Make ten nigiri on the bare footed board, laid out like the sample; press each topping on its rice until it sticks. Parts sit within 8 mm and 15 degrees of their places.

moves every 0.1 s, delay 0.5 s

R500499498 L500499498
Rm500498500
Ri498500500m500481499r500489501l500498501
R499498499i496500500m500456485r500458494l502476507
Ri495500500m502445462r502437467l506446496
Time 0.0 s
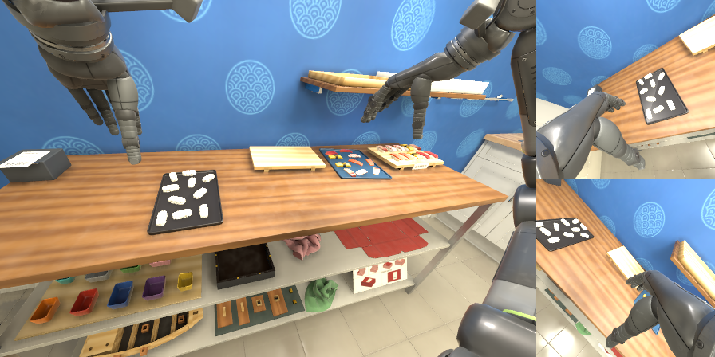C532 R569531352500600500448500586096t515488623i521606624m504606625r487607622l472604602e614544299 L450537319500600500552500415096t515512623i521394624m504394625r487393622l472396602e412515242

Rm502459456r503450448l507439468
Ri498500500m502483469l505462455
Rl501489465
Rm500499494l500500486
Rm500500496r500500495l501500495
R500495497l501501496 L500495498e500503504
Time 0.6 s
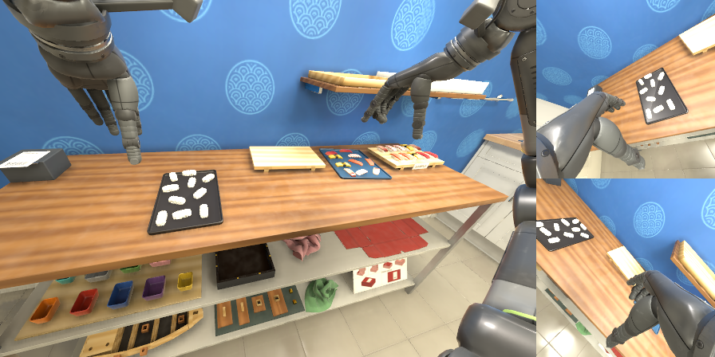C532 R569531352500600500448500586076t515488623i517605624m505552599r488550602l476562605e614544299 L450537319500600500552500414096t515512623i521394624m504394625r487393622l472396602e412515242

R501487496501500500500r500501497l500501497e497496505 L500487497501500500500e501505510
R501478496e494491509 L501478496e503503512
R501473497e492485510 L500472496e506499513
R500470497e492480508 L500470498e509496512
R499473498e493480506 L499474499e509494510
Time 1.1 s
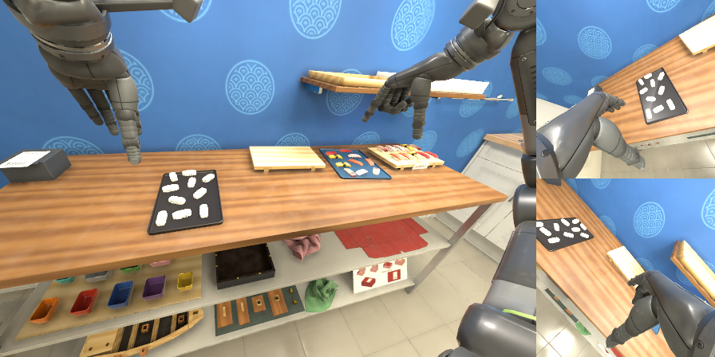C532 R569531352500600500448500586072t515488623i515605624m506544575r490540568l479538562e614544299 L450537319500600500552500414096t515512623i521394624m504394625r487393622l472396602e412515242

R498476500e493481506 L499478500e509494509
R498480501e496482503 L498481501e508496508
R498486501e501485499 L498487501e508501509
R498495500 L498496500e506509510
R499499499500500500500
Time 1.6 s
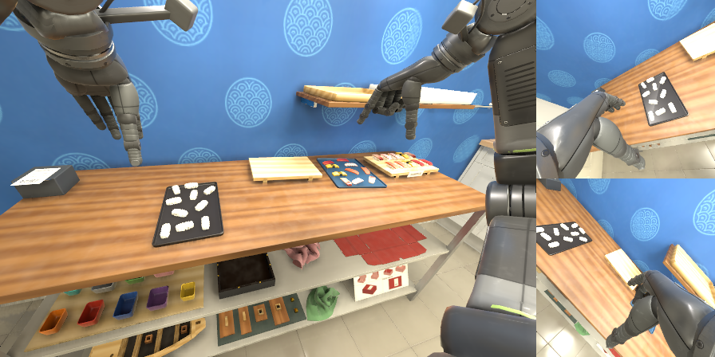C530 R566531357500600501448499585072t515488623i515605624m506544575r490540566l479539560e606547309 L447536324500600501552501415096t515512623i521394624m504394625r487393622l472396602e411526253

R500499499
L500498499500500500500
R499497498500500500500
hold
R497498499
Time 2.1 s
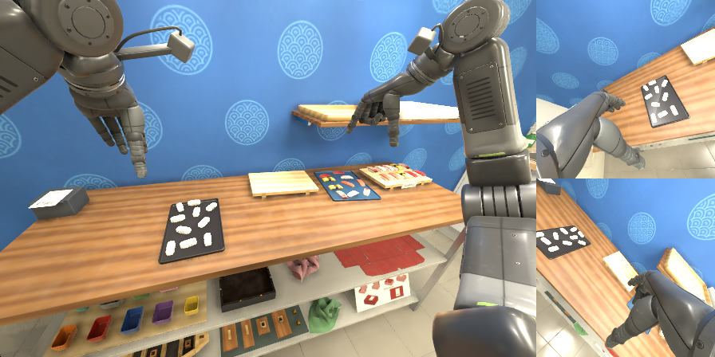C528 R562535363500600500448500585072t515488623i515606624m506544575r490540566l479539560e603552314 L443541330500600500552500415096t515512623i521394624m504394625r487393622l472396602e411539262

R487500502501499499500
R470503507503497497500
R451508511505495496500e487495510 L499499498
R434514512507492496500e485494511
R422520508507489496500e482493512
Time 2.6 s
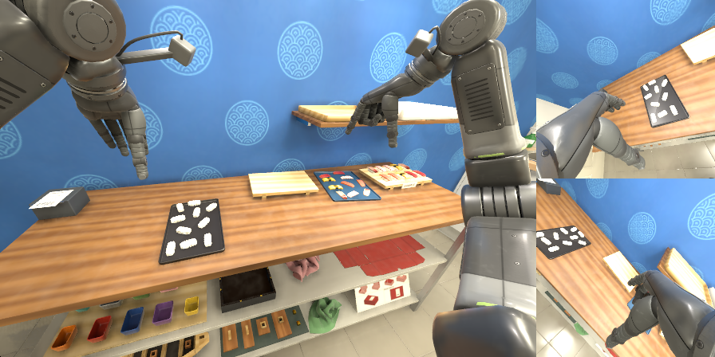C528 R562535363500600500448500585072t515488623i515606624m506544575r490540566l479539560e602552314 L443541330500600500552500415096t515512623i521394624m504394625r487393622l472396602e411538262

R412528502507487495500e477490514
R409537494506485496500e475490514
R411543484505484497500e476490512
R420549476502483498500e475490511
R431549471500484498500e478491509
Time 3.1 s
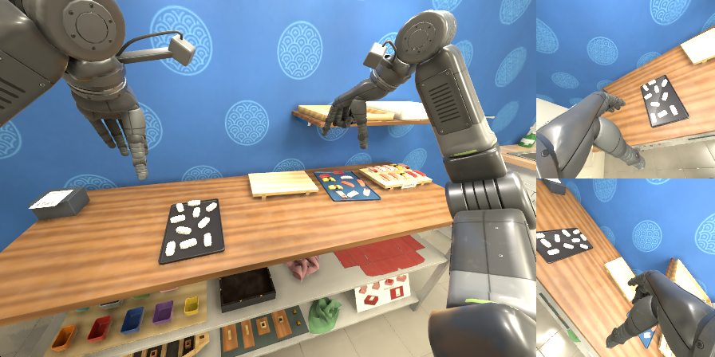C528 R541540368505600508440497580072t515488623i515606624m506544575r490540566l479539560e595549320 L443541329500600500552500415096t515512623i521394624m504394625r487393622l472396602e411538262

R445546469499486499500e480494508
R459540470498488499500e484496506
R473529477498491500500e490496503
R486516486
R495505493
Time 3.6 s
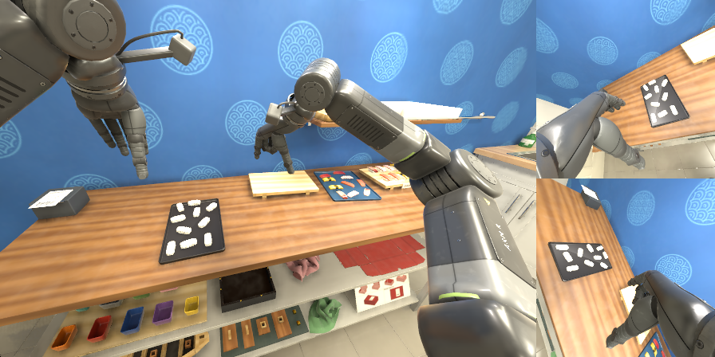C528 R498561363509598517421497561072t515488623i515606624m506544575r490540566l479539560e582544326 L443541329500600500552500415096t515512623i521394624m504394625r487393622l472396602e411538262

hold
R500499498499500500500
hold
R499499499
B503497501
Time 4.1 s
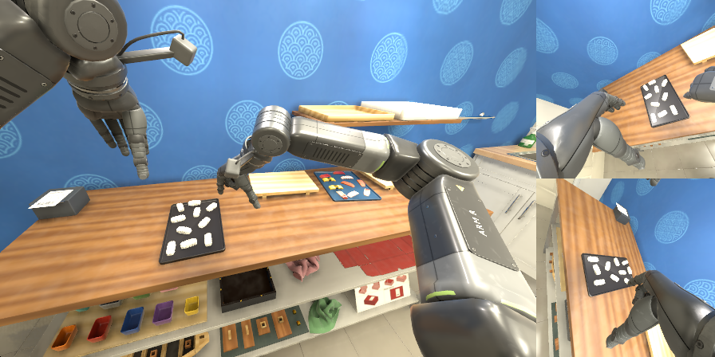C528 R482577352508598516412500548072t515488623i515606624m506544575r490540566l479539560e577542328 L444541329500600500552500415096t515512623i521394624m504394625r487393622l472396602e412538262

B510491503
B521482506
R501501503500500500500 B531473509
R501502506 B539467511
B544462512
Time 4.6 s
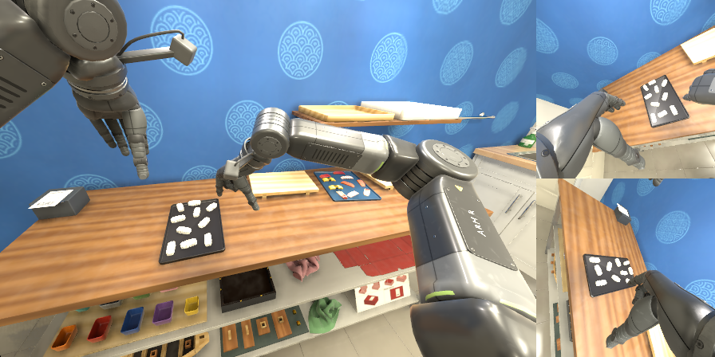C528 R482577352508599515412500548072t515488623i515606624m506544575r490540566l479539560e577542328 L444541329500600500552500415096t515512623i521394624m504394625r487393622l472396602e412538262

B547460513
B547460513
B545462513
B539466511
B533472510
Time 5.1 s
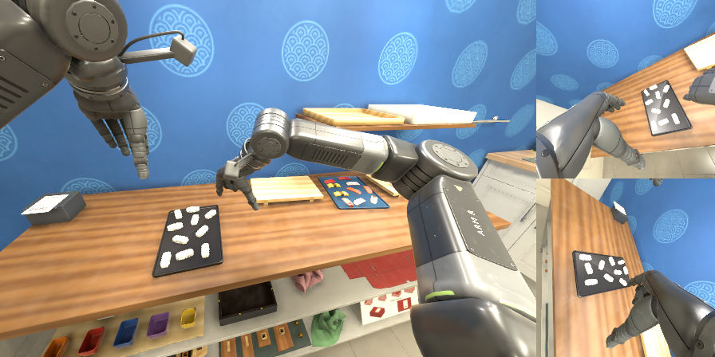C528 R482577352508598515412500548072t515488623i515606624m506544575r490540566l479539560e577542332 L443541330500600500552500415096t515512623i521394624m504394625r487393622l472396602e412538265

B523480507
B513488504
hold
hold
hold
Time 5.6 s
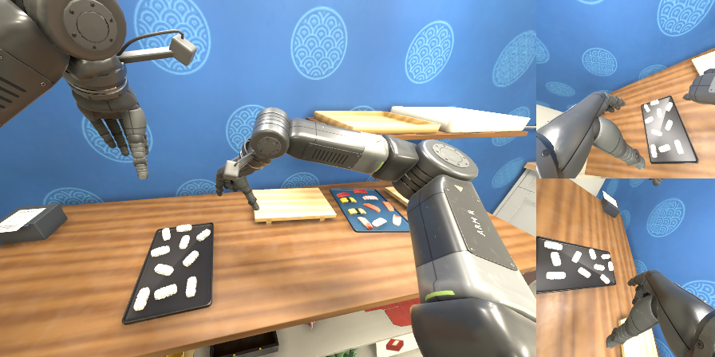C528 R482577351508599515412500548072t515488623i515606624m506544575r490540566l479539560e576542329 L443541329500600500552500415096t515512623i521394624m504394625r487393622l472396602e411538262

hold
hold
hold
hold
hold
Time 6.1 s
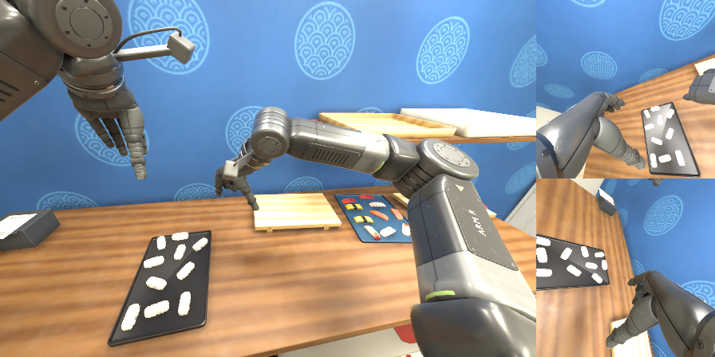C528 R482576351508598515412500548072t515488623i515606624m506544575r490540566l479539560e577542328 L443540328500600500552500415096t515512623i521394624m504394625r487393622l472396602e411538262

hold
hold
R493503496500499500500t500502501i500498501 L492502496500502500500e491500494
R485509493501498500500t500507501i500493501 L482505492500505501500e479499485
R473518488501496499500t500512501i500488501 L466510484499509502500e464499472
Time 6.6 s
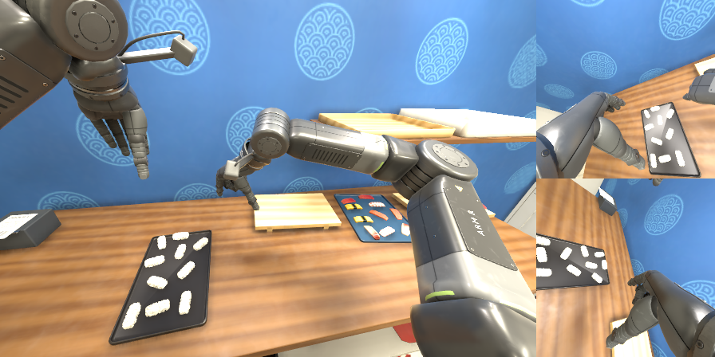C528 R482577352508599515412500548072t515488623i515606624m506544575r490540566l479539560e577542327 L444541329500600500552500415096t515512623i521394624m504394625r487393622l472396602e411538261

R463524483502495499500t500514501i500489500 L454514479499513502500e455500461
R459528481502494499500i500492499 L448516476499514502500e455509459
R459529481502494499500i500498500 L448516476499513502500e460519462
R461531483502494499500t500497499i500498500 L450517476499512502500e466522465
R461531483502494500500t500498500i500494500m500500498r500500498l500500499 L450516477499511503500
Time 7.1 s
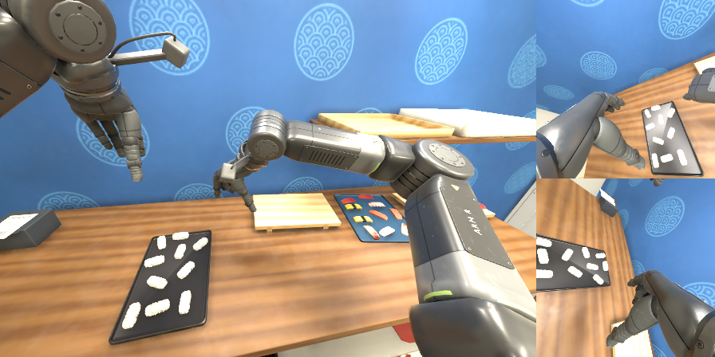C528 R478579350508598516412500547065t515491624i515599626m506544575r490540566l479539560e572542329 L439542327499600500548500412096t515512623i521394624m504394625r487393622l472396602e403538255

R461533482502494500500t500501500i500499500m500500499r500500499l501500500 L449517476499510503500
R462532483502494500500t500502500i500499500 L449516477499509503500
R462533483502494500500t500504500i500498500m500500498r500500498l500501499e460514501 L448516476500509503500
R463534483502495500500t500501500i500501500m500500501r500500501l500500501e460516499 L448517476500508503500
R465534484502495500500i500499500m500500501r500500501l500500501e461518497 L449516477500507503500
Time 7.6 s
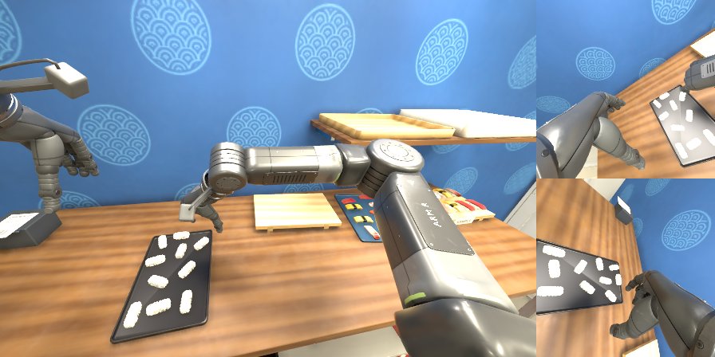C528 R458595342509598520407501537049t515502625i515589626m506544575r490540566l479539559e553545334 L413551316495600499527500404096t515512623i521394624m504394625r487393622l472396602e384546235

R468532486502495500500i500503500e466519496 L450516477499506503500
R476524490501496501500e475515496 L450517477499505503500
R486516493 L450517477500504503500
R494506496501499501500 L452515478500503503500
L455514480500502503500
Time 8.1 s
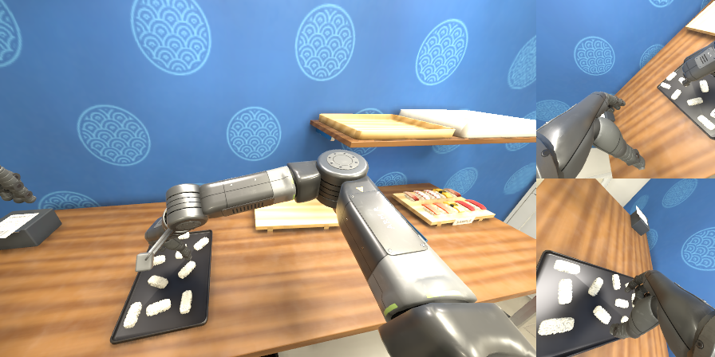C528 R439613334508597523404501528045t515505625i515587626m506544573r490540565l479539559e533553334 L387560304489599499511501401096t515512623i521394624m504394625r487393622l472396602e375556217

L467511485
L479506490500501502500
L491502495
hold
R502499500
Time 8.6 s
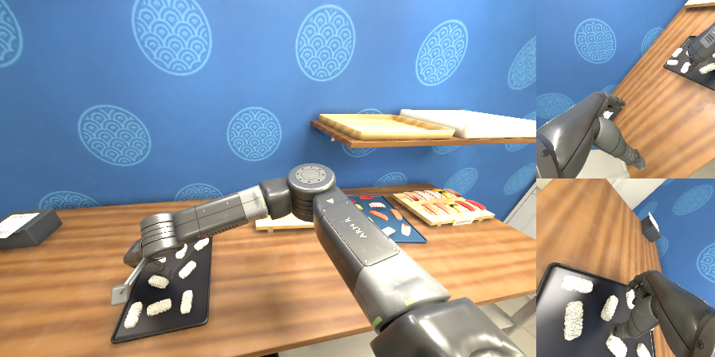C528 R429622330506596526403500523046t515505625i515589626m506544574r490540566l479539560e525558333 L361570293485599499504500400096t515512623i521394624m504394625r487393622l472396602e372562203

hold
hold
hold
L502498500
R502498499 L503497500
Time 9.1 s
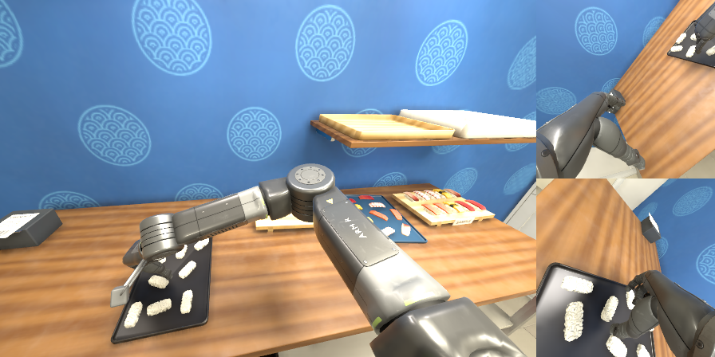C528 R430622330506596526403500523046t515505625i515589626m506544574r490540566l479539560e525558333 L352572289483598500502500400096t515512623i521394624m504394625r487393622l472396602e372563200

L504497500
hold
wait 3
R502501499
R503503498
R503505497
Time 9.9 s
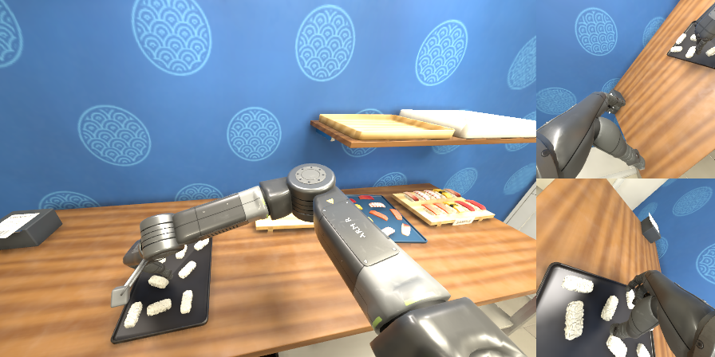C528 R430622330506596526403500523046t515505625i515589626m506544574r490540566l479539560e526558333 L353572289483598500502500400096t515512623i521394624m504394625r487393622l472396602e372563200

R503505498
R503505498
R503505498
R502505498
R502505499
R501505500
R501505500
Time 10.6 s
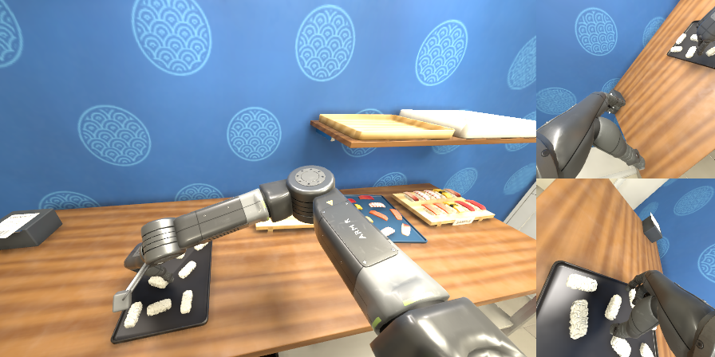C528 R431624329506596526403500523046t515505625i515589626m506544574r490540566l479539560e526559333 L353572289483598500502500400096t515512623i521394624m504394625r487393622l472396602e372563200

R501505500
R501505500
R501505500
R501505499
R502505499
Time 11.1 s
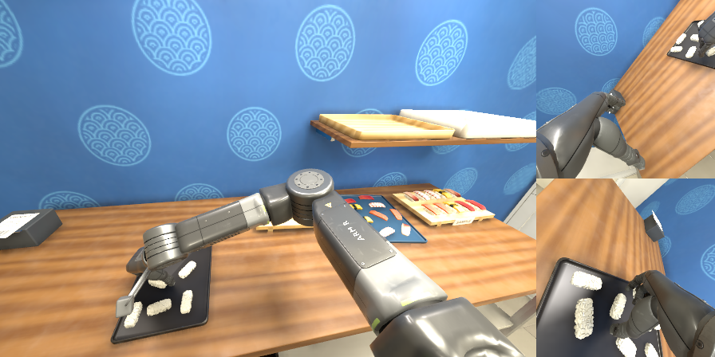C528 R431628329506596526403500523046t515505625i515589626m506544574r490540566l479539560e526561333 L353572289483598500502500400096t515512623i521394624m504394625r487393622l472396602e372563200

R502499500
Rt501501499
Rt501500499
hold
Ri499499500
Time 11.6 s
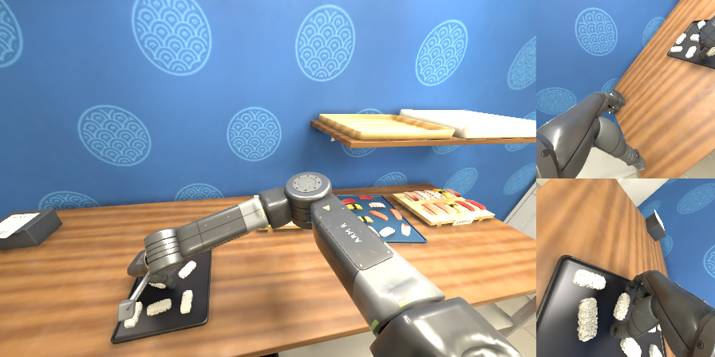C528 R430630329506596526403500523047t514504625i515589626m506544574r490540566l479539560e525563334 L353572289483598500502500400096t515512623i521394624m504394625r487393622l472396602e372563201

hold
Rt500504501i500498500
R501498500499500500500t500510501i500493500
R501497499t500513500i500489500
Ri500489500
Rt500499500i500498500
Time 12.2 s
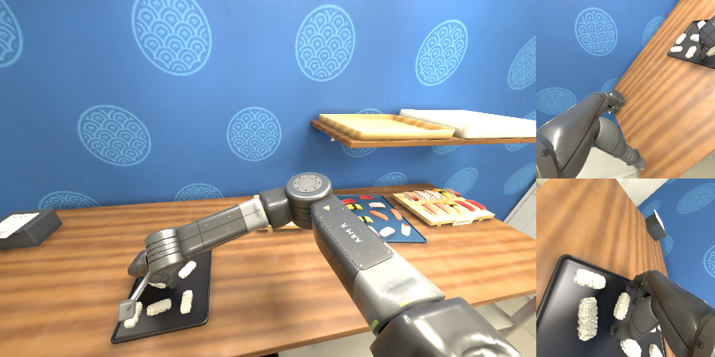C528 R431630329506596526403500523046t515505624i515589626m506544574r490540566l479539560e525563333 L353572289483598500502500400096t515512623i521394624m504394625r487393622l472396602e372563200

Rt500501500i501497500m500500498r500500498l500500498
Rm500500497r500500497
Rt500504499i500495499m500500497l500500497
Rt500504499m500500497r500500497
Rt500505500i500495500m500500497l500501498
R501497500r500501498
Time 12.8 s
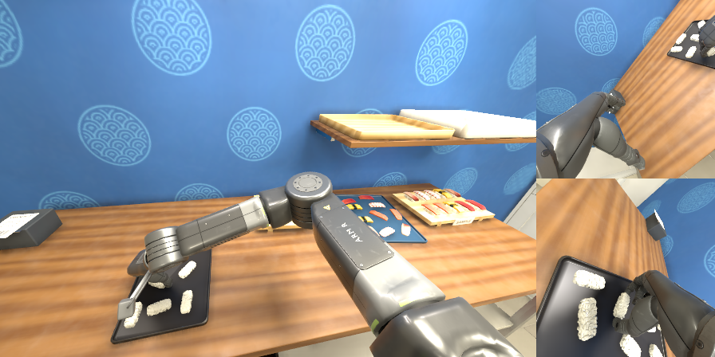C528 R431630329506597525403500523033t515514625i515579626m506544574r490540566l479539560e525563333 L353572289483598500502500400096t515512623i521394624m504394625r487393622l472396602e372563200

R501493500l500501499
R502487501
R504482501
R511480508500503500500
R523480518500507500500
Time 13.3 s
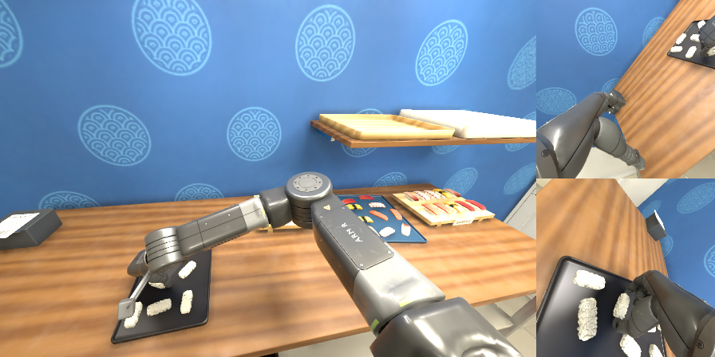C528 R431629329506597525403500523030t515515625i515577626m506544569r490541561l478540556e525563333 L353572289483598500502500400096t515512623i521394624m504394625r487393622l472396602e372563200

R536483530500511500500t500506499i500494499e533488506
R545485538500513500500e538488505
R550487541500515500500
R551488542500516500500
R552490543500516500500
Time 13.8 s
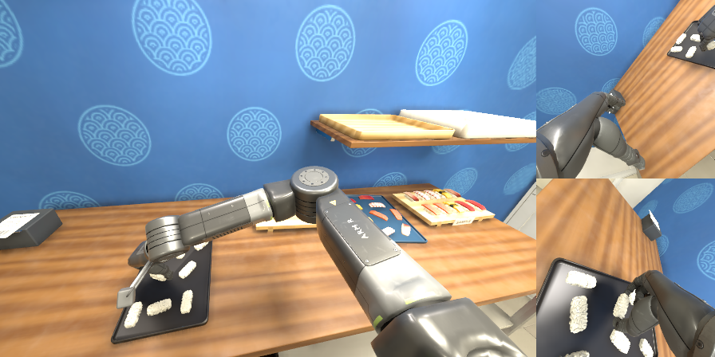C528 R435621332507597525404500527029t515516625i515577626m506544568r490541561l478540555e531558335 L353572289483598500502500400096t515512623i521394624m504394625r487393622l472396602e372563201

R551491543500516499500e538497498
R552492544500516499500e536497496
R551493543500516500500e535497494
R552494544500516500500e534498493
R552497542500515500500
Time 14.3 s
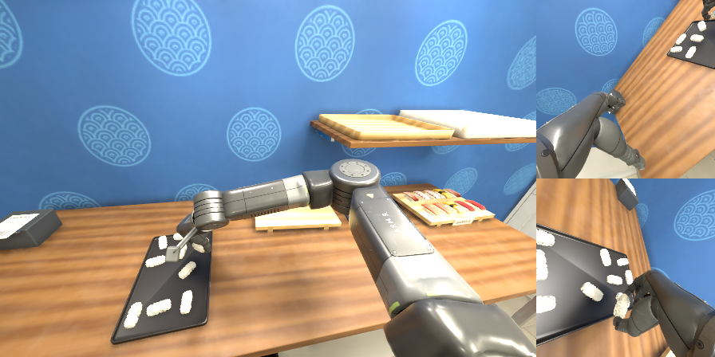C528 R459616353513597522414500551028t515517624i514576625m506544568r490541561l478540555e552555336 L353572289483598500502500400096t515512623i521394624m504394625r487393622l472396602e372563200

R552498543500516499500
R551496544501516500500
R551498543500516500500e518501494
R552499543500516500500
R551499543501515499500
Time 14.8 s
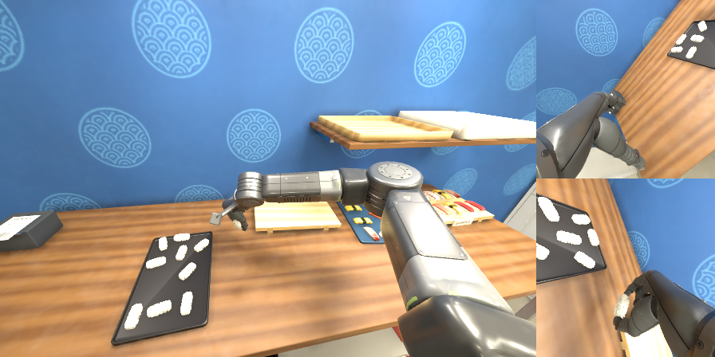C528 R485614376519597517432501573027t515517624i515575625m506544568r490541561l478540555e570555334 L352573289483598500502500400096t515512623i521394624m504394625r487393622l472396602e372564200

R552501544501516499500
R551500543500516500500e501501500
R551500543500516500500
R551499543501516500500
R548500540501515500500
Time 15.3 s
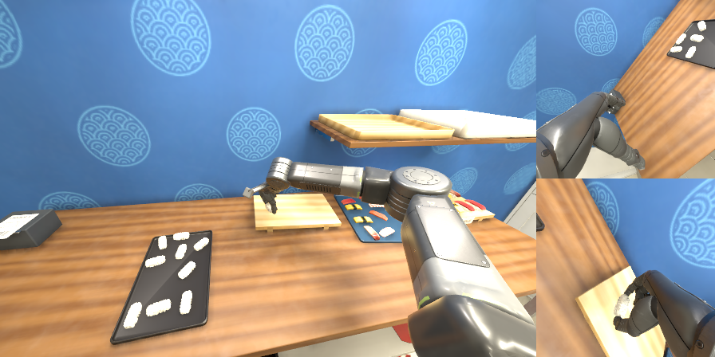C528 R511613398523597511455501589027t515518624i515575625m506544568r490541561l478540555e579557331 L352572289483598500502500400096t515512623i521394624m504394625r487393622l472396602e372563200

R540501533501512499500
R529503523501508499500
R514504512501504500500
R505502504501502500500
hold
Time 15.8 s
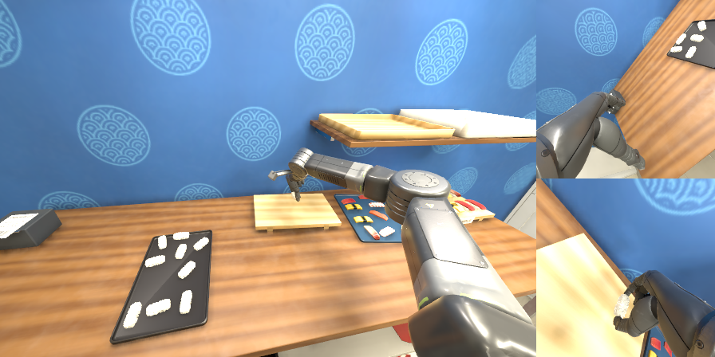C528 R537613420525597504481501598027t515518624i515575625m506544568r490541561l478540555e577558331 L352572289483598500502500400096t515512623i521394624m504394625r487393622l472396602e372563200

hold
R500498499
hold
R500502497
R500509495
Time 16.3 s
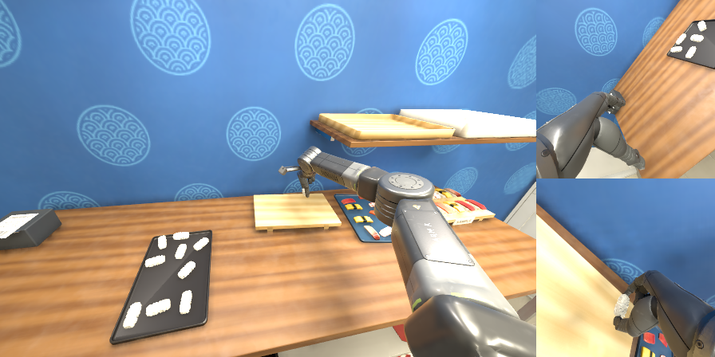C528 R545615427526597502490500599027t515518624i515575625m506544568r490541561l478540555e574560333 L352572289482598500502500400096t515512623i521394624m504394625r487393622l472396602e372563200

R501514494e503501499
R501514496e501503500
R501510498t500502500i501498500e499503501
R500507499t501500500i500500501
R500502499t500499500i500501500
Rt500498500i500501500
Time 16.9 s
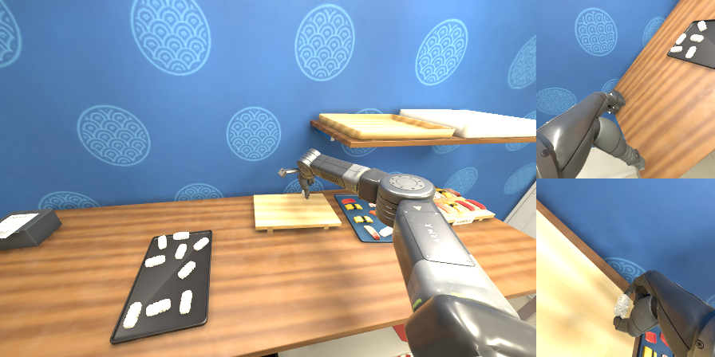C528 R545618426526597502489500599027t515518624i515575625m506544568r490541561l478540555e575561332 L352572289483598500502500400096t515512623i521394624m504394625r487393622l472396602e372563200

Rt500497500i500502499
R500499499t500497500i500503500
Rt500494500i500507500m500500502r500500502l500500501
Rm500500504l500499503
Rm500500504l501499503
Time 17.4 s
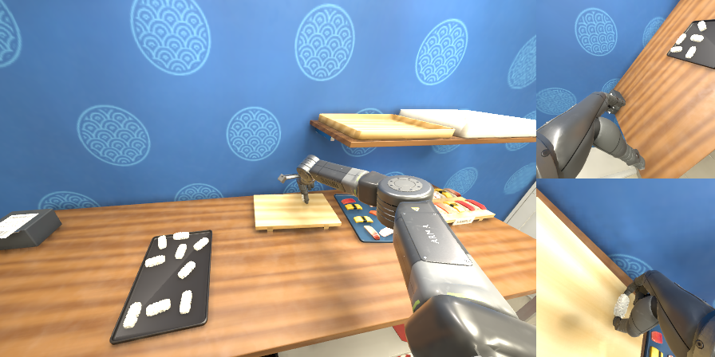C528 R545622425526597503489500599029t515516624i515577626m506544568r490541561l478540555e575562332 L352572289483598500502500400096t515512623i521394624m504394625r487393622l472396602e372563200

Rm500500503r500500502l501499503
Rm500500502
Rr499500502
R500498498m500500501
Rr500499501
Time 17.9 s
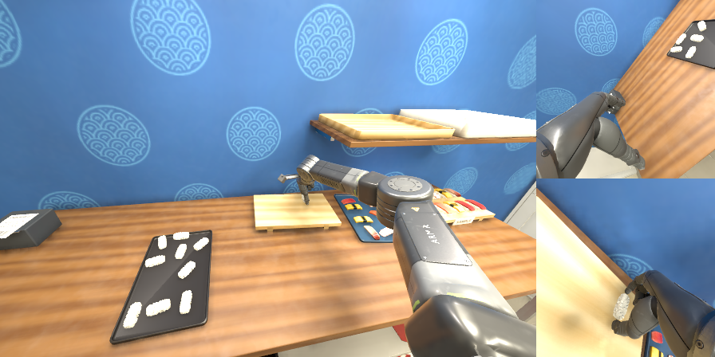C528 R545622425526597502489500599039t515510624i515584625m506544572r490541563l478539558e575562332 L352572289483598500502500400096t515512623i521394624m504394625r487393622l472396602e372563200

Rr500499501
R500499499
hold
R500498499
R500495499
R500490499
R499484498
R496480495
R486481485500499501500
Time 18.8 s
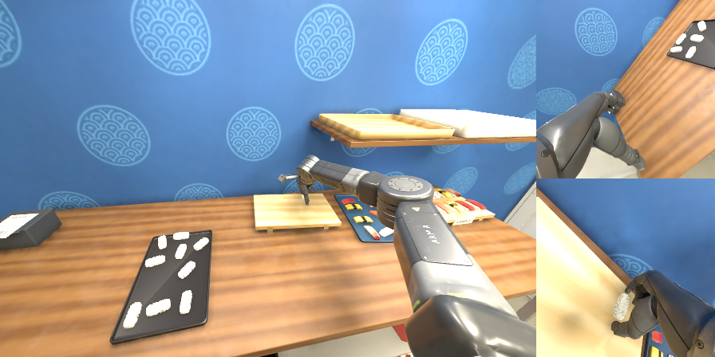C528 R545622425526597502489500599040t515509624i515584625m506544574r490540566l479539560e575562332 L352572289483598500502500400096t515512623i521394624m504394625r487393622l472396602e372563200

R474485474
R462490462500499502500
R455495455499499503500e505491497
R452497453499499503500
R452497453499499503500
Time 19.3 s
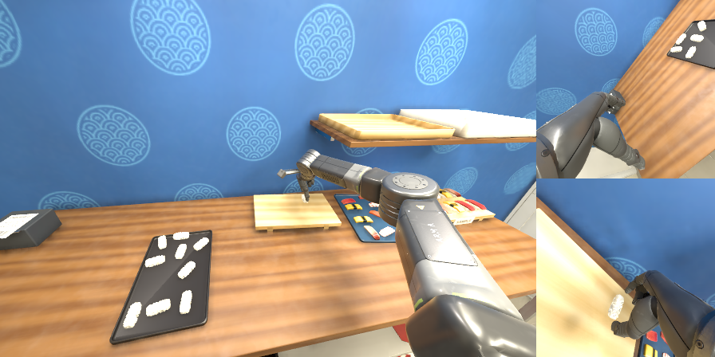C528 R542615423525597503489500599040t515509624i515584625m506544574r490540566l479539560e577559332 L352572289483598500502500400096t515512623i521394624m504394625r487393622l472396602e372563200

R451498452499499503500
R451498452499499504500e485494505
R451499452499499504500
R453499453499499503500
R452500452499499503500
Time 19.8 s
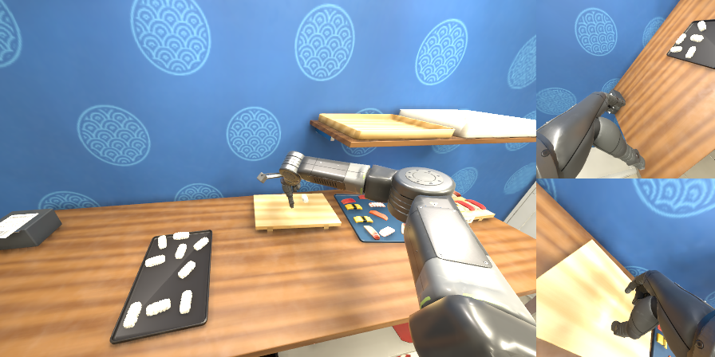C528 R520612402521598503487500599040t515509624i515584625m506544574r490540566l479539560e579556331 L352572289483598500502500400096t515512623i521394624m504394625r487393622l472396602e372563200

R452501453499499503500e468495507
R452502453499499503500e462496507
R453502453499499503500e460498506
R452505452499499503500e458502505
R452501453499499504500e455500502
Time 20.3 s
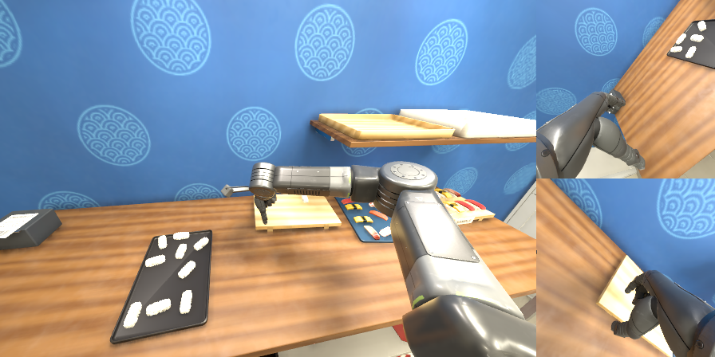C528 R495612377515599503485500599040t515509624i515584625m506544574r490540566l479539560e569554334 L352572289483598500502500400096t515512623i521394624m504394625r487393622l472396602e372563200

R453504452499499503500e451500499
R454505453499499503500e449502496
R454506454499499503500e449504493
R453507453499498504500e446507489
R454507454e448508486
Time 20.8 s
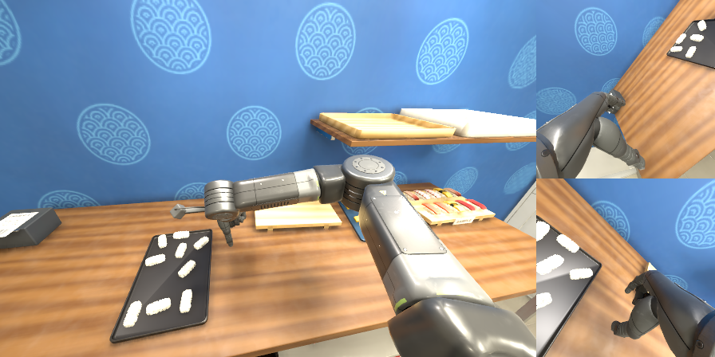C528 R470614353510600502484500599040t515509624i515584625m506544574r490540566l479539560e548553336 L353571289483598500502500400096t515512623i521394624m504394625r487393622l472396602e372563200

R454507454499499503500e448509482
R455507456499499503500e451509479
R458508458499499504500e454511477
R469506468500499503500e465508480
R481503479
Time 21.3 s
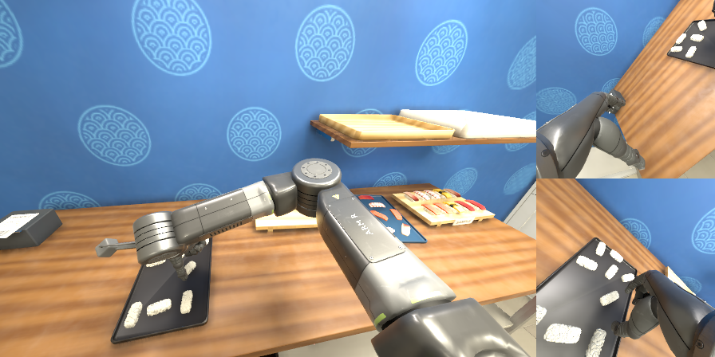C528 R446618329505600501482500598040t515509624i515584625m506544574r490540566l479539560e522555332 L353572289483598500502500400096t515512623i521394624m504394625r487393622l472396602e372563200

R492501491
hold
R501499500500500501500
hold
hold
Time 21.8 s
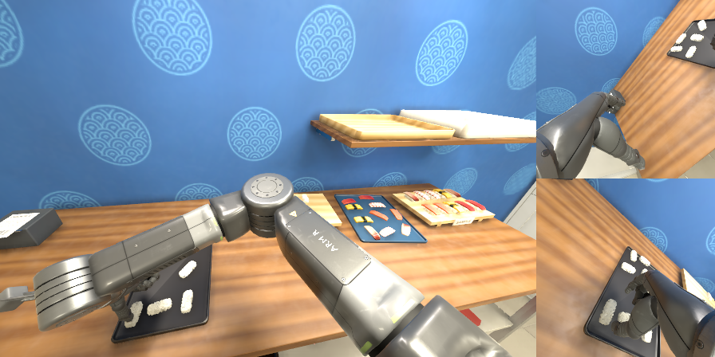C528 R427621311501600500480500598040t515509624i515584625m506544574r490540566l479539560e502559322 L353572290483598500502500400096t515512623i521394624m504394625r487393622l472396602e373563201

R502506499500499500500t500503500i501497500
R503513498t500505500i501496500m500500498r500500498l500500498
R503516499500499500500t500501500i500499500m500500501r500500501l501500500
R502515499t500501500i500498500m500500501r500500501l500500501
R502511499t500504500i500495500m500500501r500500501l500500501
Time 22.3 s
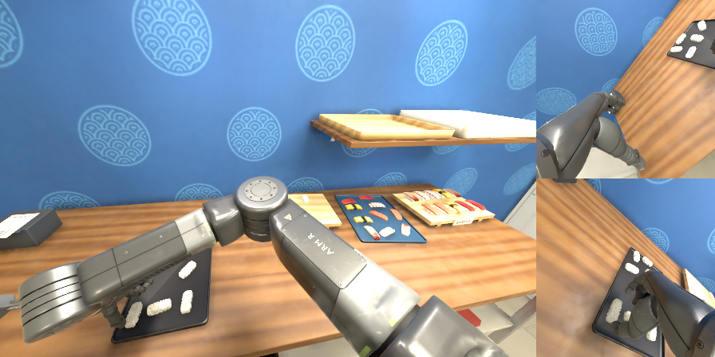C528 R426622310500600500480500598040t515509624i515584625m506544574r490540566l479539560e501560321 L353572290483598500502500400096t515512623i521394624m504394625r487393622l472396602e372563201

R502506497i500495500
Rt500504500i500495500
Rt500502500i500497500
Rt500503500i500496500m500500497r500500498l500500498
Rt500505500i500495500r500500497
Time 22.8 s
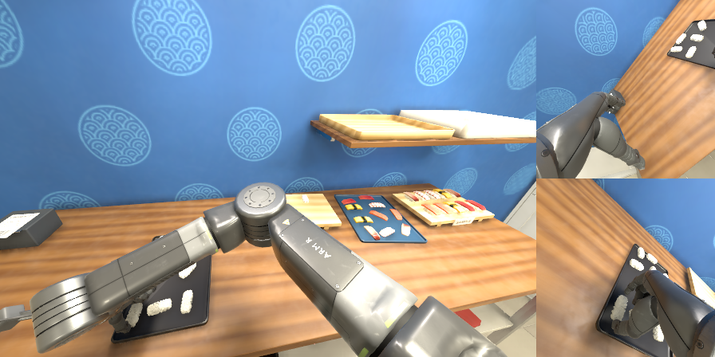C528 R427629309500600500479500598034t515513624i515580625m506544574r490540566l479539560e501564321 L353572290483598500502500400096t515512623i521394624m504394625r487393622l472396602e372563201

Ri500495499m500500497r500500497l501500497
Rm500500497r500500497
Rr500501498l501501498
Rm500500498r500501498
hold
hold
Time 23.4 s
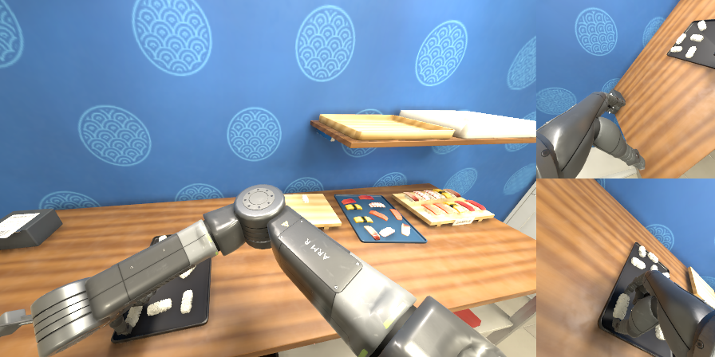C528 R427629309500600500479500598031t515515624i515577626m506544572r490540564l478539558e501565321 L353572290483598500502500400096t515512623i521394624m504394625r487393622l472396602e372563201

hold
R502500500
R502500501
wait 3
R502495500t500505499i501496500l500500499
R502491500
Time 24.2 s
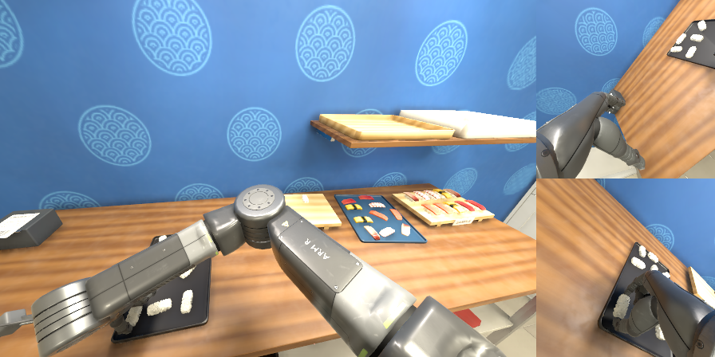C528 R427630309500600500479500598029t515516625i515576625m506544569r490541561l479540556e501565321 L353572290483598500502500400096t515512623i521394624m504394625r487393622l472396602e372563201

R502485501
R505481504e505487503
R516481515e516485510
R527482528e531487518
R538485540500501500500e544490523
R544488547e552491523
R547490550500501500500e555492520
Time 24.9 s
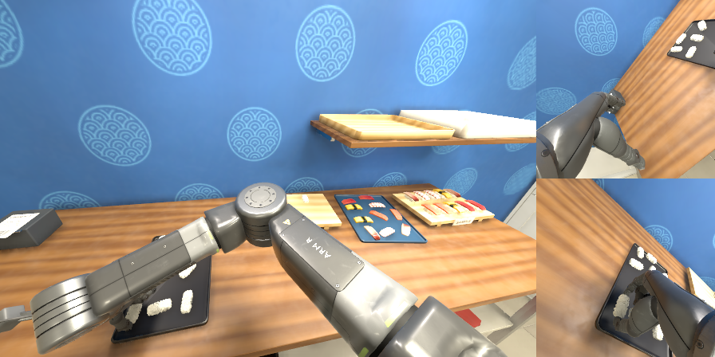C528 R428626310500600500479500598028t515517624i516576625m506544569r490541561l479540555e502562322 L353572290483598500502500400096t515512623i521394624m504394625r487393622l472396602e372563201

R547490550500501500500e556494516
R548491550500502500500e557497512
R547492550e554497507
R548493551e555499504
R548494551500501500500e550499500
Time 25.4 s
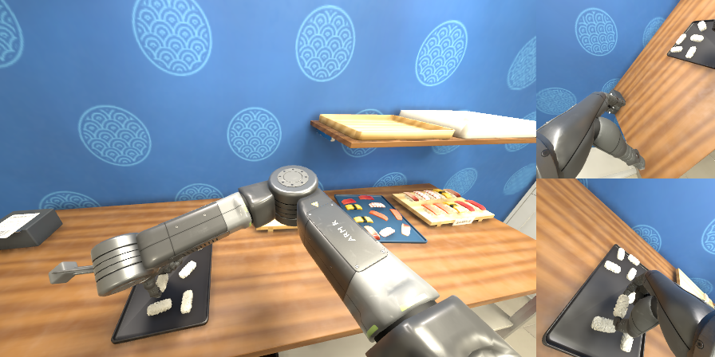C528 R443619327500600500480500598028t515517624i516576625m506544569r490541561l479540555e524556333 L353572290483598500502500400096t515512623i521394624m504394625r487393622l472396602e372563201

R548495550500502500500
R547492551
R548497551
R548497551501501500500e534503493
R548498550501502500500e528502493
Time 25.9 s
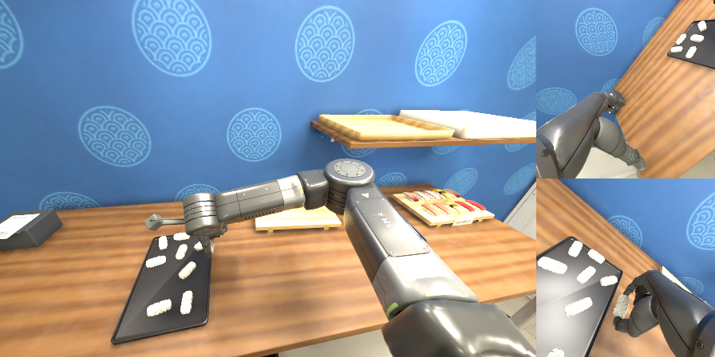C528 R467614353500600500482500598027t515517624i516576625m506544569r490541561l479540555e553555336 L353572289483598500502500400096t515512623i521394624m504394625r487393622l472396602e372563200

R547498550e524503493
R547498550500501500500e519505494
R547499550500501500500e513506496
R548500551e509506497
R547500551501502500500e503505499
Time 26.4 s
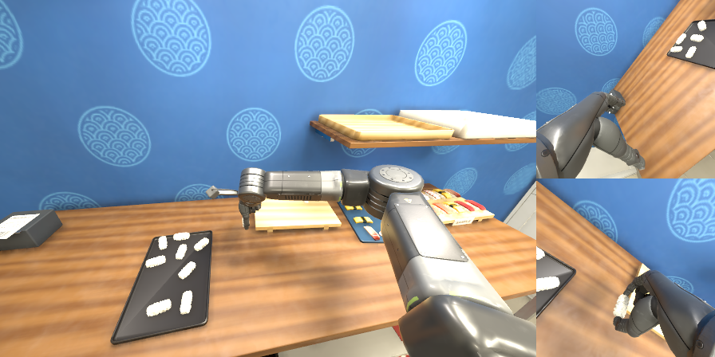C528 R490613380500600500484500599027t515517624i516575625m506544569r490541561l479540555e572556333 L352572289483598500502500400096t515512623i521394624m504394625r487393622l472396602e372564200

R546500548e497506502
R541500544e491505504
R531501533
R519504520501501500500
R509503508
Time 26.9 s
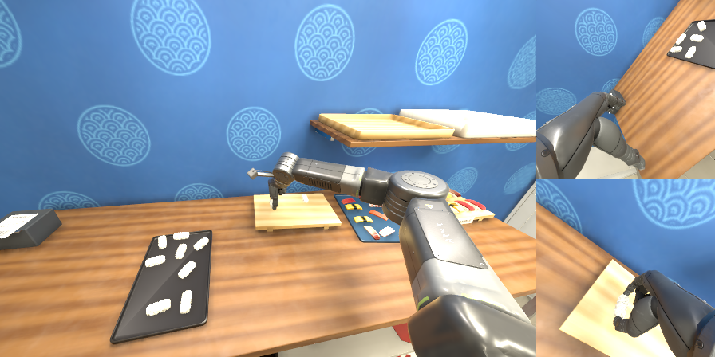C528 R514613406500600499486501599027t515517624i516575625m506544569r490541561l479540555e578559331 L352572289483598500502500400096t515512623i521394624m504394625r487393622l472396602e372563200

hold
R500499499
hold
hold
hold
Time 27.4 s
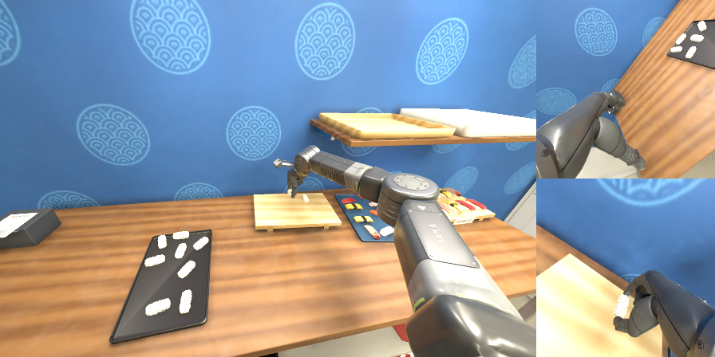C528 R530614424500600499488501599027t515517624i516575625m506544569r490541561l479540555e575561332 L353571289482598500502500400096t515512623i521394624m504394625r487393622l472396602e372563200

hold
R499498498
hold
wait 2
R500506498
R501513498
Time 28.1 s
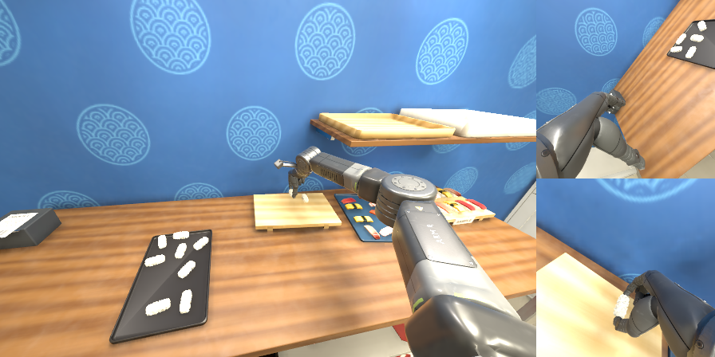C528 R530614424500600500488500599027t515517624i516575625m506544569r490541561l479540555e575561332 L353571289483598500502500400096t515512623i521394624m504394625r487393622l472396602e372563200

R501516498t501504500i499496500
R501512499t501503500i500497500
R500508499t500501500i500499500
R500504499t500499500i501501500
R500501499t500498500i501501500
Ri500502500
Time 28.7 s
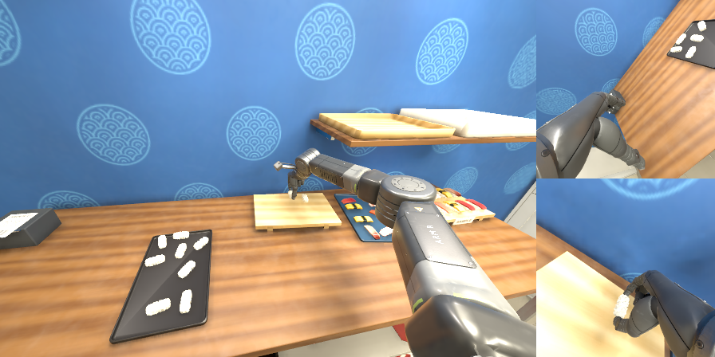C528 R530618423500600500488500599027t515517624i516575625m506544569r490541561l479540555e575563332 L353571289483598500502500400096t515512623i521394624m504394625r487393622l472396602e372563200

Rt500497500i500503500
Rt500494500i500506500m500500501r500500501l500500501
Ri500506500m500500503r500500502l500500502
Rm500500504r500500504l500499503
Rm500500504r500499503
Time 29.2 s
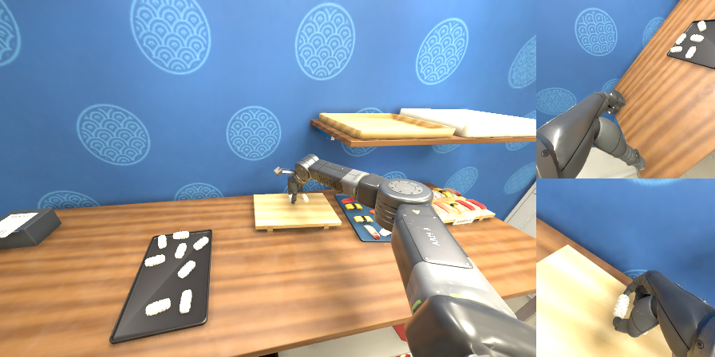C528 R530622423500600500488500599030t515516624i516577626m506544569r490541561l479540555e575564332 L353571289483598500502500400096t515512623i521394624m504394625r487393622l472396602e372563200

R500496499r500500502l500499502
R500493499r500500502
R500487498m500500501l501500501
R499481498500499500500
R491479493500496498500t500506500i500495500
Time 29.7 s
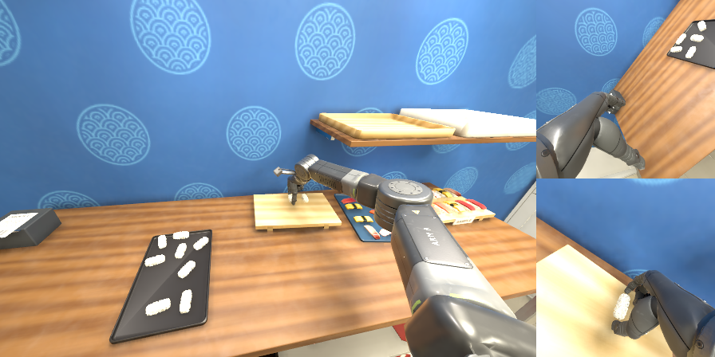C528 R530622423500600500488500599039t515510624i516584626m506544572r490541564l478539557e575564332 L353571289483598500502500400096t515512623i521394624m504394625r487393622l472396602e372563200

R478482484500490496500t500512500i500489500l500500501e499488499
R464487473501484495500t500503500i500496500
R455493466502479494500t500504500i500496500m500500498r500500499l500500499
R449497462503477492500t500499500i500497500m501500500r499500500l500501500
R446497461503476492500t500503500i500495500m500500501r499500500l500500501
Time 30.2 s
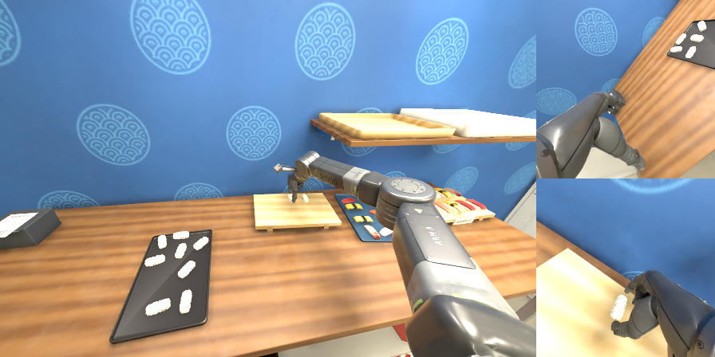C528 R530616423500600500487500599039t515510624i516584626m506544574r490540566l479539559e575562332 L353571289483598500502500400096t515512623i521394624m504394625r487393622l472396602e372563200

R446497461504476493500t500504500m500500501r500500501l500500501e487495504
R448498461504476494500t500504500e485493504
R448499460505476494500t500504500i500495499m500500499r500500499l500500499e481494505
R448500460505476494500t499501500i499499500m499500500r500500499e478495505
R449502460506476495500m500500501l501500500
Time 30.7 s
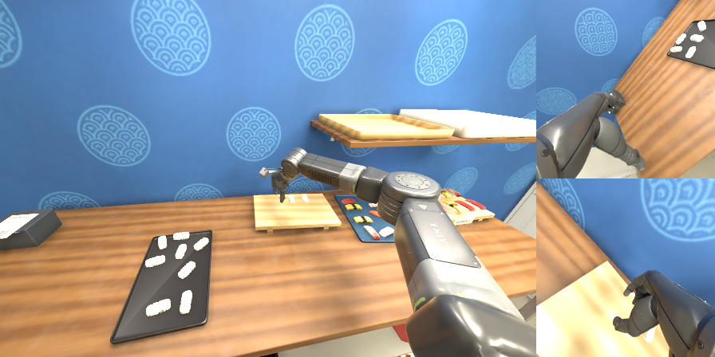C528 R509612408511599505456500590027t515517624i516574626m507544574r490540566l479539559e574559333 L352572289482598500502500400096t515512623i521394624m504394625r487393622l472396602e371563200

R449503461506476496500m500500501
R449505461507477496500i500501500
R449506460507477497500t500501500e470501504
R450508460507476497500e468501503
R451509461508476498500e466503502
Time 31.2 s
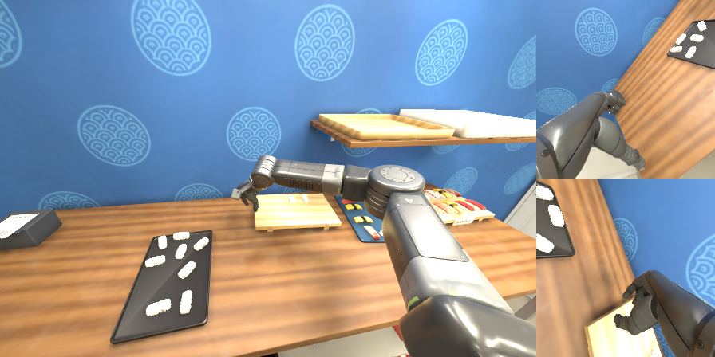C528 R482612389517596520423501563020t515521624i515571625m506543574r490540566l478539559e565556335 L352572289483598500502500400096t515512623i521394624m504394625r487393622l472396602e372563200

R453511463508477499500e467506501
R454513464507478500500e467506499
R462513469506481500500
R474508479504487501500
R486505488503492501500
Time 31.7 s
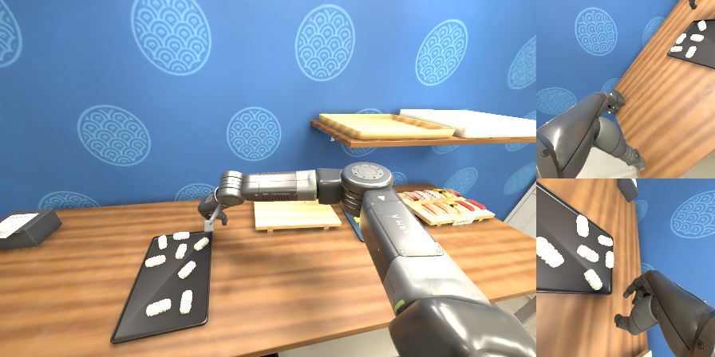C528 R456615369511592538404501526021t515522624i515572626m506543575r490540566l479539560e549557336 L353572289483598500502500400096t515512623i521394624m504394625r487393622l472396602e372563200

R495501495
hold
hold
hold
hold
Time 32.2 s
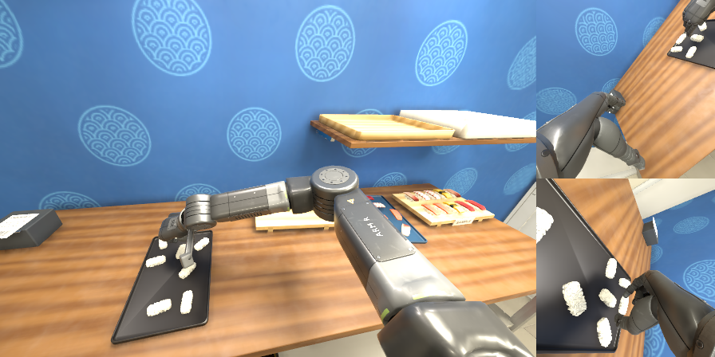C528 R436622355498587549400500495021t515522624i515572626m506543575r490540566l479539560e538560336 L353572289483598500502500400096t515512623i521394624m504394625r487393622l472396602e372563200

hold
R503499501
hold
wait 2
R502505499500501500500
R502512498500502500500
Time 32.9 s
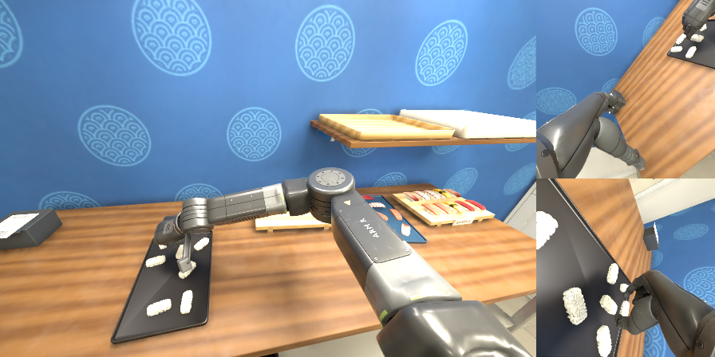C528 R435622355496587550400500493021t515522624i515572626m506543575r490540566l479539560e537561336 L353572289483598500502500400096t515512623i521394624m504394625r487393622l472396602e372563200

R502516498
R502515499500501500500t500503500i500497500
R502511500t500508500i500491500
R502506499t500502500i500497500
Rt500505499i500495499m500500498r500500499l500500498
R501499500t500503500i500495500m500500499r500500501l499500500
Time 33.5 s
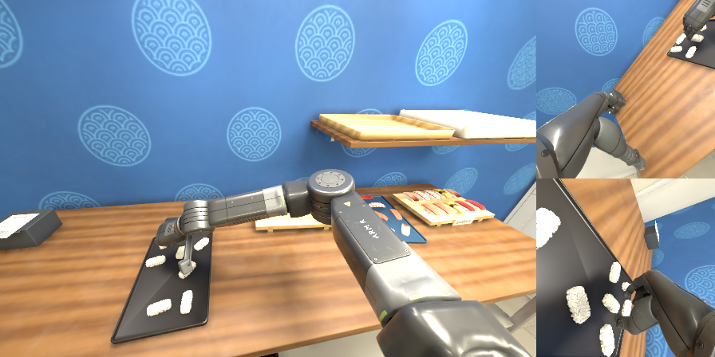C528 R436625354497587550400500495021t515522624i515572626m506543575r490540566l479539560e537563336 L353572289483598500502500400096t515512623i521394624m504394625r487393622l472396602e372563200

R501499500i500495500r500500501l500500501
Rt500499500i500499500m500500501l500500501
Rt501503499i501497499m500500499r500500498l501500499
Rm500500497r500500497l501500497
Rt500506499i500495499r500500497
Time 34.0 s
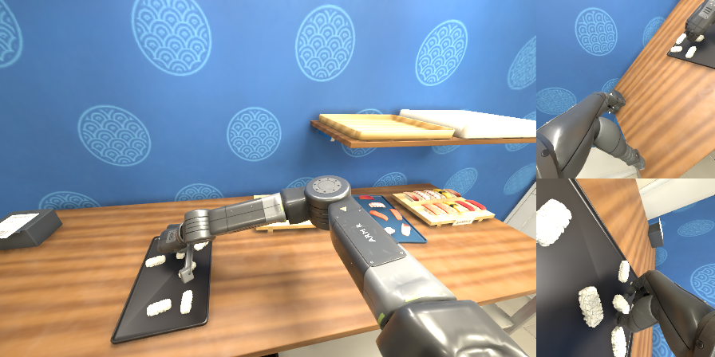C528 R436630354498587550400500495012t515528624i515566625m506543574r490540565l479539559e537566336 L353572289483598500502500400096t515512623i521394624m504394625r487393622l472396602e372563200

Rm500500497r500500497l500500498
Rt500505499m500500497l500501498
R501497500r500501498
R501493500
R502487500
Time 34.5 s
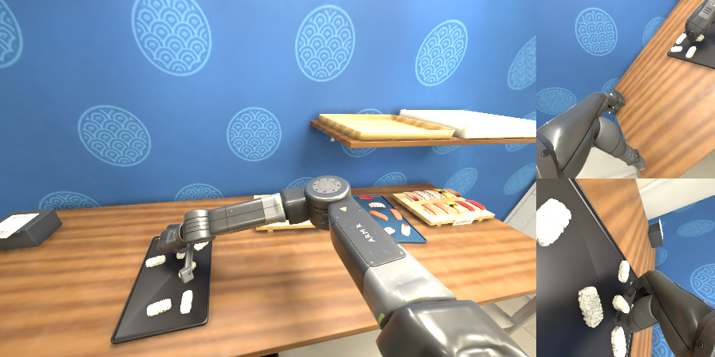C528 R436630354498587550400500495010t515528624i516564626m506544572r490540564l479539558e537566336 L353572289483598500502500400096t515512623i521394624m504394625r487393622l472396602e372563200

R503482501
R509481507e507487501
R518482517e516485501
R528484527500499500500
R536485534
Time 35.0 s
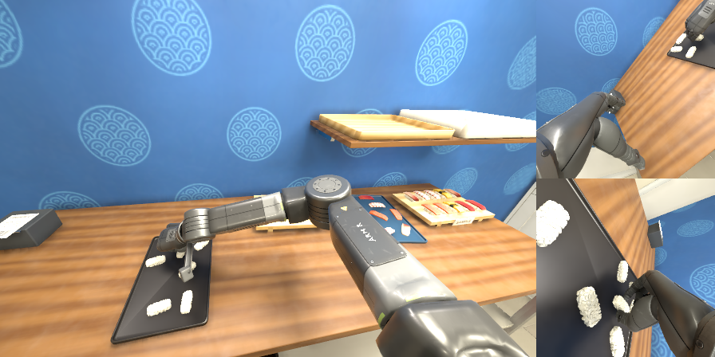C528 R436627354498587550400500495009t515530624i515563626m506544568r490541561l479540555e537564336 L353572289483598500502500400096t515512623i521394624m504394625r487393622l472396602e372563200

R541489538
R541490539500499500500
R541490539
R541491539e527499497
R540491538500499500500e522499497
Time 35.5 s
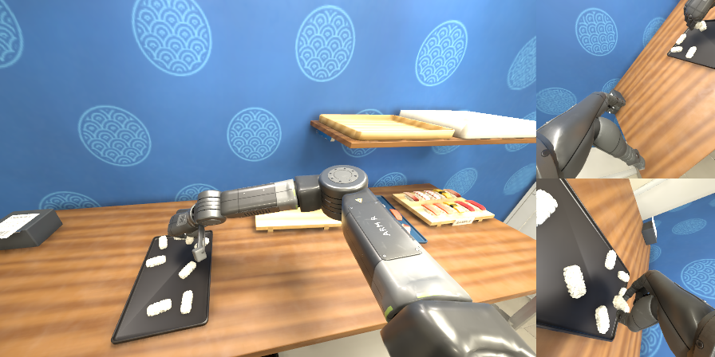C528 R446619365497587550400500495008t515530624i515563626m506544568r490541561l479540555e548559337 L353572289483598500502500400096t515512623i521394624m504394625r487393622l472396602e372563200

R541492539
R541493539
R541495539500499500500
R541497539
R541498539
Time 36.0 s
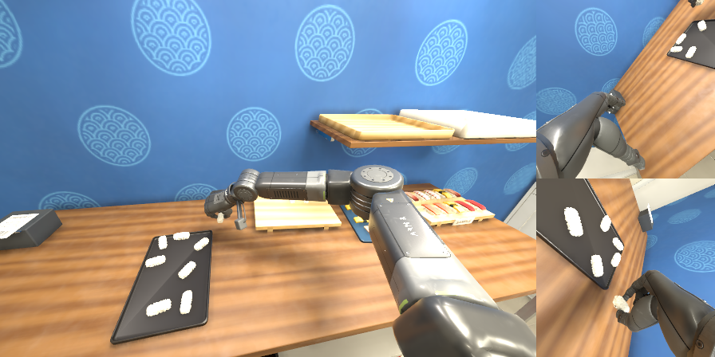C528 R466615385497587550400500493008t515530624i515563625m506544568r490541561l479540555e562558335 L352572289483598500502500400096t515512623i521394624m504394625r487393622l472396602e372563200

R540500538501499499500e500508500
R538500537
R532501530500499500500
R522504520500499500500
R511504510
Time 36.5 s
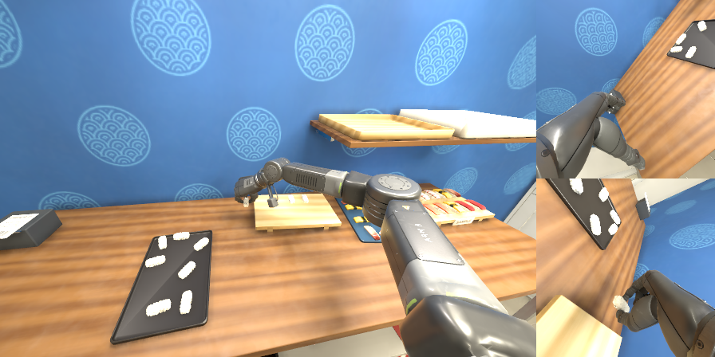C528 R486613405496587549400500492008t515530624i515563625m506544568r490541561l479540555e569564334 L352572289483598500502500400096t515512623i521394624m504394625r487393622l472396602e372563200

hold
R501499500
hold
hold
hold
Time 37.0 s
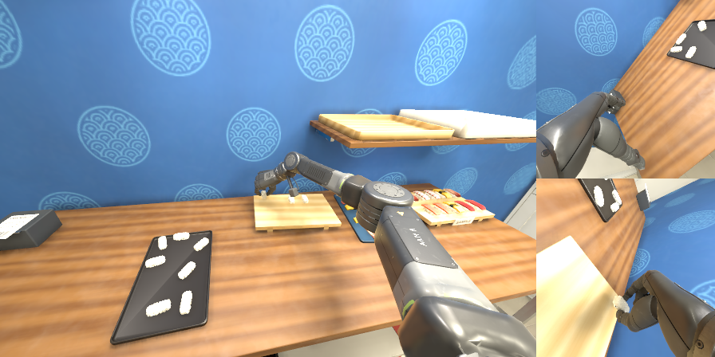C528 R500615419495587549400500491008t515530624i515563625m506544568r490541561l479540555e566567335 L352572289483598500502500400096t515512623i521394624m504394625r487393622l472396602e372563200

hold
hold
R500498498
hold
R500499499
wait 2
R501506499
R501513499
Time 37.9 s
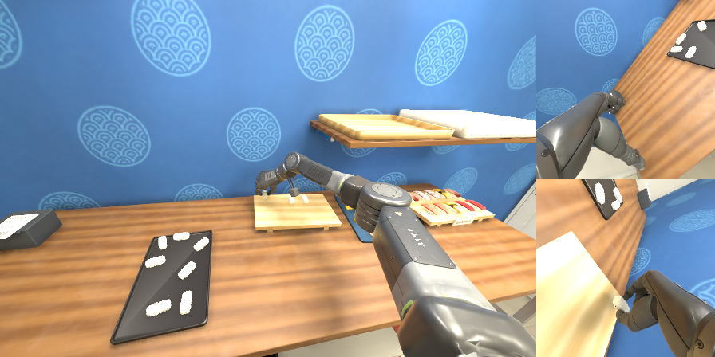C528 R500615419495587550400500491008t515530624i515563625m506544568r490541561l479540555e566567335 L352572289483598500502500400096t515512623i521394624m504394625r487393622l472396602e372563200

R501516499
R501513499t500503500
R500509499t500501500i500499500
R500504499t500499500i500501500
Rt500499500i500502500
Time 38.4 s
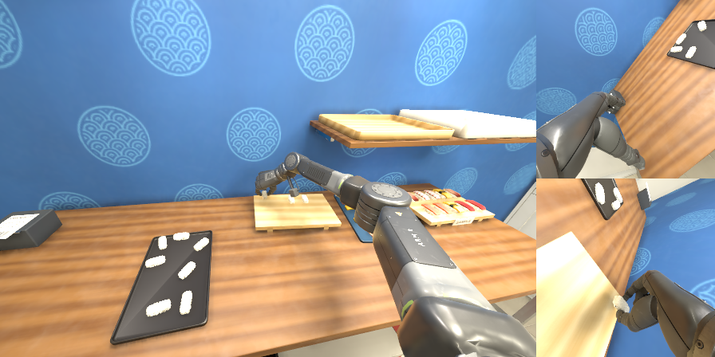C528 R500617419496587549400500491008t515530624i515563625m506544568r490541561l479540555e566569335 L352572289483598500502500400096t515512623i521394624m504394625r487393622l472396602e372564200

Rt500498500i500502500
Rt500498500i500503500
Rt500495500i500506500m500500501r500500501l500500501
Rm500500502r500500502l500500502
Rm500499503r500499503l500499503
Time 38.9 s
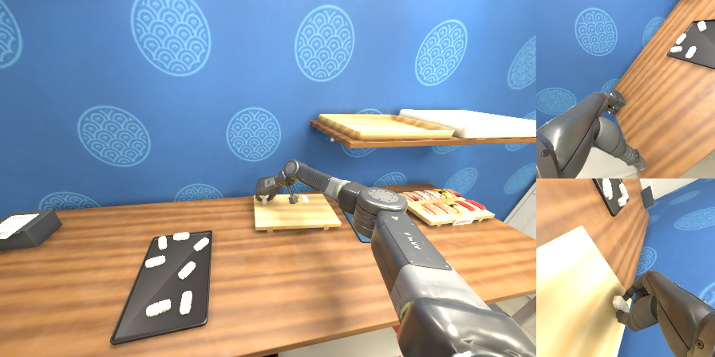C528 R500622419496587550400500491010t515529624i515564626m506544568r490541561l479540555e566571335 L352572289483598500502500400096t515512623i521394624m504394625r487393622l472396602e372563200

Rm500499503r500500502
R501497499m500500502r500500502
R501493499m500500502r500500502l500500501
R500487498m500501502
R499481497
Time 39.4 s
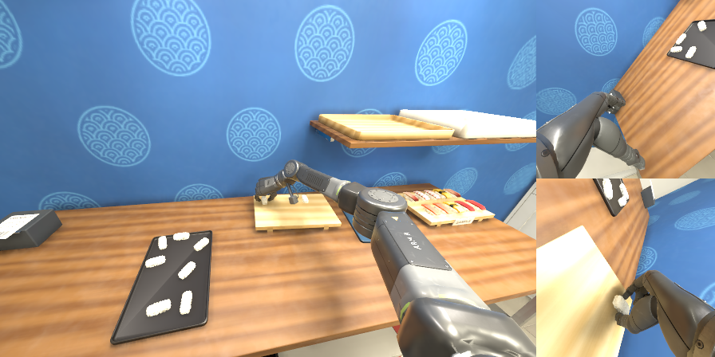C528 R500622419496587550400500491018t514524624i515570626m506543570r490541563l478540557e566571335 L352572289483598500502500400096t515512623i521394624m504394625r487393622l472396602e372563200

R490480492500498500500l501500501e500488500
R476482483500496500500e498488500
R461488472500493500500e495491501
R450493464500491500500e490494502
R444499459500490500500e485497503
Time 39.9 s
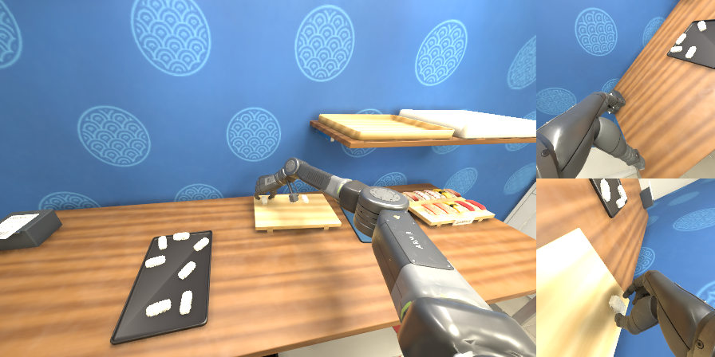C528 R500618419496587550400500491019t514523624i515571626m506543574r490540566l478539559e566569335 L352572289483598500502500400096t515512623i521394624m504394625r487393622l472396602e372564200

R443501459500490500500e480498503
R442503458500490501500e476499503
R442504458500490501500e471500503
R443505458500490500500e467501502
R443506459500490500500e463502501
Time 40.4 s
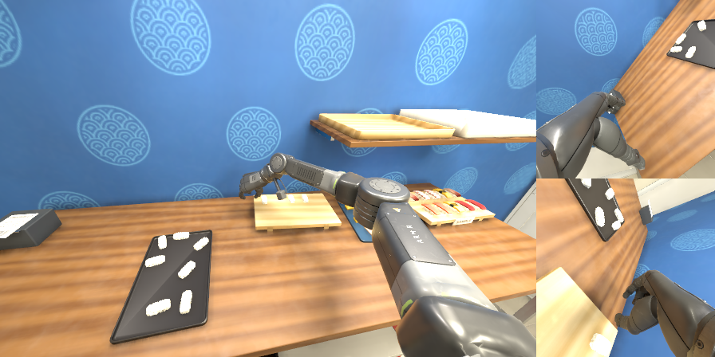C528 R480613405490587549402500479019t514523624i515571626m506543574r490540566l479539560e563565335 L353572289483598500502500400096t515512623i521394624m504394625r487393622l472396602e372563200

R444506460500490500500e461503499
R444508459500490500500e458506497
R445508460500490501500e456507495
R447510461500490501500e454509492
R456509468500492501500e460509491
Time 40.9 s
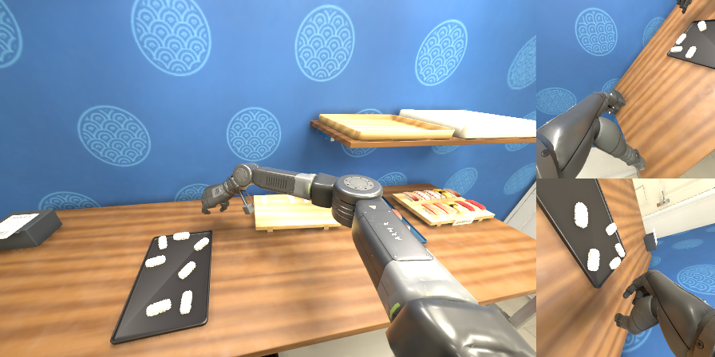C528 R450616384481587546408500462019t514523624i515571626m506543574r490540566l479539560e548565337 L352572289483598500502500400096t515512623i521394624m504394625r487393622l472396602e372563200

R469506477500494500500
R483503487
hold
R501499499500500501500
hold
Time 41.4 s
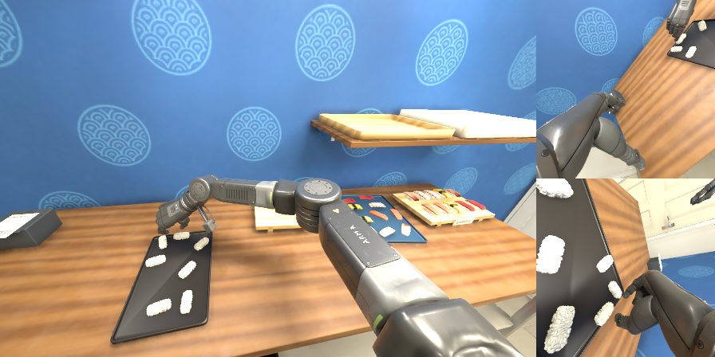C528 R422621364474587542415500447019t514523624i515571626m506543574r490540566l479539560e527568334 L353572289483598500502500400096t515512623i521394624m504394625r487393622l472396602e372563200

hold
hold
hold
hold
R502499500
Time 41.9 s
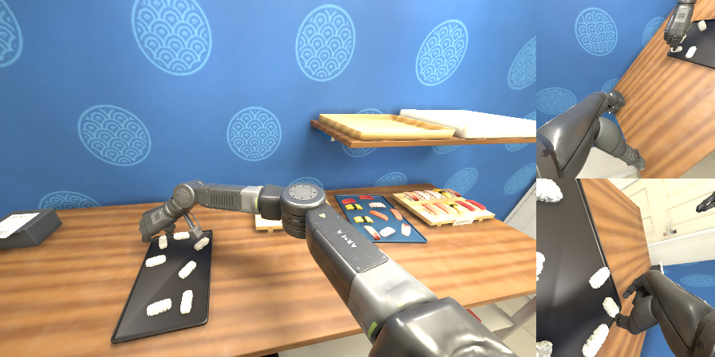C528 R418622361472587541417500445019t514523624i515571626m506543574r490540566l479539560e523569332 L353572289483598500502500400096t515512623i521394624m504394625r487393622l472396602e372563200

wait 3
R502499499500502500500
R502500499500505500500
R501500499500509500500
R501500499500511501500
R501499499500509500500
R501501500500506500500
R501504500
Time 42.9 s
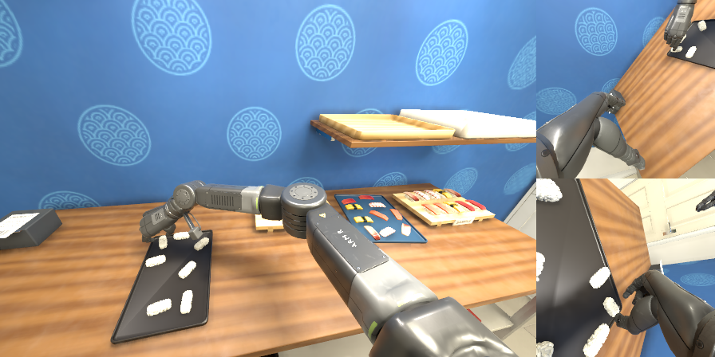C528 R418622361474587542415500447019t514523624i515571626m506543574r490540566l479539560e523568333 L353572289483598500502500400096t515512623i521394624m504394625r487393622l472396602e372563200

R501510499
R502514500
R501514500t501503500i500496500e497505498
R501510499t501508500i500494500e496504499
R501505499t501505500i500494500
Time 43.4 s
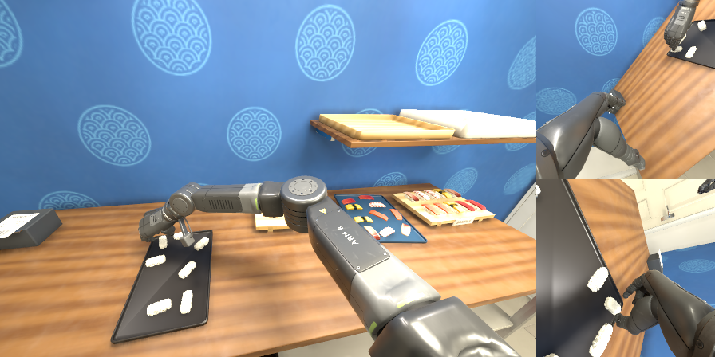C528 R418623361479587545409500459019t514523624i515571626m506543574r490540566l479539560e523565333 L353572289483598500502500400096t515512623i521394624m504394625r487393622l472396602e372563200

R502502499500501500500t500504500i500494500
R502499500t499500500i500498499
Rt500504499i500495498m500500499r500500499l500500499
Rm500500497r500500497l500500497
Rt501505499
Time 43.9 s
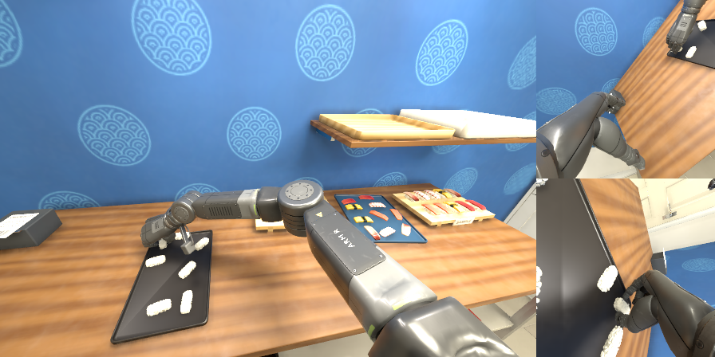C528 R418629361479587545409500459011t515528624i515566626m506543574r490540566l479539560e522567332 L353572289483598500502500400096t515512623i521394624m504394625r487393622l472396602e372563200

Rm500500497r500500497l500500497
Rm500500497r500501498l500501498
Rr500501498
hold
R502497500
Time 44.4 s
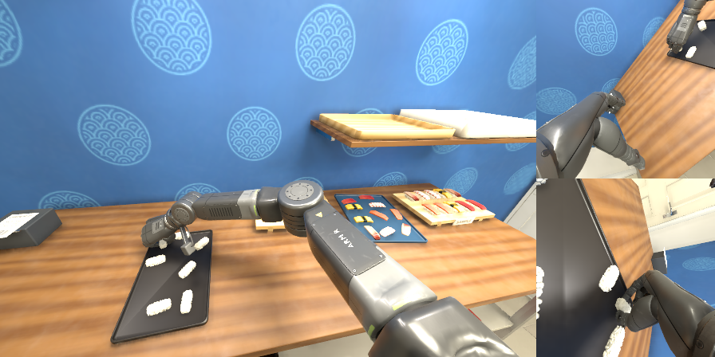C528 R418629361480587545409500459010t515529624i515564625m507544572r490540564l479539557e522567332 L353572289483598500502500400096t515512623i521394624m504394625r487393622l472396602e372563200

R502493500
R502487500
R503482500
R512480506500501500500
R527481515500502500500
R543483524500504500500e537488508
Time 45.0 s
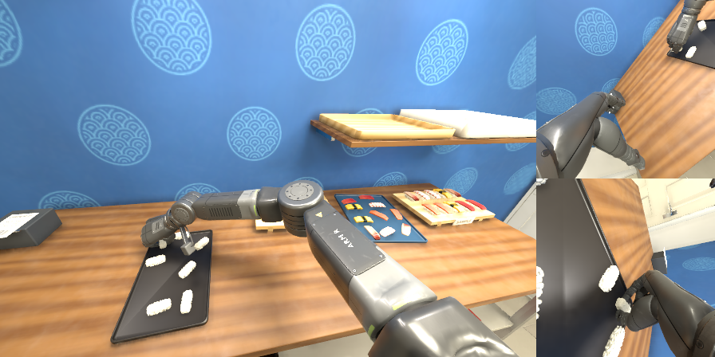C528 R418629361480587545409500459009t515530624i515564625m507544569r490541561l479540555e522567332 L353572289483598500502500400096t515512623i521394624m504394625r487393622l472396602e372563200

R554485530500505500500e544490508
R559487534500505500500e547494506
R561490534500505500500e547500504
R561490535500505500500e546502501
R560491534500505500500e543503498
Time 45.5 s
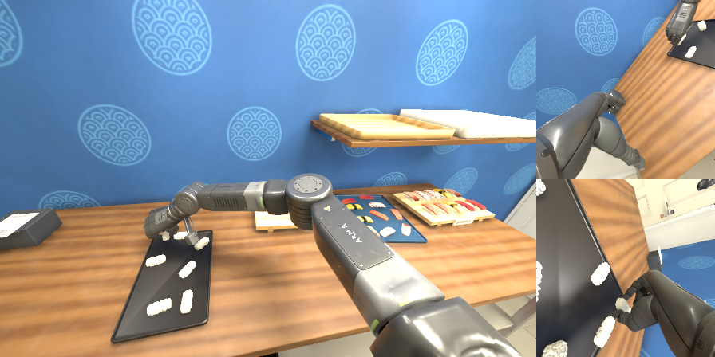C528 R425621365481587546408500461009t516530624i515563625m507544569r490541561l479540555e532562335 L353572289483598500502500400096t515512623i521394624m504394625r487393622l472396602e372563200

R561493535500506500500e540502496
R561493534500506500500e536503495
R561494534499506500500e532505494
R560495534499505500500e527506494
R561496536500505500500e523506494
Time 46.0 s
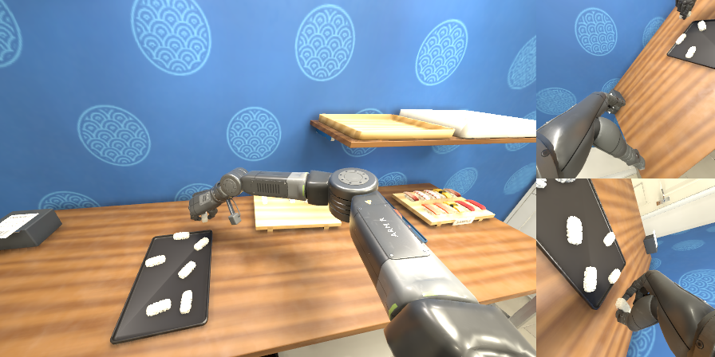C528 R454615382485586548405500470009t516530624i515563625m507544569r490541561l479540555e556561336 L353572289483598500502500400096t515512623i521394624m504394625r487393622l472396602e372563200

R560499534500505499500e518506495
R560500534500506499500t499504499e514506495
R557500533500506500500e509506496
R549501528501505500500e505505498
R534505518
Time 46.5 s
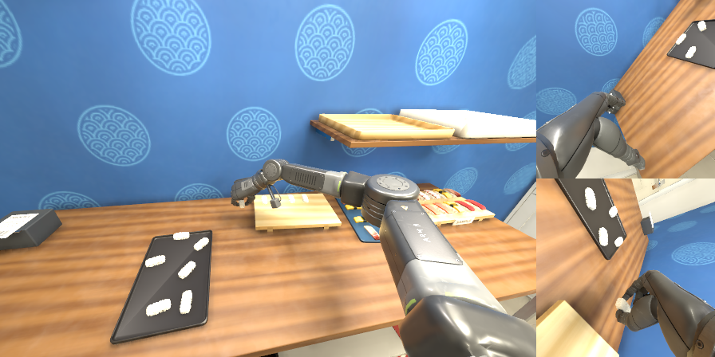C528 R485613401489587548402499479009t516530624i515563625m507544569r490541561l479540555e572563334 L352572289483598500502500400096t515512623i521394624m504394625r487393622l472396602e372563200

R518504509500501499500
hold
hold
hold
R500499499
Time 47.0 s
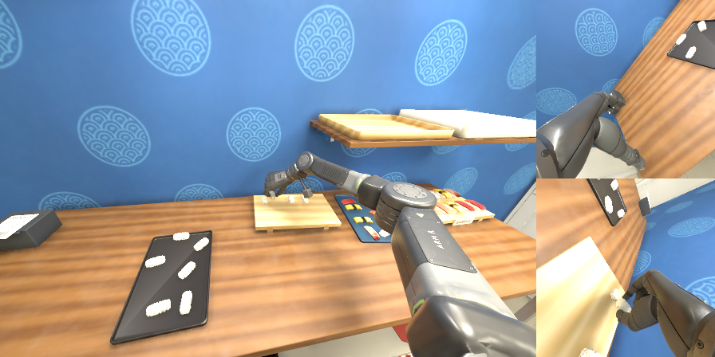C528 R512614417493587550401499488008t515530624i515564625m507544569r490541561l479540555e576566332 L352572289482598500502500400096t515512623i521394624m504394625r487393622l472396602e371563200

R500500500
R500506499
R499513499
R500515499
R500512499t501503500
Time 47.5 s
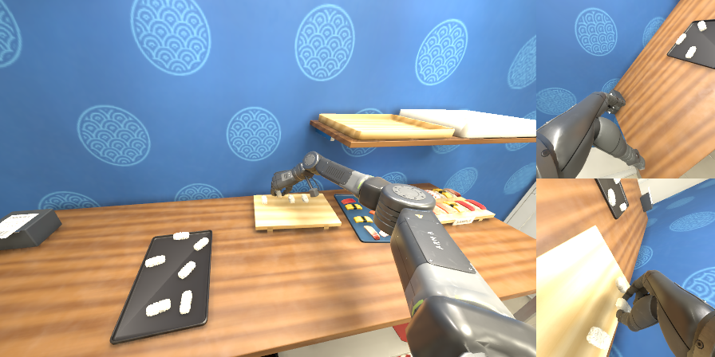C528 R515615419494587549401500488008t515530624i515563625m507544569r490541561l479540555e576567332 L352572289483598500502500400096t515512623i521394624m504394625r487393622l472396602e372563200

R500508498t500501500i500499500
R500505498t500499500i500501500
Rt500499500i500502500
Rt500498500i500502500
Rt500497500i500503500
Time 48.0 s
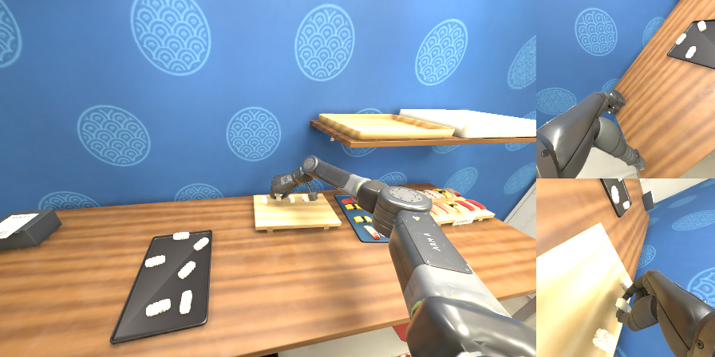C528 R515620419494587549401500488008t515530624i515563625m507544569r490541561l479540555e575570332 L352572289483598500502500400096t515512623i521394624m504394625r487393622l472396602e372563200

Rt500496500i500503500
Rt500496500m500500502r500500502l500500501
Ri500502500l500499502
Rm500500502r500499503l500499503
Ri500501500m500500502r500500502
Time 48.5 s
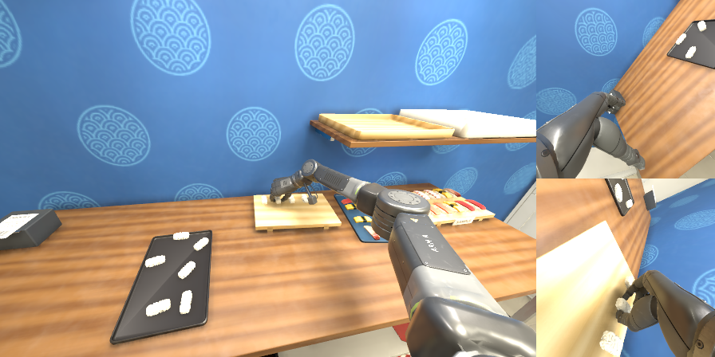C528 R515622419494587549401500488011t515528624i515566625m507544569r490541561l479540555e575570332 L352572289483598500502500400096t515512623i521394624m504394625r487393622l472396602e372563200

Rm500500502r500500502l500500502
Rm500500502
Rm500500502r500500501
hold
R500499499
hold
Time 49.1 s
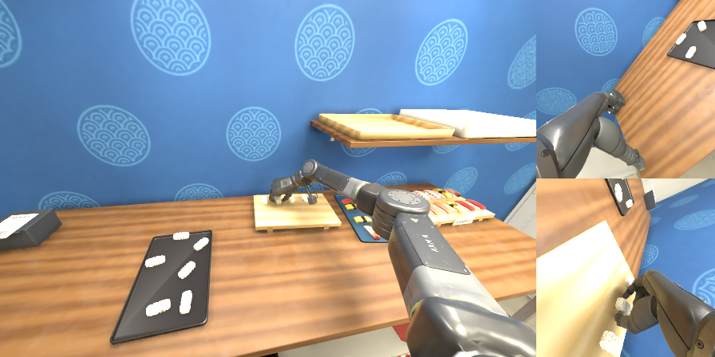C528 R515622419494587549401500488018t514524624i515570625m507543572r491541565l478539559e575570332 L352572289483598500502500400096t515512623i521394624m504394625r487393622l472396602e372563200

hold
R500495499
R500490499
R499483498
R496479496t501496500i500503500
R483480489t501491500i500509500
R467484481500499500500t501486500i500514500e498488501
R452490473t500488500i500512500e494488502
R444494469501498501500e489489504
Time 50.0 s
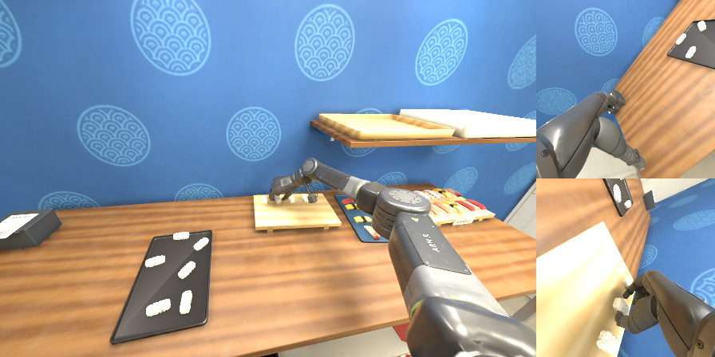C528 R515619419494587549401500488018t514524624i515570625m507543574r491541566l478539559e576569332 L352572289483598500502500400096t515512623i521394624m504394625r487393622l472396602e372563200

R439498466500497501500
R440499466500498500500
R438502465500498500500t500499500
R440503465500498500500e467491507
R440505465500497501500e464492506
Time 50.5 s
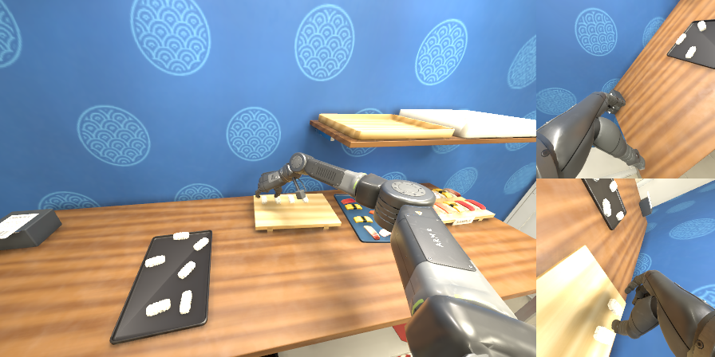C528 R497613409493587550401500487040t515509624i515585625m507543574r491541566l478539559e574564333 L352572289482598500502500400096t515512623i521394624m504394625r487393622l472396602e372563200

R441506467e461492504
R440509466500498500500e454496503
R441509467500498500500e453497500
R443511467500498500500e451501498
R448511470500498501500e455502495
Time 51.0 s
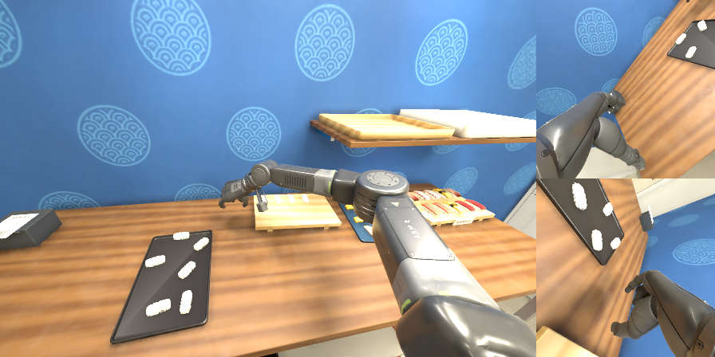C528 R466614391492587549402500483042t515508624i515585625m507543574r491541566l478539559e560559336 L353572289483598500502500400096t515512623i521394624m504394625r487393622l472396602e372563200

R461509477
R475505485500499501500
R490502493
hold
hold
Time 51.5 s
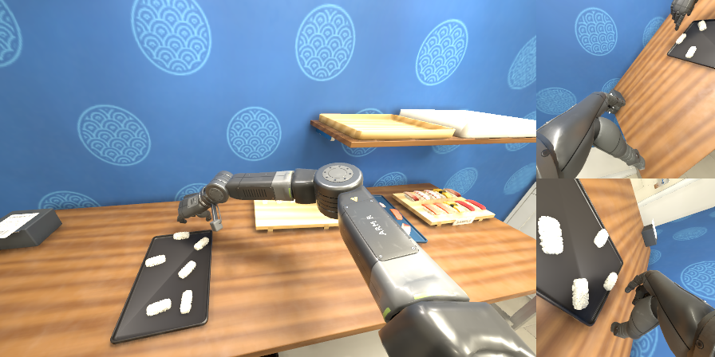C528 R436620375490587549402500479042t515507624i515585625m507543574r491541566l478539559e536558335 L353572289483598500502500400096t515512623i521394624m504394625r487393622l472396602e372563200

hold
R501499499
R501503499500499500500
R502510499
R503515499500498500500
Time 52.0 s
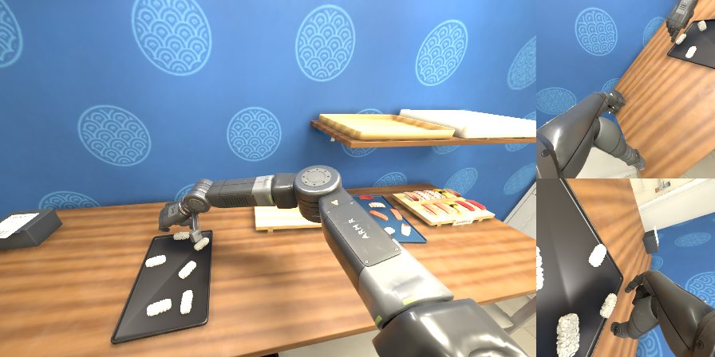C528 R429622371489587549402500479042t515508624i515585625m507543574r491541566l478539559e530559334 L353572289483598500502500400096t515512623i521394624m504394625r487393622l472396602e372563200

R503516500
R502512500t500505500i500494500
R501508499t500511500
R501503499t500511500i500495500
Rt500503500i500495500
Rt500498500i500498500
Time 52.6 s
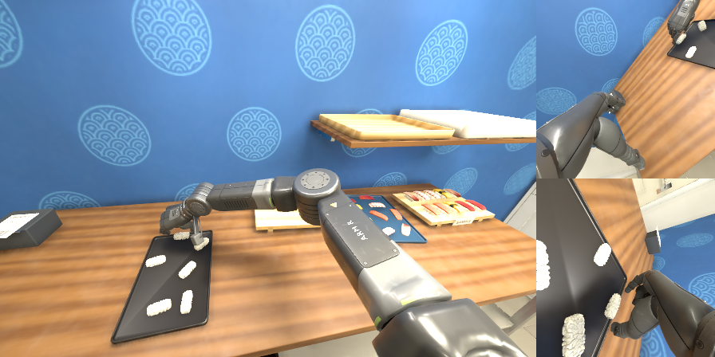C528 R429626371488587548403500476042t515508624i515585625m507543574r491541566l478539559e530563335 L353572289483598500502500400096t515512623i521394624m504394625r487393622l472396602e372563200

Rt500501500i500495500m500500499r500500499l501500499
Ri500497500m500500497r499500497l501500498
Rt501505500i500496500
Rm500500497r500500497l500500498
Rt501505500m500500497l500500498
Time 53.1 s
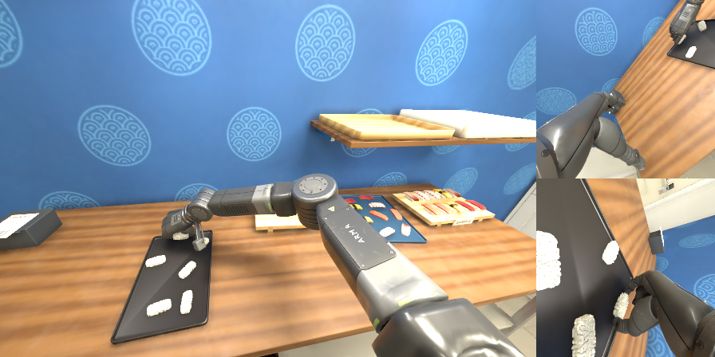C528 R429630371488587548403500476031t515515625i515579625m507543574r491541566l478539559e530564335 L353572289483598500502500400096t515512623i521394624m504394625r487393622l472396602e372563200

Rt500505499i500496499r500501498l500501498
Ri500495499
hold
R502499500
hold
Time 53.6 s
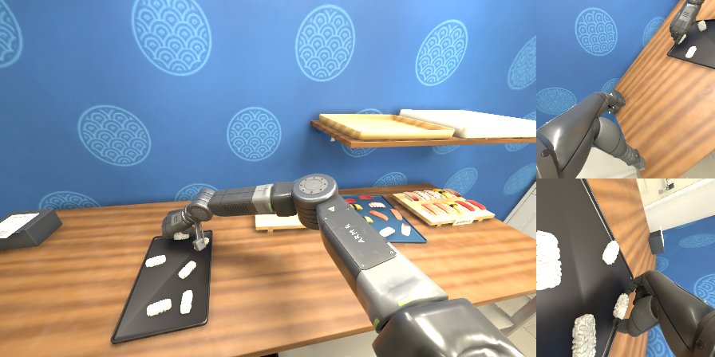C528 R429630371488587548403500476030t515516625i515578625m507544569r490541561l479540556e530564335 L353572289483598500502500400096t515512623i521394624m504394625r487393622l472396602e372563200

R502499500
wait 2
R501495500
R502491500
R503484500500501500500
R507480501500502500500e505484500
R519478507501507500500e514478501
R535479514500513500500
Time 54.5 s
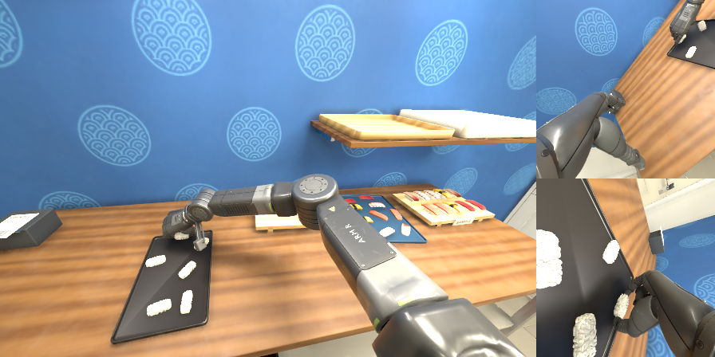C528 R429630371488587548403500476028t515517624i515577625m507544568r490541561l478540555e530564335 L353572289483598500502500400096t515512623i521394624m504394625r487393622l472396602e372563200

R550481520500518500500
R558483524500521500500
R562486526500523500500e541485499
R563488527499524500500e540489497
R562491526499524500500e538494496
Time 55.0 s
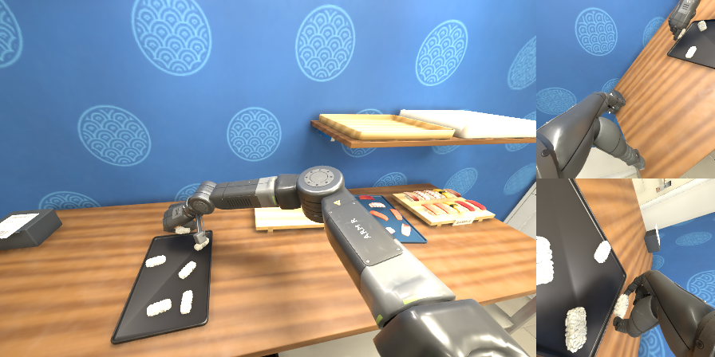C528 R435621373492586550401500483028t515517624i515576625m507544568r490541561l478540555e536556335 L353572289483598500502500400096t515512623i521394624m504394625r487393622l472396602e372563200

R563492527500524500500e535496496
R563496526500523500500e531499495
R563496528500523499500e530501494
R564496528500524499500e526502494
R564498528500524499500e522501494
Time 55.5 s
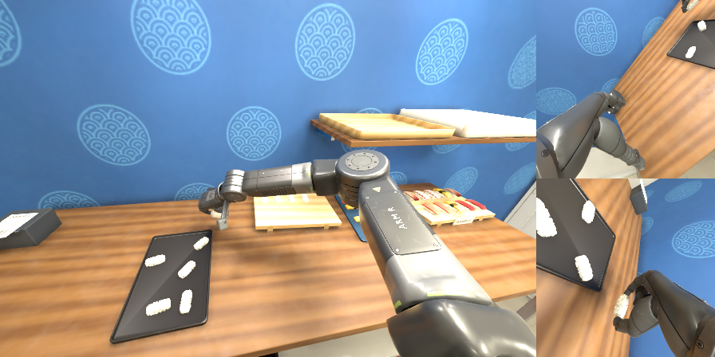C528 R465614386510587549402500521028t515517624i515576625m507544568r490541561l478540555e557550335 L353572289483598500502500400096t515512623i521394624m504394625r487393622l472396602e372563200

R564498527500524500500
R563499528500523500500
R564500528500524500500
R563500528500523499500e508503496
R564500528501524499500e505502499
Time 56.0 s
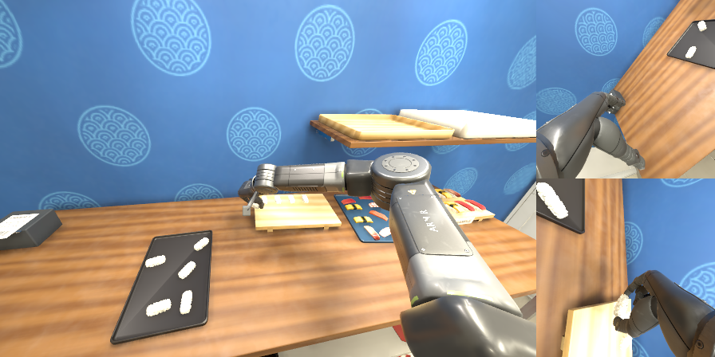C528 R497612400530587540420500559028t515517624i515576625m507544568r490541561l478540555e572550332 L352572289483598500502500400096t515512623i521394624m504394625r487393622l472396602e372563200

R563500528501523499500e501503500
R562500527500523500500t499504500i501496500e497505501
R557501524500521500500e493507504
R543502518501516500500e492506504
R527505511501510499500
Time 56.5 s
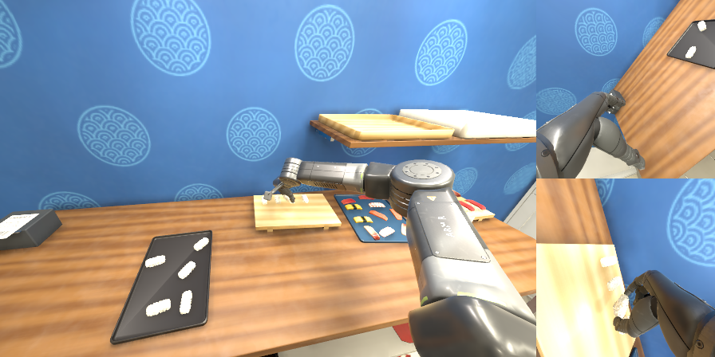C528 R530613414543587524450500587028t515517624i515576625m507544568r490541561l478540555e579552330 L352572289483598500502500400096t515512623i521394624m504394625r487393622l472396602e371563200

R511502505
R503500500
R500498499500500500500
hold
hold
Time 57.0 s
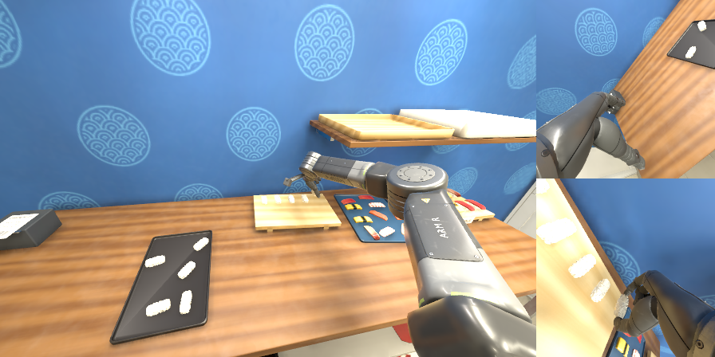C528 R558614426549587508484500599028t514517624i515576625m507544568r490541561l478540555e576555331 L352572289482598499502500400096t515512623i521394624m504394625r487393622l472396602e371563200

Rt501504500
hold
R500499498
hold
R500498498
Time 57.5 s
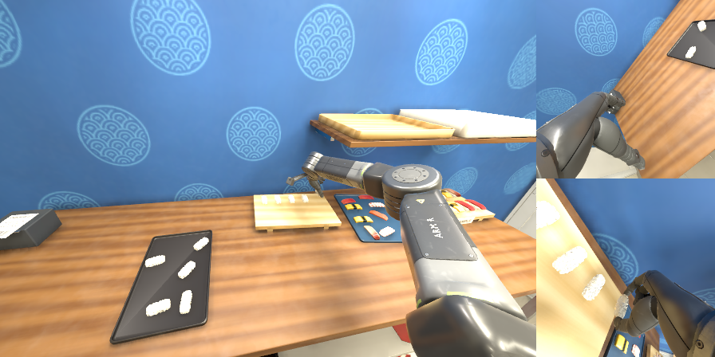C528 R559615427549587507486500599027t514517624i515575625m507544568r490541561l478540555e576555332 L352572289482598500502500400096t515512623i521394624m504394625r487393622l472396602e371563200

hold
hold
R500499499
hold
R500503499
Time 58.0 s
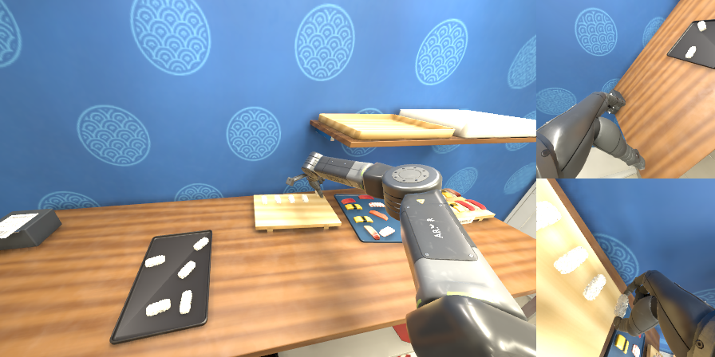C528 R559615427549587507486500599027t514517625i515575625m507544568r490541561l478540555e576555331 L352572289483598500502500400096t515512623i521394624m504394625r487393622l472396602e371563200

R500510499
R500514499
R500514499
R500510499t501502500i500498500
R500506499t500499500i500499500
Ri500501500
R500500499t500498500i500502500
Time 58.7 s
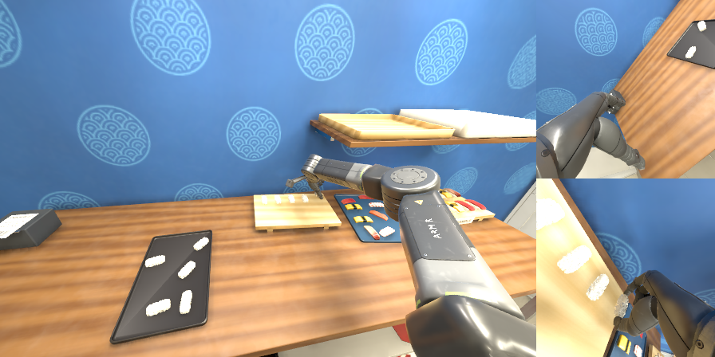C528 R559618427549587507486500599027t514517625i515575625m507544568r490541561l478540555e575557332 L352572289483598500502500400096t515512623i521394624m504394625r487393622l472396602e372563200

Rt500498500i500503500
Rt500497500i500503500
Rt500494500i500506500m500500502r500500502l500500501
Rm500500504l500500502
Ri500504500m500500505
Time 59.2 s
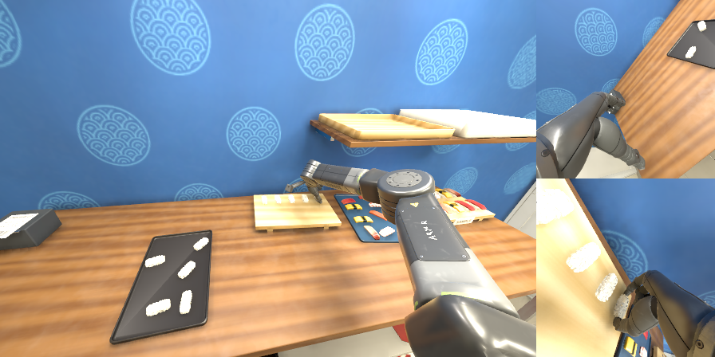C528 R559622427549587507486500599030t515515625i515577625m507544568r490541561l478540555e575558332 L352572289483598500502500400096t515512623i521394624m504394625r487393622l472396602e372563200

Rr500500502l500500502
R500495499r500500502
R500490499
R499484498r500499501l500499501
R496480496t500502500i500497500r500499502l501499502
R484480489500499501500t500508500i500491500
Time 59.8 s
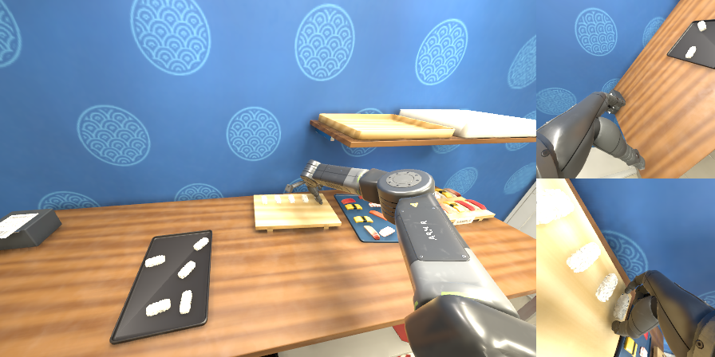C528 R559622427549587507486500599039t514510625i515584625m507543573r490541563l478540557e575558332 L352572289483598500502500400096t515512623i521394624m504394625r487393622l472396602e372563200

R470484481500498502500t500511500i500488500e502488498
R455489473500497502500t500510500i500495500e498486499
R447494468499496502500t500502500i500496500
R443498466499496503500t500503500
R443498466499496504500i500496499r500500499l500500499
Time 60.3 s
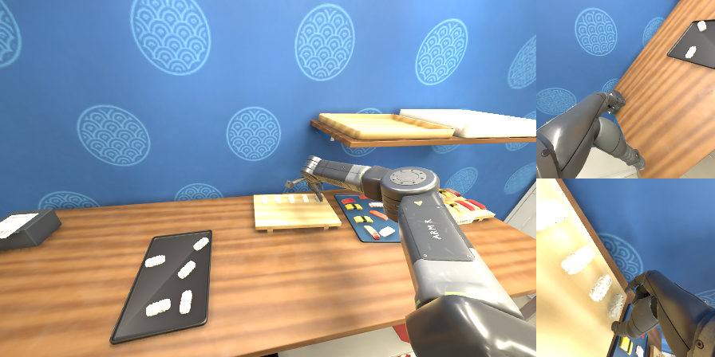C528 R558616426549587507486500599038t515510625i515582625m507543574r490540566l478539559e576555331 L352572289482598500502500400096t515512623i521394624m504394625r487393622l472396602e371563200

R443498466499496503500t500504499i500495499m500500498r500500497l500500498e481493504
R443498465499496503500t500502499i500499500m499500501r500500499l500499500e477491505
R444497466499497503500t501500500i500501501r500500501l500500501e474492505
R444497466499497503500t500499500i500502501e472494505
R445499467499496503500e468496505
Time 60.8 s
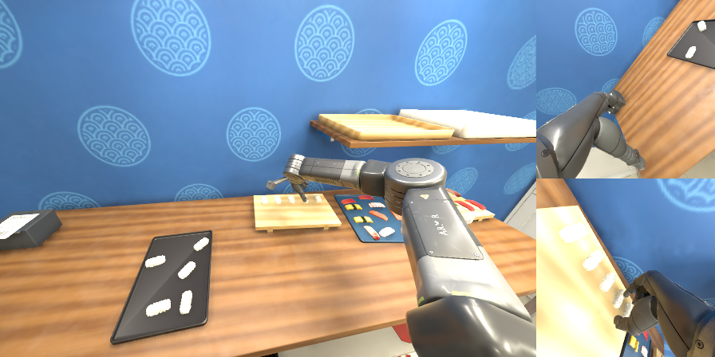C528 R533613412545589510480500598023t515520625i515573625m507543574r490540566l479539560e574551332 L352572289483598500502500400096t515512623i521394624m504394625r487393622l472396602e372563200

R444500466499496504500e466496504
R444502466498496503500
R444500467499496503500
R444502466499496503500e459501500
R445502466499496503500e456501498
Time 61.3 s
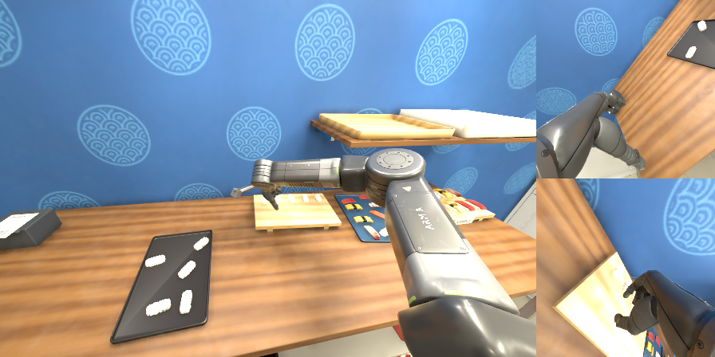C528 R504612395540591511473500596021t515522624i515572626m506543574r490540566l478539560e560548334 L352572289483598500502500400096t515512623i521394624m504394625r487393622l472396602e372563200

R445503467499496503500e456501495
R445505467499496504500e455506494
R444505467499497504500e455508491
R446508467498497503500e452510488
R445506468499496503500e453508484
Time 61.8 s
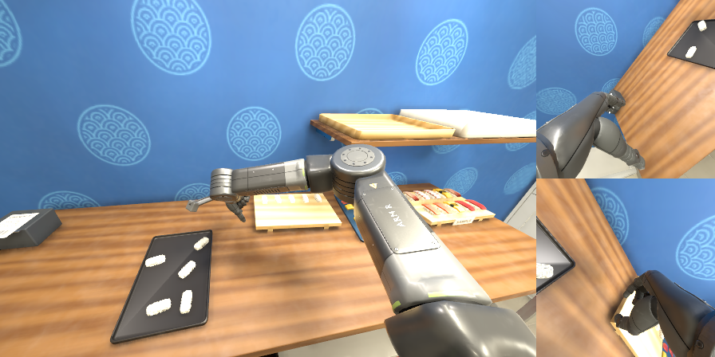C528 R475613377534593512467500594021t515522624i515572626m506543574r490540566l478539560e541547334 L353572289483598500502500400096t515512623i521394624m504394625r487393622l472396602e372563200

R446509467499496503500e454513482
R448510467499496503500e455514479
R452509471499496503500
R463506478499497503500
R478505485e482518489
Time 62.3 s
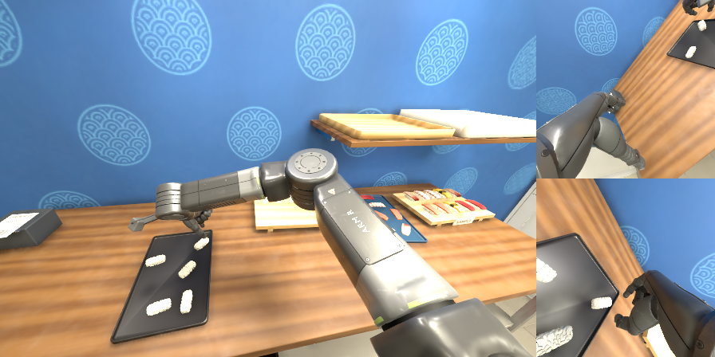C528 R446616360529595512461500592021t515522624i515572626m506543574r490540566l478539560e517550329 L353572289483598500502500400096t515512623i521394624m504394625r487393622l472396602e372563200

R490501493
hold
hold
hold
hold
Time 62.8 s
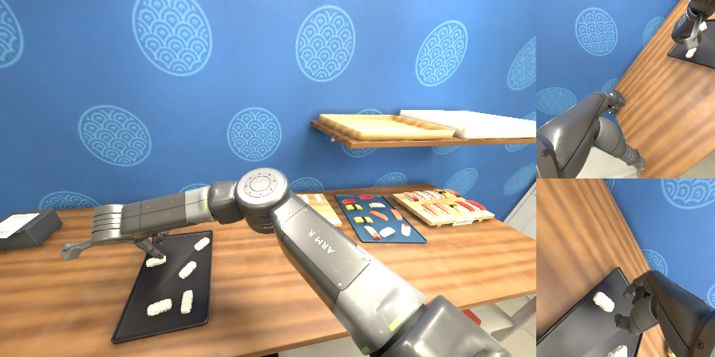C528 R422621346524596512456500590021t515522624i515572626m506543574r490540566l478539560e500558320 L353572289483598500502500400096t515512623i521394624m504394625r487393622l472396602e373563201

hold
R502499500
R503499501
hold
hold
hold
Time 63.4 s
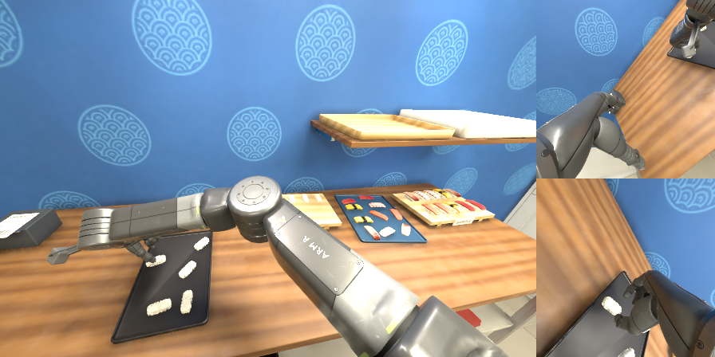C528 R420622345523597512455500589021t515522624i515572626m506543574r490540566l478539560e499559319 L353572289483598500502500400096t515512623i521394624m504394625r487393622l472396602e372563201

R501506500e497509499
R500513500500501500500e498520499
R500517499e496524498
R501515499t500502500i500497500e499522499
R501510500t500508500i500491500e500516499
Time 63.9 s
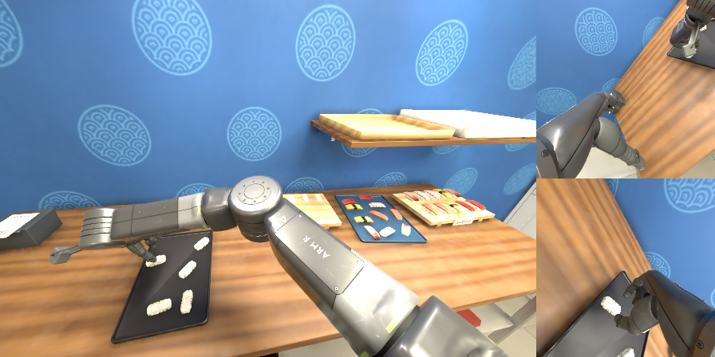C528 R421622345523597512455500589021t515522624i515572626m506543574r490540566l478539560e499559320 L353572289483598500502500400096t515512623i521394624m504394625r487393622l472396602e372563200

R502506500t500503500i500495500e500512499
Rt500504500i500495499m500500498r500500498l501500498
Rt500501500i500497499m501500500r499500500l501500500
Rt500503500i500495500r500500501
Rt500504500i500499500m500500501r500500501l500500501
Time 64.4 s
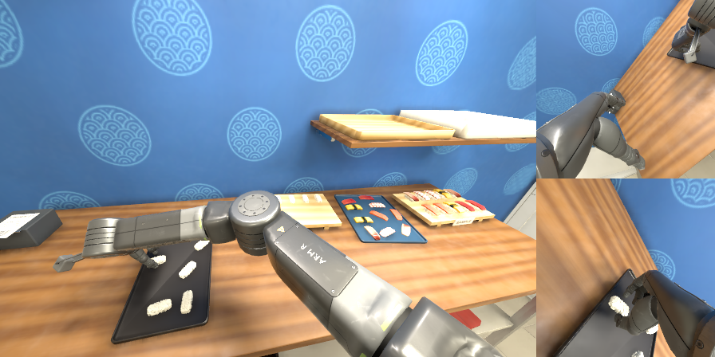C528 R420629345524596511456500590017t515524624i515569626m506543574r490540566l478539560e499569320 L353572289483598500502500400096t515512623i521394624m504394625r487393622l472396602e372563200

Rt500503499i500498499r500500499l500500499
Rt500503499i500498499m500500497r500500497l500500497
Rt500504499i500495499
Rm500500497r500500497l500500497
Rm500500497l500501498
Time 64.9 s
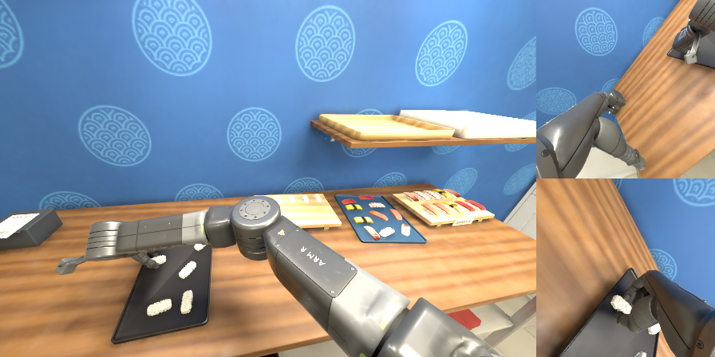C528 R420630346524596511456500590011t515528624i515564626m506543574r490540566l479539560e499570320 L353572290483598500502500400096t515512623i521394624m504394625r487393622l472396602e372563200

R501497499r500501498
R501493499m500500498
R502488500e501502501
R504483501e504501503
R511481505500496501500
R523480512500491501500
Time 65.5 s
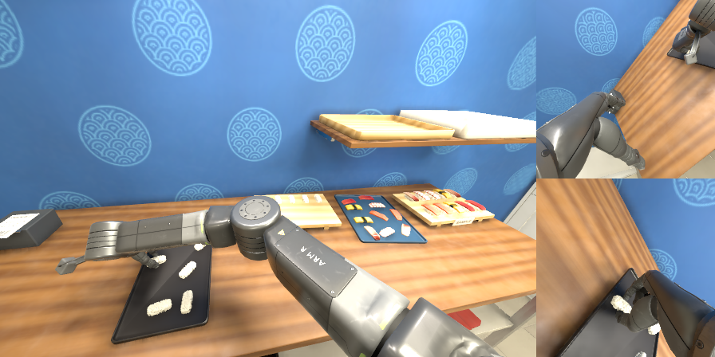C528 R420630346524596511456500590010t515529624i515563625m507544570r490540562l478540556e499570320 L353572290483598500502500400096t515512623i521394624m504394625r487393622l472396602e372563200

R536484520500486500500
R545487524500482500500
R550489527500480500500
R551490528500480500500e566494519
R550492527499480500500e563494513
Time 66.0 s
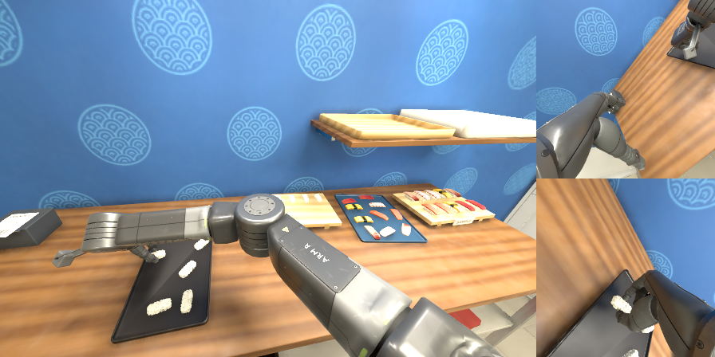C528 R423622347522597513453500588009t515529624i515562625m507544569r490541561l478540555e506568324 L353572289483598500502500400096t515512623i521394624m504394625r487393622l472396602e373563201

R550492527499479500500e562496508
R551494527500479500500e560500503
R551492529500479500500
R550493528500480500500
R548495527500480500500
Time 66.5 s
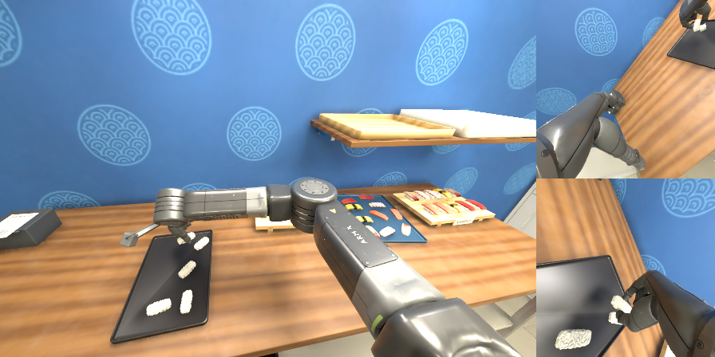C528 R445617360517597519427499569009t515529624i515562625m507544569r490541561l478540555e537565336 L353572289483598500502500400096t515512623i521394624m504394625r487393622l472396602e372563200

R545495525500481500500
R544496524500482499500
R542497523500483499500
R541498523500483500500
R541500522500483500500e514504495
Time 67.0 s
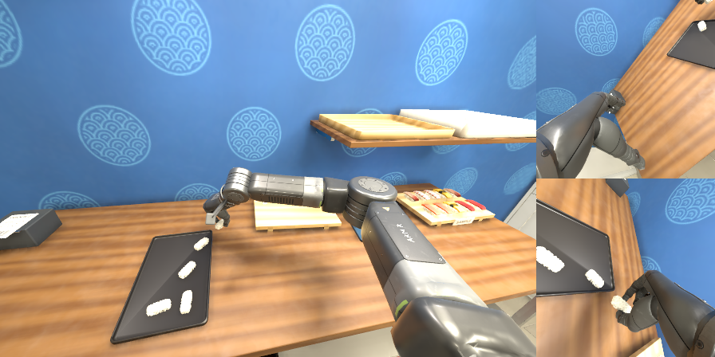C528 R469614375509597524408499538009t515529624i515562625m507544569r490541561l478540555e566566335 L353572289483598500502500400096t515512623i521394624m504394625r487393622l472396602e372563200

R540500521500483500500e510503496
R534502519500485500500e504503498
R524504513500490500500
R513503507501494500500
hold
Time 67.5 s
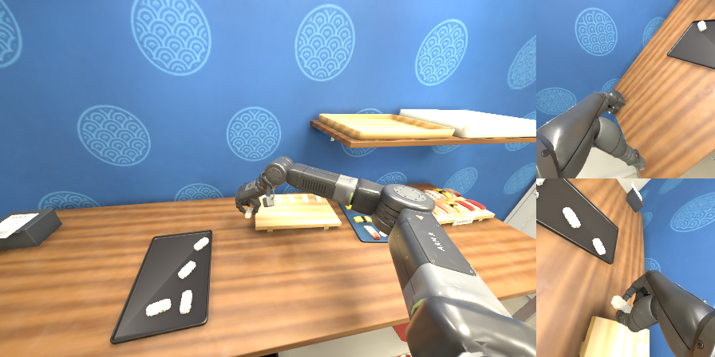C528 R490613387502597526400500508009t515529624i515562625m507544569r490541561l478540555e578568331 L352572289483598500502500400096t515512623i521394624m504394625r487393622l472396602e372563200

hold
R500499499
hold
hold
hold
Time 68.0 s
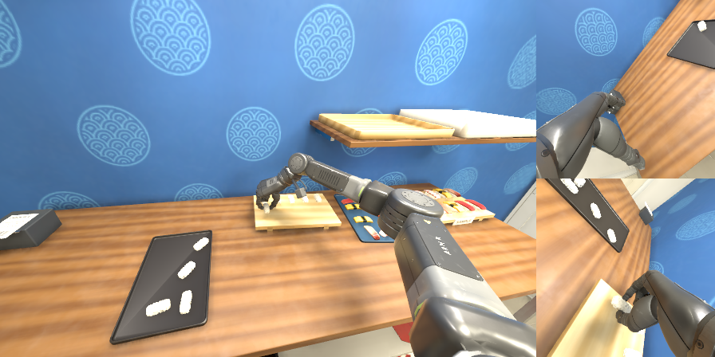C528 R503615395496597526401499489009t515529624i515562625m507544569r490541561l478540555e579570331 L352572289483598500502500400096t515512623i521394624m504394625r487393622l472396602e372563200

hold
R500499498
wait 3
R500506500
R500513500
R500515499
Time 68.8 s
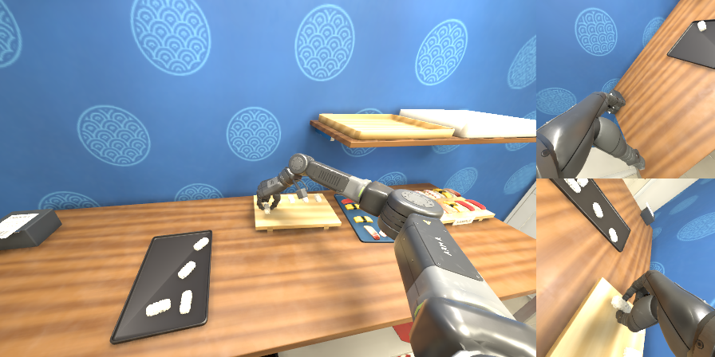C528 R503615395497597526401500489009t515529624i515562625m507544569r490541561l478540555e579570331 L352572289483598500502500400096t515512623i521394624m504394625r487393622l472396602e372563200

R501512499i500498499
R501508499t500501500i500499500
R500505499t500499500i500501500
Rt500498500i500501500
Rt500498500i500502500
Rt500497500i500503500
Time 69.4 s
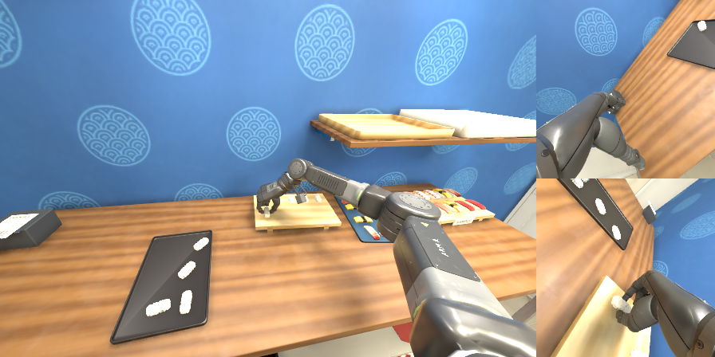C528 R503620395497597526401500489009t515529624i515562625m507544569r490541561l478540555e579572331 L352572289483598500502500400096t515512623i521394624m504394625r487393622l472396602e372563200

Rt500496500i500504500
Rt500497500i499505500m500500502r500500502l500500501
Rm500499503l500500502
Ri500502500m500499503r500499503
R501497500i500501500m500500502r500500502l500500502
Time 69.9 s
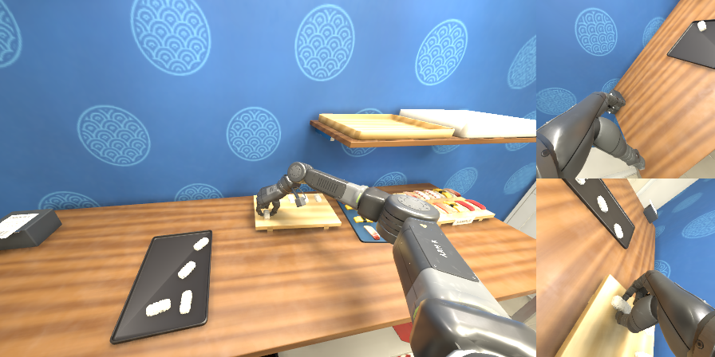C528 R503622395497597526401500489013t515526624i515565625m507544569r490541561l478540555e579573331 L352572289483598500502500400096t515512623i521394624m504394625r487393622l472396602e372563200

R501493500m500500502r500500502
R500487499r500500502
R500481498m499501502l501499501
R494480492500502500500t500498500i500502500
R484482483500505500500m500501501
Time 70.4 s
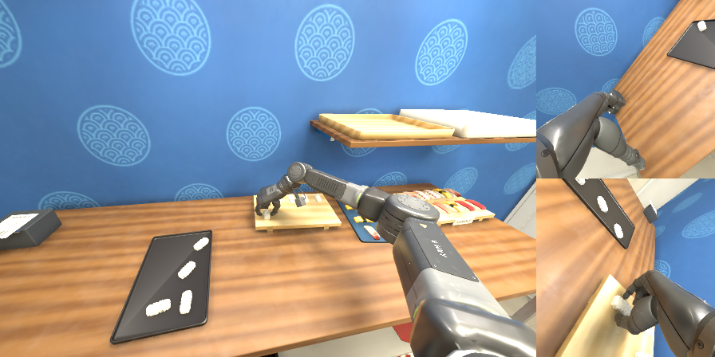C528 R503622395497597526401500489018t514523624i515570625m507543572r490540564l478540558e579573331 L352572289483598500502500400096t515512623i521394624m504394625r487393622l472396602e372563200

R473488473500507500500i500501500
R465492465500509500500e499489501
R461497460500510500500t501500500
R459500459500511500500
R459503459500512500500
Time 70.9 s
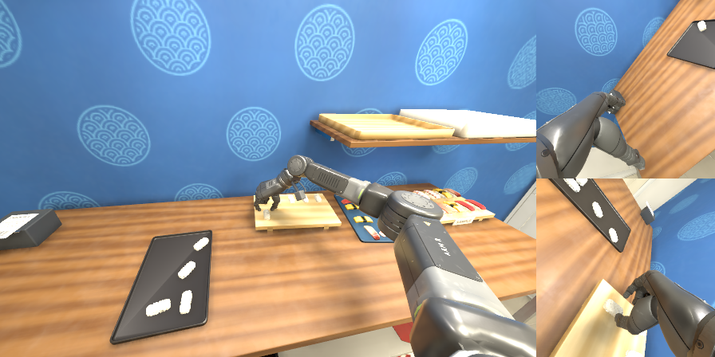C528 R500614392498597526400500492021t514522624i515572625m506544574r490540566l479539559e580570330 L352572289483598500502500400096t515512623i521394624m504394625r487393622l472396602e371563200

R459504460499512500500
R460505460499511501500
R461507460500511501500
R461508460500511500500e462500508
R460508460500511500500e456500507
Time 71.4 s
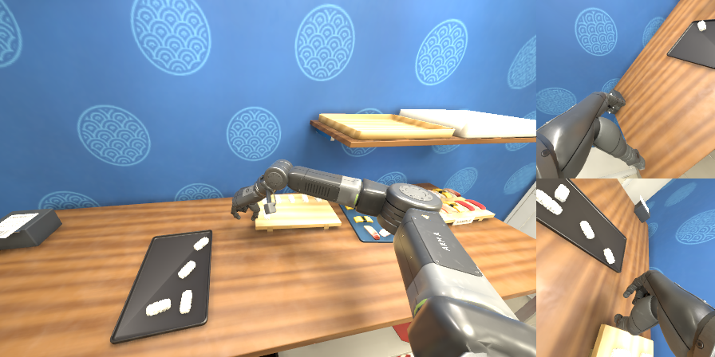C528 R481613373503596526401500510021t515522624i515572625m507544574r490540566l479539559e576566332 L352572289483598500502500400096t515512623i521394624m504394625r487393622l472396602e372563200

R461509461500511500500e453503505
R462511462500511501500e453507503
R469509469500509501500
R479507477500506500500
R489503488500504500500
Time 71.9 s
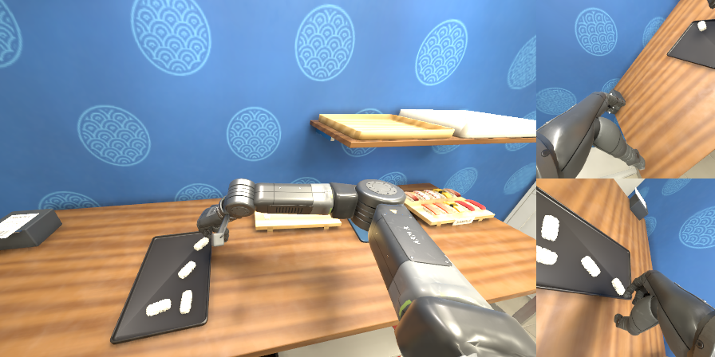C528 R460617353508596525404500529021t515522624i515572625m507544574r490540566l479539559e559566336 L352572289483598500502500400096t515512623i521394624m504394625r487393622l472396602e372563200

R497501495
hold
hold
hold
hold
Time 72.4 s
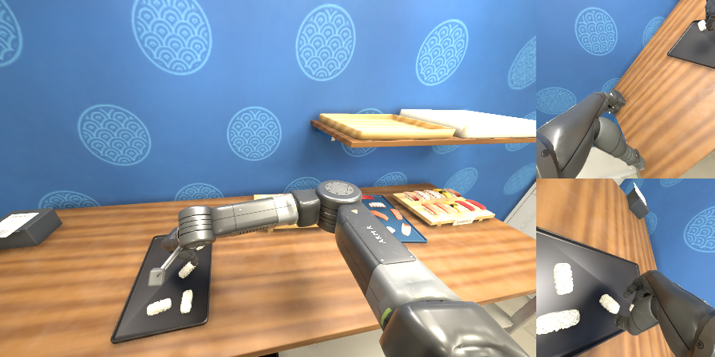C528 R447621339511596524409500542021t515522624i515572625m507544574r490540566l479539559e541569336 L353572289483598500502500400096t515512623i521394624m504394625r487393622l472396602e372563200

hold
hold
hold
R502498500
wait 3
R501506500500499500500
R501513500500498500500
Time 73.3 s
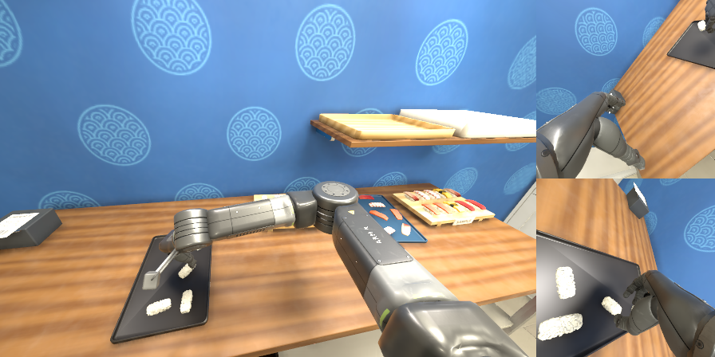C528 R446622339511596524409500542021t515522624i515572625m507544574r490540566l479539559e540569336 L353572289483598500502500400096t515512623i521394624m504394625r487393622l472396602e372563200

R501517500500498500500
R501515500t500502500i500498500
R501511499t500508500i500492500
R501506499t500506500i500493500
Ri500496499m500500498r500500498l500500499
Rt499500500i500498500m499500500r499500500l500500501
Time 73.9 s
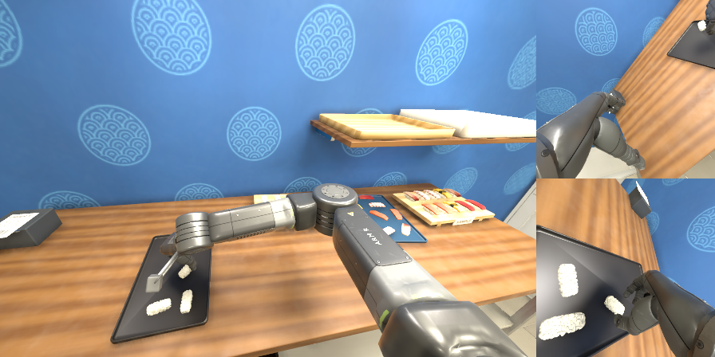C528 R446626339511596524408500540021t515522624i515572625m507544574r490540566l479539559e541571336 L353572289483598500502500400096t515512623i521394624m504394625r487393622l472396602e372563200

Rt500503500i500496500l500500501
Rt500504500m500500501r500500501
Rt501500500i500499500
Rt500504499i500496499m500500499r500500499l500500499
Ri501496499m500500497r500500497l500500497
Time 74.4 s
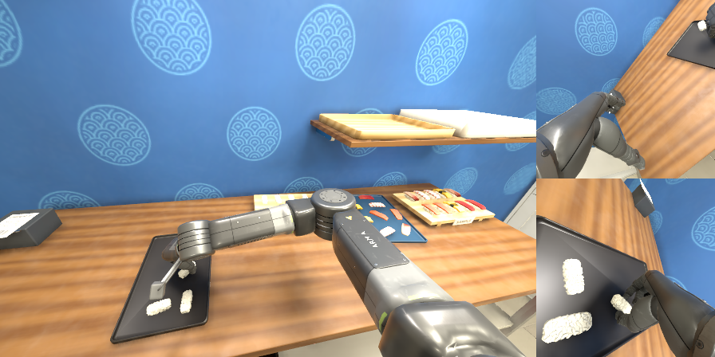C528 R446629339511596524408500540012t515528624i515566625m506544573r490540565l479539559e541573336 L353572289483598500502500400096t515512623i521394624m504394625r487393622l472396602e372563200

Rt500505499i501495499
Rm500500497r500500497l501500497
R501497500m500500497r500501498l501501498
R501494500r500501498
R502488500
R503482500e503488501
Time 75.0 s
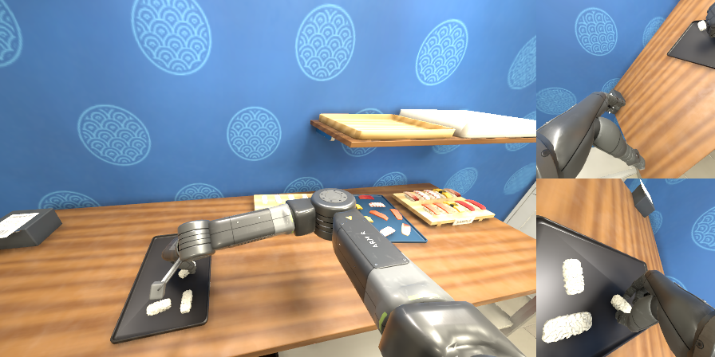C528 R446629339511596524408500540010t515529624i515564625m506544572r490540564l478539558e541573336 L353572289483598500502500400096t515512623i521394624m504394625r487393622l472396602e372563200

R510480506500498500500
R520480515500496500500
R532483524500494500500
R540484531500492501500
R544487534499491500500
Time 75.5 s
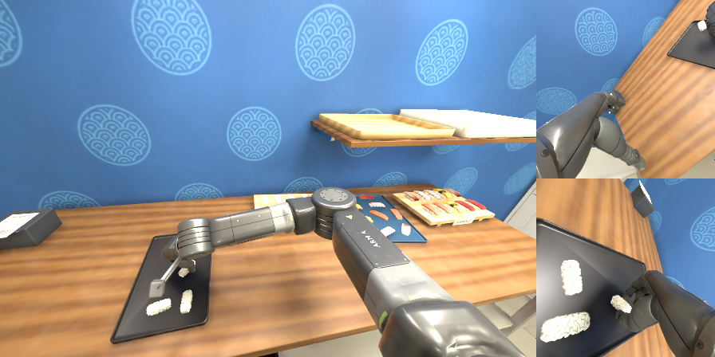C528 R447627339511597524408500540009t515529624i516563625m506544569r490541561l479540555e541571336 L353572289483598500502500400096t515512623i521394624m504394625r487393622l472396602e372563200

R546489535499491500500e547492493
R545489535500491500500e546492490
R546490535500491500500
R546491535500491500500
R546494535500491500500
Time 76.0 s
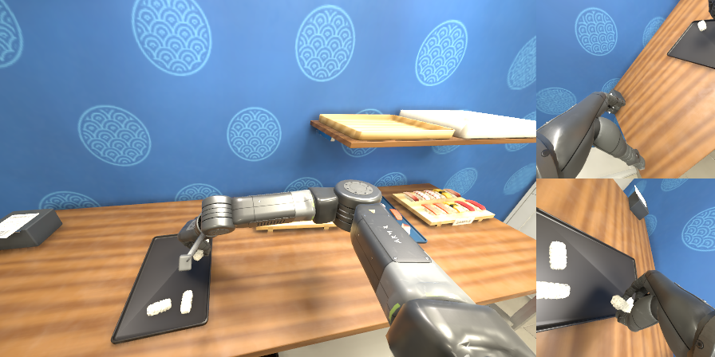C528 R460618350508597525405500531009t515529624i516563625m506544569r490541561l479540555e560567336 L353572289483598500502500400096t515512623i521394624m504394625r487393622l472396602e372563200

R545495535500490500500
R546496535500490500500
R545498534501490500500
R546500534501491499500
R545500535500491499500e505502497
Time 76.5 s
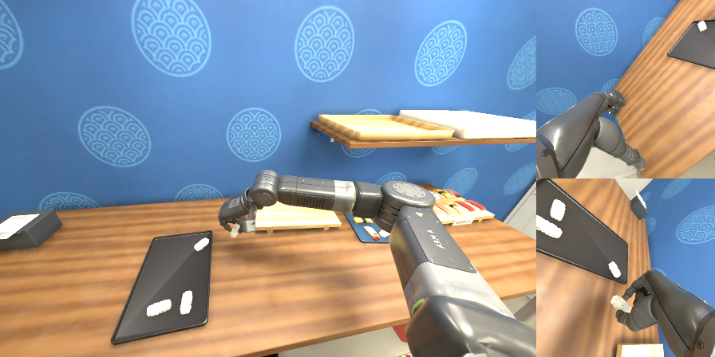C528 R482614368504597525401500516009t515529624i516563625m506544569r490541561l479540555e580566331 L352572290483598500502500400096t515512623i521394624m504394625r487393622l472396602e372564200

R542501533500491500500e500502500
R535501527501492500500e498502501
R524504517501495499500e497502502
R512503509501497499500
R505502503
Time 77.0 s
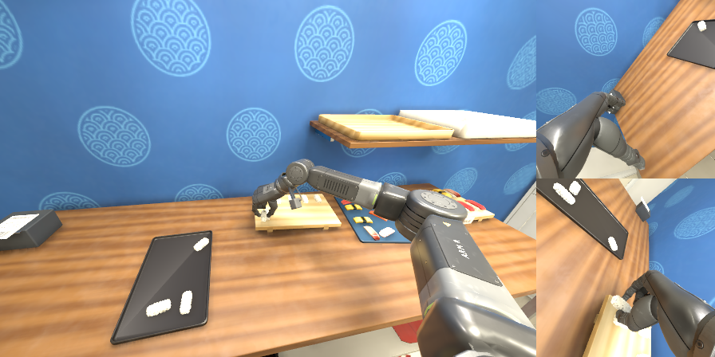C528 R505613386500597526400500499009t515529624i516563625m506544569r490541561l479540555e588568327 L352572290483598500502500400096t515512623i521394624m504394625r487393622l472396602e371564200

hold
R500499499500500500500
hold
hold
hold
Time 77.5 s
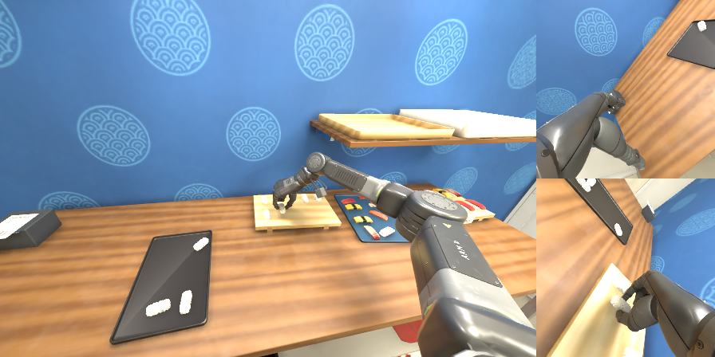C528 R518615397497597526401500489009t515529624i516563625m506544569r490541561l479540555e587568327 L352572289483598499502500400096t515512623i521394624m504394625r487393622l472396602e371563200

hold
R500498498
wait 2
R500499499
Rt501504499m500500499r500500499
hold
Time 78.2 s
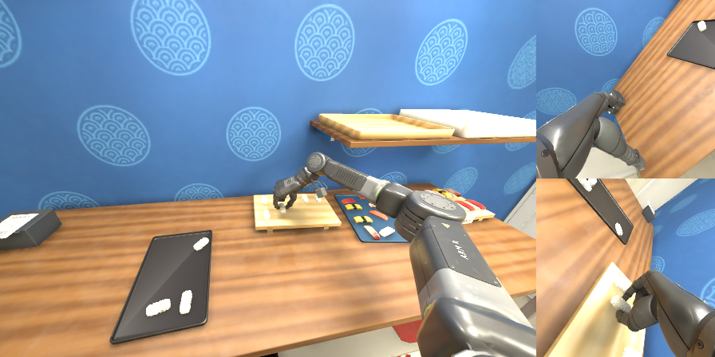C528 R518615397497597526401500489009t515529624i516563625m506544569r490541561l479540555e587568327 L352572289483598500502500400096t515512623i521394624m504394625r487393622l472396602e371563200

R500500499
R500506499
R500513499
R500515499
R500512499t500503499i500497499
R500508499t500501500i500499500
R500504499t500499500i500501500
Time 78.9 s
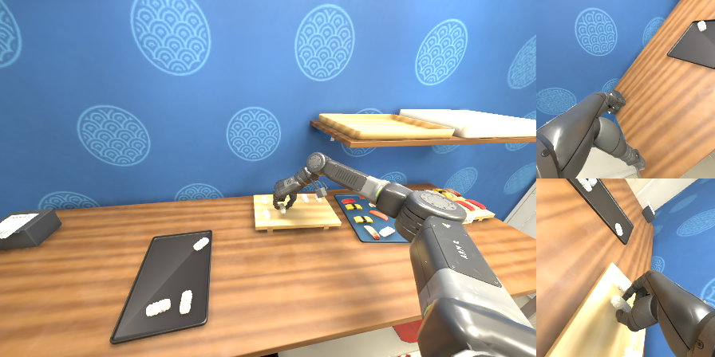C528 R518615397497597526401500489008t516530624i516563625m506544568r490541561l479540555e587569327 L352572289483598500502500400096t515512623i521394624m504394625r487393622l472396602e371563200

Rt500499500i500502500
Rt500498500i500502500
R501499499t500497500i500503500
Rt500495500i500505500m500500501r500500501l500500501
Rm500500502r500500502l500500502
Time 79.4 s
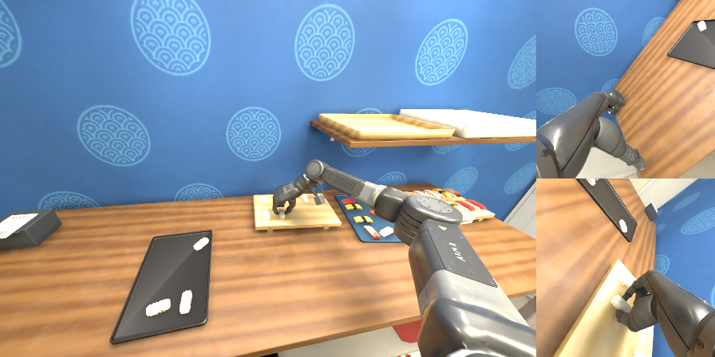C528 R517622397497597526401500489009t515529624i516563626m506544568r490541561l479540555e587571327 L352572289483598500502500400096t515512623i521394624m504394625r487393622l472396602e371563200

Rt500498500m500501503l500499503
Ri499501500m500500502r500500502
R500497499m500500502r500500502l500499502
R500493499m500500502r500500502
R500487499m500500502r500500502
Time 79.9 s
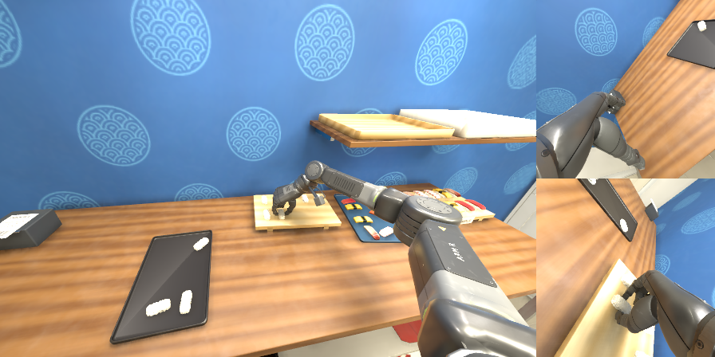C528 R517622397497597526401500489016t515525624i516568625m506544568r490541561l479540556e587571327 L352572289483598500502500400096t515512623i521394624m504394625r487393622l472396602e371563200

R499481498m500500502
R492479490500499500500t500494500i500506500
R480482478500497500500t500489500i500511500m500500502
R467488465500496500500t500486500i500513500e501493500
R458493455500495500500e500494500
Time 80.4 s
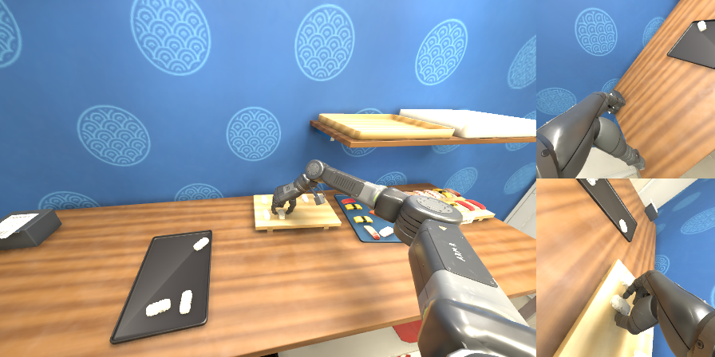C528 R517620396497597526401500489018t515524624i515570625m506544572r490541565l478539559e587571327 L352572289483598500502500400096t515512623i521394624m504394625r487393622l472396602e371563200

R453497449500495500500t500495500e495496503
R452499448500494501500e491498505
R452501448500494501500
R452502448500494500500
R452503448499494500500
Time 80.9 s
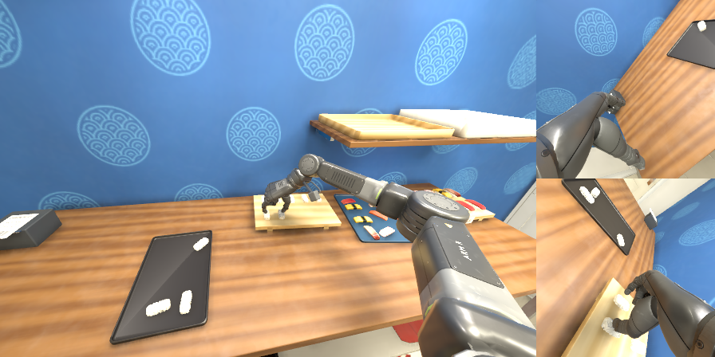C528 R505613384496597526401500484038t515511624i515583626m506544575r490541566l478539559e588568327 L352572289482598500502500400096t515512623i521394624m504394625r487393622l472396602e371563200

R452504448499494500500e471498512
R452505448500494501500e466497512
R452505448500494501500
R453506449500495501500
R453508448500495500500
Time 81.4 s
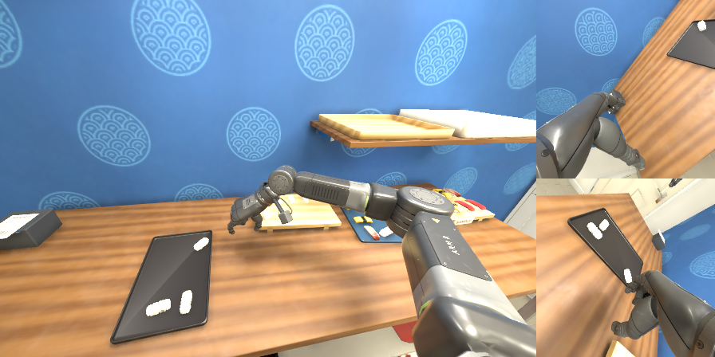C528 R481614357494597525403500474040t515509624i515584626m506544575r490541566l478539559e580567331 L352572289483598500502500400096t515512623i521394624m504394625r487393622l472396602e372563200

R454509450500494500500e449502506
R456510451500494500500e449502503
R463508459500495501500e456504500
R474506470e469505499
R486503484500499501500
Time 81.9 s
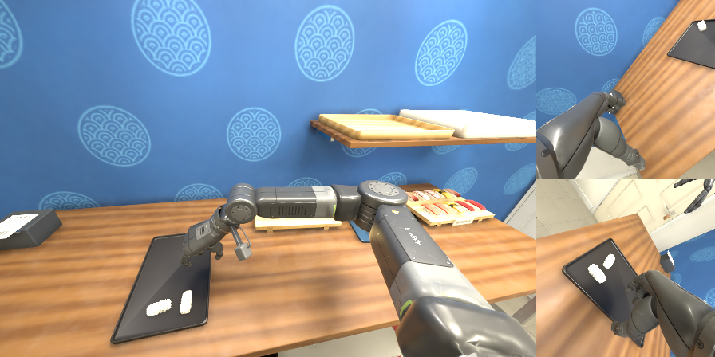C528 R456617331491597524406500465040t515509624i515584626m506544575r490541566l478539559e559567336 L352572289483598500502500400096t515512623i521394624m504394625r487393622l472396602e372563200

R496501493
hold
hold
hold
hold
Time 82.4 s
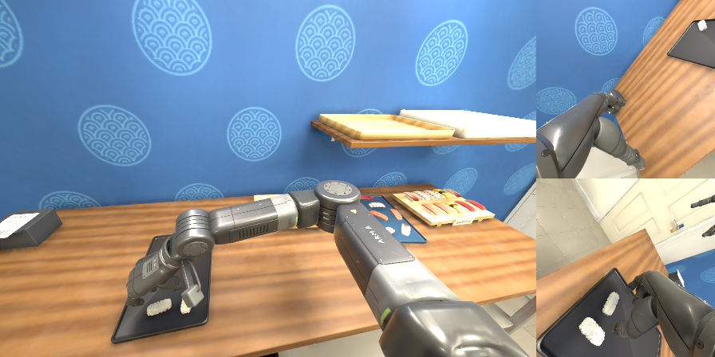C528 R439621313489597524409500458040t515509624i515584626m506544575r490541566l478539559e540568337 L353572289483598500502500400096t515512623i521394624m504394625r487393622l472396602e372563201

hold
hold
R502499501
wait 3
R502506500500502500500
R502513500500503500500
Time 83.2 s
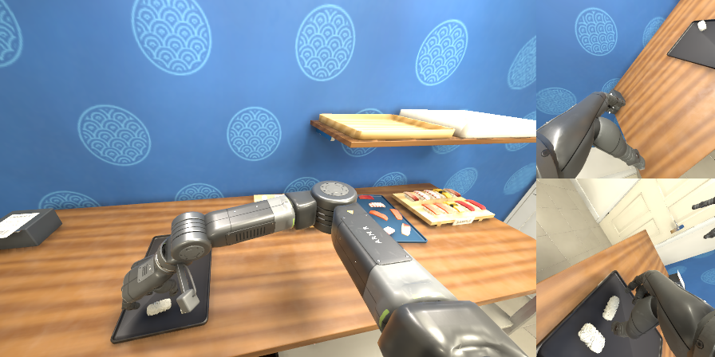C528 R439621312489597524409500458040t515509624i515584626m506544575r490541566l478539559e540569336 L353572289483598500502500400096t515512623i521394624m504394625r487393622l472396602e372563200

R502516499
R501515499500501500500t500504500i500498500
R502511500t500507500i500492500
R503506501i500494500
Rt500504500i500495500
Rt501500500i500498500
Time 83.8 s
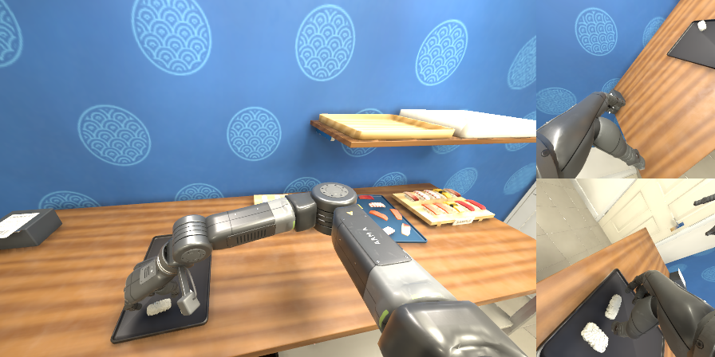C528 R439625313490597524408500461040t515509624i515584626m506544575r490541566l478539559e540571336 L353572289483598500502500400096t515512623i521394624m504394625r487393622l472396602e372563200

Rt501503500i501495500m500500498r500500499l501500499
Rm500500497r500500497l501501498
Rt500505500i501495500m500500497l501500497
Ri500495499m500500497r500500497
Rm500500497l500500498
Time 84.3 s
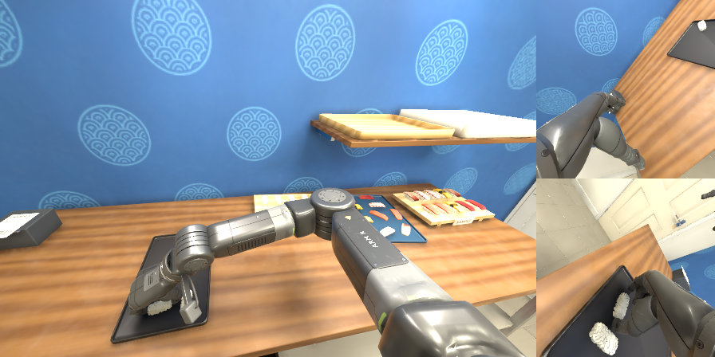C528 R440629313490597524408500461032t515514624i515579626m506544575r490541566l478539559e540573336 L353572289483598500502500400096t515512623i521394624m504394625r487393622l472396602e372563200

Rm500500497r500501498
Rl500501499
R501497499
R501494499
R502488500
R503482502500501500500t500505499
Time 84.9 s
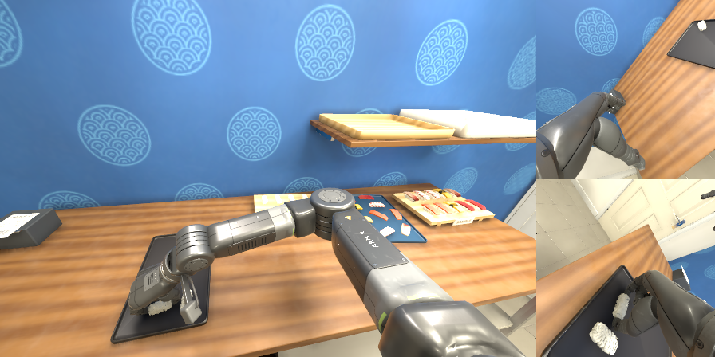C528 R440629313490597524408500461030t515515625i515577625m507544569r490541561l479540555e540573336 L353572289483598500502500400096t515512623i521394624m504394625r487393622l472396602e372563200

R510480509500506500500
R522481519500513500500e523487502
R536484531500520500500e536489501
R545485540500525500500e547491500
R550488544500527500500e548494497
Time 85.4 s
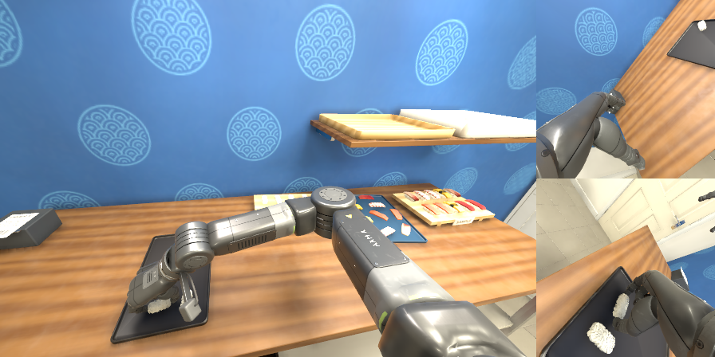C528 R440625313490597524408500461029t515516624i515576625m507544568r490541561l479540555e541571336 L353572289483598500502500400096t515512623i521394624m504394625r487393622l472396602e372563200

R551490546500529500500e546495494
R550490546500529500500e543495492
R550492546500529500500i501495500e539496490
R551493547500529499500e536497489
R550493547500528500500e532497488
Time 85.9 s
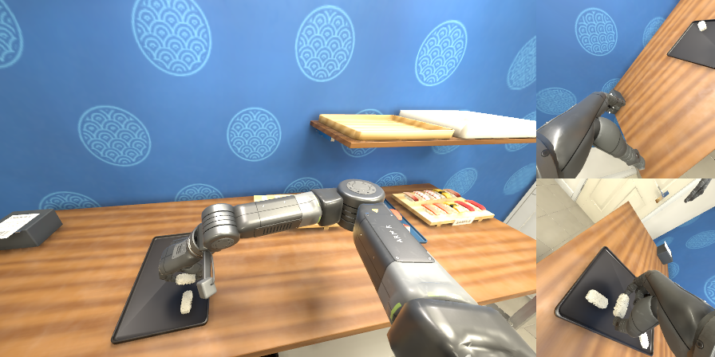C528 R458618329499597526400500496028t515517624i515576625m507544568r490541561l479540555e559566336 L353572289483598500502500400096t515512623i521394624m504394625r487393622l472396602e372563200

R551495546500528500500
R551496547501529499500
R550496546500529499500
R550497546500529499500
R550498546500529500500e512498494
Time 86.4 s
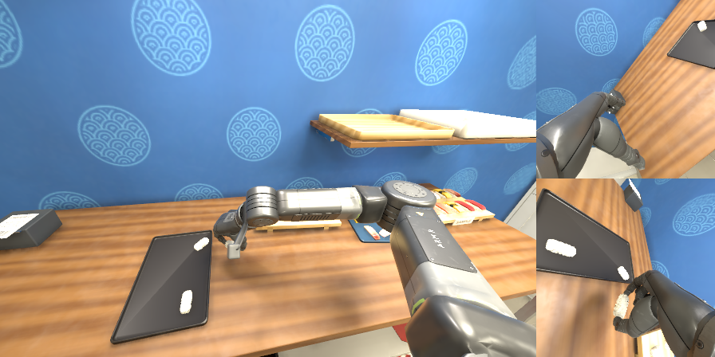C528 R483615354511597522411500545028t515517624i516575625m507544568r490541561l479540555e579565331 L352572290483598500502500400096t515512623i521394624m504394625r487393622l472396602e372564200

R552499547501529500500e507497496
R551499547501529499500
R549499545501527499500
R540502536500523500500
R528504525501516500500
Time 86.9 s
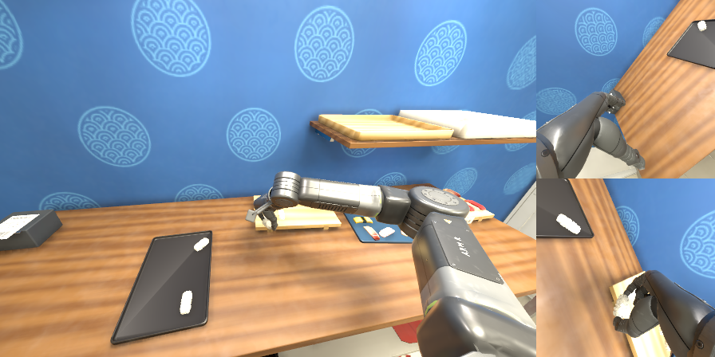C528 R509613378521597513445501583028t515517624i516575625m507544568r490541561l479540555e588565327 L352572290483598500502500400096t515512623i521394624m504394625r487393622l472396602e372564200

R514504513501508499500
R505501504501503499500
R501499500
hold
hold
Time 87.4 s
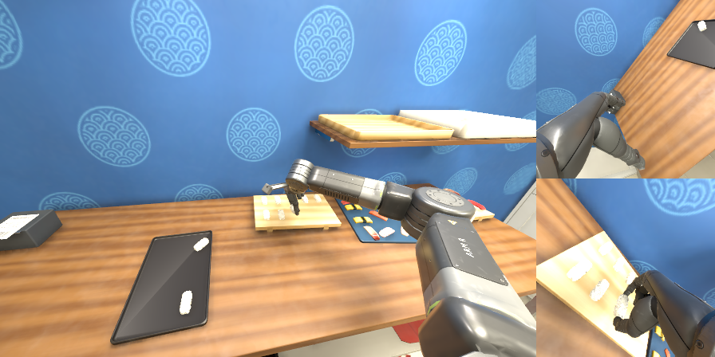C528 R531615398525597503485501599028t515517624i516575625m507544568r490541561l479540555e588566327 L352572290482598500502500400096t515512623i521394624m504394625r487393622l472396602e371564200

hold
hold
R499498499
R499498498
hold
R500499499
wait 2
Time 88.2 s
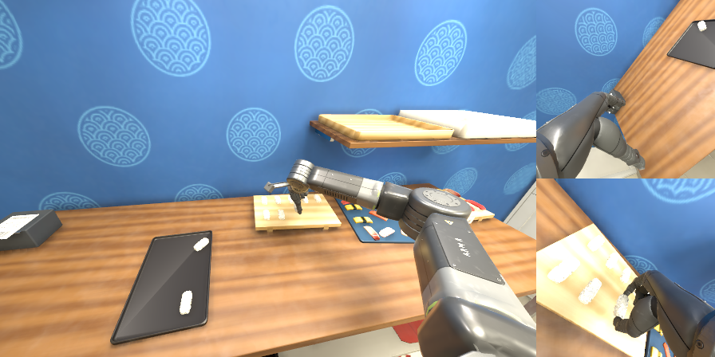C528 R532615399526597503488500599027t515517624i516575625m507544568r490541561l479540555e588566327 L352572290483598500502500400096t515512623i521394624m504394625r487393622l472396602e371564200

R500506499
R500513499
R501515499
R501513499t501503500i500498500
R501508498t500501500i500499500
R500505499t500499500i500501500
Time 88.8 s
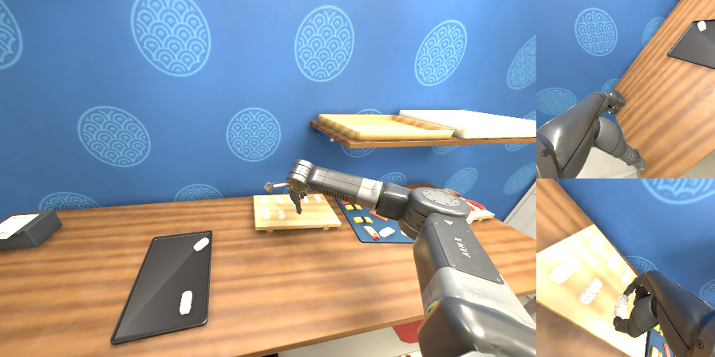C528 R532616399526597503488500599027t515517624i516575625m507544568r490541561l479540555e588566327 L352572290483598500502500400096t515512623i521394624m504394625r487393622l472396602e371564200

Rt500498500i500501500
Rt500498500i500502500
Rt500497500i500503500
Rt500495500i500507500m500500501r500500501l500500501
Rt500494500i500507500m500500503r500500502l500500502
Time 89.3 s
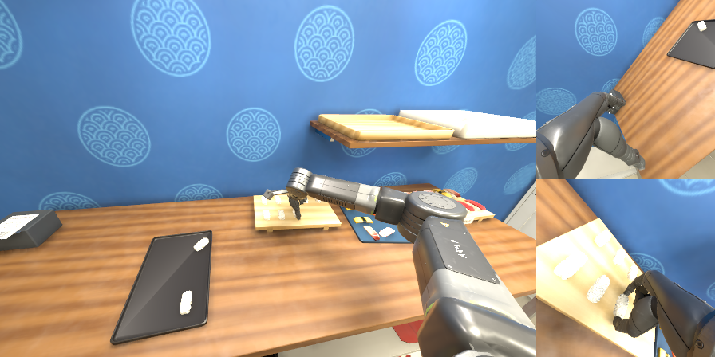C528 R532622399526597503488500599028t515516624i515576626m507544568r490541561l479540555e588568327 L352572290483598500502500400096t515512623i521394624m504394625r487393622l472396602e371564200

Rt500497500m500500504r500499503
Rm500500504r500499503l500500502
R501497499r500499503l500500502
R501493499m500500502e501494500
R500487499
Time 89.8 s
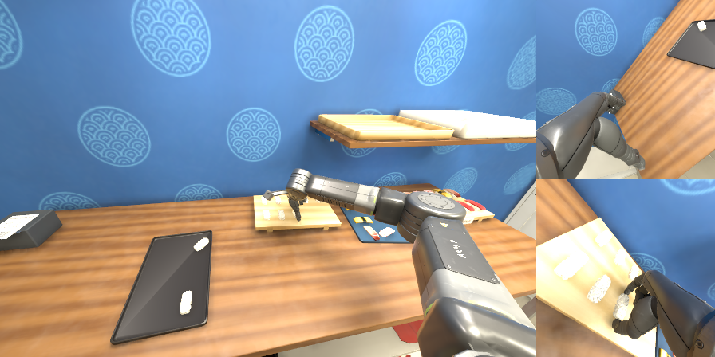C528 R532622399526597503488500599037t515511624i515583626m507544569r490541562l479540556e587568327 L352572290483598500502500400096t515512623i521394624m504394625r487393622l472396602e371564200

R499481498l500499501
R491479495500497500500t500506501i500495500
R479482490500494499500t500512500i500489500
R464488484500490497500t500511500i500488500
R454493479501487496500t500503500i500497500m500500499l501500500
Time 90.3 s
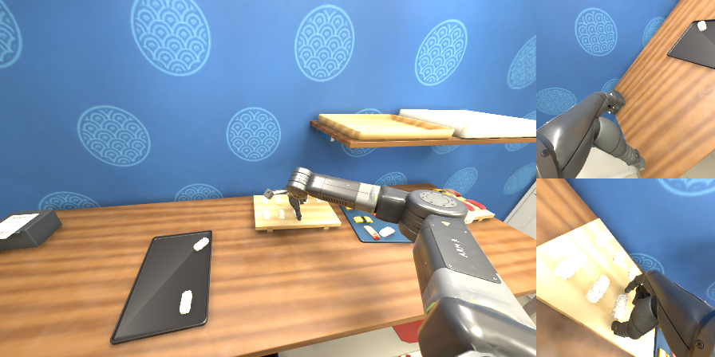C528 R532620399526597503488500599039t515510624i515584626m507544574r490540566l478540558e588566327 L352572289483598499502500400096t515512623i521394624m504394625r487393622l472396602e372563200

R449496477501485495500i500498500m499500500
R448497476501485495500t500498500e472496511
R448498476502484496500t500503499i500494499m500500499r500500499l500500499e469495511
R447498475502484496500t500502500i500498500m500500501r499500500l500500501e468496510
R448500475502484496500t500503500i500497500m501500500l500499500e467499509
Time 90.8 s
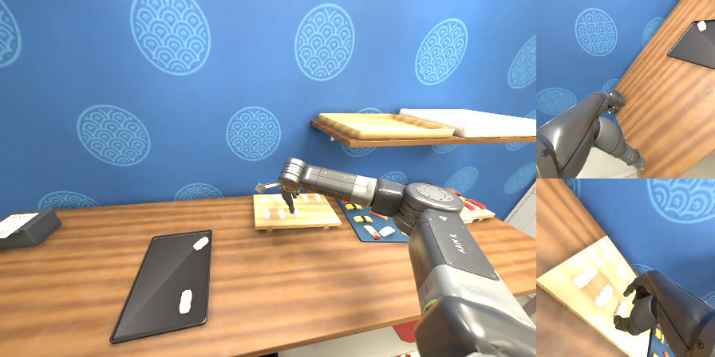C528 R519612393528596507475500597023t515520624i515574626m507544574r490540566l478539559e582564330 L352572289482598500502500400096t515512623i521394624m504394625r487393622l472396602e371563200

R448500477502485497500t500504500i500497500m500500498r500501498l500500499e465499508
R448502476503485497500t500501500i500501500m500500501r500500501l500500501e462500507
R449504476503485496500m500500501r500500501l500500501e462501505
R450506476503485497500e462502503
R451509477503485497500e462504501
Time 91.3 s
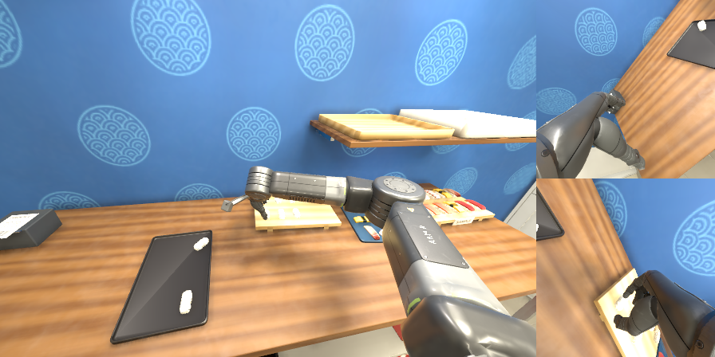C528 R493612382533593519449500586022t515521624i516571626m506543574r490540566l479539559e567563335 L352572289483598500502500400096t515512623i521394624m504394625r487393622l472396602e372563200

R452513478503485497500e462507499
R454515479503486498500e463508498
R463515482503488499500e470508497
R475512487502492499500
R487505493501495500500
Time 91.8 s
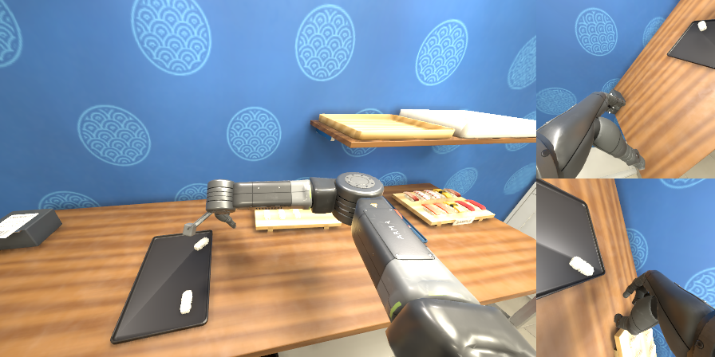C528 R466615370532589532428500570021t515522624i516572626m506543574r490540566l478539560e548564337 L353572289483598500502500400096t515512623i521394624m504394625r487393622l472396602e372563200

R496502497
hold
hold
hold
hold
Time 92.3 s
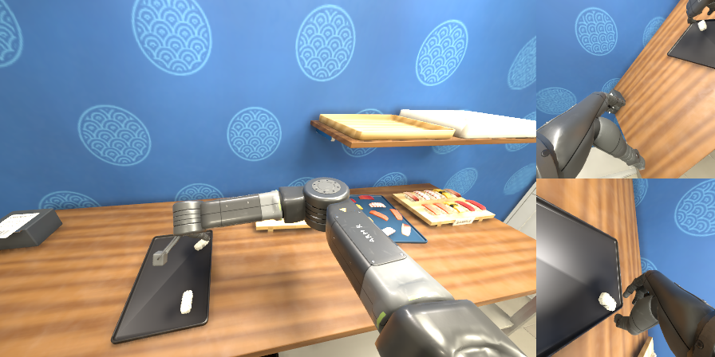C528 R449622363528587541417501556021t515522624i516572626m506543574r490540566l478539560e534567336 L353572289483598500502500400096t515512623i521394624m504394625r487393622l472396602e372563200

hold
R502499500
R503499500
hold
R502499500
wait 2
R501506500501499500500
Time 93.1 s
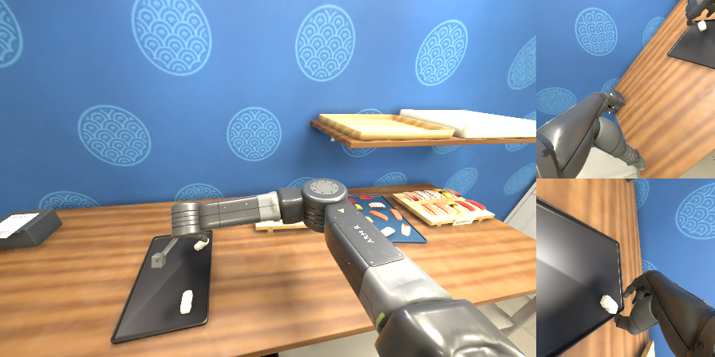C528 R449622363527587541417500555021t515522624i516572626m506543574r490540566l478539560e535567336 L353572289483598500502500400096t515512623i521394624m504394625r487393622l472396602e372563200

R501513500
R501517500500499500500
R501516499t500503500i500497500
R501511499t500508500i500491500
R502505499t500502500i500497500
R502501500t500505499i500495499m500500498r500500498l501500498
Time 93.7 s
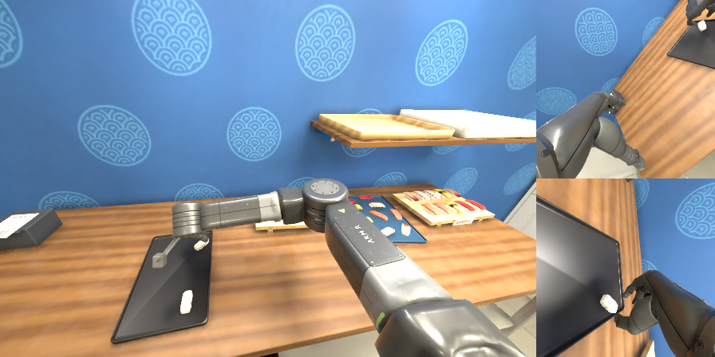C528 R449623363527587542416500555021t515522624i516572626m506543574r490540566l478539560e535569336 L353572289483598500502500400096t515512623i521394624m504394625r487393622l472396602e372563200

R502500500t500503500i500496500m499500500r501500500l501500500
Rm500500501r500500501
Rt500499500i500499500m500500501r500500501
Rt500502499i500497498m500500498r500500498l500501498
Rm500500497r500500497l500500497
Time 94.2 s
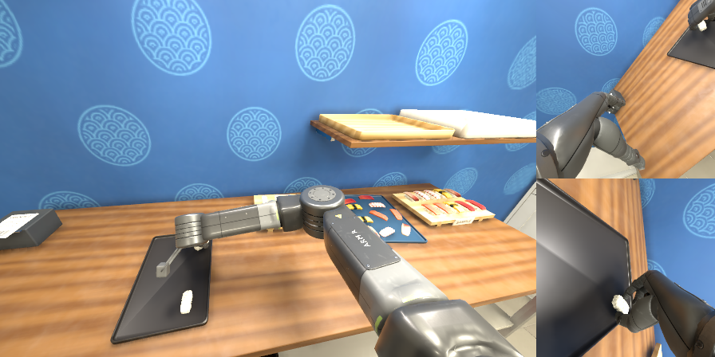C528 R449629363527587542416500554014t515526624i516567626m506543574r490540566l478539560e534572335 L353572289483598500502500400096t515512623i521394624m504394625r487393622l472396602e372563200

Rt500506499i500495499m500500497r500500497
Ri500496500m500500497r500500497l500500498
Rm500500497r500501498l500501498
R501496500
R501493500r500501499
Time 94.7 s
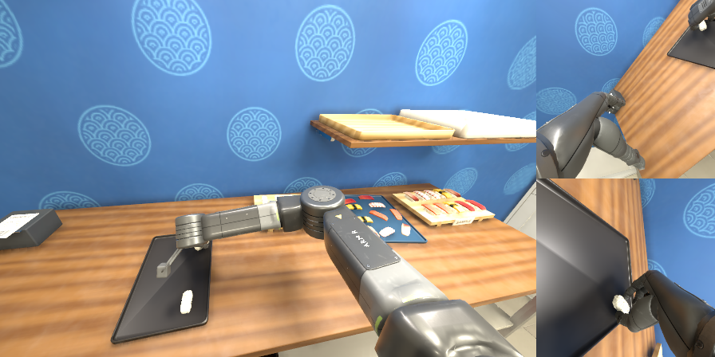C528 R449630363527587542416500554011t515528624i516564625m506544573r490540565l479539559e535572335 L353572289483598500502500400096t515512623i521394624m504394625r487393622l472396602e372563200

R502488500
R503483500
R511478503500498500500e511486502
R524477507500495500500e528484504
R539478513500493500500e546486504
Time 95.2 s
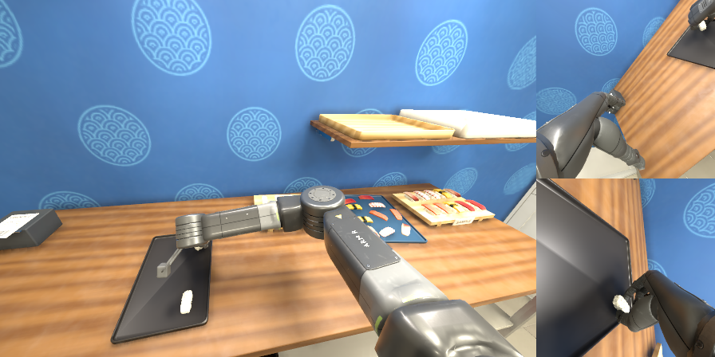C528 R449629363527587542416500554009t515530624i515563625m506544569r490541561l479540555e535571335 L353572289483598500502500400096t515512623i521394624m504394625r487393622l472396602e372563200

R551482517500491500500e558490501
R556483519500490500500
R557487519500490500500
R557489519500490500500
R558492520500489500500
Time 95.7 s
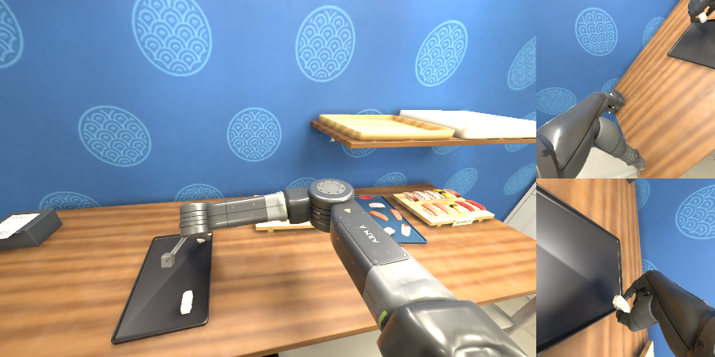C528 R455620365525587543414500550009t515530624i515563625m506544569r490541561l479540555e546565337 L353572289483598500502500400096t515512623i521394624m504394625r487393622l472396602e372564200

R558494520500489500500e556498478
R558497520499489500500e550498476
R557498520499489500500e544499475
R557498520500489500500
R555499519501490500500
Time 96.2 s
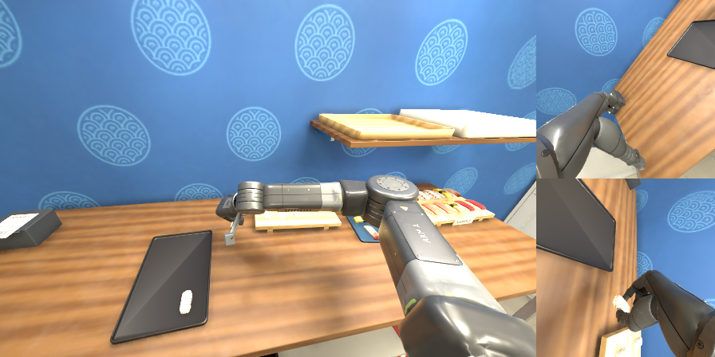C528 R482613375517586547406500534008t515530624i515563625m506544569r490541561l479540555e578563332 L352572289483598500502500400096t515512623i521394624m504394625r487393622l472396602e372563200

R553501518500490499500
R551501518500490499500
R550501517500490500500
R551501517500490500500
R551500517500490500500
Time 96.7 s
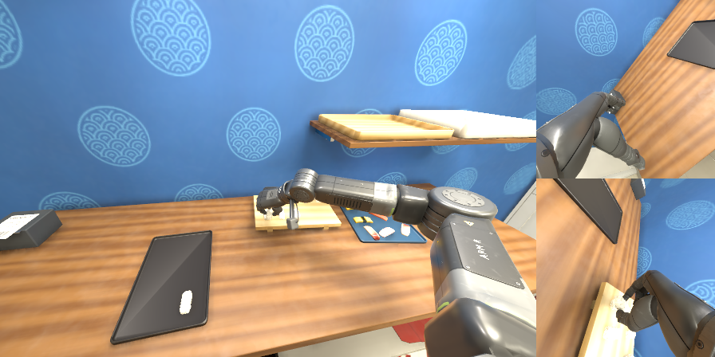C528 R511612386507587549401499516008t515530624i515563625m506544569r490541561l479540555e599564320 L352572290483598500502500400096t515512623i521394624m504394625r487393622l472396602e371564200

R542501514500492499500
R530504510500494499500
R515504505
hold
R500499499501500500500
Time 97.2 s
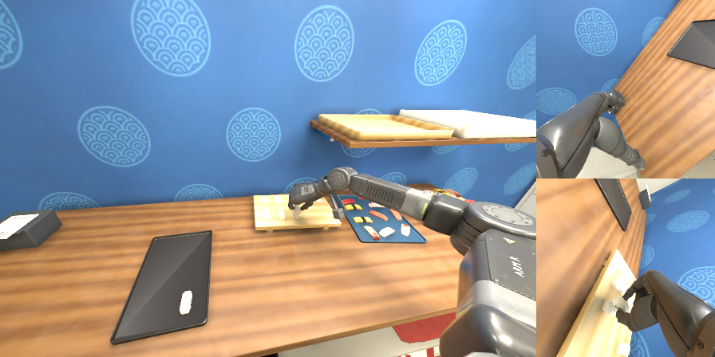C528 R537614396499587550400500499008t515530624i515563625m506544569r490541561l479540555e607566313 L352572290483598500502500400096t515512623i521394624m504394625r487393622l472396602e371564200

hold
hold
hold
hold
hold
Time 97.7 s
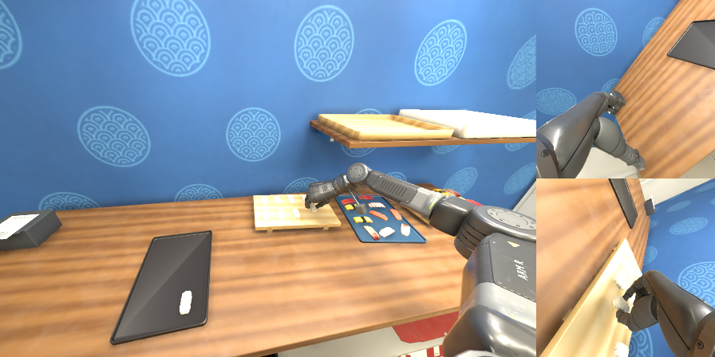C528 R547615400496587549400500492008t515530624i515563625m506544569r490541561l479540555e607566312 L352572290482598500502500400096t515512623i521394624m504394625r487393622l472396602e371564200

R499499498
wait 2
R500498499
hold
R499499499500499500500
R500506499
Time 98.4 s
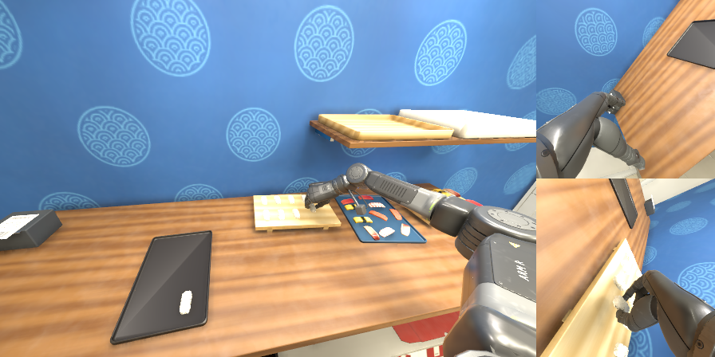C528 R547615400496587550400500492008t515530624i515563625m506544569r490541561l479540555e607566312 L352572290482598500502500400096t515512623i521394624m504394625r487393622l472396602e371564200

R500513499
R500515499
R500512499t500502500
R500508499t500501500i500499500
R500504499t500499500i500501500
R500501499t500499500i500502500
Rt500498500i500502500
Rt500498500i500503500
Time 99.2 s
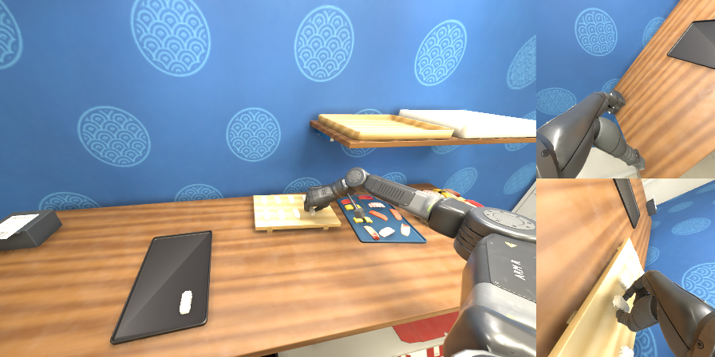C528 R547620400495587550400500491008t515530624i515563625m506544569r490541561l479540555e607567313 L352572290482598500502500400096t515512623i521394624m504394625r487393622l472396602e371564200

Rt500495500i500506500m500500501r500500501l500500501
Rt500496500i500505500m500500502r500500502l500500502
Rr500499503l500499503
Rm500500502r500499503
R500497499m500500502
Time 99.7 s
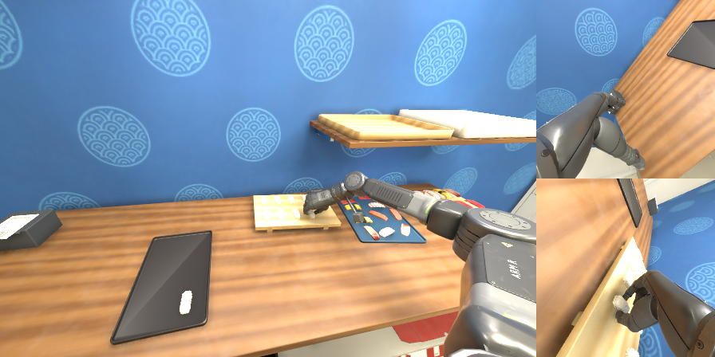C528 R547622400495587550400500491012t515528624i515565626m506544569r490541561l479540555e607568313 L352572290482598500502500400096t515512623i521394624m504394625r487393622l472396602e371564200

R500493499m500500502r499500502l500500501
R500487498m500500502
R499481497m500500502r500500501
R491479491t500498500i499501500
R478482481
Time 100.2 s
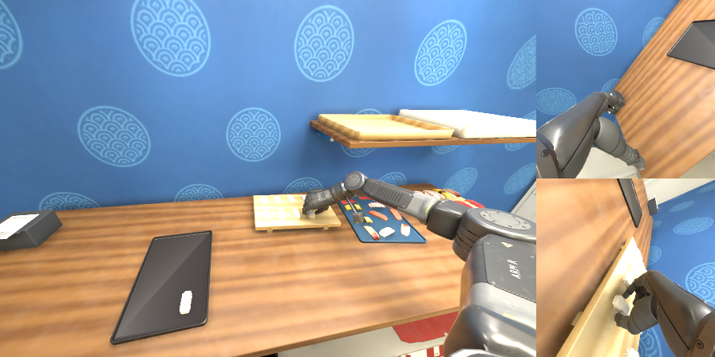C528 R547622400495587550400500491018t515523624i515571626m506543571r491540565l478539558e607568313 L352572290482598500502500400096t515512623i521394624m504394625r487393622l472396602e371564200

R465487469500499500500i500501500
R455492460500498500500
R450496455e502496499
R449499453500498500500e499497502
R449499454e494497507
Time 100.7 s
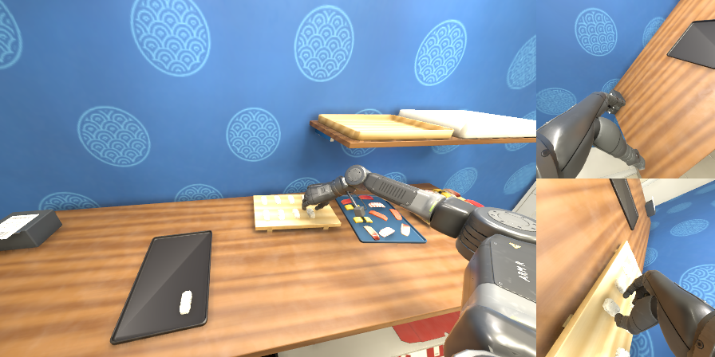C528 R543615396496587550400500491020t515522624i515571626m507543574r490540566l478539559e608566311 L352572290482598500502500400096t515512623i521394624m504394625r487393622l472396602e371564200

R449502454499498501500e490498511
R449501455500498501500
R450502454
R449503453500499500500
R450504454499498500500
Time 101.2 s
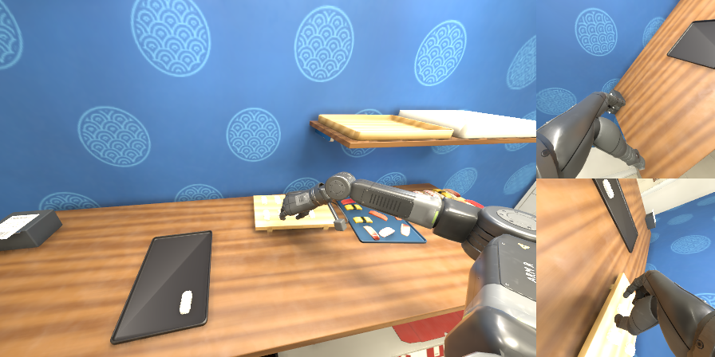C528 R519613374495587550401501488021t515522624i515572626m507543574r490540566l478539559e608565311 L352572290483598499502500400096t515512623i521394624m504394625r487393622l472396602e371563201

R449505455e461501528
R449505455500499501500e454502528
R450507455500499501500e447504527
R451508455500498501500e442507524
R451509455
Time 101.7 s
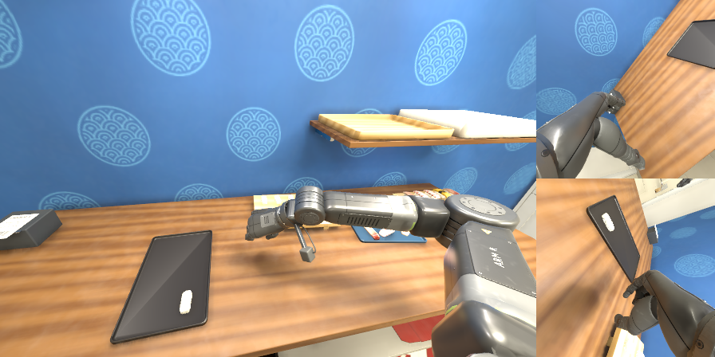C528 R493615351493587550401501485021t515522624i515572626m507543574r490540566l478539559e596565322 L352572290482598500502500400096t515512623i521394624m504394625r487393622l472396602e371563201

R453508457500498500500
R461508464
R473506474
R485503485
hold
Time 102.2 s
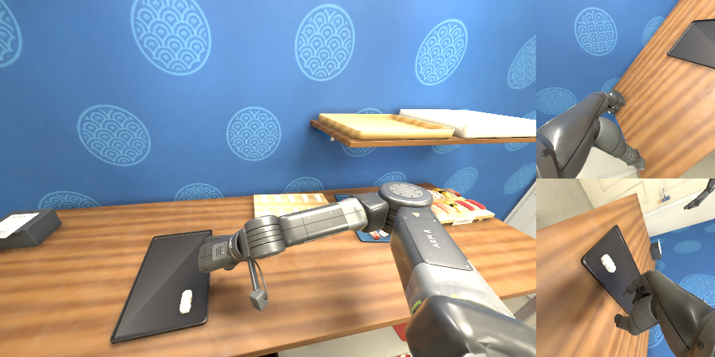C528 R467618328491586549402500482021t515522624i515572626m507543574r490540566l478539559e569567335 L352572289483598500502500400096t515512623i521394624m504394625r487393622l472396602e372563200

R501499499
hold
hold
hold
hold
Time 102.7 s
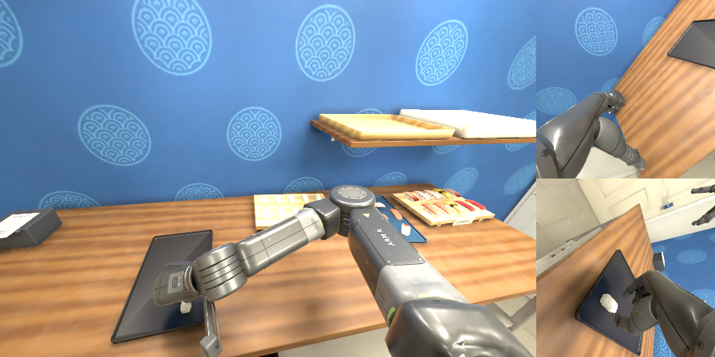C528 R454622316491587549402501481021t515522624i515572626m507543574r490540566l478539559e550571337 L353572289483598500502500400096t515512623i521394624m504394625r487393622l472396602e372563201

hold
R502499500
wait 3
R501506500500501501500
R501513500
R502517500500501500500e499509499
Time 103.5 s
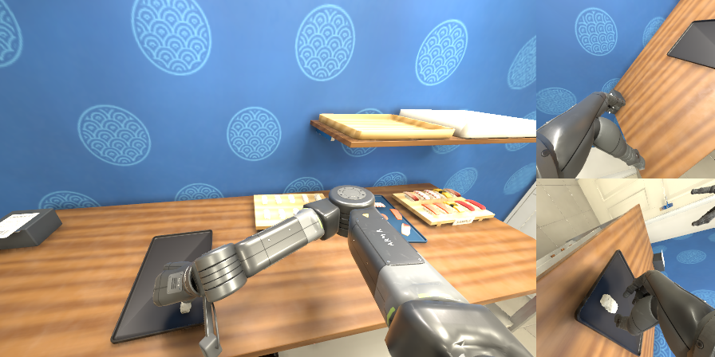C528 R455621316491587549402500481021t515522624i515572626m507543574r490540566l478539559e551571337 L353572289483598500502500400096t515512623i521394624m504394625r487393622l472396602e372563201

R502516500t501503500i500496500e499507499
R501511500t500508500i500491500
R501507499t500502500i500497500
Rt500505499i500495498m500500498r500500498l501500499
Rt500503500i500495500m500500501r499500500l501500501
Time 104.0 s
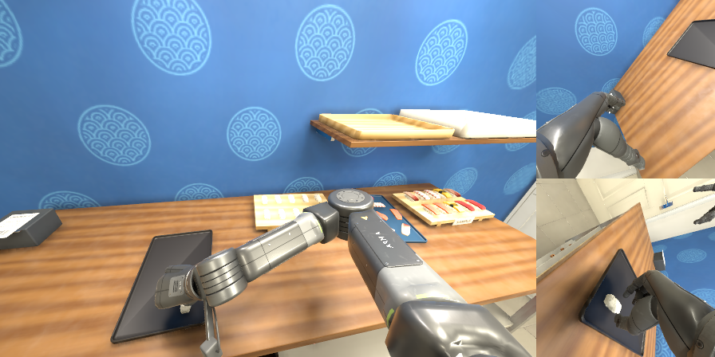C528 R455626316491587549402500482021t515522624i515572626m507543574r490540566l478539559e551574337 L353572289483598500502500400096t515512623i521394624m504394625r487393622l472396602e372563201

Ri500496500m500500501
Rt501500500i500501500r500500501l500500501
Rt500502499i500499499m500500498r500501498l500500498
Rt500505499i500496499m500500497r500500497
Ri501495499m500500497r500500497l501500497
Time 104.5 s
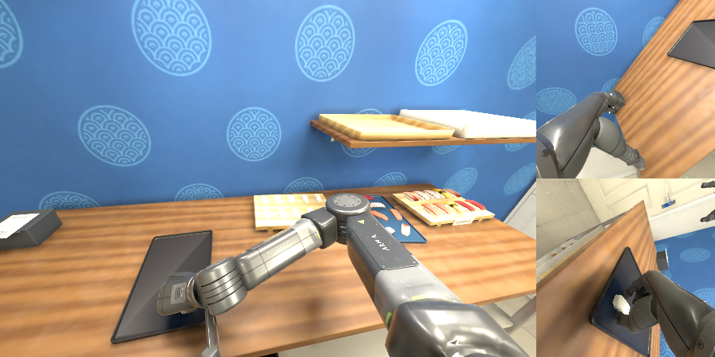C528 R455630316491587549402500482011t515527624i515564625m507543573r490540565l479539559e550576336 L352572289483598500502500400096t515512623i521394624m504394625r487393622l472396602e372563200

Rm500500497r500500497
Rm500500497l500501498
R501497500i500496499r500501498
R501493500
R502488500
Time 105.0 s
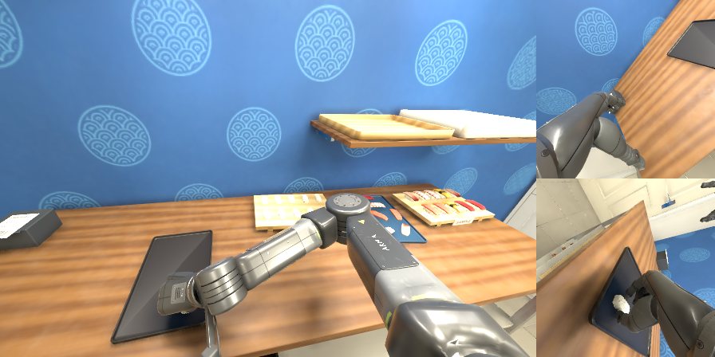C528 R455630316491587549402500482010t515529624i515564625m507544572r490540563l479539557e550576336 L352572289483598500502500400096t515512623i521394624m504394625r487393622l472396602e372563200

R504483501
R511480507
R524481517
R538484529500501500500
R548487536e562485488
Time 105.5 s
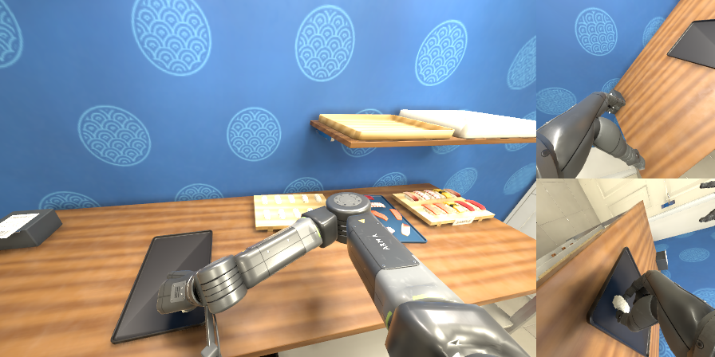C528 R455628316491587549402500482009t515529624i515563625m507544569r490541561l478540555e550575336 L352572289483598500502500400096t515512623i521394624m504394625r487393622l472396602e372563200

R553488540500501500500e566486481
R554489541e565487476
R554491540499501500500e561492471
R554492541e555495468
R553492541500501500500e547495468
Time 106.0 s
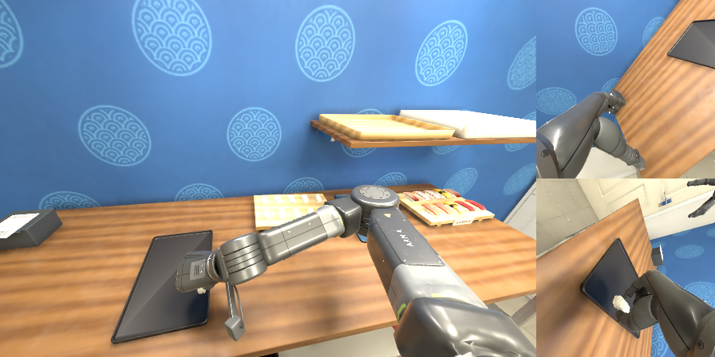C528 R468619327492586550401500483009t515529624i515563625m507544569r490541561l478540555e569568334 L353572289483598500502500400096t515512623i521394624m504394625r487393622l472396602e372563200

R554494541
R554494541500501500500
R554494541500501499500
R553496540501501499500
R554497541501501499500
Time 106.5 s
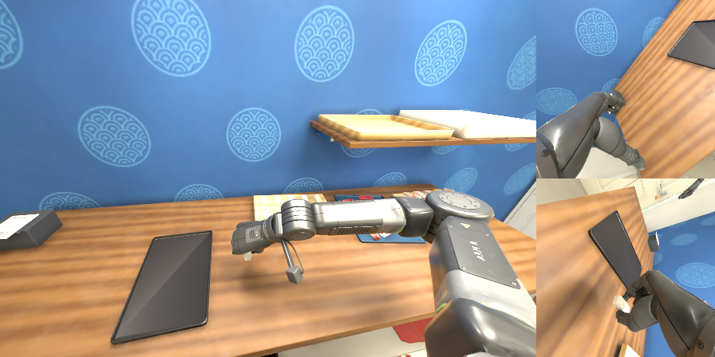C528 R495615348492587549401499485009t515529624i515563625m507544569r490541561l478540555e599564320 L352572290483598500502500400096t515512623i521394624m504394625r487393622l472396602e371564201

R554498541500501500500
R553498540500501500500
R553499541
R553500541
R552500540500501499500
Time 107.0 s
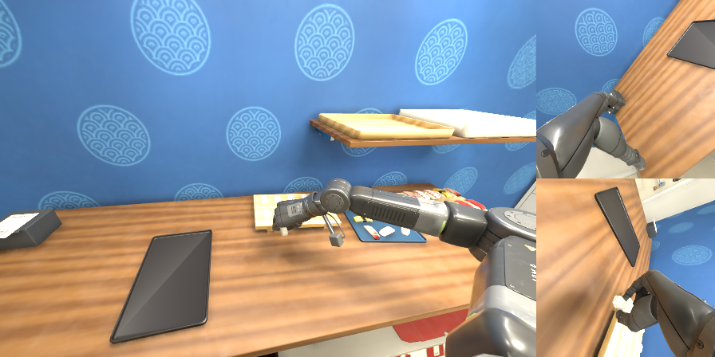C528 R522613370493587550401500487009t515529624i515563625m507544569r490541561l478540555e612565307 L352572289483598500502500400096t515512623i521394624m504394625r487393622l472396602e371563201

R551501538
R541501532501501500500
R529504522e493498509
R515503511
R506501503
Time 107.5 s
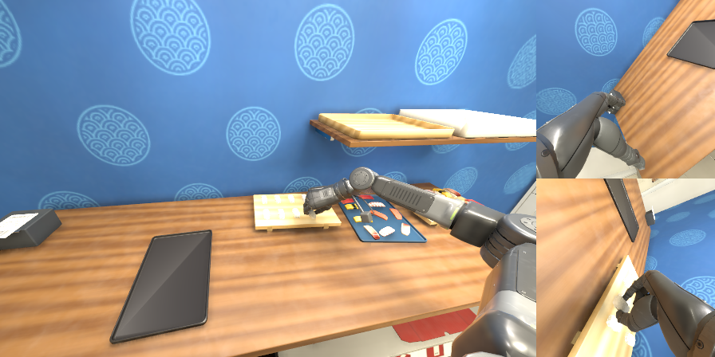C528 R549613391494587549401499488009t515529624i515563625m507544569r490541561l478540555e613565306 L352572289482598500502500400096t515512623i521394624m504394625r487393622l472396602e371563200

R501500499
hold
hold
hold
hold
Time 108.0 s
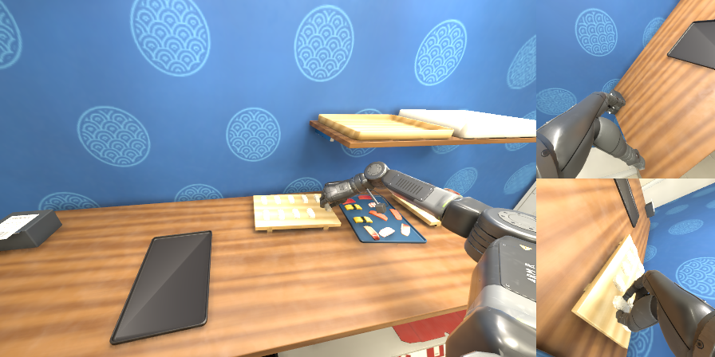C528 R562615401494587549401499489009t515529624i515563625m507544569r490541561l478540555e609566310 L352572290482598500502500400096t515512623i521394624m504394625r487393622l472396602e371564200

R499498499
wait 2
R499506498
R499513498
R499516498
R500512499i500498500
R500508499t500501500i500499500
R500504499t500499500i500501500
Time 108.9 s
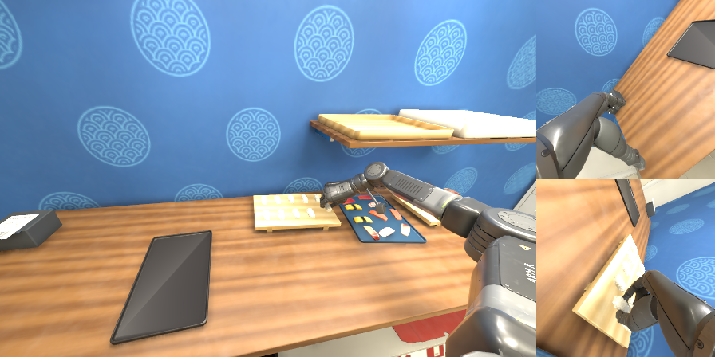C528 R562616401494587550401499489009t515529624i515563625m507544569r490541561l478540555e609566310 L352572290482598500502500400096t515512623i521394624m504394625r487393622l472396602e371564200

Rt500498500
Rt500498500i500502500
Rt500497500i500503500
Rt500496500i500504500
Ri500504500m500500502r500500502l500500501
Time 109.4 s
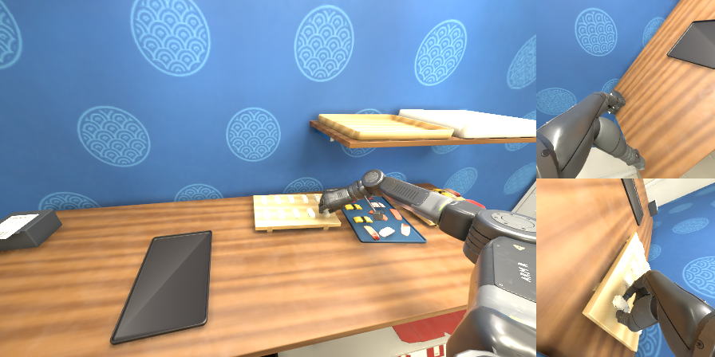C528 R562622401494587550401499489010t515529624i515563625m507544569r490541561l478540555e609567310 L352572290482598500502500400096t515512623i521394624m504394625r487393622l472396602e371564200

Ri500503500l500499502
Rm500499503r500500502l501499503
R500497499i500501500m500500502r500500502
R500493499m499500502r500500502l500500502
R500487499m499500502r500500502
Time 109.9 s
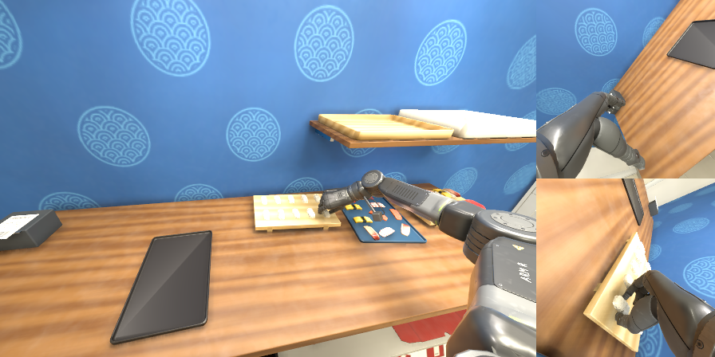C528 R562622401494587550401500489017t515524624i515568625m507544569r490541561l478540556e609567310 L352572290482598500502500400096t515512623i521394624m504394625r487393622l472396602e371564200

R500481498m500500502l500500501
R503480492t500494500i499506500r500499501
R509482483
R517487471
R523492462i500502500
R525496457e526503459
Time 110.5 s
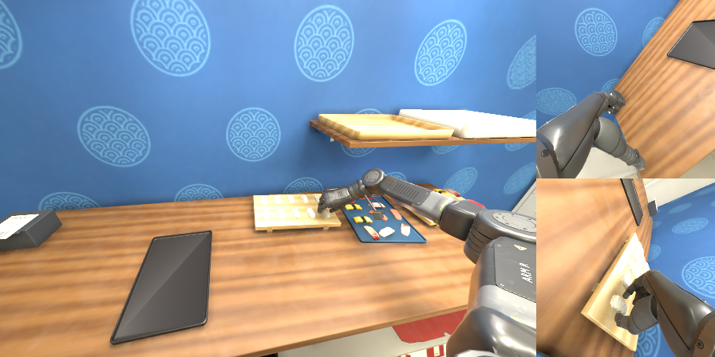C528 R562619401494587550401500489018t515523624i516570625m506543573r490541565l478539559e609566310 L352572290482598500502500400096t515512623i521394624m504394625r487393622l472396602e371564200

R525497457e523505459
R525498457e520506458
R525498458e517505457
R525501457
R524502459
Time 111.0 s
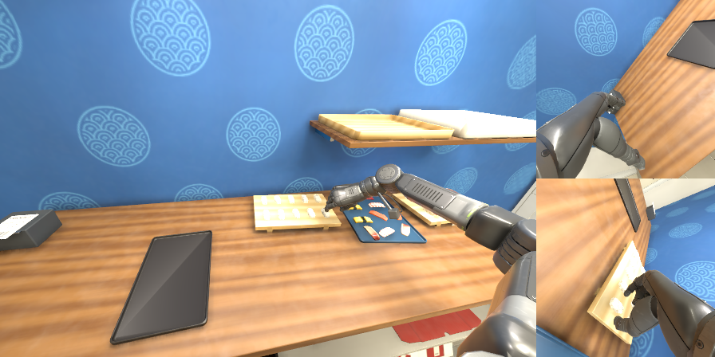C528 R569613389494586550401500489027t514518624i515576625m507543574r490540566l478539559e620566295 L352572290482598500502500400096t515512623i521394624m504394625r487393622l472396602e371564201

R520502465
R514501477
R507501487
R502500495
hold
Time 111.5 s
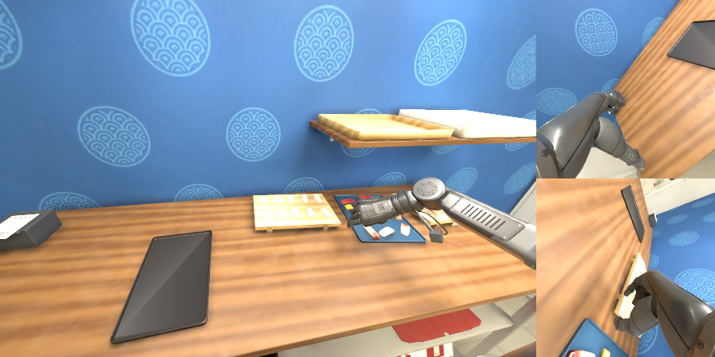C528 R582613367494586550401500489027t514518624i515576625m507543574r490540566l478539559e628568273 L352572290482598500502500400096t515512623i521394624m504394625r487393622l472396602e371564201

R500499501
hold
hold
hold
hold
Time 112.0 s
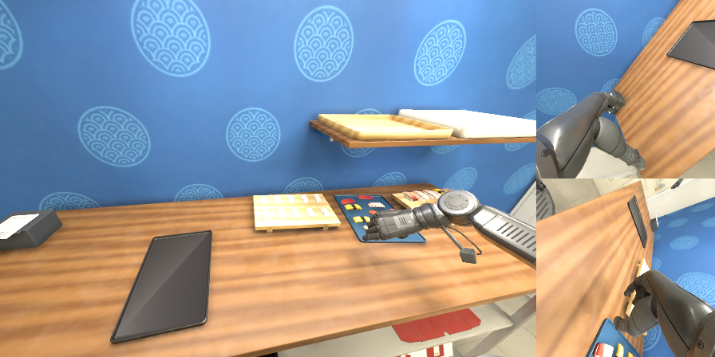C528 R588613359494586550401499489027t514518624i515576625m507543574r490540566l478539559e629569266 L352572290482598500502500400096t515512623i521394624m504394625r487393622l472396602e371564201

R499500501
hold
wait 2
B498497502
B493489506
B487477512
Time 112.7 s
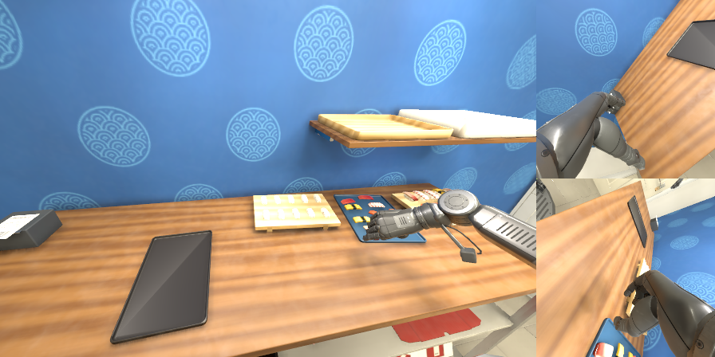C528 R588614359494587550401499489027t514518624i515576625m507543574r490540566l478539559e629569266 L352572290482598500502500400096t515512623i521394624m504394625r487393622l472396602e371564201

B480465518
B475455523
B471450526
B469446529
B470446529
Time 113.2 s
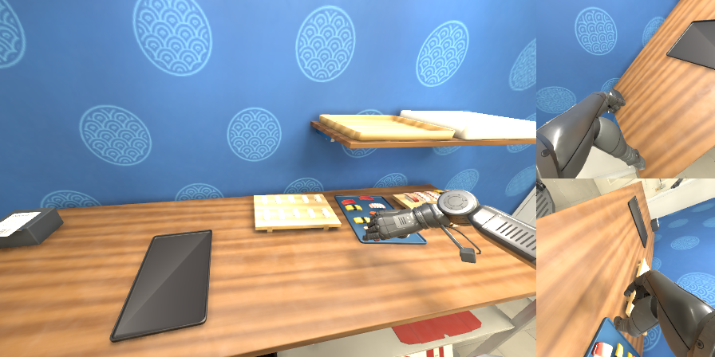C528 R589613359495587550401500489027t514518624i515576625m507543574r490540566l478539559e632569266 L353573290483599500502500400096t515512623i521394624m504394625r487393622l472396602e373564201

B472450527
B475457523
B480466518
R495497500500500499500 B487476513
R496498500 B494488506
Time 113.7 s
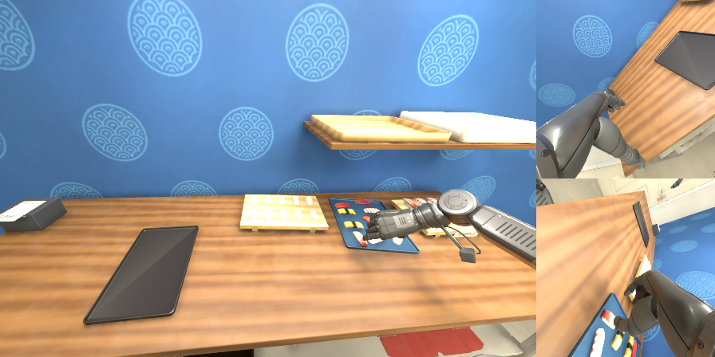C528 R588614359494586550401499489027t514518624i515576625m507543574r490540566l478539559e629569267 L352572290482598500502500400096t515512623i521394624m504394625r487393622l472396602e371564201

hold
hold
hold
hold
hold
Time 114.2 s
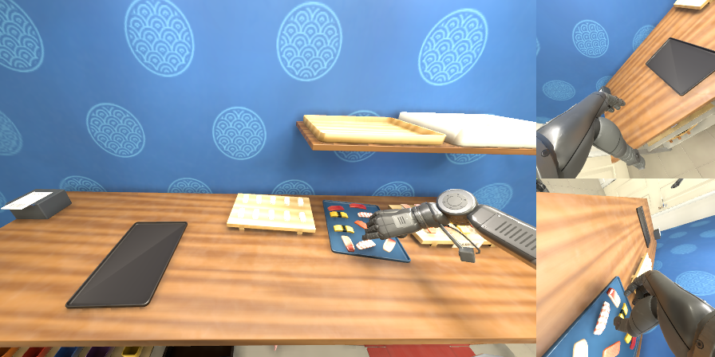C528 R586614359494587550401499489027t514518624i515576625m507543574r490540566l478539559e627569267 L351572290482598500503500400096t515512623i521394624m504394625r487393622l472396602e369564201

hold
hold
hold
R493502506500501500500
R486506513500503500500
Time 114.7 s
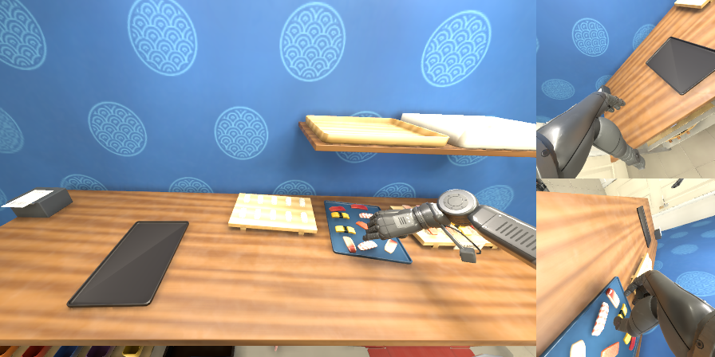C528 R588614359494587550401500489027t514518624i515576625m507543574r490540566l478539559e630569266 L352572290482598500502500400096t515512623i521394624m504394625r487393622l472396602e371564201

R477514523500505500500
R472519529500506500500
R475517526500505500500
R483511517
R492505507501502499500
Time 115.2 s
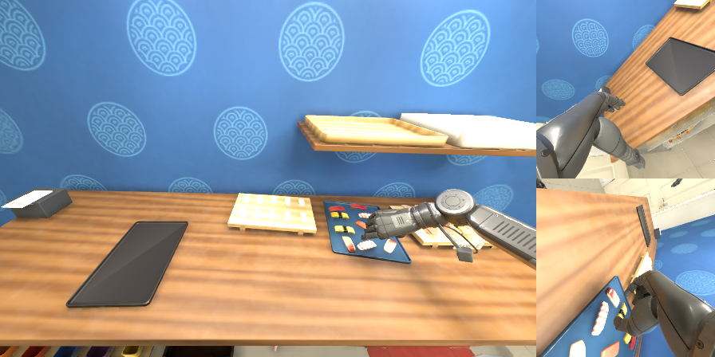C528 R585615361495587550400500491027t514518624i515576625m507543574r490540566l478539559e629568269 L352572290482598500502500400096t515512623i521394624m504394625r487393622l472396602e371564201

R497501502
hold
hold
hold
R500500499
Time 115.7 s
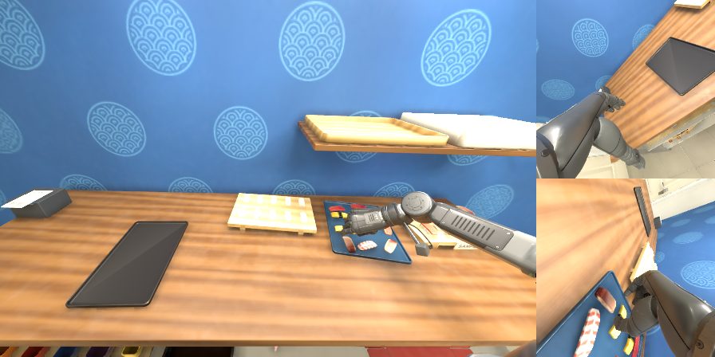C528 R576622371499587550400500498027t514518624i515576625m507543574r490540566l478539559e627567280 L352572290482598500502500400096t515512623i521394624m504394625r487393622l472396602e371564200

R499502499
R499504499
R499505499
R499506498
R499505499
R499505499
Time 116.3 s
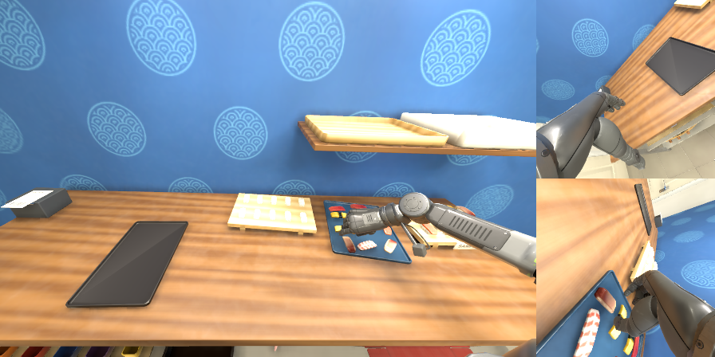C528 R576623372500586550400500498027t514518624i515576625m507543574r490540566l478539559e626567280 L352572290482598500502500400096t515512623i521394624m504394625r487393622l472396602e371564201

R499505499
R499506499
R500505500
R500505500
R500505500
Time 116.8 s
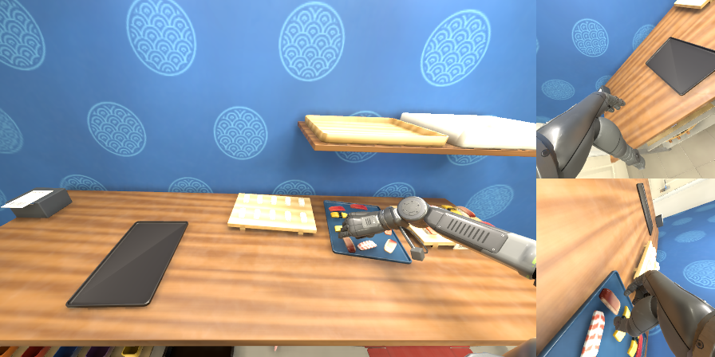C528 R575626371499586550400500498027t514518624i515576625m507543574r490540566l478539559e626567280 L352572290482598500502500400096t515512623i521394624m504394625r487393622l472396602e371564201

R499505500
R499505500
R499505499
R500499500
R500499500t501500500
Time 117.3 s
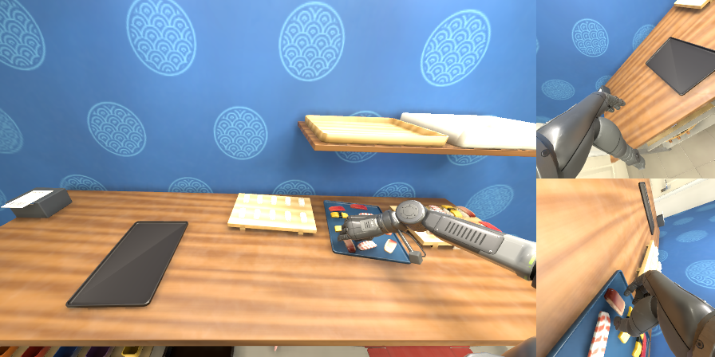C528 R575629371499586550400500498027t514518624i515576625m507543574r490540566l478539559e626567281 L352572290482598500502500400096t515512623i521394624m504394625r487393622l472396602e371564201

hold
hold
hold
hold
R500499498499500501500t500501500i500499500
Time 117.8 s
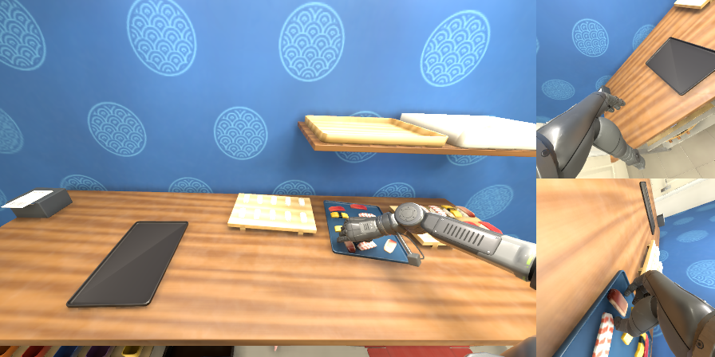C528 R575630371499586550400500498027t514517624i515576625m507543574r490540566l478539559e626567281 L352572290482598500502500400096t515512623i521394624m504394625r487393622l472396602e371564201

R500499496t500507500i500493500
Rt500512500i500488500
Rt501511500i501488500
R500499500t501502500i501497500
Rt501503499i501496499m500500498r500501498l500500498
Rm500500497r500500497
Rt500505499i500495499m500500497r500500497l501500497
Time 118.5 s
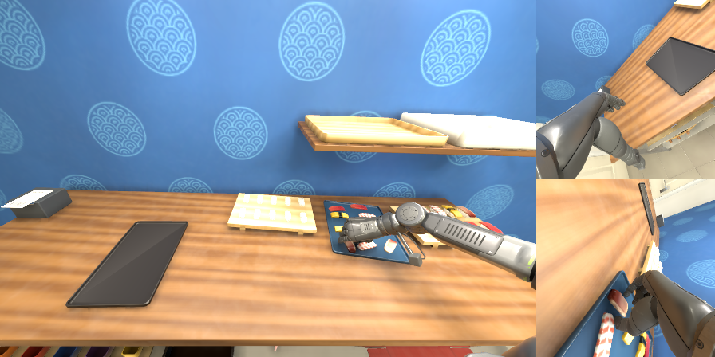C528 R575630370499587550400499498018t514523624i515570625m507543574r490540566l478539559e626567281 L352572290482598500502500400096t515512623i521394624m504394625r487393622l472396602e371564201

Ri500495499m500500497r500500497l501501498
R500497500m500500497r500501498l501501498
R500493500
R499488499
R497483498
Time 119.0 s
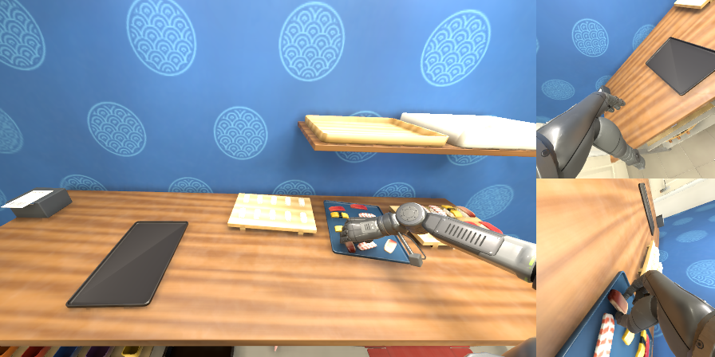C528 R575630370499587550400499498013t515527624i515566625m507543571r490540563l478539557e626567280 L352572290482598500502500400096t515512623i521394624m504394625r487393622l472396602e371564201

R487481494
R471483488
R454486482500501500500
R441488479
R434489481500501500500
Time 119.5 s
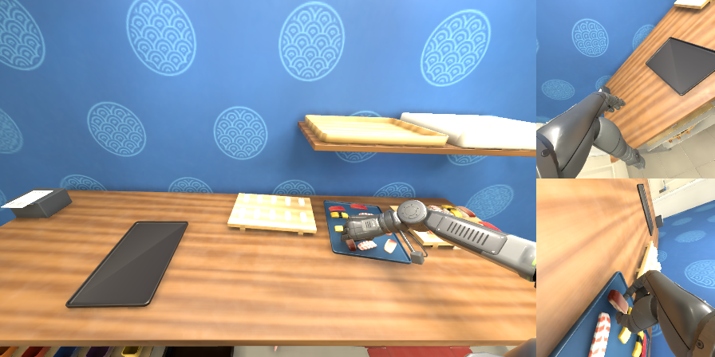C528 R575626370499587550400499498013t515527624i515566625m507543569r490541561l479540555e627567279 L352572290482598500502500400096t515512623i521394624m504394625r487393622l472396602e371564201

R433490484500501500500
R433491490500502500500
R433491496
R431490504500502501500
R432490512500502501500
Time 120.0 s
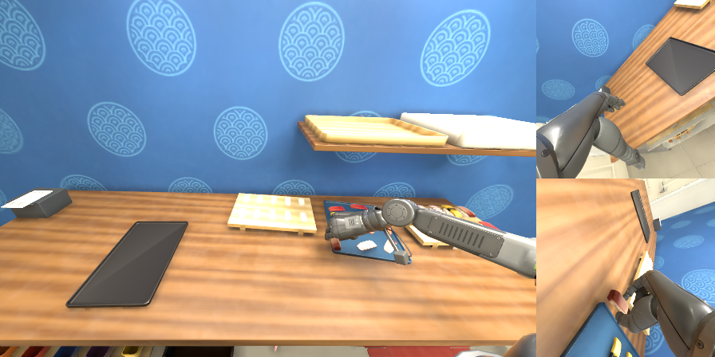C528 R552619362500587550400500499013t515527624i515566625m507543569r490541561l479540555e625564283 L352572290482598500502500400096t515512623i521394624m504394625r487393622l472396602e371564201

R435490523500502501500e452505556
R438491533500502500500e448499552
R446492543500502500500e447499544
R454494550500502500500e447501536
R462495556501502501500e449501529
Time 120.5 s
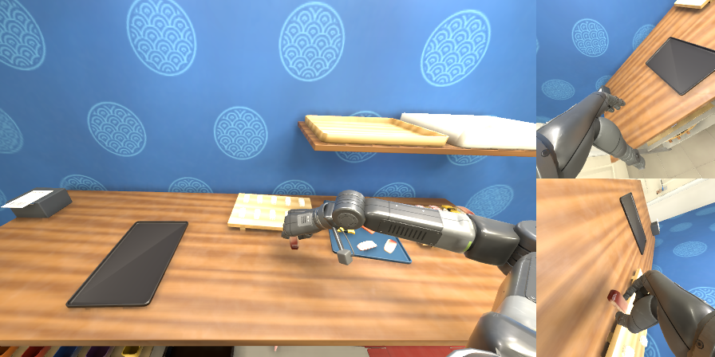C528 R518615361501587550400500502013t515527624i515566625m507543569r490541561l479540555e612567307 L352572290482598500502500400096t515512623i521394624m504394625r487393622l472396602e371564201

R469496561501502501500t501506499i501494499m500501499r500501499l500500499
R475498565m500501498r500501498
R480498565501501500500t501507499l500500498
R486499561501501500500m500500498r499500498
R491499555t500506499i501493498l500501499
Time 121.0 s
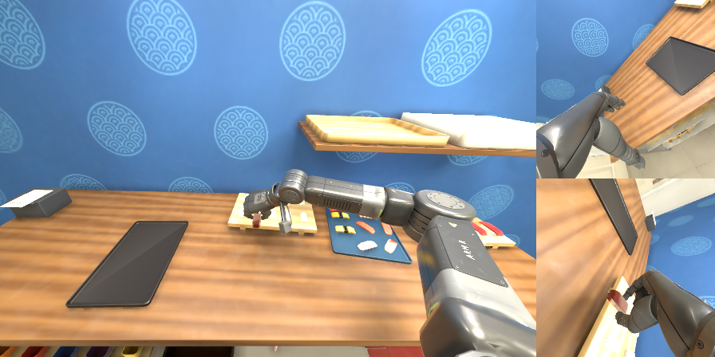C528 R490612383503587549400500505013t515527624i515566625m507543569r490541561l479540555e585567329 L352572290482598500502500400096t515512623i521394624m504394625r487393622l472396602e372563200

R496500544501501501500
R499500531
R501500519501501500500
Rt500505499i500495499
Rt500504499i500496499m500500501
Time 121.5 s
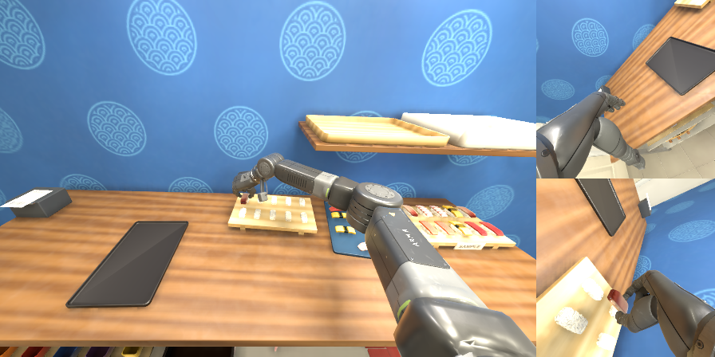C528 R479611414504587549400500507013t515527624i515566626m507544566r490542559l479541553e557569336 L352572289483598500502500400096t515512623i521394624m504394625r487393622l472396602e372563200

Rr500500501l501499501
Rm500500502
hold
hold
R502499499
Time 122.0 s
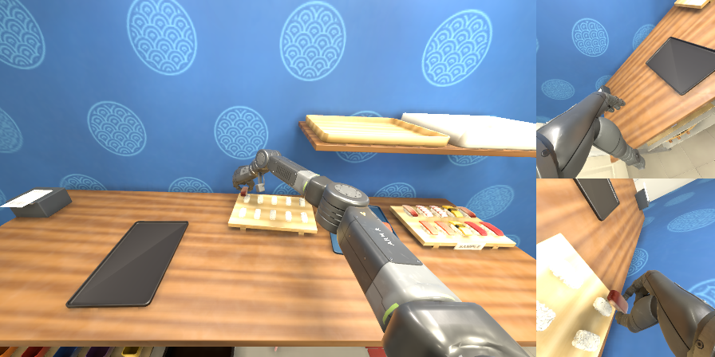C528 R478612423504587549400500508013t515527624i515565625m507544566r490542559l478541553e545570337 L353572289483598500502500400096t515512623i521394624m504394625r487393622l472396602e372563200

R503499499
hold
hold
hold
R505506498500501500500
R508513497
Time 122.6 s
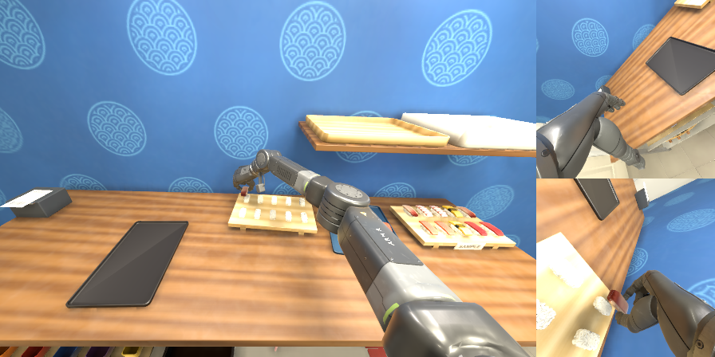C528 R479612423504587549400500508013t515527624i515565625m507544568r490542560l479540554e546570337 L353572289483598500502500400096t515512623i521394624m504394625r487393622l472396602e372563200

R508517498
R504515499
R501510499
R500506499
Re498498500
hold
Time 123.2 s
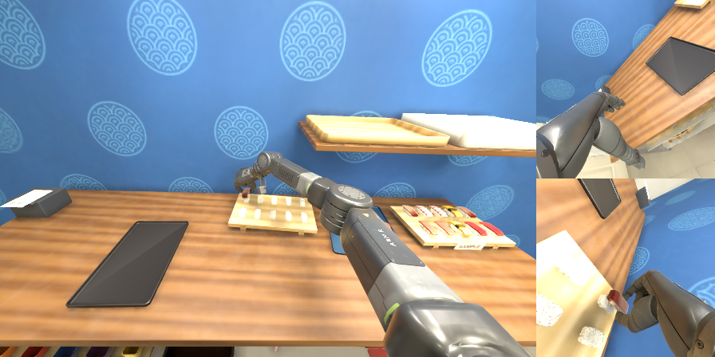C528 R481616423505587549400500509013t515527624i515565625m507544568r490542560l479540554e549572337 L353572289483598500502500400096t515512623i521394624m504394625r487393622l472396602e372563200

hold
hold
R501501499
hold
R501501499
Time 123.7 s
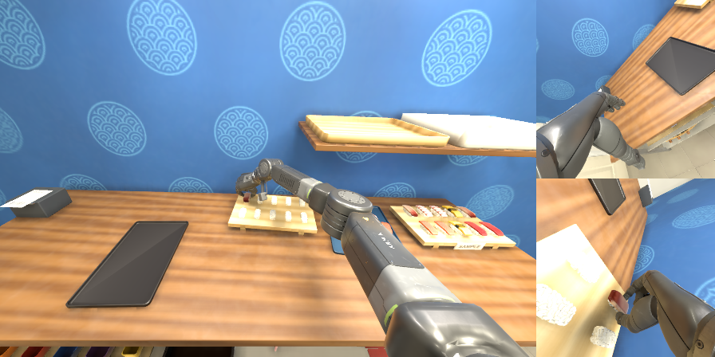C528 R481620423504587549400500509013t514526624i515565625m507544568r490542560l479540554e548573337 L352572289483598500502500400096t515512623i521394624m504394625r487393622l472396602e372563200

Rt502506499
Rt502507499i501495499
Ri501494499m500500499
Rr500500499l500501499
Rm500500498
hold
R501497499
R501491499
R499483499
R496476500t501504499i501496499
R495478499m499500501l501499501
R497488499t500504499i500496499m499500502r500500501
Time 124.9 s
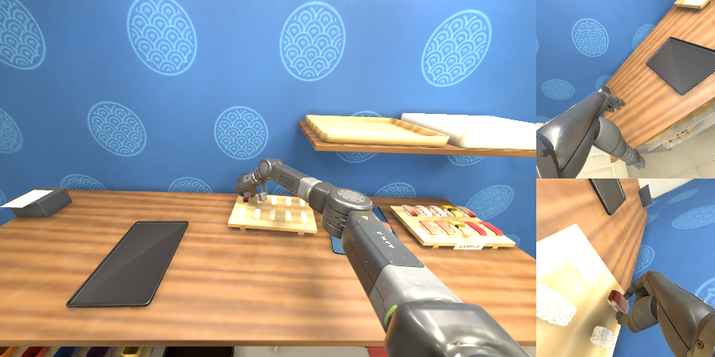C528 R481620423504587549400500509013t514527624i515565625m507544566r490542559l478541553e548573337 L352572289483598500502500400096t515512623i521394624m504394625r487393622l472396602e372564200

hold
hold
hold
hold
R505507498
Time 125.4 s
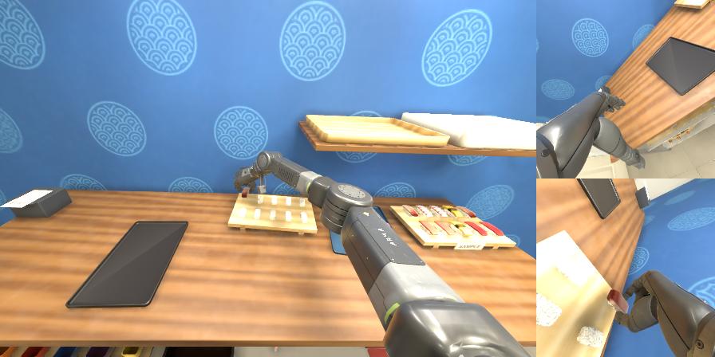C528 R479612423505587549400500509013t515527624i516566626m506544566r490542559l479540554e547569337 L353572289483598500502500400096t515512623i521394624m504394625r487393622l472396602e372563200

R508514498501501500500
R507517499
R503513499t500503499i500497499
R501509500t500501500i500499500
R500504499t500499500i500501500
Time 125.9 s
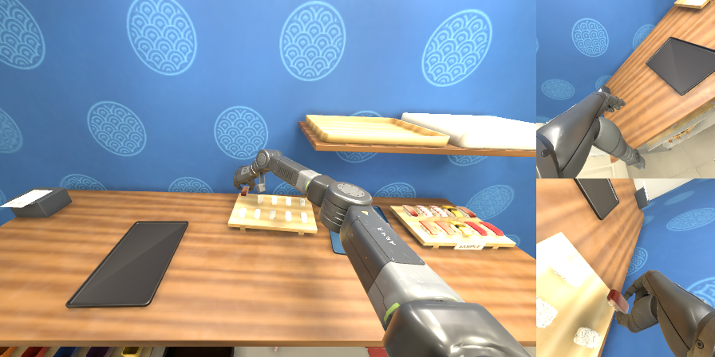C528 R480613423504587549400500509013t515527624i515566625m506544567r490541560l479540554e547570337 L353572289483598500502500400096t515512623i521394624m504394625r487393622l472396602e372563200

Rt500499500i500501500
Rt500498500i500502500
Rt500497500i500502500
Rt500496500i500505500m500500501r500500501l500500501
Ri500504500m500500502r500500502l500499502
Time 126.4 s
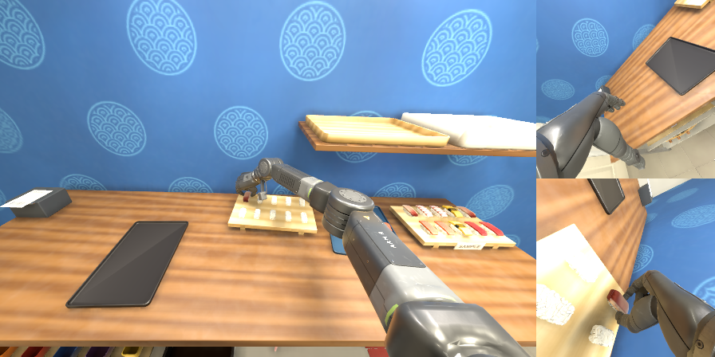C528 R481619423505587550401500510014t515526624i515567626m506544567r490541560l479540554e549573336 L352572289483598500502500400096t515512623i521394624m504394625r487393622l472396602e372563200

Rm500501503r500500503l500498503
Rm500501503r500500503
R501497499m500500502l501500502
R501493499m500500502r500500502
R502488499m500500502l501500501
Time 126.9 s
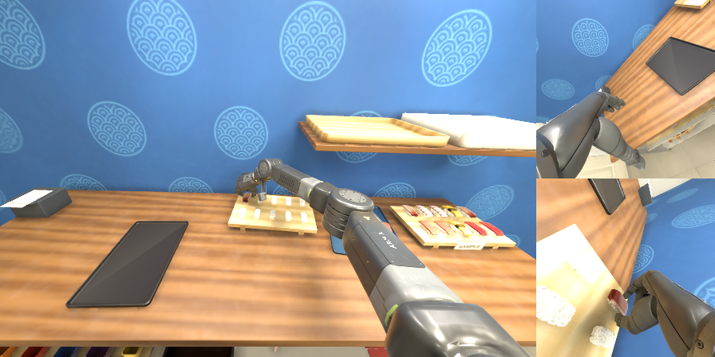C528 R481619423505587550401500510021t515522624i515572626m506544568r490541561l478540555e549573336 L353572289483598500502500400096t515512623i521394624m504394625r487393622l472396602e372563200

R503483499m500500502l500500501
R510482495500503500500t500498500i500501500r500499501l500500501
R522485489500506500500m500500501e532488499
R537492481500511500500m500499501r500499501
R548497475500514501500
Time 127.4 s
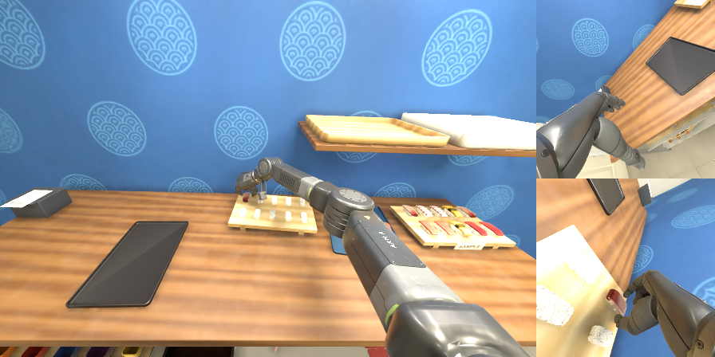C528 R481617422505587550400500510022t515521624i515573626m506544572r490541564l479539558e549572336 L353572289483598500502500400096t515512623i521394624m504394625r487393622l472396602e372563200

R556500470499517501500
R560501469499518500500
R560502468499519500500
R560502468499519500500
R561501469499519500500
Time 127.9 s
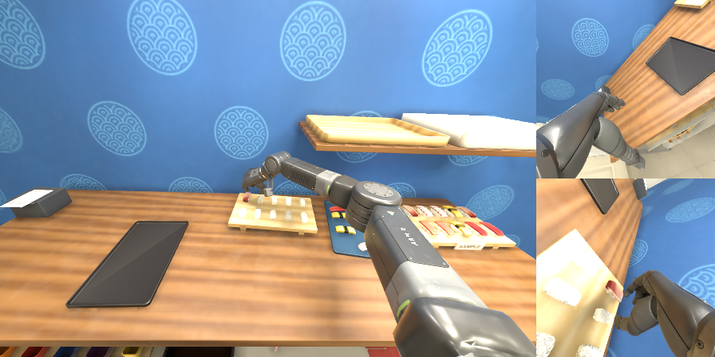C528 R495612416512586549403500523024t514520624i515574626m506543574r490540566l479539559e568567334 L353572289483598500502500400096t515512623i521394624m504394625r487393622l472396602e372563200

R561500469500519500500
R561500469500519500500
R562500469499519500500
R561500469499519499500
R560501469499518499500
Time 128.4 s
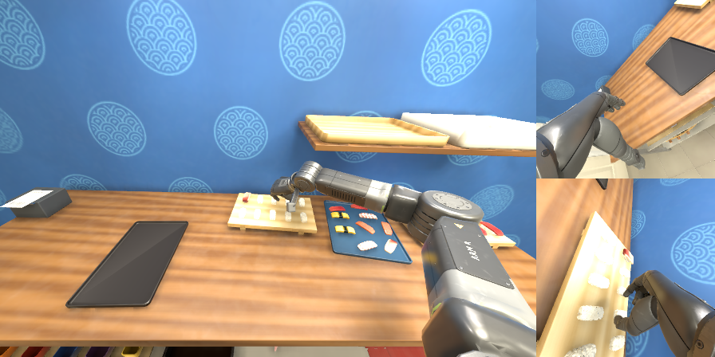C528 R526613401526587542415500553024t514520624i515574626m506543574r490540566l479539559e597566321 L352572289483598500502500400096t515512623i521394624m504394625r487393622l472396602e371563200

R561503469499518499500
R561506470499518500500e526498458
R559512471500518500500e521501459
R554517473500517500500
R545518477499514499500
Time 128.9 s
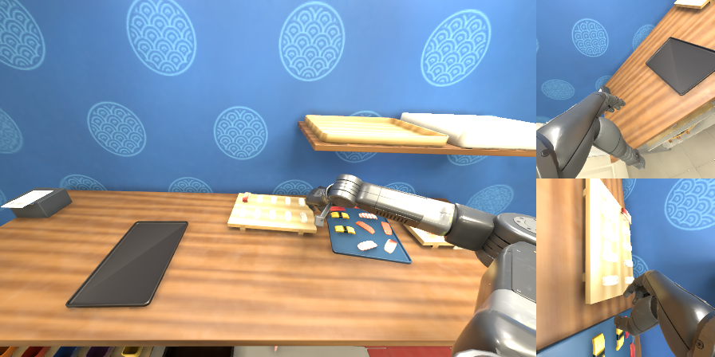C528 R557613385538587532437499578024t514520624i515574626m506543574r490540566l479539559e615566302 L352572290483598500502500400096t515512623i521394624m504394625r487393622l472396602e371564201

R532514484499510499500
R518509491500506500500
hold
hold
hold
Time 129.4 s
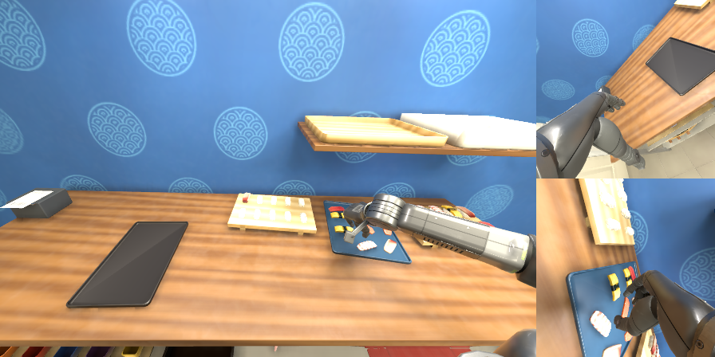C528 R586620371546587519463500593024t514520624i515574626m506543574r490540566l479539559e626565282 L352572290482598500502500400096t515512623i521394624m504394625r487393622l472396602e371564201

hold
hold
hold
R499499500
R498499500
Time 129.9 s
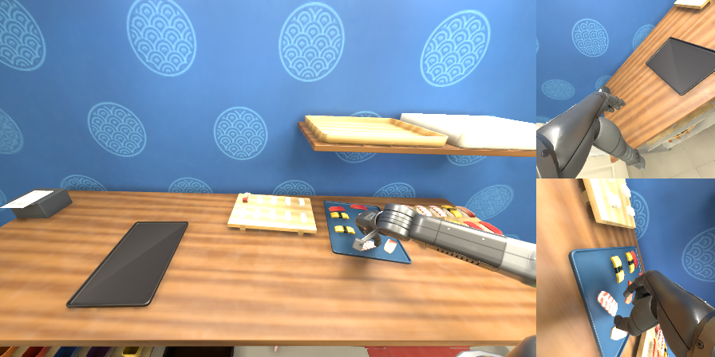C528 R591623369547587516468500595024t514520624i515574626m506543574r490540566l479539559e627565279 L352572290482598500502500400096t515512623i521394624m504394625r487393622l472396602e371564201

hold
R499499500
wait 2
R500506499
R499512498
R499516498
R499514499t501503500i500496500
R500511499t501509500i500491500
R500506500t500502500i500497500
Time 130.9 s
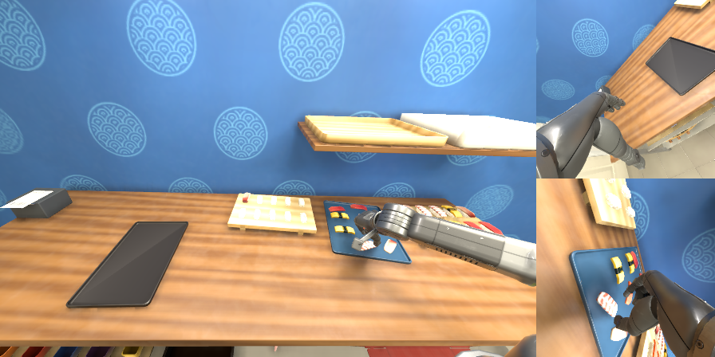C528 R590623369547587516468500595024t514520624i515574626m506543574r490540566l479539559e627565280 L352572290482598500502500400096t515512623i521394624m504394625r487393622l472396602e371564201

R500502500t500506499i500493498m500500499r500500499l500501499
Rt500503500i500495500m500500501r500500501l500500501
Rr500500501l500500501
Rt500501500i500499500m500501500r500500501
Rt501505499i501495498m500500497r500500497l501501498
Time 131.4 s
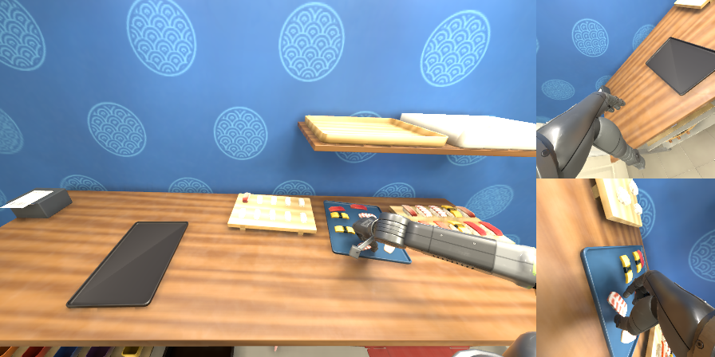C528 R590630368547587516468500595016t515525624i515568626m506543574r490540566l479539559e626564281 L352572290482598500502500400096t515512623i521394624m504394625r487393622l472396602e371564201

hold
Rt501508498i501492498m500500497r500500497l501500497
Rm500500497r500500497l500500498
Rt500508499m500500497r500500497l500500498
R500497500t500507499m500500497r500500497l500500498
R500494500
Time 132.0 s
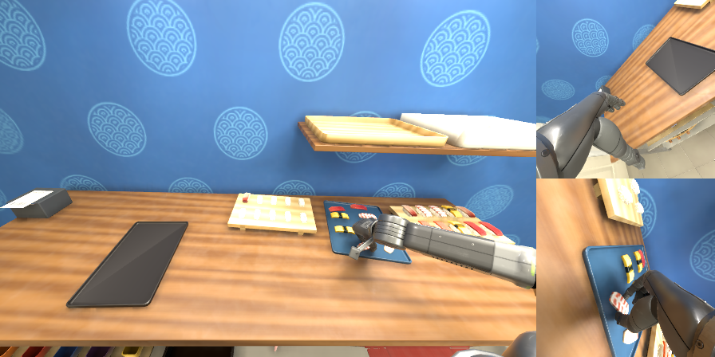C528 R590630368547587516468500595013t515526624i515565625m506543572r490540565l479539559e626565281 L352572290482598500502500400096t515512623i521394624m504394625r487393622l472396602e371564201

R499488500m500500497r500501498l500501498
R497482500
R489476505500496500500
R476473512500491500500m500501499r499501499l500501499
R461474521500487499500
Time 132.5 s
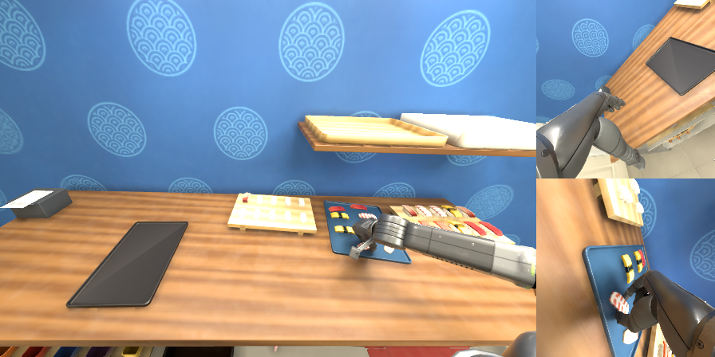C528 R590630368547587516468500595012t515527624i516565625m506544568r490540561l479540555e626564281 L352572290482598500502500400096t515512623i521394624m504394625r487393622l472396602e371564201

R449477527500483499500
R442482531500480500500
R440489532500479500500
R439495533500479500500
R439498533500479500500
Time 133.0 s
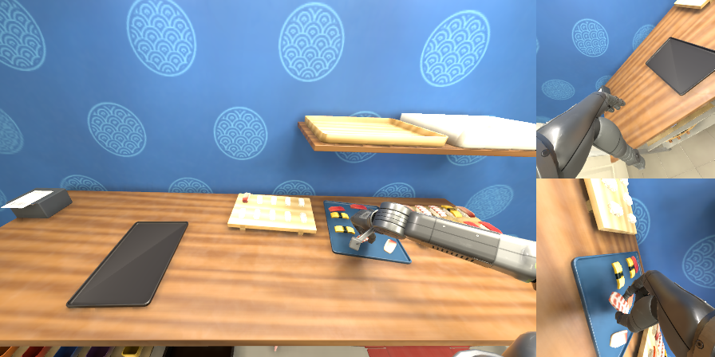C528 R584619372545587520460500592012t515527624i515565625m506544565r490541559l478541553e624564286 L352572290482598500502500400096t515512623i521394624m504394625r487393622l472396602e371564201

R440498533500479501500
R440498532501478501500e464500538
R440497532501478500500e460497537
R441496532501479500500
R441497532500479501500
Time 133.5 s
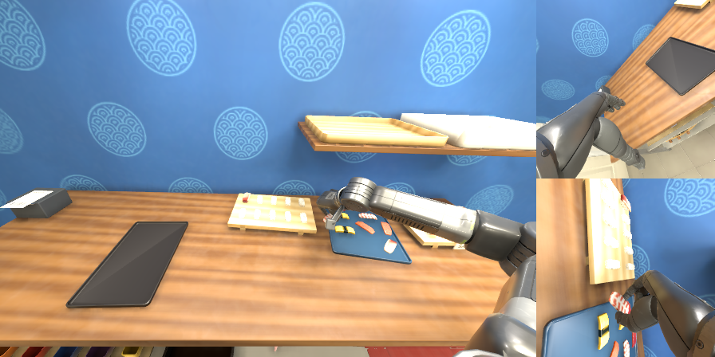C528 R554614388537587534431501573013t515527624i515565625m507544565r490541558l478541553e612566307 L352572290482598500502500400096t515512623i521394624m504394625r487393622l472396602e371564201

R441496533501479501500
R444496532501480500500
R449497528501482500500
R459498522501485500500
R472499515501489501500
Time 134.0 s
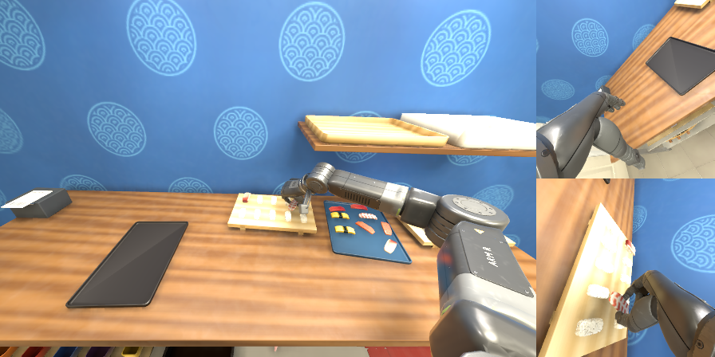C528 R523613405521587545409501542013t515527624i515565625m507544565r490541558l478541553e591566325 L352572290482598499502500400096t515512623i521394624m504394625r487393622l472396602e371563200

R486499508501494501500
R496499502
R500498500
hold
hold
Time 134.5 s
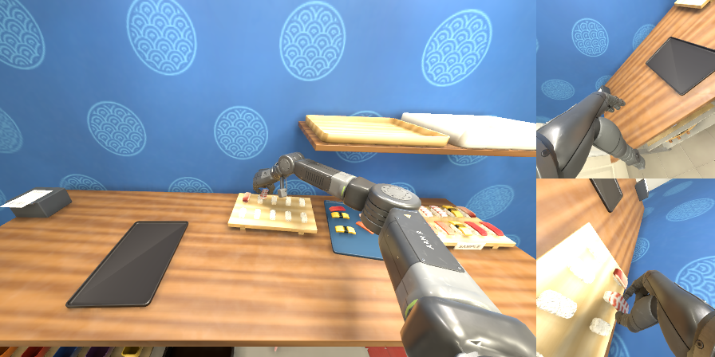C528 R496612419506587549401500512013t515527624i515565625m507544565r490541558l478541553e564569335 L352572289483598500502500400096t515512623i521394624m504394625r487393622l472396602e372563200

hold
hold
R502499499
hold
R502498499
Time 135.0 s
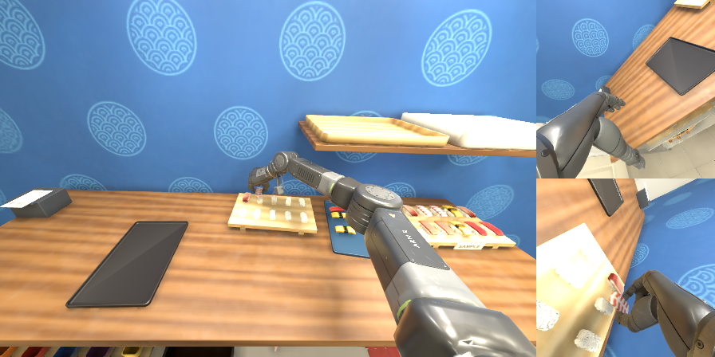C528 R494612421504587550400499509013t515527624i515565625m507544565r490541558l478541553e562570336 L352572289483598500502500400096t515512623i521394624m504394625r487393622l472396602e372563200

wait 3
R503506498500498499500
R506514498500497499500
R506518498e502506499
R503515499
R501509499
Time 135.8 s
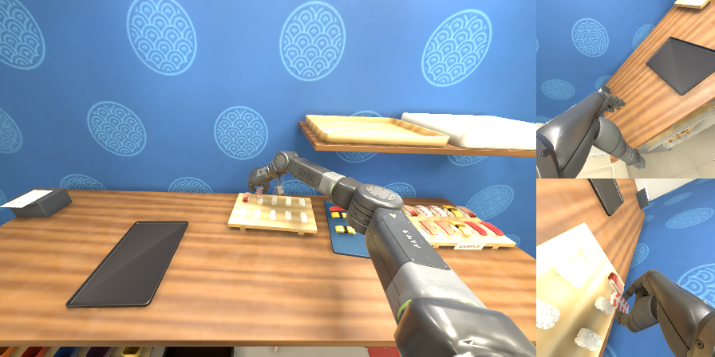C528 R494612421504587550400499509013t515527624i515565625m507544565r490541558l478541553e563570336 L352572289483598500502500400096t515512623i521394624m504394625r487393622l472396602e372563200

R500506499
R500502499
hold
hold
R501495499
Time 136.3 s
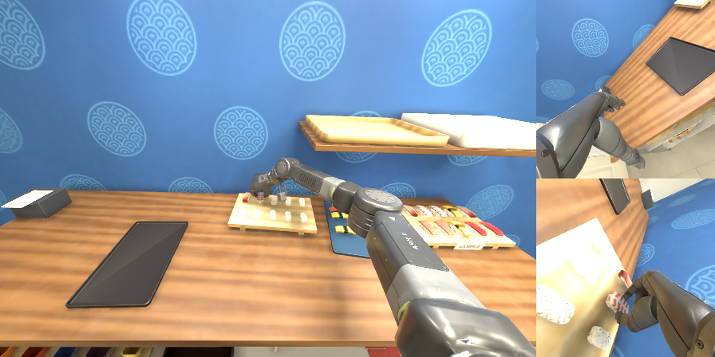C528 R495619421503587550400500506013t515527624i515565625m507544565r490541558l478541553e563572335 L352572289483598500502500400096t515512623i521394624m504394625r487393622l472396602e372564200

R500488499
R497479500
R494476500
R495482499
hold
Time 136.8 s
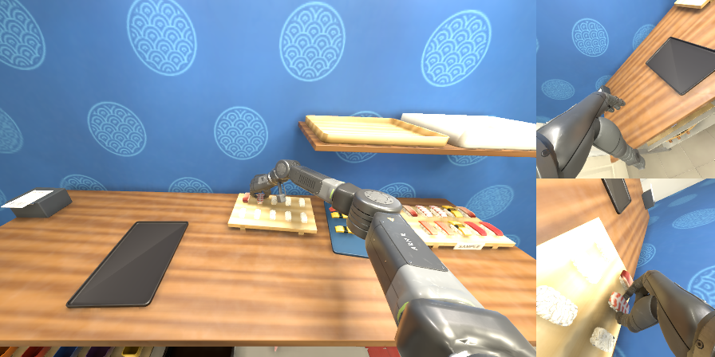C528 R495619421503587550400500506013t515527624i515565625m507544565r490541558l478541553e563572335 L352572289483598500502500400096t515512623i521394624m504394625r487393622l472396602e372564200

hold
hold
R505507500
R508514499
R507516499
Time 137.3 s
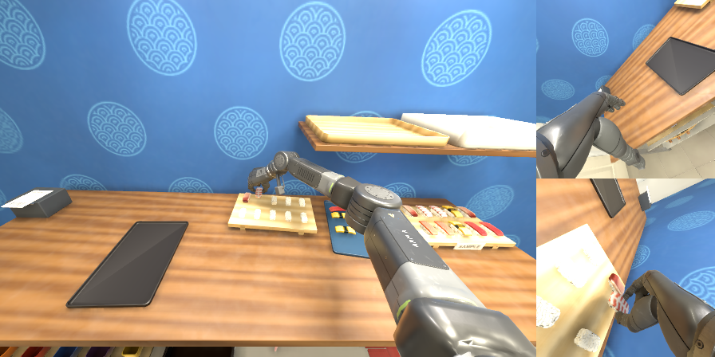C528 R494612421503587550400500506013t515527624i515565625m507544565r490541558l478541553e562569336 L352572289483598500502500400096t515512623i521394624m504394625r487393622l472396602e372564200

R503513499t501506499i500495499
R500508499t500502500i500498500
R499505499t500499500i500501500
R500501499t500498500
Rt500498500i500502500
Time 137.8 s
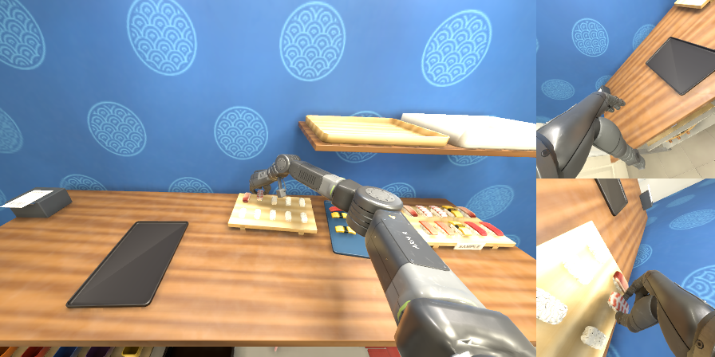C528 R496617421503587550400500506013t515527624i515565625m507544565r490541558l478541553e563572335 L352572289483598500502500400096t515512623i521394624m504394625r487393622l472396602e372564200

Rt500498500i500502500
R501499499t500496500i500505500m500500501r500500501l500499501
Rm500501503r500500502
Rm500500506l501498503
Rm500500506r500500502l501498503
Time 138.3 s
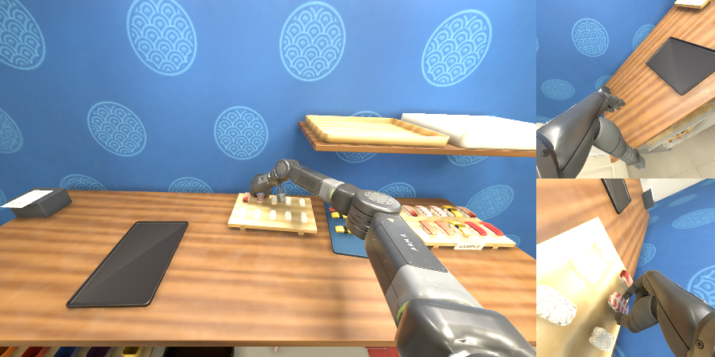C528 R495619421503587550400500506016t515525625i515567625m507544565r490541558l478541553e563573335 L352572289483598500502500400096t515512623i521394624m504394625r487393622l472396602e372564200

R501497499m500499505r500500502l500500502
R501493499m500499504r500500502l500500502
R501487499m500500502r500500502
R503483499m500500501r500500502l501499503
R513483498500505501500t501499500i500502500r500500502l501500502e513488498
R530486496500511500500r500500502
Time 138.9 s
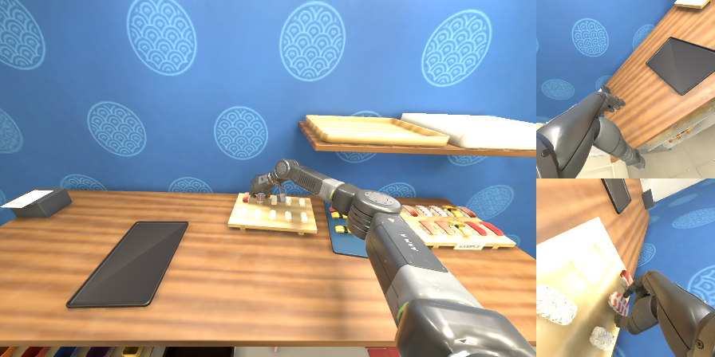C528 R496619421503587550400500506022t515521625i515572625m507544571r490541561l478539556e563573335 L352572289483598500502500400096t515512623i521394624m504394625r487393622l472396602e372564200

R549492494500518500500t500499500
R562497493500523500500r500499501
R569500492500526500500
R570501492500526501500r500499501
R569502493500526501500
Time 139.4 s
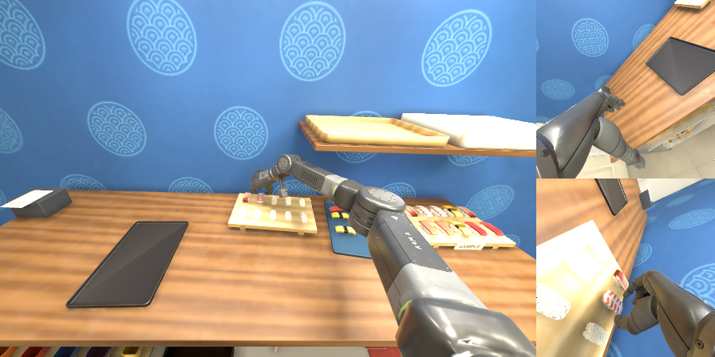C528 R499613421505587550401500511023t515521625i515573626m507544574r490541564l479539559e569568334 L352572289483598500502500400096t515512623i521394624m504394625r487393622l472396602e372564200

R569501493499527500500
R568501493499527500500
R569500493500527500500
R569501494500526500500
R569503494500526499500
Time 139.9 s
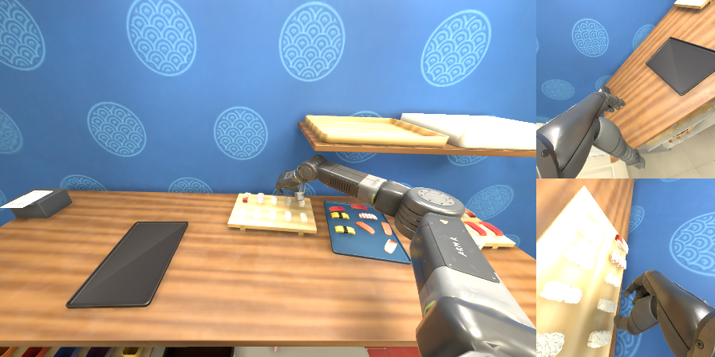C528 R532613417524587544413499550024t515520625i515574626m507544574r490540566l479539559e592566324 L352572289483598500502500400096t515512623i521394624m504394625r487393622l472396602e371564200

R570506494500527499500
R569509493500526500500
R567512493500525500500
R565514494500524500500
R553513495500520499500
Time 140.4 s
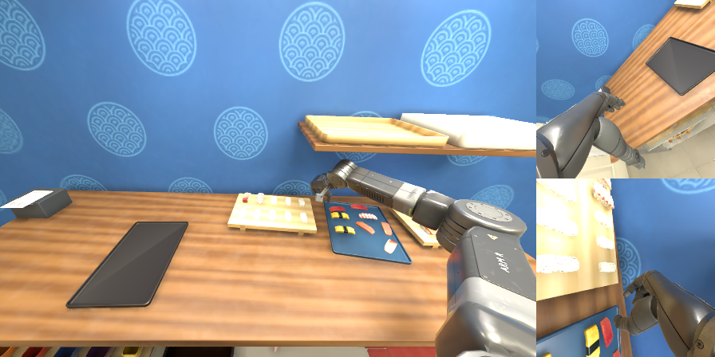C528 R568614414541587527445500584024t515520625i515574626m507544574r490540566l479539559e604567315 L352572290482598500502500400096t515512623i521394624m504394625r487393622l472396602e371564200

R538510496500515499500
R521506498500508499500
R508502499500503500500
R501499499
hold
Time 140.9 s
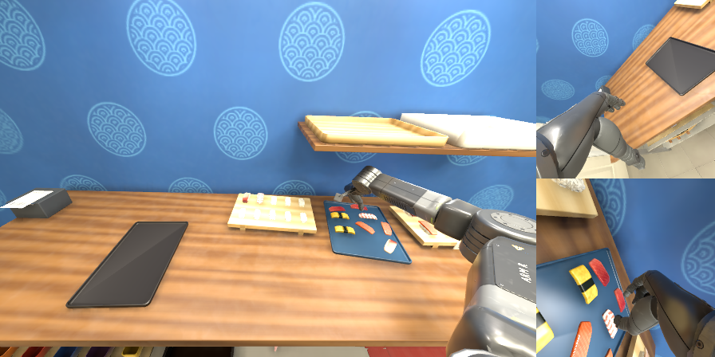C528 R602620411549587507487500599024t515520625i515574626m507544574r490540566l479539559e609568310 L352572290482598500502500400096t515512623i521394624m504394625r487393622l472396602e371564200

hold
hold
hold
R499498499
R498498498
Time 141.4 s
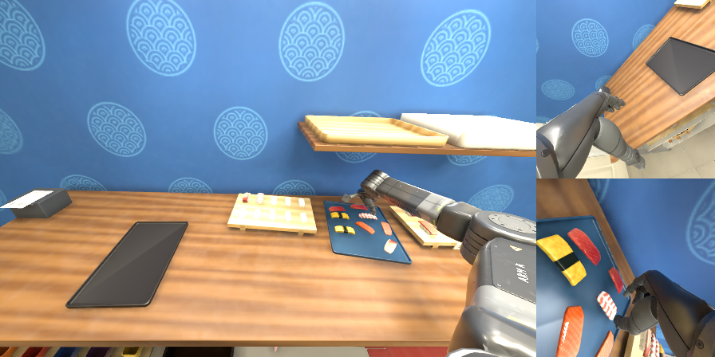C528 R610623410550587501497500600024t515520625i515574626m507544574r490540566l479539559e609568311 L352572290482598500502500400096t515512623i521394624m504394625r487393622l472396602e371564200

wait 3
R500498499500503500500
R500499499500505500500
R499499498500508500500
R499500498500511499500
R498500498500510499500
R499500498500507500500
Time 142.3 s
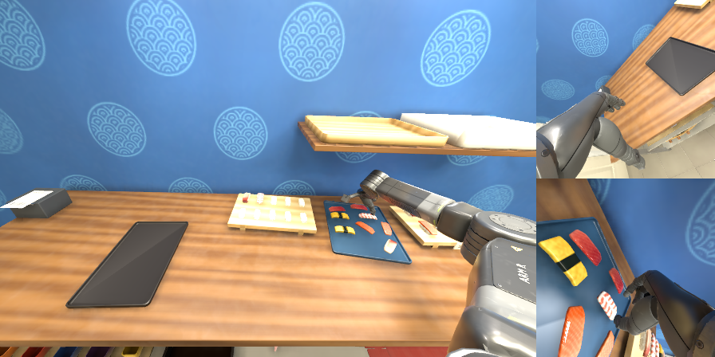C528 R610623410550587501498500600024t515520625i515574626m507544574r490540566l479539559e608568311 L352572290482598500502500400096t515512623i521394624m504394625r487393622l472396602e371564200

R500504498
R500509498
R499513499
R500513499t500504500i500497500
R500510499t500509500i500491500
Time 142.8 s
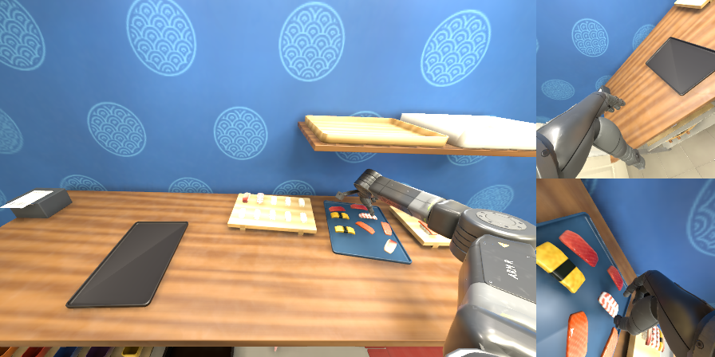C528 R610623409550587493513500599024t515520625i515574626m507544574r490540566l479539559e606569314 L352572290482598500502500400096t515512623i521394624m504394625r487393622l472396602e371564200

R500505499t500503500i500498500
Rt500507499i500493499m500500499r500500498l500500499
Rt500504500i500495500m500500501r500501500l500500501
Rt500505500r500500501l500500501
Rt500502499i500498499m499500500r500500501
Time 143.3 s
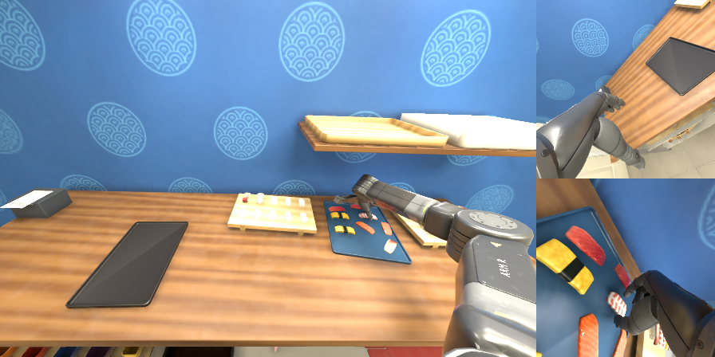C528 R610630409549587493514500599018t515524625i515571626m507544574r490540566l479539559e605570314 L352572290482598500502500400096t515512623i521394624m504394625r487393622l472396602e371564200

R500499499t501506498i501495498m500500497r500500497l501500497
Rl501500497
Rt501508499i501493499m500500497r500500497
Rt500507499m500500497r500500497l500500498
Rm500500497l500500498
R500496499m500500497r500500497l500500498
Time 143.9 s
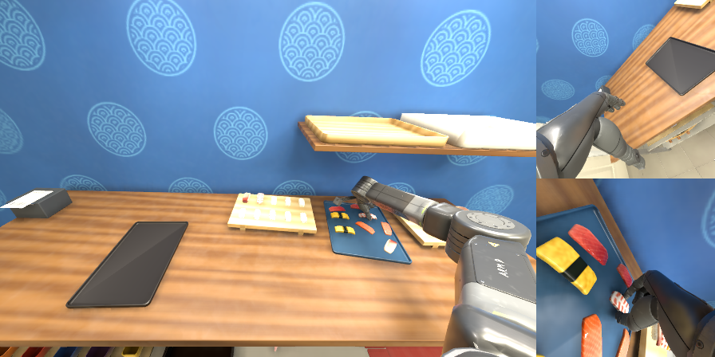C528 R610630409549587493514500599013t515527625i515567626m506544574r490540566l478539560e605570314 L352572290482598500502500400096t515512623i521394624m504394625r487393622l472396602e371564200

R500493499m500500497l501501498
R499487499
R498482499500499500500m500500498r500501498l500501499
R488478499500494500500
R473476501500487500500
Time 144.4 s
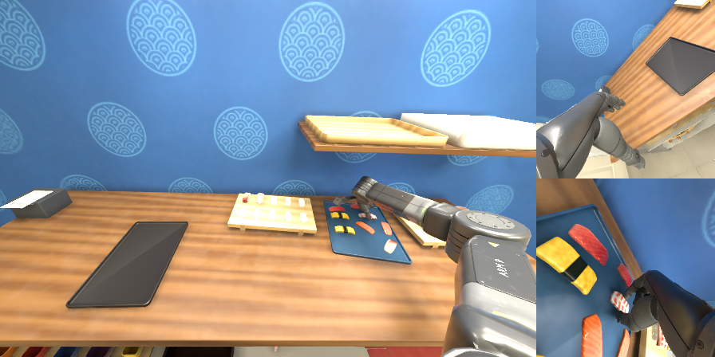C528 R610630409549587493514500599012t515528625i515566626m507544569r490540561l479539555e605570314 L352572290482598500502500400096t515512623i521394624m504394625r487393622l472396602e371564200

R456476502500480500500
R445479503500475500500
R440482504500472500500
R438486504500471500500
R438490505500471500500
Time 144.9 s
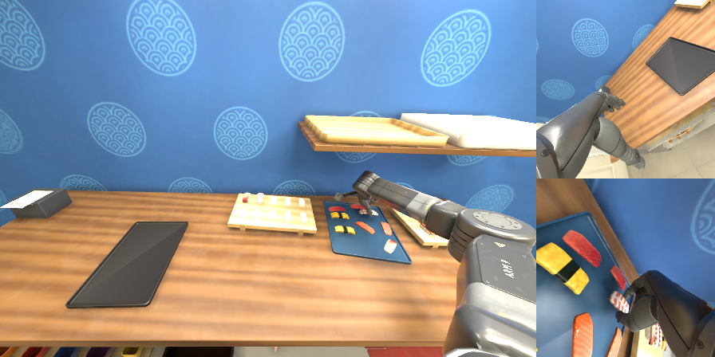C528 R606623409550587495508500600012t515528625i515566626m507544566r490541559l478541553e606568313 L352572290482598500502500400096t515512623i521394624m504394625r487393622l472396602e371564200

R439494504500471500500e489497511
R440495504500472501500
R439496504501471501500
R440497505500471501500
R440497505500471500500
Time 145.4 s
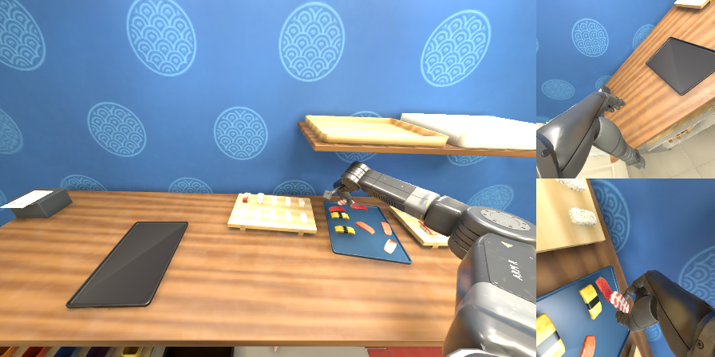C528 R578614412547587518463501593012t515528625i515566626m507544566r490541558l478541553e604568315 L352572290482598500502500400096t515512623i521394624m504394625r487393622l472396602e371564200

R440497505500471500500
R441497505500471500500
R443496505500472501500
R445497505501473501500
R455498504501478500500
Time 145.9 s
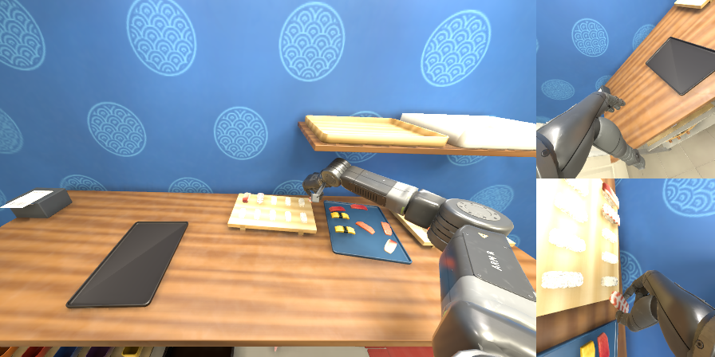C528 R546613416532587538422500563012t515528625i515566626m507544566r490541558l478541553e595568322 L352572290482598500502500400096t515512623i521394624m504394625r487393622l472396602e371564200

R469499502501484500500e473500512
R483499501500491500500e484499505
R494498500500496500500
hold
hold
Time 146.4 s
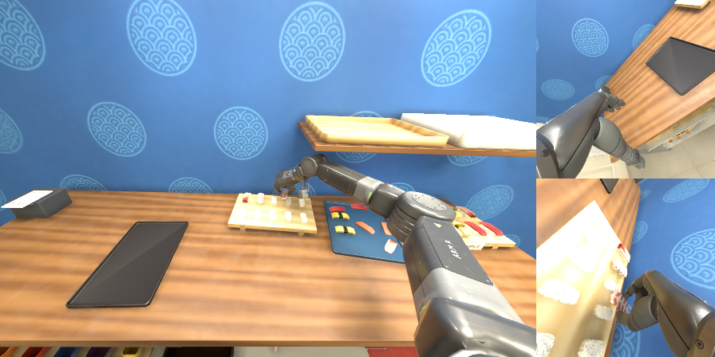C528 R516612419509587549402500519012t515528625i515566626m507544566r490541558l478541553e578571331 L352572290482598500502500400096t515512623i521394624m504394625r487393622l472396602e371564200

hold
R500499499t502507498r500501499l500500499
hold
R501499499
hold
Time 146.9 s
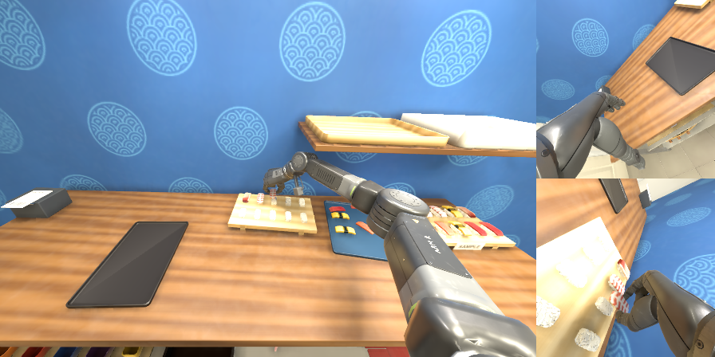C528 R509612420504587549400500507012t515528625i515566626m507544565r490541558l478541553e574570333 L352572289482598500502500400096t515512623i521394624m504394625r487393622l472396602e371564200

hold
hold
R504507499500501500500t500506499i501492498
R507514499
R506518499500501500500
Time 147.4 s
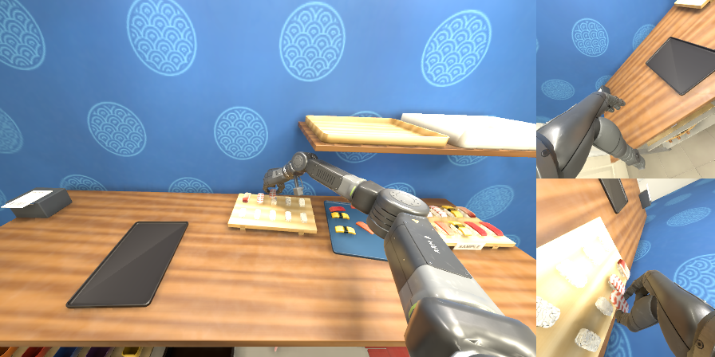C528 R509612420504587549400500507011t516529624i515566626m507544565r490542558l478541553e574571333 L352572289483598500502500400096t515512623i521394624m504394625r487393622l472396602e371564200

R503514499
R501510499
R500506499
hold
hold
hold
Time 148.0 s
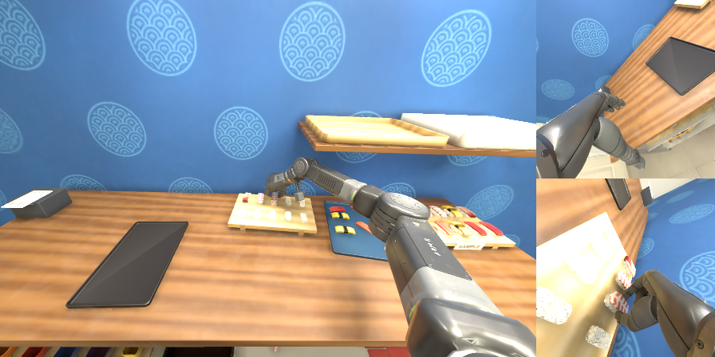C528 R511618420504587549400500509012t516528625i516566625m507544565r490542558l478541553e575573332 L352572289483598500502500400096t515512623i521394624m504394625r487393622l472396602e371564200

R500495499500500500500
R500488499
R497480500
R495477500
R495483499
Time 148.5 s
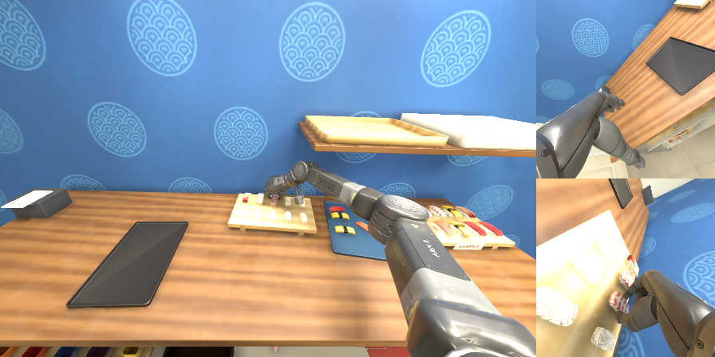C528 R511620420504587550400500509012t515528624i515565625m507544565r490542558l478541553e575574332 L352572290483598500502500400096t515512623i521394624m504394625r487393622l472396602e371564200

hold
hold
hold
R504507499
R507514499
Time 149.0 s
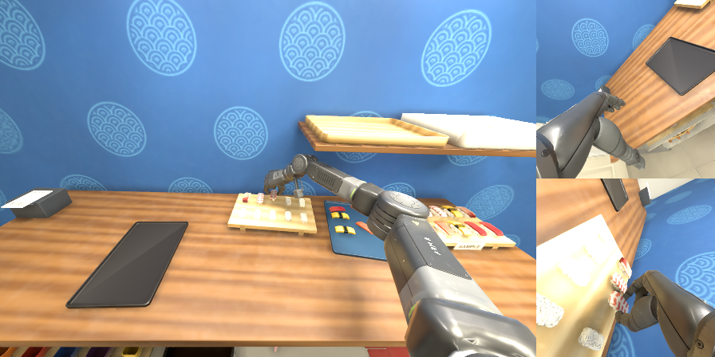C528 R509612420504587550400500509012t515528625i515565625m507544565r490542558l478541553e574571333 L352572289483598500502500400096t515512623i521394624m504394625r487393622l472396602e372564200

R507516499
R503512499t500506499i500495499
R501508499t500502500i500498500
R500504499t500499500i500501500
hold
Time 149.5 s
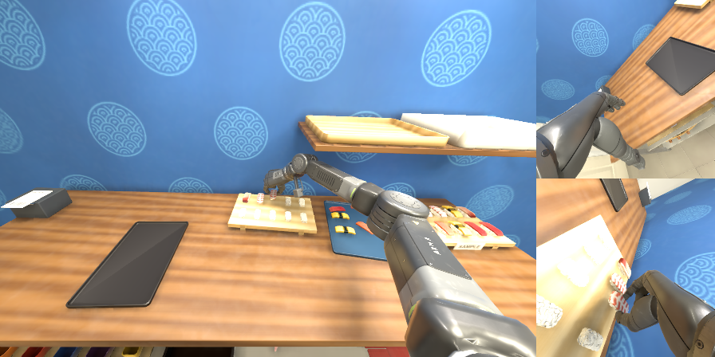C528 R510615420504587549400500509012t515528625i515565625m507544565r490542558l478541553e575573332 L352572289483598500502500400096t515512623i521394624m504394625r487393622l472396602e372564200

Rt500498500i500502500
Rt500498500i500502500
R500499499t500495500i500505500m500500501r500500501l500500501
Rm500500505r500498503l500499504
Rm500500506r500497504
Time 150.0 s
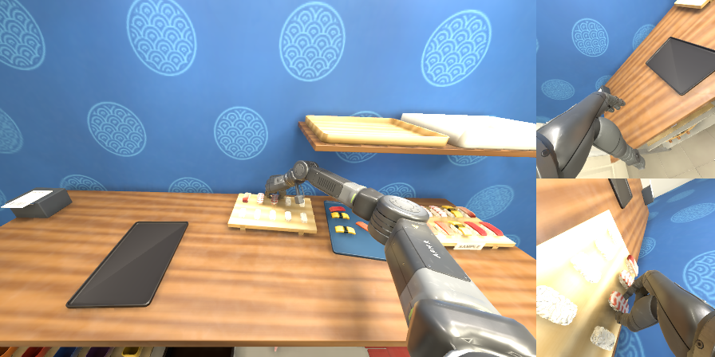C528 R511620420504587550400500509014t515526625i515567626m507544565r490542558l478541553e575574332 L352572289483598500502500400096t515512623i521394624m504394625r487393622l472396602e372564200

Rm500500506r500499505l500500503
R501497499m500500504r500500504l501500502
R501493499r500501504
R501488499r500500502l500500502e501492500
R501483499500501500500r500500502l500500502
R505482497500505500500t500499500i500501500
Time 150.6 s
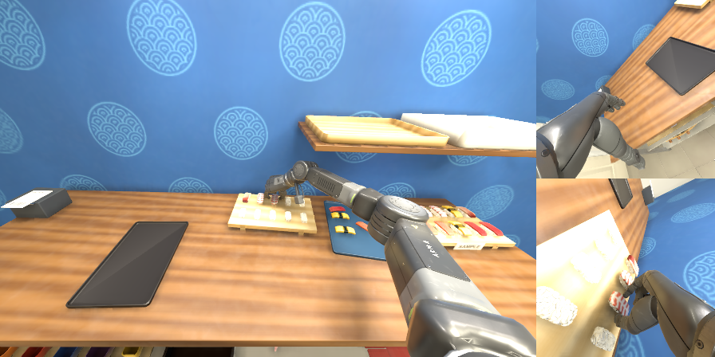C528 R511620420504587549400500509022t515521625i515572626m507544571r490539561l478540556e575575332 L352572289483598500502500400096t515512623i521394624m504394625r487393622l472396602e372564200

R512485494500510500500l501499501
R520490493501516500500
R526495492501521500500
R529497490500524501500m500500501
R530498489500525501500
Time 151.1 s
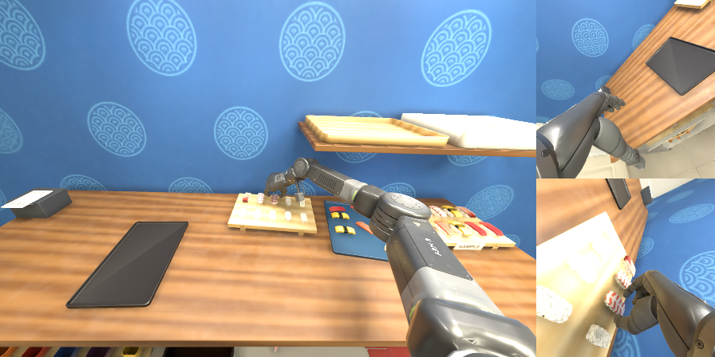C528 R511615420505587549400500510022t515521625i515573626m507544574r490540566l478540559e576571332 L352572289483598500502500400096t515512623i521394624m504394625r487393622l472396602e372564200

R532498489500527500500
R534499489499529500500
R536499489500530500500
R537500489500530500500
R536501489500530500500
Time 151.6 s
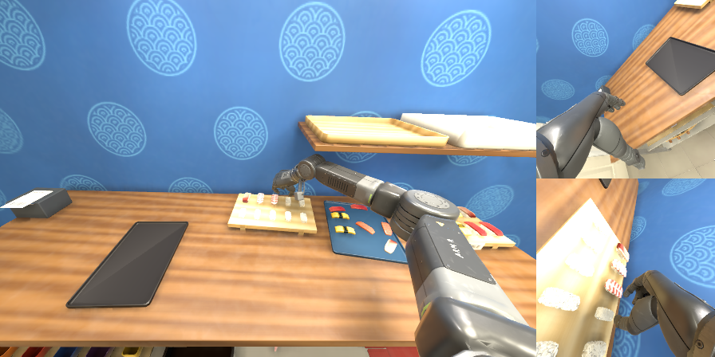C528 R523612416521587546409500542023t515520625i515574626m507544574r490540566l479539560e588568327 L352572289483598500502500400096t515512623i521394624m504394625r487393622l472396602e371564200

R535501490500530500500e504497497
R536501490500530500500
R537501489500530500500
R538504489499530500500
R537504490500529500500
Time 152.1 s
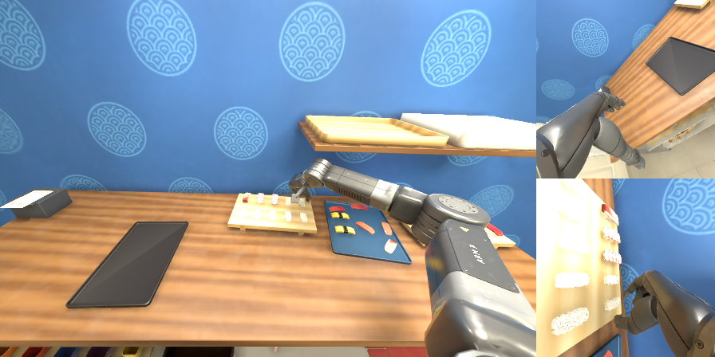C528 R542612410540587530441500581023t515520625i515574626m507544574r490540566l479539560e595568323 L352572290483598500502500400096t515512623i521394624m504394625r487393622l472396602e371564200

R537504490500529500500
R537504489500530500500
R538505489500529499500
R538507489499529499500
R538508490499529500500e496500503
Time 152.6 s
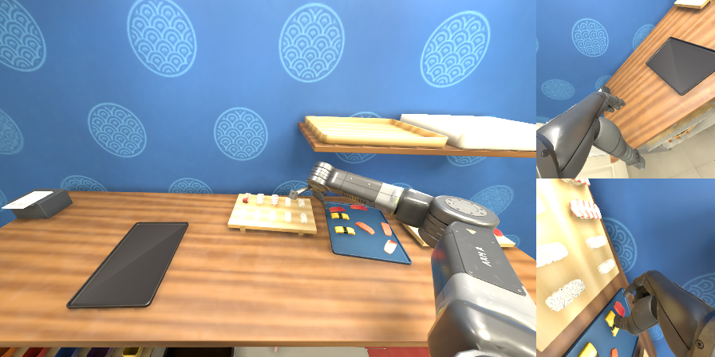C528 R561614405549587505490500599023t515520625i515574626m507544574r490540566l479539560e596568322 L352573290482598500502500400096t515512623i521394624m504394625r487393622l472396602e371564200

R538508490500530500500e495500504
R538508489500529500500e496501503
R537509489500528499500
R532508490500524500500
R522506493500516500500
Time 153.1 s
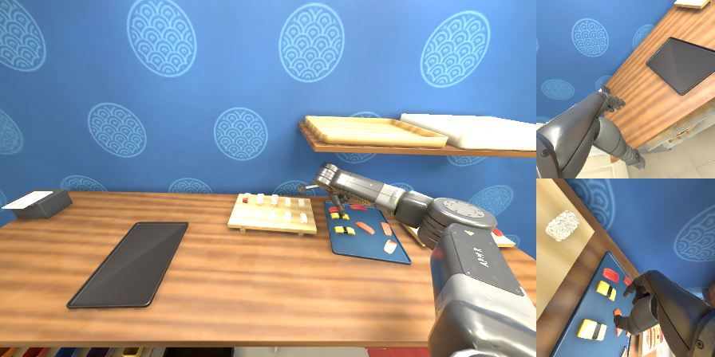C528 R580617399545587480541500591023t515520625i515574626m507544574r490540566l479539560e595569322 L352573290482598500502500400096t515512623i521394624m504394625r487393622l472396602e371564200

R512503496500509500500
R505501498
hold
hold
R499504498500498499500
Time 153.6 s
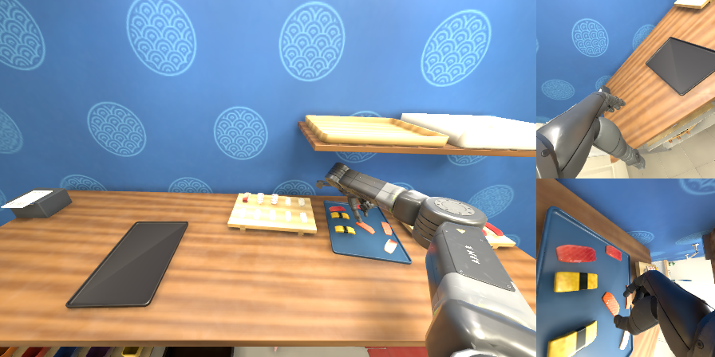C528 R598622393531587461578500563023t515520625i515574626m507544574r490540566l479539560e593570323 L352572290482598500502500400096t515512623i521394624m504394625r487393622l472396602e371564200

R499511499500497500500
R499515499
R500514499t500504500i500496500
R500510499t500506500i500491500
R500505499t500506500i500494500
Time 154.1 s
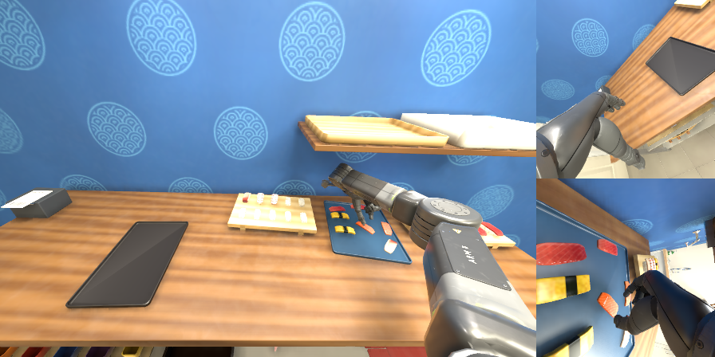C528 R600623393529587459581500559023t515520625i515574626m507544574r490540566l479539560e593570324 L352572290482598500502500400096t515512623i521394624m504394625r487393622l472396602e371564200

Rt500506500i500494500
Rt500505500i500495500
Rt500503499i500495499m500500499r500501499
Rt501506498i501492498m500500497r500500497l500500498
hold
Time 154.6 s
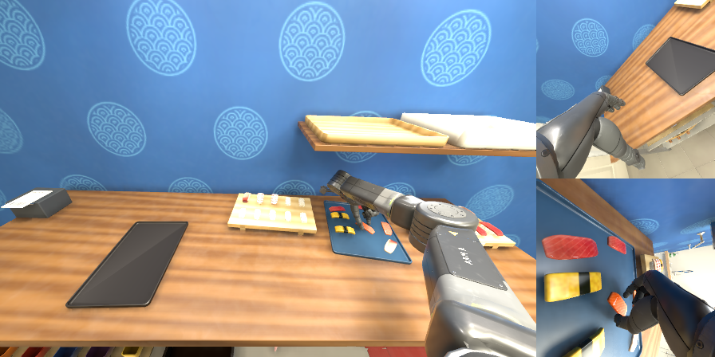C528 R600630393530587460580501560016t515524625i515568626m507544574r490540566l479539560e592572324 L352572290482598500502500400096t515512623i521394624m504394625r487393622l472396602e371564200

R500499499t501510498i501492498m500500497r500500497l501500497
Rm500500497r500500497
Rt500509498i501492498m500500497r500500497l501500497
hold
R500497499m500500497r500501498
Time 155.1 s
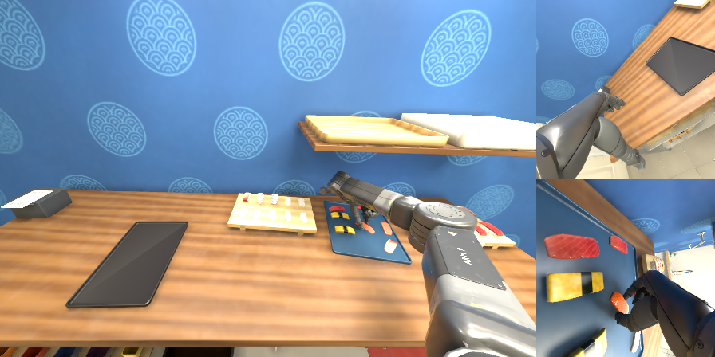C528 R599630393530587460580501561013t515527624i515565626m507544572r490540564l479539558e592572324 L352572290482598500502500400096t515512623i521394624m504394625r487393622l472396602e371564200

R500493499m500500497l500501499
R499487499501499500500
R498482498r499501498l500501499
R491478498500495499500
R478477499500488500500
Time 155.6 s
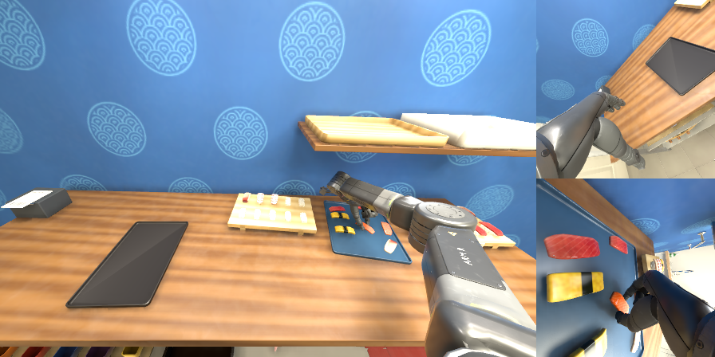C528 R599630393530587460580501561012t515528624i515565626m507544568r491540560l480539555e592572324 L352572290482598500502500400096t515512623i521394624m504394625r487393622l472396602e371564200

R464478500500480500500
R454480499500475500500
R449483499500472500500e502493499
R448486499500471500500e500494500
R449489499500471500500e499495501
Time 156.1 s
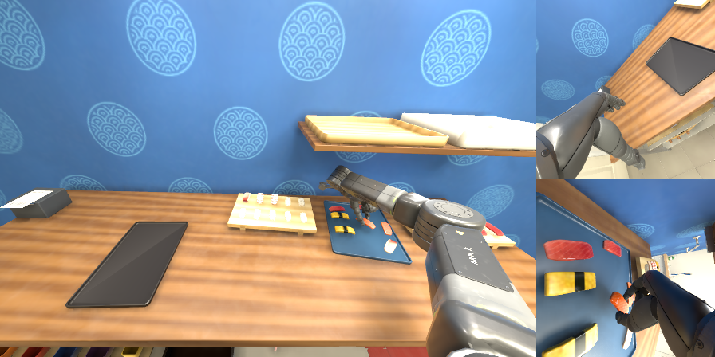C528 R595622393533587463574500567012t515528624i515565626m507544566r490541558l479540553e594570323 L352572290482598500502500400096t515512623i521394624m504394625r487393622l472396602e371564200

R449492498500471500500
R450494498499472500500
R449494499500472500500
R450495499500472501500
R450496499500471501500
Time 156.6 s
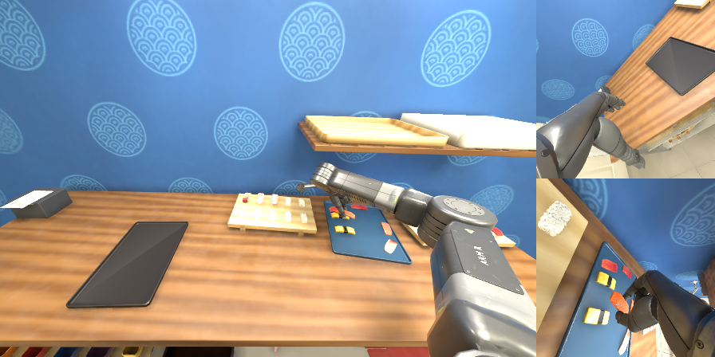C528 R571614394547587483535499594012t515528624i515565626m507544566r490541558l479540553e595567322 L352572290482598500502500400096t515512623i521394624m504394625r487393622l472396602e371564200

R452496499500471500500
R452497499500472500500e492497505
R451497499500471501500
R451497499500471501500
R451498499500471501500
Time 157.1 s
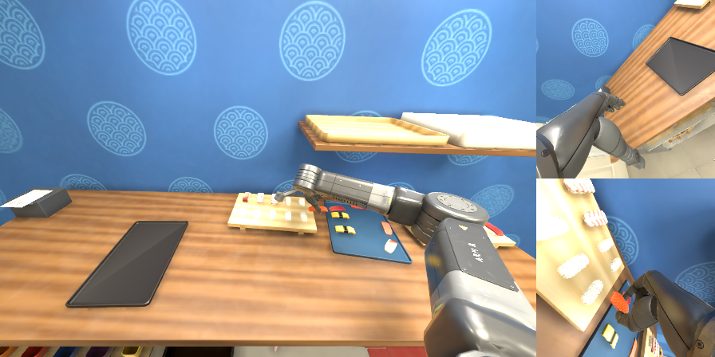C528 R545612394550586508485500599012t515528624i515565626m507544566r490541558l479540553e592567324 L352572289483598500502500400096t515512623i521394624m504394625r487393622l472396602e371563200

R452498500500471500500
R452499500500471500500
R453499500500472501500
R452500500500471501500e482499508
R453500500500471501500
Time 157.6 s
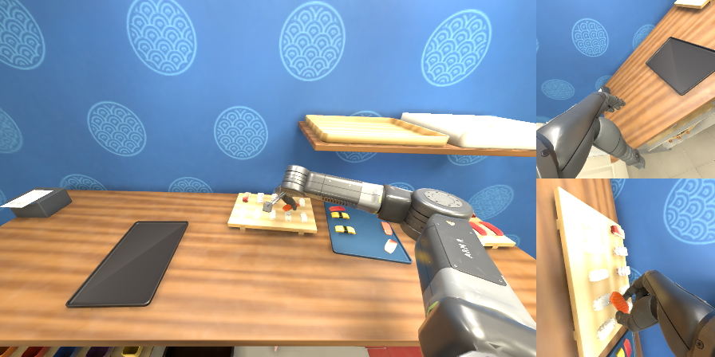C528 R520611395540586531438500579012t515528624i515565626m507544566r490541558l479540553e587566327 L352572289483598500502500400096t515512623i521394624m504394625r487393622l472396602e372563200

R455499501500472500500
R458500501500474500500
R464500501501478501500
R475501500501485501500
R487500500500491500500
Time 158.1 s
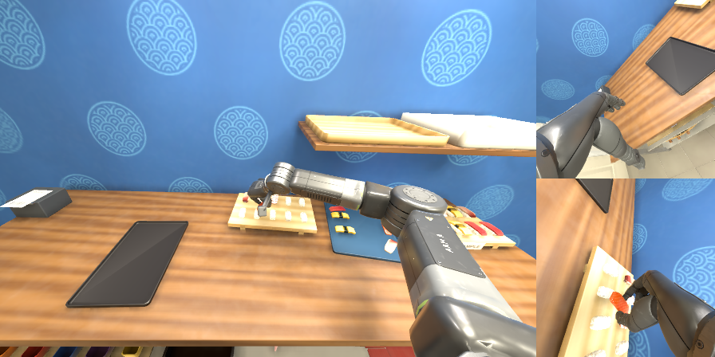C528 R494611396519587546408500538012t515528624i515565626m507544566r490541558l479540553e578567332 L352572289483598500502500400096t515512623i521394624m504394625r487393622l472396602e372563200

R496499499500496500500
Rt501508499r500501500l500501499
hold
hold
hold
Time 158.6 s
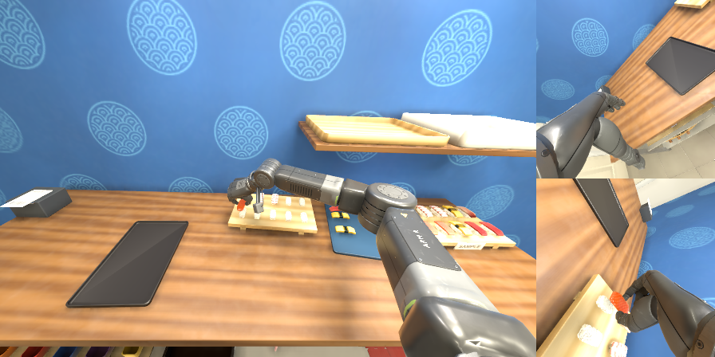C528 R478612396503587550400500506012t515528624i515565626m507544566r490541558l479540553e568568335 L352572289483598500502500400096t515512623i521394624m504394625r487393622l472396602e372563200

hold
hold
R502499500
hold
hold
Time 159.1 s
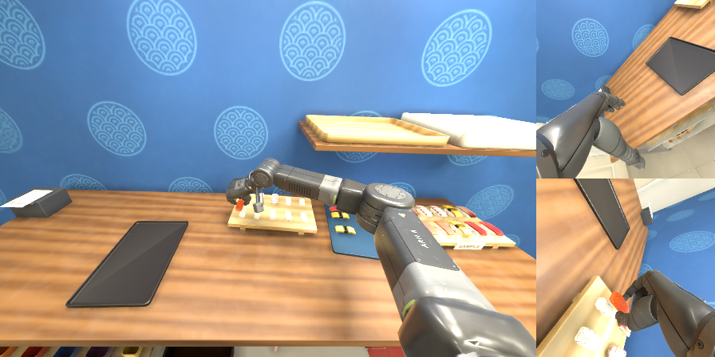C528 R477612396503587550400500505012t515527625i515565626m507544566r490542558l479541553e568568335 L352572289483598500502500400096t515512623i521394624m504394625r487393622l472396602e372563200

hold
R504506498
R507513498
R506517499
R503514499
R501510499
R501506499
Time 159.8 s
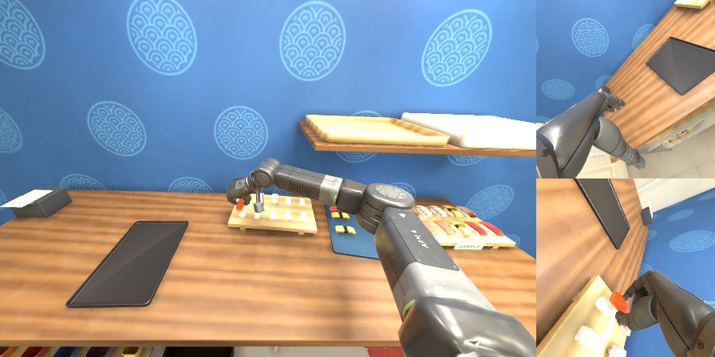C528 R478612397503587550400500505012t515527625i515565626m507544566r490542558l479541553e568569335 L352572289483598500502500400096t515512623i521394624m504394625r487393622l472396602e372563200

R501502500
hold
hold
hold
R501495499e500494500
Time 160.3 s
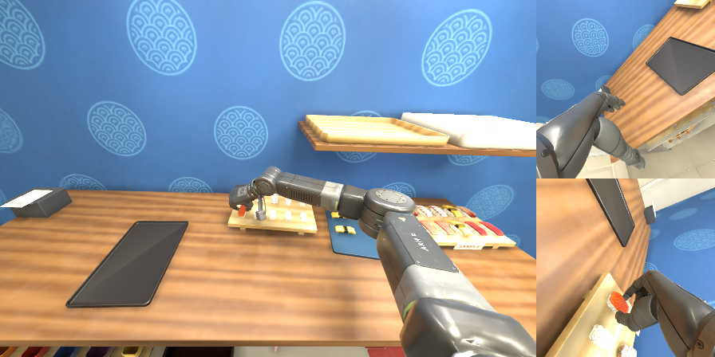C528 R479619396503587550400500505012t515527625i515565626m507544566r490542558l479541553e569572334 L352572289483598500502500400096t515512623i521394624m504394625r487393622l472396602e372563200

R500488499
R497479500
R495478499
R496483499
R498492499
hold
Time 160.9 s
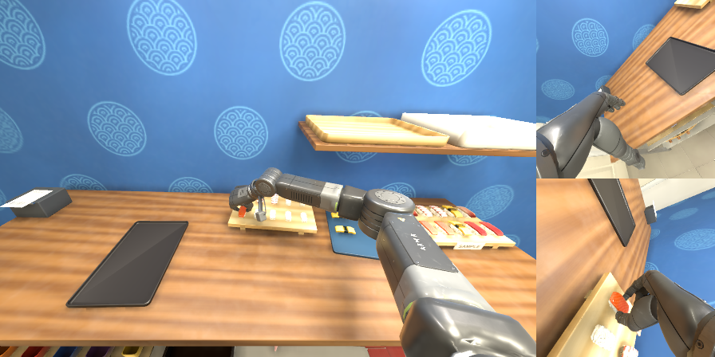C528 R479619396503587550400500505012t515527625i515565626m507544566r490542558l479541553e569570334 L352572290483598500502500400096t515512623i521394624m504394625r487393622l472396602e372563200

hold
hold
R504507499
R507515499
R507518499
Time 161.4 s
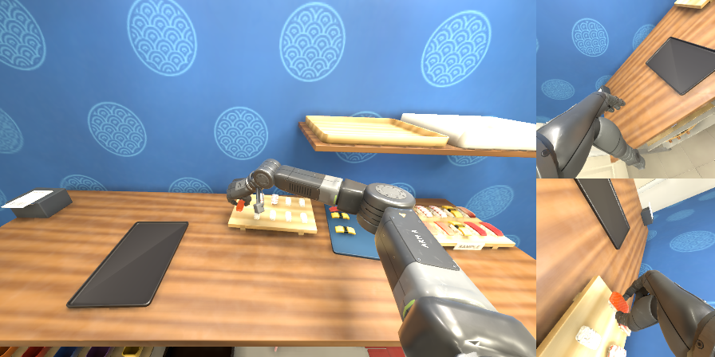C528 R477612396503587550400500505012t515527625i515565626m507544566r490542558l479541553e568568335 L352573289483598500502500400096t515512623i521394624m504394625r487393622l472396602e372564200

R503513499t501506499i500494499
R501508499t500502500i500498500
R501505499t500499500i500501500
Rt500499500
R501500500t500498500i500502500
Rt500498500i500502500
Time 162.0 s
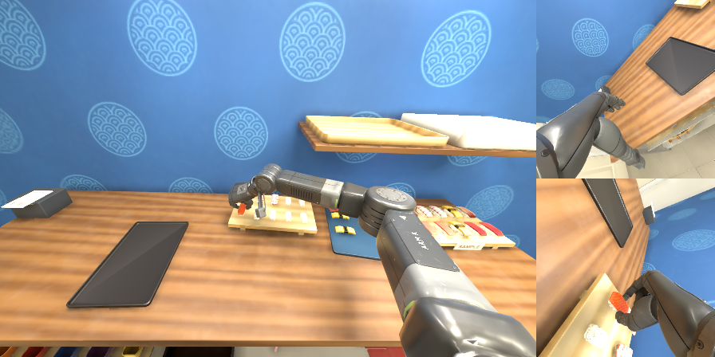C528 R479617396503587550400500505012t515527625i515565626m507544566r490542558l479541553e569571334 L352572289483598500502500400096t515512623i521394624m504394625r487393622l472396602e372564200

Rt500495500i500505500m500500501r500500501l500500501
Rt500495499i500505499m500500502r500499504
Rt500497499m499500506r500499505l501497503
Rm499500506r500499505l501498503
R500496499m500500505r500499503l500499503
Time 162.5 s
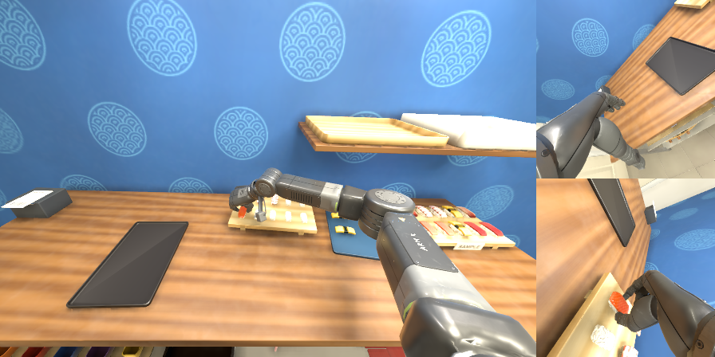C528 R479620397503587550400500505015t515525625i515567626m507544566r490542558l479541553e569571334 L352573289483598500502500400096t515512623i521394624m504394625r487393622l472396602e372564200

R501493499r500500502l500500502
R501487499i500499500m500500502r500500502l500500502
R503483499500501500500
R511482498500505500500t500499500i500501500l500500502
R525485497500512500500
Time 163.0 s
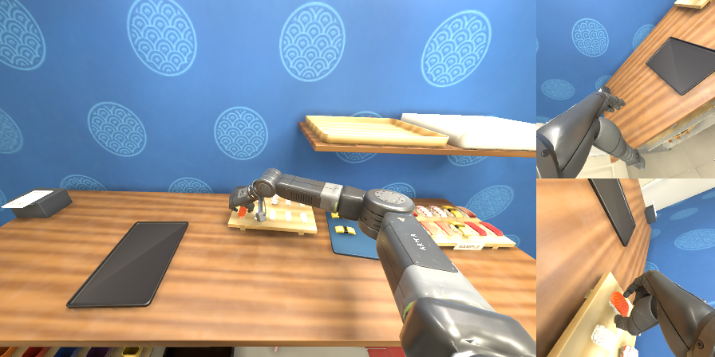C528 R479620397503587550400500505022t515521624i515573625m506543572r490541564l479539556e569571334 L352573289483598500502500400096t515512623i521394624m504394625r487393622l472396602e372564200

R540489496500519500500
R551494494500525500500e533493488
R558496494500529500500e535494485
R560497494500530500500
R559499494500530500500
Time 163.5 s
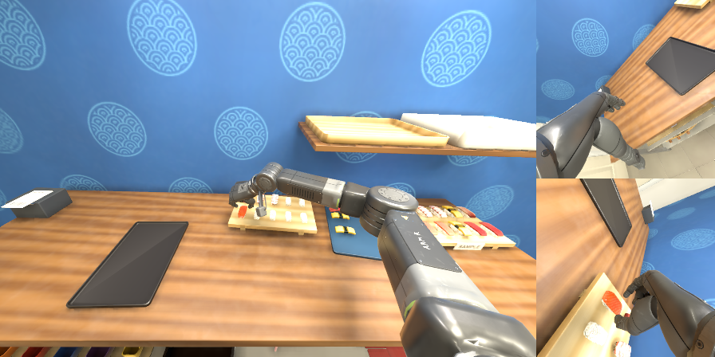C528 R482613396505587550401500510023t515520624i515573625m506543574r490540566l478539559e573568333 L352573289483598500502500400096t515512623i521394624m504394625r487393622l472396602e372564200

R559500494499530500500
R560500494499530500500
R560500494500530500500
R560502494500530500500
R560503495500530500500
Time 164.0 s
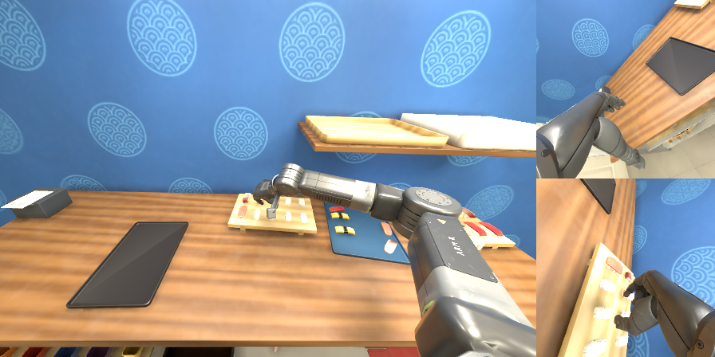C528 R510611394527586543416500554024t514520624i515574625m506543574r490540566l478539559e589567326 L352573290483598500502500400096t515512623i521394624m504394625r487393622l472396602e371564200

R561504495499530499500
R562504495500530499500
R559509495500529500500
R556517495500527500500
R546522496500522499500
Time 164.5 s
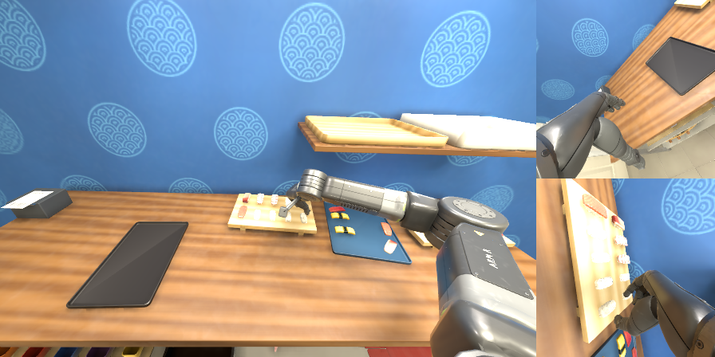C528 R541612391544587523454499589024t514520624i515574625m506543574r490540566l478539559e601567318 L352573290483598500502500400096t515512623i521394624m504394625r487393622l472396602e371564200

R531520497500515499500
R516513498500508499500
R506505499500503500500
hold
hold
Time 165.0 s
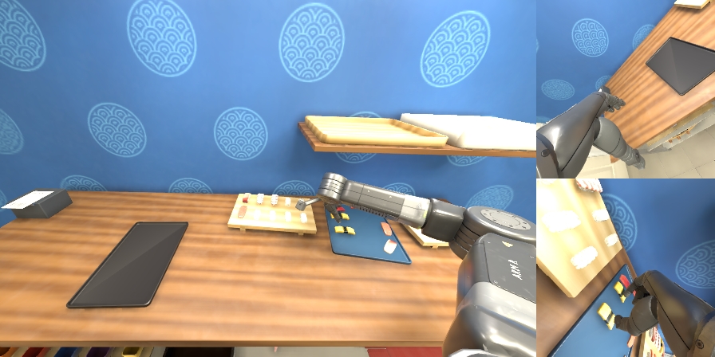C528 R571618388549587499503500600024t514520624i515574625m506543574r490540566l478539559e607568312 L352573290483598500502500400096t515512623i521394624m504394625r487393622l472396602e371564201

R500499499
hold
R499499499
hold
R499499499
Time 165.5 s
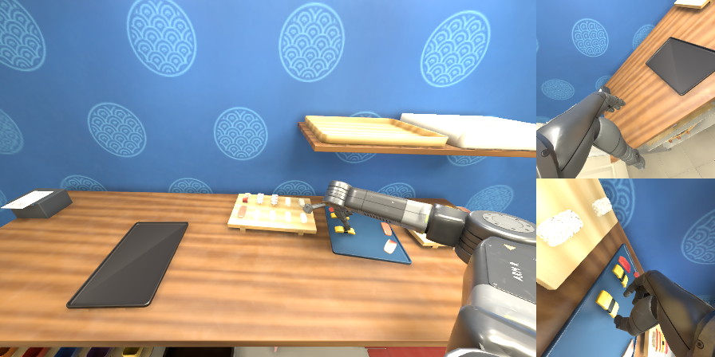C528 R577623387549587493514500599024t514520624i515574625m506543574r490540566l478539559e607569312 L352573290482598500502500400096t515512623i521394624m504394625r487393622l472396602e371564201

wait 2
R500506499500499500500
R501512499500498500500
R501516499
R501515499t501503500i500498500
R500511499t501508500i500492500
R500505500t500505500i500494500e499496502
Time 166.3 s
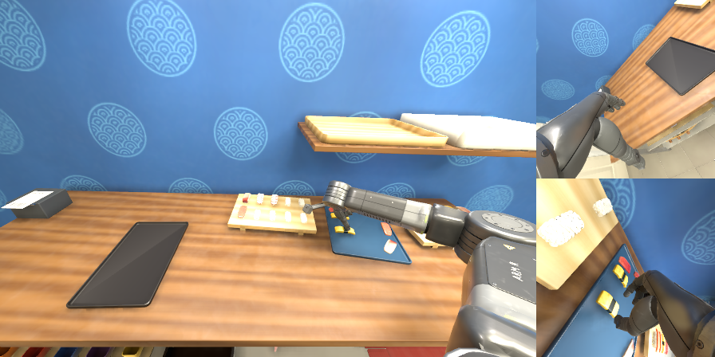C528 R577623387549587494513500599024t514520624i515574625m506543574r490540566l478539559e607569312 L352573290482598500502500400096t515512623i521394624m504394625r487393622l472396602e371564200

Rt500504499m500500499r500500499l501500499e499498501
Rt500500501i500499500m500501500r500499500l501500500
Rt500503500i500496500
Rm500500501l500500501
Rt500502500i500498500r500501500
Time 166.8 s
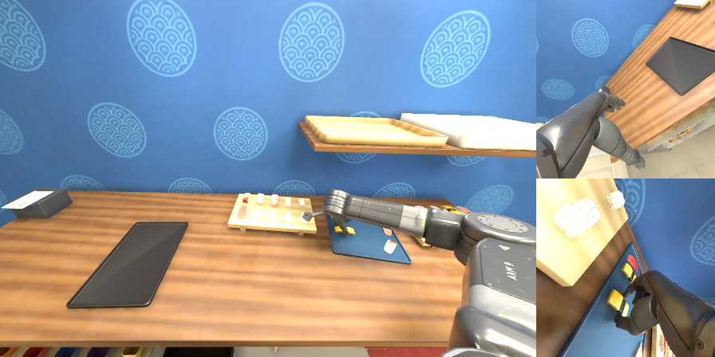C528 R577630387550587494512500599017t515525624i515570625m506543574r490540566l478539559e607569312 L352573290482598500502500400096t515512623i521394624m504394625r487393622l472396602e371564200

Rt500505499i500496499m500500499r500501499l500500499
Rt501507498i501494498m500500497r500500497l500500497
Rr500500497
Rt501507499i501493499m500500497r500500497l501500497
R500497499t500507499m500500497r500500497
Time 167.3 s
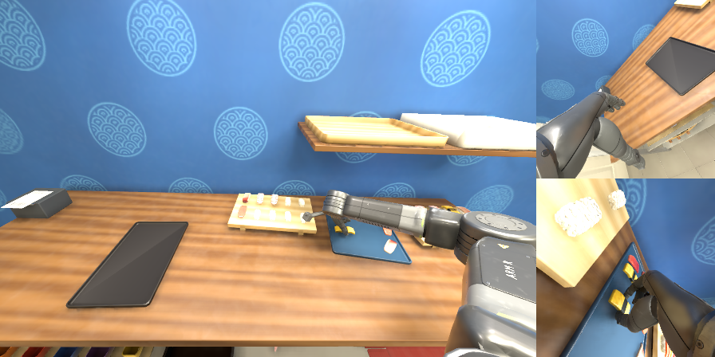C528 R577630387550587494512500599014t515526625i515567626m506544574r490540566l479539560e607569313 L352572290482598500502500400096t515512623i521394624m504394625r487393622l472396602e371564201

R500493499m500500497r500500497l501501498
R500487499m500500497r500500497l500501498
R499482499500499500500
R491476499500495500500m500500497r500501498l500501499
R480470500500488500500
R470469501500480500500
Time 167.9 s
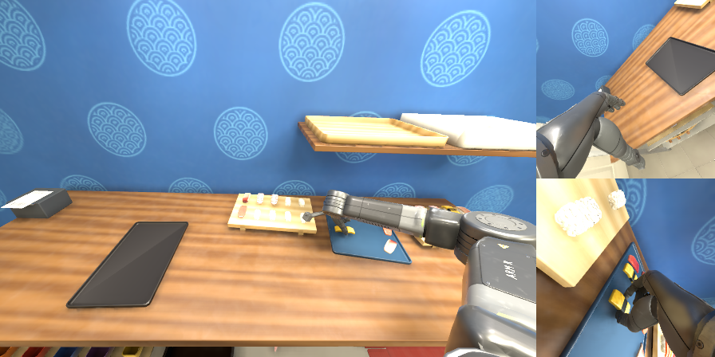C528 R577630387550587494512500599012t515528624i515566626m506544570r490540562l479539556e607569312 L352573290482598500502500400096t515512623i521394624m504394625r487393622l472396602e371564200

R463475502500475500500r499501499l500500499
R458482502500473500500
R457488502500472500500
R457492503500471500500
R458495503500471500500e497497504
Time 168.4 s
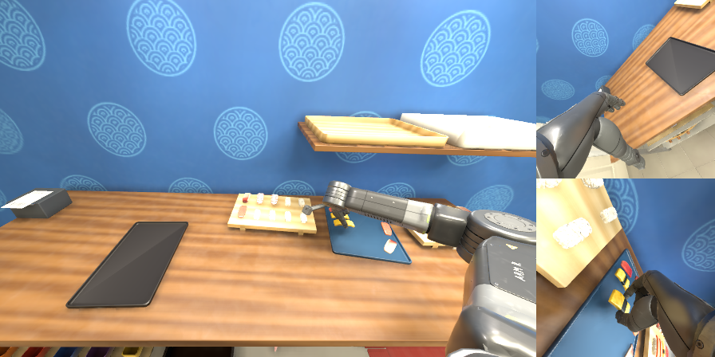C528 R572619388550587500500500600012t515528624i515566626m507544566r491541559l479541553e608567312 L352572290482598500502500400096t515512623i521394624m504394625r487393622l472396602e371564200

R458496502500471500500e494496506
R459496502500472501500
R459497503500472501500
R459498503500472501500
R459499503500471500500
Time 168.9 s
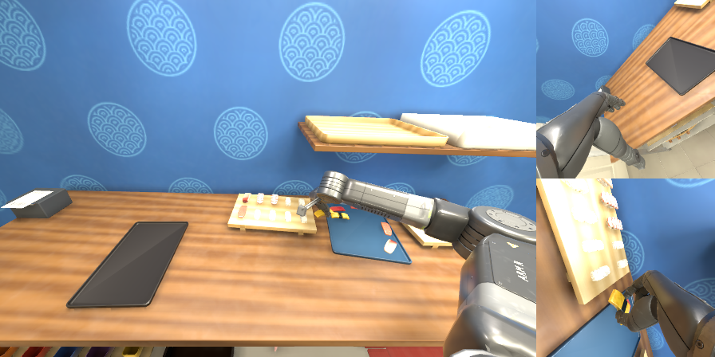C528 R551612390545586523453500588012t515528624i515566626m507544566r490542558l478541553e606567314 L352573290482598500502500400096t515512623i521394624m504394625r487393622l472396602e371564201

R459500503501471500500
R460500504501472501500
R462500504500474501500
R469500503500478500500
R479501501500484500500
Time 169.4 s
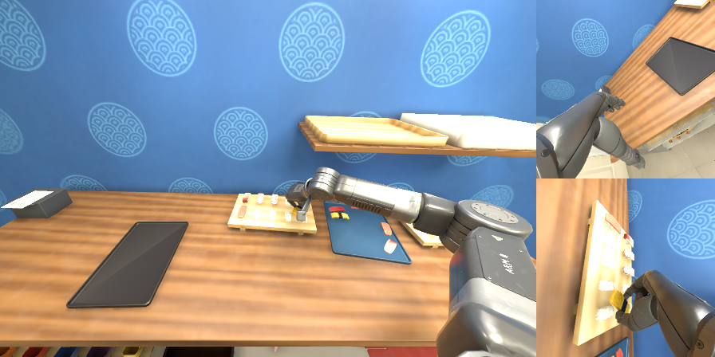C528 R529611392528587541416501555012t515528624i515566626m507544566r490542558l479541553e601566318 L352573290482598500502500400096t515512623i521394624m504394625r487393622l472396602e371564201

R488500500501490500500
hold
hold
hold
hold
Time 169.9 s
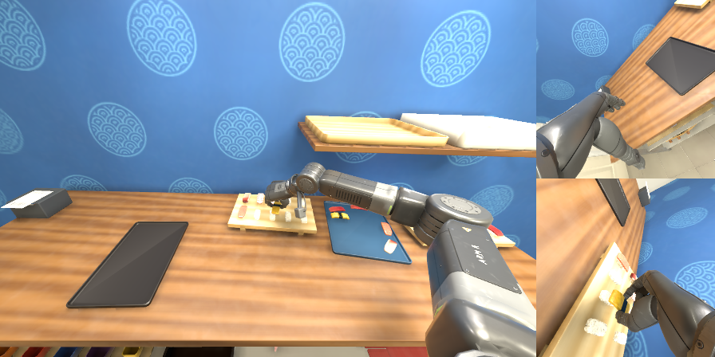C528 R509612395507587549401500514012t515528624i515566626m507544566r490542558l479541553e592567324 L352573290483598500502500400096t515512623i521394624m504394625r487393622l472396602e371564200

R504507500
R507515500499501500500e503501498
R506518499
R503514499
R501510499
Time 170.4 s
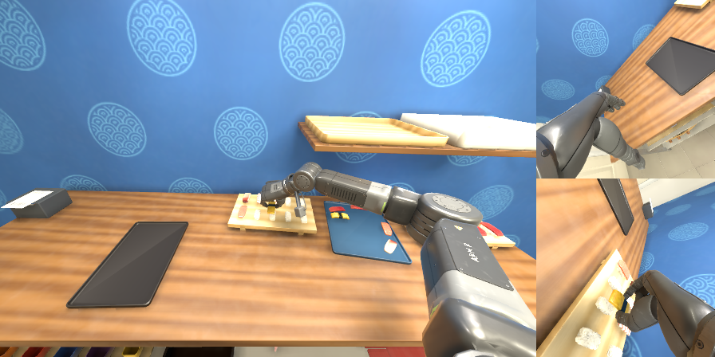C528 R507612395504586550400500508012t515528624i515566626m507544566r490542558l479541553e592568325 L352573290483598500502500400096t515512623i521394624m504394625r487393622l472396602e371564200

R500506499
R500502499
Rt502506499
hold
hold
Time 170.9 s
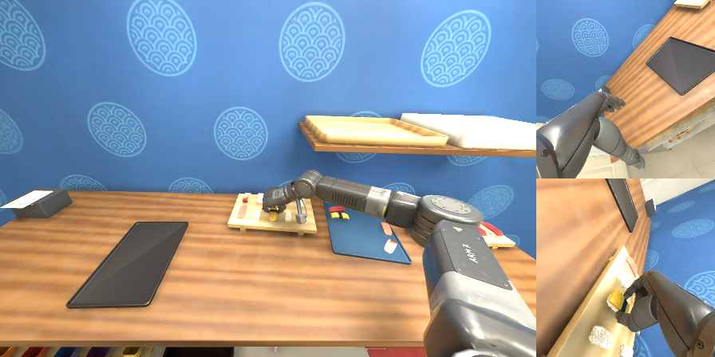C528 R509620395505587549400500509012t515528624i515566626m507544566r490542558l479541553e592569324 L352573290483598500502500400096t515512623i521394624m504394625r487393622l472396602e371564200

R500495499
R500488499
R497480499
R495477499
R495483499
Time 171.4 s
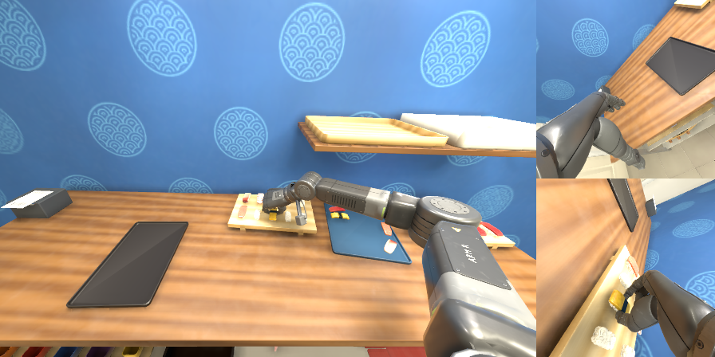C528 R509620395504587550400500509012t515528624i515566626m507544565r490542558l479541553e592569325 L352573290483598500502500400096t515512623i521394624m504394625r487393622l472396602e371564201

hold
hold
hold
R504507500
R506514500501501500500
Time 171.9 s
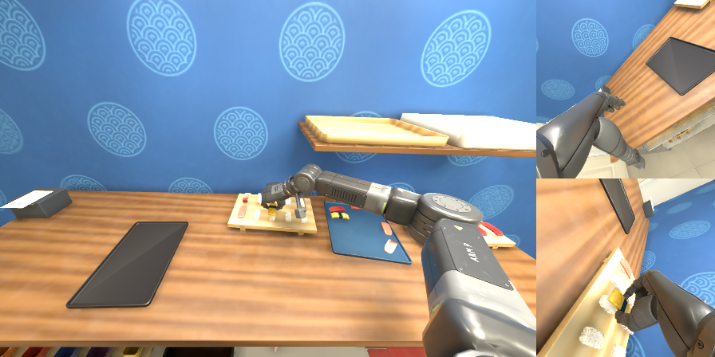C528 R507612395505587550400500509012t516528625i515566626m507544565r490542558l479541553e591567325 L352573290483598500502500400096t515512623i521394624m504394625r487393622l472396602e371564200

R505516500
R502513499
R501510499t499507498
R500506499
R500502499
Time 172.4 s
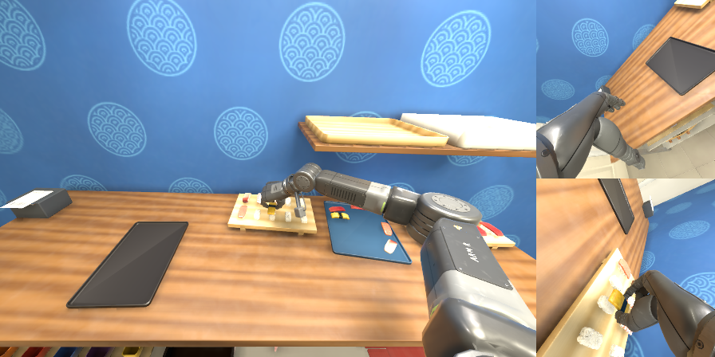C528 R508615395505587550400500509012t516528625i515566626m507544565r490542558l479541553e592568325 L352573290483598500502500400096t515512623i521394624m504394625r487393622l472396602e371564200

hold
hold
hold
R501494500
R500487499
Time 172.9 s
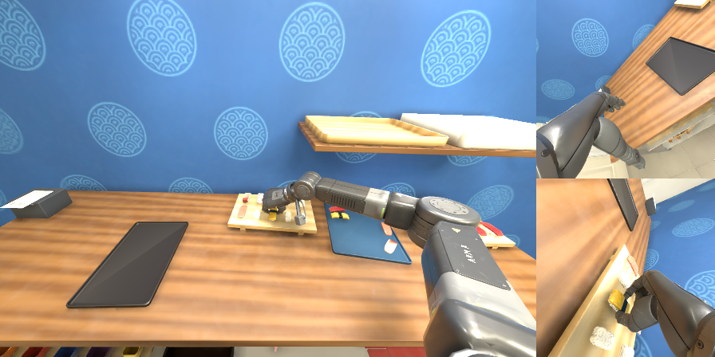C528 R509620395505586550400500510012t515528624i515566626m507544565r490542558l479541553e592570325 L352573290483598500502500400096t515512623i521394624m504394625r487393622l472396602e371564200

R497479500t502506499i501493498
R494477500e496491503
R495484500
hold
hold
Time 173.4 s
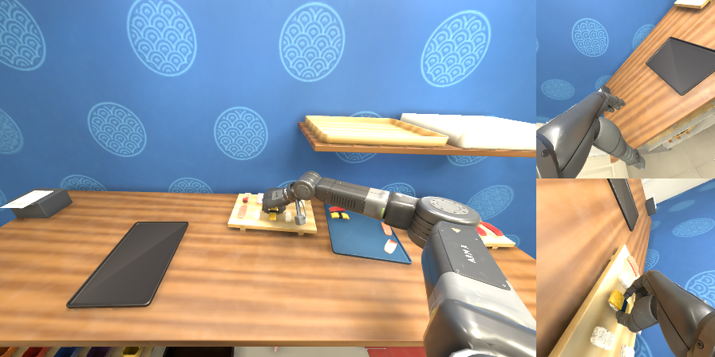C528 R509618395505586550400500510012t514528624i515566626m507544565r490542558l479541553e592569324 L352573290483598500502500400096t515512623i521394624m504394625r487393622l472396602e371564200

R501499499
hold
hold
R504506498
R507514497
R506517497t499507498
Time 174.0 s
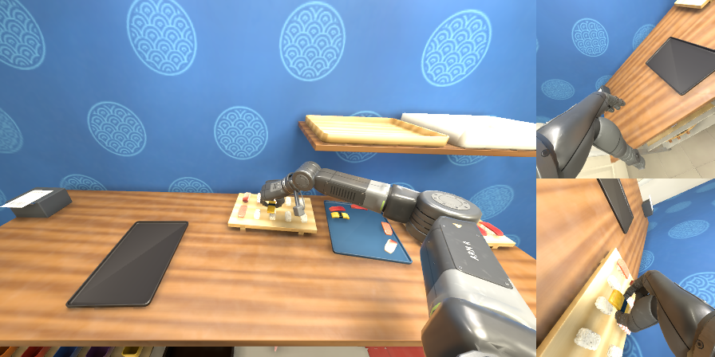C528 R507612395505586550400500510012t516527624i516565625m507544565r490542558l479541553e591566325 L352572289483598500502500400096t515512623i521394624m504394625r487393622l472396602e371563200

R502513498
R501509499
R500505499
R500502499
hold
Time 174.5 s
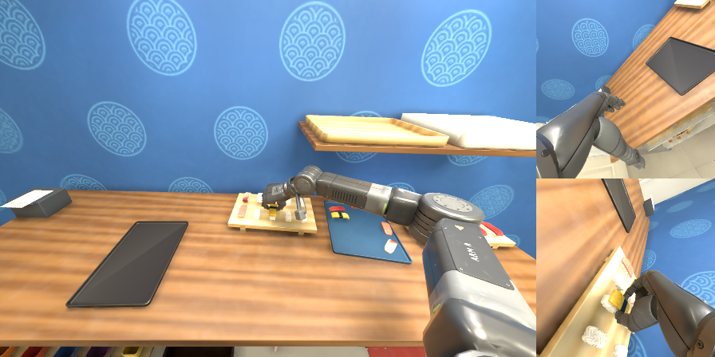C528 R509617395505586550400500510012t516527624i516565625m507544565r490542558l479541553e592568324 L352572289483598500502500400096t515512623i521394624m504394625r487393622l472396602e371564200

Rt502507499
hold
hold
R501494500
R500488500
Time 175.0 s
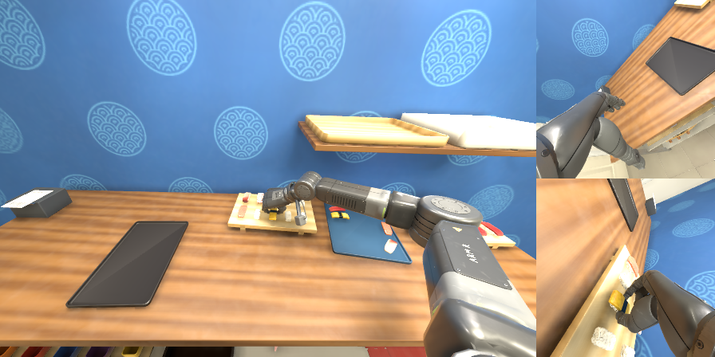C528 R509620395505586550400500510012t514527624i515565625m507544565r490542558l479541553e592569324 L352572290483598500502500400096t515512623i521394624m504394625r487393622l472396602e371564200

R497480500
R494477499
R495483499
hold
hold
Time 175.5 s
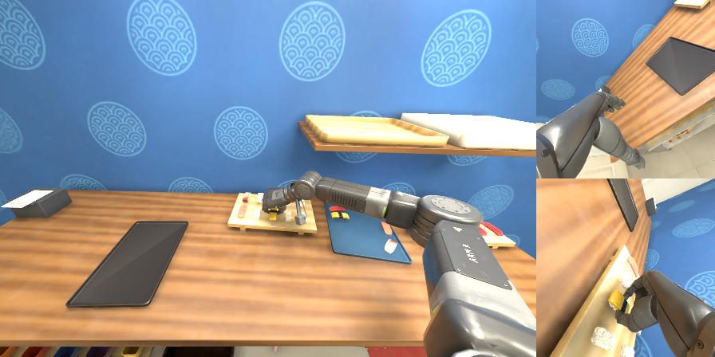C528 R509618395505586550400500510012t516527624i516565625m507544565r490542558l479541553e592568324 L352572290483598500502500400096t515512623i521394624m504394625r487393622l472396602e371564200

hold
R504506499t500508498i501493498
R507513498m500501499r500501499l500501500
R506516498l500501499
R502513499t500506499i500494499
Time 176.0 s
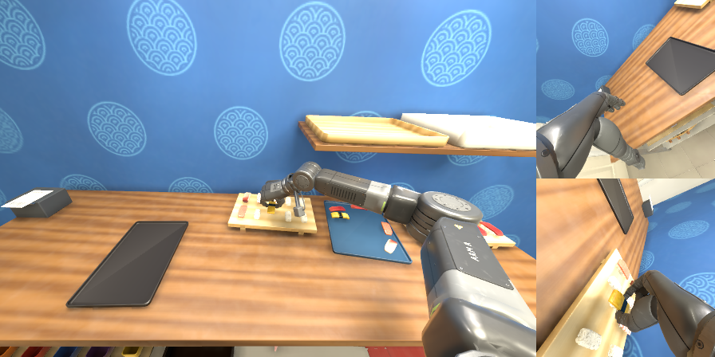C528 R507612395505586550400500510012t516527624i516565625m507544565r490542558l479541553e591567325 L352572290483598500502500400096t515512623i521394624m504394625r487393622l472396602e372564200

R500508499t500502500i500498500m500499500l500499500
R500505499t500499500i500501500m500499501r500499501
R501502499t500498500
Rt500498500i500502500
Rt500498500i500502500
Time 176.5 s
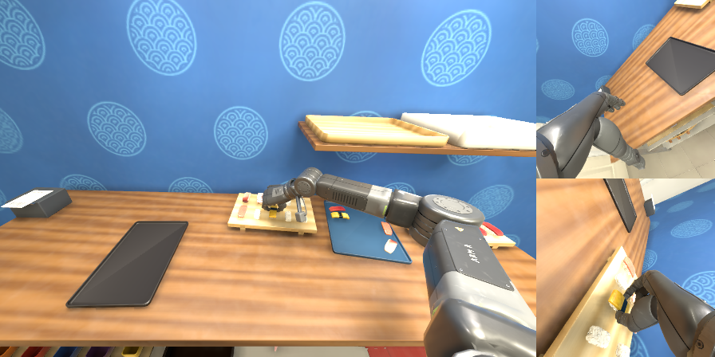C528 R509618395505586550400500510012t515528624i515566625m507545565r490542557l478542552e592569324 L352572289482598500502500400096t515512623i521394624m504394625r487393622l472396602e371564200

Rt500496500i500505500m500500501r500500501l501500501
Ri500504500m500500505r500499504l500500503
Rm500500506r500499504l501499503
Rm500500506r500499504l500500502
R500496499r500500504l500500502
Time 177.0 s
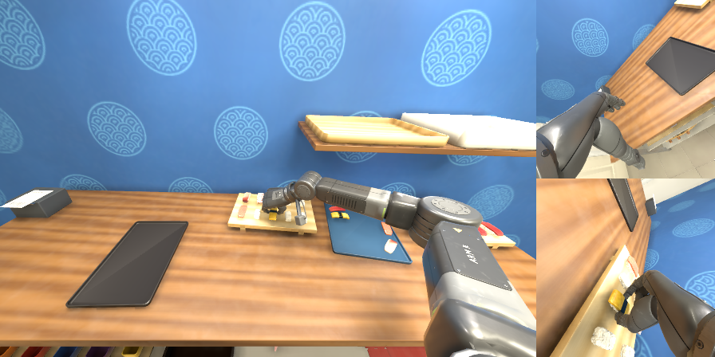C528 R509619395505586550400500510016t515525625i515568626m507544565r490541558l478540552e593569324 L352572289483598500502500400096t515512623i521394624m504394625r487393622l472396602e371564200

R500493499r500500502l500500502
R501488499m500500502r500500502
R503483498l500500502
R512482492500501500500t500506500i500494500r500500501l501499502
R526486483t500512500i500488500r500500501l501499502e524492483
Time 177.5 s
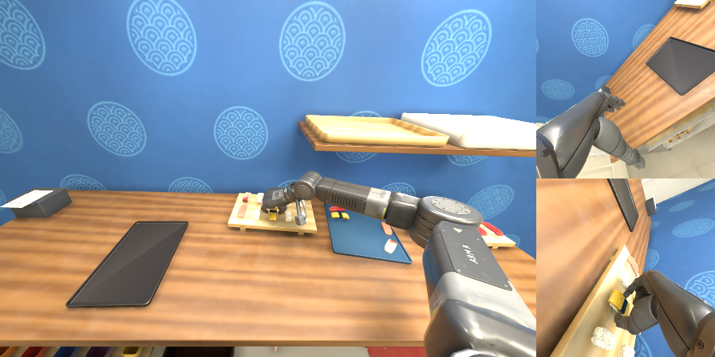C528 R509619395505586550400500510021t515522625i515572626m507544573r490540563l478540556e593569324 L352572289483598500502500400096t515512623i521394624m504394625r487393622l472396602e371564200

R542491475500502500500t500512500i500487500
R554496471t500503499i500496499
R563499470499502500500t500507498i501493498m500500497r500501498l500501498
R566501473499502500500t500504500i500497500m499500500r500501500l500501500
R566502477499502500500t500502500i500497500m499500500
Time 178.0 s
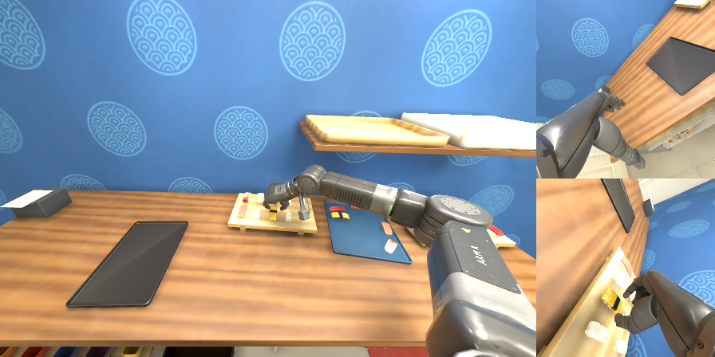C528 R514612391506586550401500511013t515527625i515567626m507543574r490540566l479539559e598567321 L352572289483598500502500400096t515512623i521394624m504394625r487393622l472396602e372563200

R567504481499502500500t501503499i501496499m500500498r500500498l500500499
R567505486500503500500t500499500i500501500m500500501r500499500l500499501
R570506491500503500500t500503499i500497499m501500500r500499499l500499500e518500458
R570506496t500504499i500497499m500500497r500500498l501500498e513504465
R569507501500502500500t500499501i500501501m500500501r500500501l501500501
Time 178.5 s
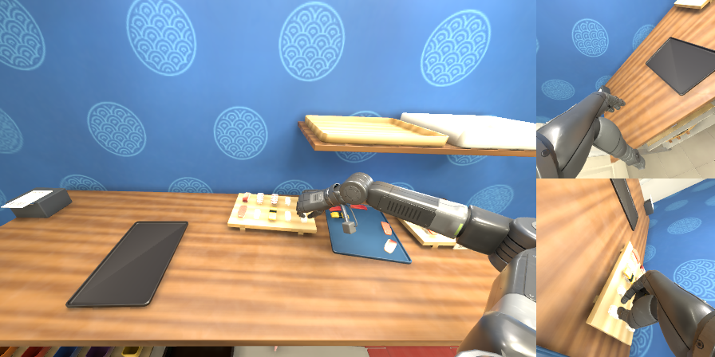C528 R545612378507587550401500514000t515536624i516557625m506544574r490541566l479540559e618565298 L352572290482598500502500400096t515512623i521394624m504394625r487393622l472396602e371564201

R568508505499503499500t500499501i500502501m500500501l500500501
R567508509t500502499i500498499m500500499r500500499l500500499
R567508514500502499500t500499500i500502500m500500501r500500501l500500501
R565509518500502500500l500500501
R562509521500502499500
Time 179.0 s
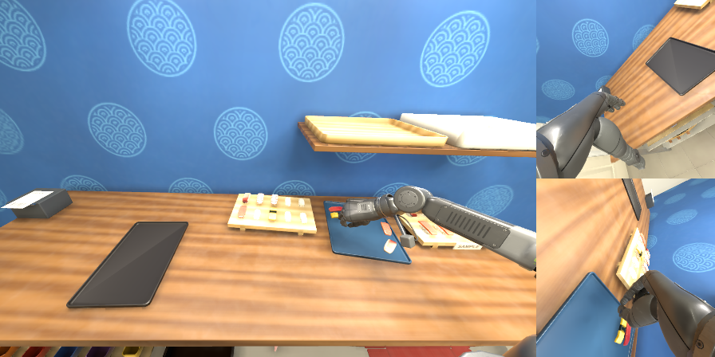C528 R580616375508587549402499518000t515539623i516554624m506544572r490540564l479539558e627566278 L352572290482598500502500400096t515512623i521394624m504394625r487393622l472396602e371564201

R558509523500502499500t500499501
R547506520500502499500
R532504515
R517501508
R507500503
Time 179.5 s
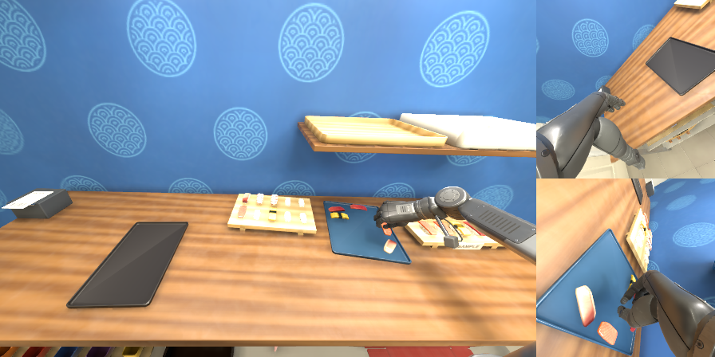C528 R613621383510587548402499522000t515537624i516557625m506543574r490540566l478539560e626568282 L352572290482598500502500400096t515512623i521394624m504394625r487393622l472396602e371564201

R502499500501501499500
hold
hold
R499505499500498500500
R498511499500497500500
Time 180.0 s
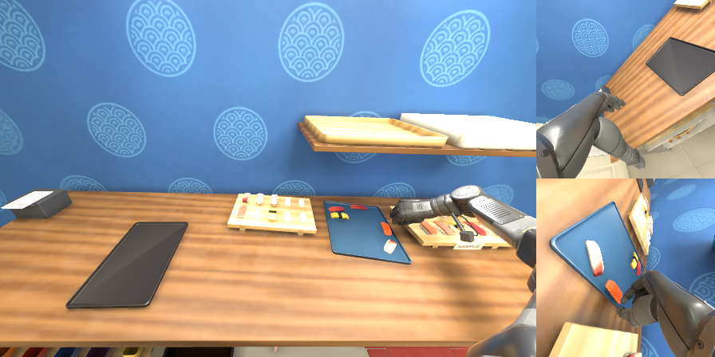C528 R628623389511587548403499523000t515536624i516557625m506543574r490540566l478539560e621568293 L352573290482598500502500400096t515512623i521394624m504394625r487393622l472396602e371564200

R498512499500497500500
R498509499
R496505500
R491501501
R488498502
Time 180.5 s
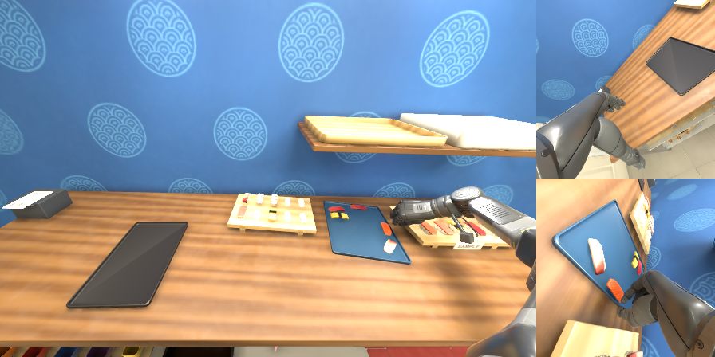C528 R628625389510587549402500522000t515536624i516557625m506543574r490540566l478539560e620568294 L352572290482598500502500400096t515512623i521394624m504394625r487393622l472396602e371564201

R488498502
R490498501
R492498501
R497492500
R500487499t500496500i499504501
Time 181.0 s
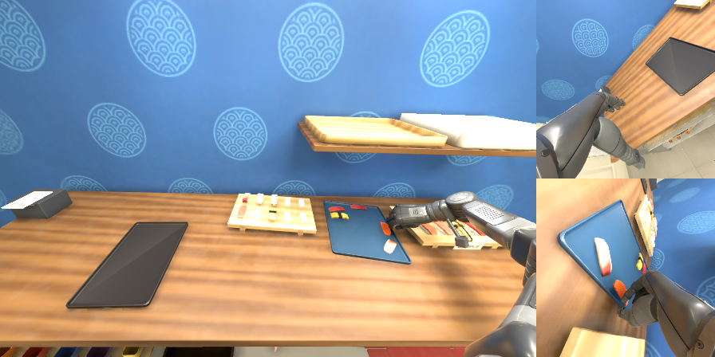C528 R625628390510587549402499521000t515536624i516557625m506543574r490540566l478539560e620568295 L352572290482598500502500400096t515512623i521394624m504394625r487393622l472396602e371564201

R498485499t500491500i499509501
R493487501t500486500i499514500
R486491502t500487500i499513500
R483496503
R483499503
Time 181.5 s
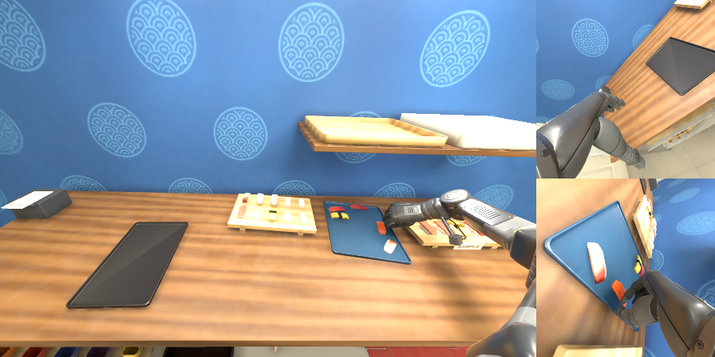C528 R623626390510587549402500521000t515536624i516558625m506543574r490540566l478539560e621568293 L352573290482598500502500400096t515512623i521394624m504394625r487393622l472396602e371564200

R487499502
R492498501
hold
hold
hold
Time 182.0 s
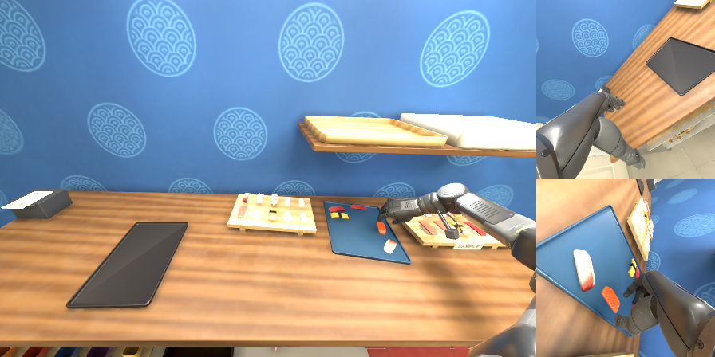C528 R617623392510587549402500521023t515520624i515574626m506543574r490540566l478539560e621567292 L352573290482598500502500400096t515512623i521394624m504394625r487393622l472396602e371564201

R500506500500506500500i500499500
R501513501500511500500
R501516500500509499500
R500514500t500504500i500496500
R499510500500501500500t500509500i500494500
R500506499t500510500i500494500
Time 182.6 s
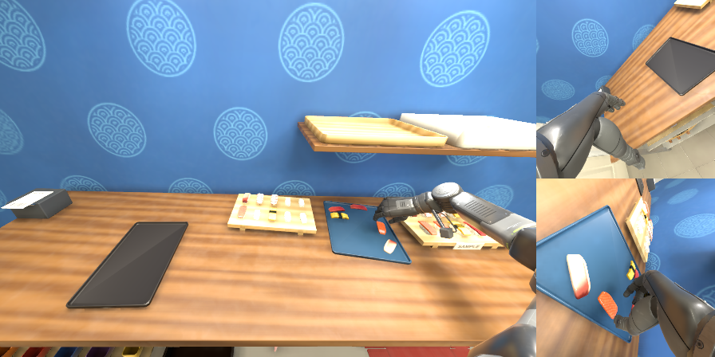C528 R615623392510587549402499521024t515520624i515574626m506543574r490540566l478539560e621567292 L352572290482598500502500400096t515512623i521394624m504394625r487393622l472396602e371564201

R500502499t500505500i500494500
Rt500499500i500498500
Rt501503499i501493498m500500499r500500499l501500499
Rt501505498m500500497r500500497l501500497
Rt501506499
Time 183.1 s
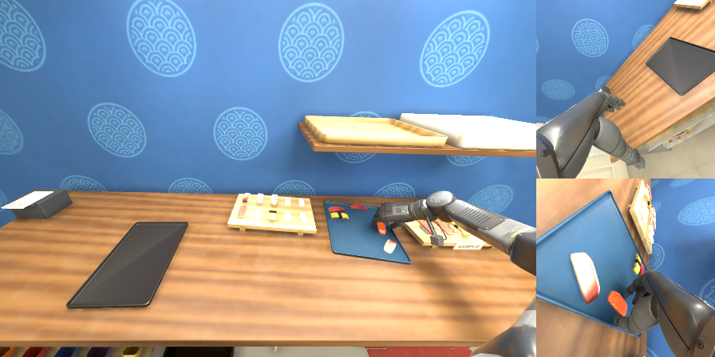C528 R616630392516587547405500531016t515526625i515569626m506543574r490540566l478539560e621568292 L352572290482598500502500400096t515512623i521394624m504394625r487393622l472396602e371564201

Ri500496499m500500497r500500497l500500497
Rm500500497r500501498l500501498
Rt501505499m500500497r500501498
hold
R499497500
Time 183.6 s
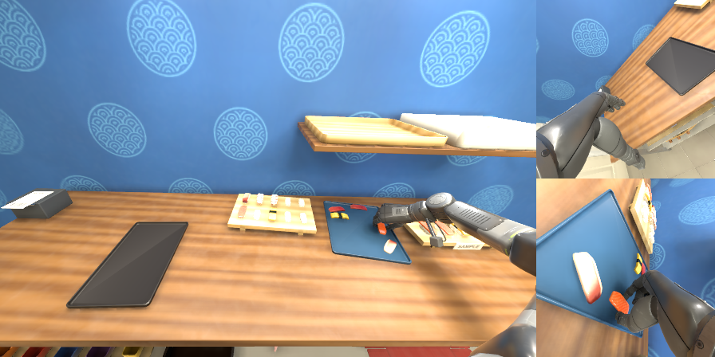C528 R616631392516587547405500531013t515527624i515566625m506544572r490540564l479539558e622568292 L352573290482598500502500400096t515512623i521394624m504394625r487393622l472396602e371564201

R499493500
R499487499e502502496
R498482498e503502494
R490480493e505502489
R477480486500499500500e508501481
R464483478
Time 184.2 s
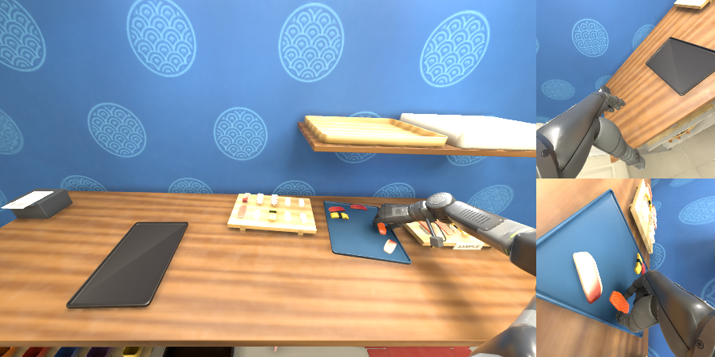C528 R616630392516587547405500531012t515528624i515566625m507544568r490541561l479540555e622567292 L352573290482598500502500400096t515512623i521394624m504394625r487393622l472396602e371564201

R454485475500499500500
R449487474500499500500
R446488476500498500500
R443489478
R442490481500498501500
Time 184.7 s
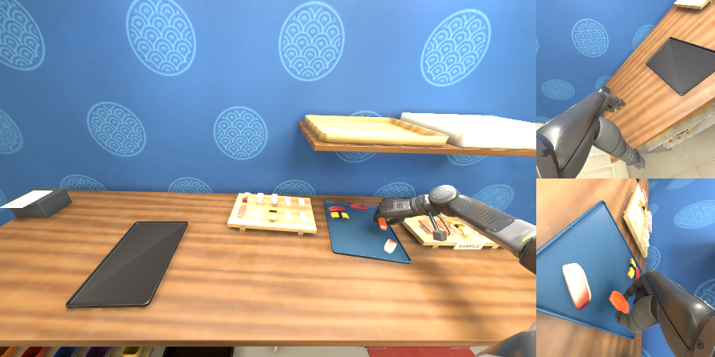C528 R610622388515587547405500531012t515528624i515566625m507544568r490541561l479540555e625568284 L352572290482598500502500400096t515512623i521394624m504394625r487393622l472396602e371564200

R441491485500497501500
R441491489500497501500
R441493493500497500500e492502524
R440494496500497500500
R441495501500497501500
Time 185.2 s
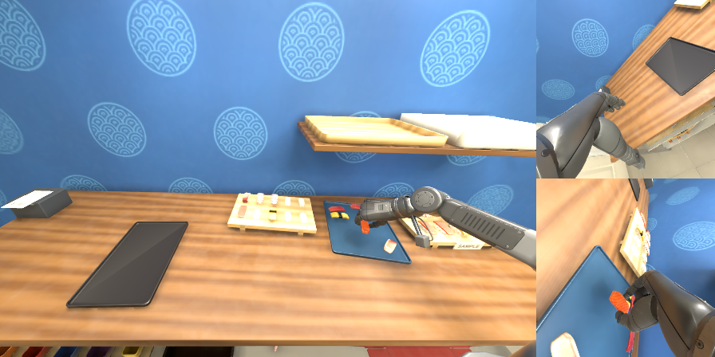C528 R584616376515587548404501529012t515528624i515566625m507544568r490541561l479540555e627564278 L352572290482598500502500400096t515512623i521394624m504394625r487393622l472396602e371564201

R440495504500497501500
R441496509500496500500
R441497512500496500500
R444498516500496500500
R445498520500496501500
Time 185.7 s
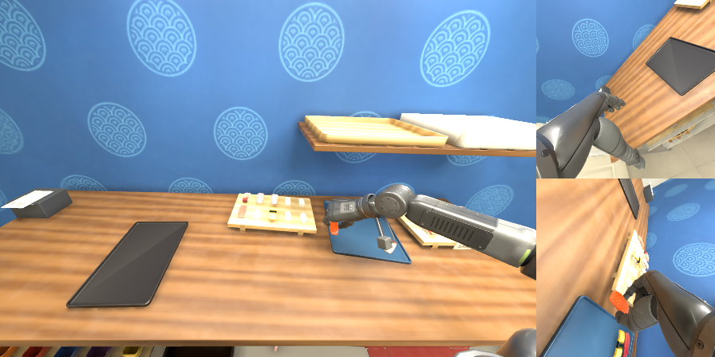C528 R554613372512586549403500524012t515528624i515566625m507544568r490541561l479540555e623564290 L352572290482598500502500400096t515512623i521394624m504394625r487393622l472396602e371564201

R446498523500496501500
R448499526500496500500e456501538
R450499528501496500500e454499534
R453499530501496500500
R462500525501496501500t500506498i501495499r500501499l500500499
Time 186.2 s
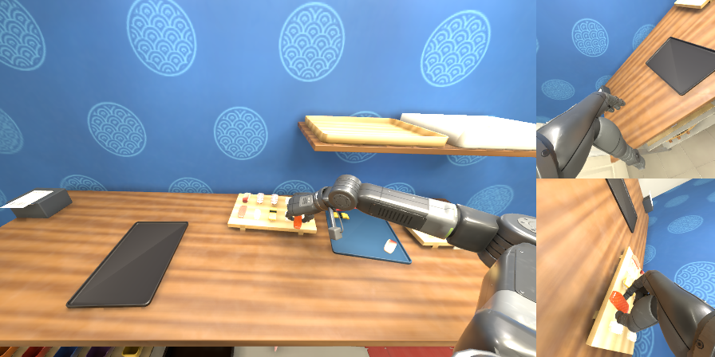C528 R524612378509587549401500517012t515528624i515566625m507544568r490541561l479540555e607567313 L352572290482598500502500400096t515512623i521394624m504394625r487393622l472396602e371564201

R474500518t500507498i501494499m500500499r500501498
R486500510501498500500m500501498l500501498
R495499504500499500500t500506499
Rt500504499i501495499
R502498499m500500501l500500501
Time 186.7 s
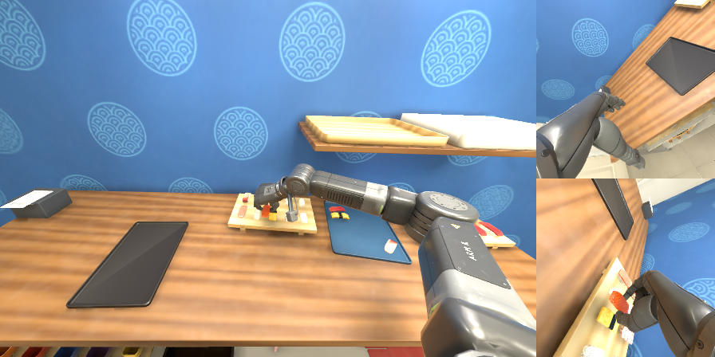C528 R498612392505587549401500510012t515528624i515566625m507544568r490541561l479540555e584568329 L352573290482598500502500400096t515512623i521394624m504394625r487393622l472396602e372564200

hold
R502500499r500500501
R504507499
R507514499501501500500
R506516499
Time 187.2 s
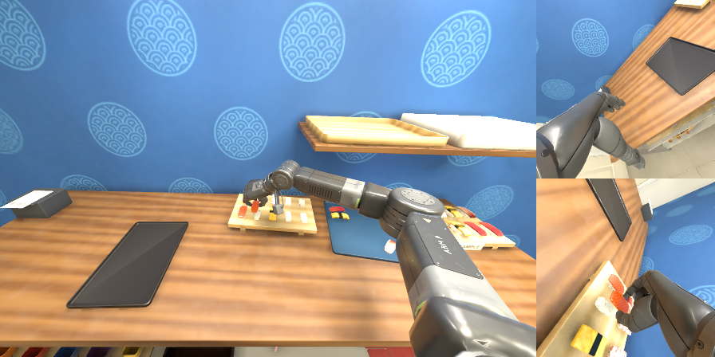C528 R492612396504587549400500508012t515528624i515566625m507545566r490542559l478541553e580568331 L352573289483598500502500400096t515512623i521394624m504394625r487393622l472396602e372564200

R503514498
R501509498
R500506499
hold
hold
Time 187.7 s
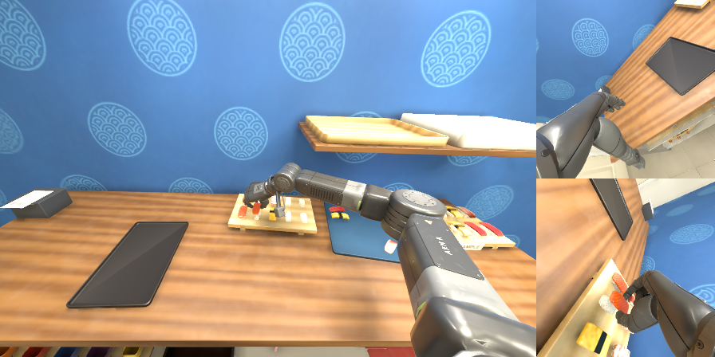C528 R494616396504587550400500509012t515528624i516566626m507544567r490542560l478541555e581570330 L352573290483598500502500400096t515512623i521394624m504394625r487393622l472396602e372564200

hold
R501494499
R500487499
R497479500
R494477500
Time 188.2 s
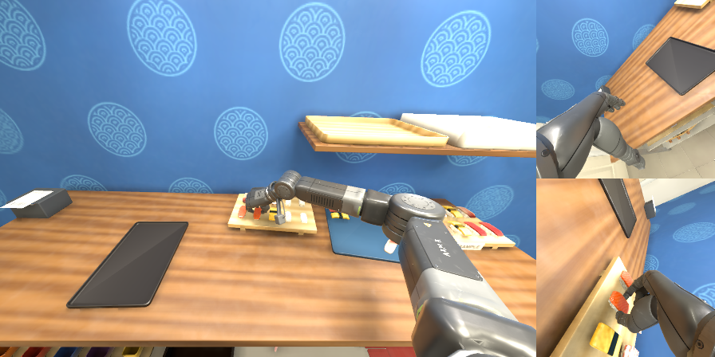C528 R494620396504586550400500509013t515528624i516566625m507544567r490542560l478541555e581571330 L352573290483598500502500400096t515512623i521394624m504394625r487393622l472396602e372564200

R495483500
hold
hold
hold
hold
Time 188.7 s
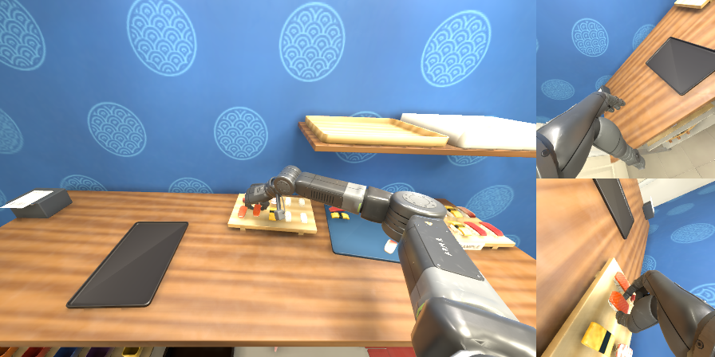C528 R493614396504586550400500509013t515528624i516566625m507544567r490542560l478541555e580569330 L352573290483598500502500400096t515512623i521394624m504394625r487393622l472396602e371564200

R505507498t502505499i500496499l501499500e503499499
R508514498500499500500
R507516499
R503513499t500504500i500497500
R502509499t500501500i500499500
R501505499t499499500i501500500
Rt499498500i500501500
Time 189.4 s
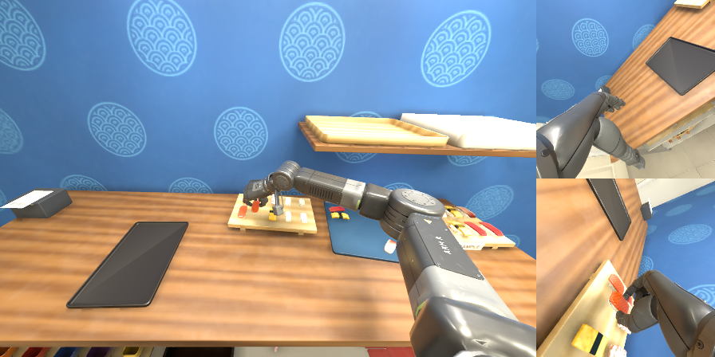C528 R493614396504587550400500509013t515528624i515566625m507544567r490542560l479540555e581569330 L352573290483598500502500400096t515512623i521394624m504394625r487393622l472396602e372564200

Rt500498500i500502500
Rt500497500i500503500
Rt500496500i500504500
Rm500499503r500500502l500500502
Rm500499505l500500503
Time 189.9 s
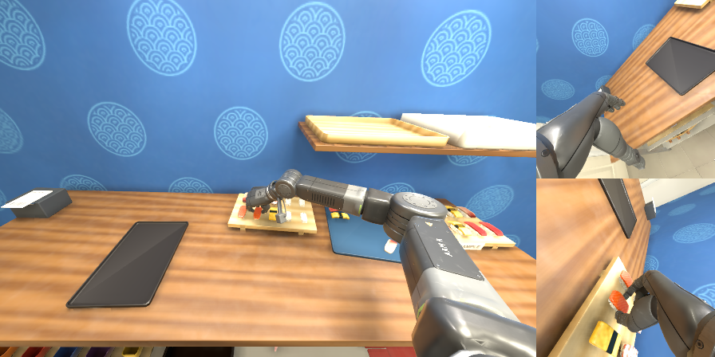C528 R494620396504587550400500508014t516527624i516568626m507544568r491542560l479540555e582571330 L352572290483598500502500400096t515512623i521394624m504394625r487393622l472396602e372564200

Rt500499500m500500505
R500497499t500499500r499500502
R500493499m500500502l500500502
R501488499r500500502
R503483498500501500500
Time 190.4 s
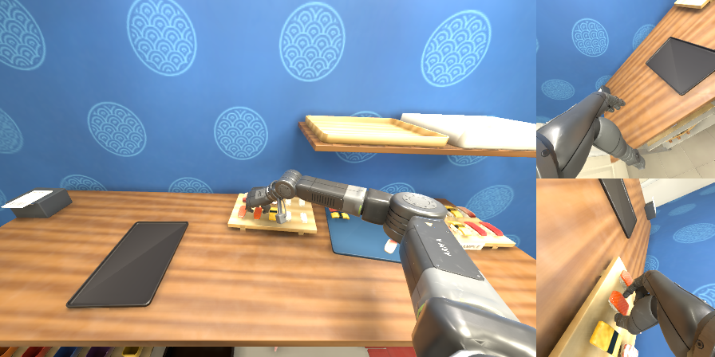C528 R494620396504587550400500508020t515522624i515572626m507544569r491541561l479540556e582571330 L352572290483598500502500400096t515512623i521394624m504394625r487393622l472396602e372564200

R509482495500505500500t500499500i500501499r500499501l500499501
R520485488500510500500r500499501
R533490482500516500500
R546493479500522500500
R553496479500527500500r500500501
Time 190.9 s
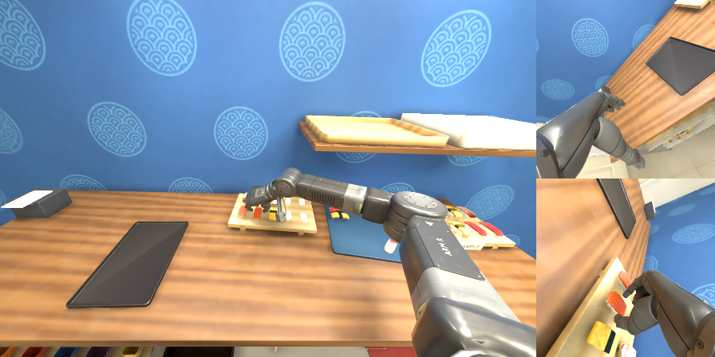C528 R494617395504587550400500508021t515522624i515572626m507543574r490541564l478540559e582569330 L352572290483598500502500400096t515512623i521394624m504394625r487393622l472396602e372564200

R555498483500529500500
R555499488499530500500
R554500494499529500500
R554501500500530500500
R553502506500529500500
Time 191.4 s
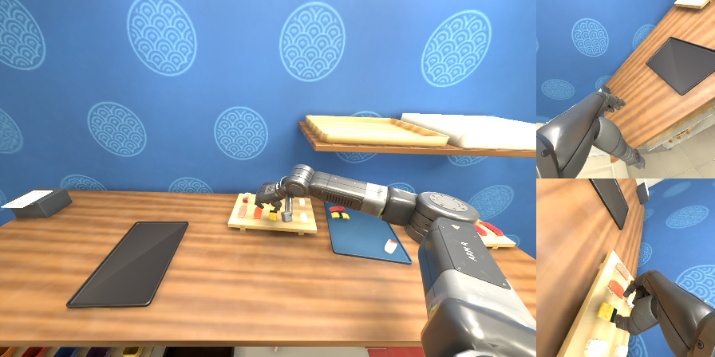C528 R510611388517586547406500533022t515521624i515573625m507543574r490540565l478539560e596567322 L352572289483598500502500400096t515512623i521394624m504394625r487393622l472396602e371564200

R553502512500529500500
R552503518499529499500
R552505524499530499500e497497504
R550507530500529499500
R548511534501528499500
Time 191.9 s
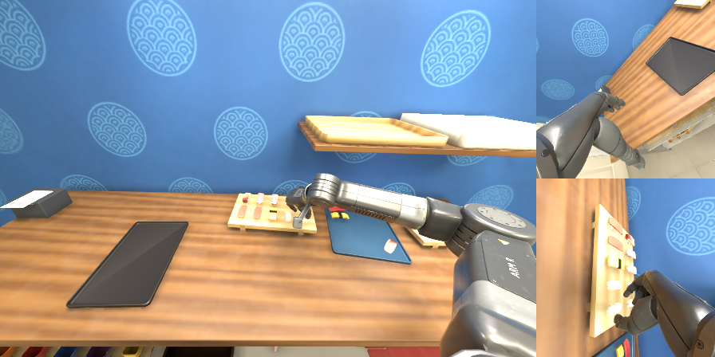C528 R539611385537587533435499576023t515521624i515573625m507543574r490540566l478539560e606567313 L352572290483598500502500400096t515512623i521394624m504394625r487393622l472396602e371564201

R545518537500526500500
R537520532500521500500
R525517524501515500500
R513510513501508499500
R504503505
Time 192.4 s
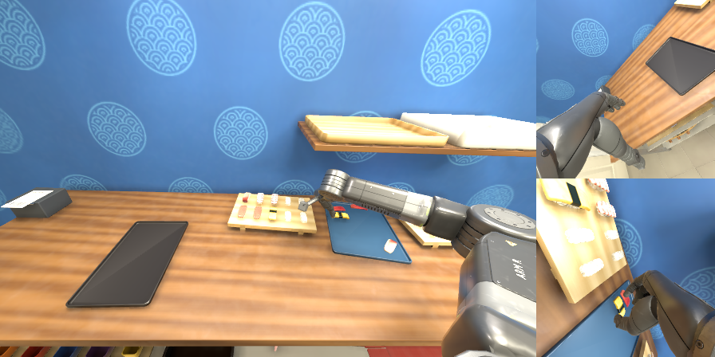C528 R566614396549587509482500598023t515521624i515573625m507543574r490540566l478539560e604567315 L352572290482598500502500400096t515512623i521394624m504394625r487393622l472396602e371564201

hold
hold
R500499499
R500500499
R500506499500499500500
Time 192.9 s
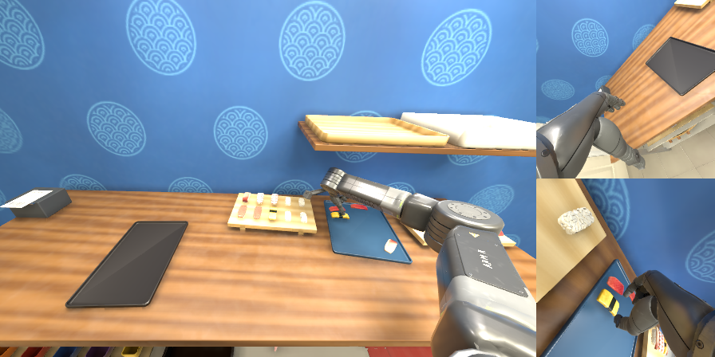C528 R580622408550587494510500599023t515521624i515573625m507543574r490540566l478539560e597569320 L352572289482598500502500400096t515512623i521394624m504394625r487393622l472396602e371563200

R500512499500498500500
R501515499
R501514499t500503500i500499500
R500511499t500508500i500493500
R500506500t500510500i500490500
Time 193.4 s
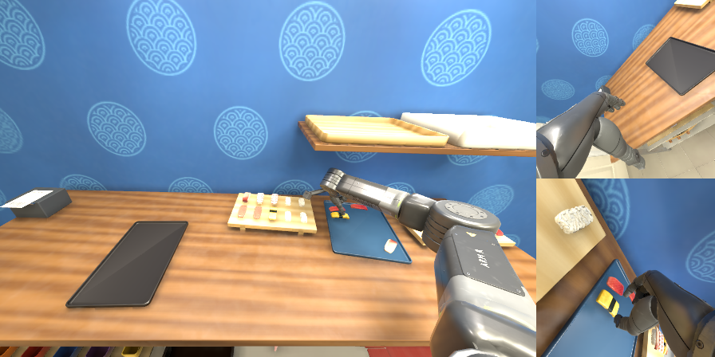C528 R580623408550587495510500600023t515521624i515573625m507543574r490540566l478539560e597570321 L352572290482598500502500400096t515512623i521394624m504394625r487393622l472396602e371564200

Rt500504500i500491500
Rt500499500i500501500
Rt501504499i500498499m500500499r500500499l501500499
Rm500500497r500500497l501500497
R500499499t501505499
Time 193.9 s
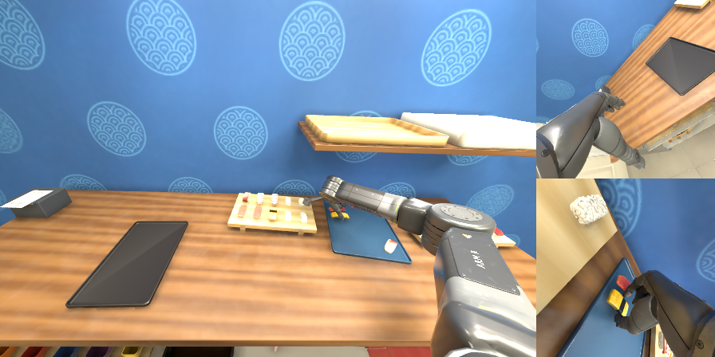C528 R580630408550586496508500600016t515526624i515570625m507543574r490540566l478539560e597571321 L352572290482598500502500400096t515512623i521394624m504394625r487393622l472396602e371563200

Rm500500497r500500497
Ri501497499m500500497r500500497l500501498
Rr500501498
hold
R500497499
R500493499
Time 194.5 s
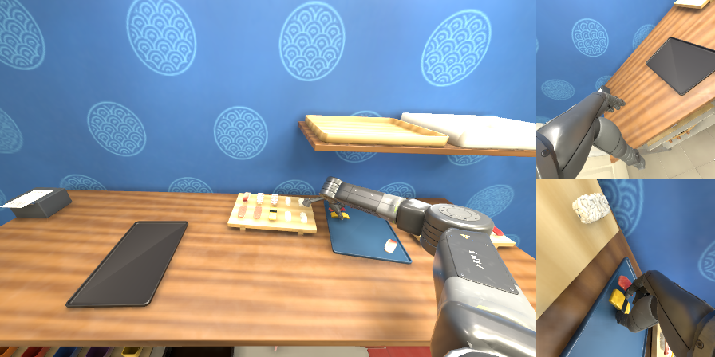C528 R580630408550586496508500600013t515528624i515567625m507544571r490540563l479539557e597571321 L352572290482598500502500400096t515512623i521394624m504394625r487393622l472396602e371564200

R500487499
R499481499500499500500
R493475500500494500500
R485470501500487500500
R476471502500480500500
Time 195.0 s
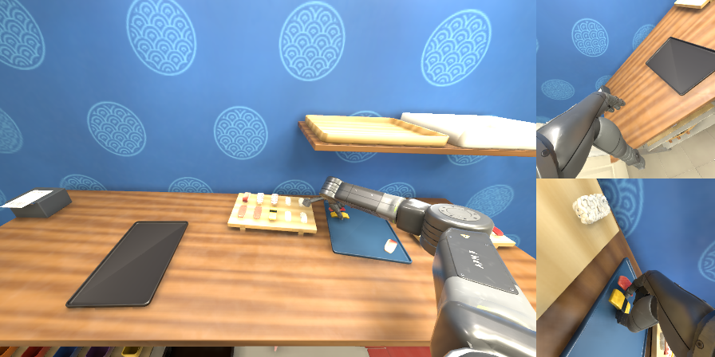C528 R580629408550586496508500600012t515528624i516567625m507544569r490541561l479540555e597571321 L352572290482598500502500400096t515512623i521394624m504394625r487393622l472396602e371564200

R469475503500475500500
R465483504500472500500e503493498
R465489504501471501500
R466495504500471501500
R466498504500471501500
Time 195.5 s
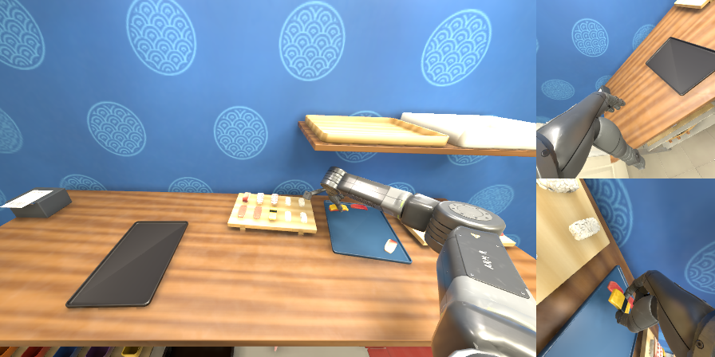C528 R574618409550586504492500600012t515528624i516567625m507544569r490541561l479540555e599569320 L352572289482598500502500400096t515512623i521394624m504394625r487393622l472396602e371563200

R466498504500471500500
R467498504501471500500t501505499i500496500m500500499r500500499l500500499
R467497505500471500500i500495500m500500498r500500498
R468497505500472500500t501506499r500501498l500501498
R468496504500473500500i500494499m500501498
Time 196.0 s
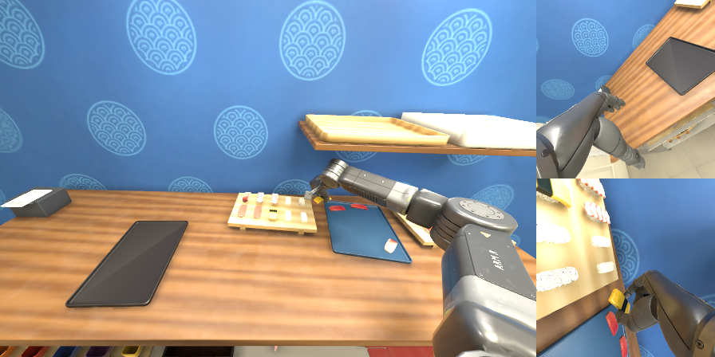C528 R556613413541587527444500583012t515528624i516567625m507544569r490541561l479540555e599567319 L352572289483598500502500400096t515512623i521394624m504394625r487393622l472396602e371563200

R470496504500474501500t500506499i501493498r499501499
R472496504500475501500
R473498504501475500500
R476499504501479500500
R483499503500485500500e482501509
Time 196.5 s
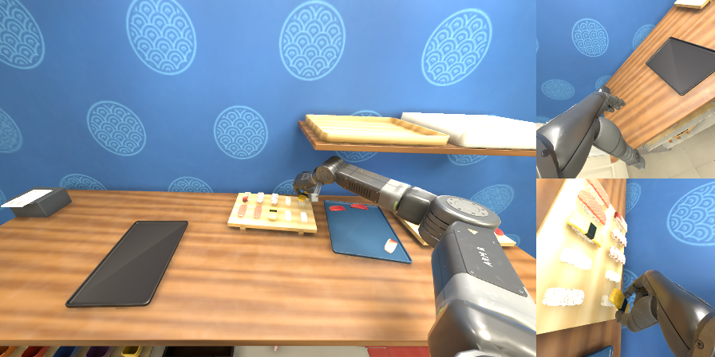C528 R538612416524587544411501546012t516529624i515567626m507544566r490542559l478541554e595568323 L352572289482598500502500400096t515512623i521394624m504394625r487393622l472396602e371563200

R491499501500491500500i500496499
Rt500505499i500497500m500500501
Rr500499501l501499501
Rt500504499m500499502
R500499499i501495499
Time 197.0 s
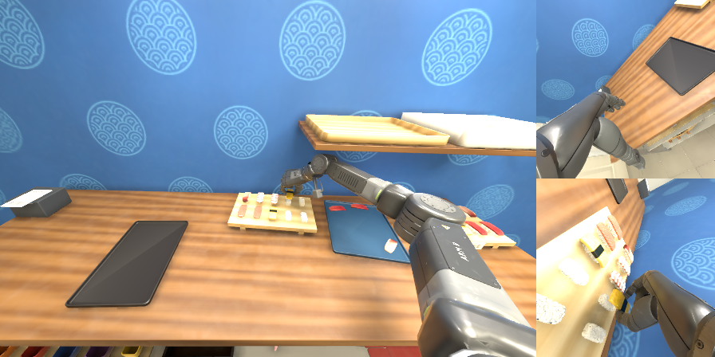C528 R525612418505587549401500510012t515528624i515566625m507545566r490542559l478541553e585570328 L352572289483598500502500400096t515512623i521394624m504394625r487393622l472396602e372563200

R501500499
R504506498
R508513498500501500500
R506516499
R502514499
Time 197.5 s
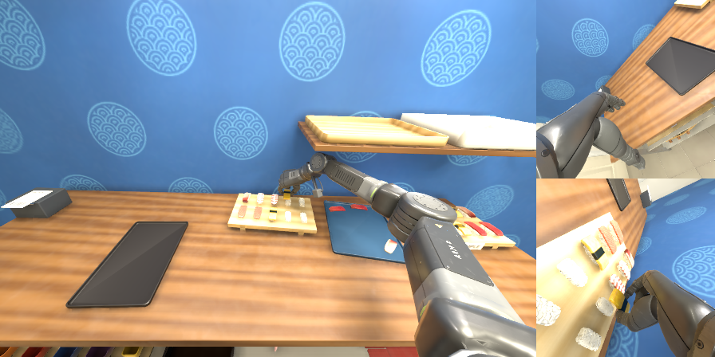C528 R524612419503587550400500507012t515529624i515568626m507544567r490541560l479540554e584570329 L352572289482598500502500400096t515512623i521394624m504394625r487393622l472396602e371564200

R500510499
R500505499
R500502499
hold
hold
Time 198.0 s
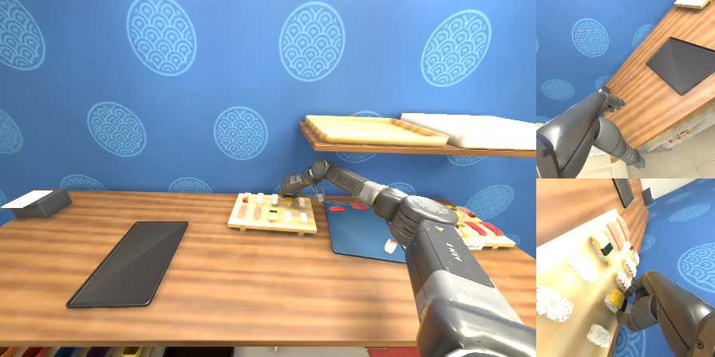C528 R526618419504587550400500508012t515528624i515567626m507543568r490541560l479540554e585572328 L352572289482598500502500400096t515512623i521394624m504394625r487393622l472396602e371564200

hold
R500494499t501505499i500494499
R500487499t501506499m499501499
R497480499r500501499l500501499
R495477499t501504499i501496499l500501500
R495483499m500500501r500500501
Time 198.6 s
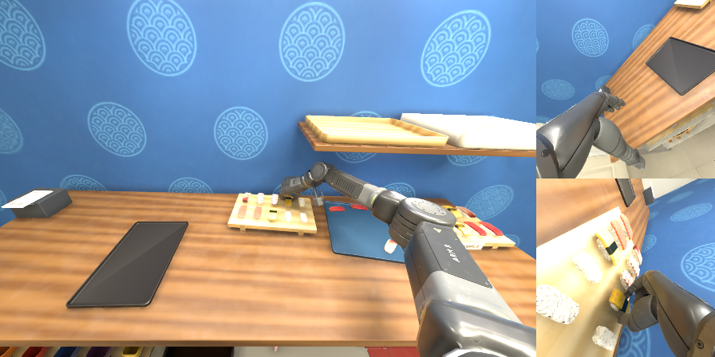C528 R526620419504587550400500508012t515528624i515567625m507543568r490541560l479540554e585573328 L352572290483598500502500400096t515512623i521394624m504394625r487393622l472396602e371564200

Ri501495499
Rt500504499l501499501
hold
hold
R504506499
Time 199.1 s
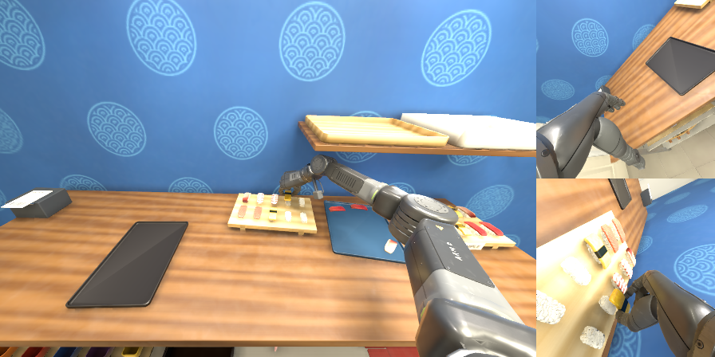C528 R524612419504587550400500508012t515528624i515567626m506544567r490542559l478541554e585571328 L352572290483598500502500400096t515512623i521394624m504394625r487393622l472396602e371564200

R506513499
R506516499
R502514499
R501509499
R500506499e500499499
hold
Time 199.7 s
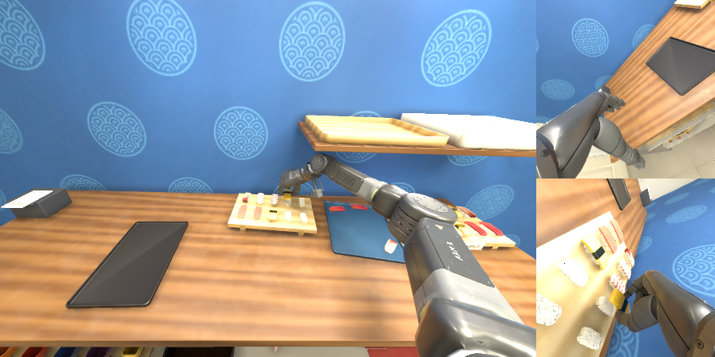C528 R525614419504587550400500508012t515528624i515567626m506544568r490541561l479540555e585572328 L352572289483598500502500400096t515512623i521394624m504394625r487393622l472396602e371564200

R500500499
hold
hold
hold
R500494499
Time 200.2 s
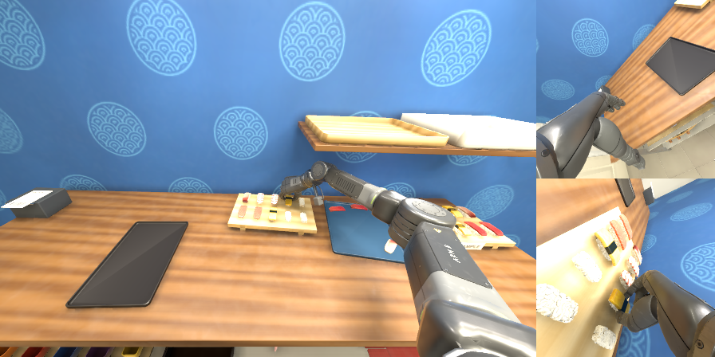C528 R526620419504587550400500508012t515528624i515567626m506544568r490541561l479540555e585573328 L352572290482598500502500400096t515512623i521394624m504394625r487393622l472396602e371564200

R500487499
R497480499
R494477499
R495483499
hold
hold
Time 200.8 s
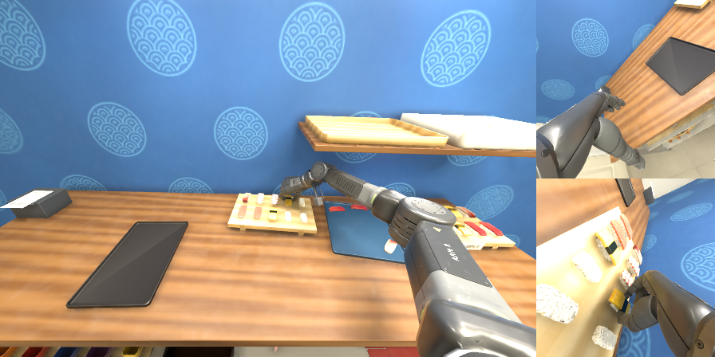C528 R526619419504587550400500508012t515528624i515567626m506544568r490541561l479540555e585572328 L352573290483598500502500400096t515512623i521394624m504394625r487393622l472396602e371564200

hold
R503506499
R506513499
R506516499
R503513499t501503500i500497499
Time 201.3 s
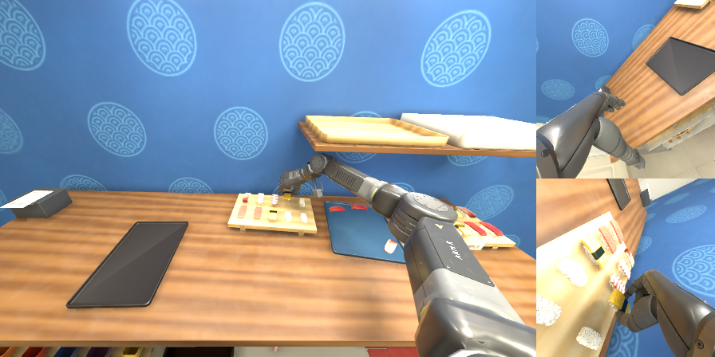C528 R524612419504587550400500508012t515528624i515567626m506544568r490541561l479540555e584570329 L352572290483598500502500400096t515512623i521394624m504394625r487393622l472396602e371564200

R500508499t500501500i500499500
R500504499t500499500i500501500
R500501499i500501500
Rt500498500i500502500
Rt500497500i500502500
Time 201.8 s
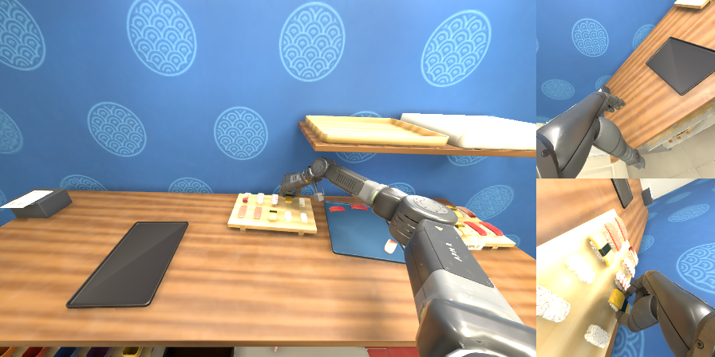C528 R526618419504587550400500508012t515528624i515567626m506544568r490541561l479540555e585573328 L352572290482598500502500400096t515512623i521394624m504394625r487393622l472396602e371564200

Rt500495500i500504500m500500501r500500501l500500501
Rm500500502r500500502l500500502
Rm500500502r500499503l500499502
Rm500499505r500499503l501499503
R500496499r500499503l500500502
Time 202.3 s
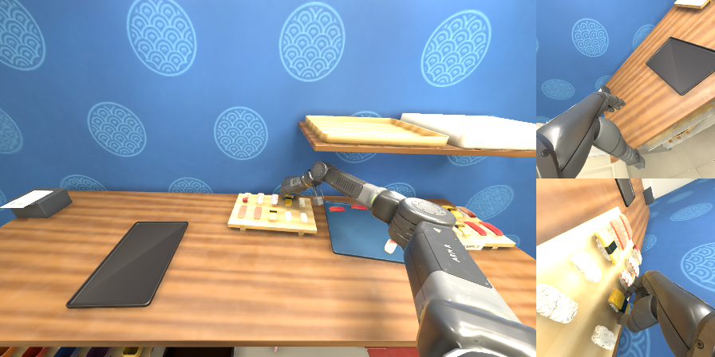C528 R526620419504587550400500508016t515526624i515569626m506544568r490541561l479540555e585573328 L352572290483598500502500400096t515512623i521394624m504394625r487393622l472396602e371564200

R500493499m500500502r500500502l500500502
R500488499500501500500m500500501
R502483499
R507482499500505500500t500498500i499501500m500500501
R516485499501512500500
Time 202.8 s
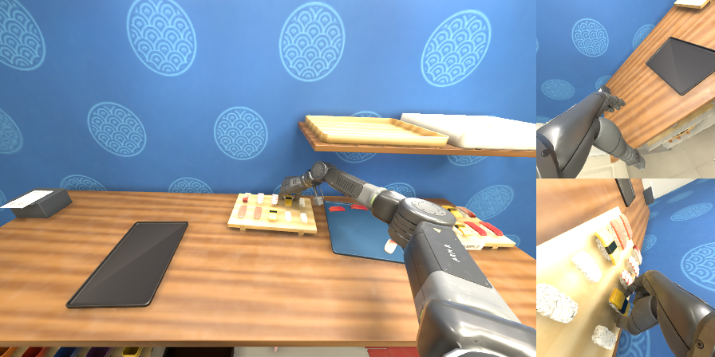C528 R526620419504587550400500508021t515522624i515573626m506543572r490540564l479539558e585573328 L352572290483598500502500400096t515512623i521394624m504394625r487393622l472396602e371564200

R525492499501519500500i500501500
R531497499500523500500e519490489
R534500500500526500500
R536501501500528500500
R536501501500528500500
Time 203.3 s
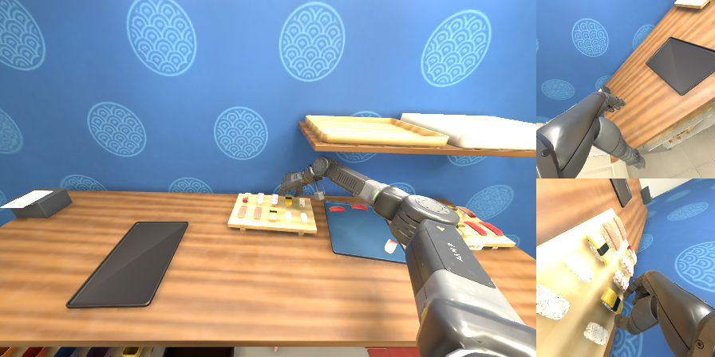C528 R528613419506587549401500513022t515521624i515573626m506543574r490540566l478539559e588570327 L352572290483598500502500400096t515512623i521394624m504394625r487393622l472396602e371564200

R537501500500527500500
R537499500500527500500
R537499501500528500500
R537500501500528500500
R537503501500528500500
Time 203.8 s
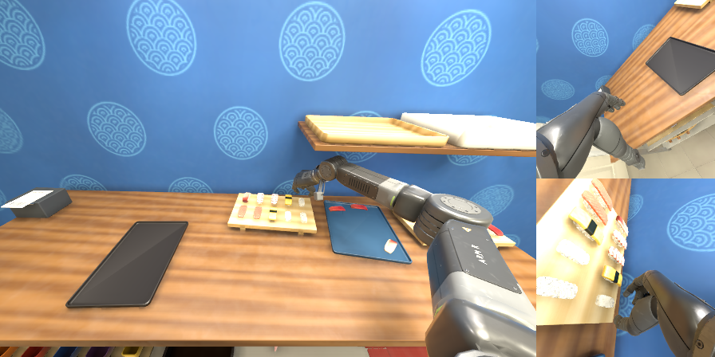C528 R545613419527587542416500553024t515520624i515574626m506543574r490540566l478539559e596567322 L352572289483598500502500400096t515512623i521394624m504394625r487393622l472396602e371564200

R537509501500528500500
R535516501500527500500
R530519500500522500500
R522516500501516500500
R512510500501509499500
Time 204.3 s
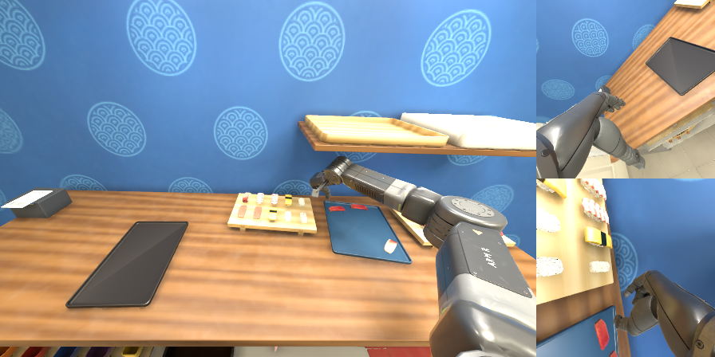C528 R565614420543587525450500587024t515520624i515574626m506543574r490540566l478539559e597567321 L352572290482598500502500400096t515512623i521394624m504394625r487393622l472396602e371564200

R505504499
hold
hold
hold
hold
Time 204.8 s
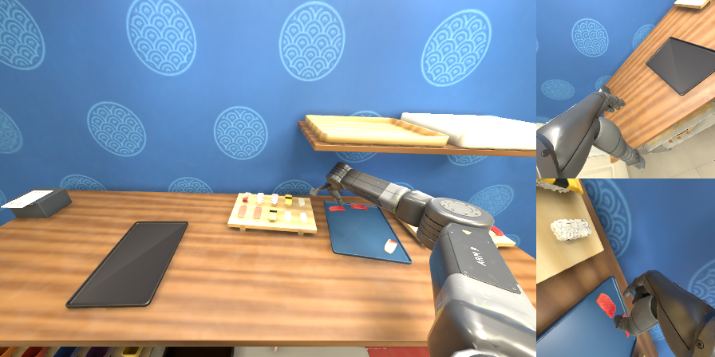C528 R580622420549587507487500599024t515520624i515574626m506543574r490540566l478539559e595569322 L352572290482598500502500400096t515512623i521394624m504394625r487393622l472396602e371564200

R499505499e499498500
R498512499
R498515500
R499515500t501503500i500496500
R500511499t501509500i500491500
R500505499t500502500i500497500
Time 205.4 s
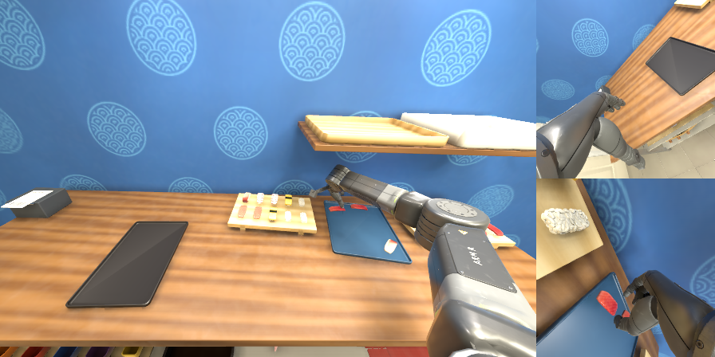C528 R581623420550586506488500599024t515520624i515574626m506543574r490540566l478539559e594569323 L352572290482598500502500400096t515512623i521394624m504394625r487393622l472396602e371563200

R500501498t500507499i500493498m500500499r500500499l501500499
Rt500503500i500495500m500500501r500500501l501500500
hold
Rt500501500i500498500m500500501r500500501
Rt501505499i501495498m500500497r500500497l500500498
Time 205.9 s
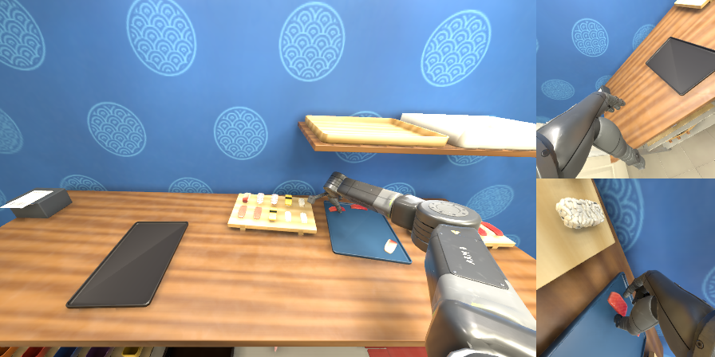C528 R580630420550586506488500599016t515525624i515569626m506543574r490540566l478539559e593571323 L352572290482598500502500400096t515512623i521394624m504394625r487393622l472396602e371564200

hold
Rt501509498i501492498m500500497r500500497l500500497
Rm500500497r500500497l501500497
Rm500500497r500500497
R500496500m500500497r500500497l500501498
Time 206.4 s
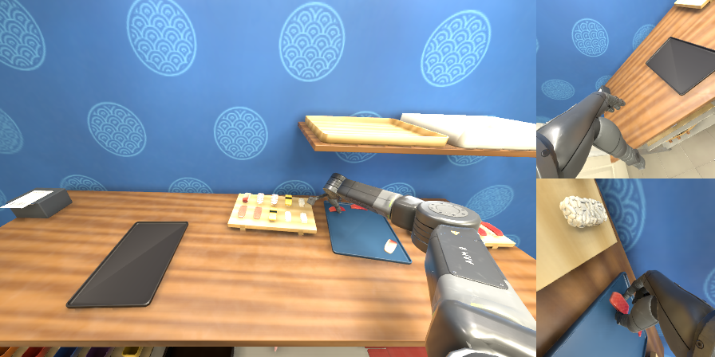C528 R580630420550586506488500599013t515526625i515566626m506543574r490540566l479539559e593571323 L352572290482598500502500400096t515512623i521394624m504394625r487393622l472396602e371564200

R500493499
R499487499500499500500t500507499m500500497r500501498l500501499
R499481498
R492475495500495501500
R482470490500488501500
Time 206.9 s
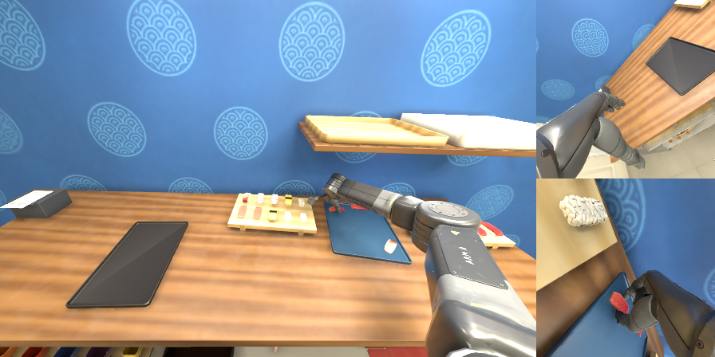C528 R580630420550586506488500599012t515527624i516565625m507543569r490540561l479539555e593571323 L352572290482598500502500400096t515512623i521394624m504394625r487393622l472396602e371564200

R472470485500481500500m500501499r499501499l500501499
R465475482500476500500
R461483480500474500500
R460490480500473500500
R461496480500473500500
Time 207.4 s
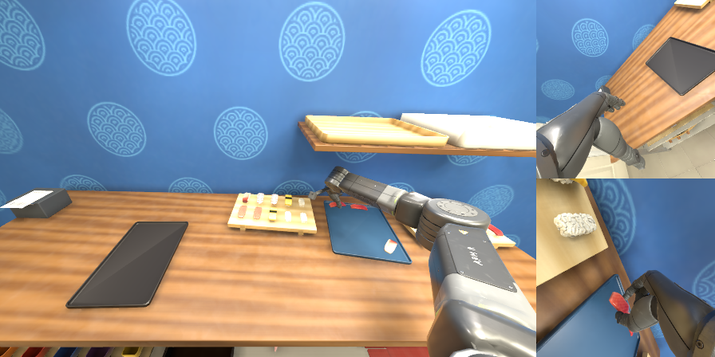C528 R577621418549587510480500598012t515527625i515565625m507543566r490541559l479540554e597568321 L352572290482598500502500400096t515512623i521394624m504394625r487393622l472396602e371564200

R460498480500472500500
R461498480500473500500
R461498480499473501500e502495499
R462497480499473501500e500496500
R462496481500473501500
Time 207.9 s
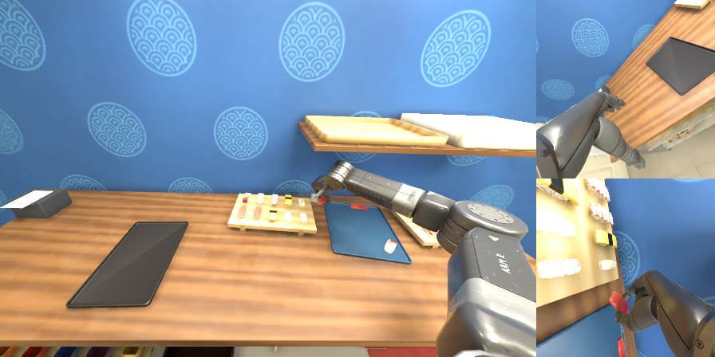C528 R557613410540586531439500579012t515527625i515565625m507544565r490542558l478541553e603567316 L352572290483598500502500400096t515512623i521394624m504394625r487393622l472396602e371564200

R462497481500473500500
R464497482500474500500
R469497485500477500500
R478498489500484500500
R487499493500491500500
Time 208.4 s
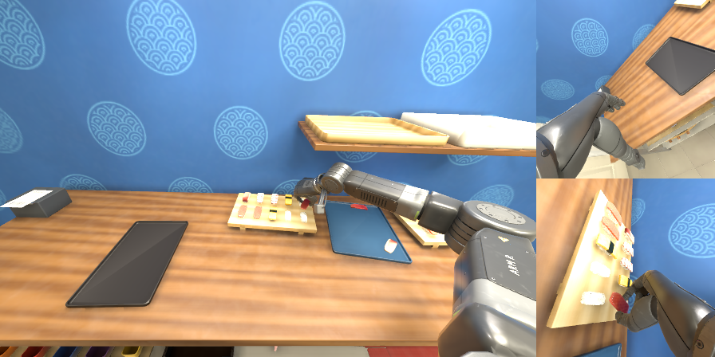C528 R536612400521587546409500541012t515527625i515565625m507544565r490542558l478541553e604566315 L352572290483598500502500400096t515512623i521394624m504394625r487393622l472396602e371563200

hold
R500499499500499501500
hold
hold
hold
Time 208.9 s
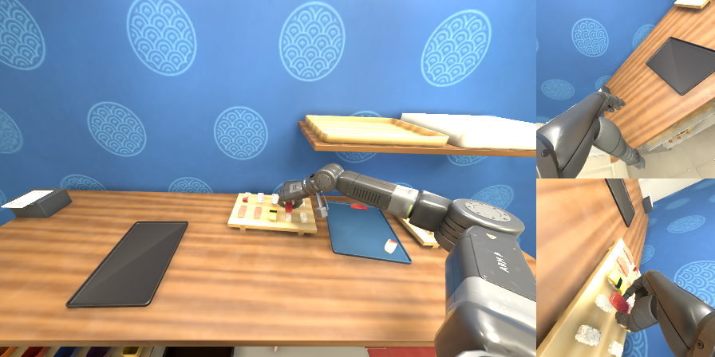C528 R522612394505586550400500509012t515527625i515565625m507544565r490542558l478541553e601567318 L352572290483598500502500400096t515512623i521394624m504394625r487393622l472396602e371564200

hold
R504507498
R507515497500501499500
R507518497
R503513498500500500500
R500510499
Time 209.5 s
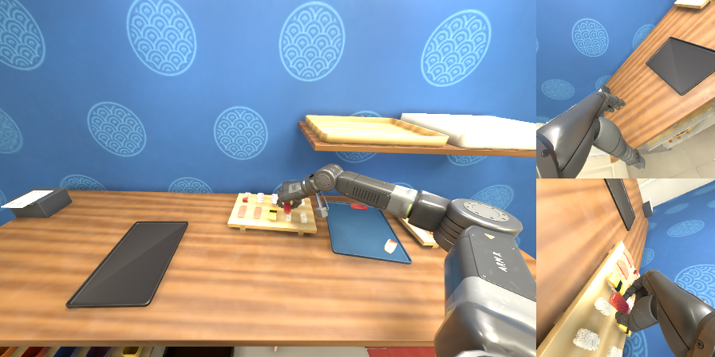C528 R522612394504587550400499508012t515527625i515565625m507544565r490542558l478541553e601567318 L352572290483598500502500400096t515512623i521394624m504394625r487393622l472396602e371564200

R499506499
hold
hold
R501501499t502508498
hold
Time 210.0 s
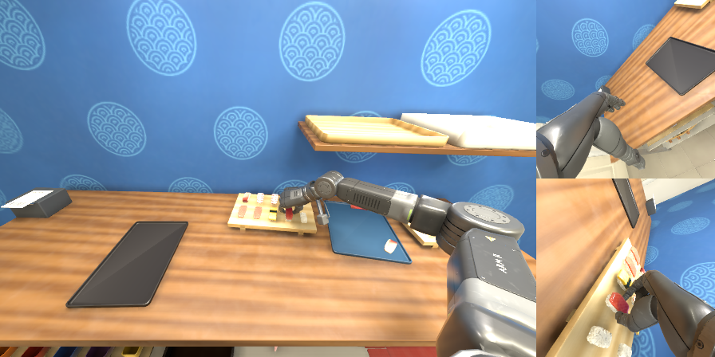C528 R524619393504587550400500509012t515527625i515565625m507544565r490542558l478541553e602568317 L352572290482598500502500400096t515512623i521394624m504394625r487393622l472396602e371564200

hold
R501494499
R500488499
R497480500
R494477500
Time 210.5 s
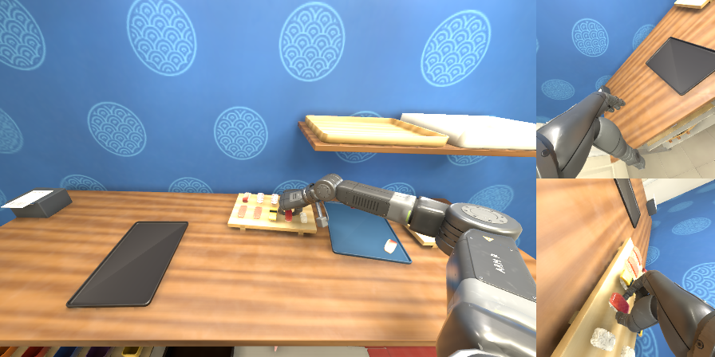C528 R524620394504587550400500509012t514527624i515565625m507544565r490542558l478541553e602568317 L352572290483598500502500400096t515512623i521394624m504394625r487393622l472396602e371564201

R495482500
R498492499
hold
hold
R504506499
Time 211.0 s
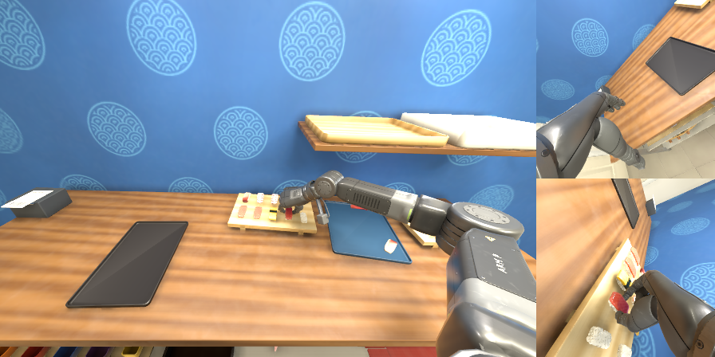C528 R523615394504587550400500509012t516527624i515565625m507544565r490542558l478541553e601567318 L352572290482598500502500400096t515512623i521394624m504394625r487393622l472396602e371564200

R507513498
R506515498
R503513499t500506499i500495499e501499499
R500508499t500502500i500498500
R500504499t500499500i500501500
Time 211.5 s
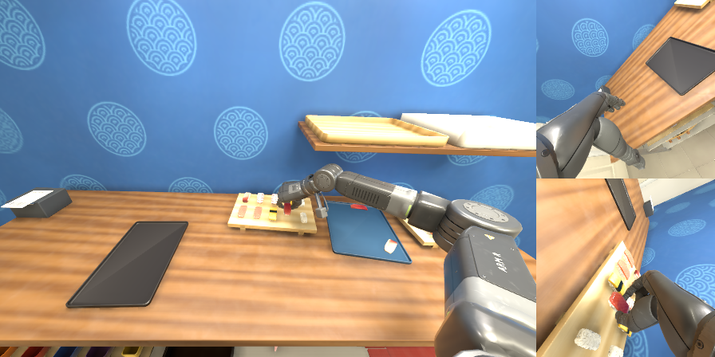C528 R522612394504587550400500509012t516527624i515565625m507544565r490542558l478541553e601567318 L352572290483598500502500400096t515512623i521394624m504394625r487393622l472396602e371564200

Rt500499500
Rt500498500i500502500
Rt500498500i500502500
R500499499t500495500i500505500m500500501r500500501l500500501
Rt500496500m500499505r500498503l500500502
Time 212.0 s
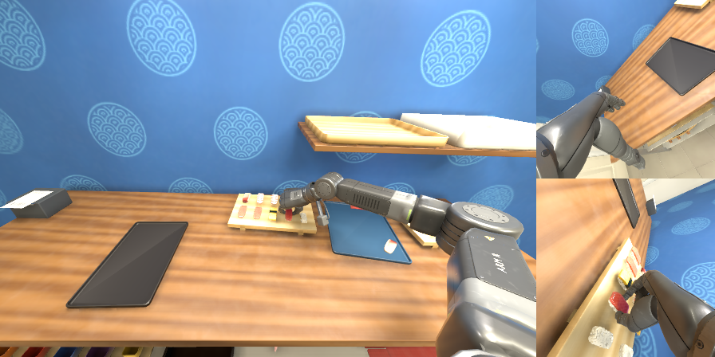C528 R524619394504587550400500509013t515527625i515566626m507544565r490542558l478541553e602568317 L352573290482598500502500400096t515512623i521394624m504394625r487393622l472396602e371564200

Rm500499507r501497504l501498505
hold
R500496499m500500504r500500502l500499502
R500493499r500500502l500500502
R501488498m500500502
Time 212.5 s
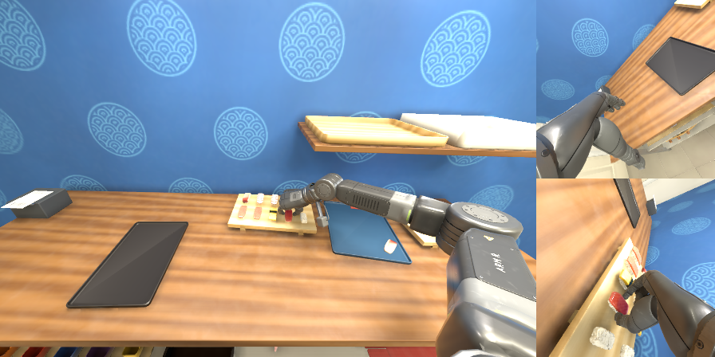C528 R524619394504587550400500509020t515523625i515570626m507544566r490541559l478541553e602568317 L352573290483598500502500400096t515512623i521394624m504394625r487393622l472396602e371564200

R502483497500501500500r500500502
R509481489497503500500t500499500i500501500r500501501
R520485476494505501500r500501501
R534491464490509502500i500501500r500501501
R545496457487512503500
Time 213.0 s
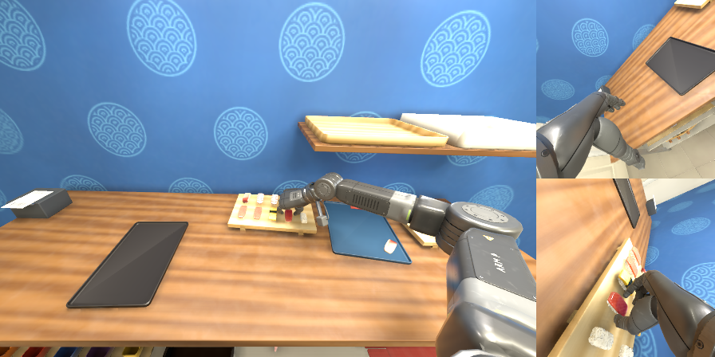C528 R523618394504587550400500509022t515521625i515572626m507543573r490539564l478539558e602568317 L352573290483598500502500400096t515512623i521394624m504394625r487393622l472396602e371564200

R553500457485513504500
R558503460483514504500
R561504467483515505500e526500455
R566506474483515506500e521501457
R570508482484515508500e516502462
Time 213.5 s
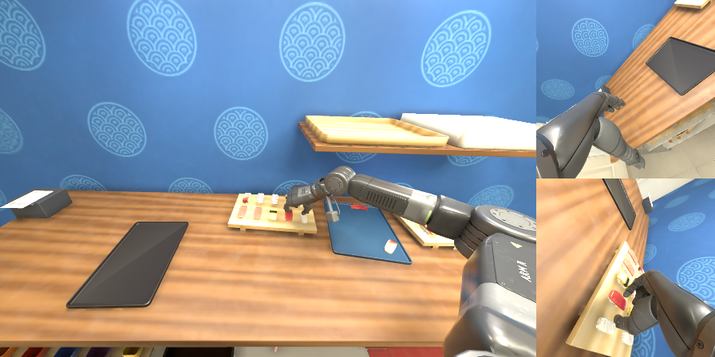C528 R534612383507591540402500518023t515520625i515573626m507543574r490540565l478540559e613566306 L352573290483598500502500400096t515512623i521394624m504394625r487393622l472396602e371564200

R571509490484515508500e510501473
R571511498485515508500
R571512505486514508500
R569511511487514509500
R563511515489512508500
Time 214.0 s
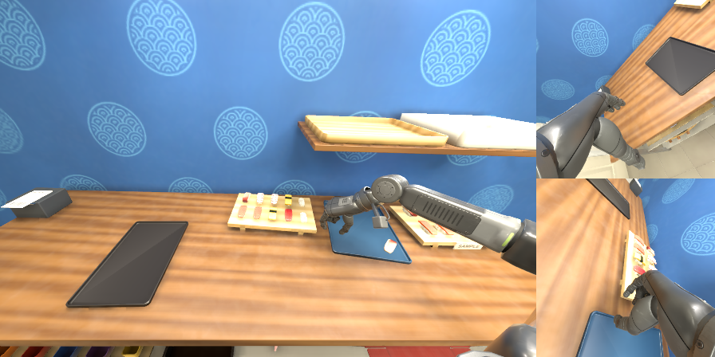C528 R565614365505599512409500542023t515520625i515573626m507543574r490540566l478540559e625565284 L352572290483598500502500400096t515512623i521394624m504394625r487393622l472396602e371563201

R552509515492510507500
R535506512495507504500
R519502507497504502500
R507500502
hold
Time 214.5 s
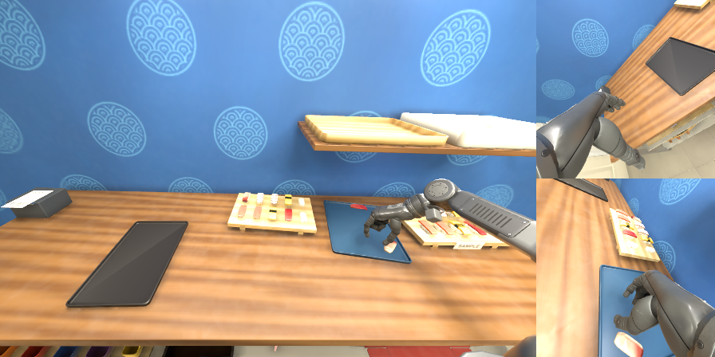C528 R600620366489599487423499564023t515520625i515573626m507543574r490540566l478540559e625565284 L352572290482598500502500400096t515512623i521394624m504394625r487393622l472396602e371564201

hold
hold
R499506499
R497513497
R497517498
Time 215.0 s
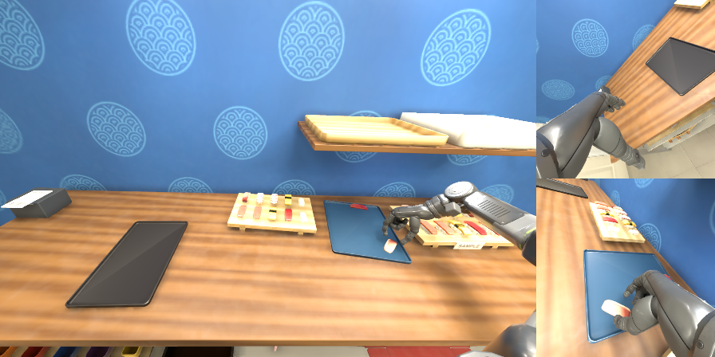C528 R612622369481596482429499570023t515520625i515573626m507543574r490540566l478540559e622566290 L352572290482598500502500400096t515512623i521394624m504394625r487393622l472396602e371563200

R499515499t500504500i500496500
R499510500t500506500i500494500
R499505499t500506500i500494500
Rt500505500i500494500
Rt500505500i500494500
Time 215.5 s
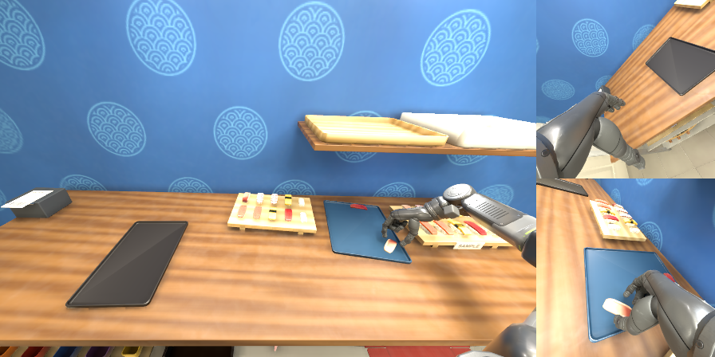C528 R612626369481597481429500570023t515520625i515573626m507543574r490540566l478540559e622566290 L352572290482598500502500400096t515512623i521394624m504394625r487393622l472396602e371564201

Rt500501500i500498500
R499500500t500505498i500494498m500500499
Rt500507498i501492498m500500497r500500497l500500498
Rt500509498i501492498
Rm500500497r500500497l501500497
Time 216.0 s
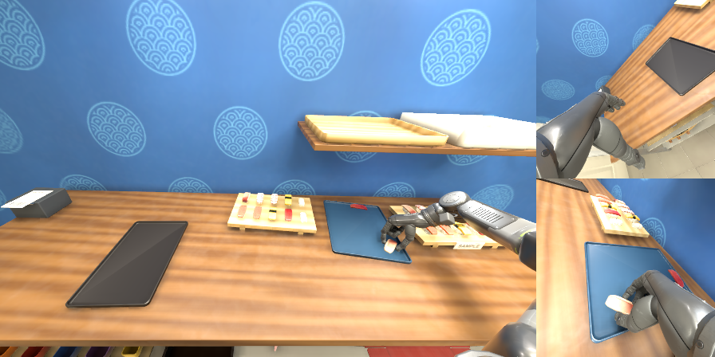C528 R612630369481597482429500570014t515526625i515567626m507543574r490540566l478540559e622566291 L352572290482598500502500400096t515512623i521394624m504394625r487393622l472396602e371564201

Rm500500497r500500497
Rm500500497r500500497l501501498
R499497500m500500497l500500498
R500494500
R499488500500501500500m500500498r499501498l500501498
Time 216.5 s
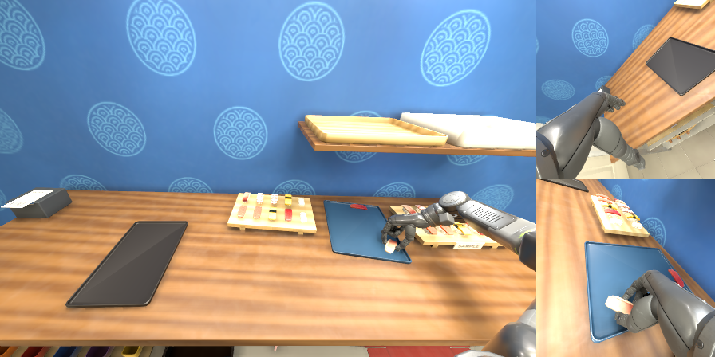C528 R612630369482597482429500570012t515527624i515565626m507543571r490540563l479540557e622566291 L352572290482598500502500400096t515512623i521394624m504394625r487393622l472396602e371564201

R498482500500502500500t501506499i501495499r499501499l500501499
R494480503500506500500t501505499r500502500
R487482508500513500500m499500501r500501501l500500501
R480486513500520500500t500506499
R474488516500525500500
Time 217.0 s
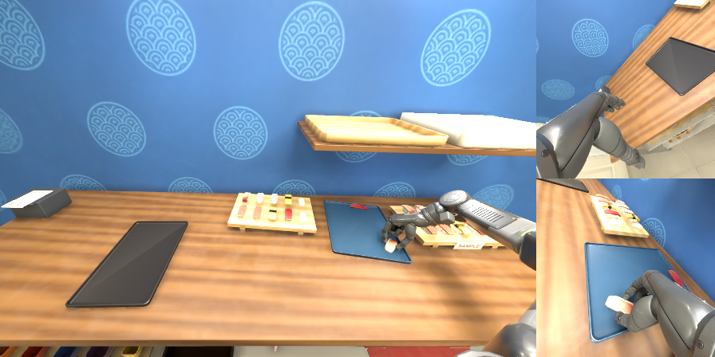C528 R612628369482597482429500571012t515527624i515565626m507544567r490540560l479540554e622566290 L352572290482598500502500400096t515512623i521394624m504394625r487393622l472396602e371564200

R473490517500527499500e504497489
R474491517500526500500e503499492
R475492516501524500500e501498497
R477492515501523501500e499492502
R479496513500521500500e498494505
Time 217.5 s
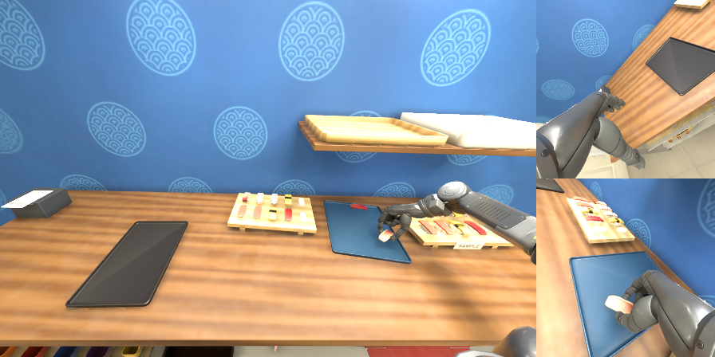C528 R605620374478597487450500587013t515527625i516565626m506543567r490542560l478541554e624564285 L352572290482598500502500400096t515512623i521394624m504394625r487393622l472396602e371564201

R479494513500520500500
R479493514501520500500
R480496513500521500500
R478495514500522501500
R476495515500524501500
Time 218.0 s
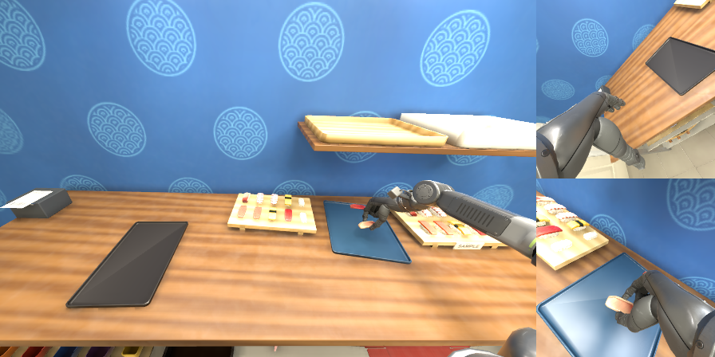C528 R593617383475597497490500599012t515527625i516565626m506544567r490542560l478541554e625562284 L352572290482598499502500400096t515512623i521394624m504394625r487393622l472396602e371564201

R474495517500526500500
R472494519500528500500
R470494519500530500500
R470495520500531500500
R469495520501531500500t501507499l501499500
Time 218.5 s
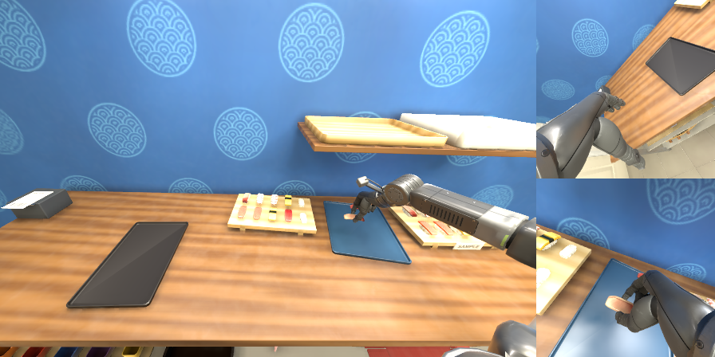C528 R582616390475597507527500596012t515527625i516565626m506544567r490542560l478541554e621563292 L352573290482598500502500400096t515512623i521394624m504394625r487393622l472396602e371564201

R469496520500530500500i500493498
R469496520500530500500t502508498m500501499r500500499l501500499
R469497520500530499500e444505541
R469497520500530499500t501507498e439502537
R469497520500531500500t500505499i501494499e432500534
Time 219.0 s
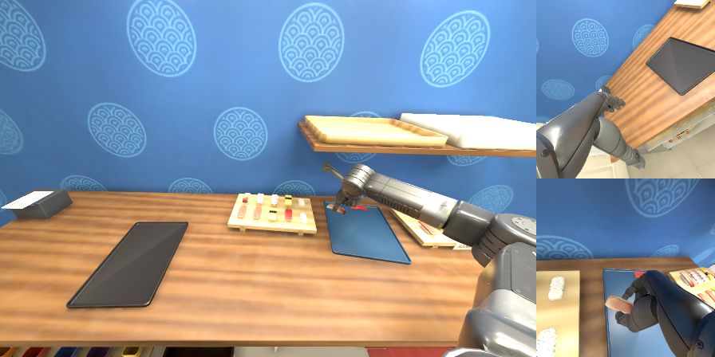C528 R567614401481597518571500571012t515527625i516565626m506544567r490542560l478541554e608568312 L352573290482598500502500400096t515512623i521394624m504394625r487393622l472396602e371564200

R471498519500529500500m500500501r500500501l500500501
R474499517500526500500
R479499513501520500500
R486499508501514499500
R494499503500508499500t500506498
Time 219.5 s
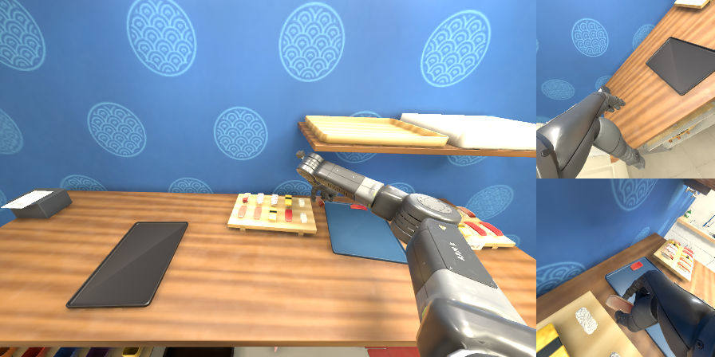C528 R552612412493597525597500524013t516527624i515565626m506544566r490541559l479541553e579570331 L352573290482598499502500400096t515512623i521394624m504394625r487393622l472396602e371564200

R499498501t500506499
R501499500
R501499499501500500500t500505499m500500501
hold
hold
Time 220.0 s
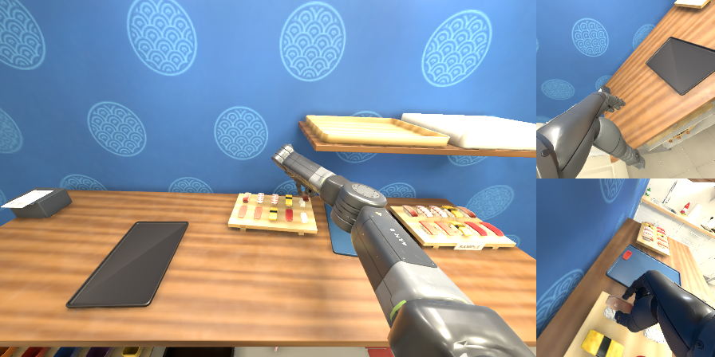C528 R543612418502597525600500492013t516527624i515565626m506544567r490541560l478541554e552569337 L352572289483598500502500400096t515512623i521394624m504394625r487393622l472396602e372564200

R497507499
R494514500500501500500
R494517500
R498513499500501500500
R501510498
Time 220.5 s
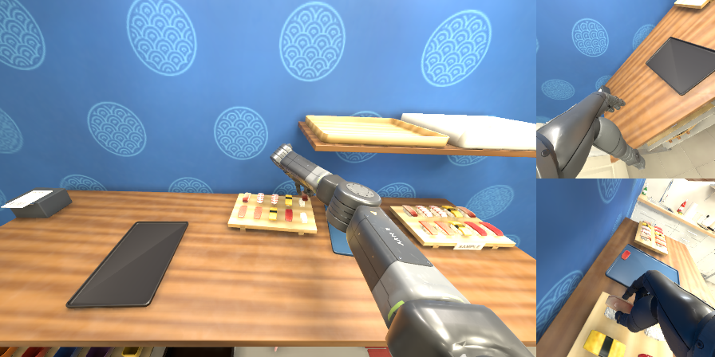C528 R543612418503597526600500492013t516527624i515565626m506544568r490541560l478541554e551569337 L352572289483598500502500400096t515512623i521394624m504394625r487393622l472396602e372564200

R501506499
hold
R501501499
hold
hold
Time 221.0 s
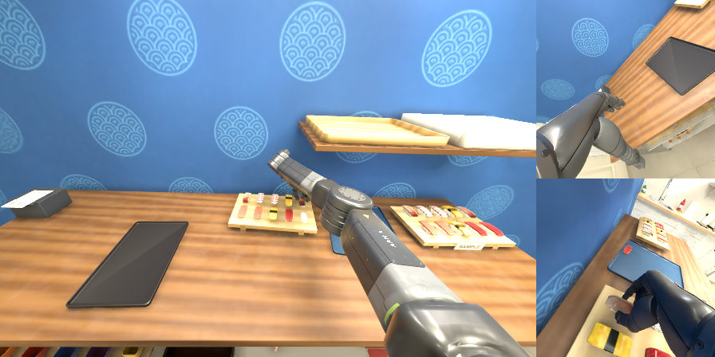C528 R541619418503597526600499490013t516527624i515565626m506544568r490541560l478541554e548572336 L352573289483598500502500400096t515512623i521394624m504394625r487393622l472396602e372564200

hold
R501494499t499506499
R501487499t499507499i501493498
R504480499t500506499m500500499
R507477498i501494499
R506484498m500499500
Rm500500501
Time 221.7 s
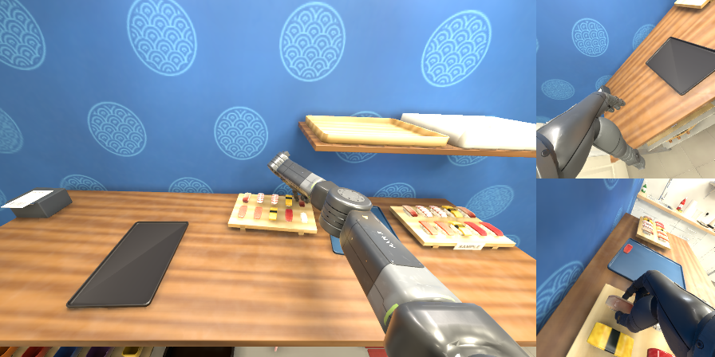C528 R541620418503597526600499490013t516527624i515565626m506544568r490541560l478541554e547572337 L352572289483598500502500400096t515512623i521394624m504394625r487393622l472396602e372564200

hold
hold
R498506499
R495513498
R496516498
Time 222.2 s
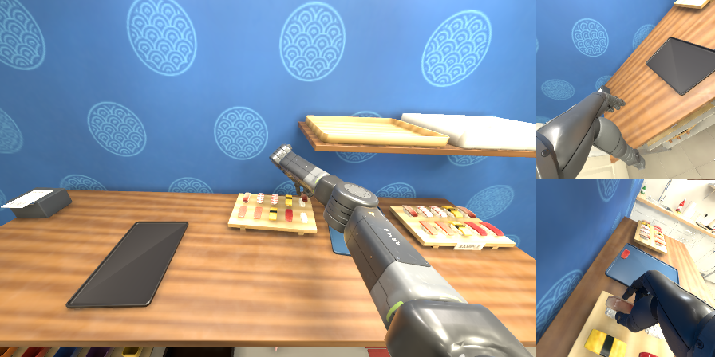C528 R542612418503597526600500490013t515527625i516565626m506544567r490541560l478541554e550569337 L352572289483598500502500400096t515512623i521394624m504394625r487393622l472396602e372564200

R498513499
R500509499500500501500
R500506499
hold
hold
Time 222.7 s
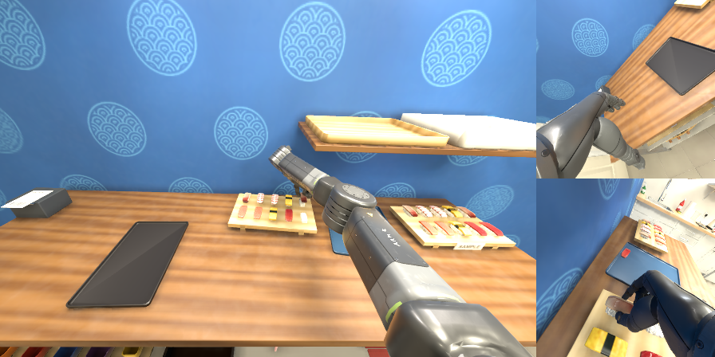C528 R541616418503597526600499490013t515527625i516565626m506544568r490541560l478541554e548571337 L352572289483598500502500400096t515512623i521394624m504394625r487393622l472396602e372564200

hold
R501501499
hold
hold
hold
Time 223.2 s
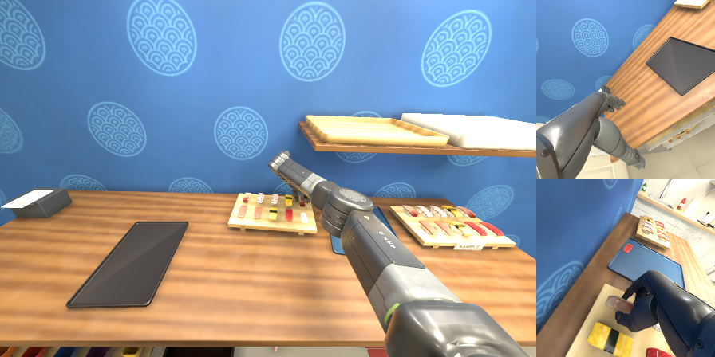C528 R541620418502597526600500490013t515527625i516565626m506544568r490541560l478541554e548573337 L352572289483598500502500400096t515512623i521394624m504394625r487393622l472396602e372564200

hold
R501494499t501507499i500493498
R502487499m500500499r500500499
R504480499l500500499
R507477498t501505499i501495499e506487501
R506483498l501500500
Rt501506499m500500501r500500501
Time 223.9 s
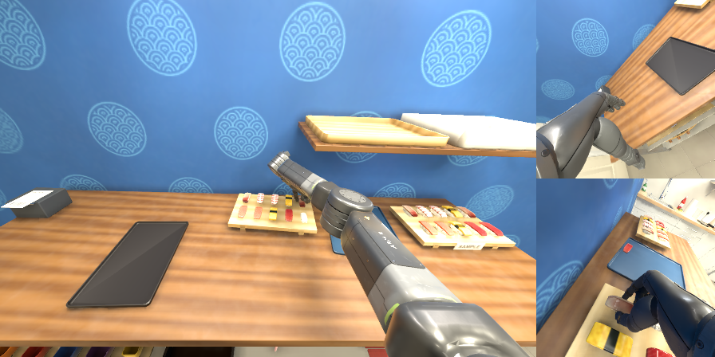C528 R541620418502597526600500490013t515527625i516565626m506544568r490541560l478541554e548573337 L352572289483598500502500400096t515512623i521394624m504394625r487393622l472396602e372564200

hold
hold
hold
R497506501
R494514502
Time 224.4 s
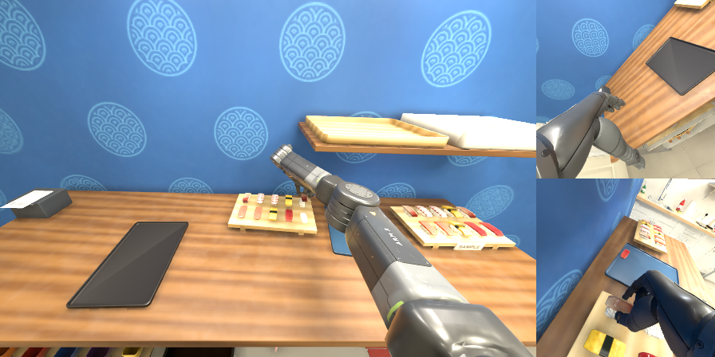C528 R542612418502597526600500490013t516527625i515565626m506544567r490541559l479541554e551569337 L352573290483598500502500400096t515512623i521394624m504394625r487393622l472396602e372564200

R495517501
R498514500
R501510499
R501506499
hold
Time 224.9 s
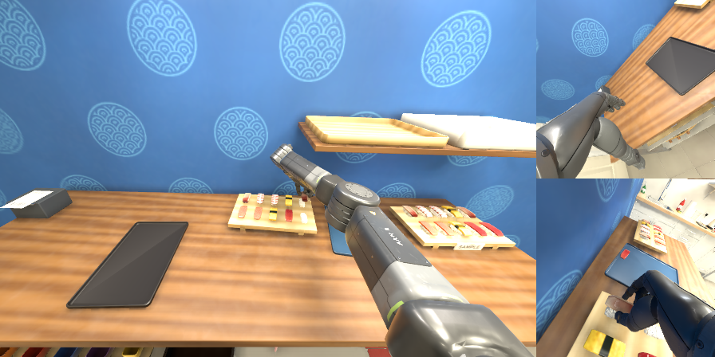C528 R541614418502597526600500490013t516527625i515565626m506544568r490541560l479541554e547570337 L352573290482598500502500400096t515512623i521394624m504394625r487393622l472396602e371564200

R501501499
hold
hold
R501495499t499507498i500493498
R501488499m500500499r500500499
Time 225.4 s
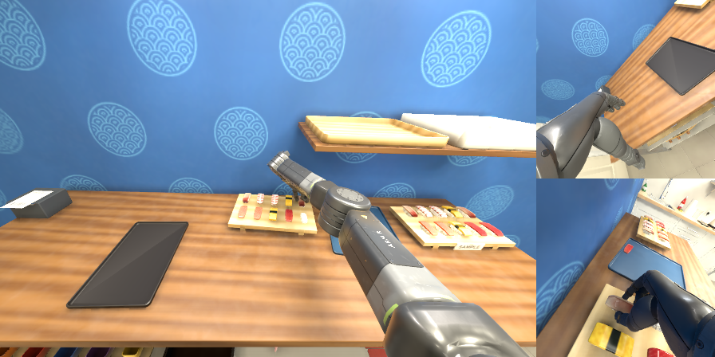C528 R540620419502597526600500490013t516527625i515565626m506544568r490541560l479541554e546572337 L352573289483598500502500400096t515512623i521394624m504394625r487393622l472396602e372564200

R504480499i501493498
R507477498t501505499i501494499
R506484498t501505499i501495499
R503493498m500500501r500500501
hold
hold
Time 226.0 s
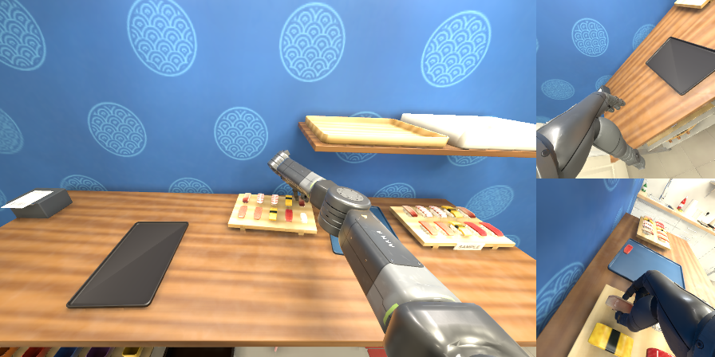C528 R541617419502597526600500490012t515527625i515565626m506544567r490541560l479541554e547571337 L352573289483598500502500400096t515512623i521394624m504394625r487393622l472396602e372564200

hold
R498505499
R495512500
R495515500
R498512499t500504499i500496499
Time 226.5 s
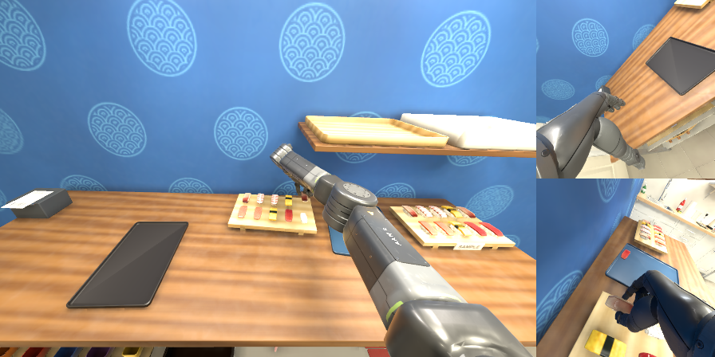C528 R542612418502597526600500490013t515527625i515565626m507544568r491541560l479541554e549569337 L352573289483598500502500400096t515512623i521394624m504394625r487393622l472396602e372564200

R501508499t500501500i500499500
R502505499t500499500i500501500
Rt500499500i500501500
Rt500498500i500502500
Rt500498500i500502500
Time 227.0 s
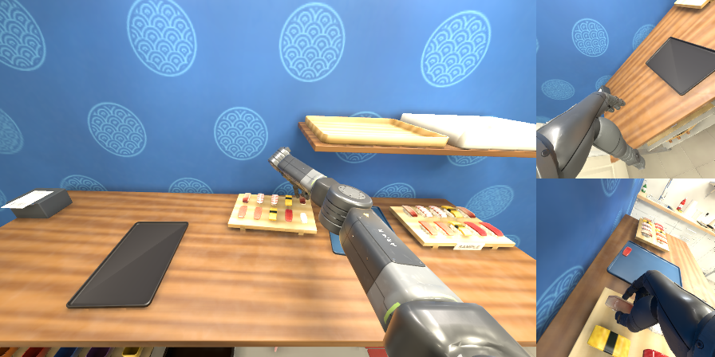C528 R541617419502597526600500490013t515527625i515565626m507544568r491541560l479541554e546572337 L352573289483598500502500400096t515512623i521394624m504394625r487393622l472396602e372564200

Rt500495500i500506500m500500501r500500501l500500501
Rt500496500m500499503r500500502l500499502
Rt500498500m500499504
Rm500500504r499500502l500500502
Ri500499500m500501503r499500502l500500502
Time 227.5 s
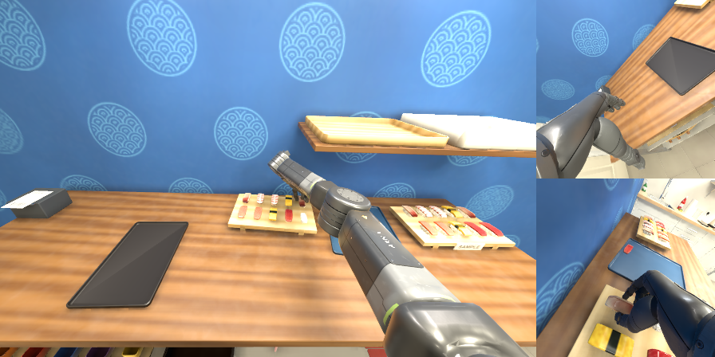C528 R541619419502597526600500490016t515525625i515568626m507544568r491541560l479541554e546572337 L352573289483598500502500400096t515512623i521394624m504394625r487393622l472396602e372564200

Rm500500502
R501499498i500499499r500500502l500500502
Rm500500501
Rl500500501
Rr500499501
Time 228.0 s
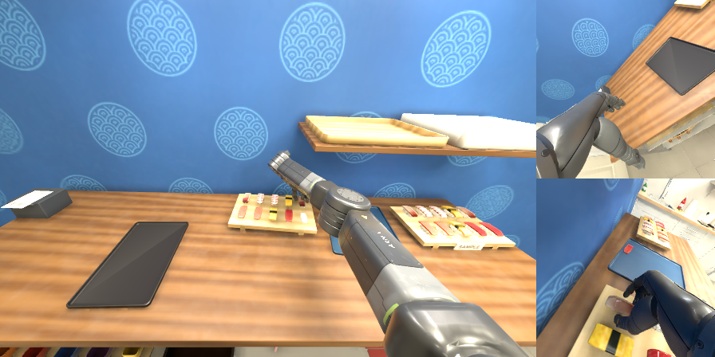C528 R541619419502597526600500490022t515521625i515573626m507543572r490541563l479540557e546572337 L352573289483598500502500400096t515512623i521394624m504394625r487393622l472396602e372564200

Rl501499501
hold
R501496499
R501493499
R500488499
R499483498500499500500
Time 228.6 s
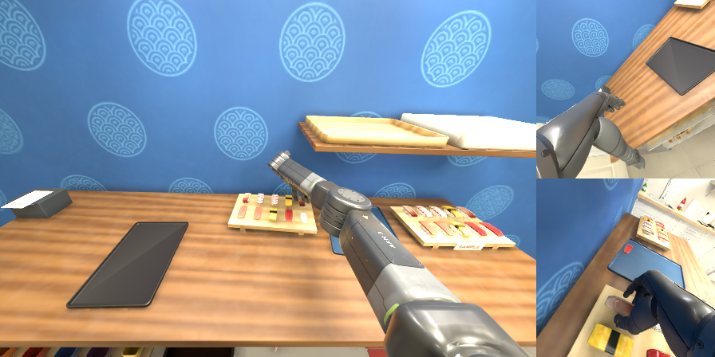C528 R541619419502597526600500490022t515521625i515572625m507543574r490540566l479539560e547572337 L352573289483598500502500400096t515512623i521394624m504394625r487393622l472396602e372564200

R496482494500494500500t500507499i500495500
R491486488499487500500t500512499i500490500e529496500
R485491482498480500500t500506500i500494500e537498498
R481495477497475500500t500504499i500496499m500500499r500500499l500500499
R479497474497471500500t500499500i500499500m499500500r500500501l500500499
R479497473497470499500t500503500i500497500r500500501l500501500
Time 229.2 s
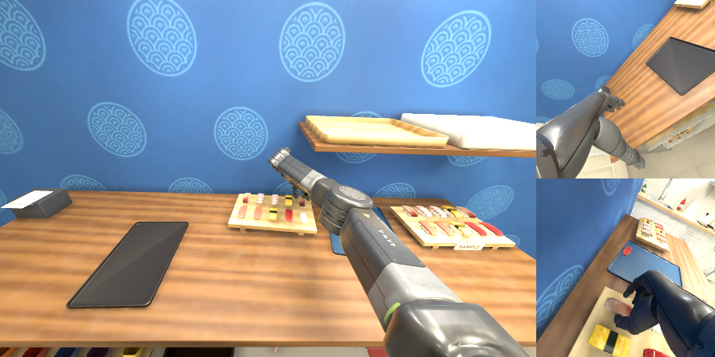C528 R540614418502597526600500491021t515521625i515572625m507543574r490540566l479539560e550570337 L352573289483598500502500400096t515512623i521394624m504394625r487393622l472396602e372564200

R482497473496470499500t500502501l500500501
R484497472496470499500t500499500i500501500
R489497472497470498500t500504499i500496499m500500499r500500498l500500499
R492497471497470497500t500501500i500499500m501500500r500500499l501500500e530495488
R498496470496470497500t500503500l501500500
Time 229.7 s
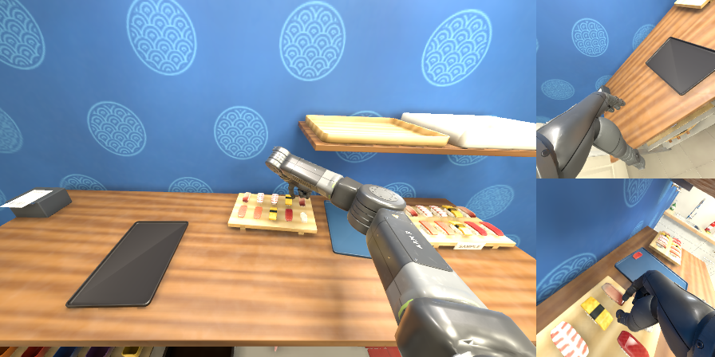C528 R531611408493597521595500531009t515530624i515564625m506543574r490540566l479539559e569570334 L352572289483598500502500400096t515512623i521394624m504394625r487393622l472396602e372563200

R505495468496470497500t500505499i500496499m500500498r500500498l500500498
R517496465497471496500m500500497r500500497l500500497
R530495463497472494500t500499500i500501500m500500501r500500501l500500501
R543495464497476494500t500502500i500499500m500500501r500500501l500500501
R553496468497482494500t500498501i500502501m500500502r500500502l500500502
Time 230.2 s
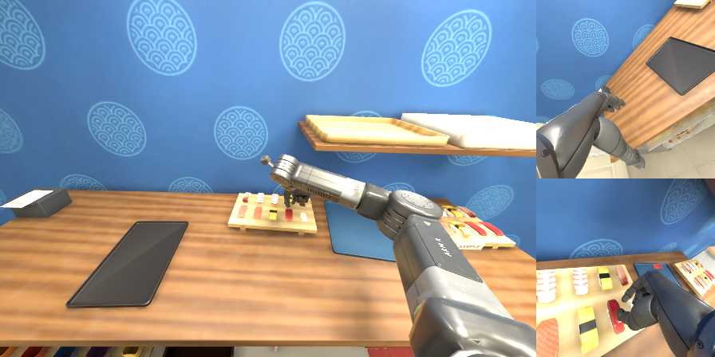C528 R525610393489599511566499575004t515533624i516561625m506543574r490540566l479539559e584569329 L352572290483598500502500400096t515512623i521394624m504394625r487393622l472396602e372564200

R550497476498489495500t500503499i500497499m500500499r500500499l500500499
R538497485t500496501i500502501m500500501r500500501l501500501
R520498493499498498500
R508499498
hold
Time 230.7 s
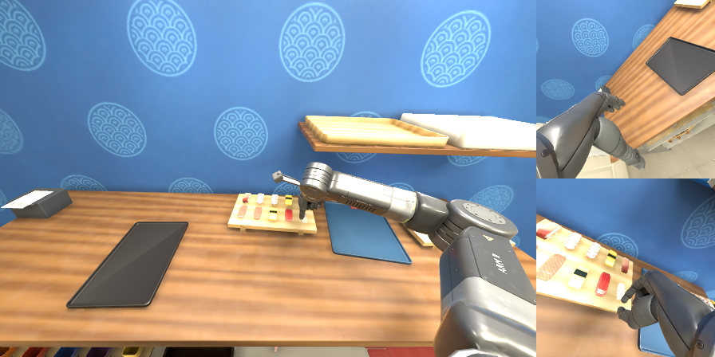C528 R539608376496600502524500597000t515536623i516559624m507543573r490540565l478539559e608567312 L352573290483598500502500400096t515512623i521394624m504394625r487393622l472396602e371564200

hold
hold
hold
hold
hold
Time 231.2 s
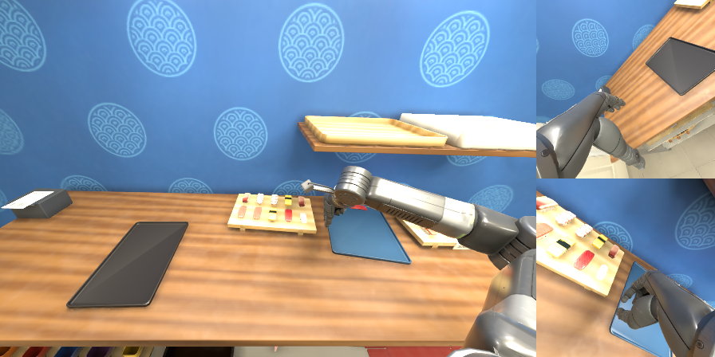C528 R552608370500600500516500599004t515533624i516560625m507543574r490540566l479539560e615565303 L352573290482598500502500400096t515512623i521394624m504394625r487393622l472396602e371564201

R500499500
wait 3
B498496502
B494485507
B488470514
B483458519
B480452521
B480453521
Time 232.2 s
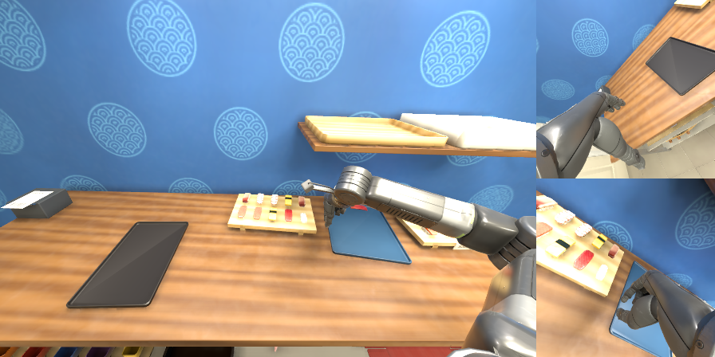C528 R552608371500600500516500599004t515533624i516560625m507543574r490540566l479539560e615565303 L352573290483598500502500400096t515512623i521394624m504394625r487393622l472396602e372564200

B484461518
B490475512
B496490504
hold
hold
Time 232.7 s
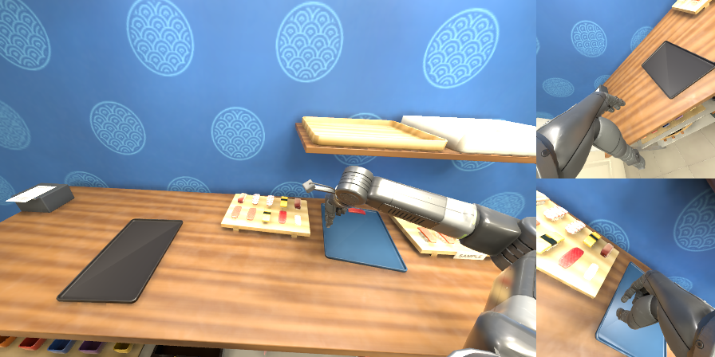C528 R553608371500600500517500599004t515533624i516560625m507543574r490540566l479539560e617565304 L353572290482598500502500400096t515512623i521394624m504394625r487393622l472396602e374564200

hold
R504501501
hold
hold
hold
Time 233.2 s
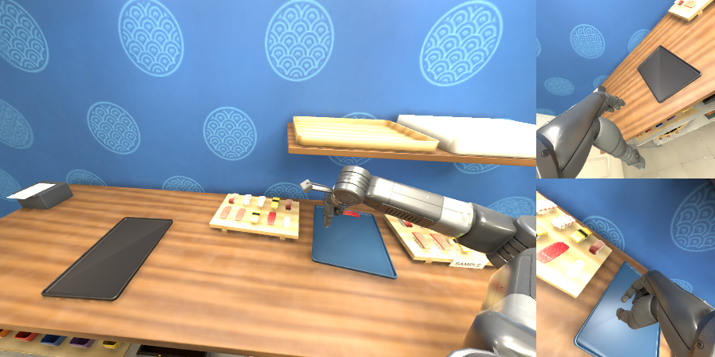C528 R551607370501600500516500599004t515533624i516561625m507543574r490540566l479539560e614565304 L351573289483598500503500400096t515512623i521394624m504394625r487393622l472396602e371564200

hold
R503504504500500499500
R509510510500501497500
R518518520499501494500
R524522528499501492500
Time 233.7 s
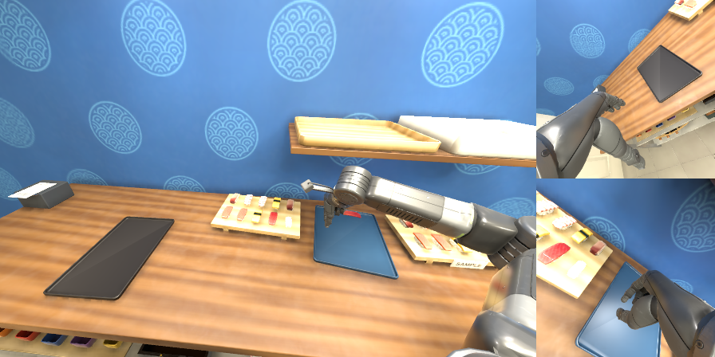C528 R552608371500600500516500599004t515533624i516561625m507543574r490540566l479539560e614565303 L352572290482598500502500400096t515512623i521394624m504394625r487393622l472396602e371564201

R528522534498501490500
R530518536498502489500
R531514538498502489500
R532510538499502489500
R533507539499502488500
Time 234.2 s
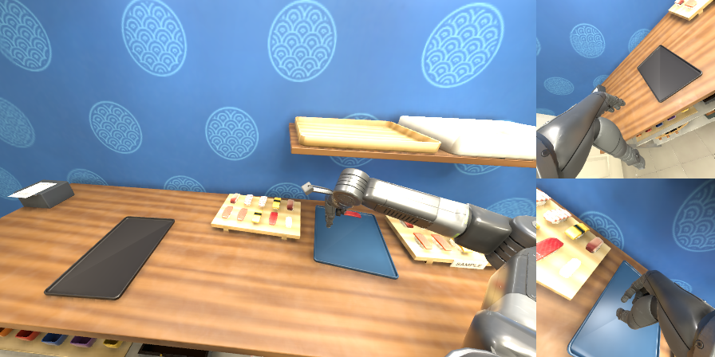C528 R557613377506600498517500598004t515533624i516561625m507543574r490540566l479539560e613566306 L352573290482598500502500400096t515512623i521394624m504394625r487393622l472396602e371564201

R533504539498502488500
R533502540498502488500e476503521
R533500539499501488500
R532498538499501489500
R529498535498501490500
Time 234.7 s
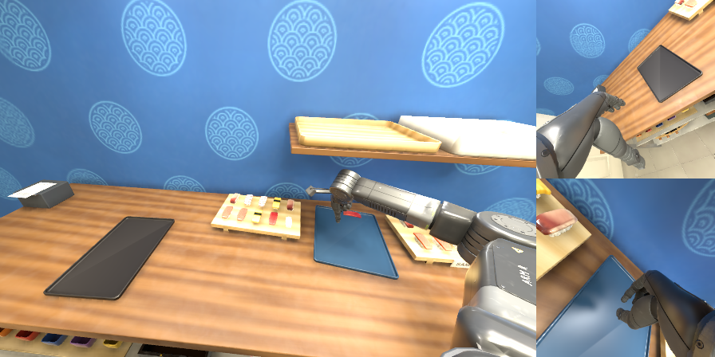C528 R574622396524597494521501598004t515533624i516561625m507543574r490540566l479539560e606570314 L352573290482598500502500400096t515512623i521394624m504394625r487393622l472396602e371564200

R521497526499501492500
R514498516500501494500
R507497507
hold
hold
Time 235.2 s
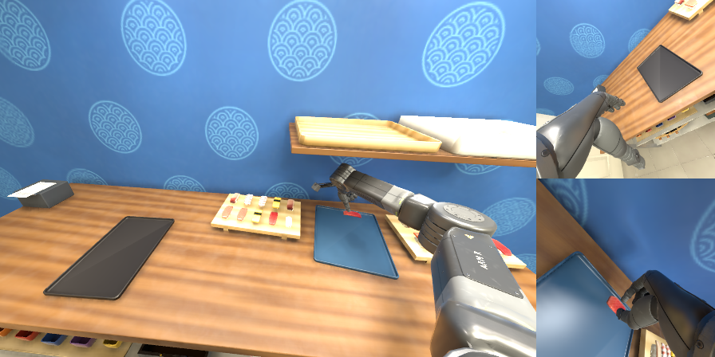C528 R591623416543590489524501597004t515533624i516561625m507543574r490540566l479539560e591572325 L352572290482598500502500400096t515512623i521394624m504394625r487393622l472396602e371564200

hold
hold
R500506498500502500500
R501512497500504500500
R501513498
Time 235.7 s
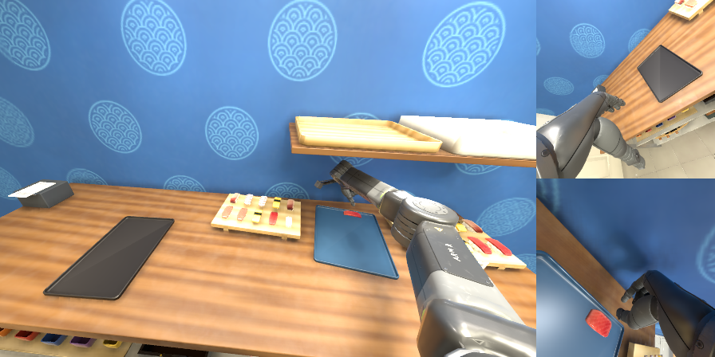C528 R596623422549586487525500597004t515533624i516561625m507543574r490540566l479539560e586572328 L352572290482598500502500400096t515512623i521394624m504394625r487393622l472396602e371564200

R500509498
R499504496
R498501492500501500500
R498499489
R497498489
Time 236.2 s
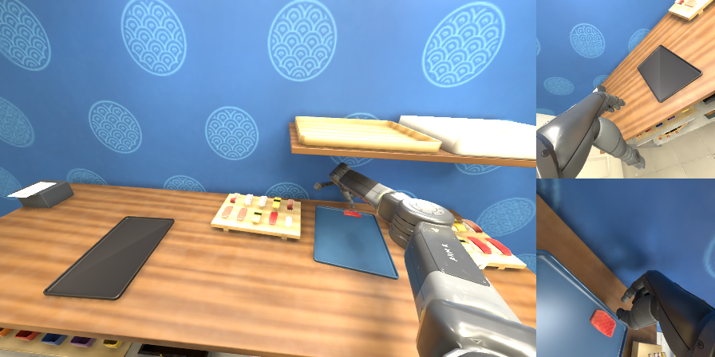C528 R597627421548586486528500596004t515533624i516561625m507543574r490540566l479539560e584574328 L352572290482598500502500400096t515512623i521394624m504394625r487393622l472396602e371564200

R498498491
R498497494
R499492497
R500487499t500498500i499503500
R499485497t500492500i499508500
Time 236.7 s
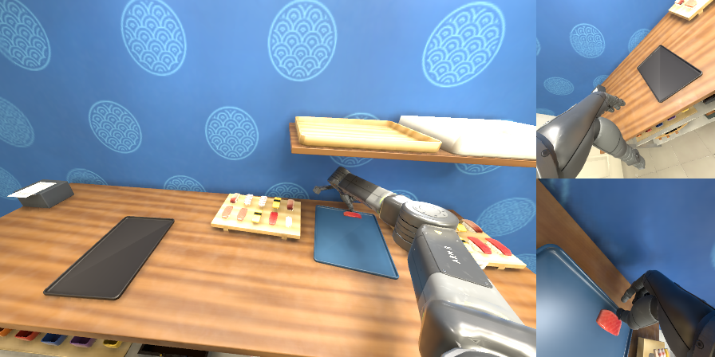C528 R596628418548586485529500596004t515533624i516561625m507543574r490540566l479539560e588574326 L352572290482598500502500400096t515512623i521394624m504394625r487393622l472396602e371564200

R498487492t500488500i499512500
R496492486
R495496482
R495498482
R496499485
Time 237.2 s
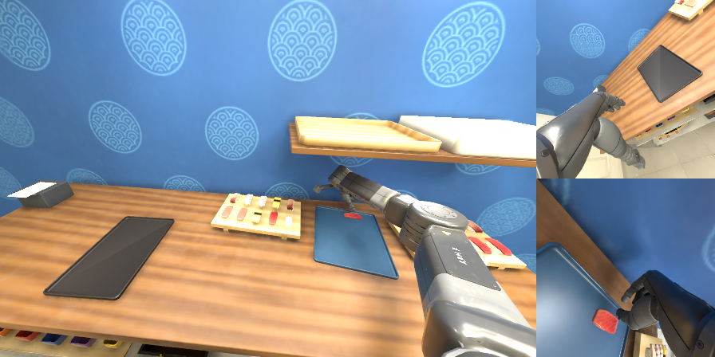C528 R595624417548586485529500596008t515530624i515564625m507543574r490540566l479539560e590573325 L352572290482598500502500400096t515512623i521394624m504394625r487393622l472396602e371564200

R497499491
R499499496500500500500
hold
hold
hold
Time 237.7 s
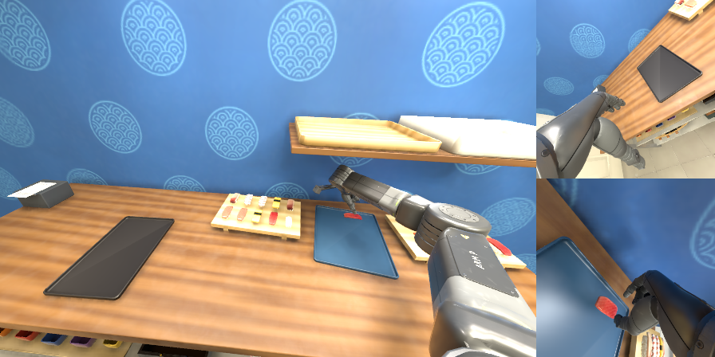C528 R593623409548586486529500596022t515521624i515573626m507543574r490540566l479539560e596572321 L352572290482598500502500400096t515512623i521394624m504394625r487393622l472396602e371564200

R500505498500493500500
R500511498500488500500
R501515498500490500500
R501515499t500504500i500497500
R501511500t500506500i500494500
R500506500
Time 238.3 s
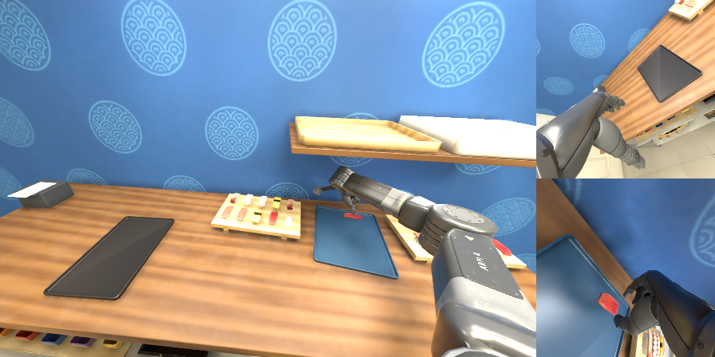C528 R593624409549586487526500597023t515521624i515573626m507543574r490540566l479539560e598572320 L352573290482598500502500400096t515512623i521394624m504394625r487393622l472396602e371564200

Rt500505500i500494500
Rt500504500i500494500
Rt500500499i500498500
Rt501504499i501495499m500500499r500500499l500500499
Rt500507498i501493498m500500497r500500497l500500497
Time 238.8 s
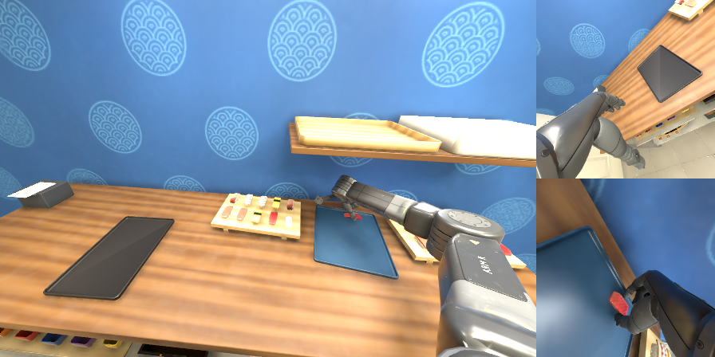C528 R593630409550586491517500599015t515525624i515568626m507543574r490540566l479539560e599573319 L352572290482598500502500400096t515512623i521394624m504394625r487393622l472396602e371564200

Rt501508499i501493498
Rm500500497r500500497l501500497
Rm500500497r500500497l501500498
Rm500500497r500500497l500500498
Rm500500497r500500497l500501498
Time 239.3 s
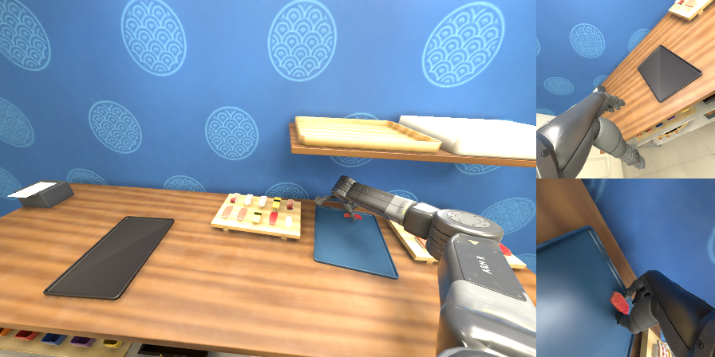C528 R593630409549586491517500599013t515527624i515566626m507543573r490540565l479539559e599573319 L352572290482598500502500400096t515512623i521394624m504394625r487393622l472396602e371564200

hold
R500498498t500507498m500500498r500501498l500501498
hold
hold
Rm500501499r500502499
hold
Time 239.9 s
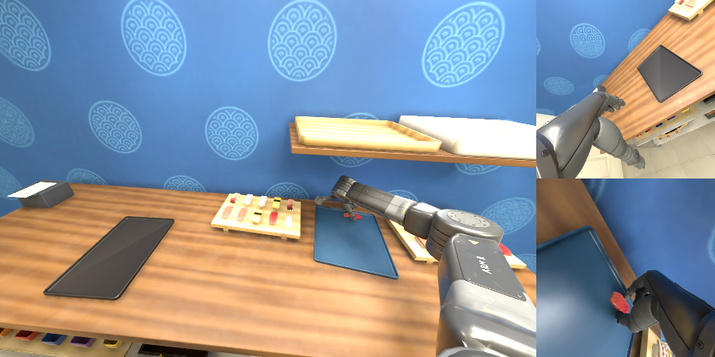C528 R593630409549586491517500599012t515527624i515565625m507544567r490540560l479540554e599573319 L352572290482598500502500400096t515512623i521394624m504394625r487393622l472396602e371564200

hold
R500495499e500495500
R500490499
R499484499
R496481497500498500500
R486479494500491500500
R475481490500484500500
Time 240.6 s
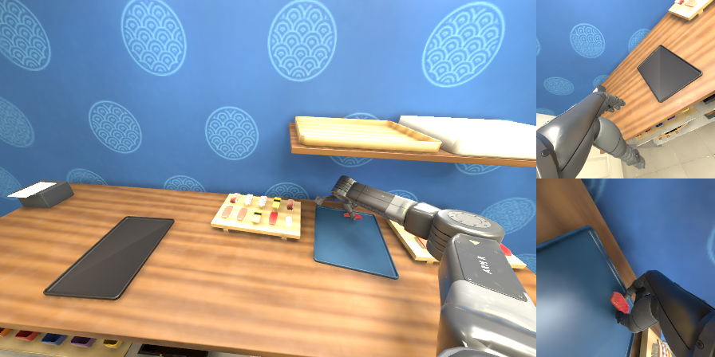C528 R593630409549586491517500599012t515528624i515565625m507544565r490542558l479540553e599573319 L352572290482598500502500400096t515512623i521394624m504394625r487393622l472396602e371564200

R465484486500478500500
R460486485500474500500
R456488484500472500500
R457489484500472500500
R457490484500472501500
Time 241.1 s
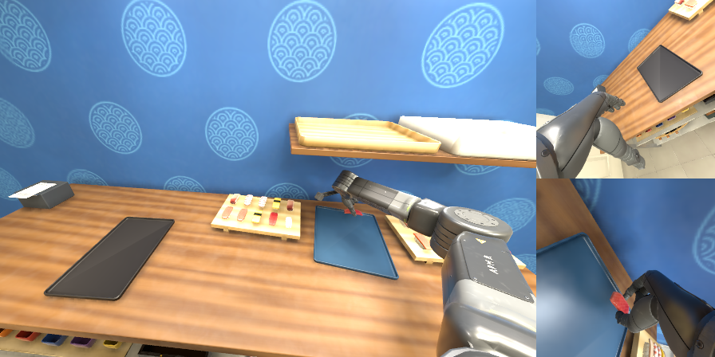C528 R589623408550586495509500600012t515528624i515565625m507544565r490542558l479540553e602570316 L352573290482598499502500400096t515512623i521394624m504394625r487393622l472396602e371564200

R458491484500472501500
R457492484500472500500
R458493484500472500500
R458493485499472500500
R458494485499472501500
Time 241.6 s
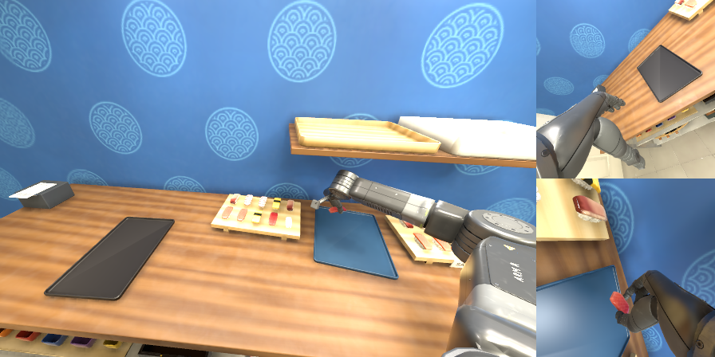C528 R568617401547586519463500593012t515528624i515565625m507544565r490542558l479540553e608568311 L352573290483598500502500400096t515512623i521394624m504394625r487393622l472396602e371564200

R458495485500472501500
R459496485500472500500
R460497486500473500500e493499508
R462497487500475501500e492497509
R472498490500481500500e492500508
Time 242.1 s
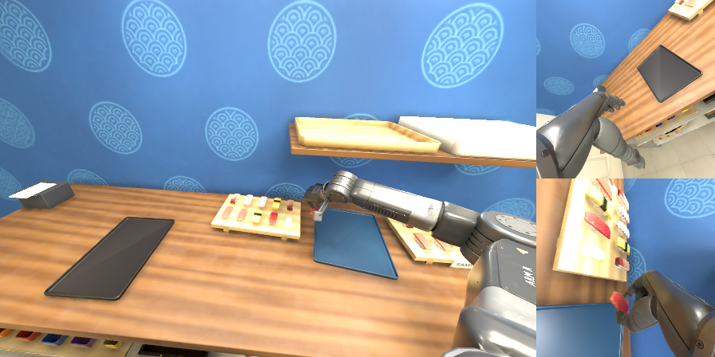C528 R546613394533586538423501564012t515528624i515565625m507544565r490542558l479540553e609568311 L352573290482598500502500400096t515512623i521394624m504394625r487393622l472396602e371564201

R482499493500487500500
R492500496
hold
hold
hold
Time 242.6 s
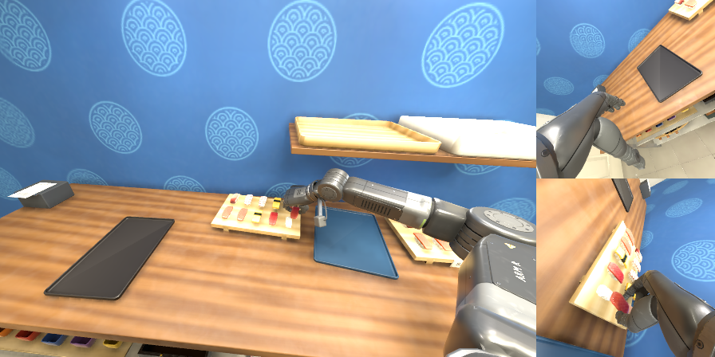C528 R525612387511586549403500523012t515528624i515565625m507544565r490542558l479540553e605567314 L352572290482598500502500400096t515512623i521394624m504394625r487393622l472396602e371564201

hold
R504506498500498500500
R508514497500497500500
R508517498
R504514499
R500509499
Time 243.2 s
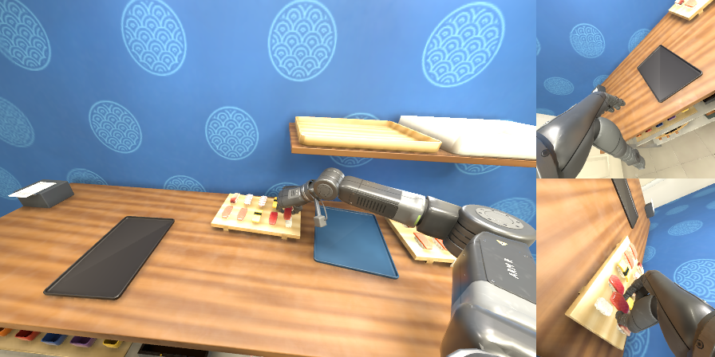C528 R522612386508586550401500515012t515528624i515565625m507544565r490542558l479540553e604568315 L352572290483598500502500400096t515512623i521394624m504394625r487393622l472396602e371564200

R499506499
hold
R500500499
R501500499t502506499
hold
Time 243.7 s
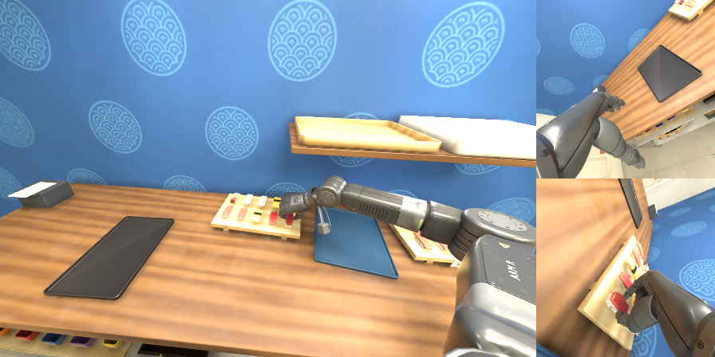C528 R524619386506587550401500512012t515528624i515565625m507544565r490542558l479540553e606569314 L352572290482598500502500400096t515512623i521394624m504394625r487393622l472396602e371564200

hold
hold
hold
R500501499
hold
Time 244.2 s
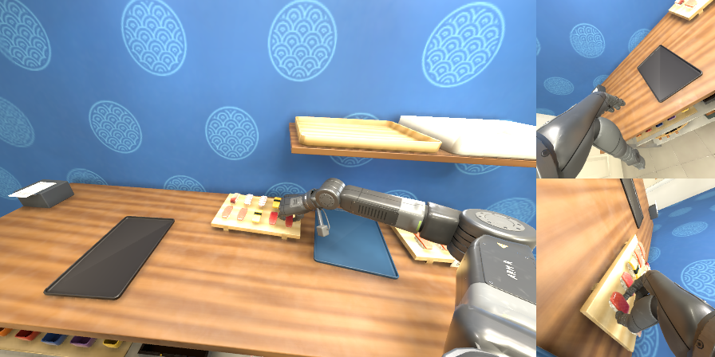C528 R524620386506586550401500512012t515528624i515565625m507544565r490542558l479540553e606569314 L352572290483598500502500400096t515512623i521394624m504394625r487393622l472396602e371564201

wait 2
R501494500
R500487500
R497479500
R494476500t499507499
R495483499
R498493499
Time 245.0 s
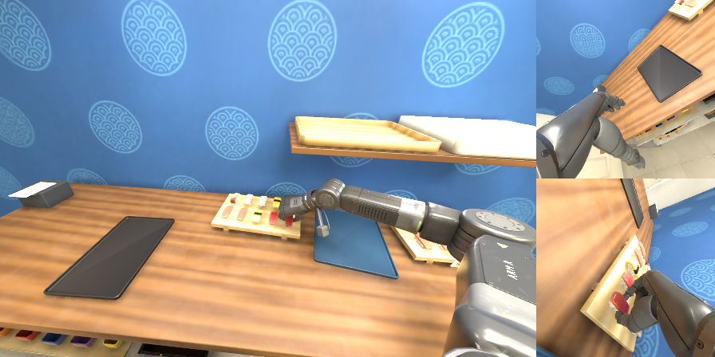C528 R524620386506587550401500512012t516527624i515565625m507544565r490542558l479540553e606569314 L352572290483598500502500400096t515512623i521394624m504394625r487393622l472396602e371564201

R500498499
hold
hold
R503506499
R506513499
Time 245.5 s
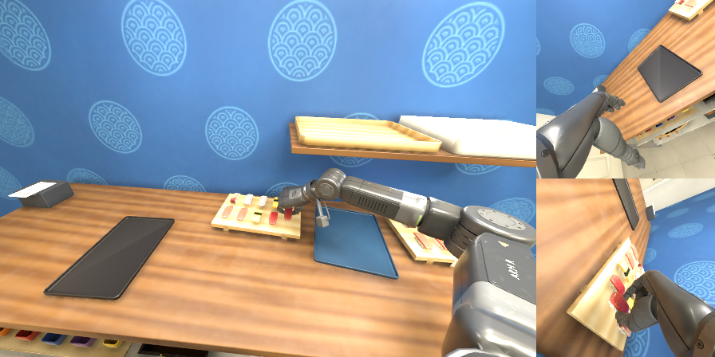C528 R522612386506587550401500512012t515527625i515565625m507544565r490542558l479540553e605568315 L352572290483598500502500400096t515512623i521394624m504394625r487393622l472396602e371564201

R506516499
R503513499t501505499i501495499
R501509499t500502500i500498500
R500505499t500499500i500501500
Rt500499500i500501500
Rt500498500i500502500
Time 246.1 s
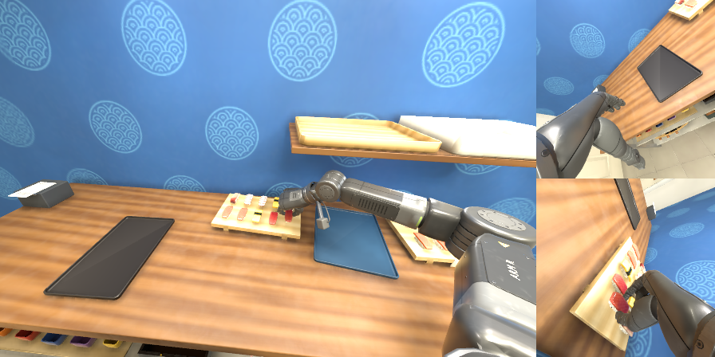C528 R523616386506587550401500513012t515527625i515565625m507544565r490542558l479540553e606569314 L352572290483598500502500400096t515512623i521394624m504394625r487393622l472396602e371564201

Rt500498500i500502500
Rt500495500i500505500m500500501r500499501l500500501
Rm500499505r500500502l500500503
Rm499500506r500500502
Rt500499500m499500506r500497504l500500503
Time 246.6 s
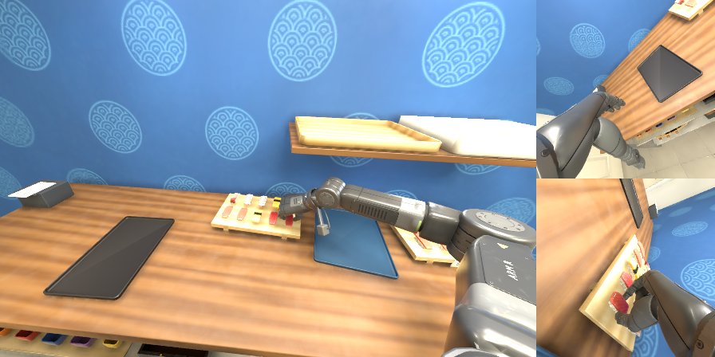C528 R524619386506587550401500512015t515526625i515567626m507544565r490542558l479540553e606569314 L352572290483598500502500400096t515512623i521394624m504394625r487393622l472396602e371564200

R500497499r500497504
R501493499m500500502l500500502
R501488498m500500502r500500502
R502484498r500501503l501499503
R510483494t500496500i499504500
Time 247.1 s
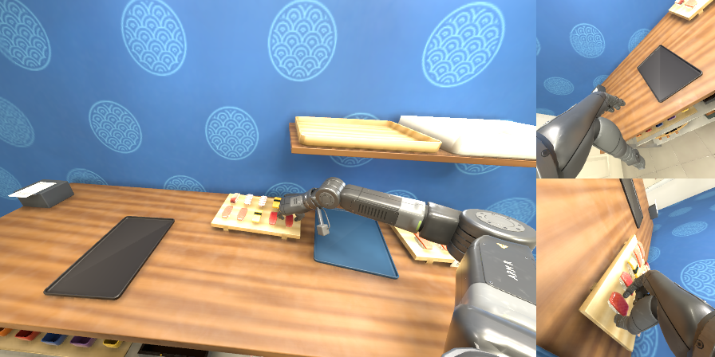C528 R524619386506587550401500512022t515521625i515572626m506544571r490542560l478540555e606569314 L352572290483598500502500400096t515512623i521394624m504394625r487393622l472396602e371564200

R523486488t500490500i499510500l500499501
R537491482t500485500i500514500
R547495477t500485500i500515500
R551495475
R552493475l501500500
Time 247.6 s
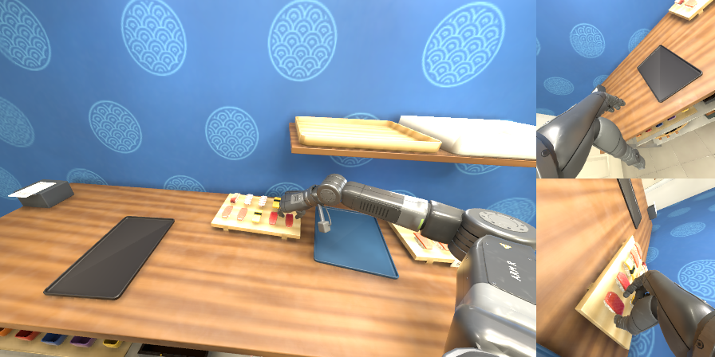C528 R524615386506587550401500512023t515521625i515573626m506544574r491540565l479540559e607568313 L352572290483598500502500400096t515512623i521394624m504394625r487393622l472396602e371564200

R550487475e523492454
R549481476e520496453
R546474478
R541470480
R531470485
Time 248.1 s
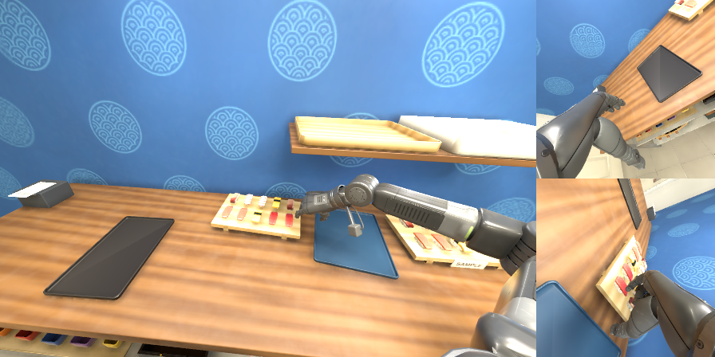C528 R545611376506586550401500512050t515503625i515591626m506544574r491540566l478539559e621563293 L352572290482598500502500400096t515512623i521394624m504394625r487393622l472396602e371564201

R521476490
R510485495
hold
R500498501
hold
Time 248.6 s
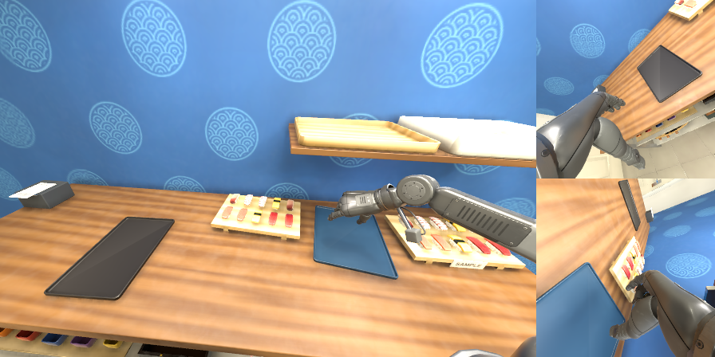C528 R568600365506586550401500512051t515502625i515592626m506544574r491540566l479539559e628562273 L352573290482598500502500400096t515512623i521394624m504394625r487393622l472396602e371564201

hold
hold
hold
hold
R499500501
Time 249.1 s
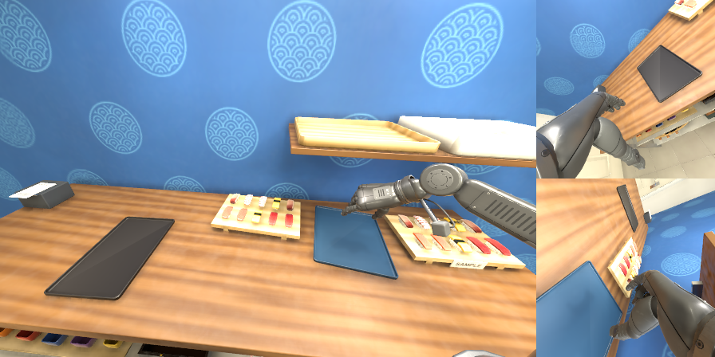C528 R572595363506586550401500512051t515502625i515592626m506544574r491540566l479539559e629562272 L352573290482598500502500400096t515512623i521394624m504394625r487393622l472396602e371564201

hold
hold
hold
hold
hold
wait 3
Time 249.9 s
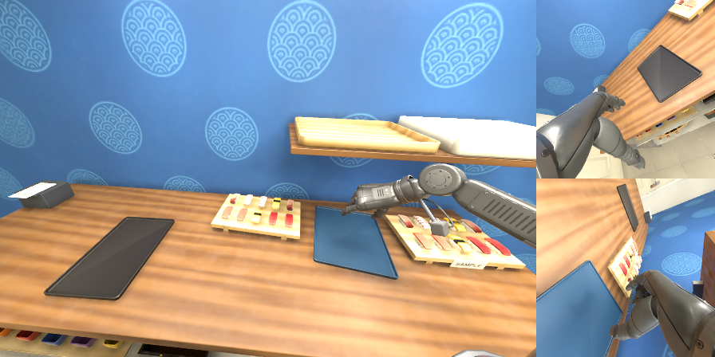C528 R572595364506587550401500512051t515502625i515592626m506544574r491540566l479539559e628562272 L352573290482598500502500400096t515512623i521394624m504394625r487393622l472396602e371564201

hold
hold
hold
hold
hold
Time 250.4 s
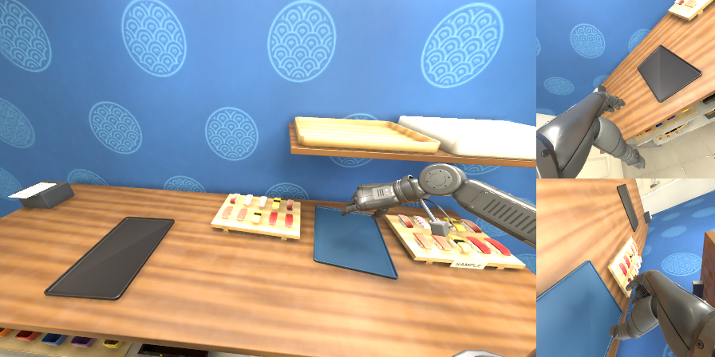C528 R572595364506587550401500512051t515502625i515592626m506544574r491540566l479539559e628562272 L352573290482598500502500400096t515512623i521394624m504394625r487393622l472396602e371564201

done
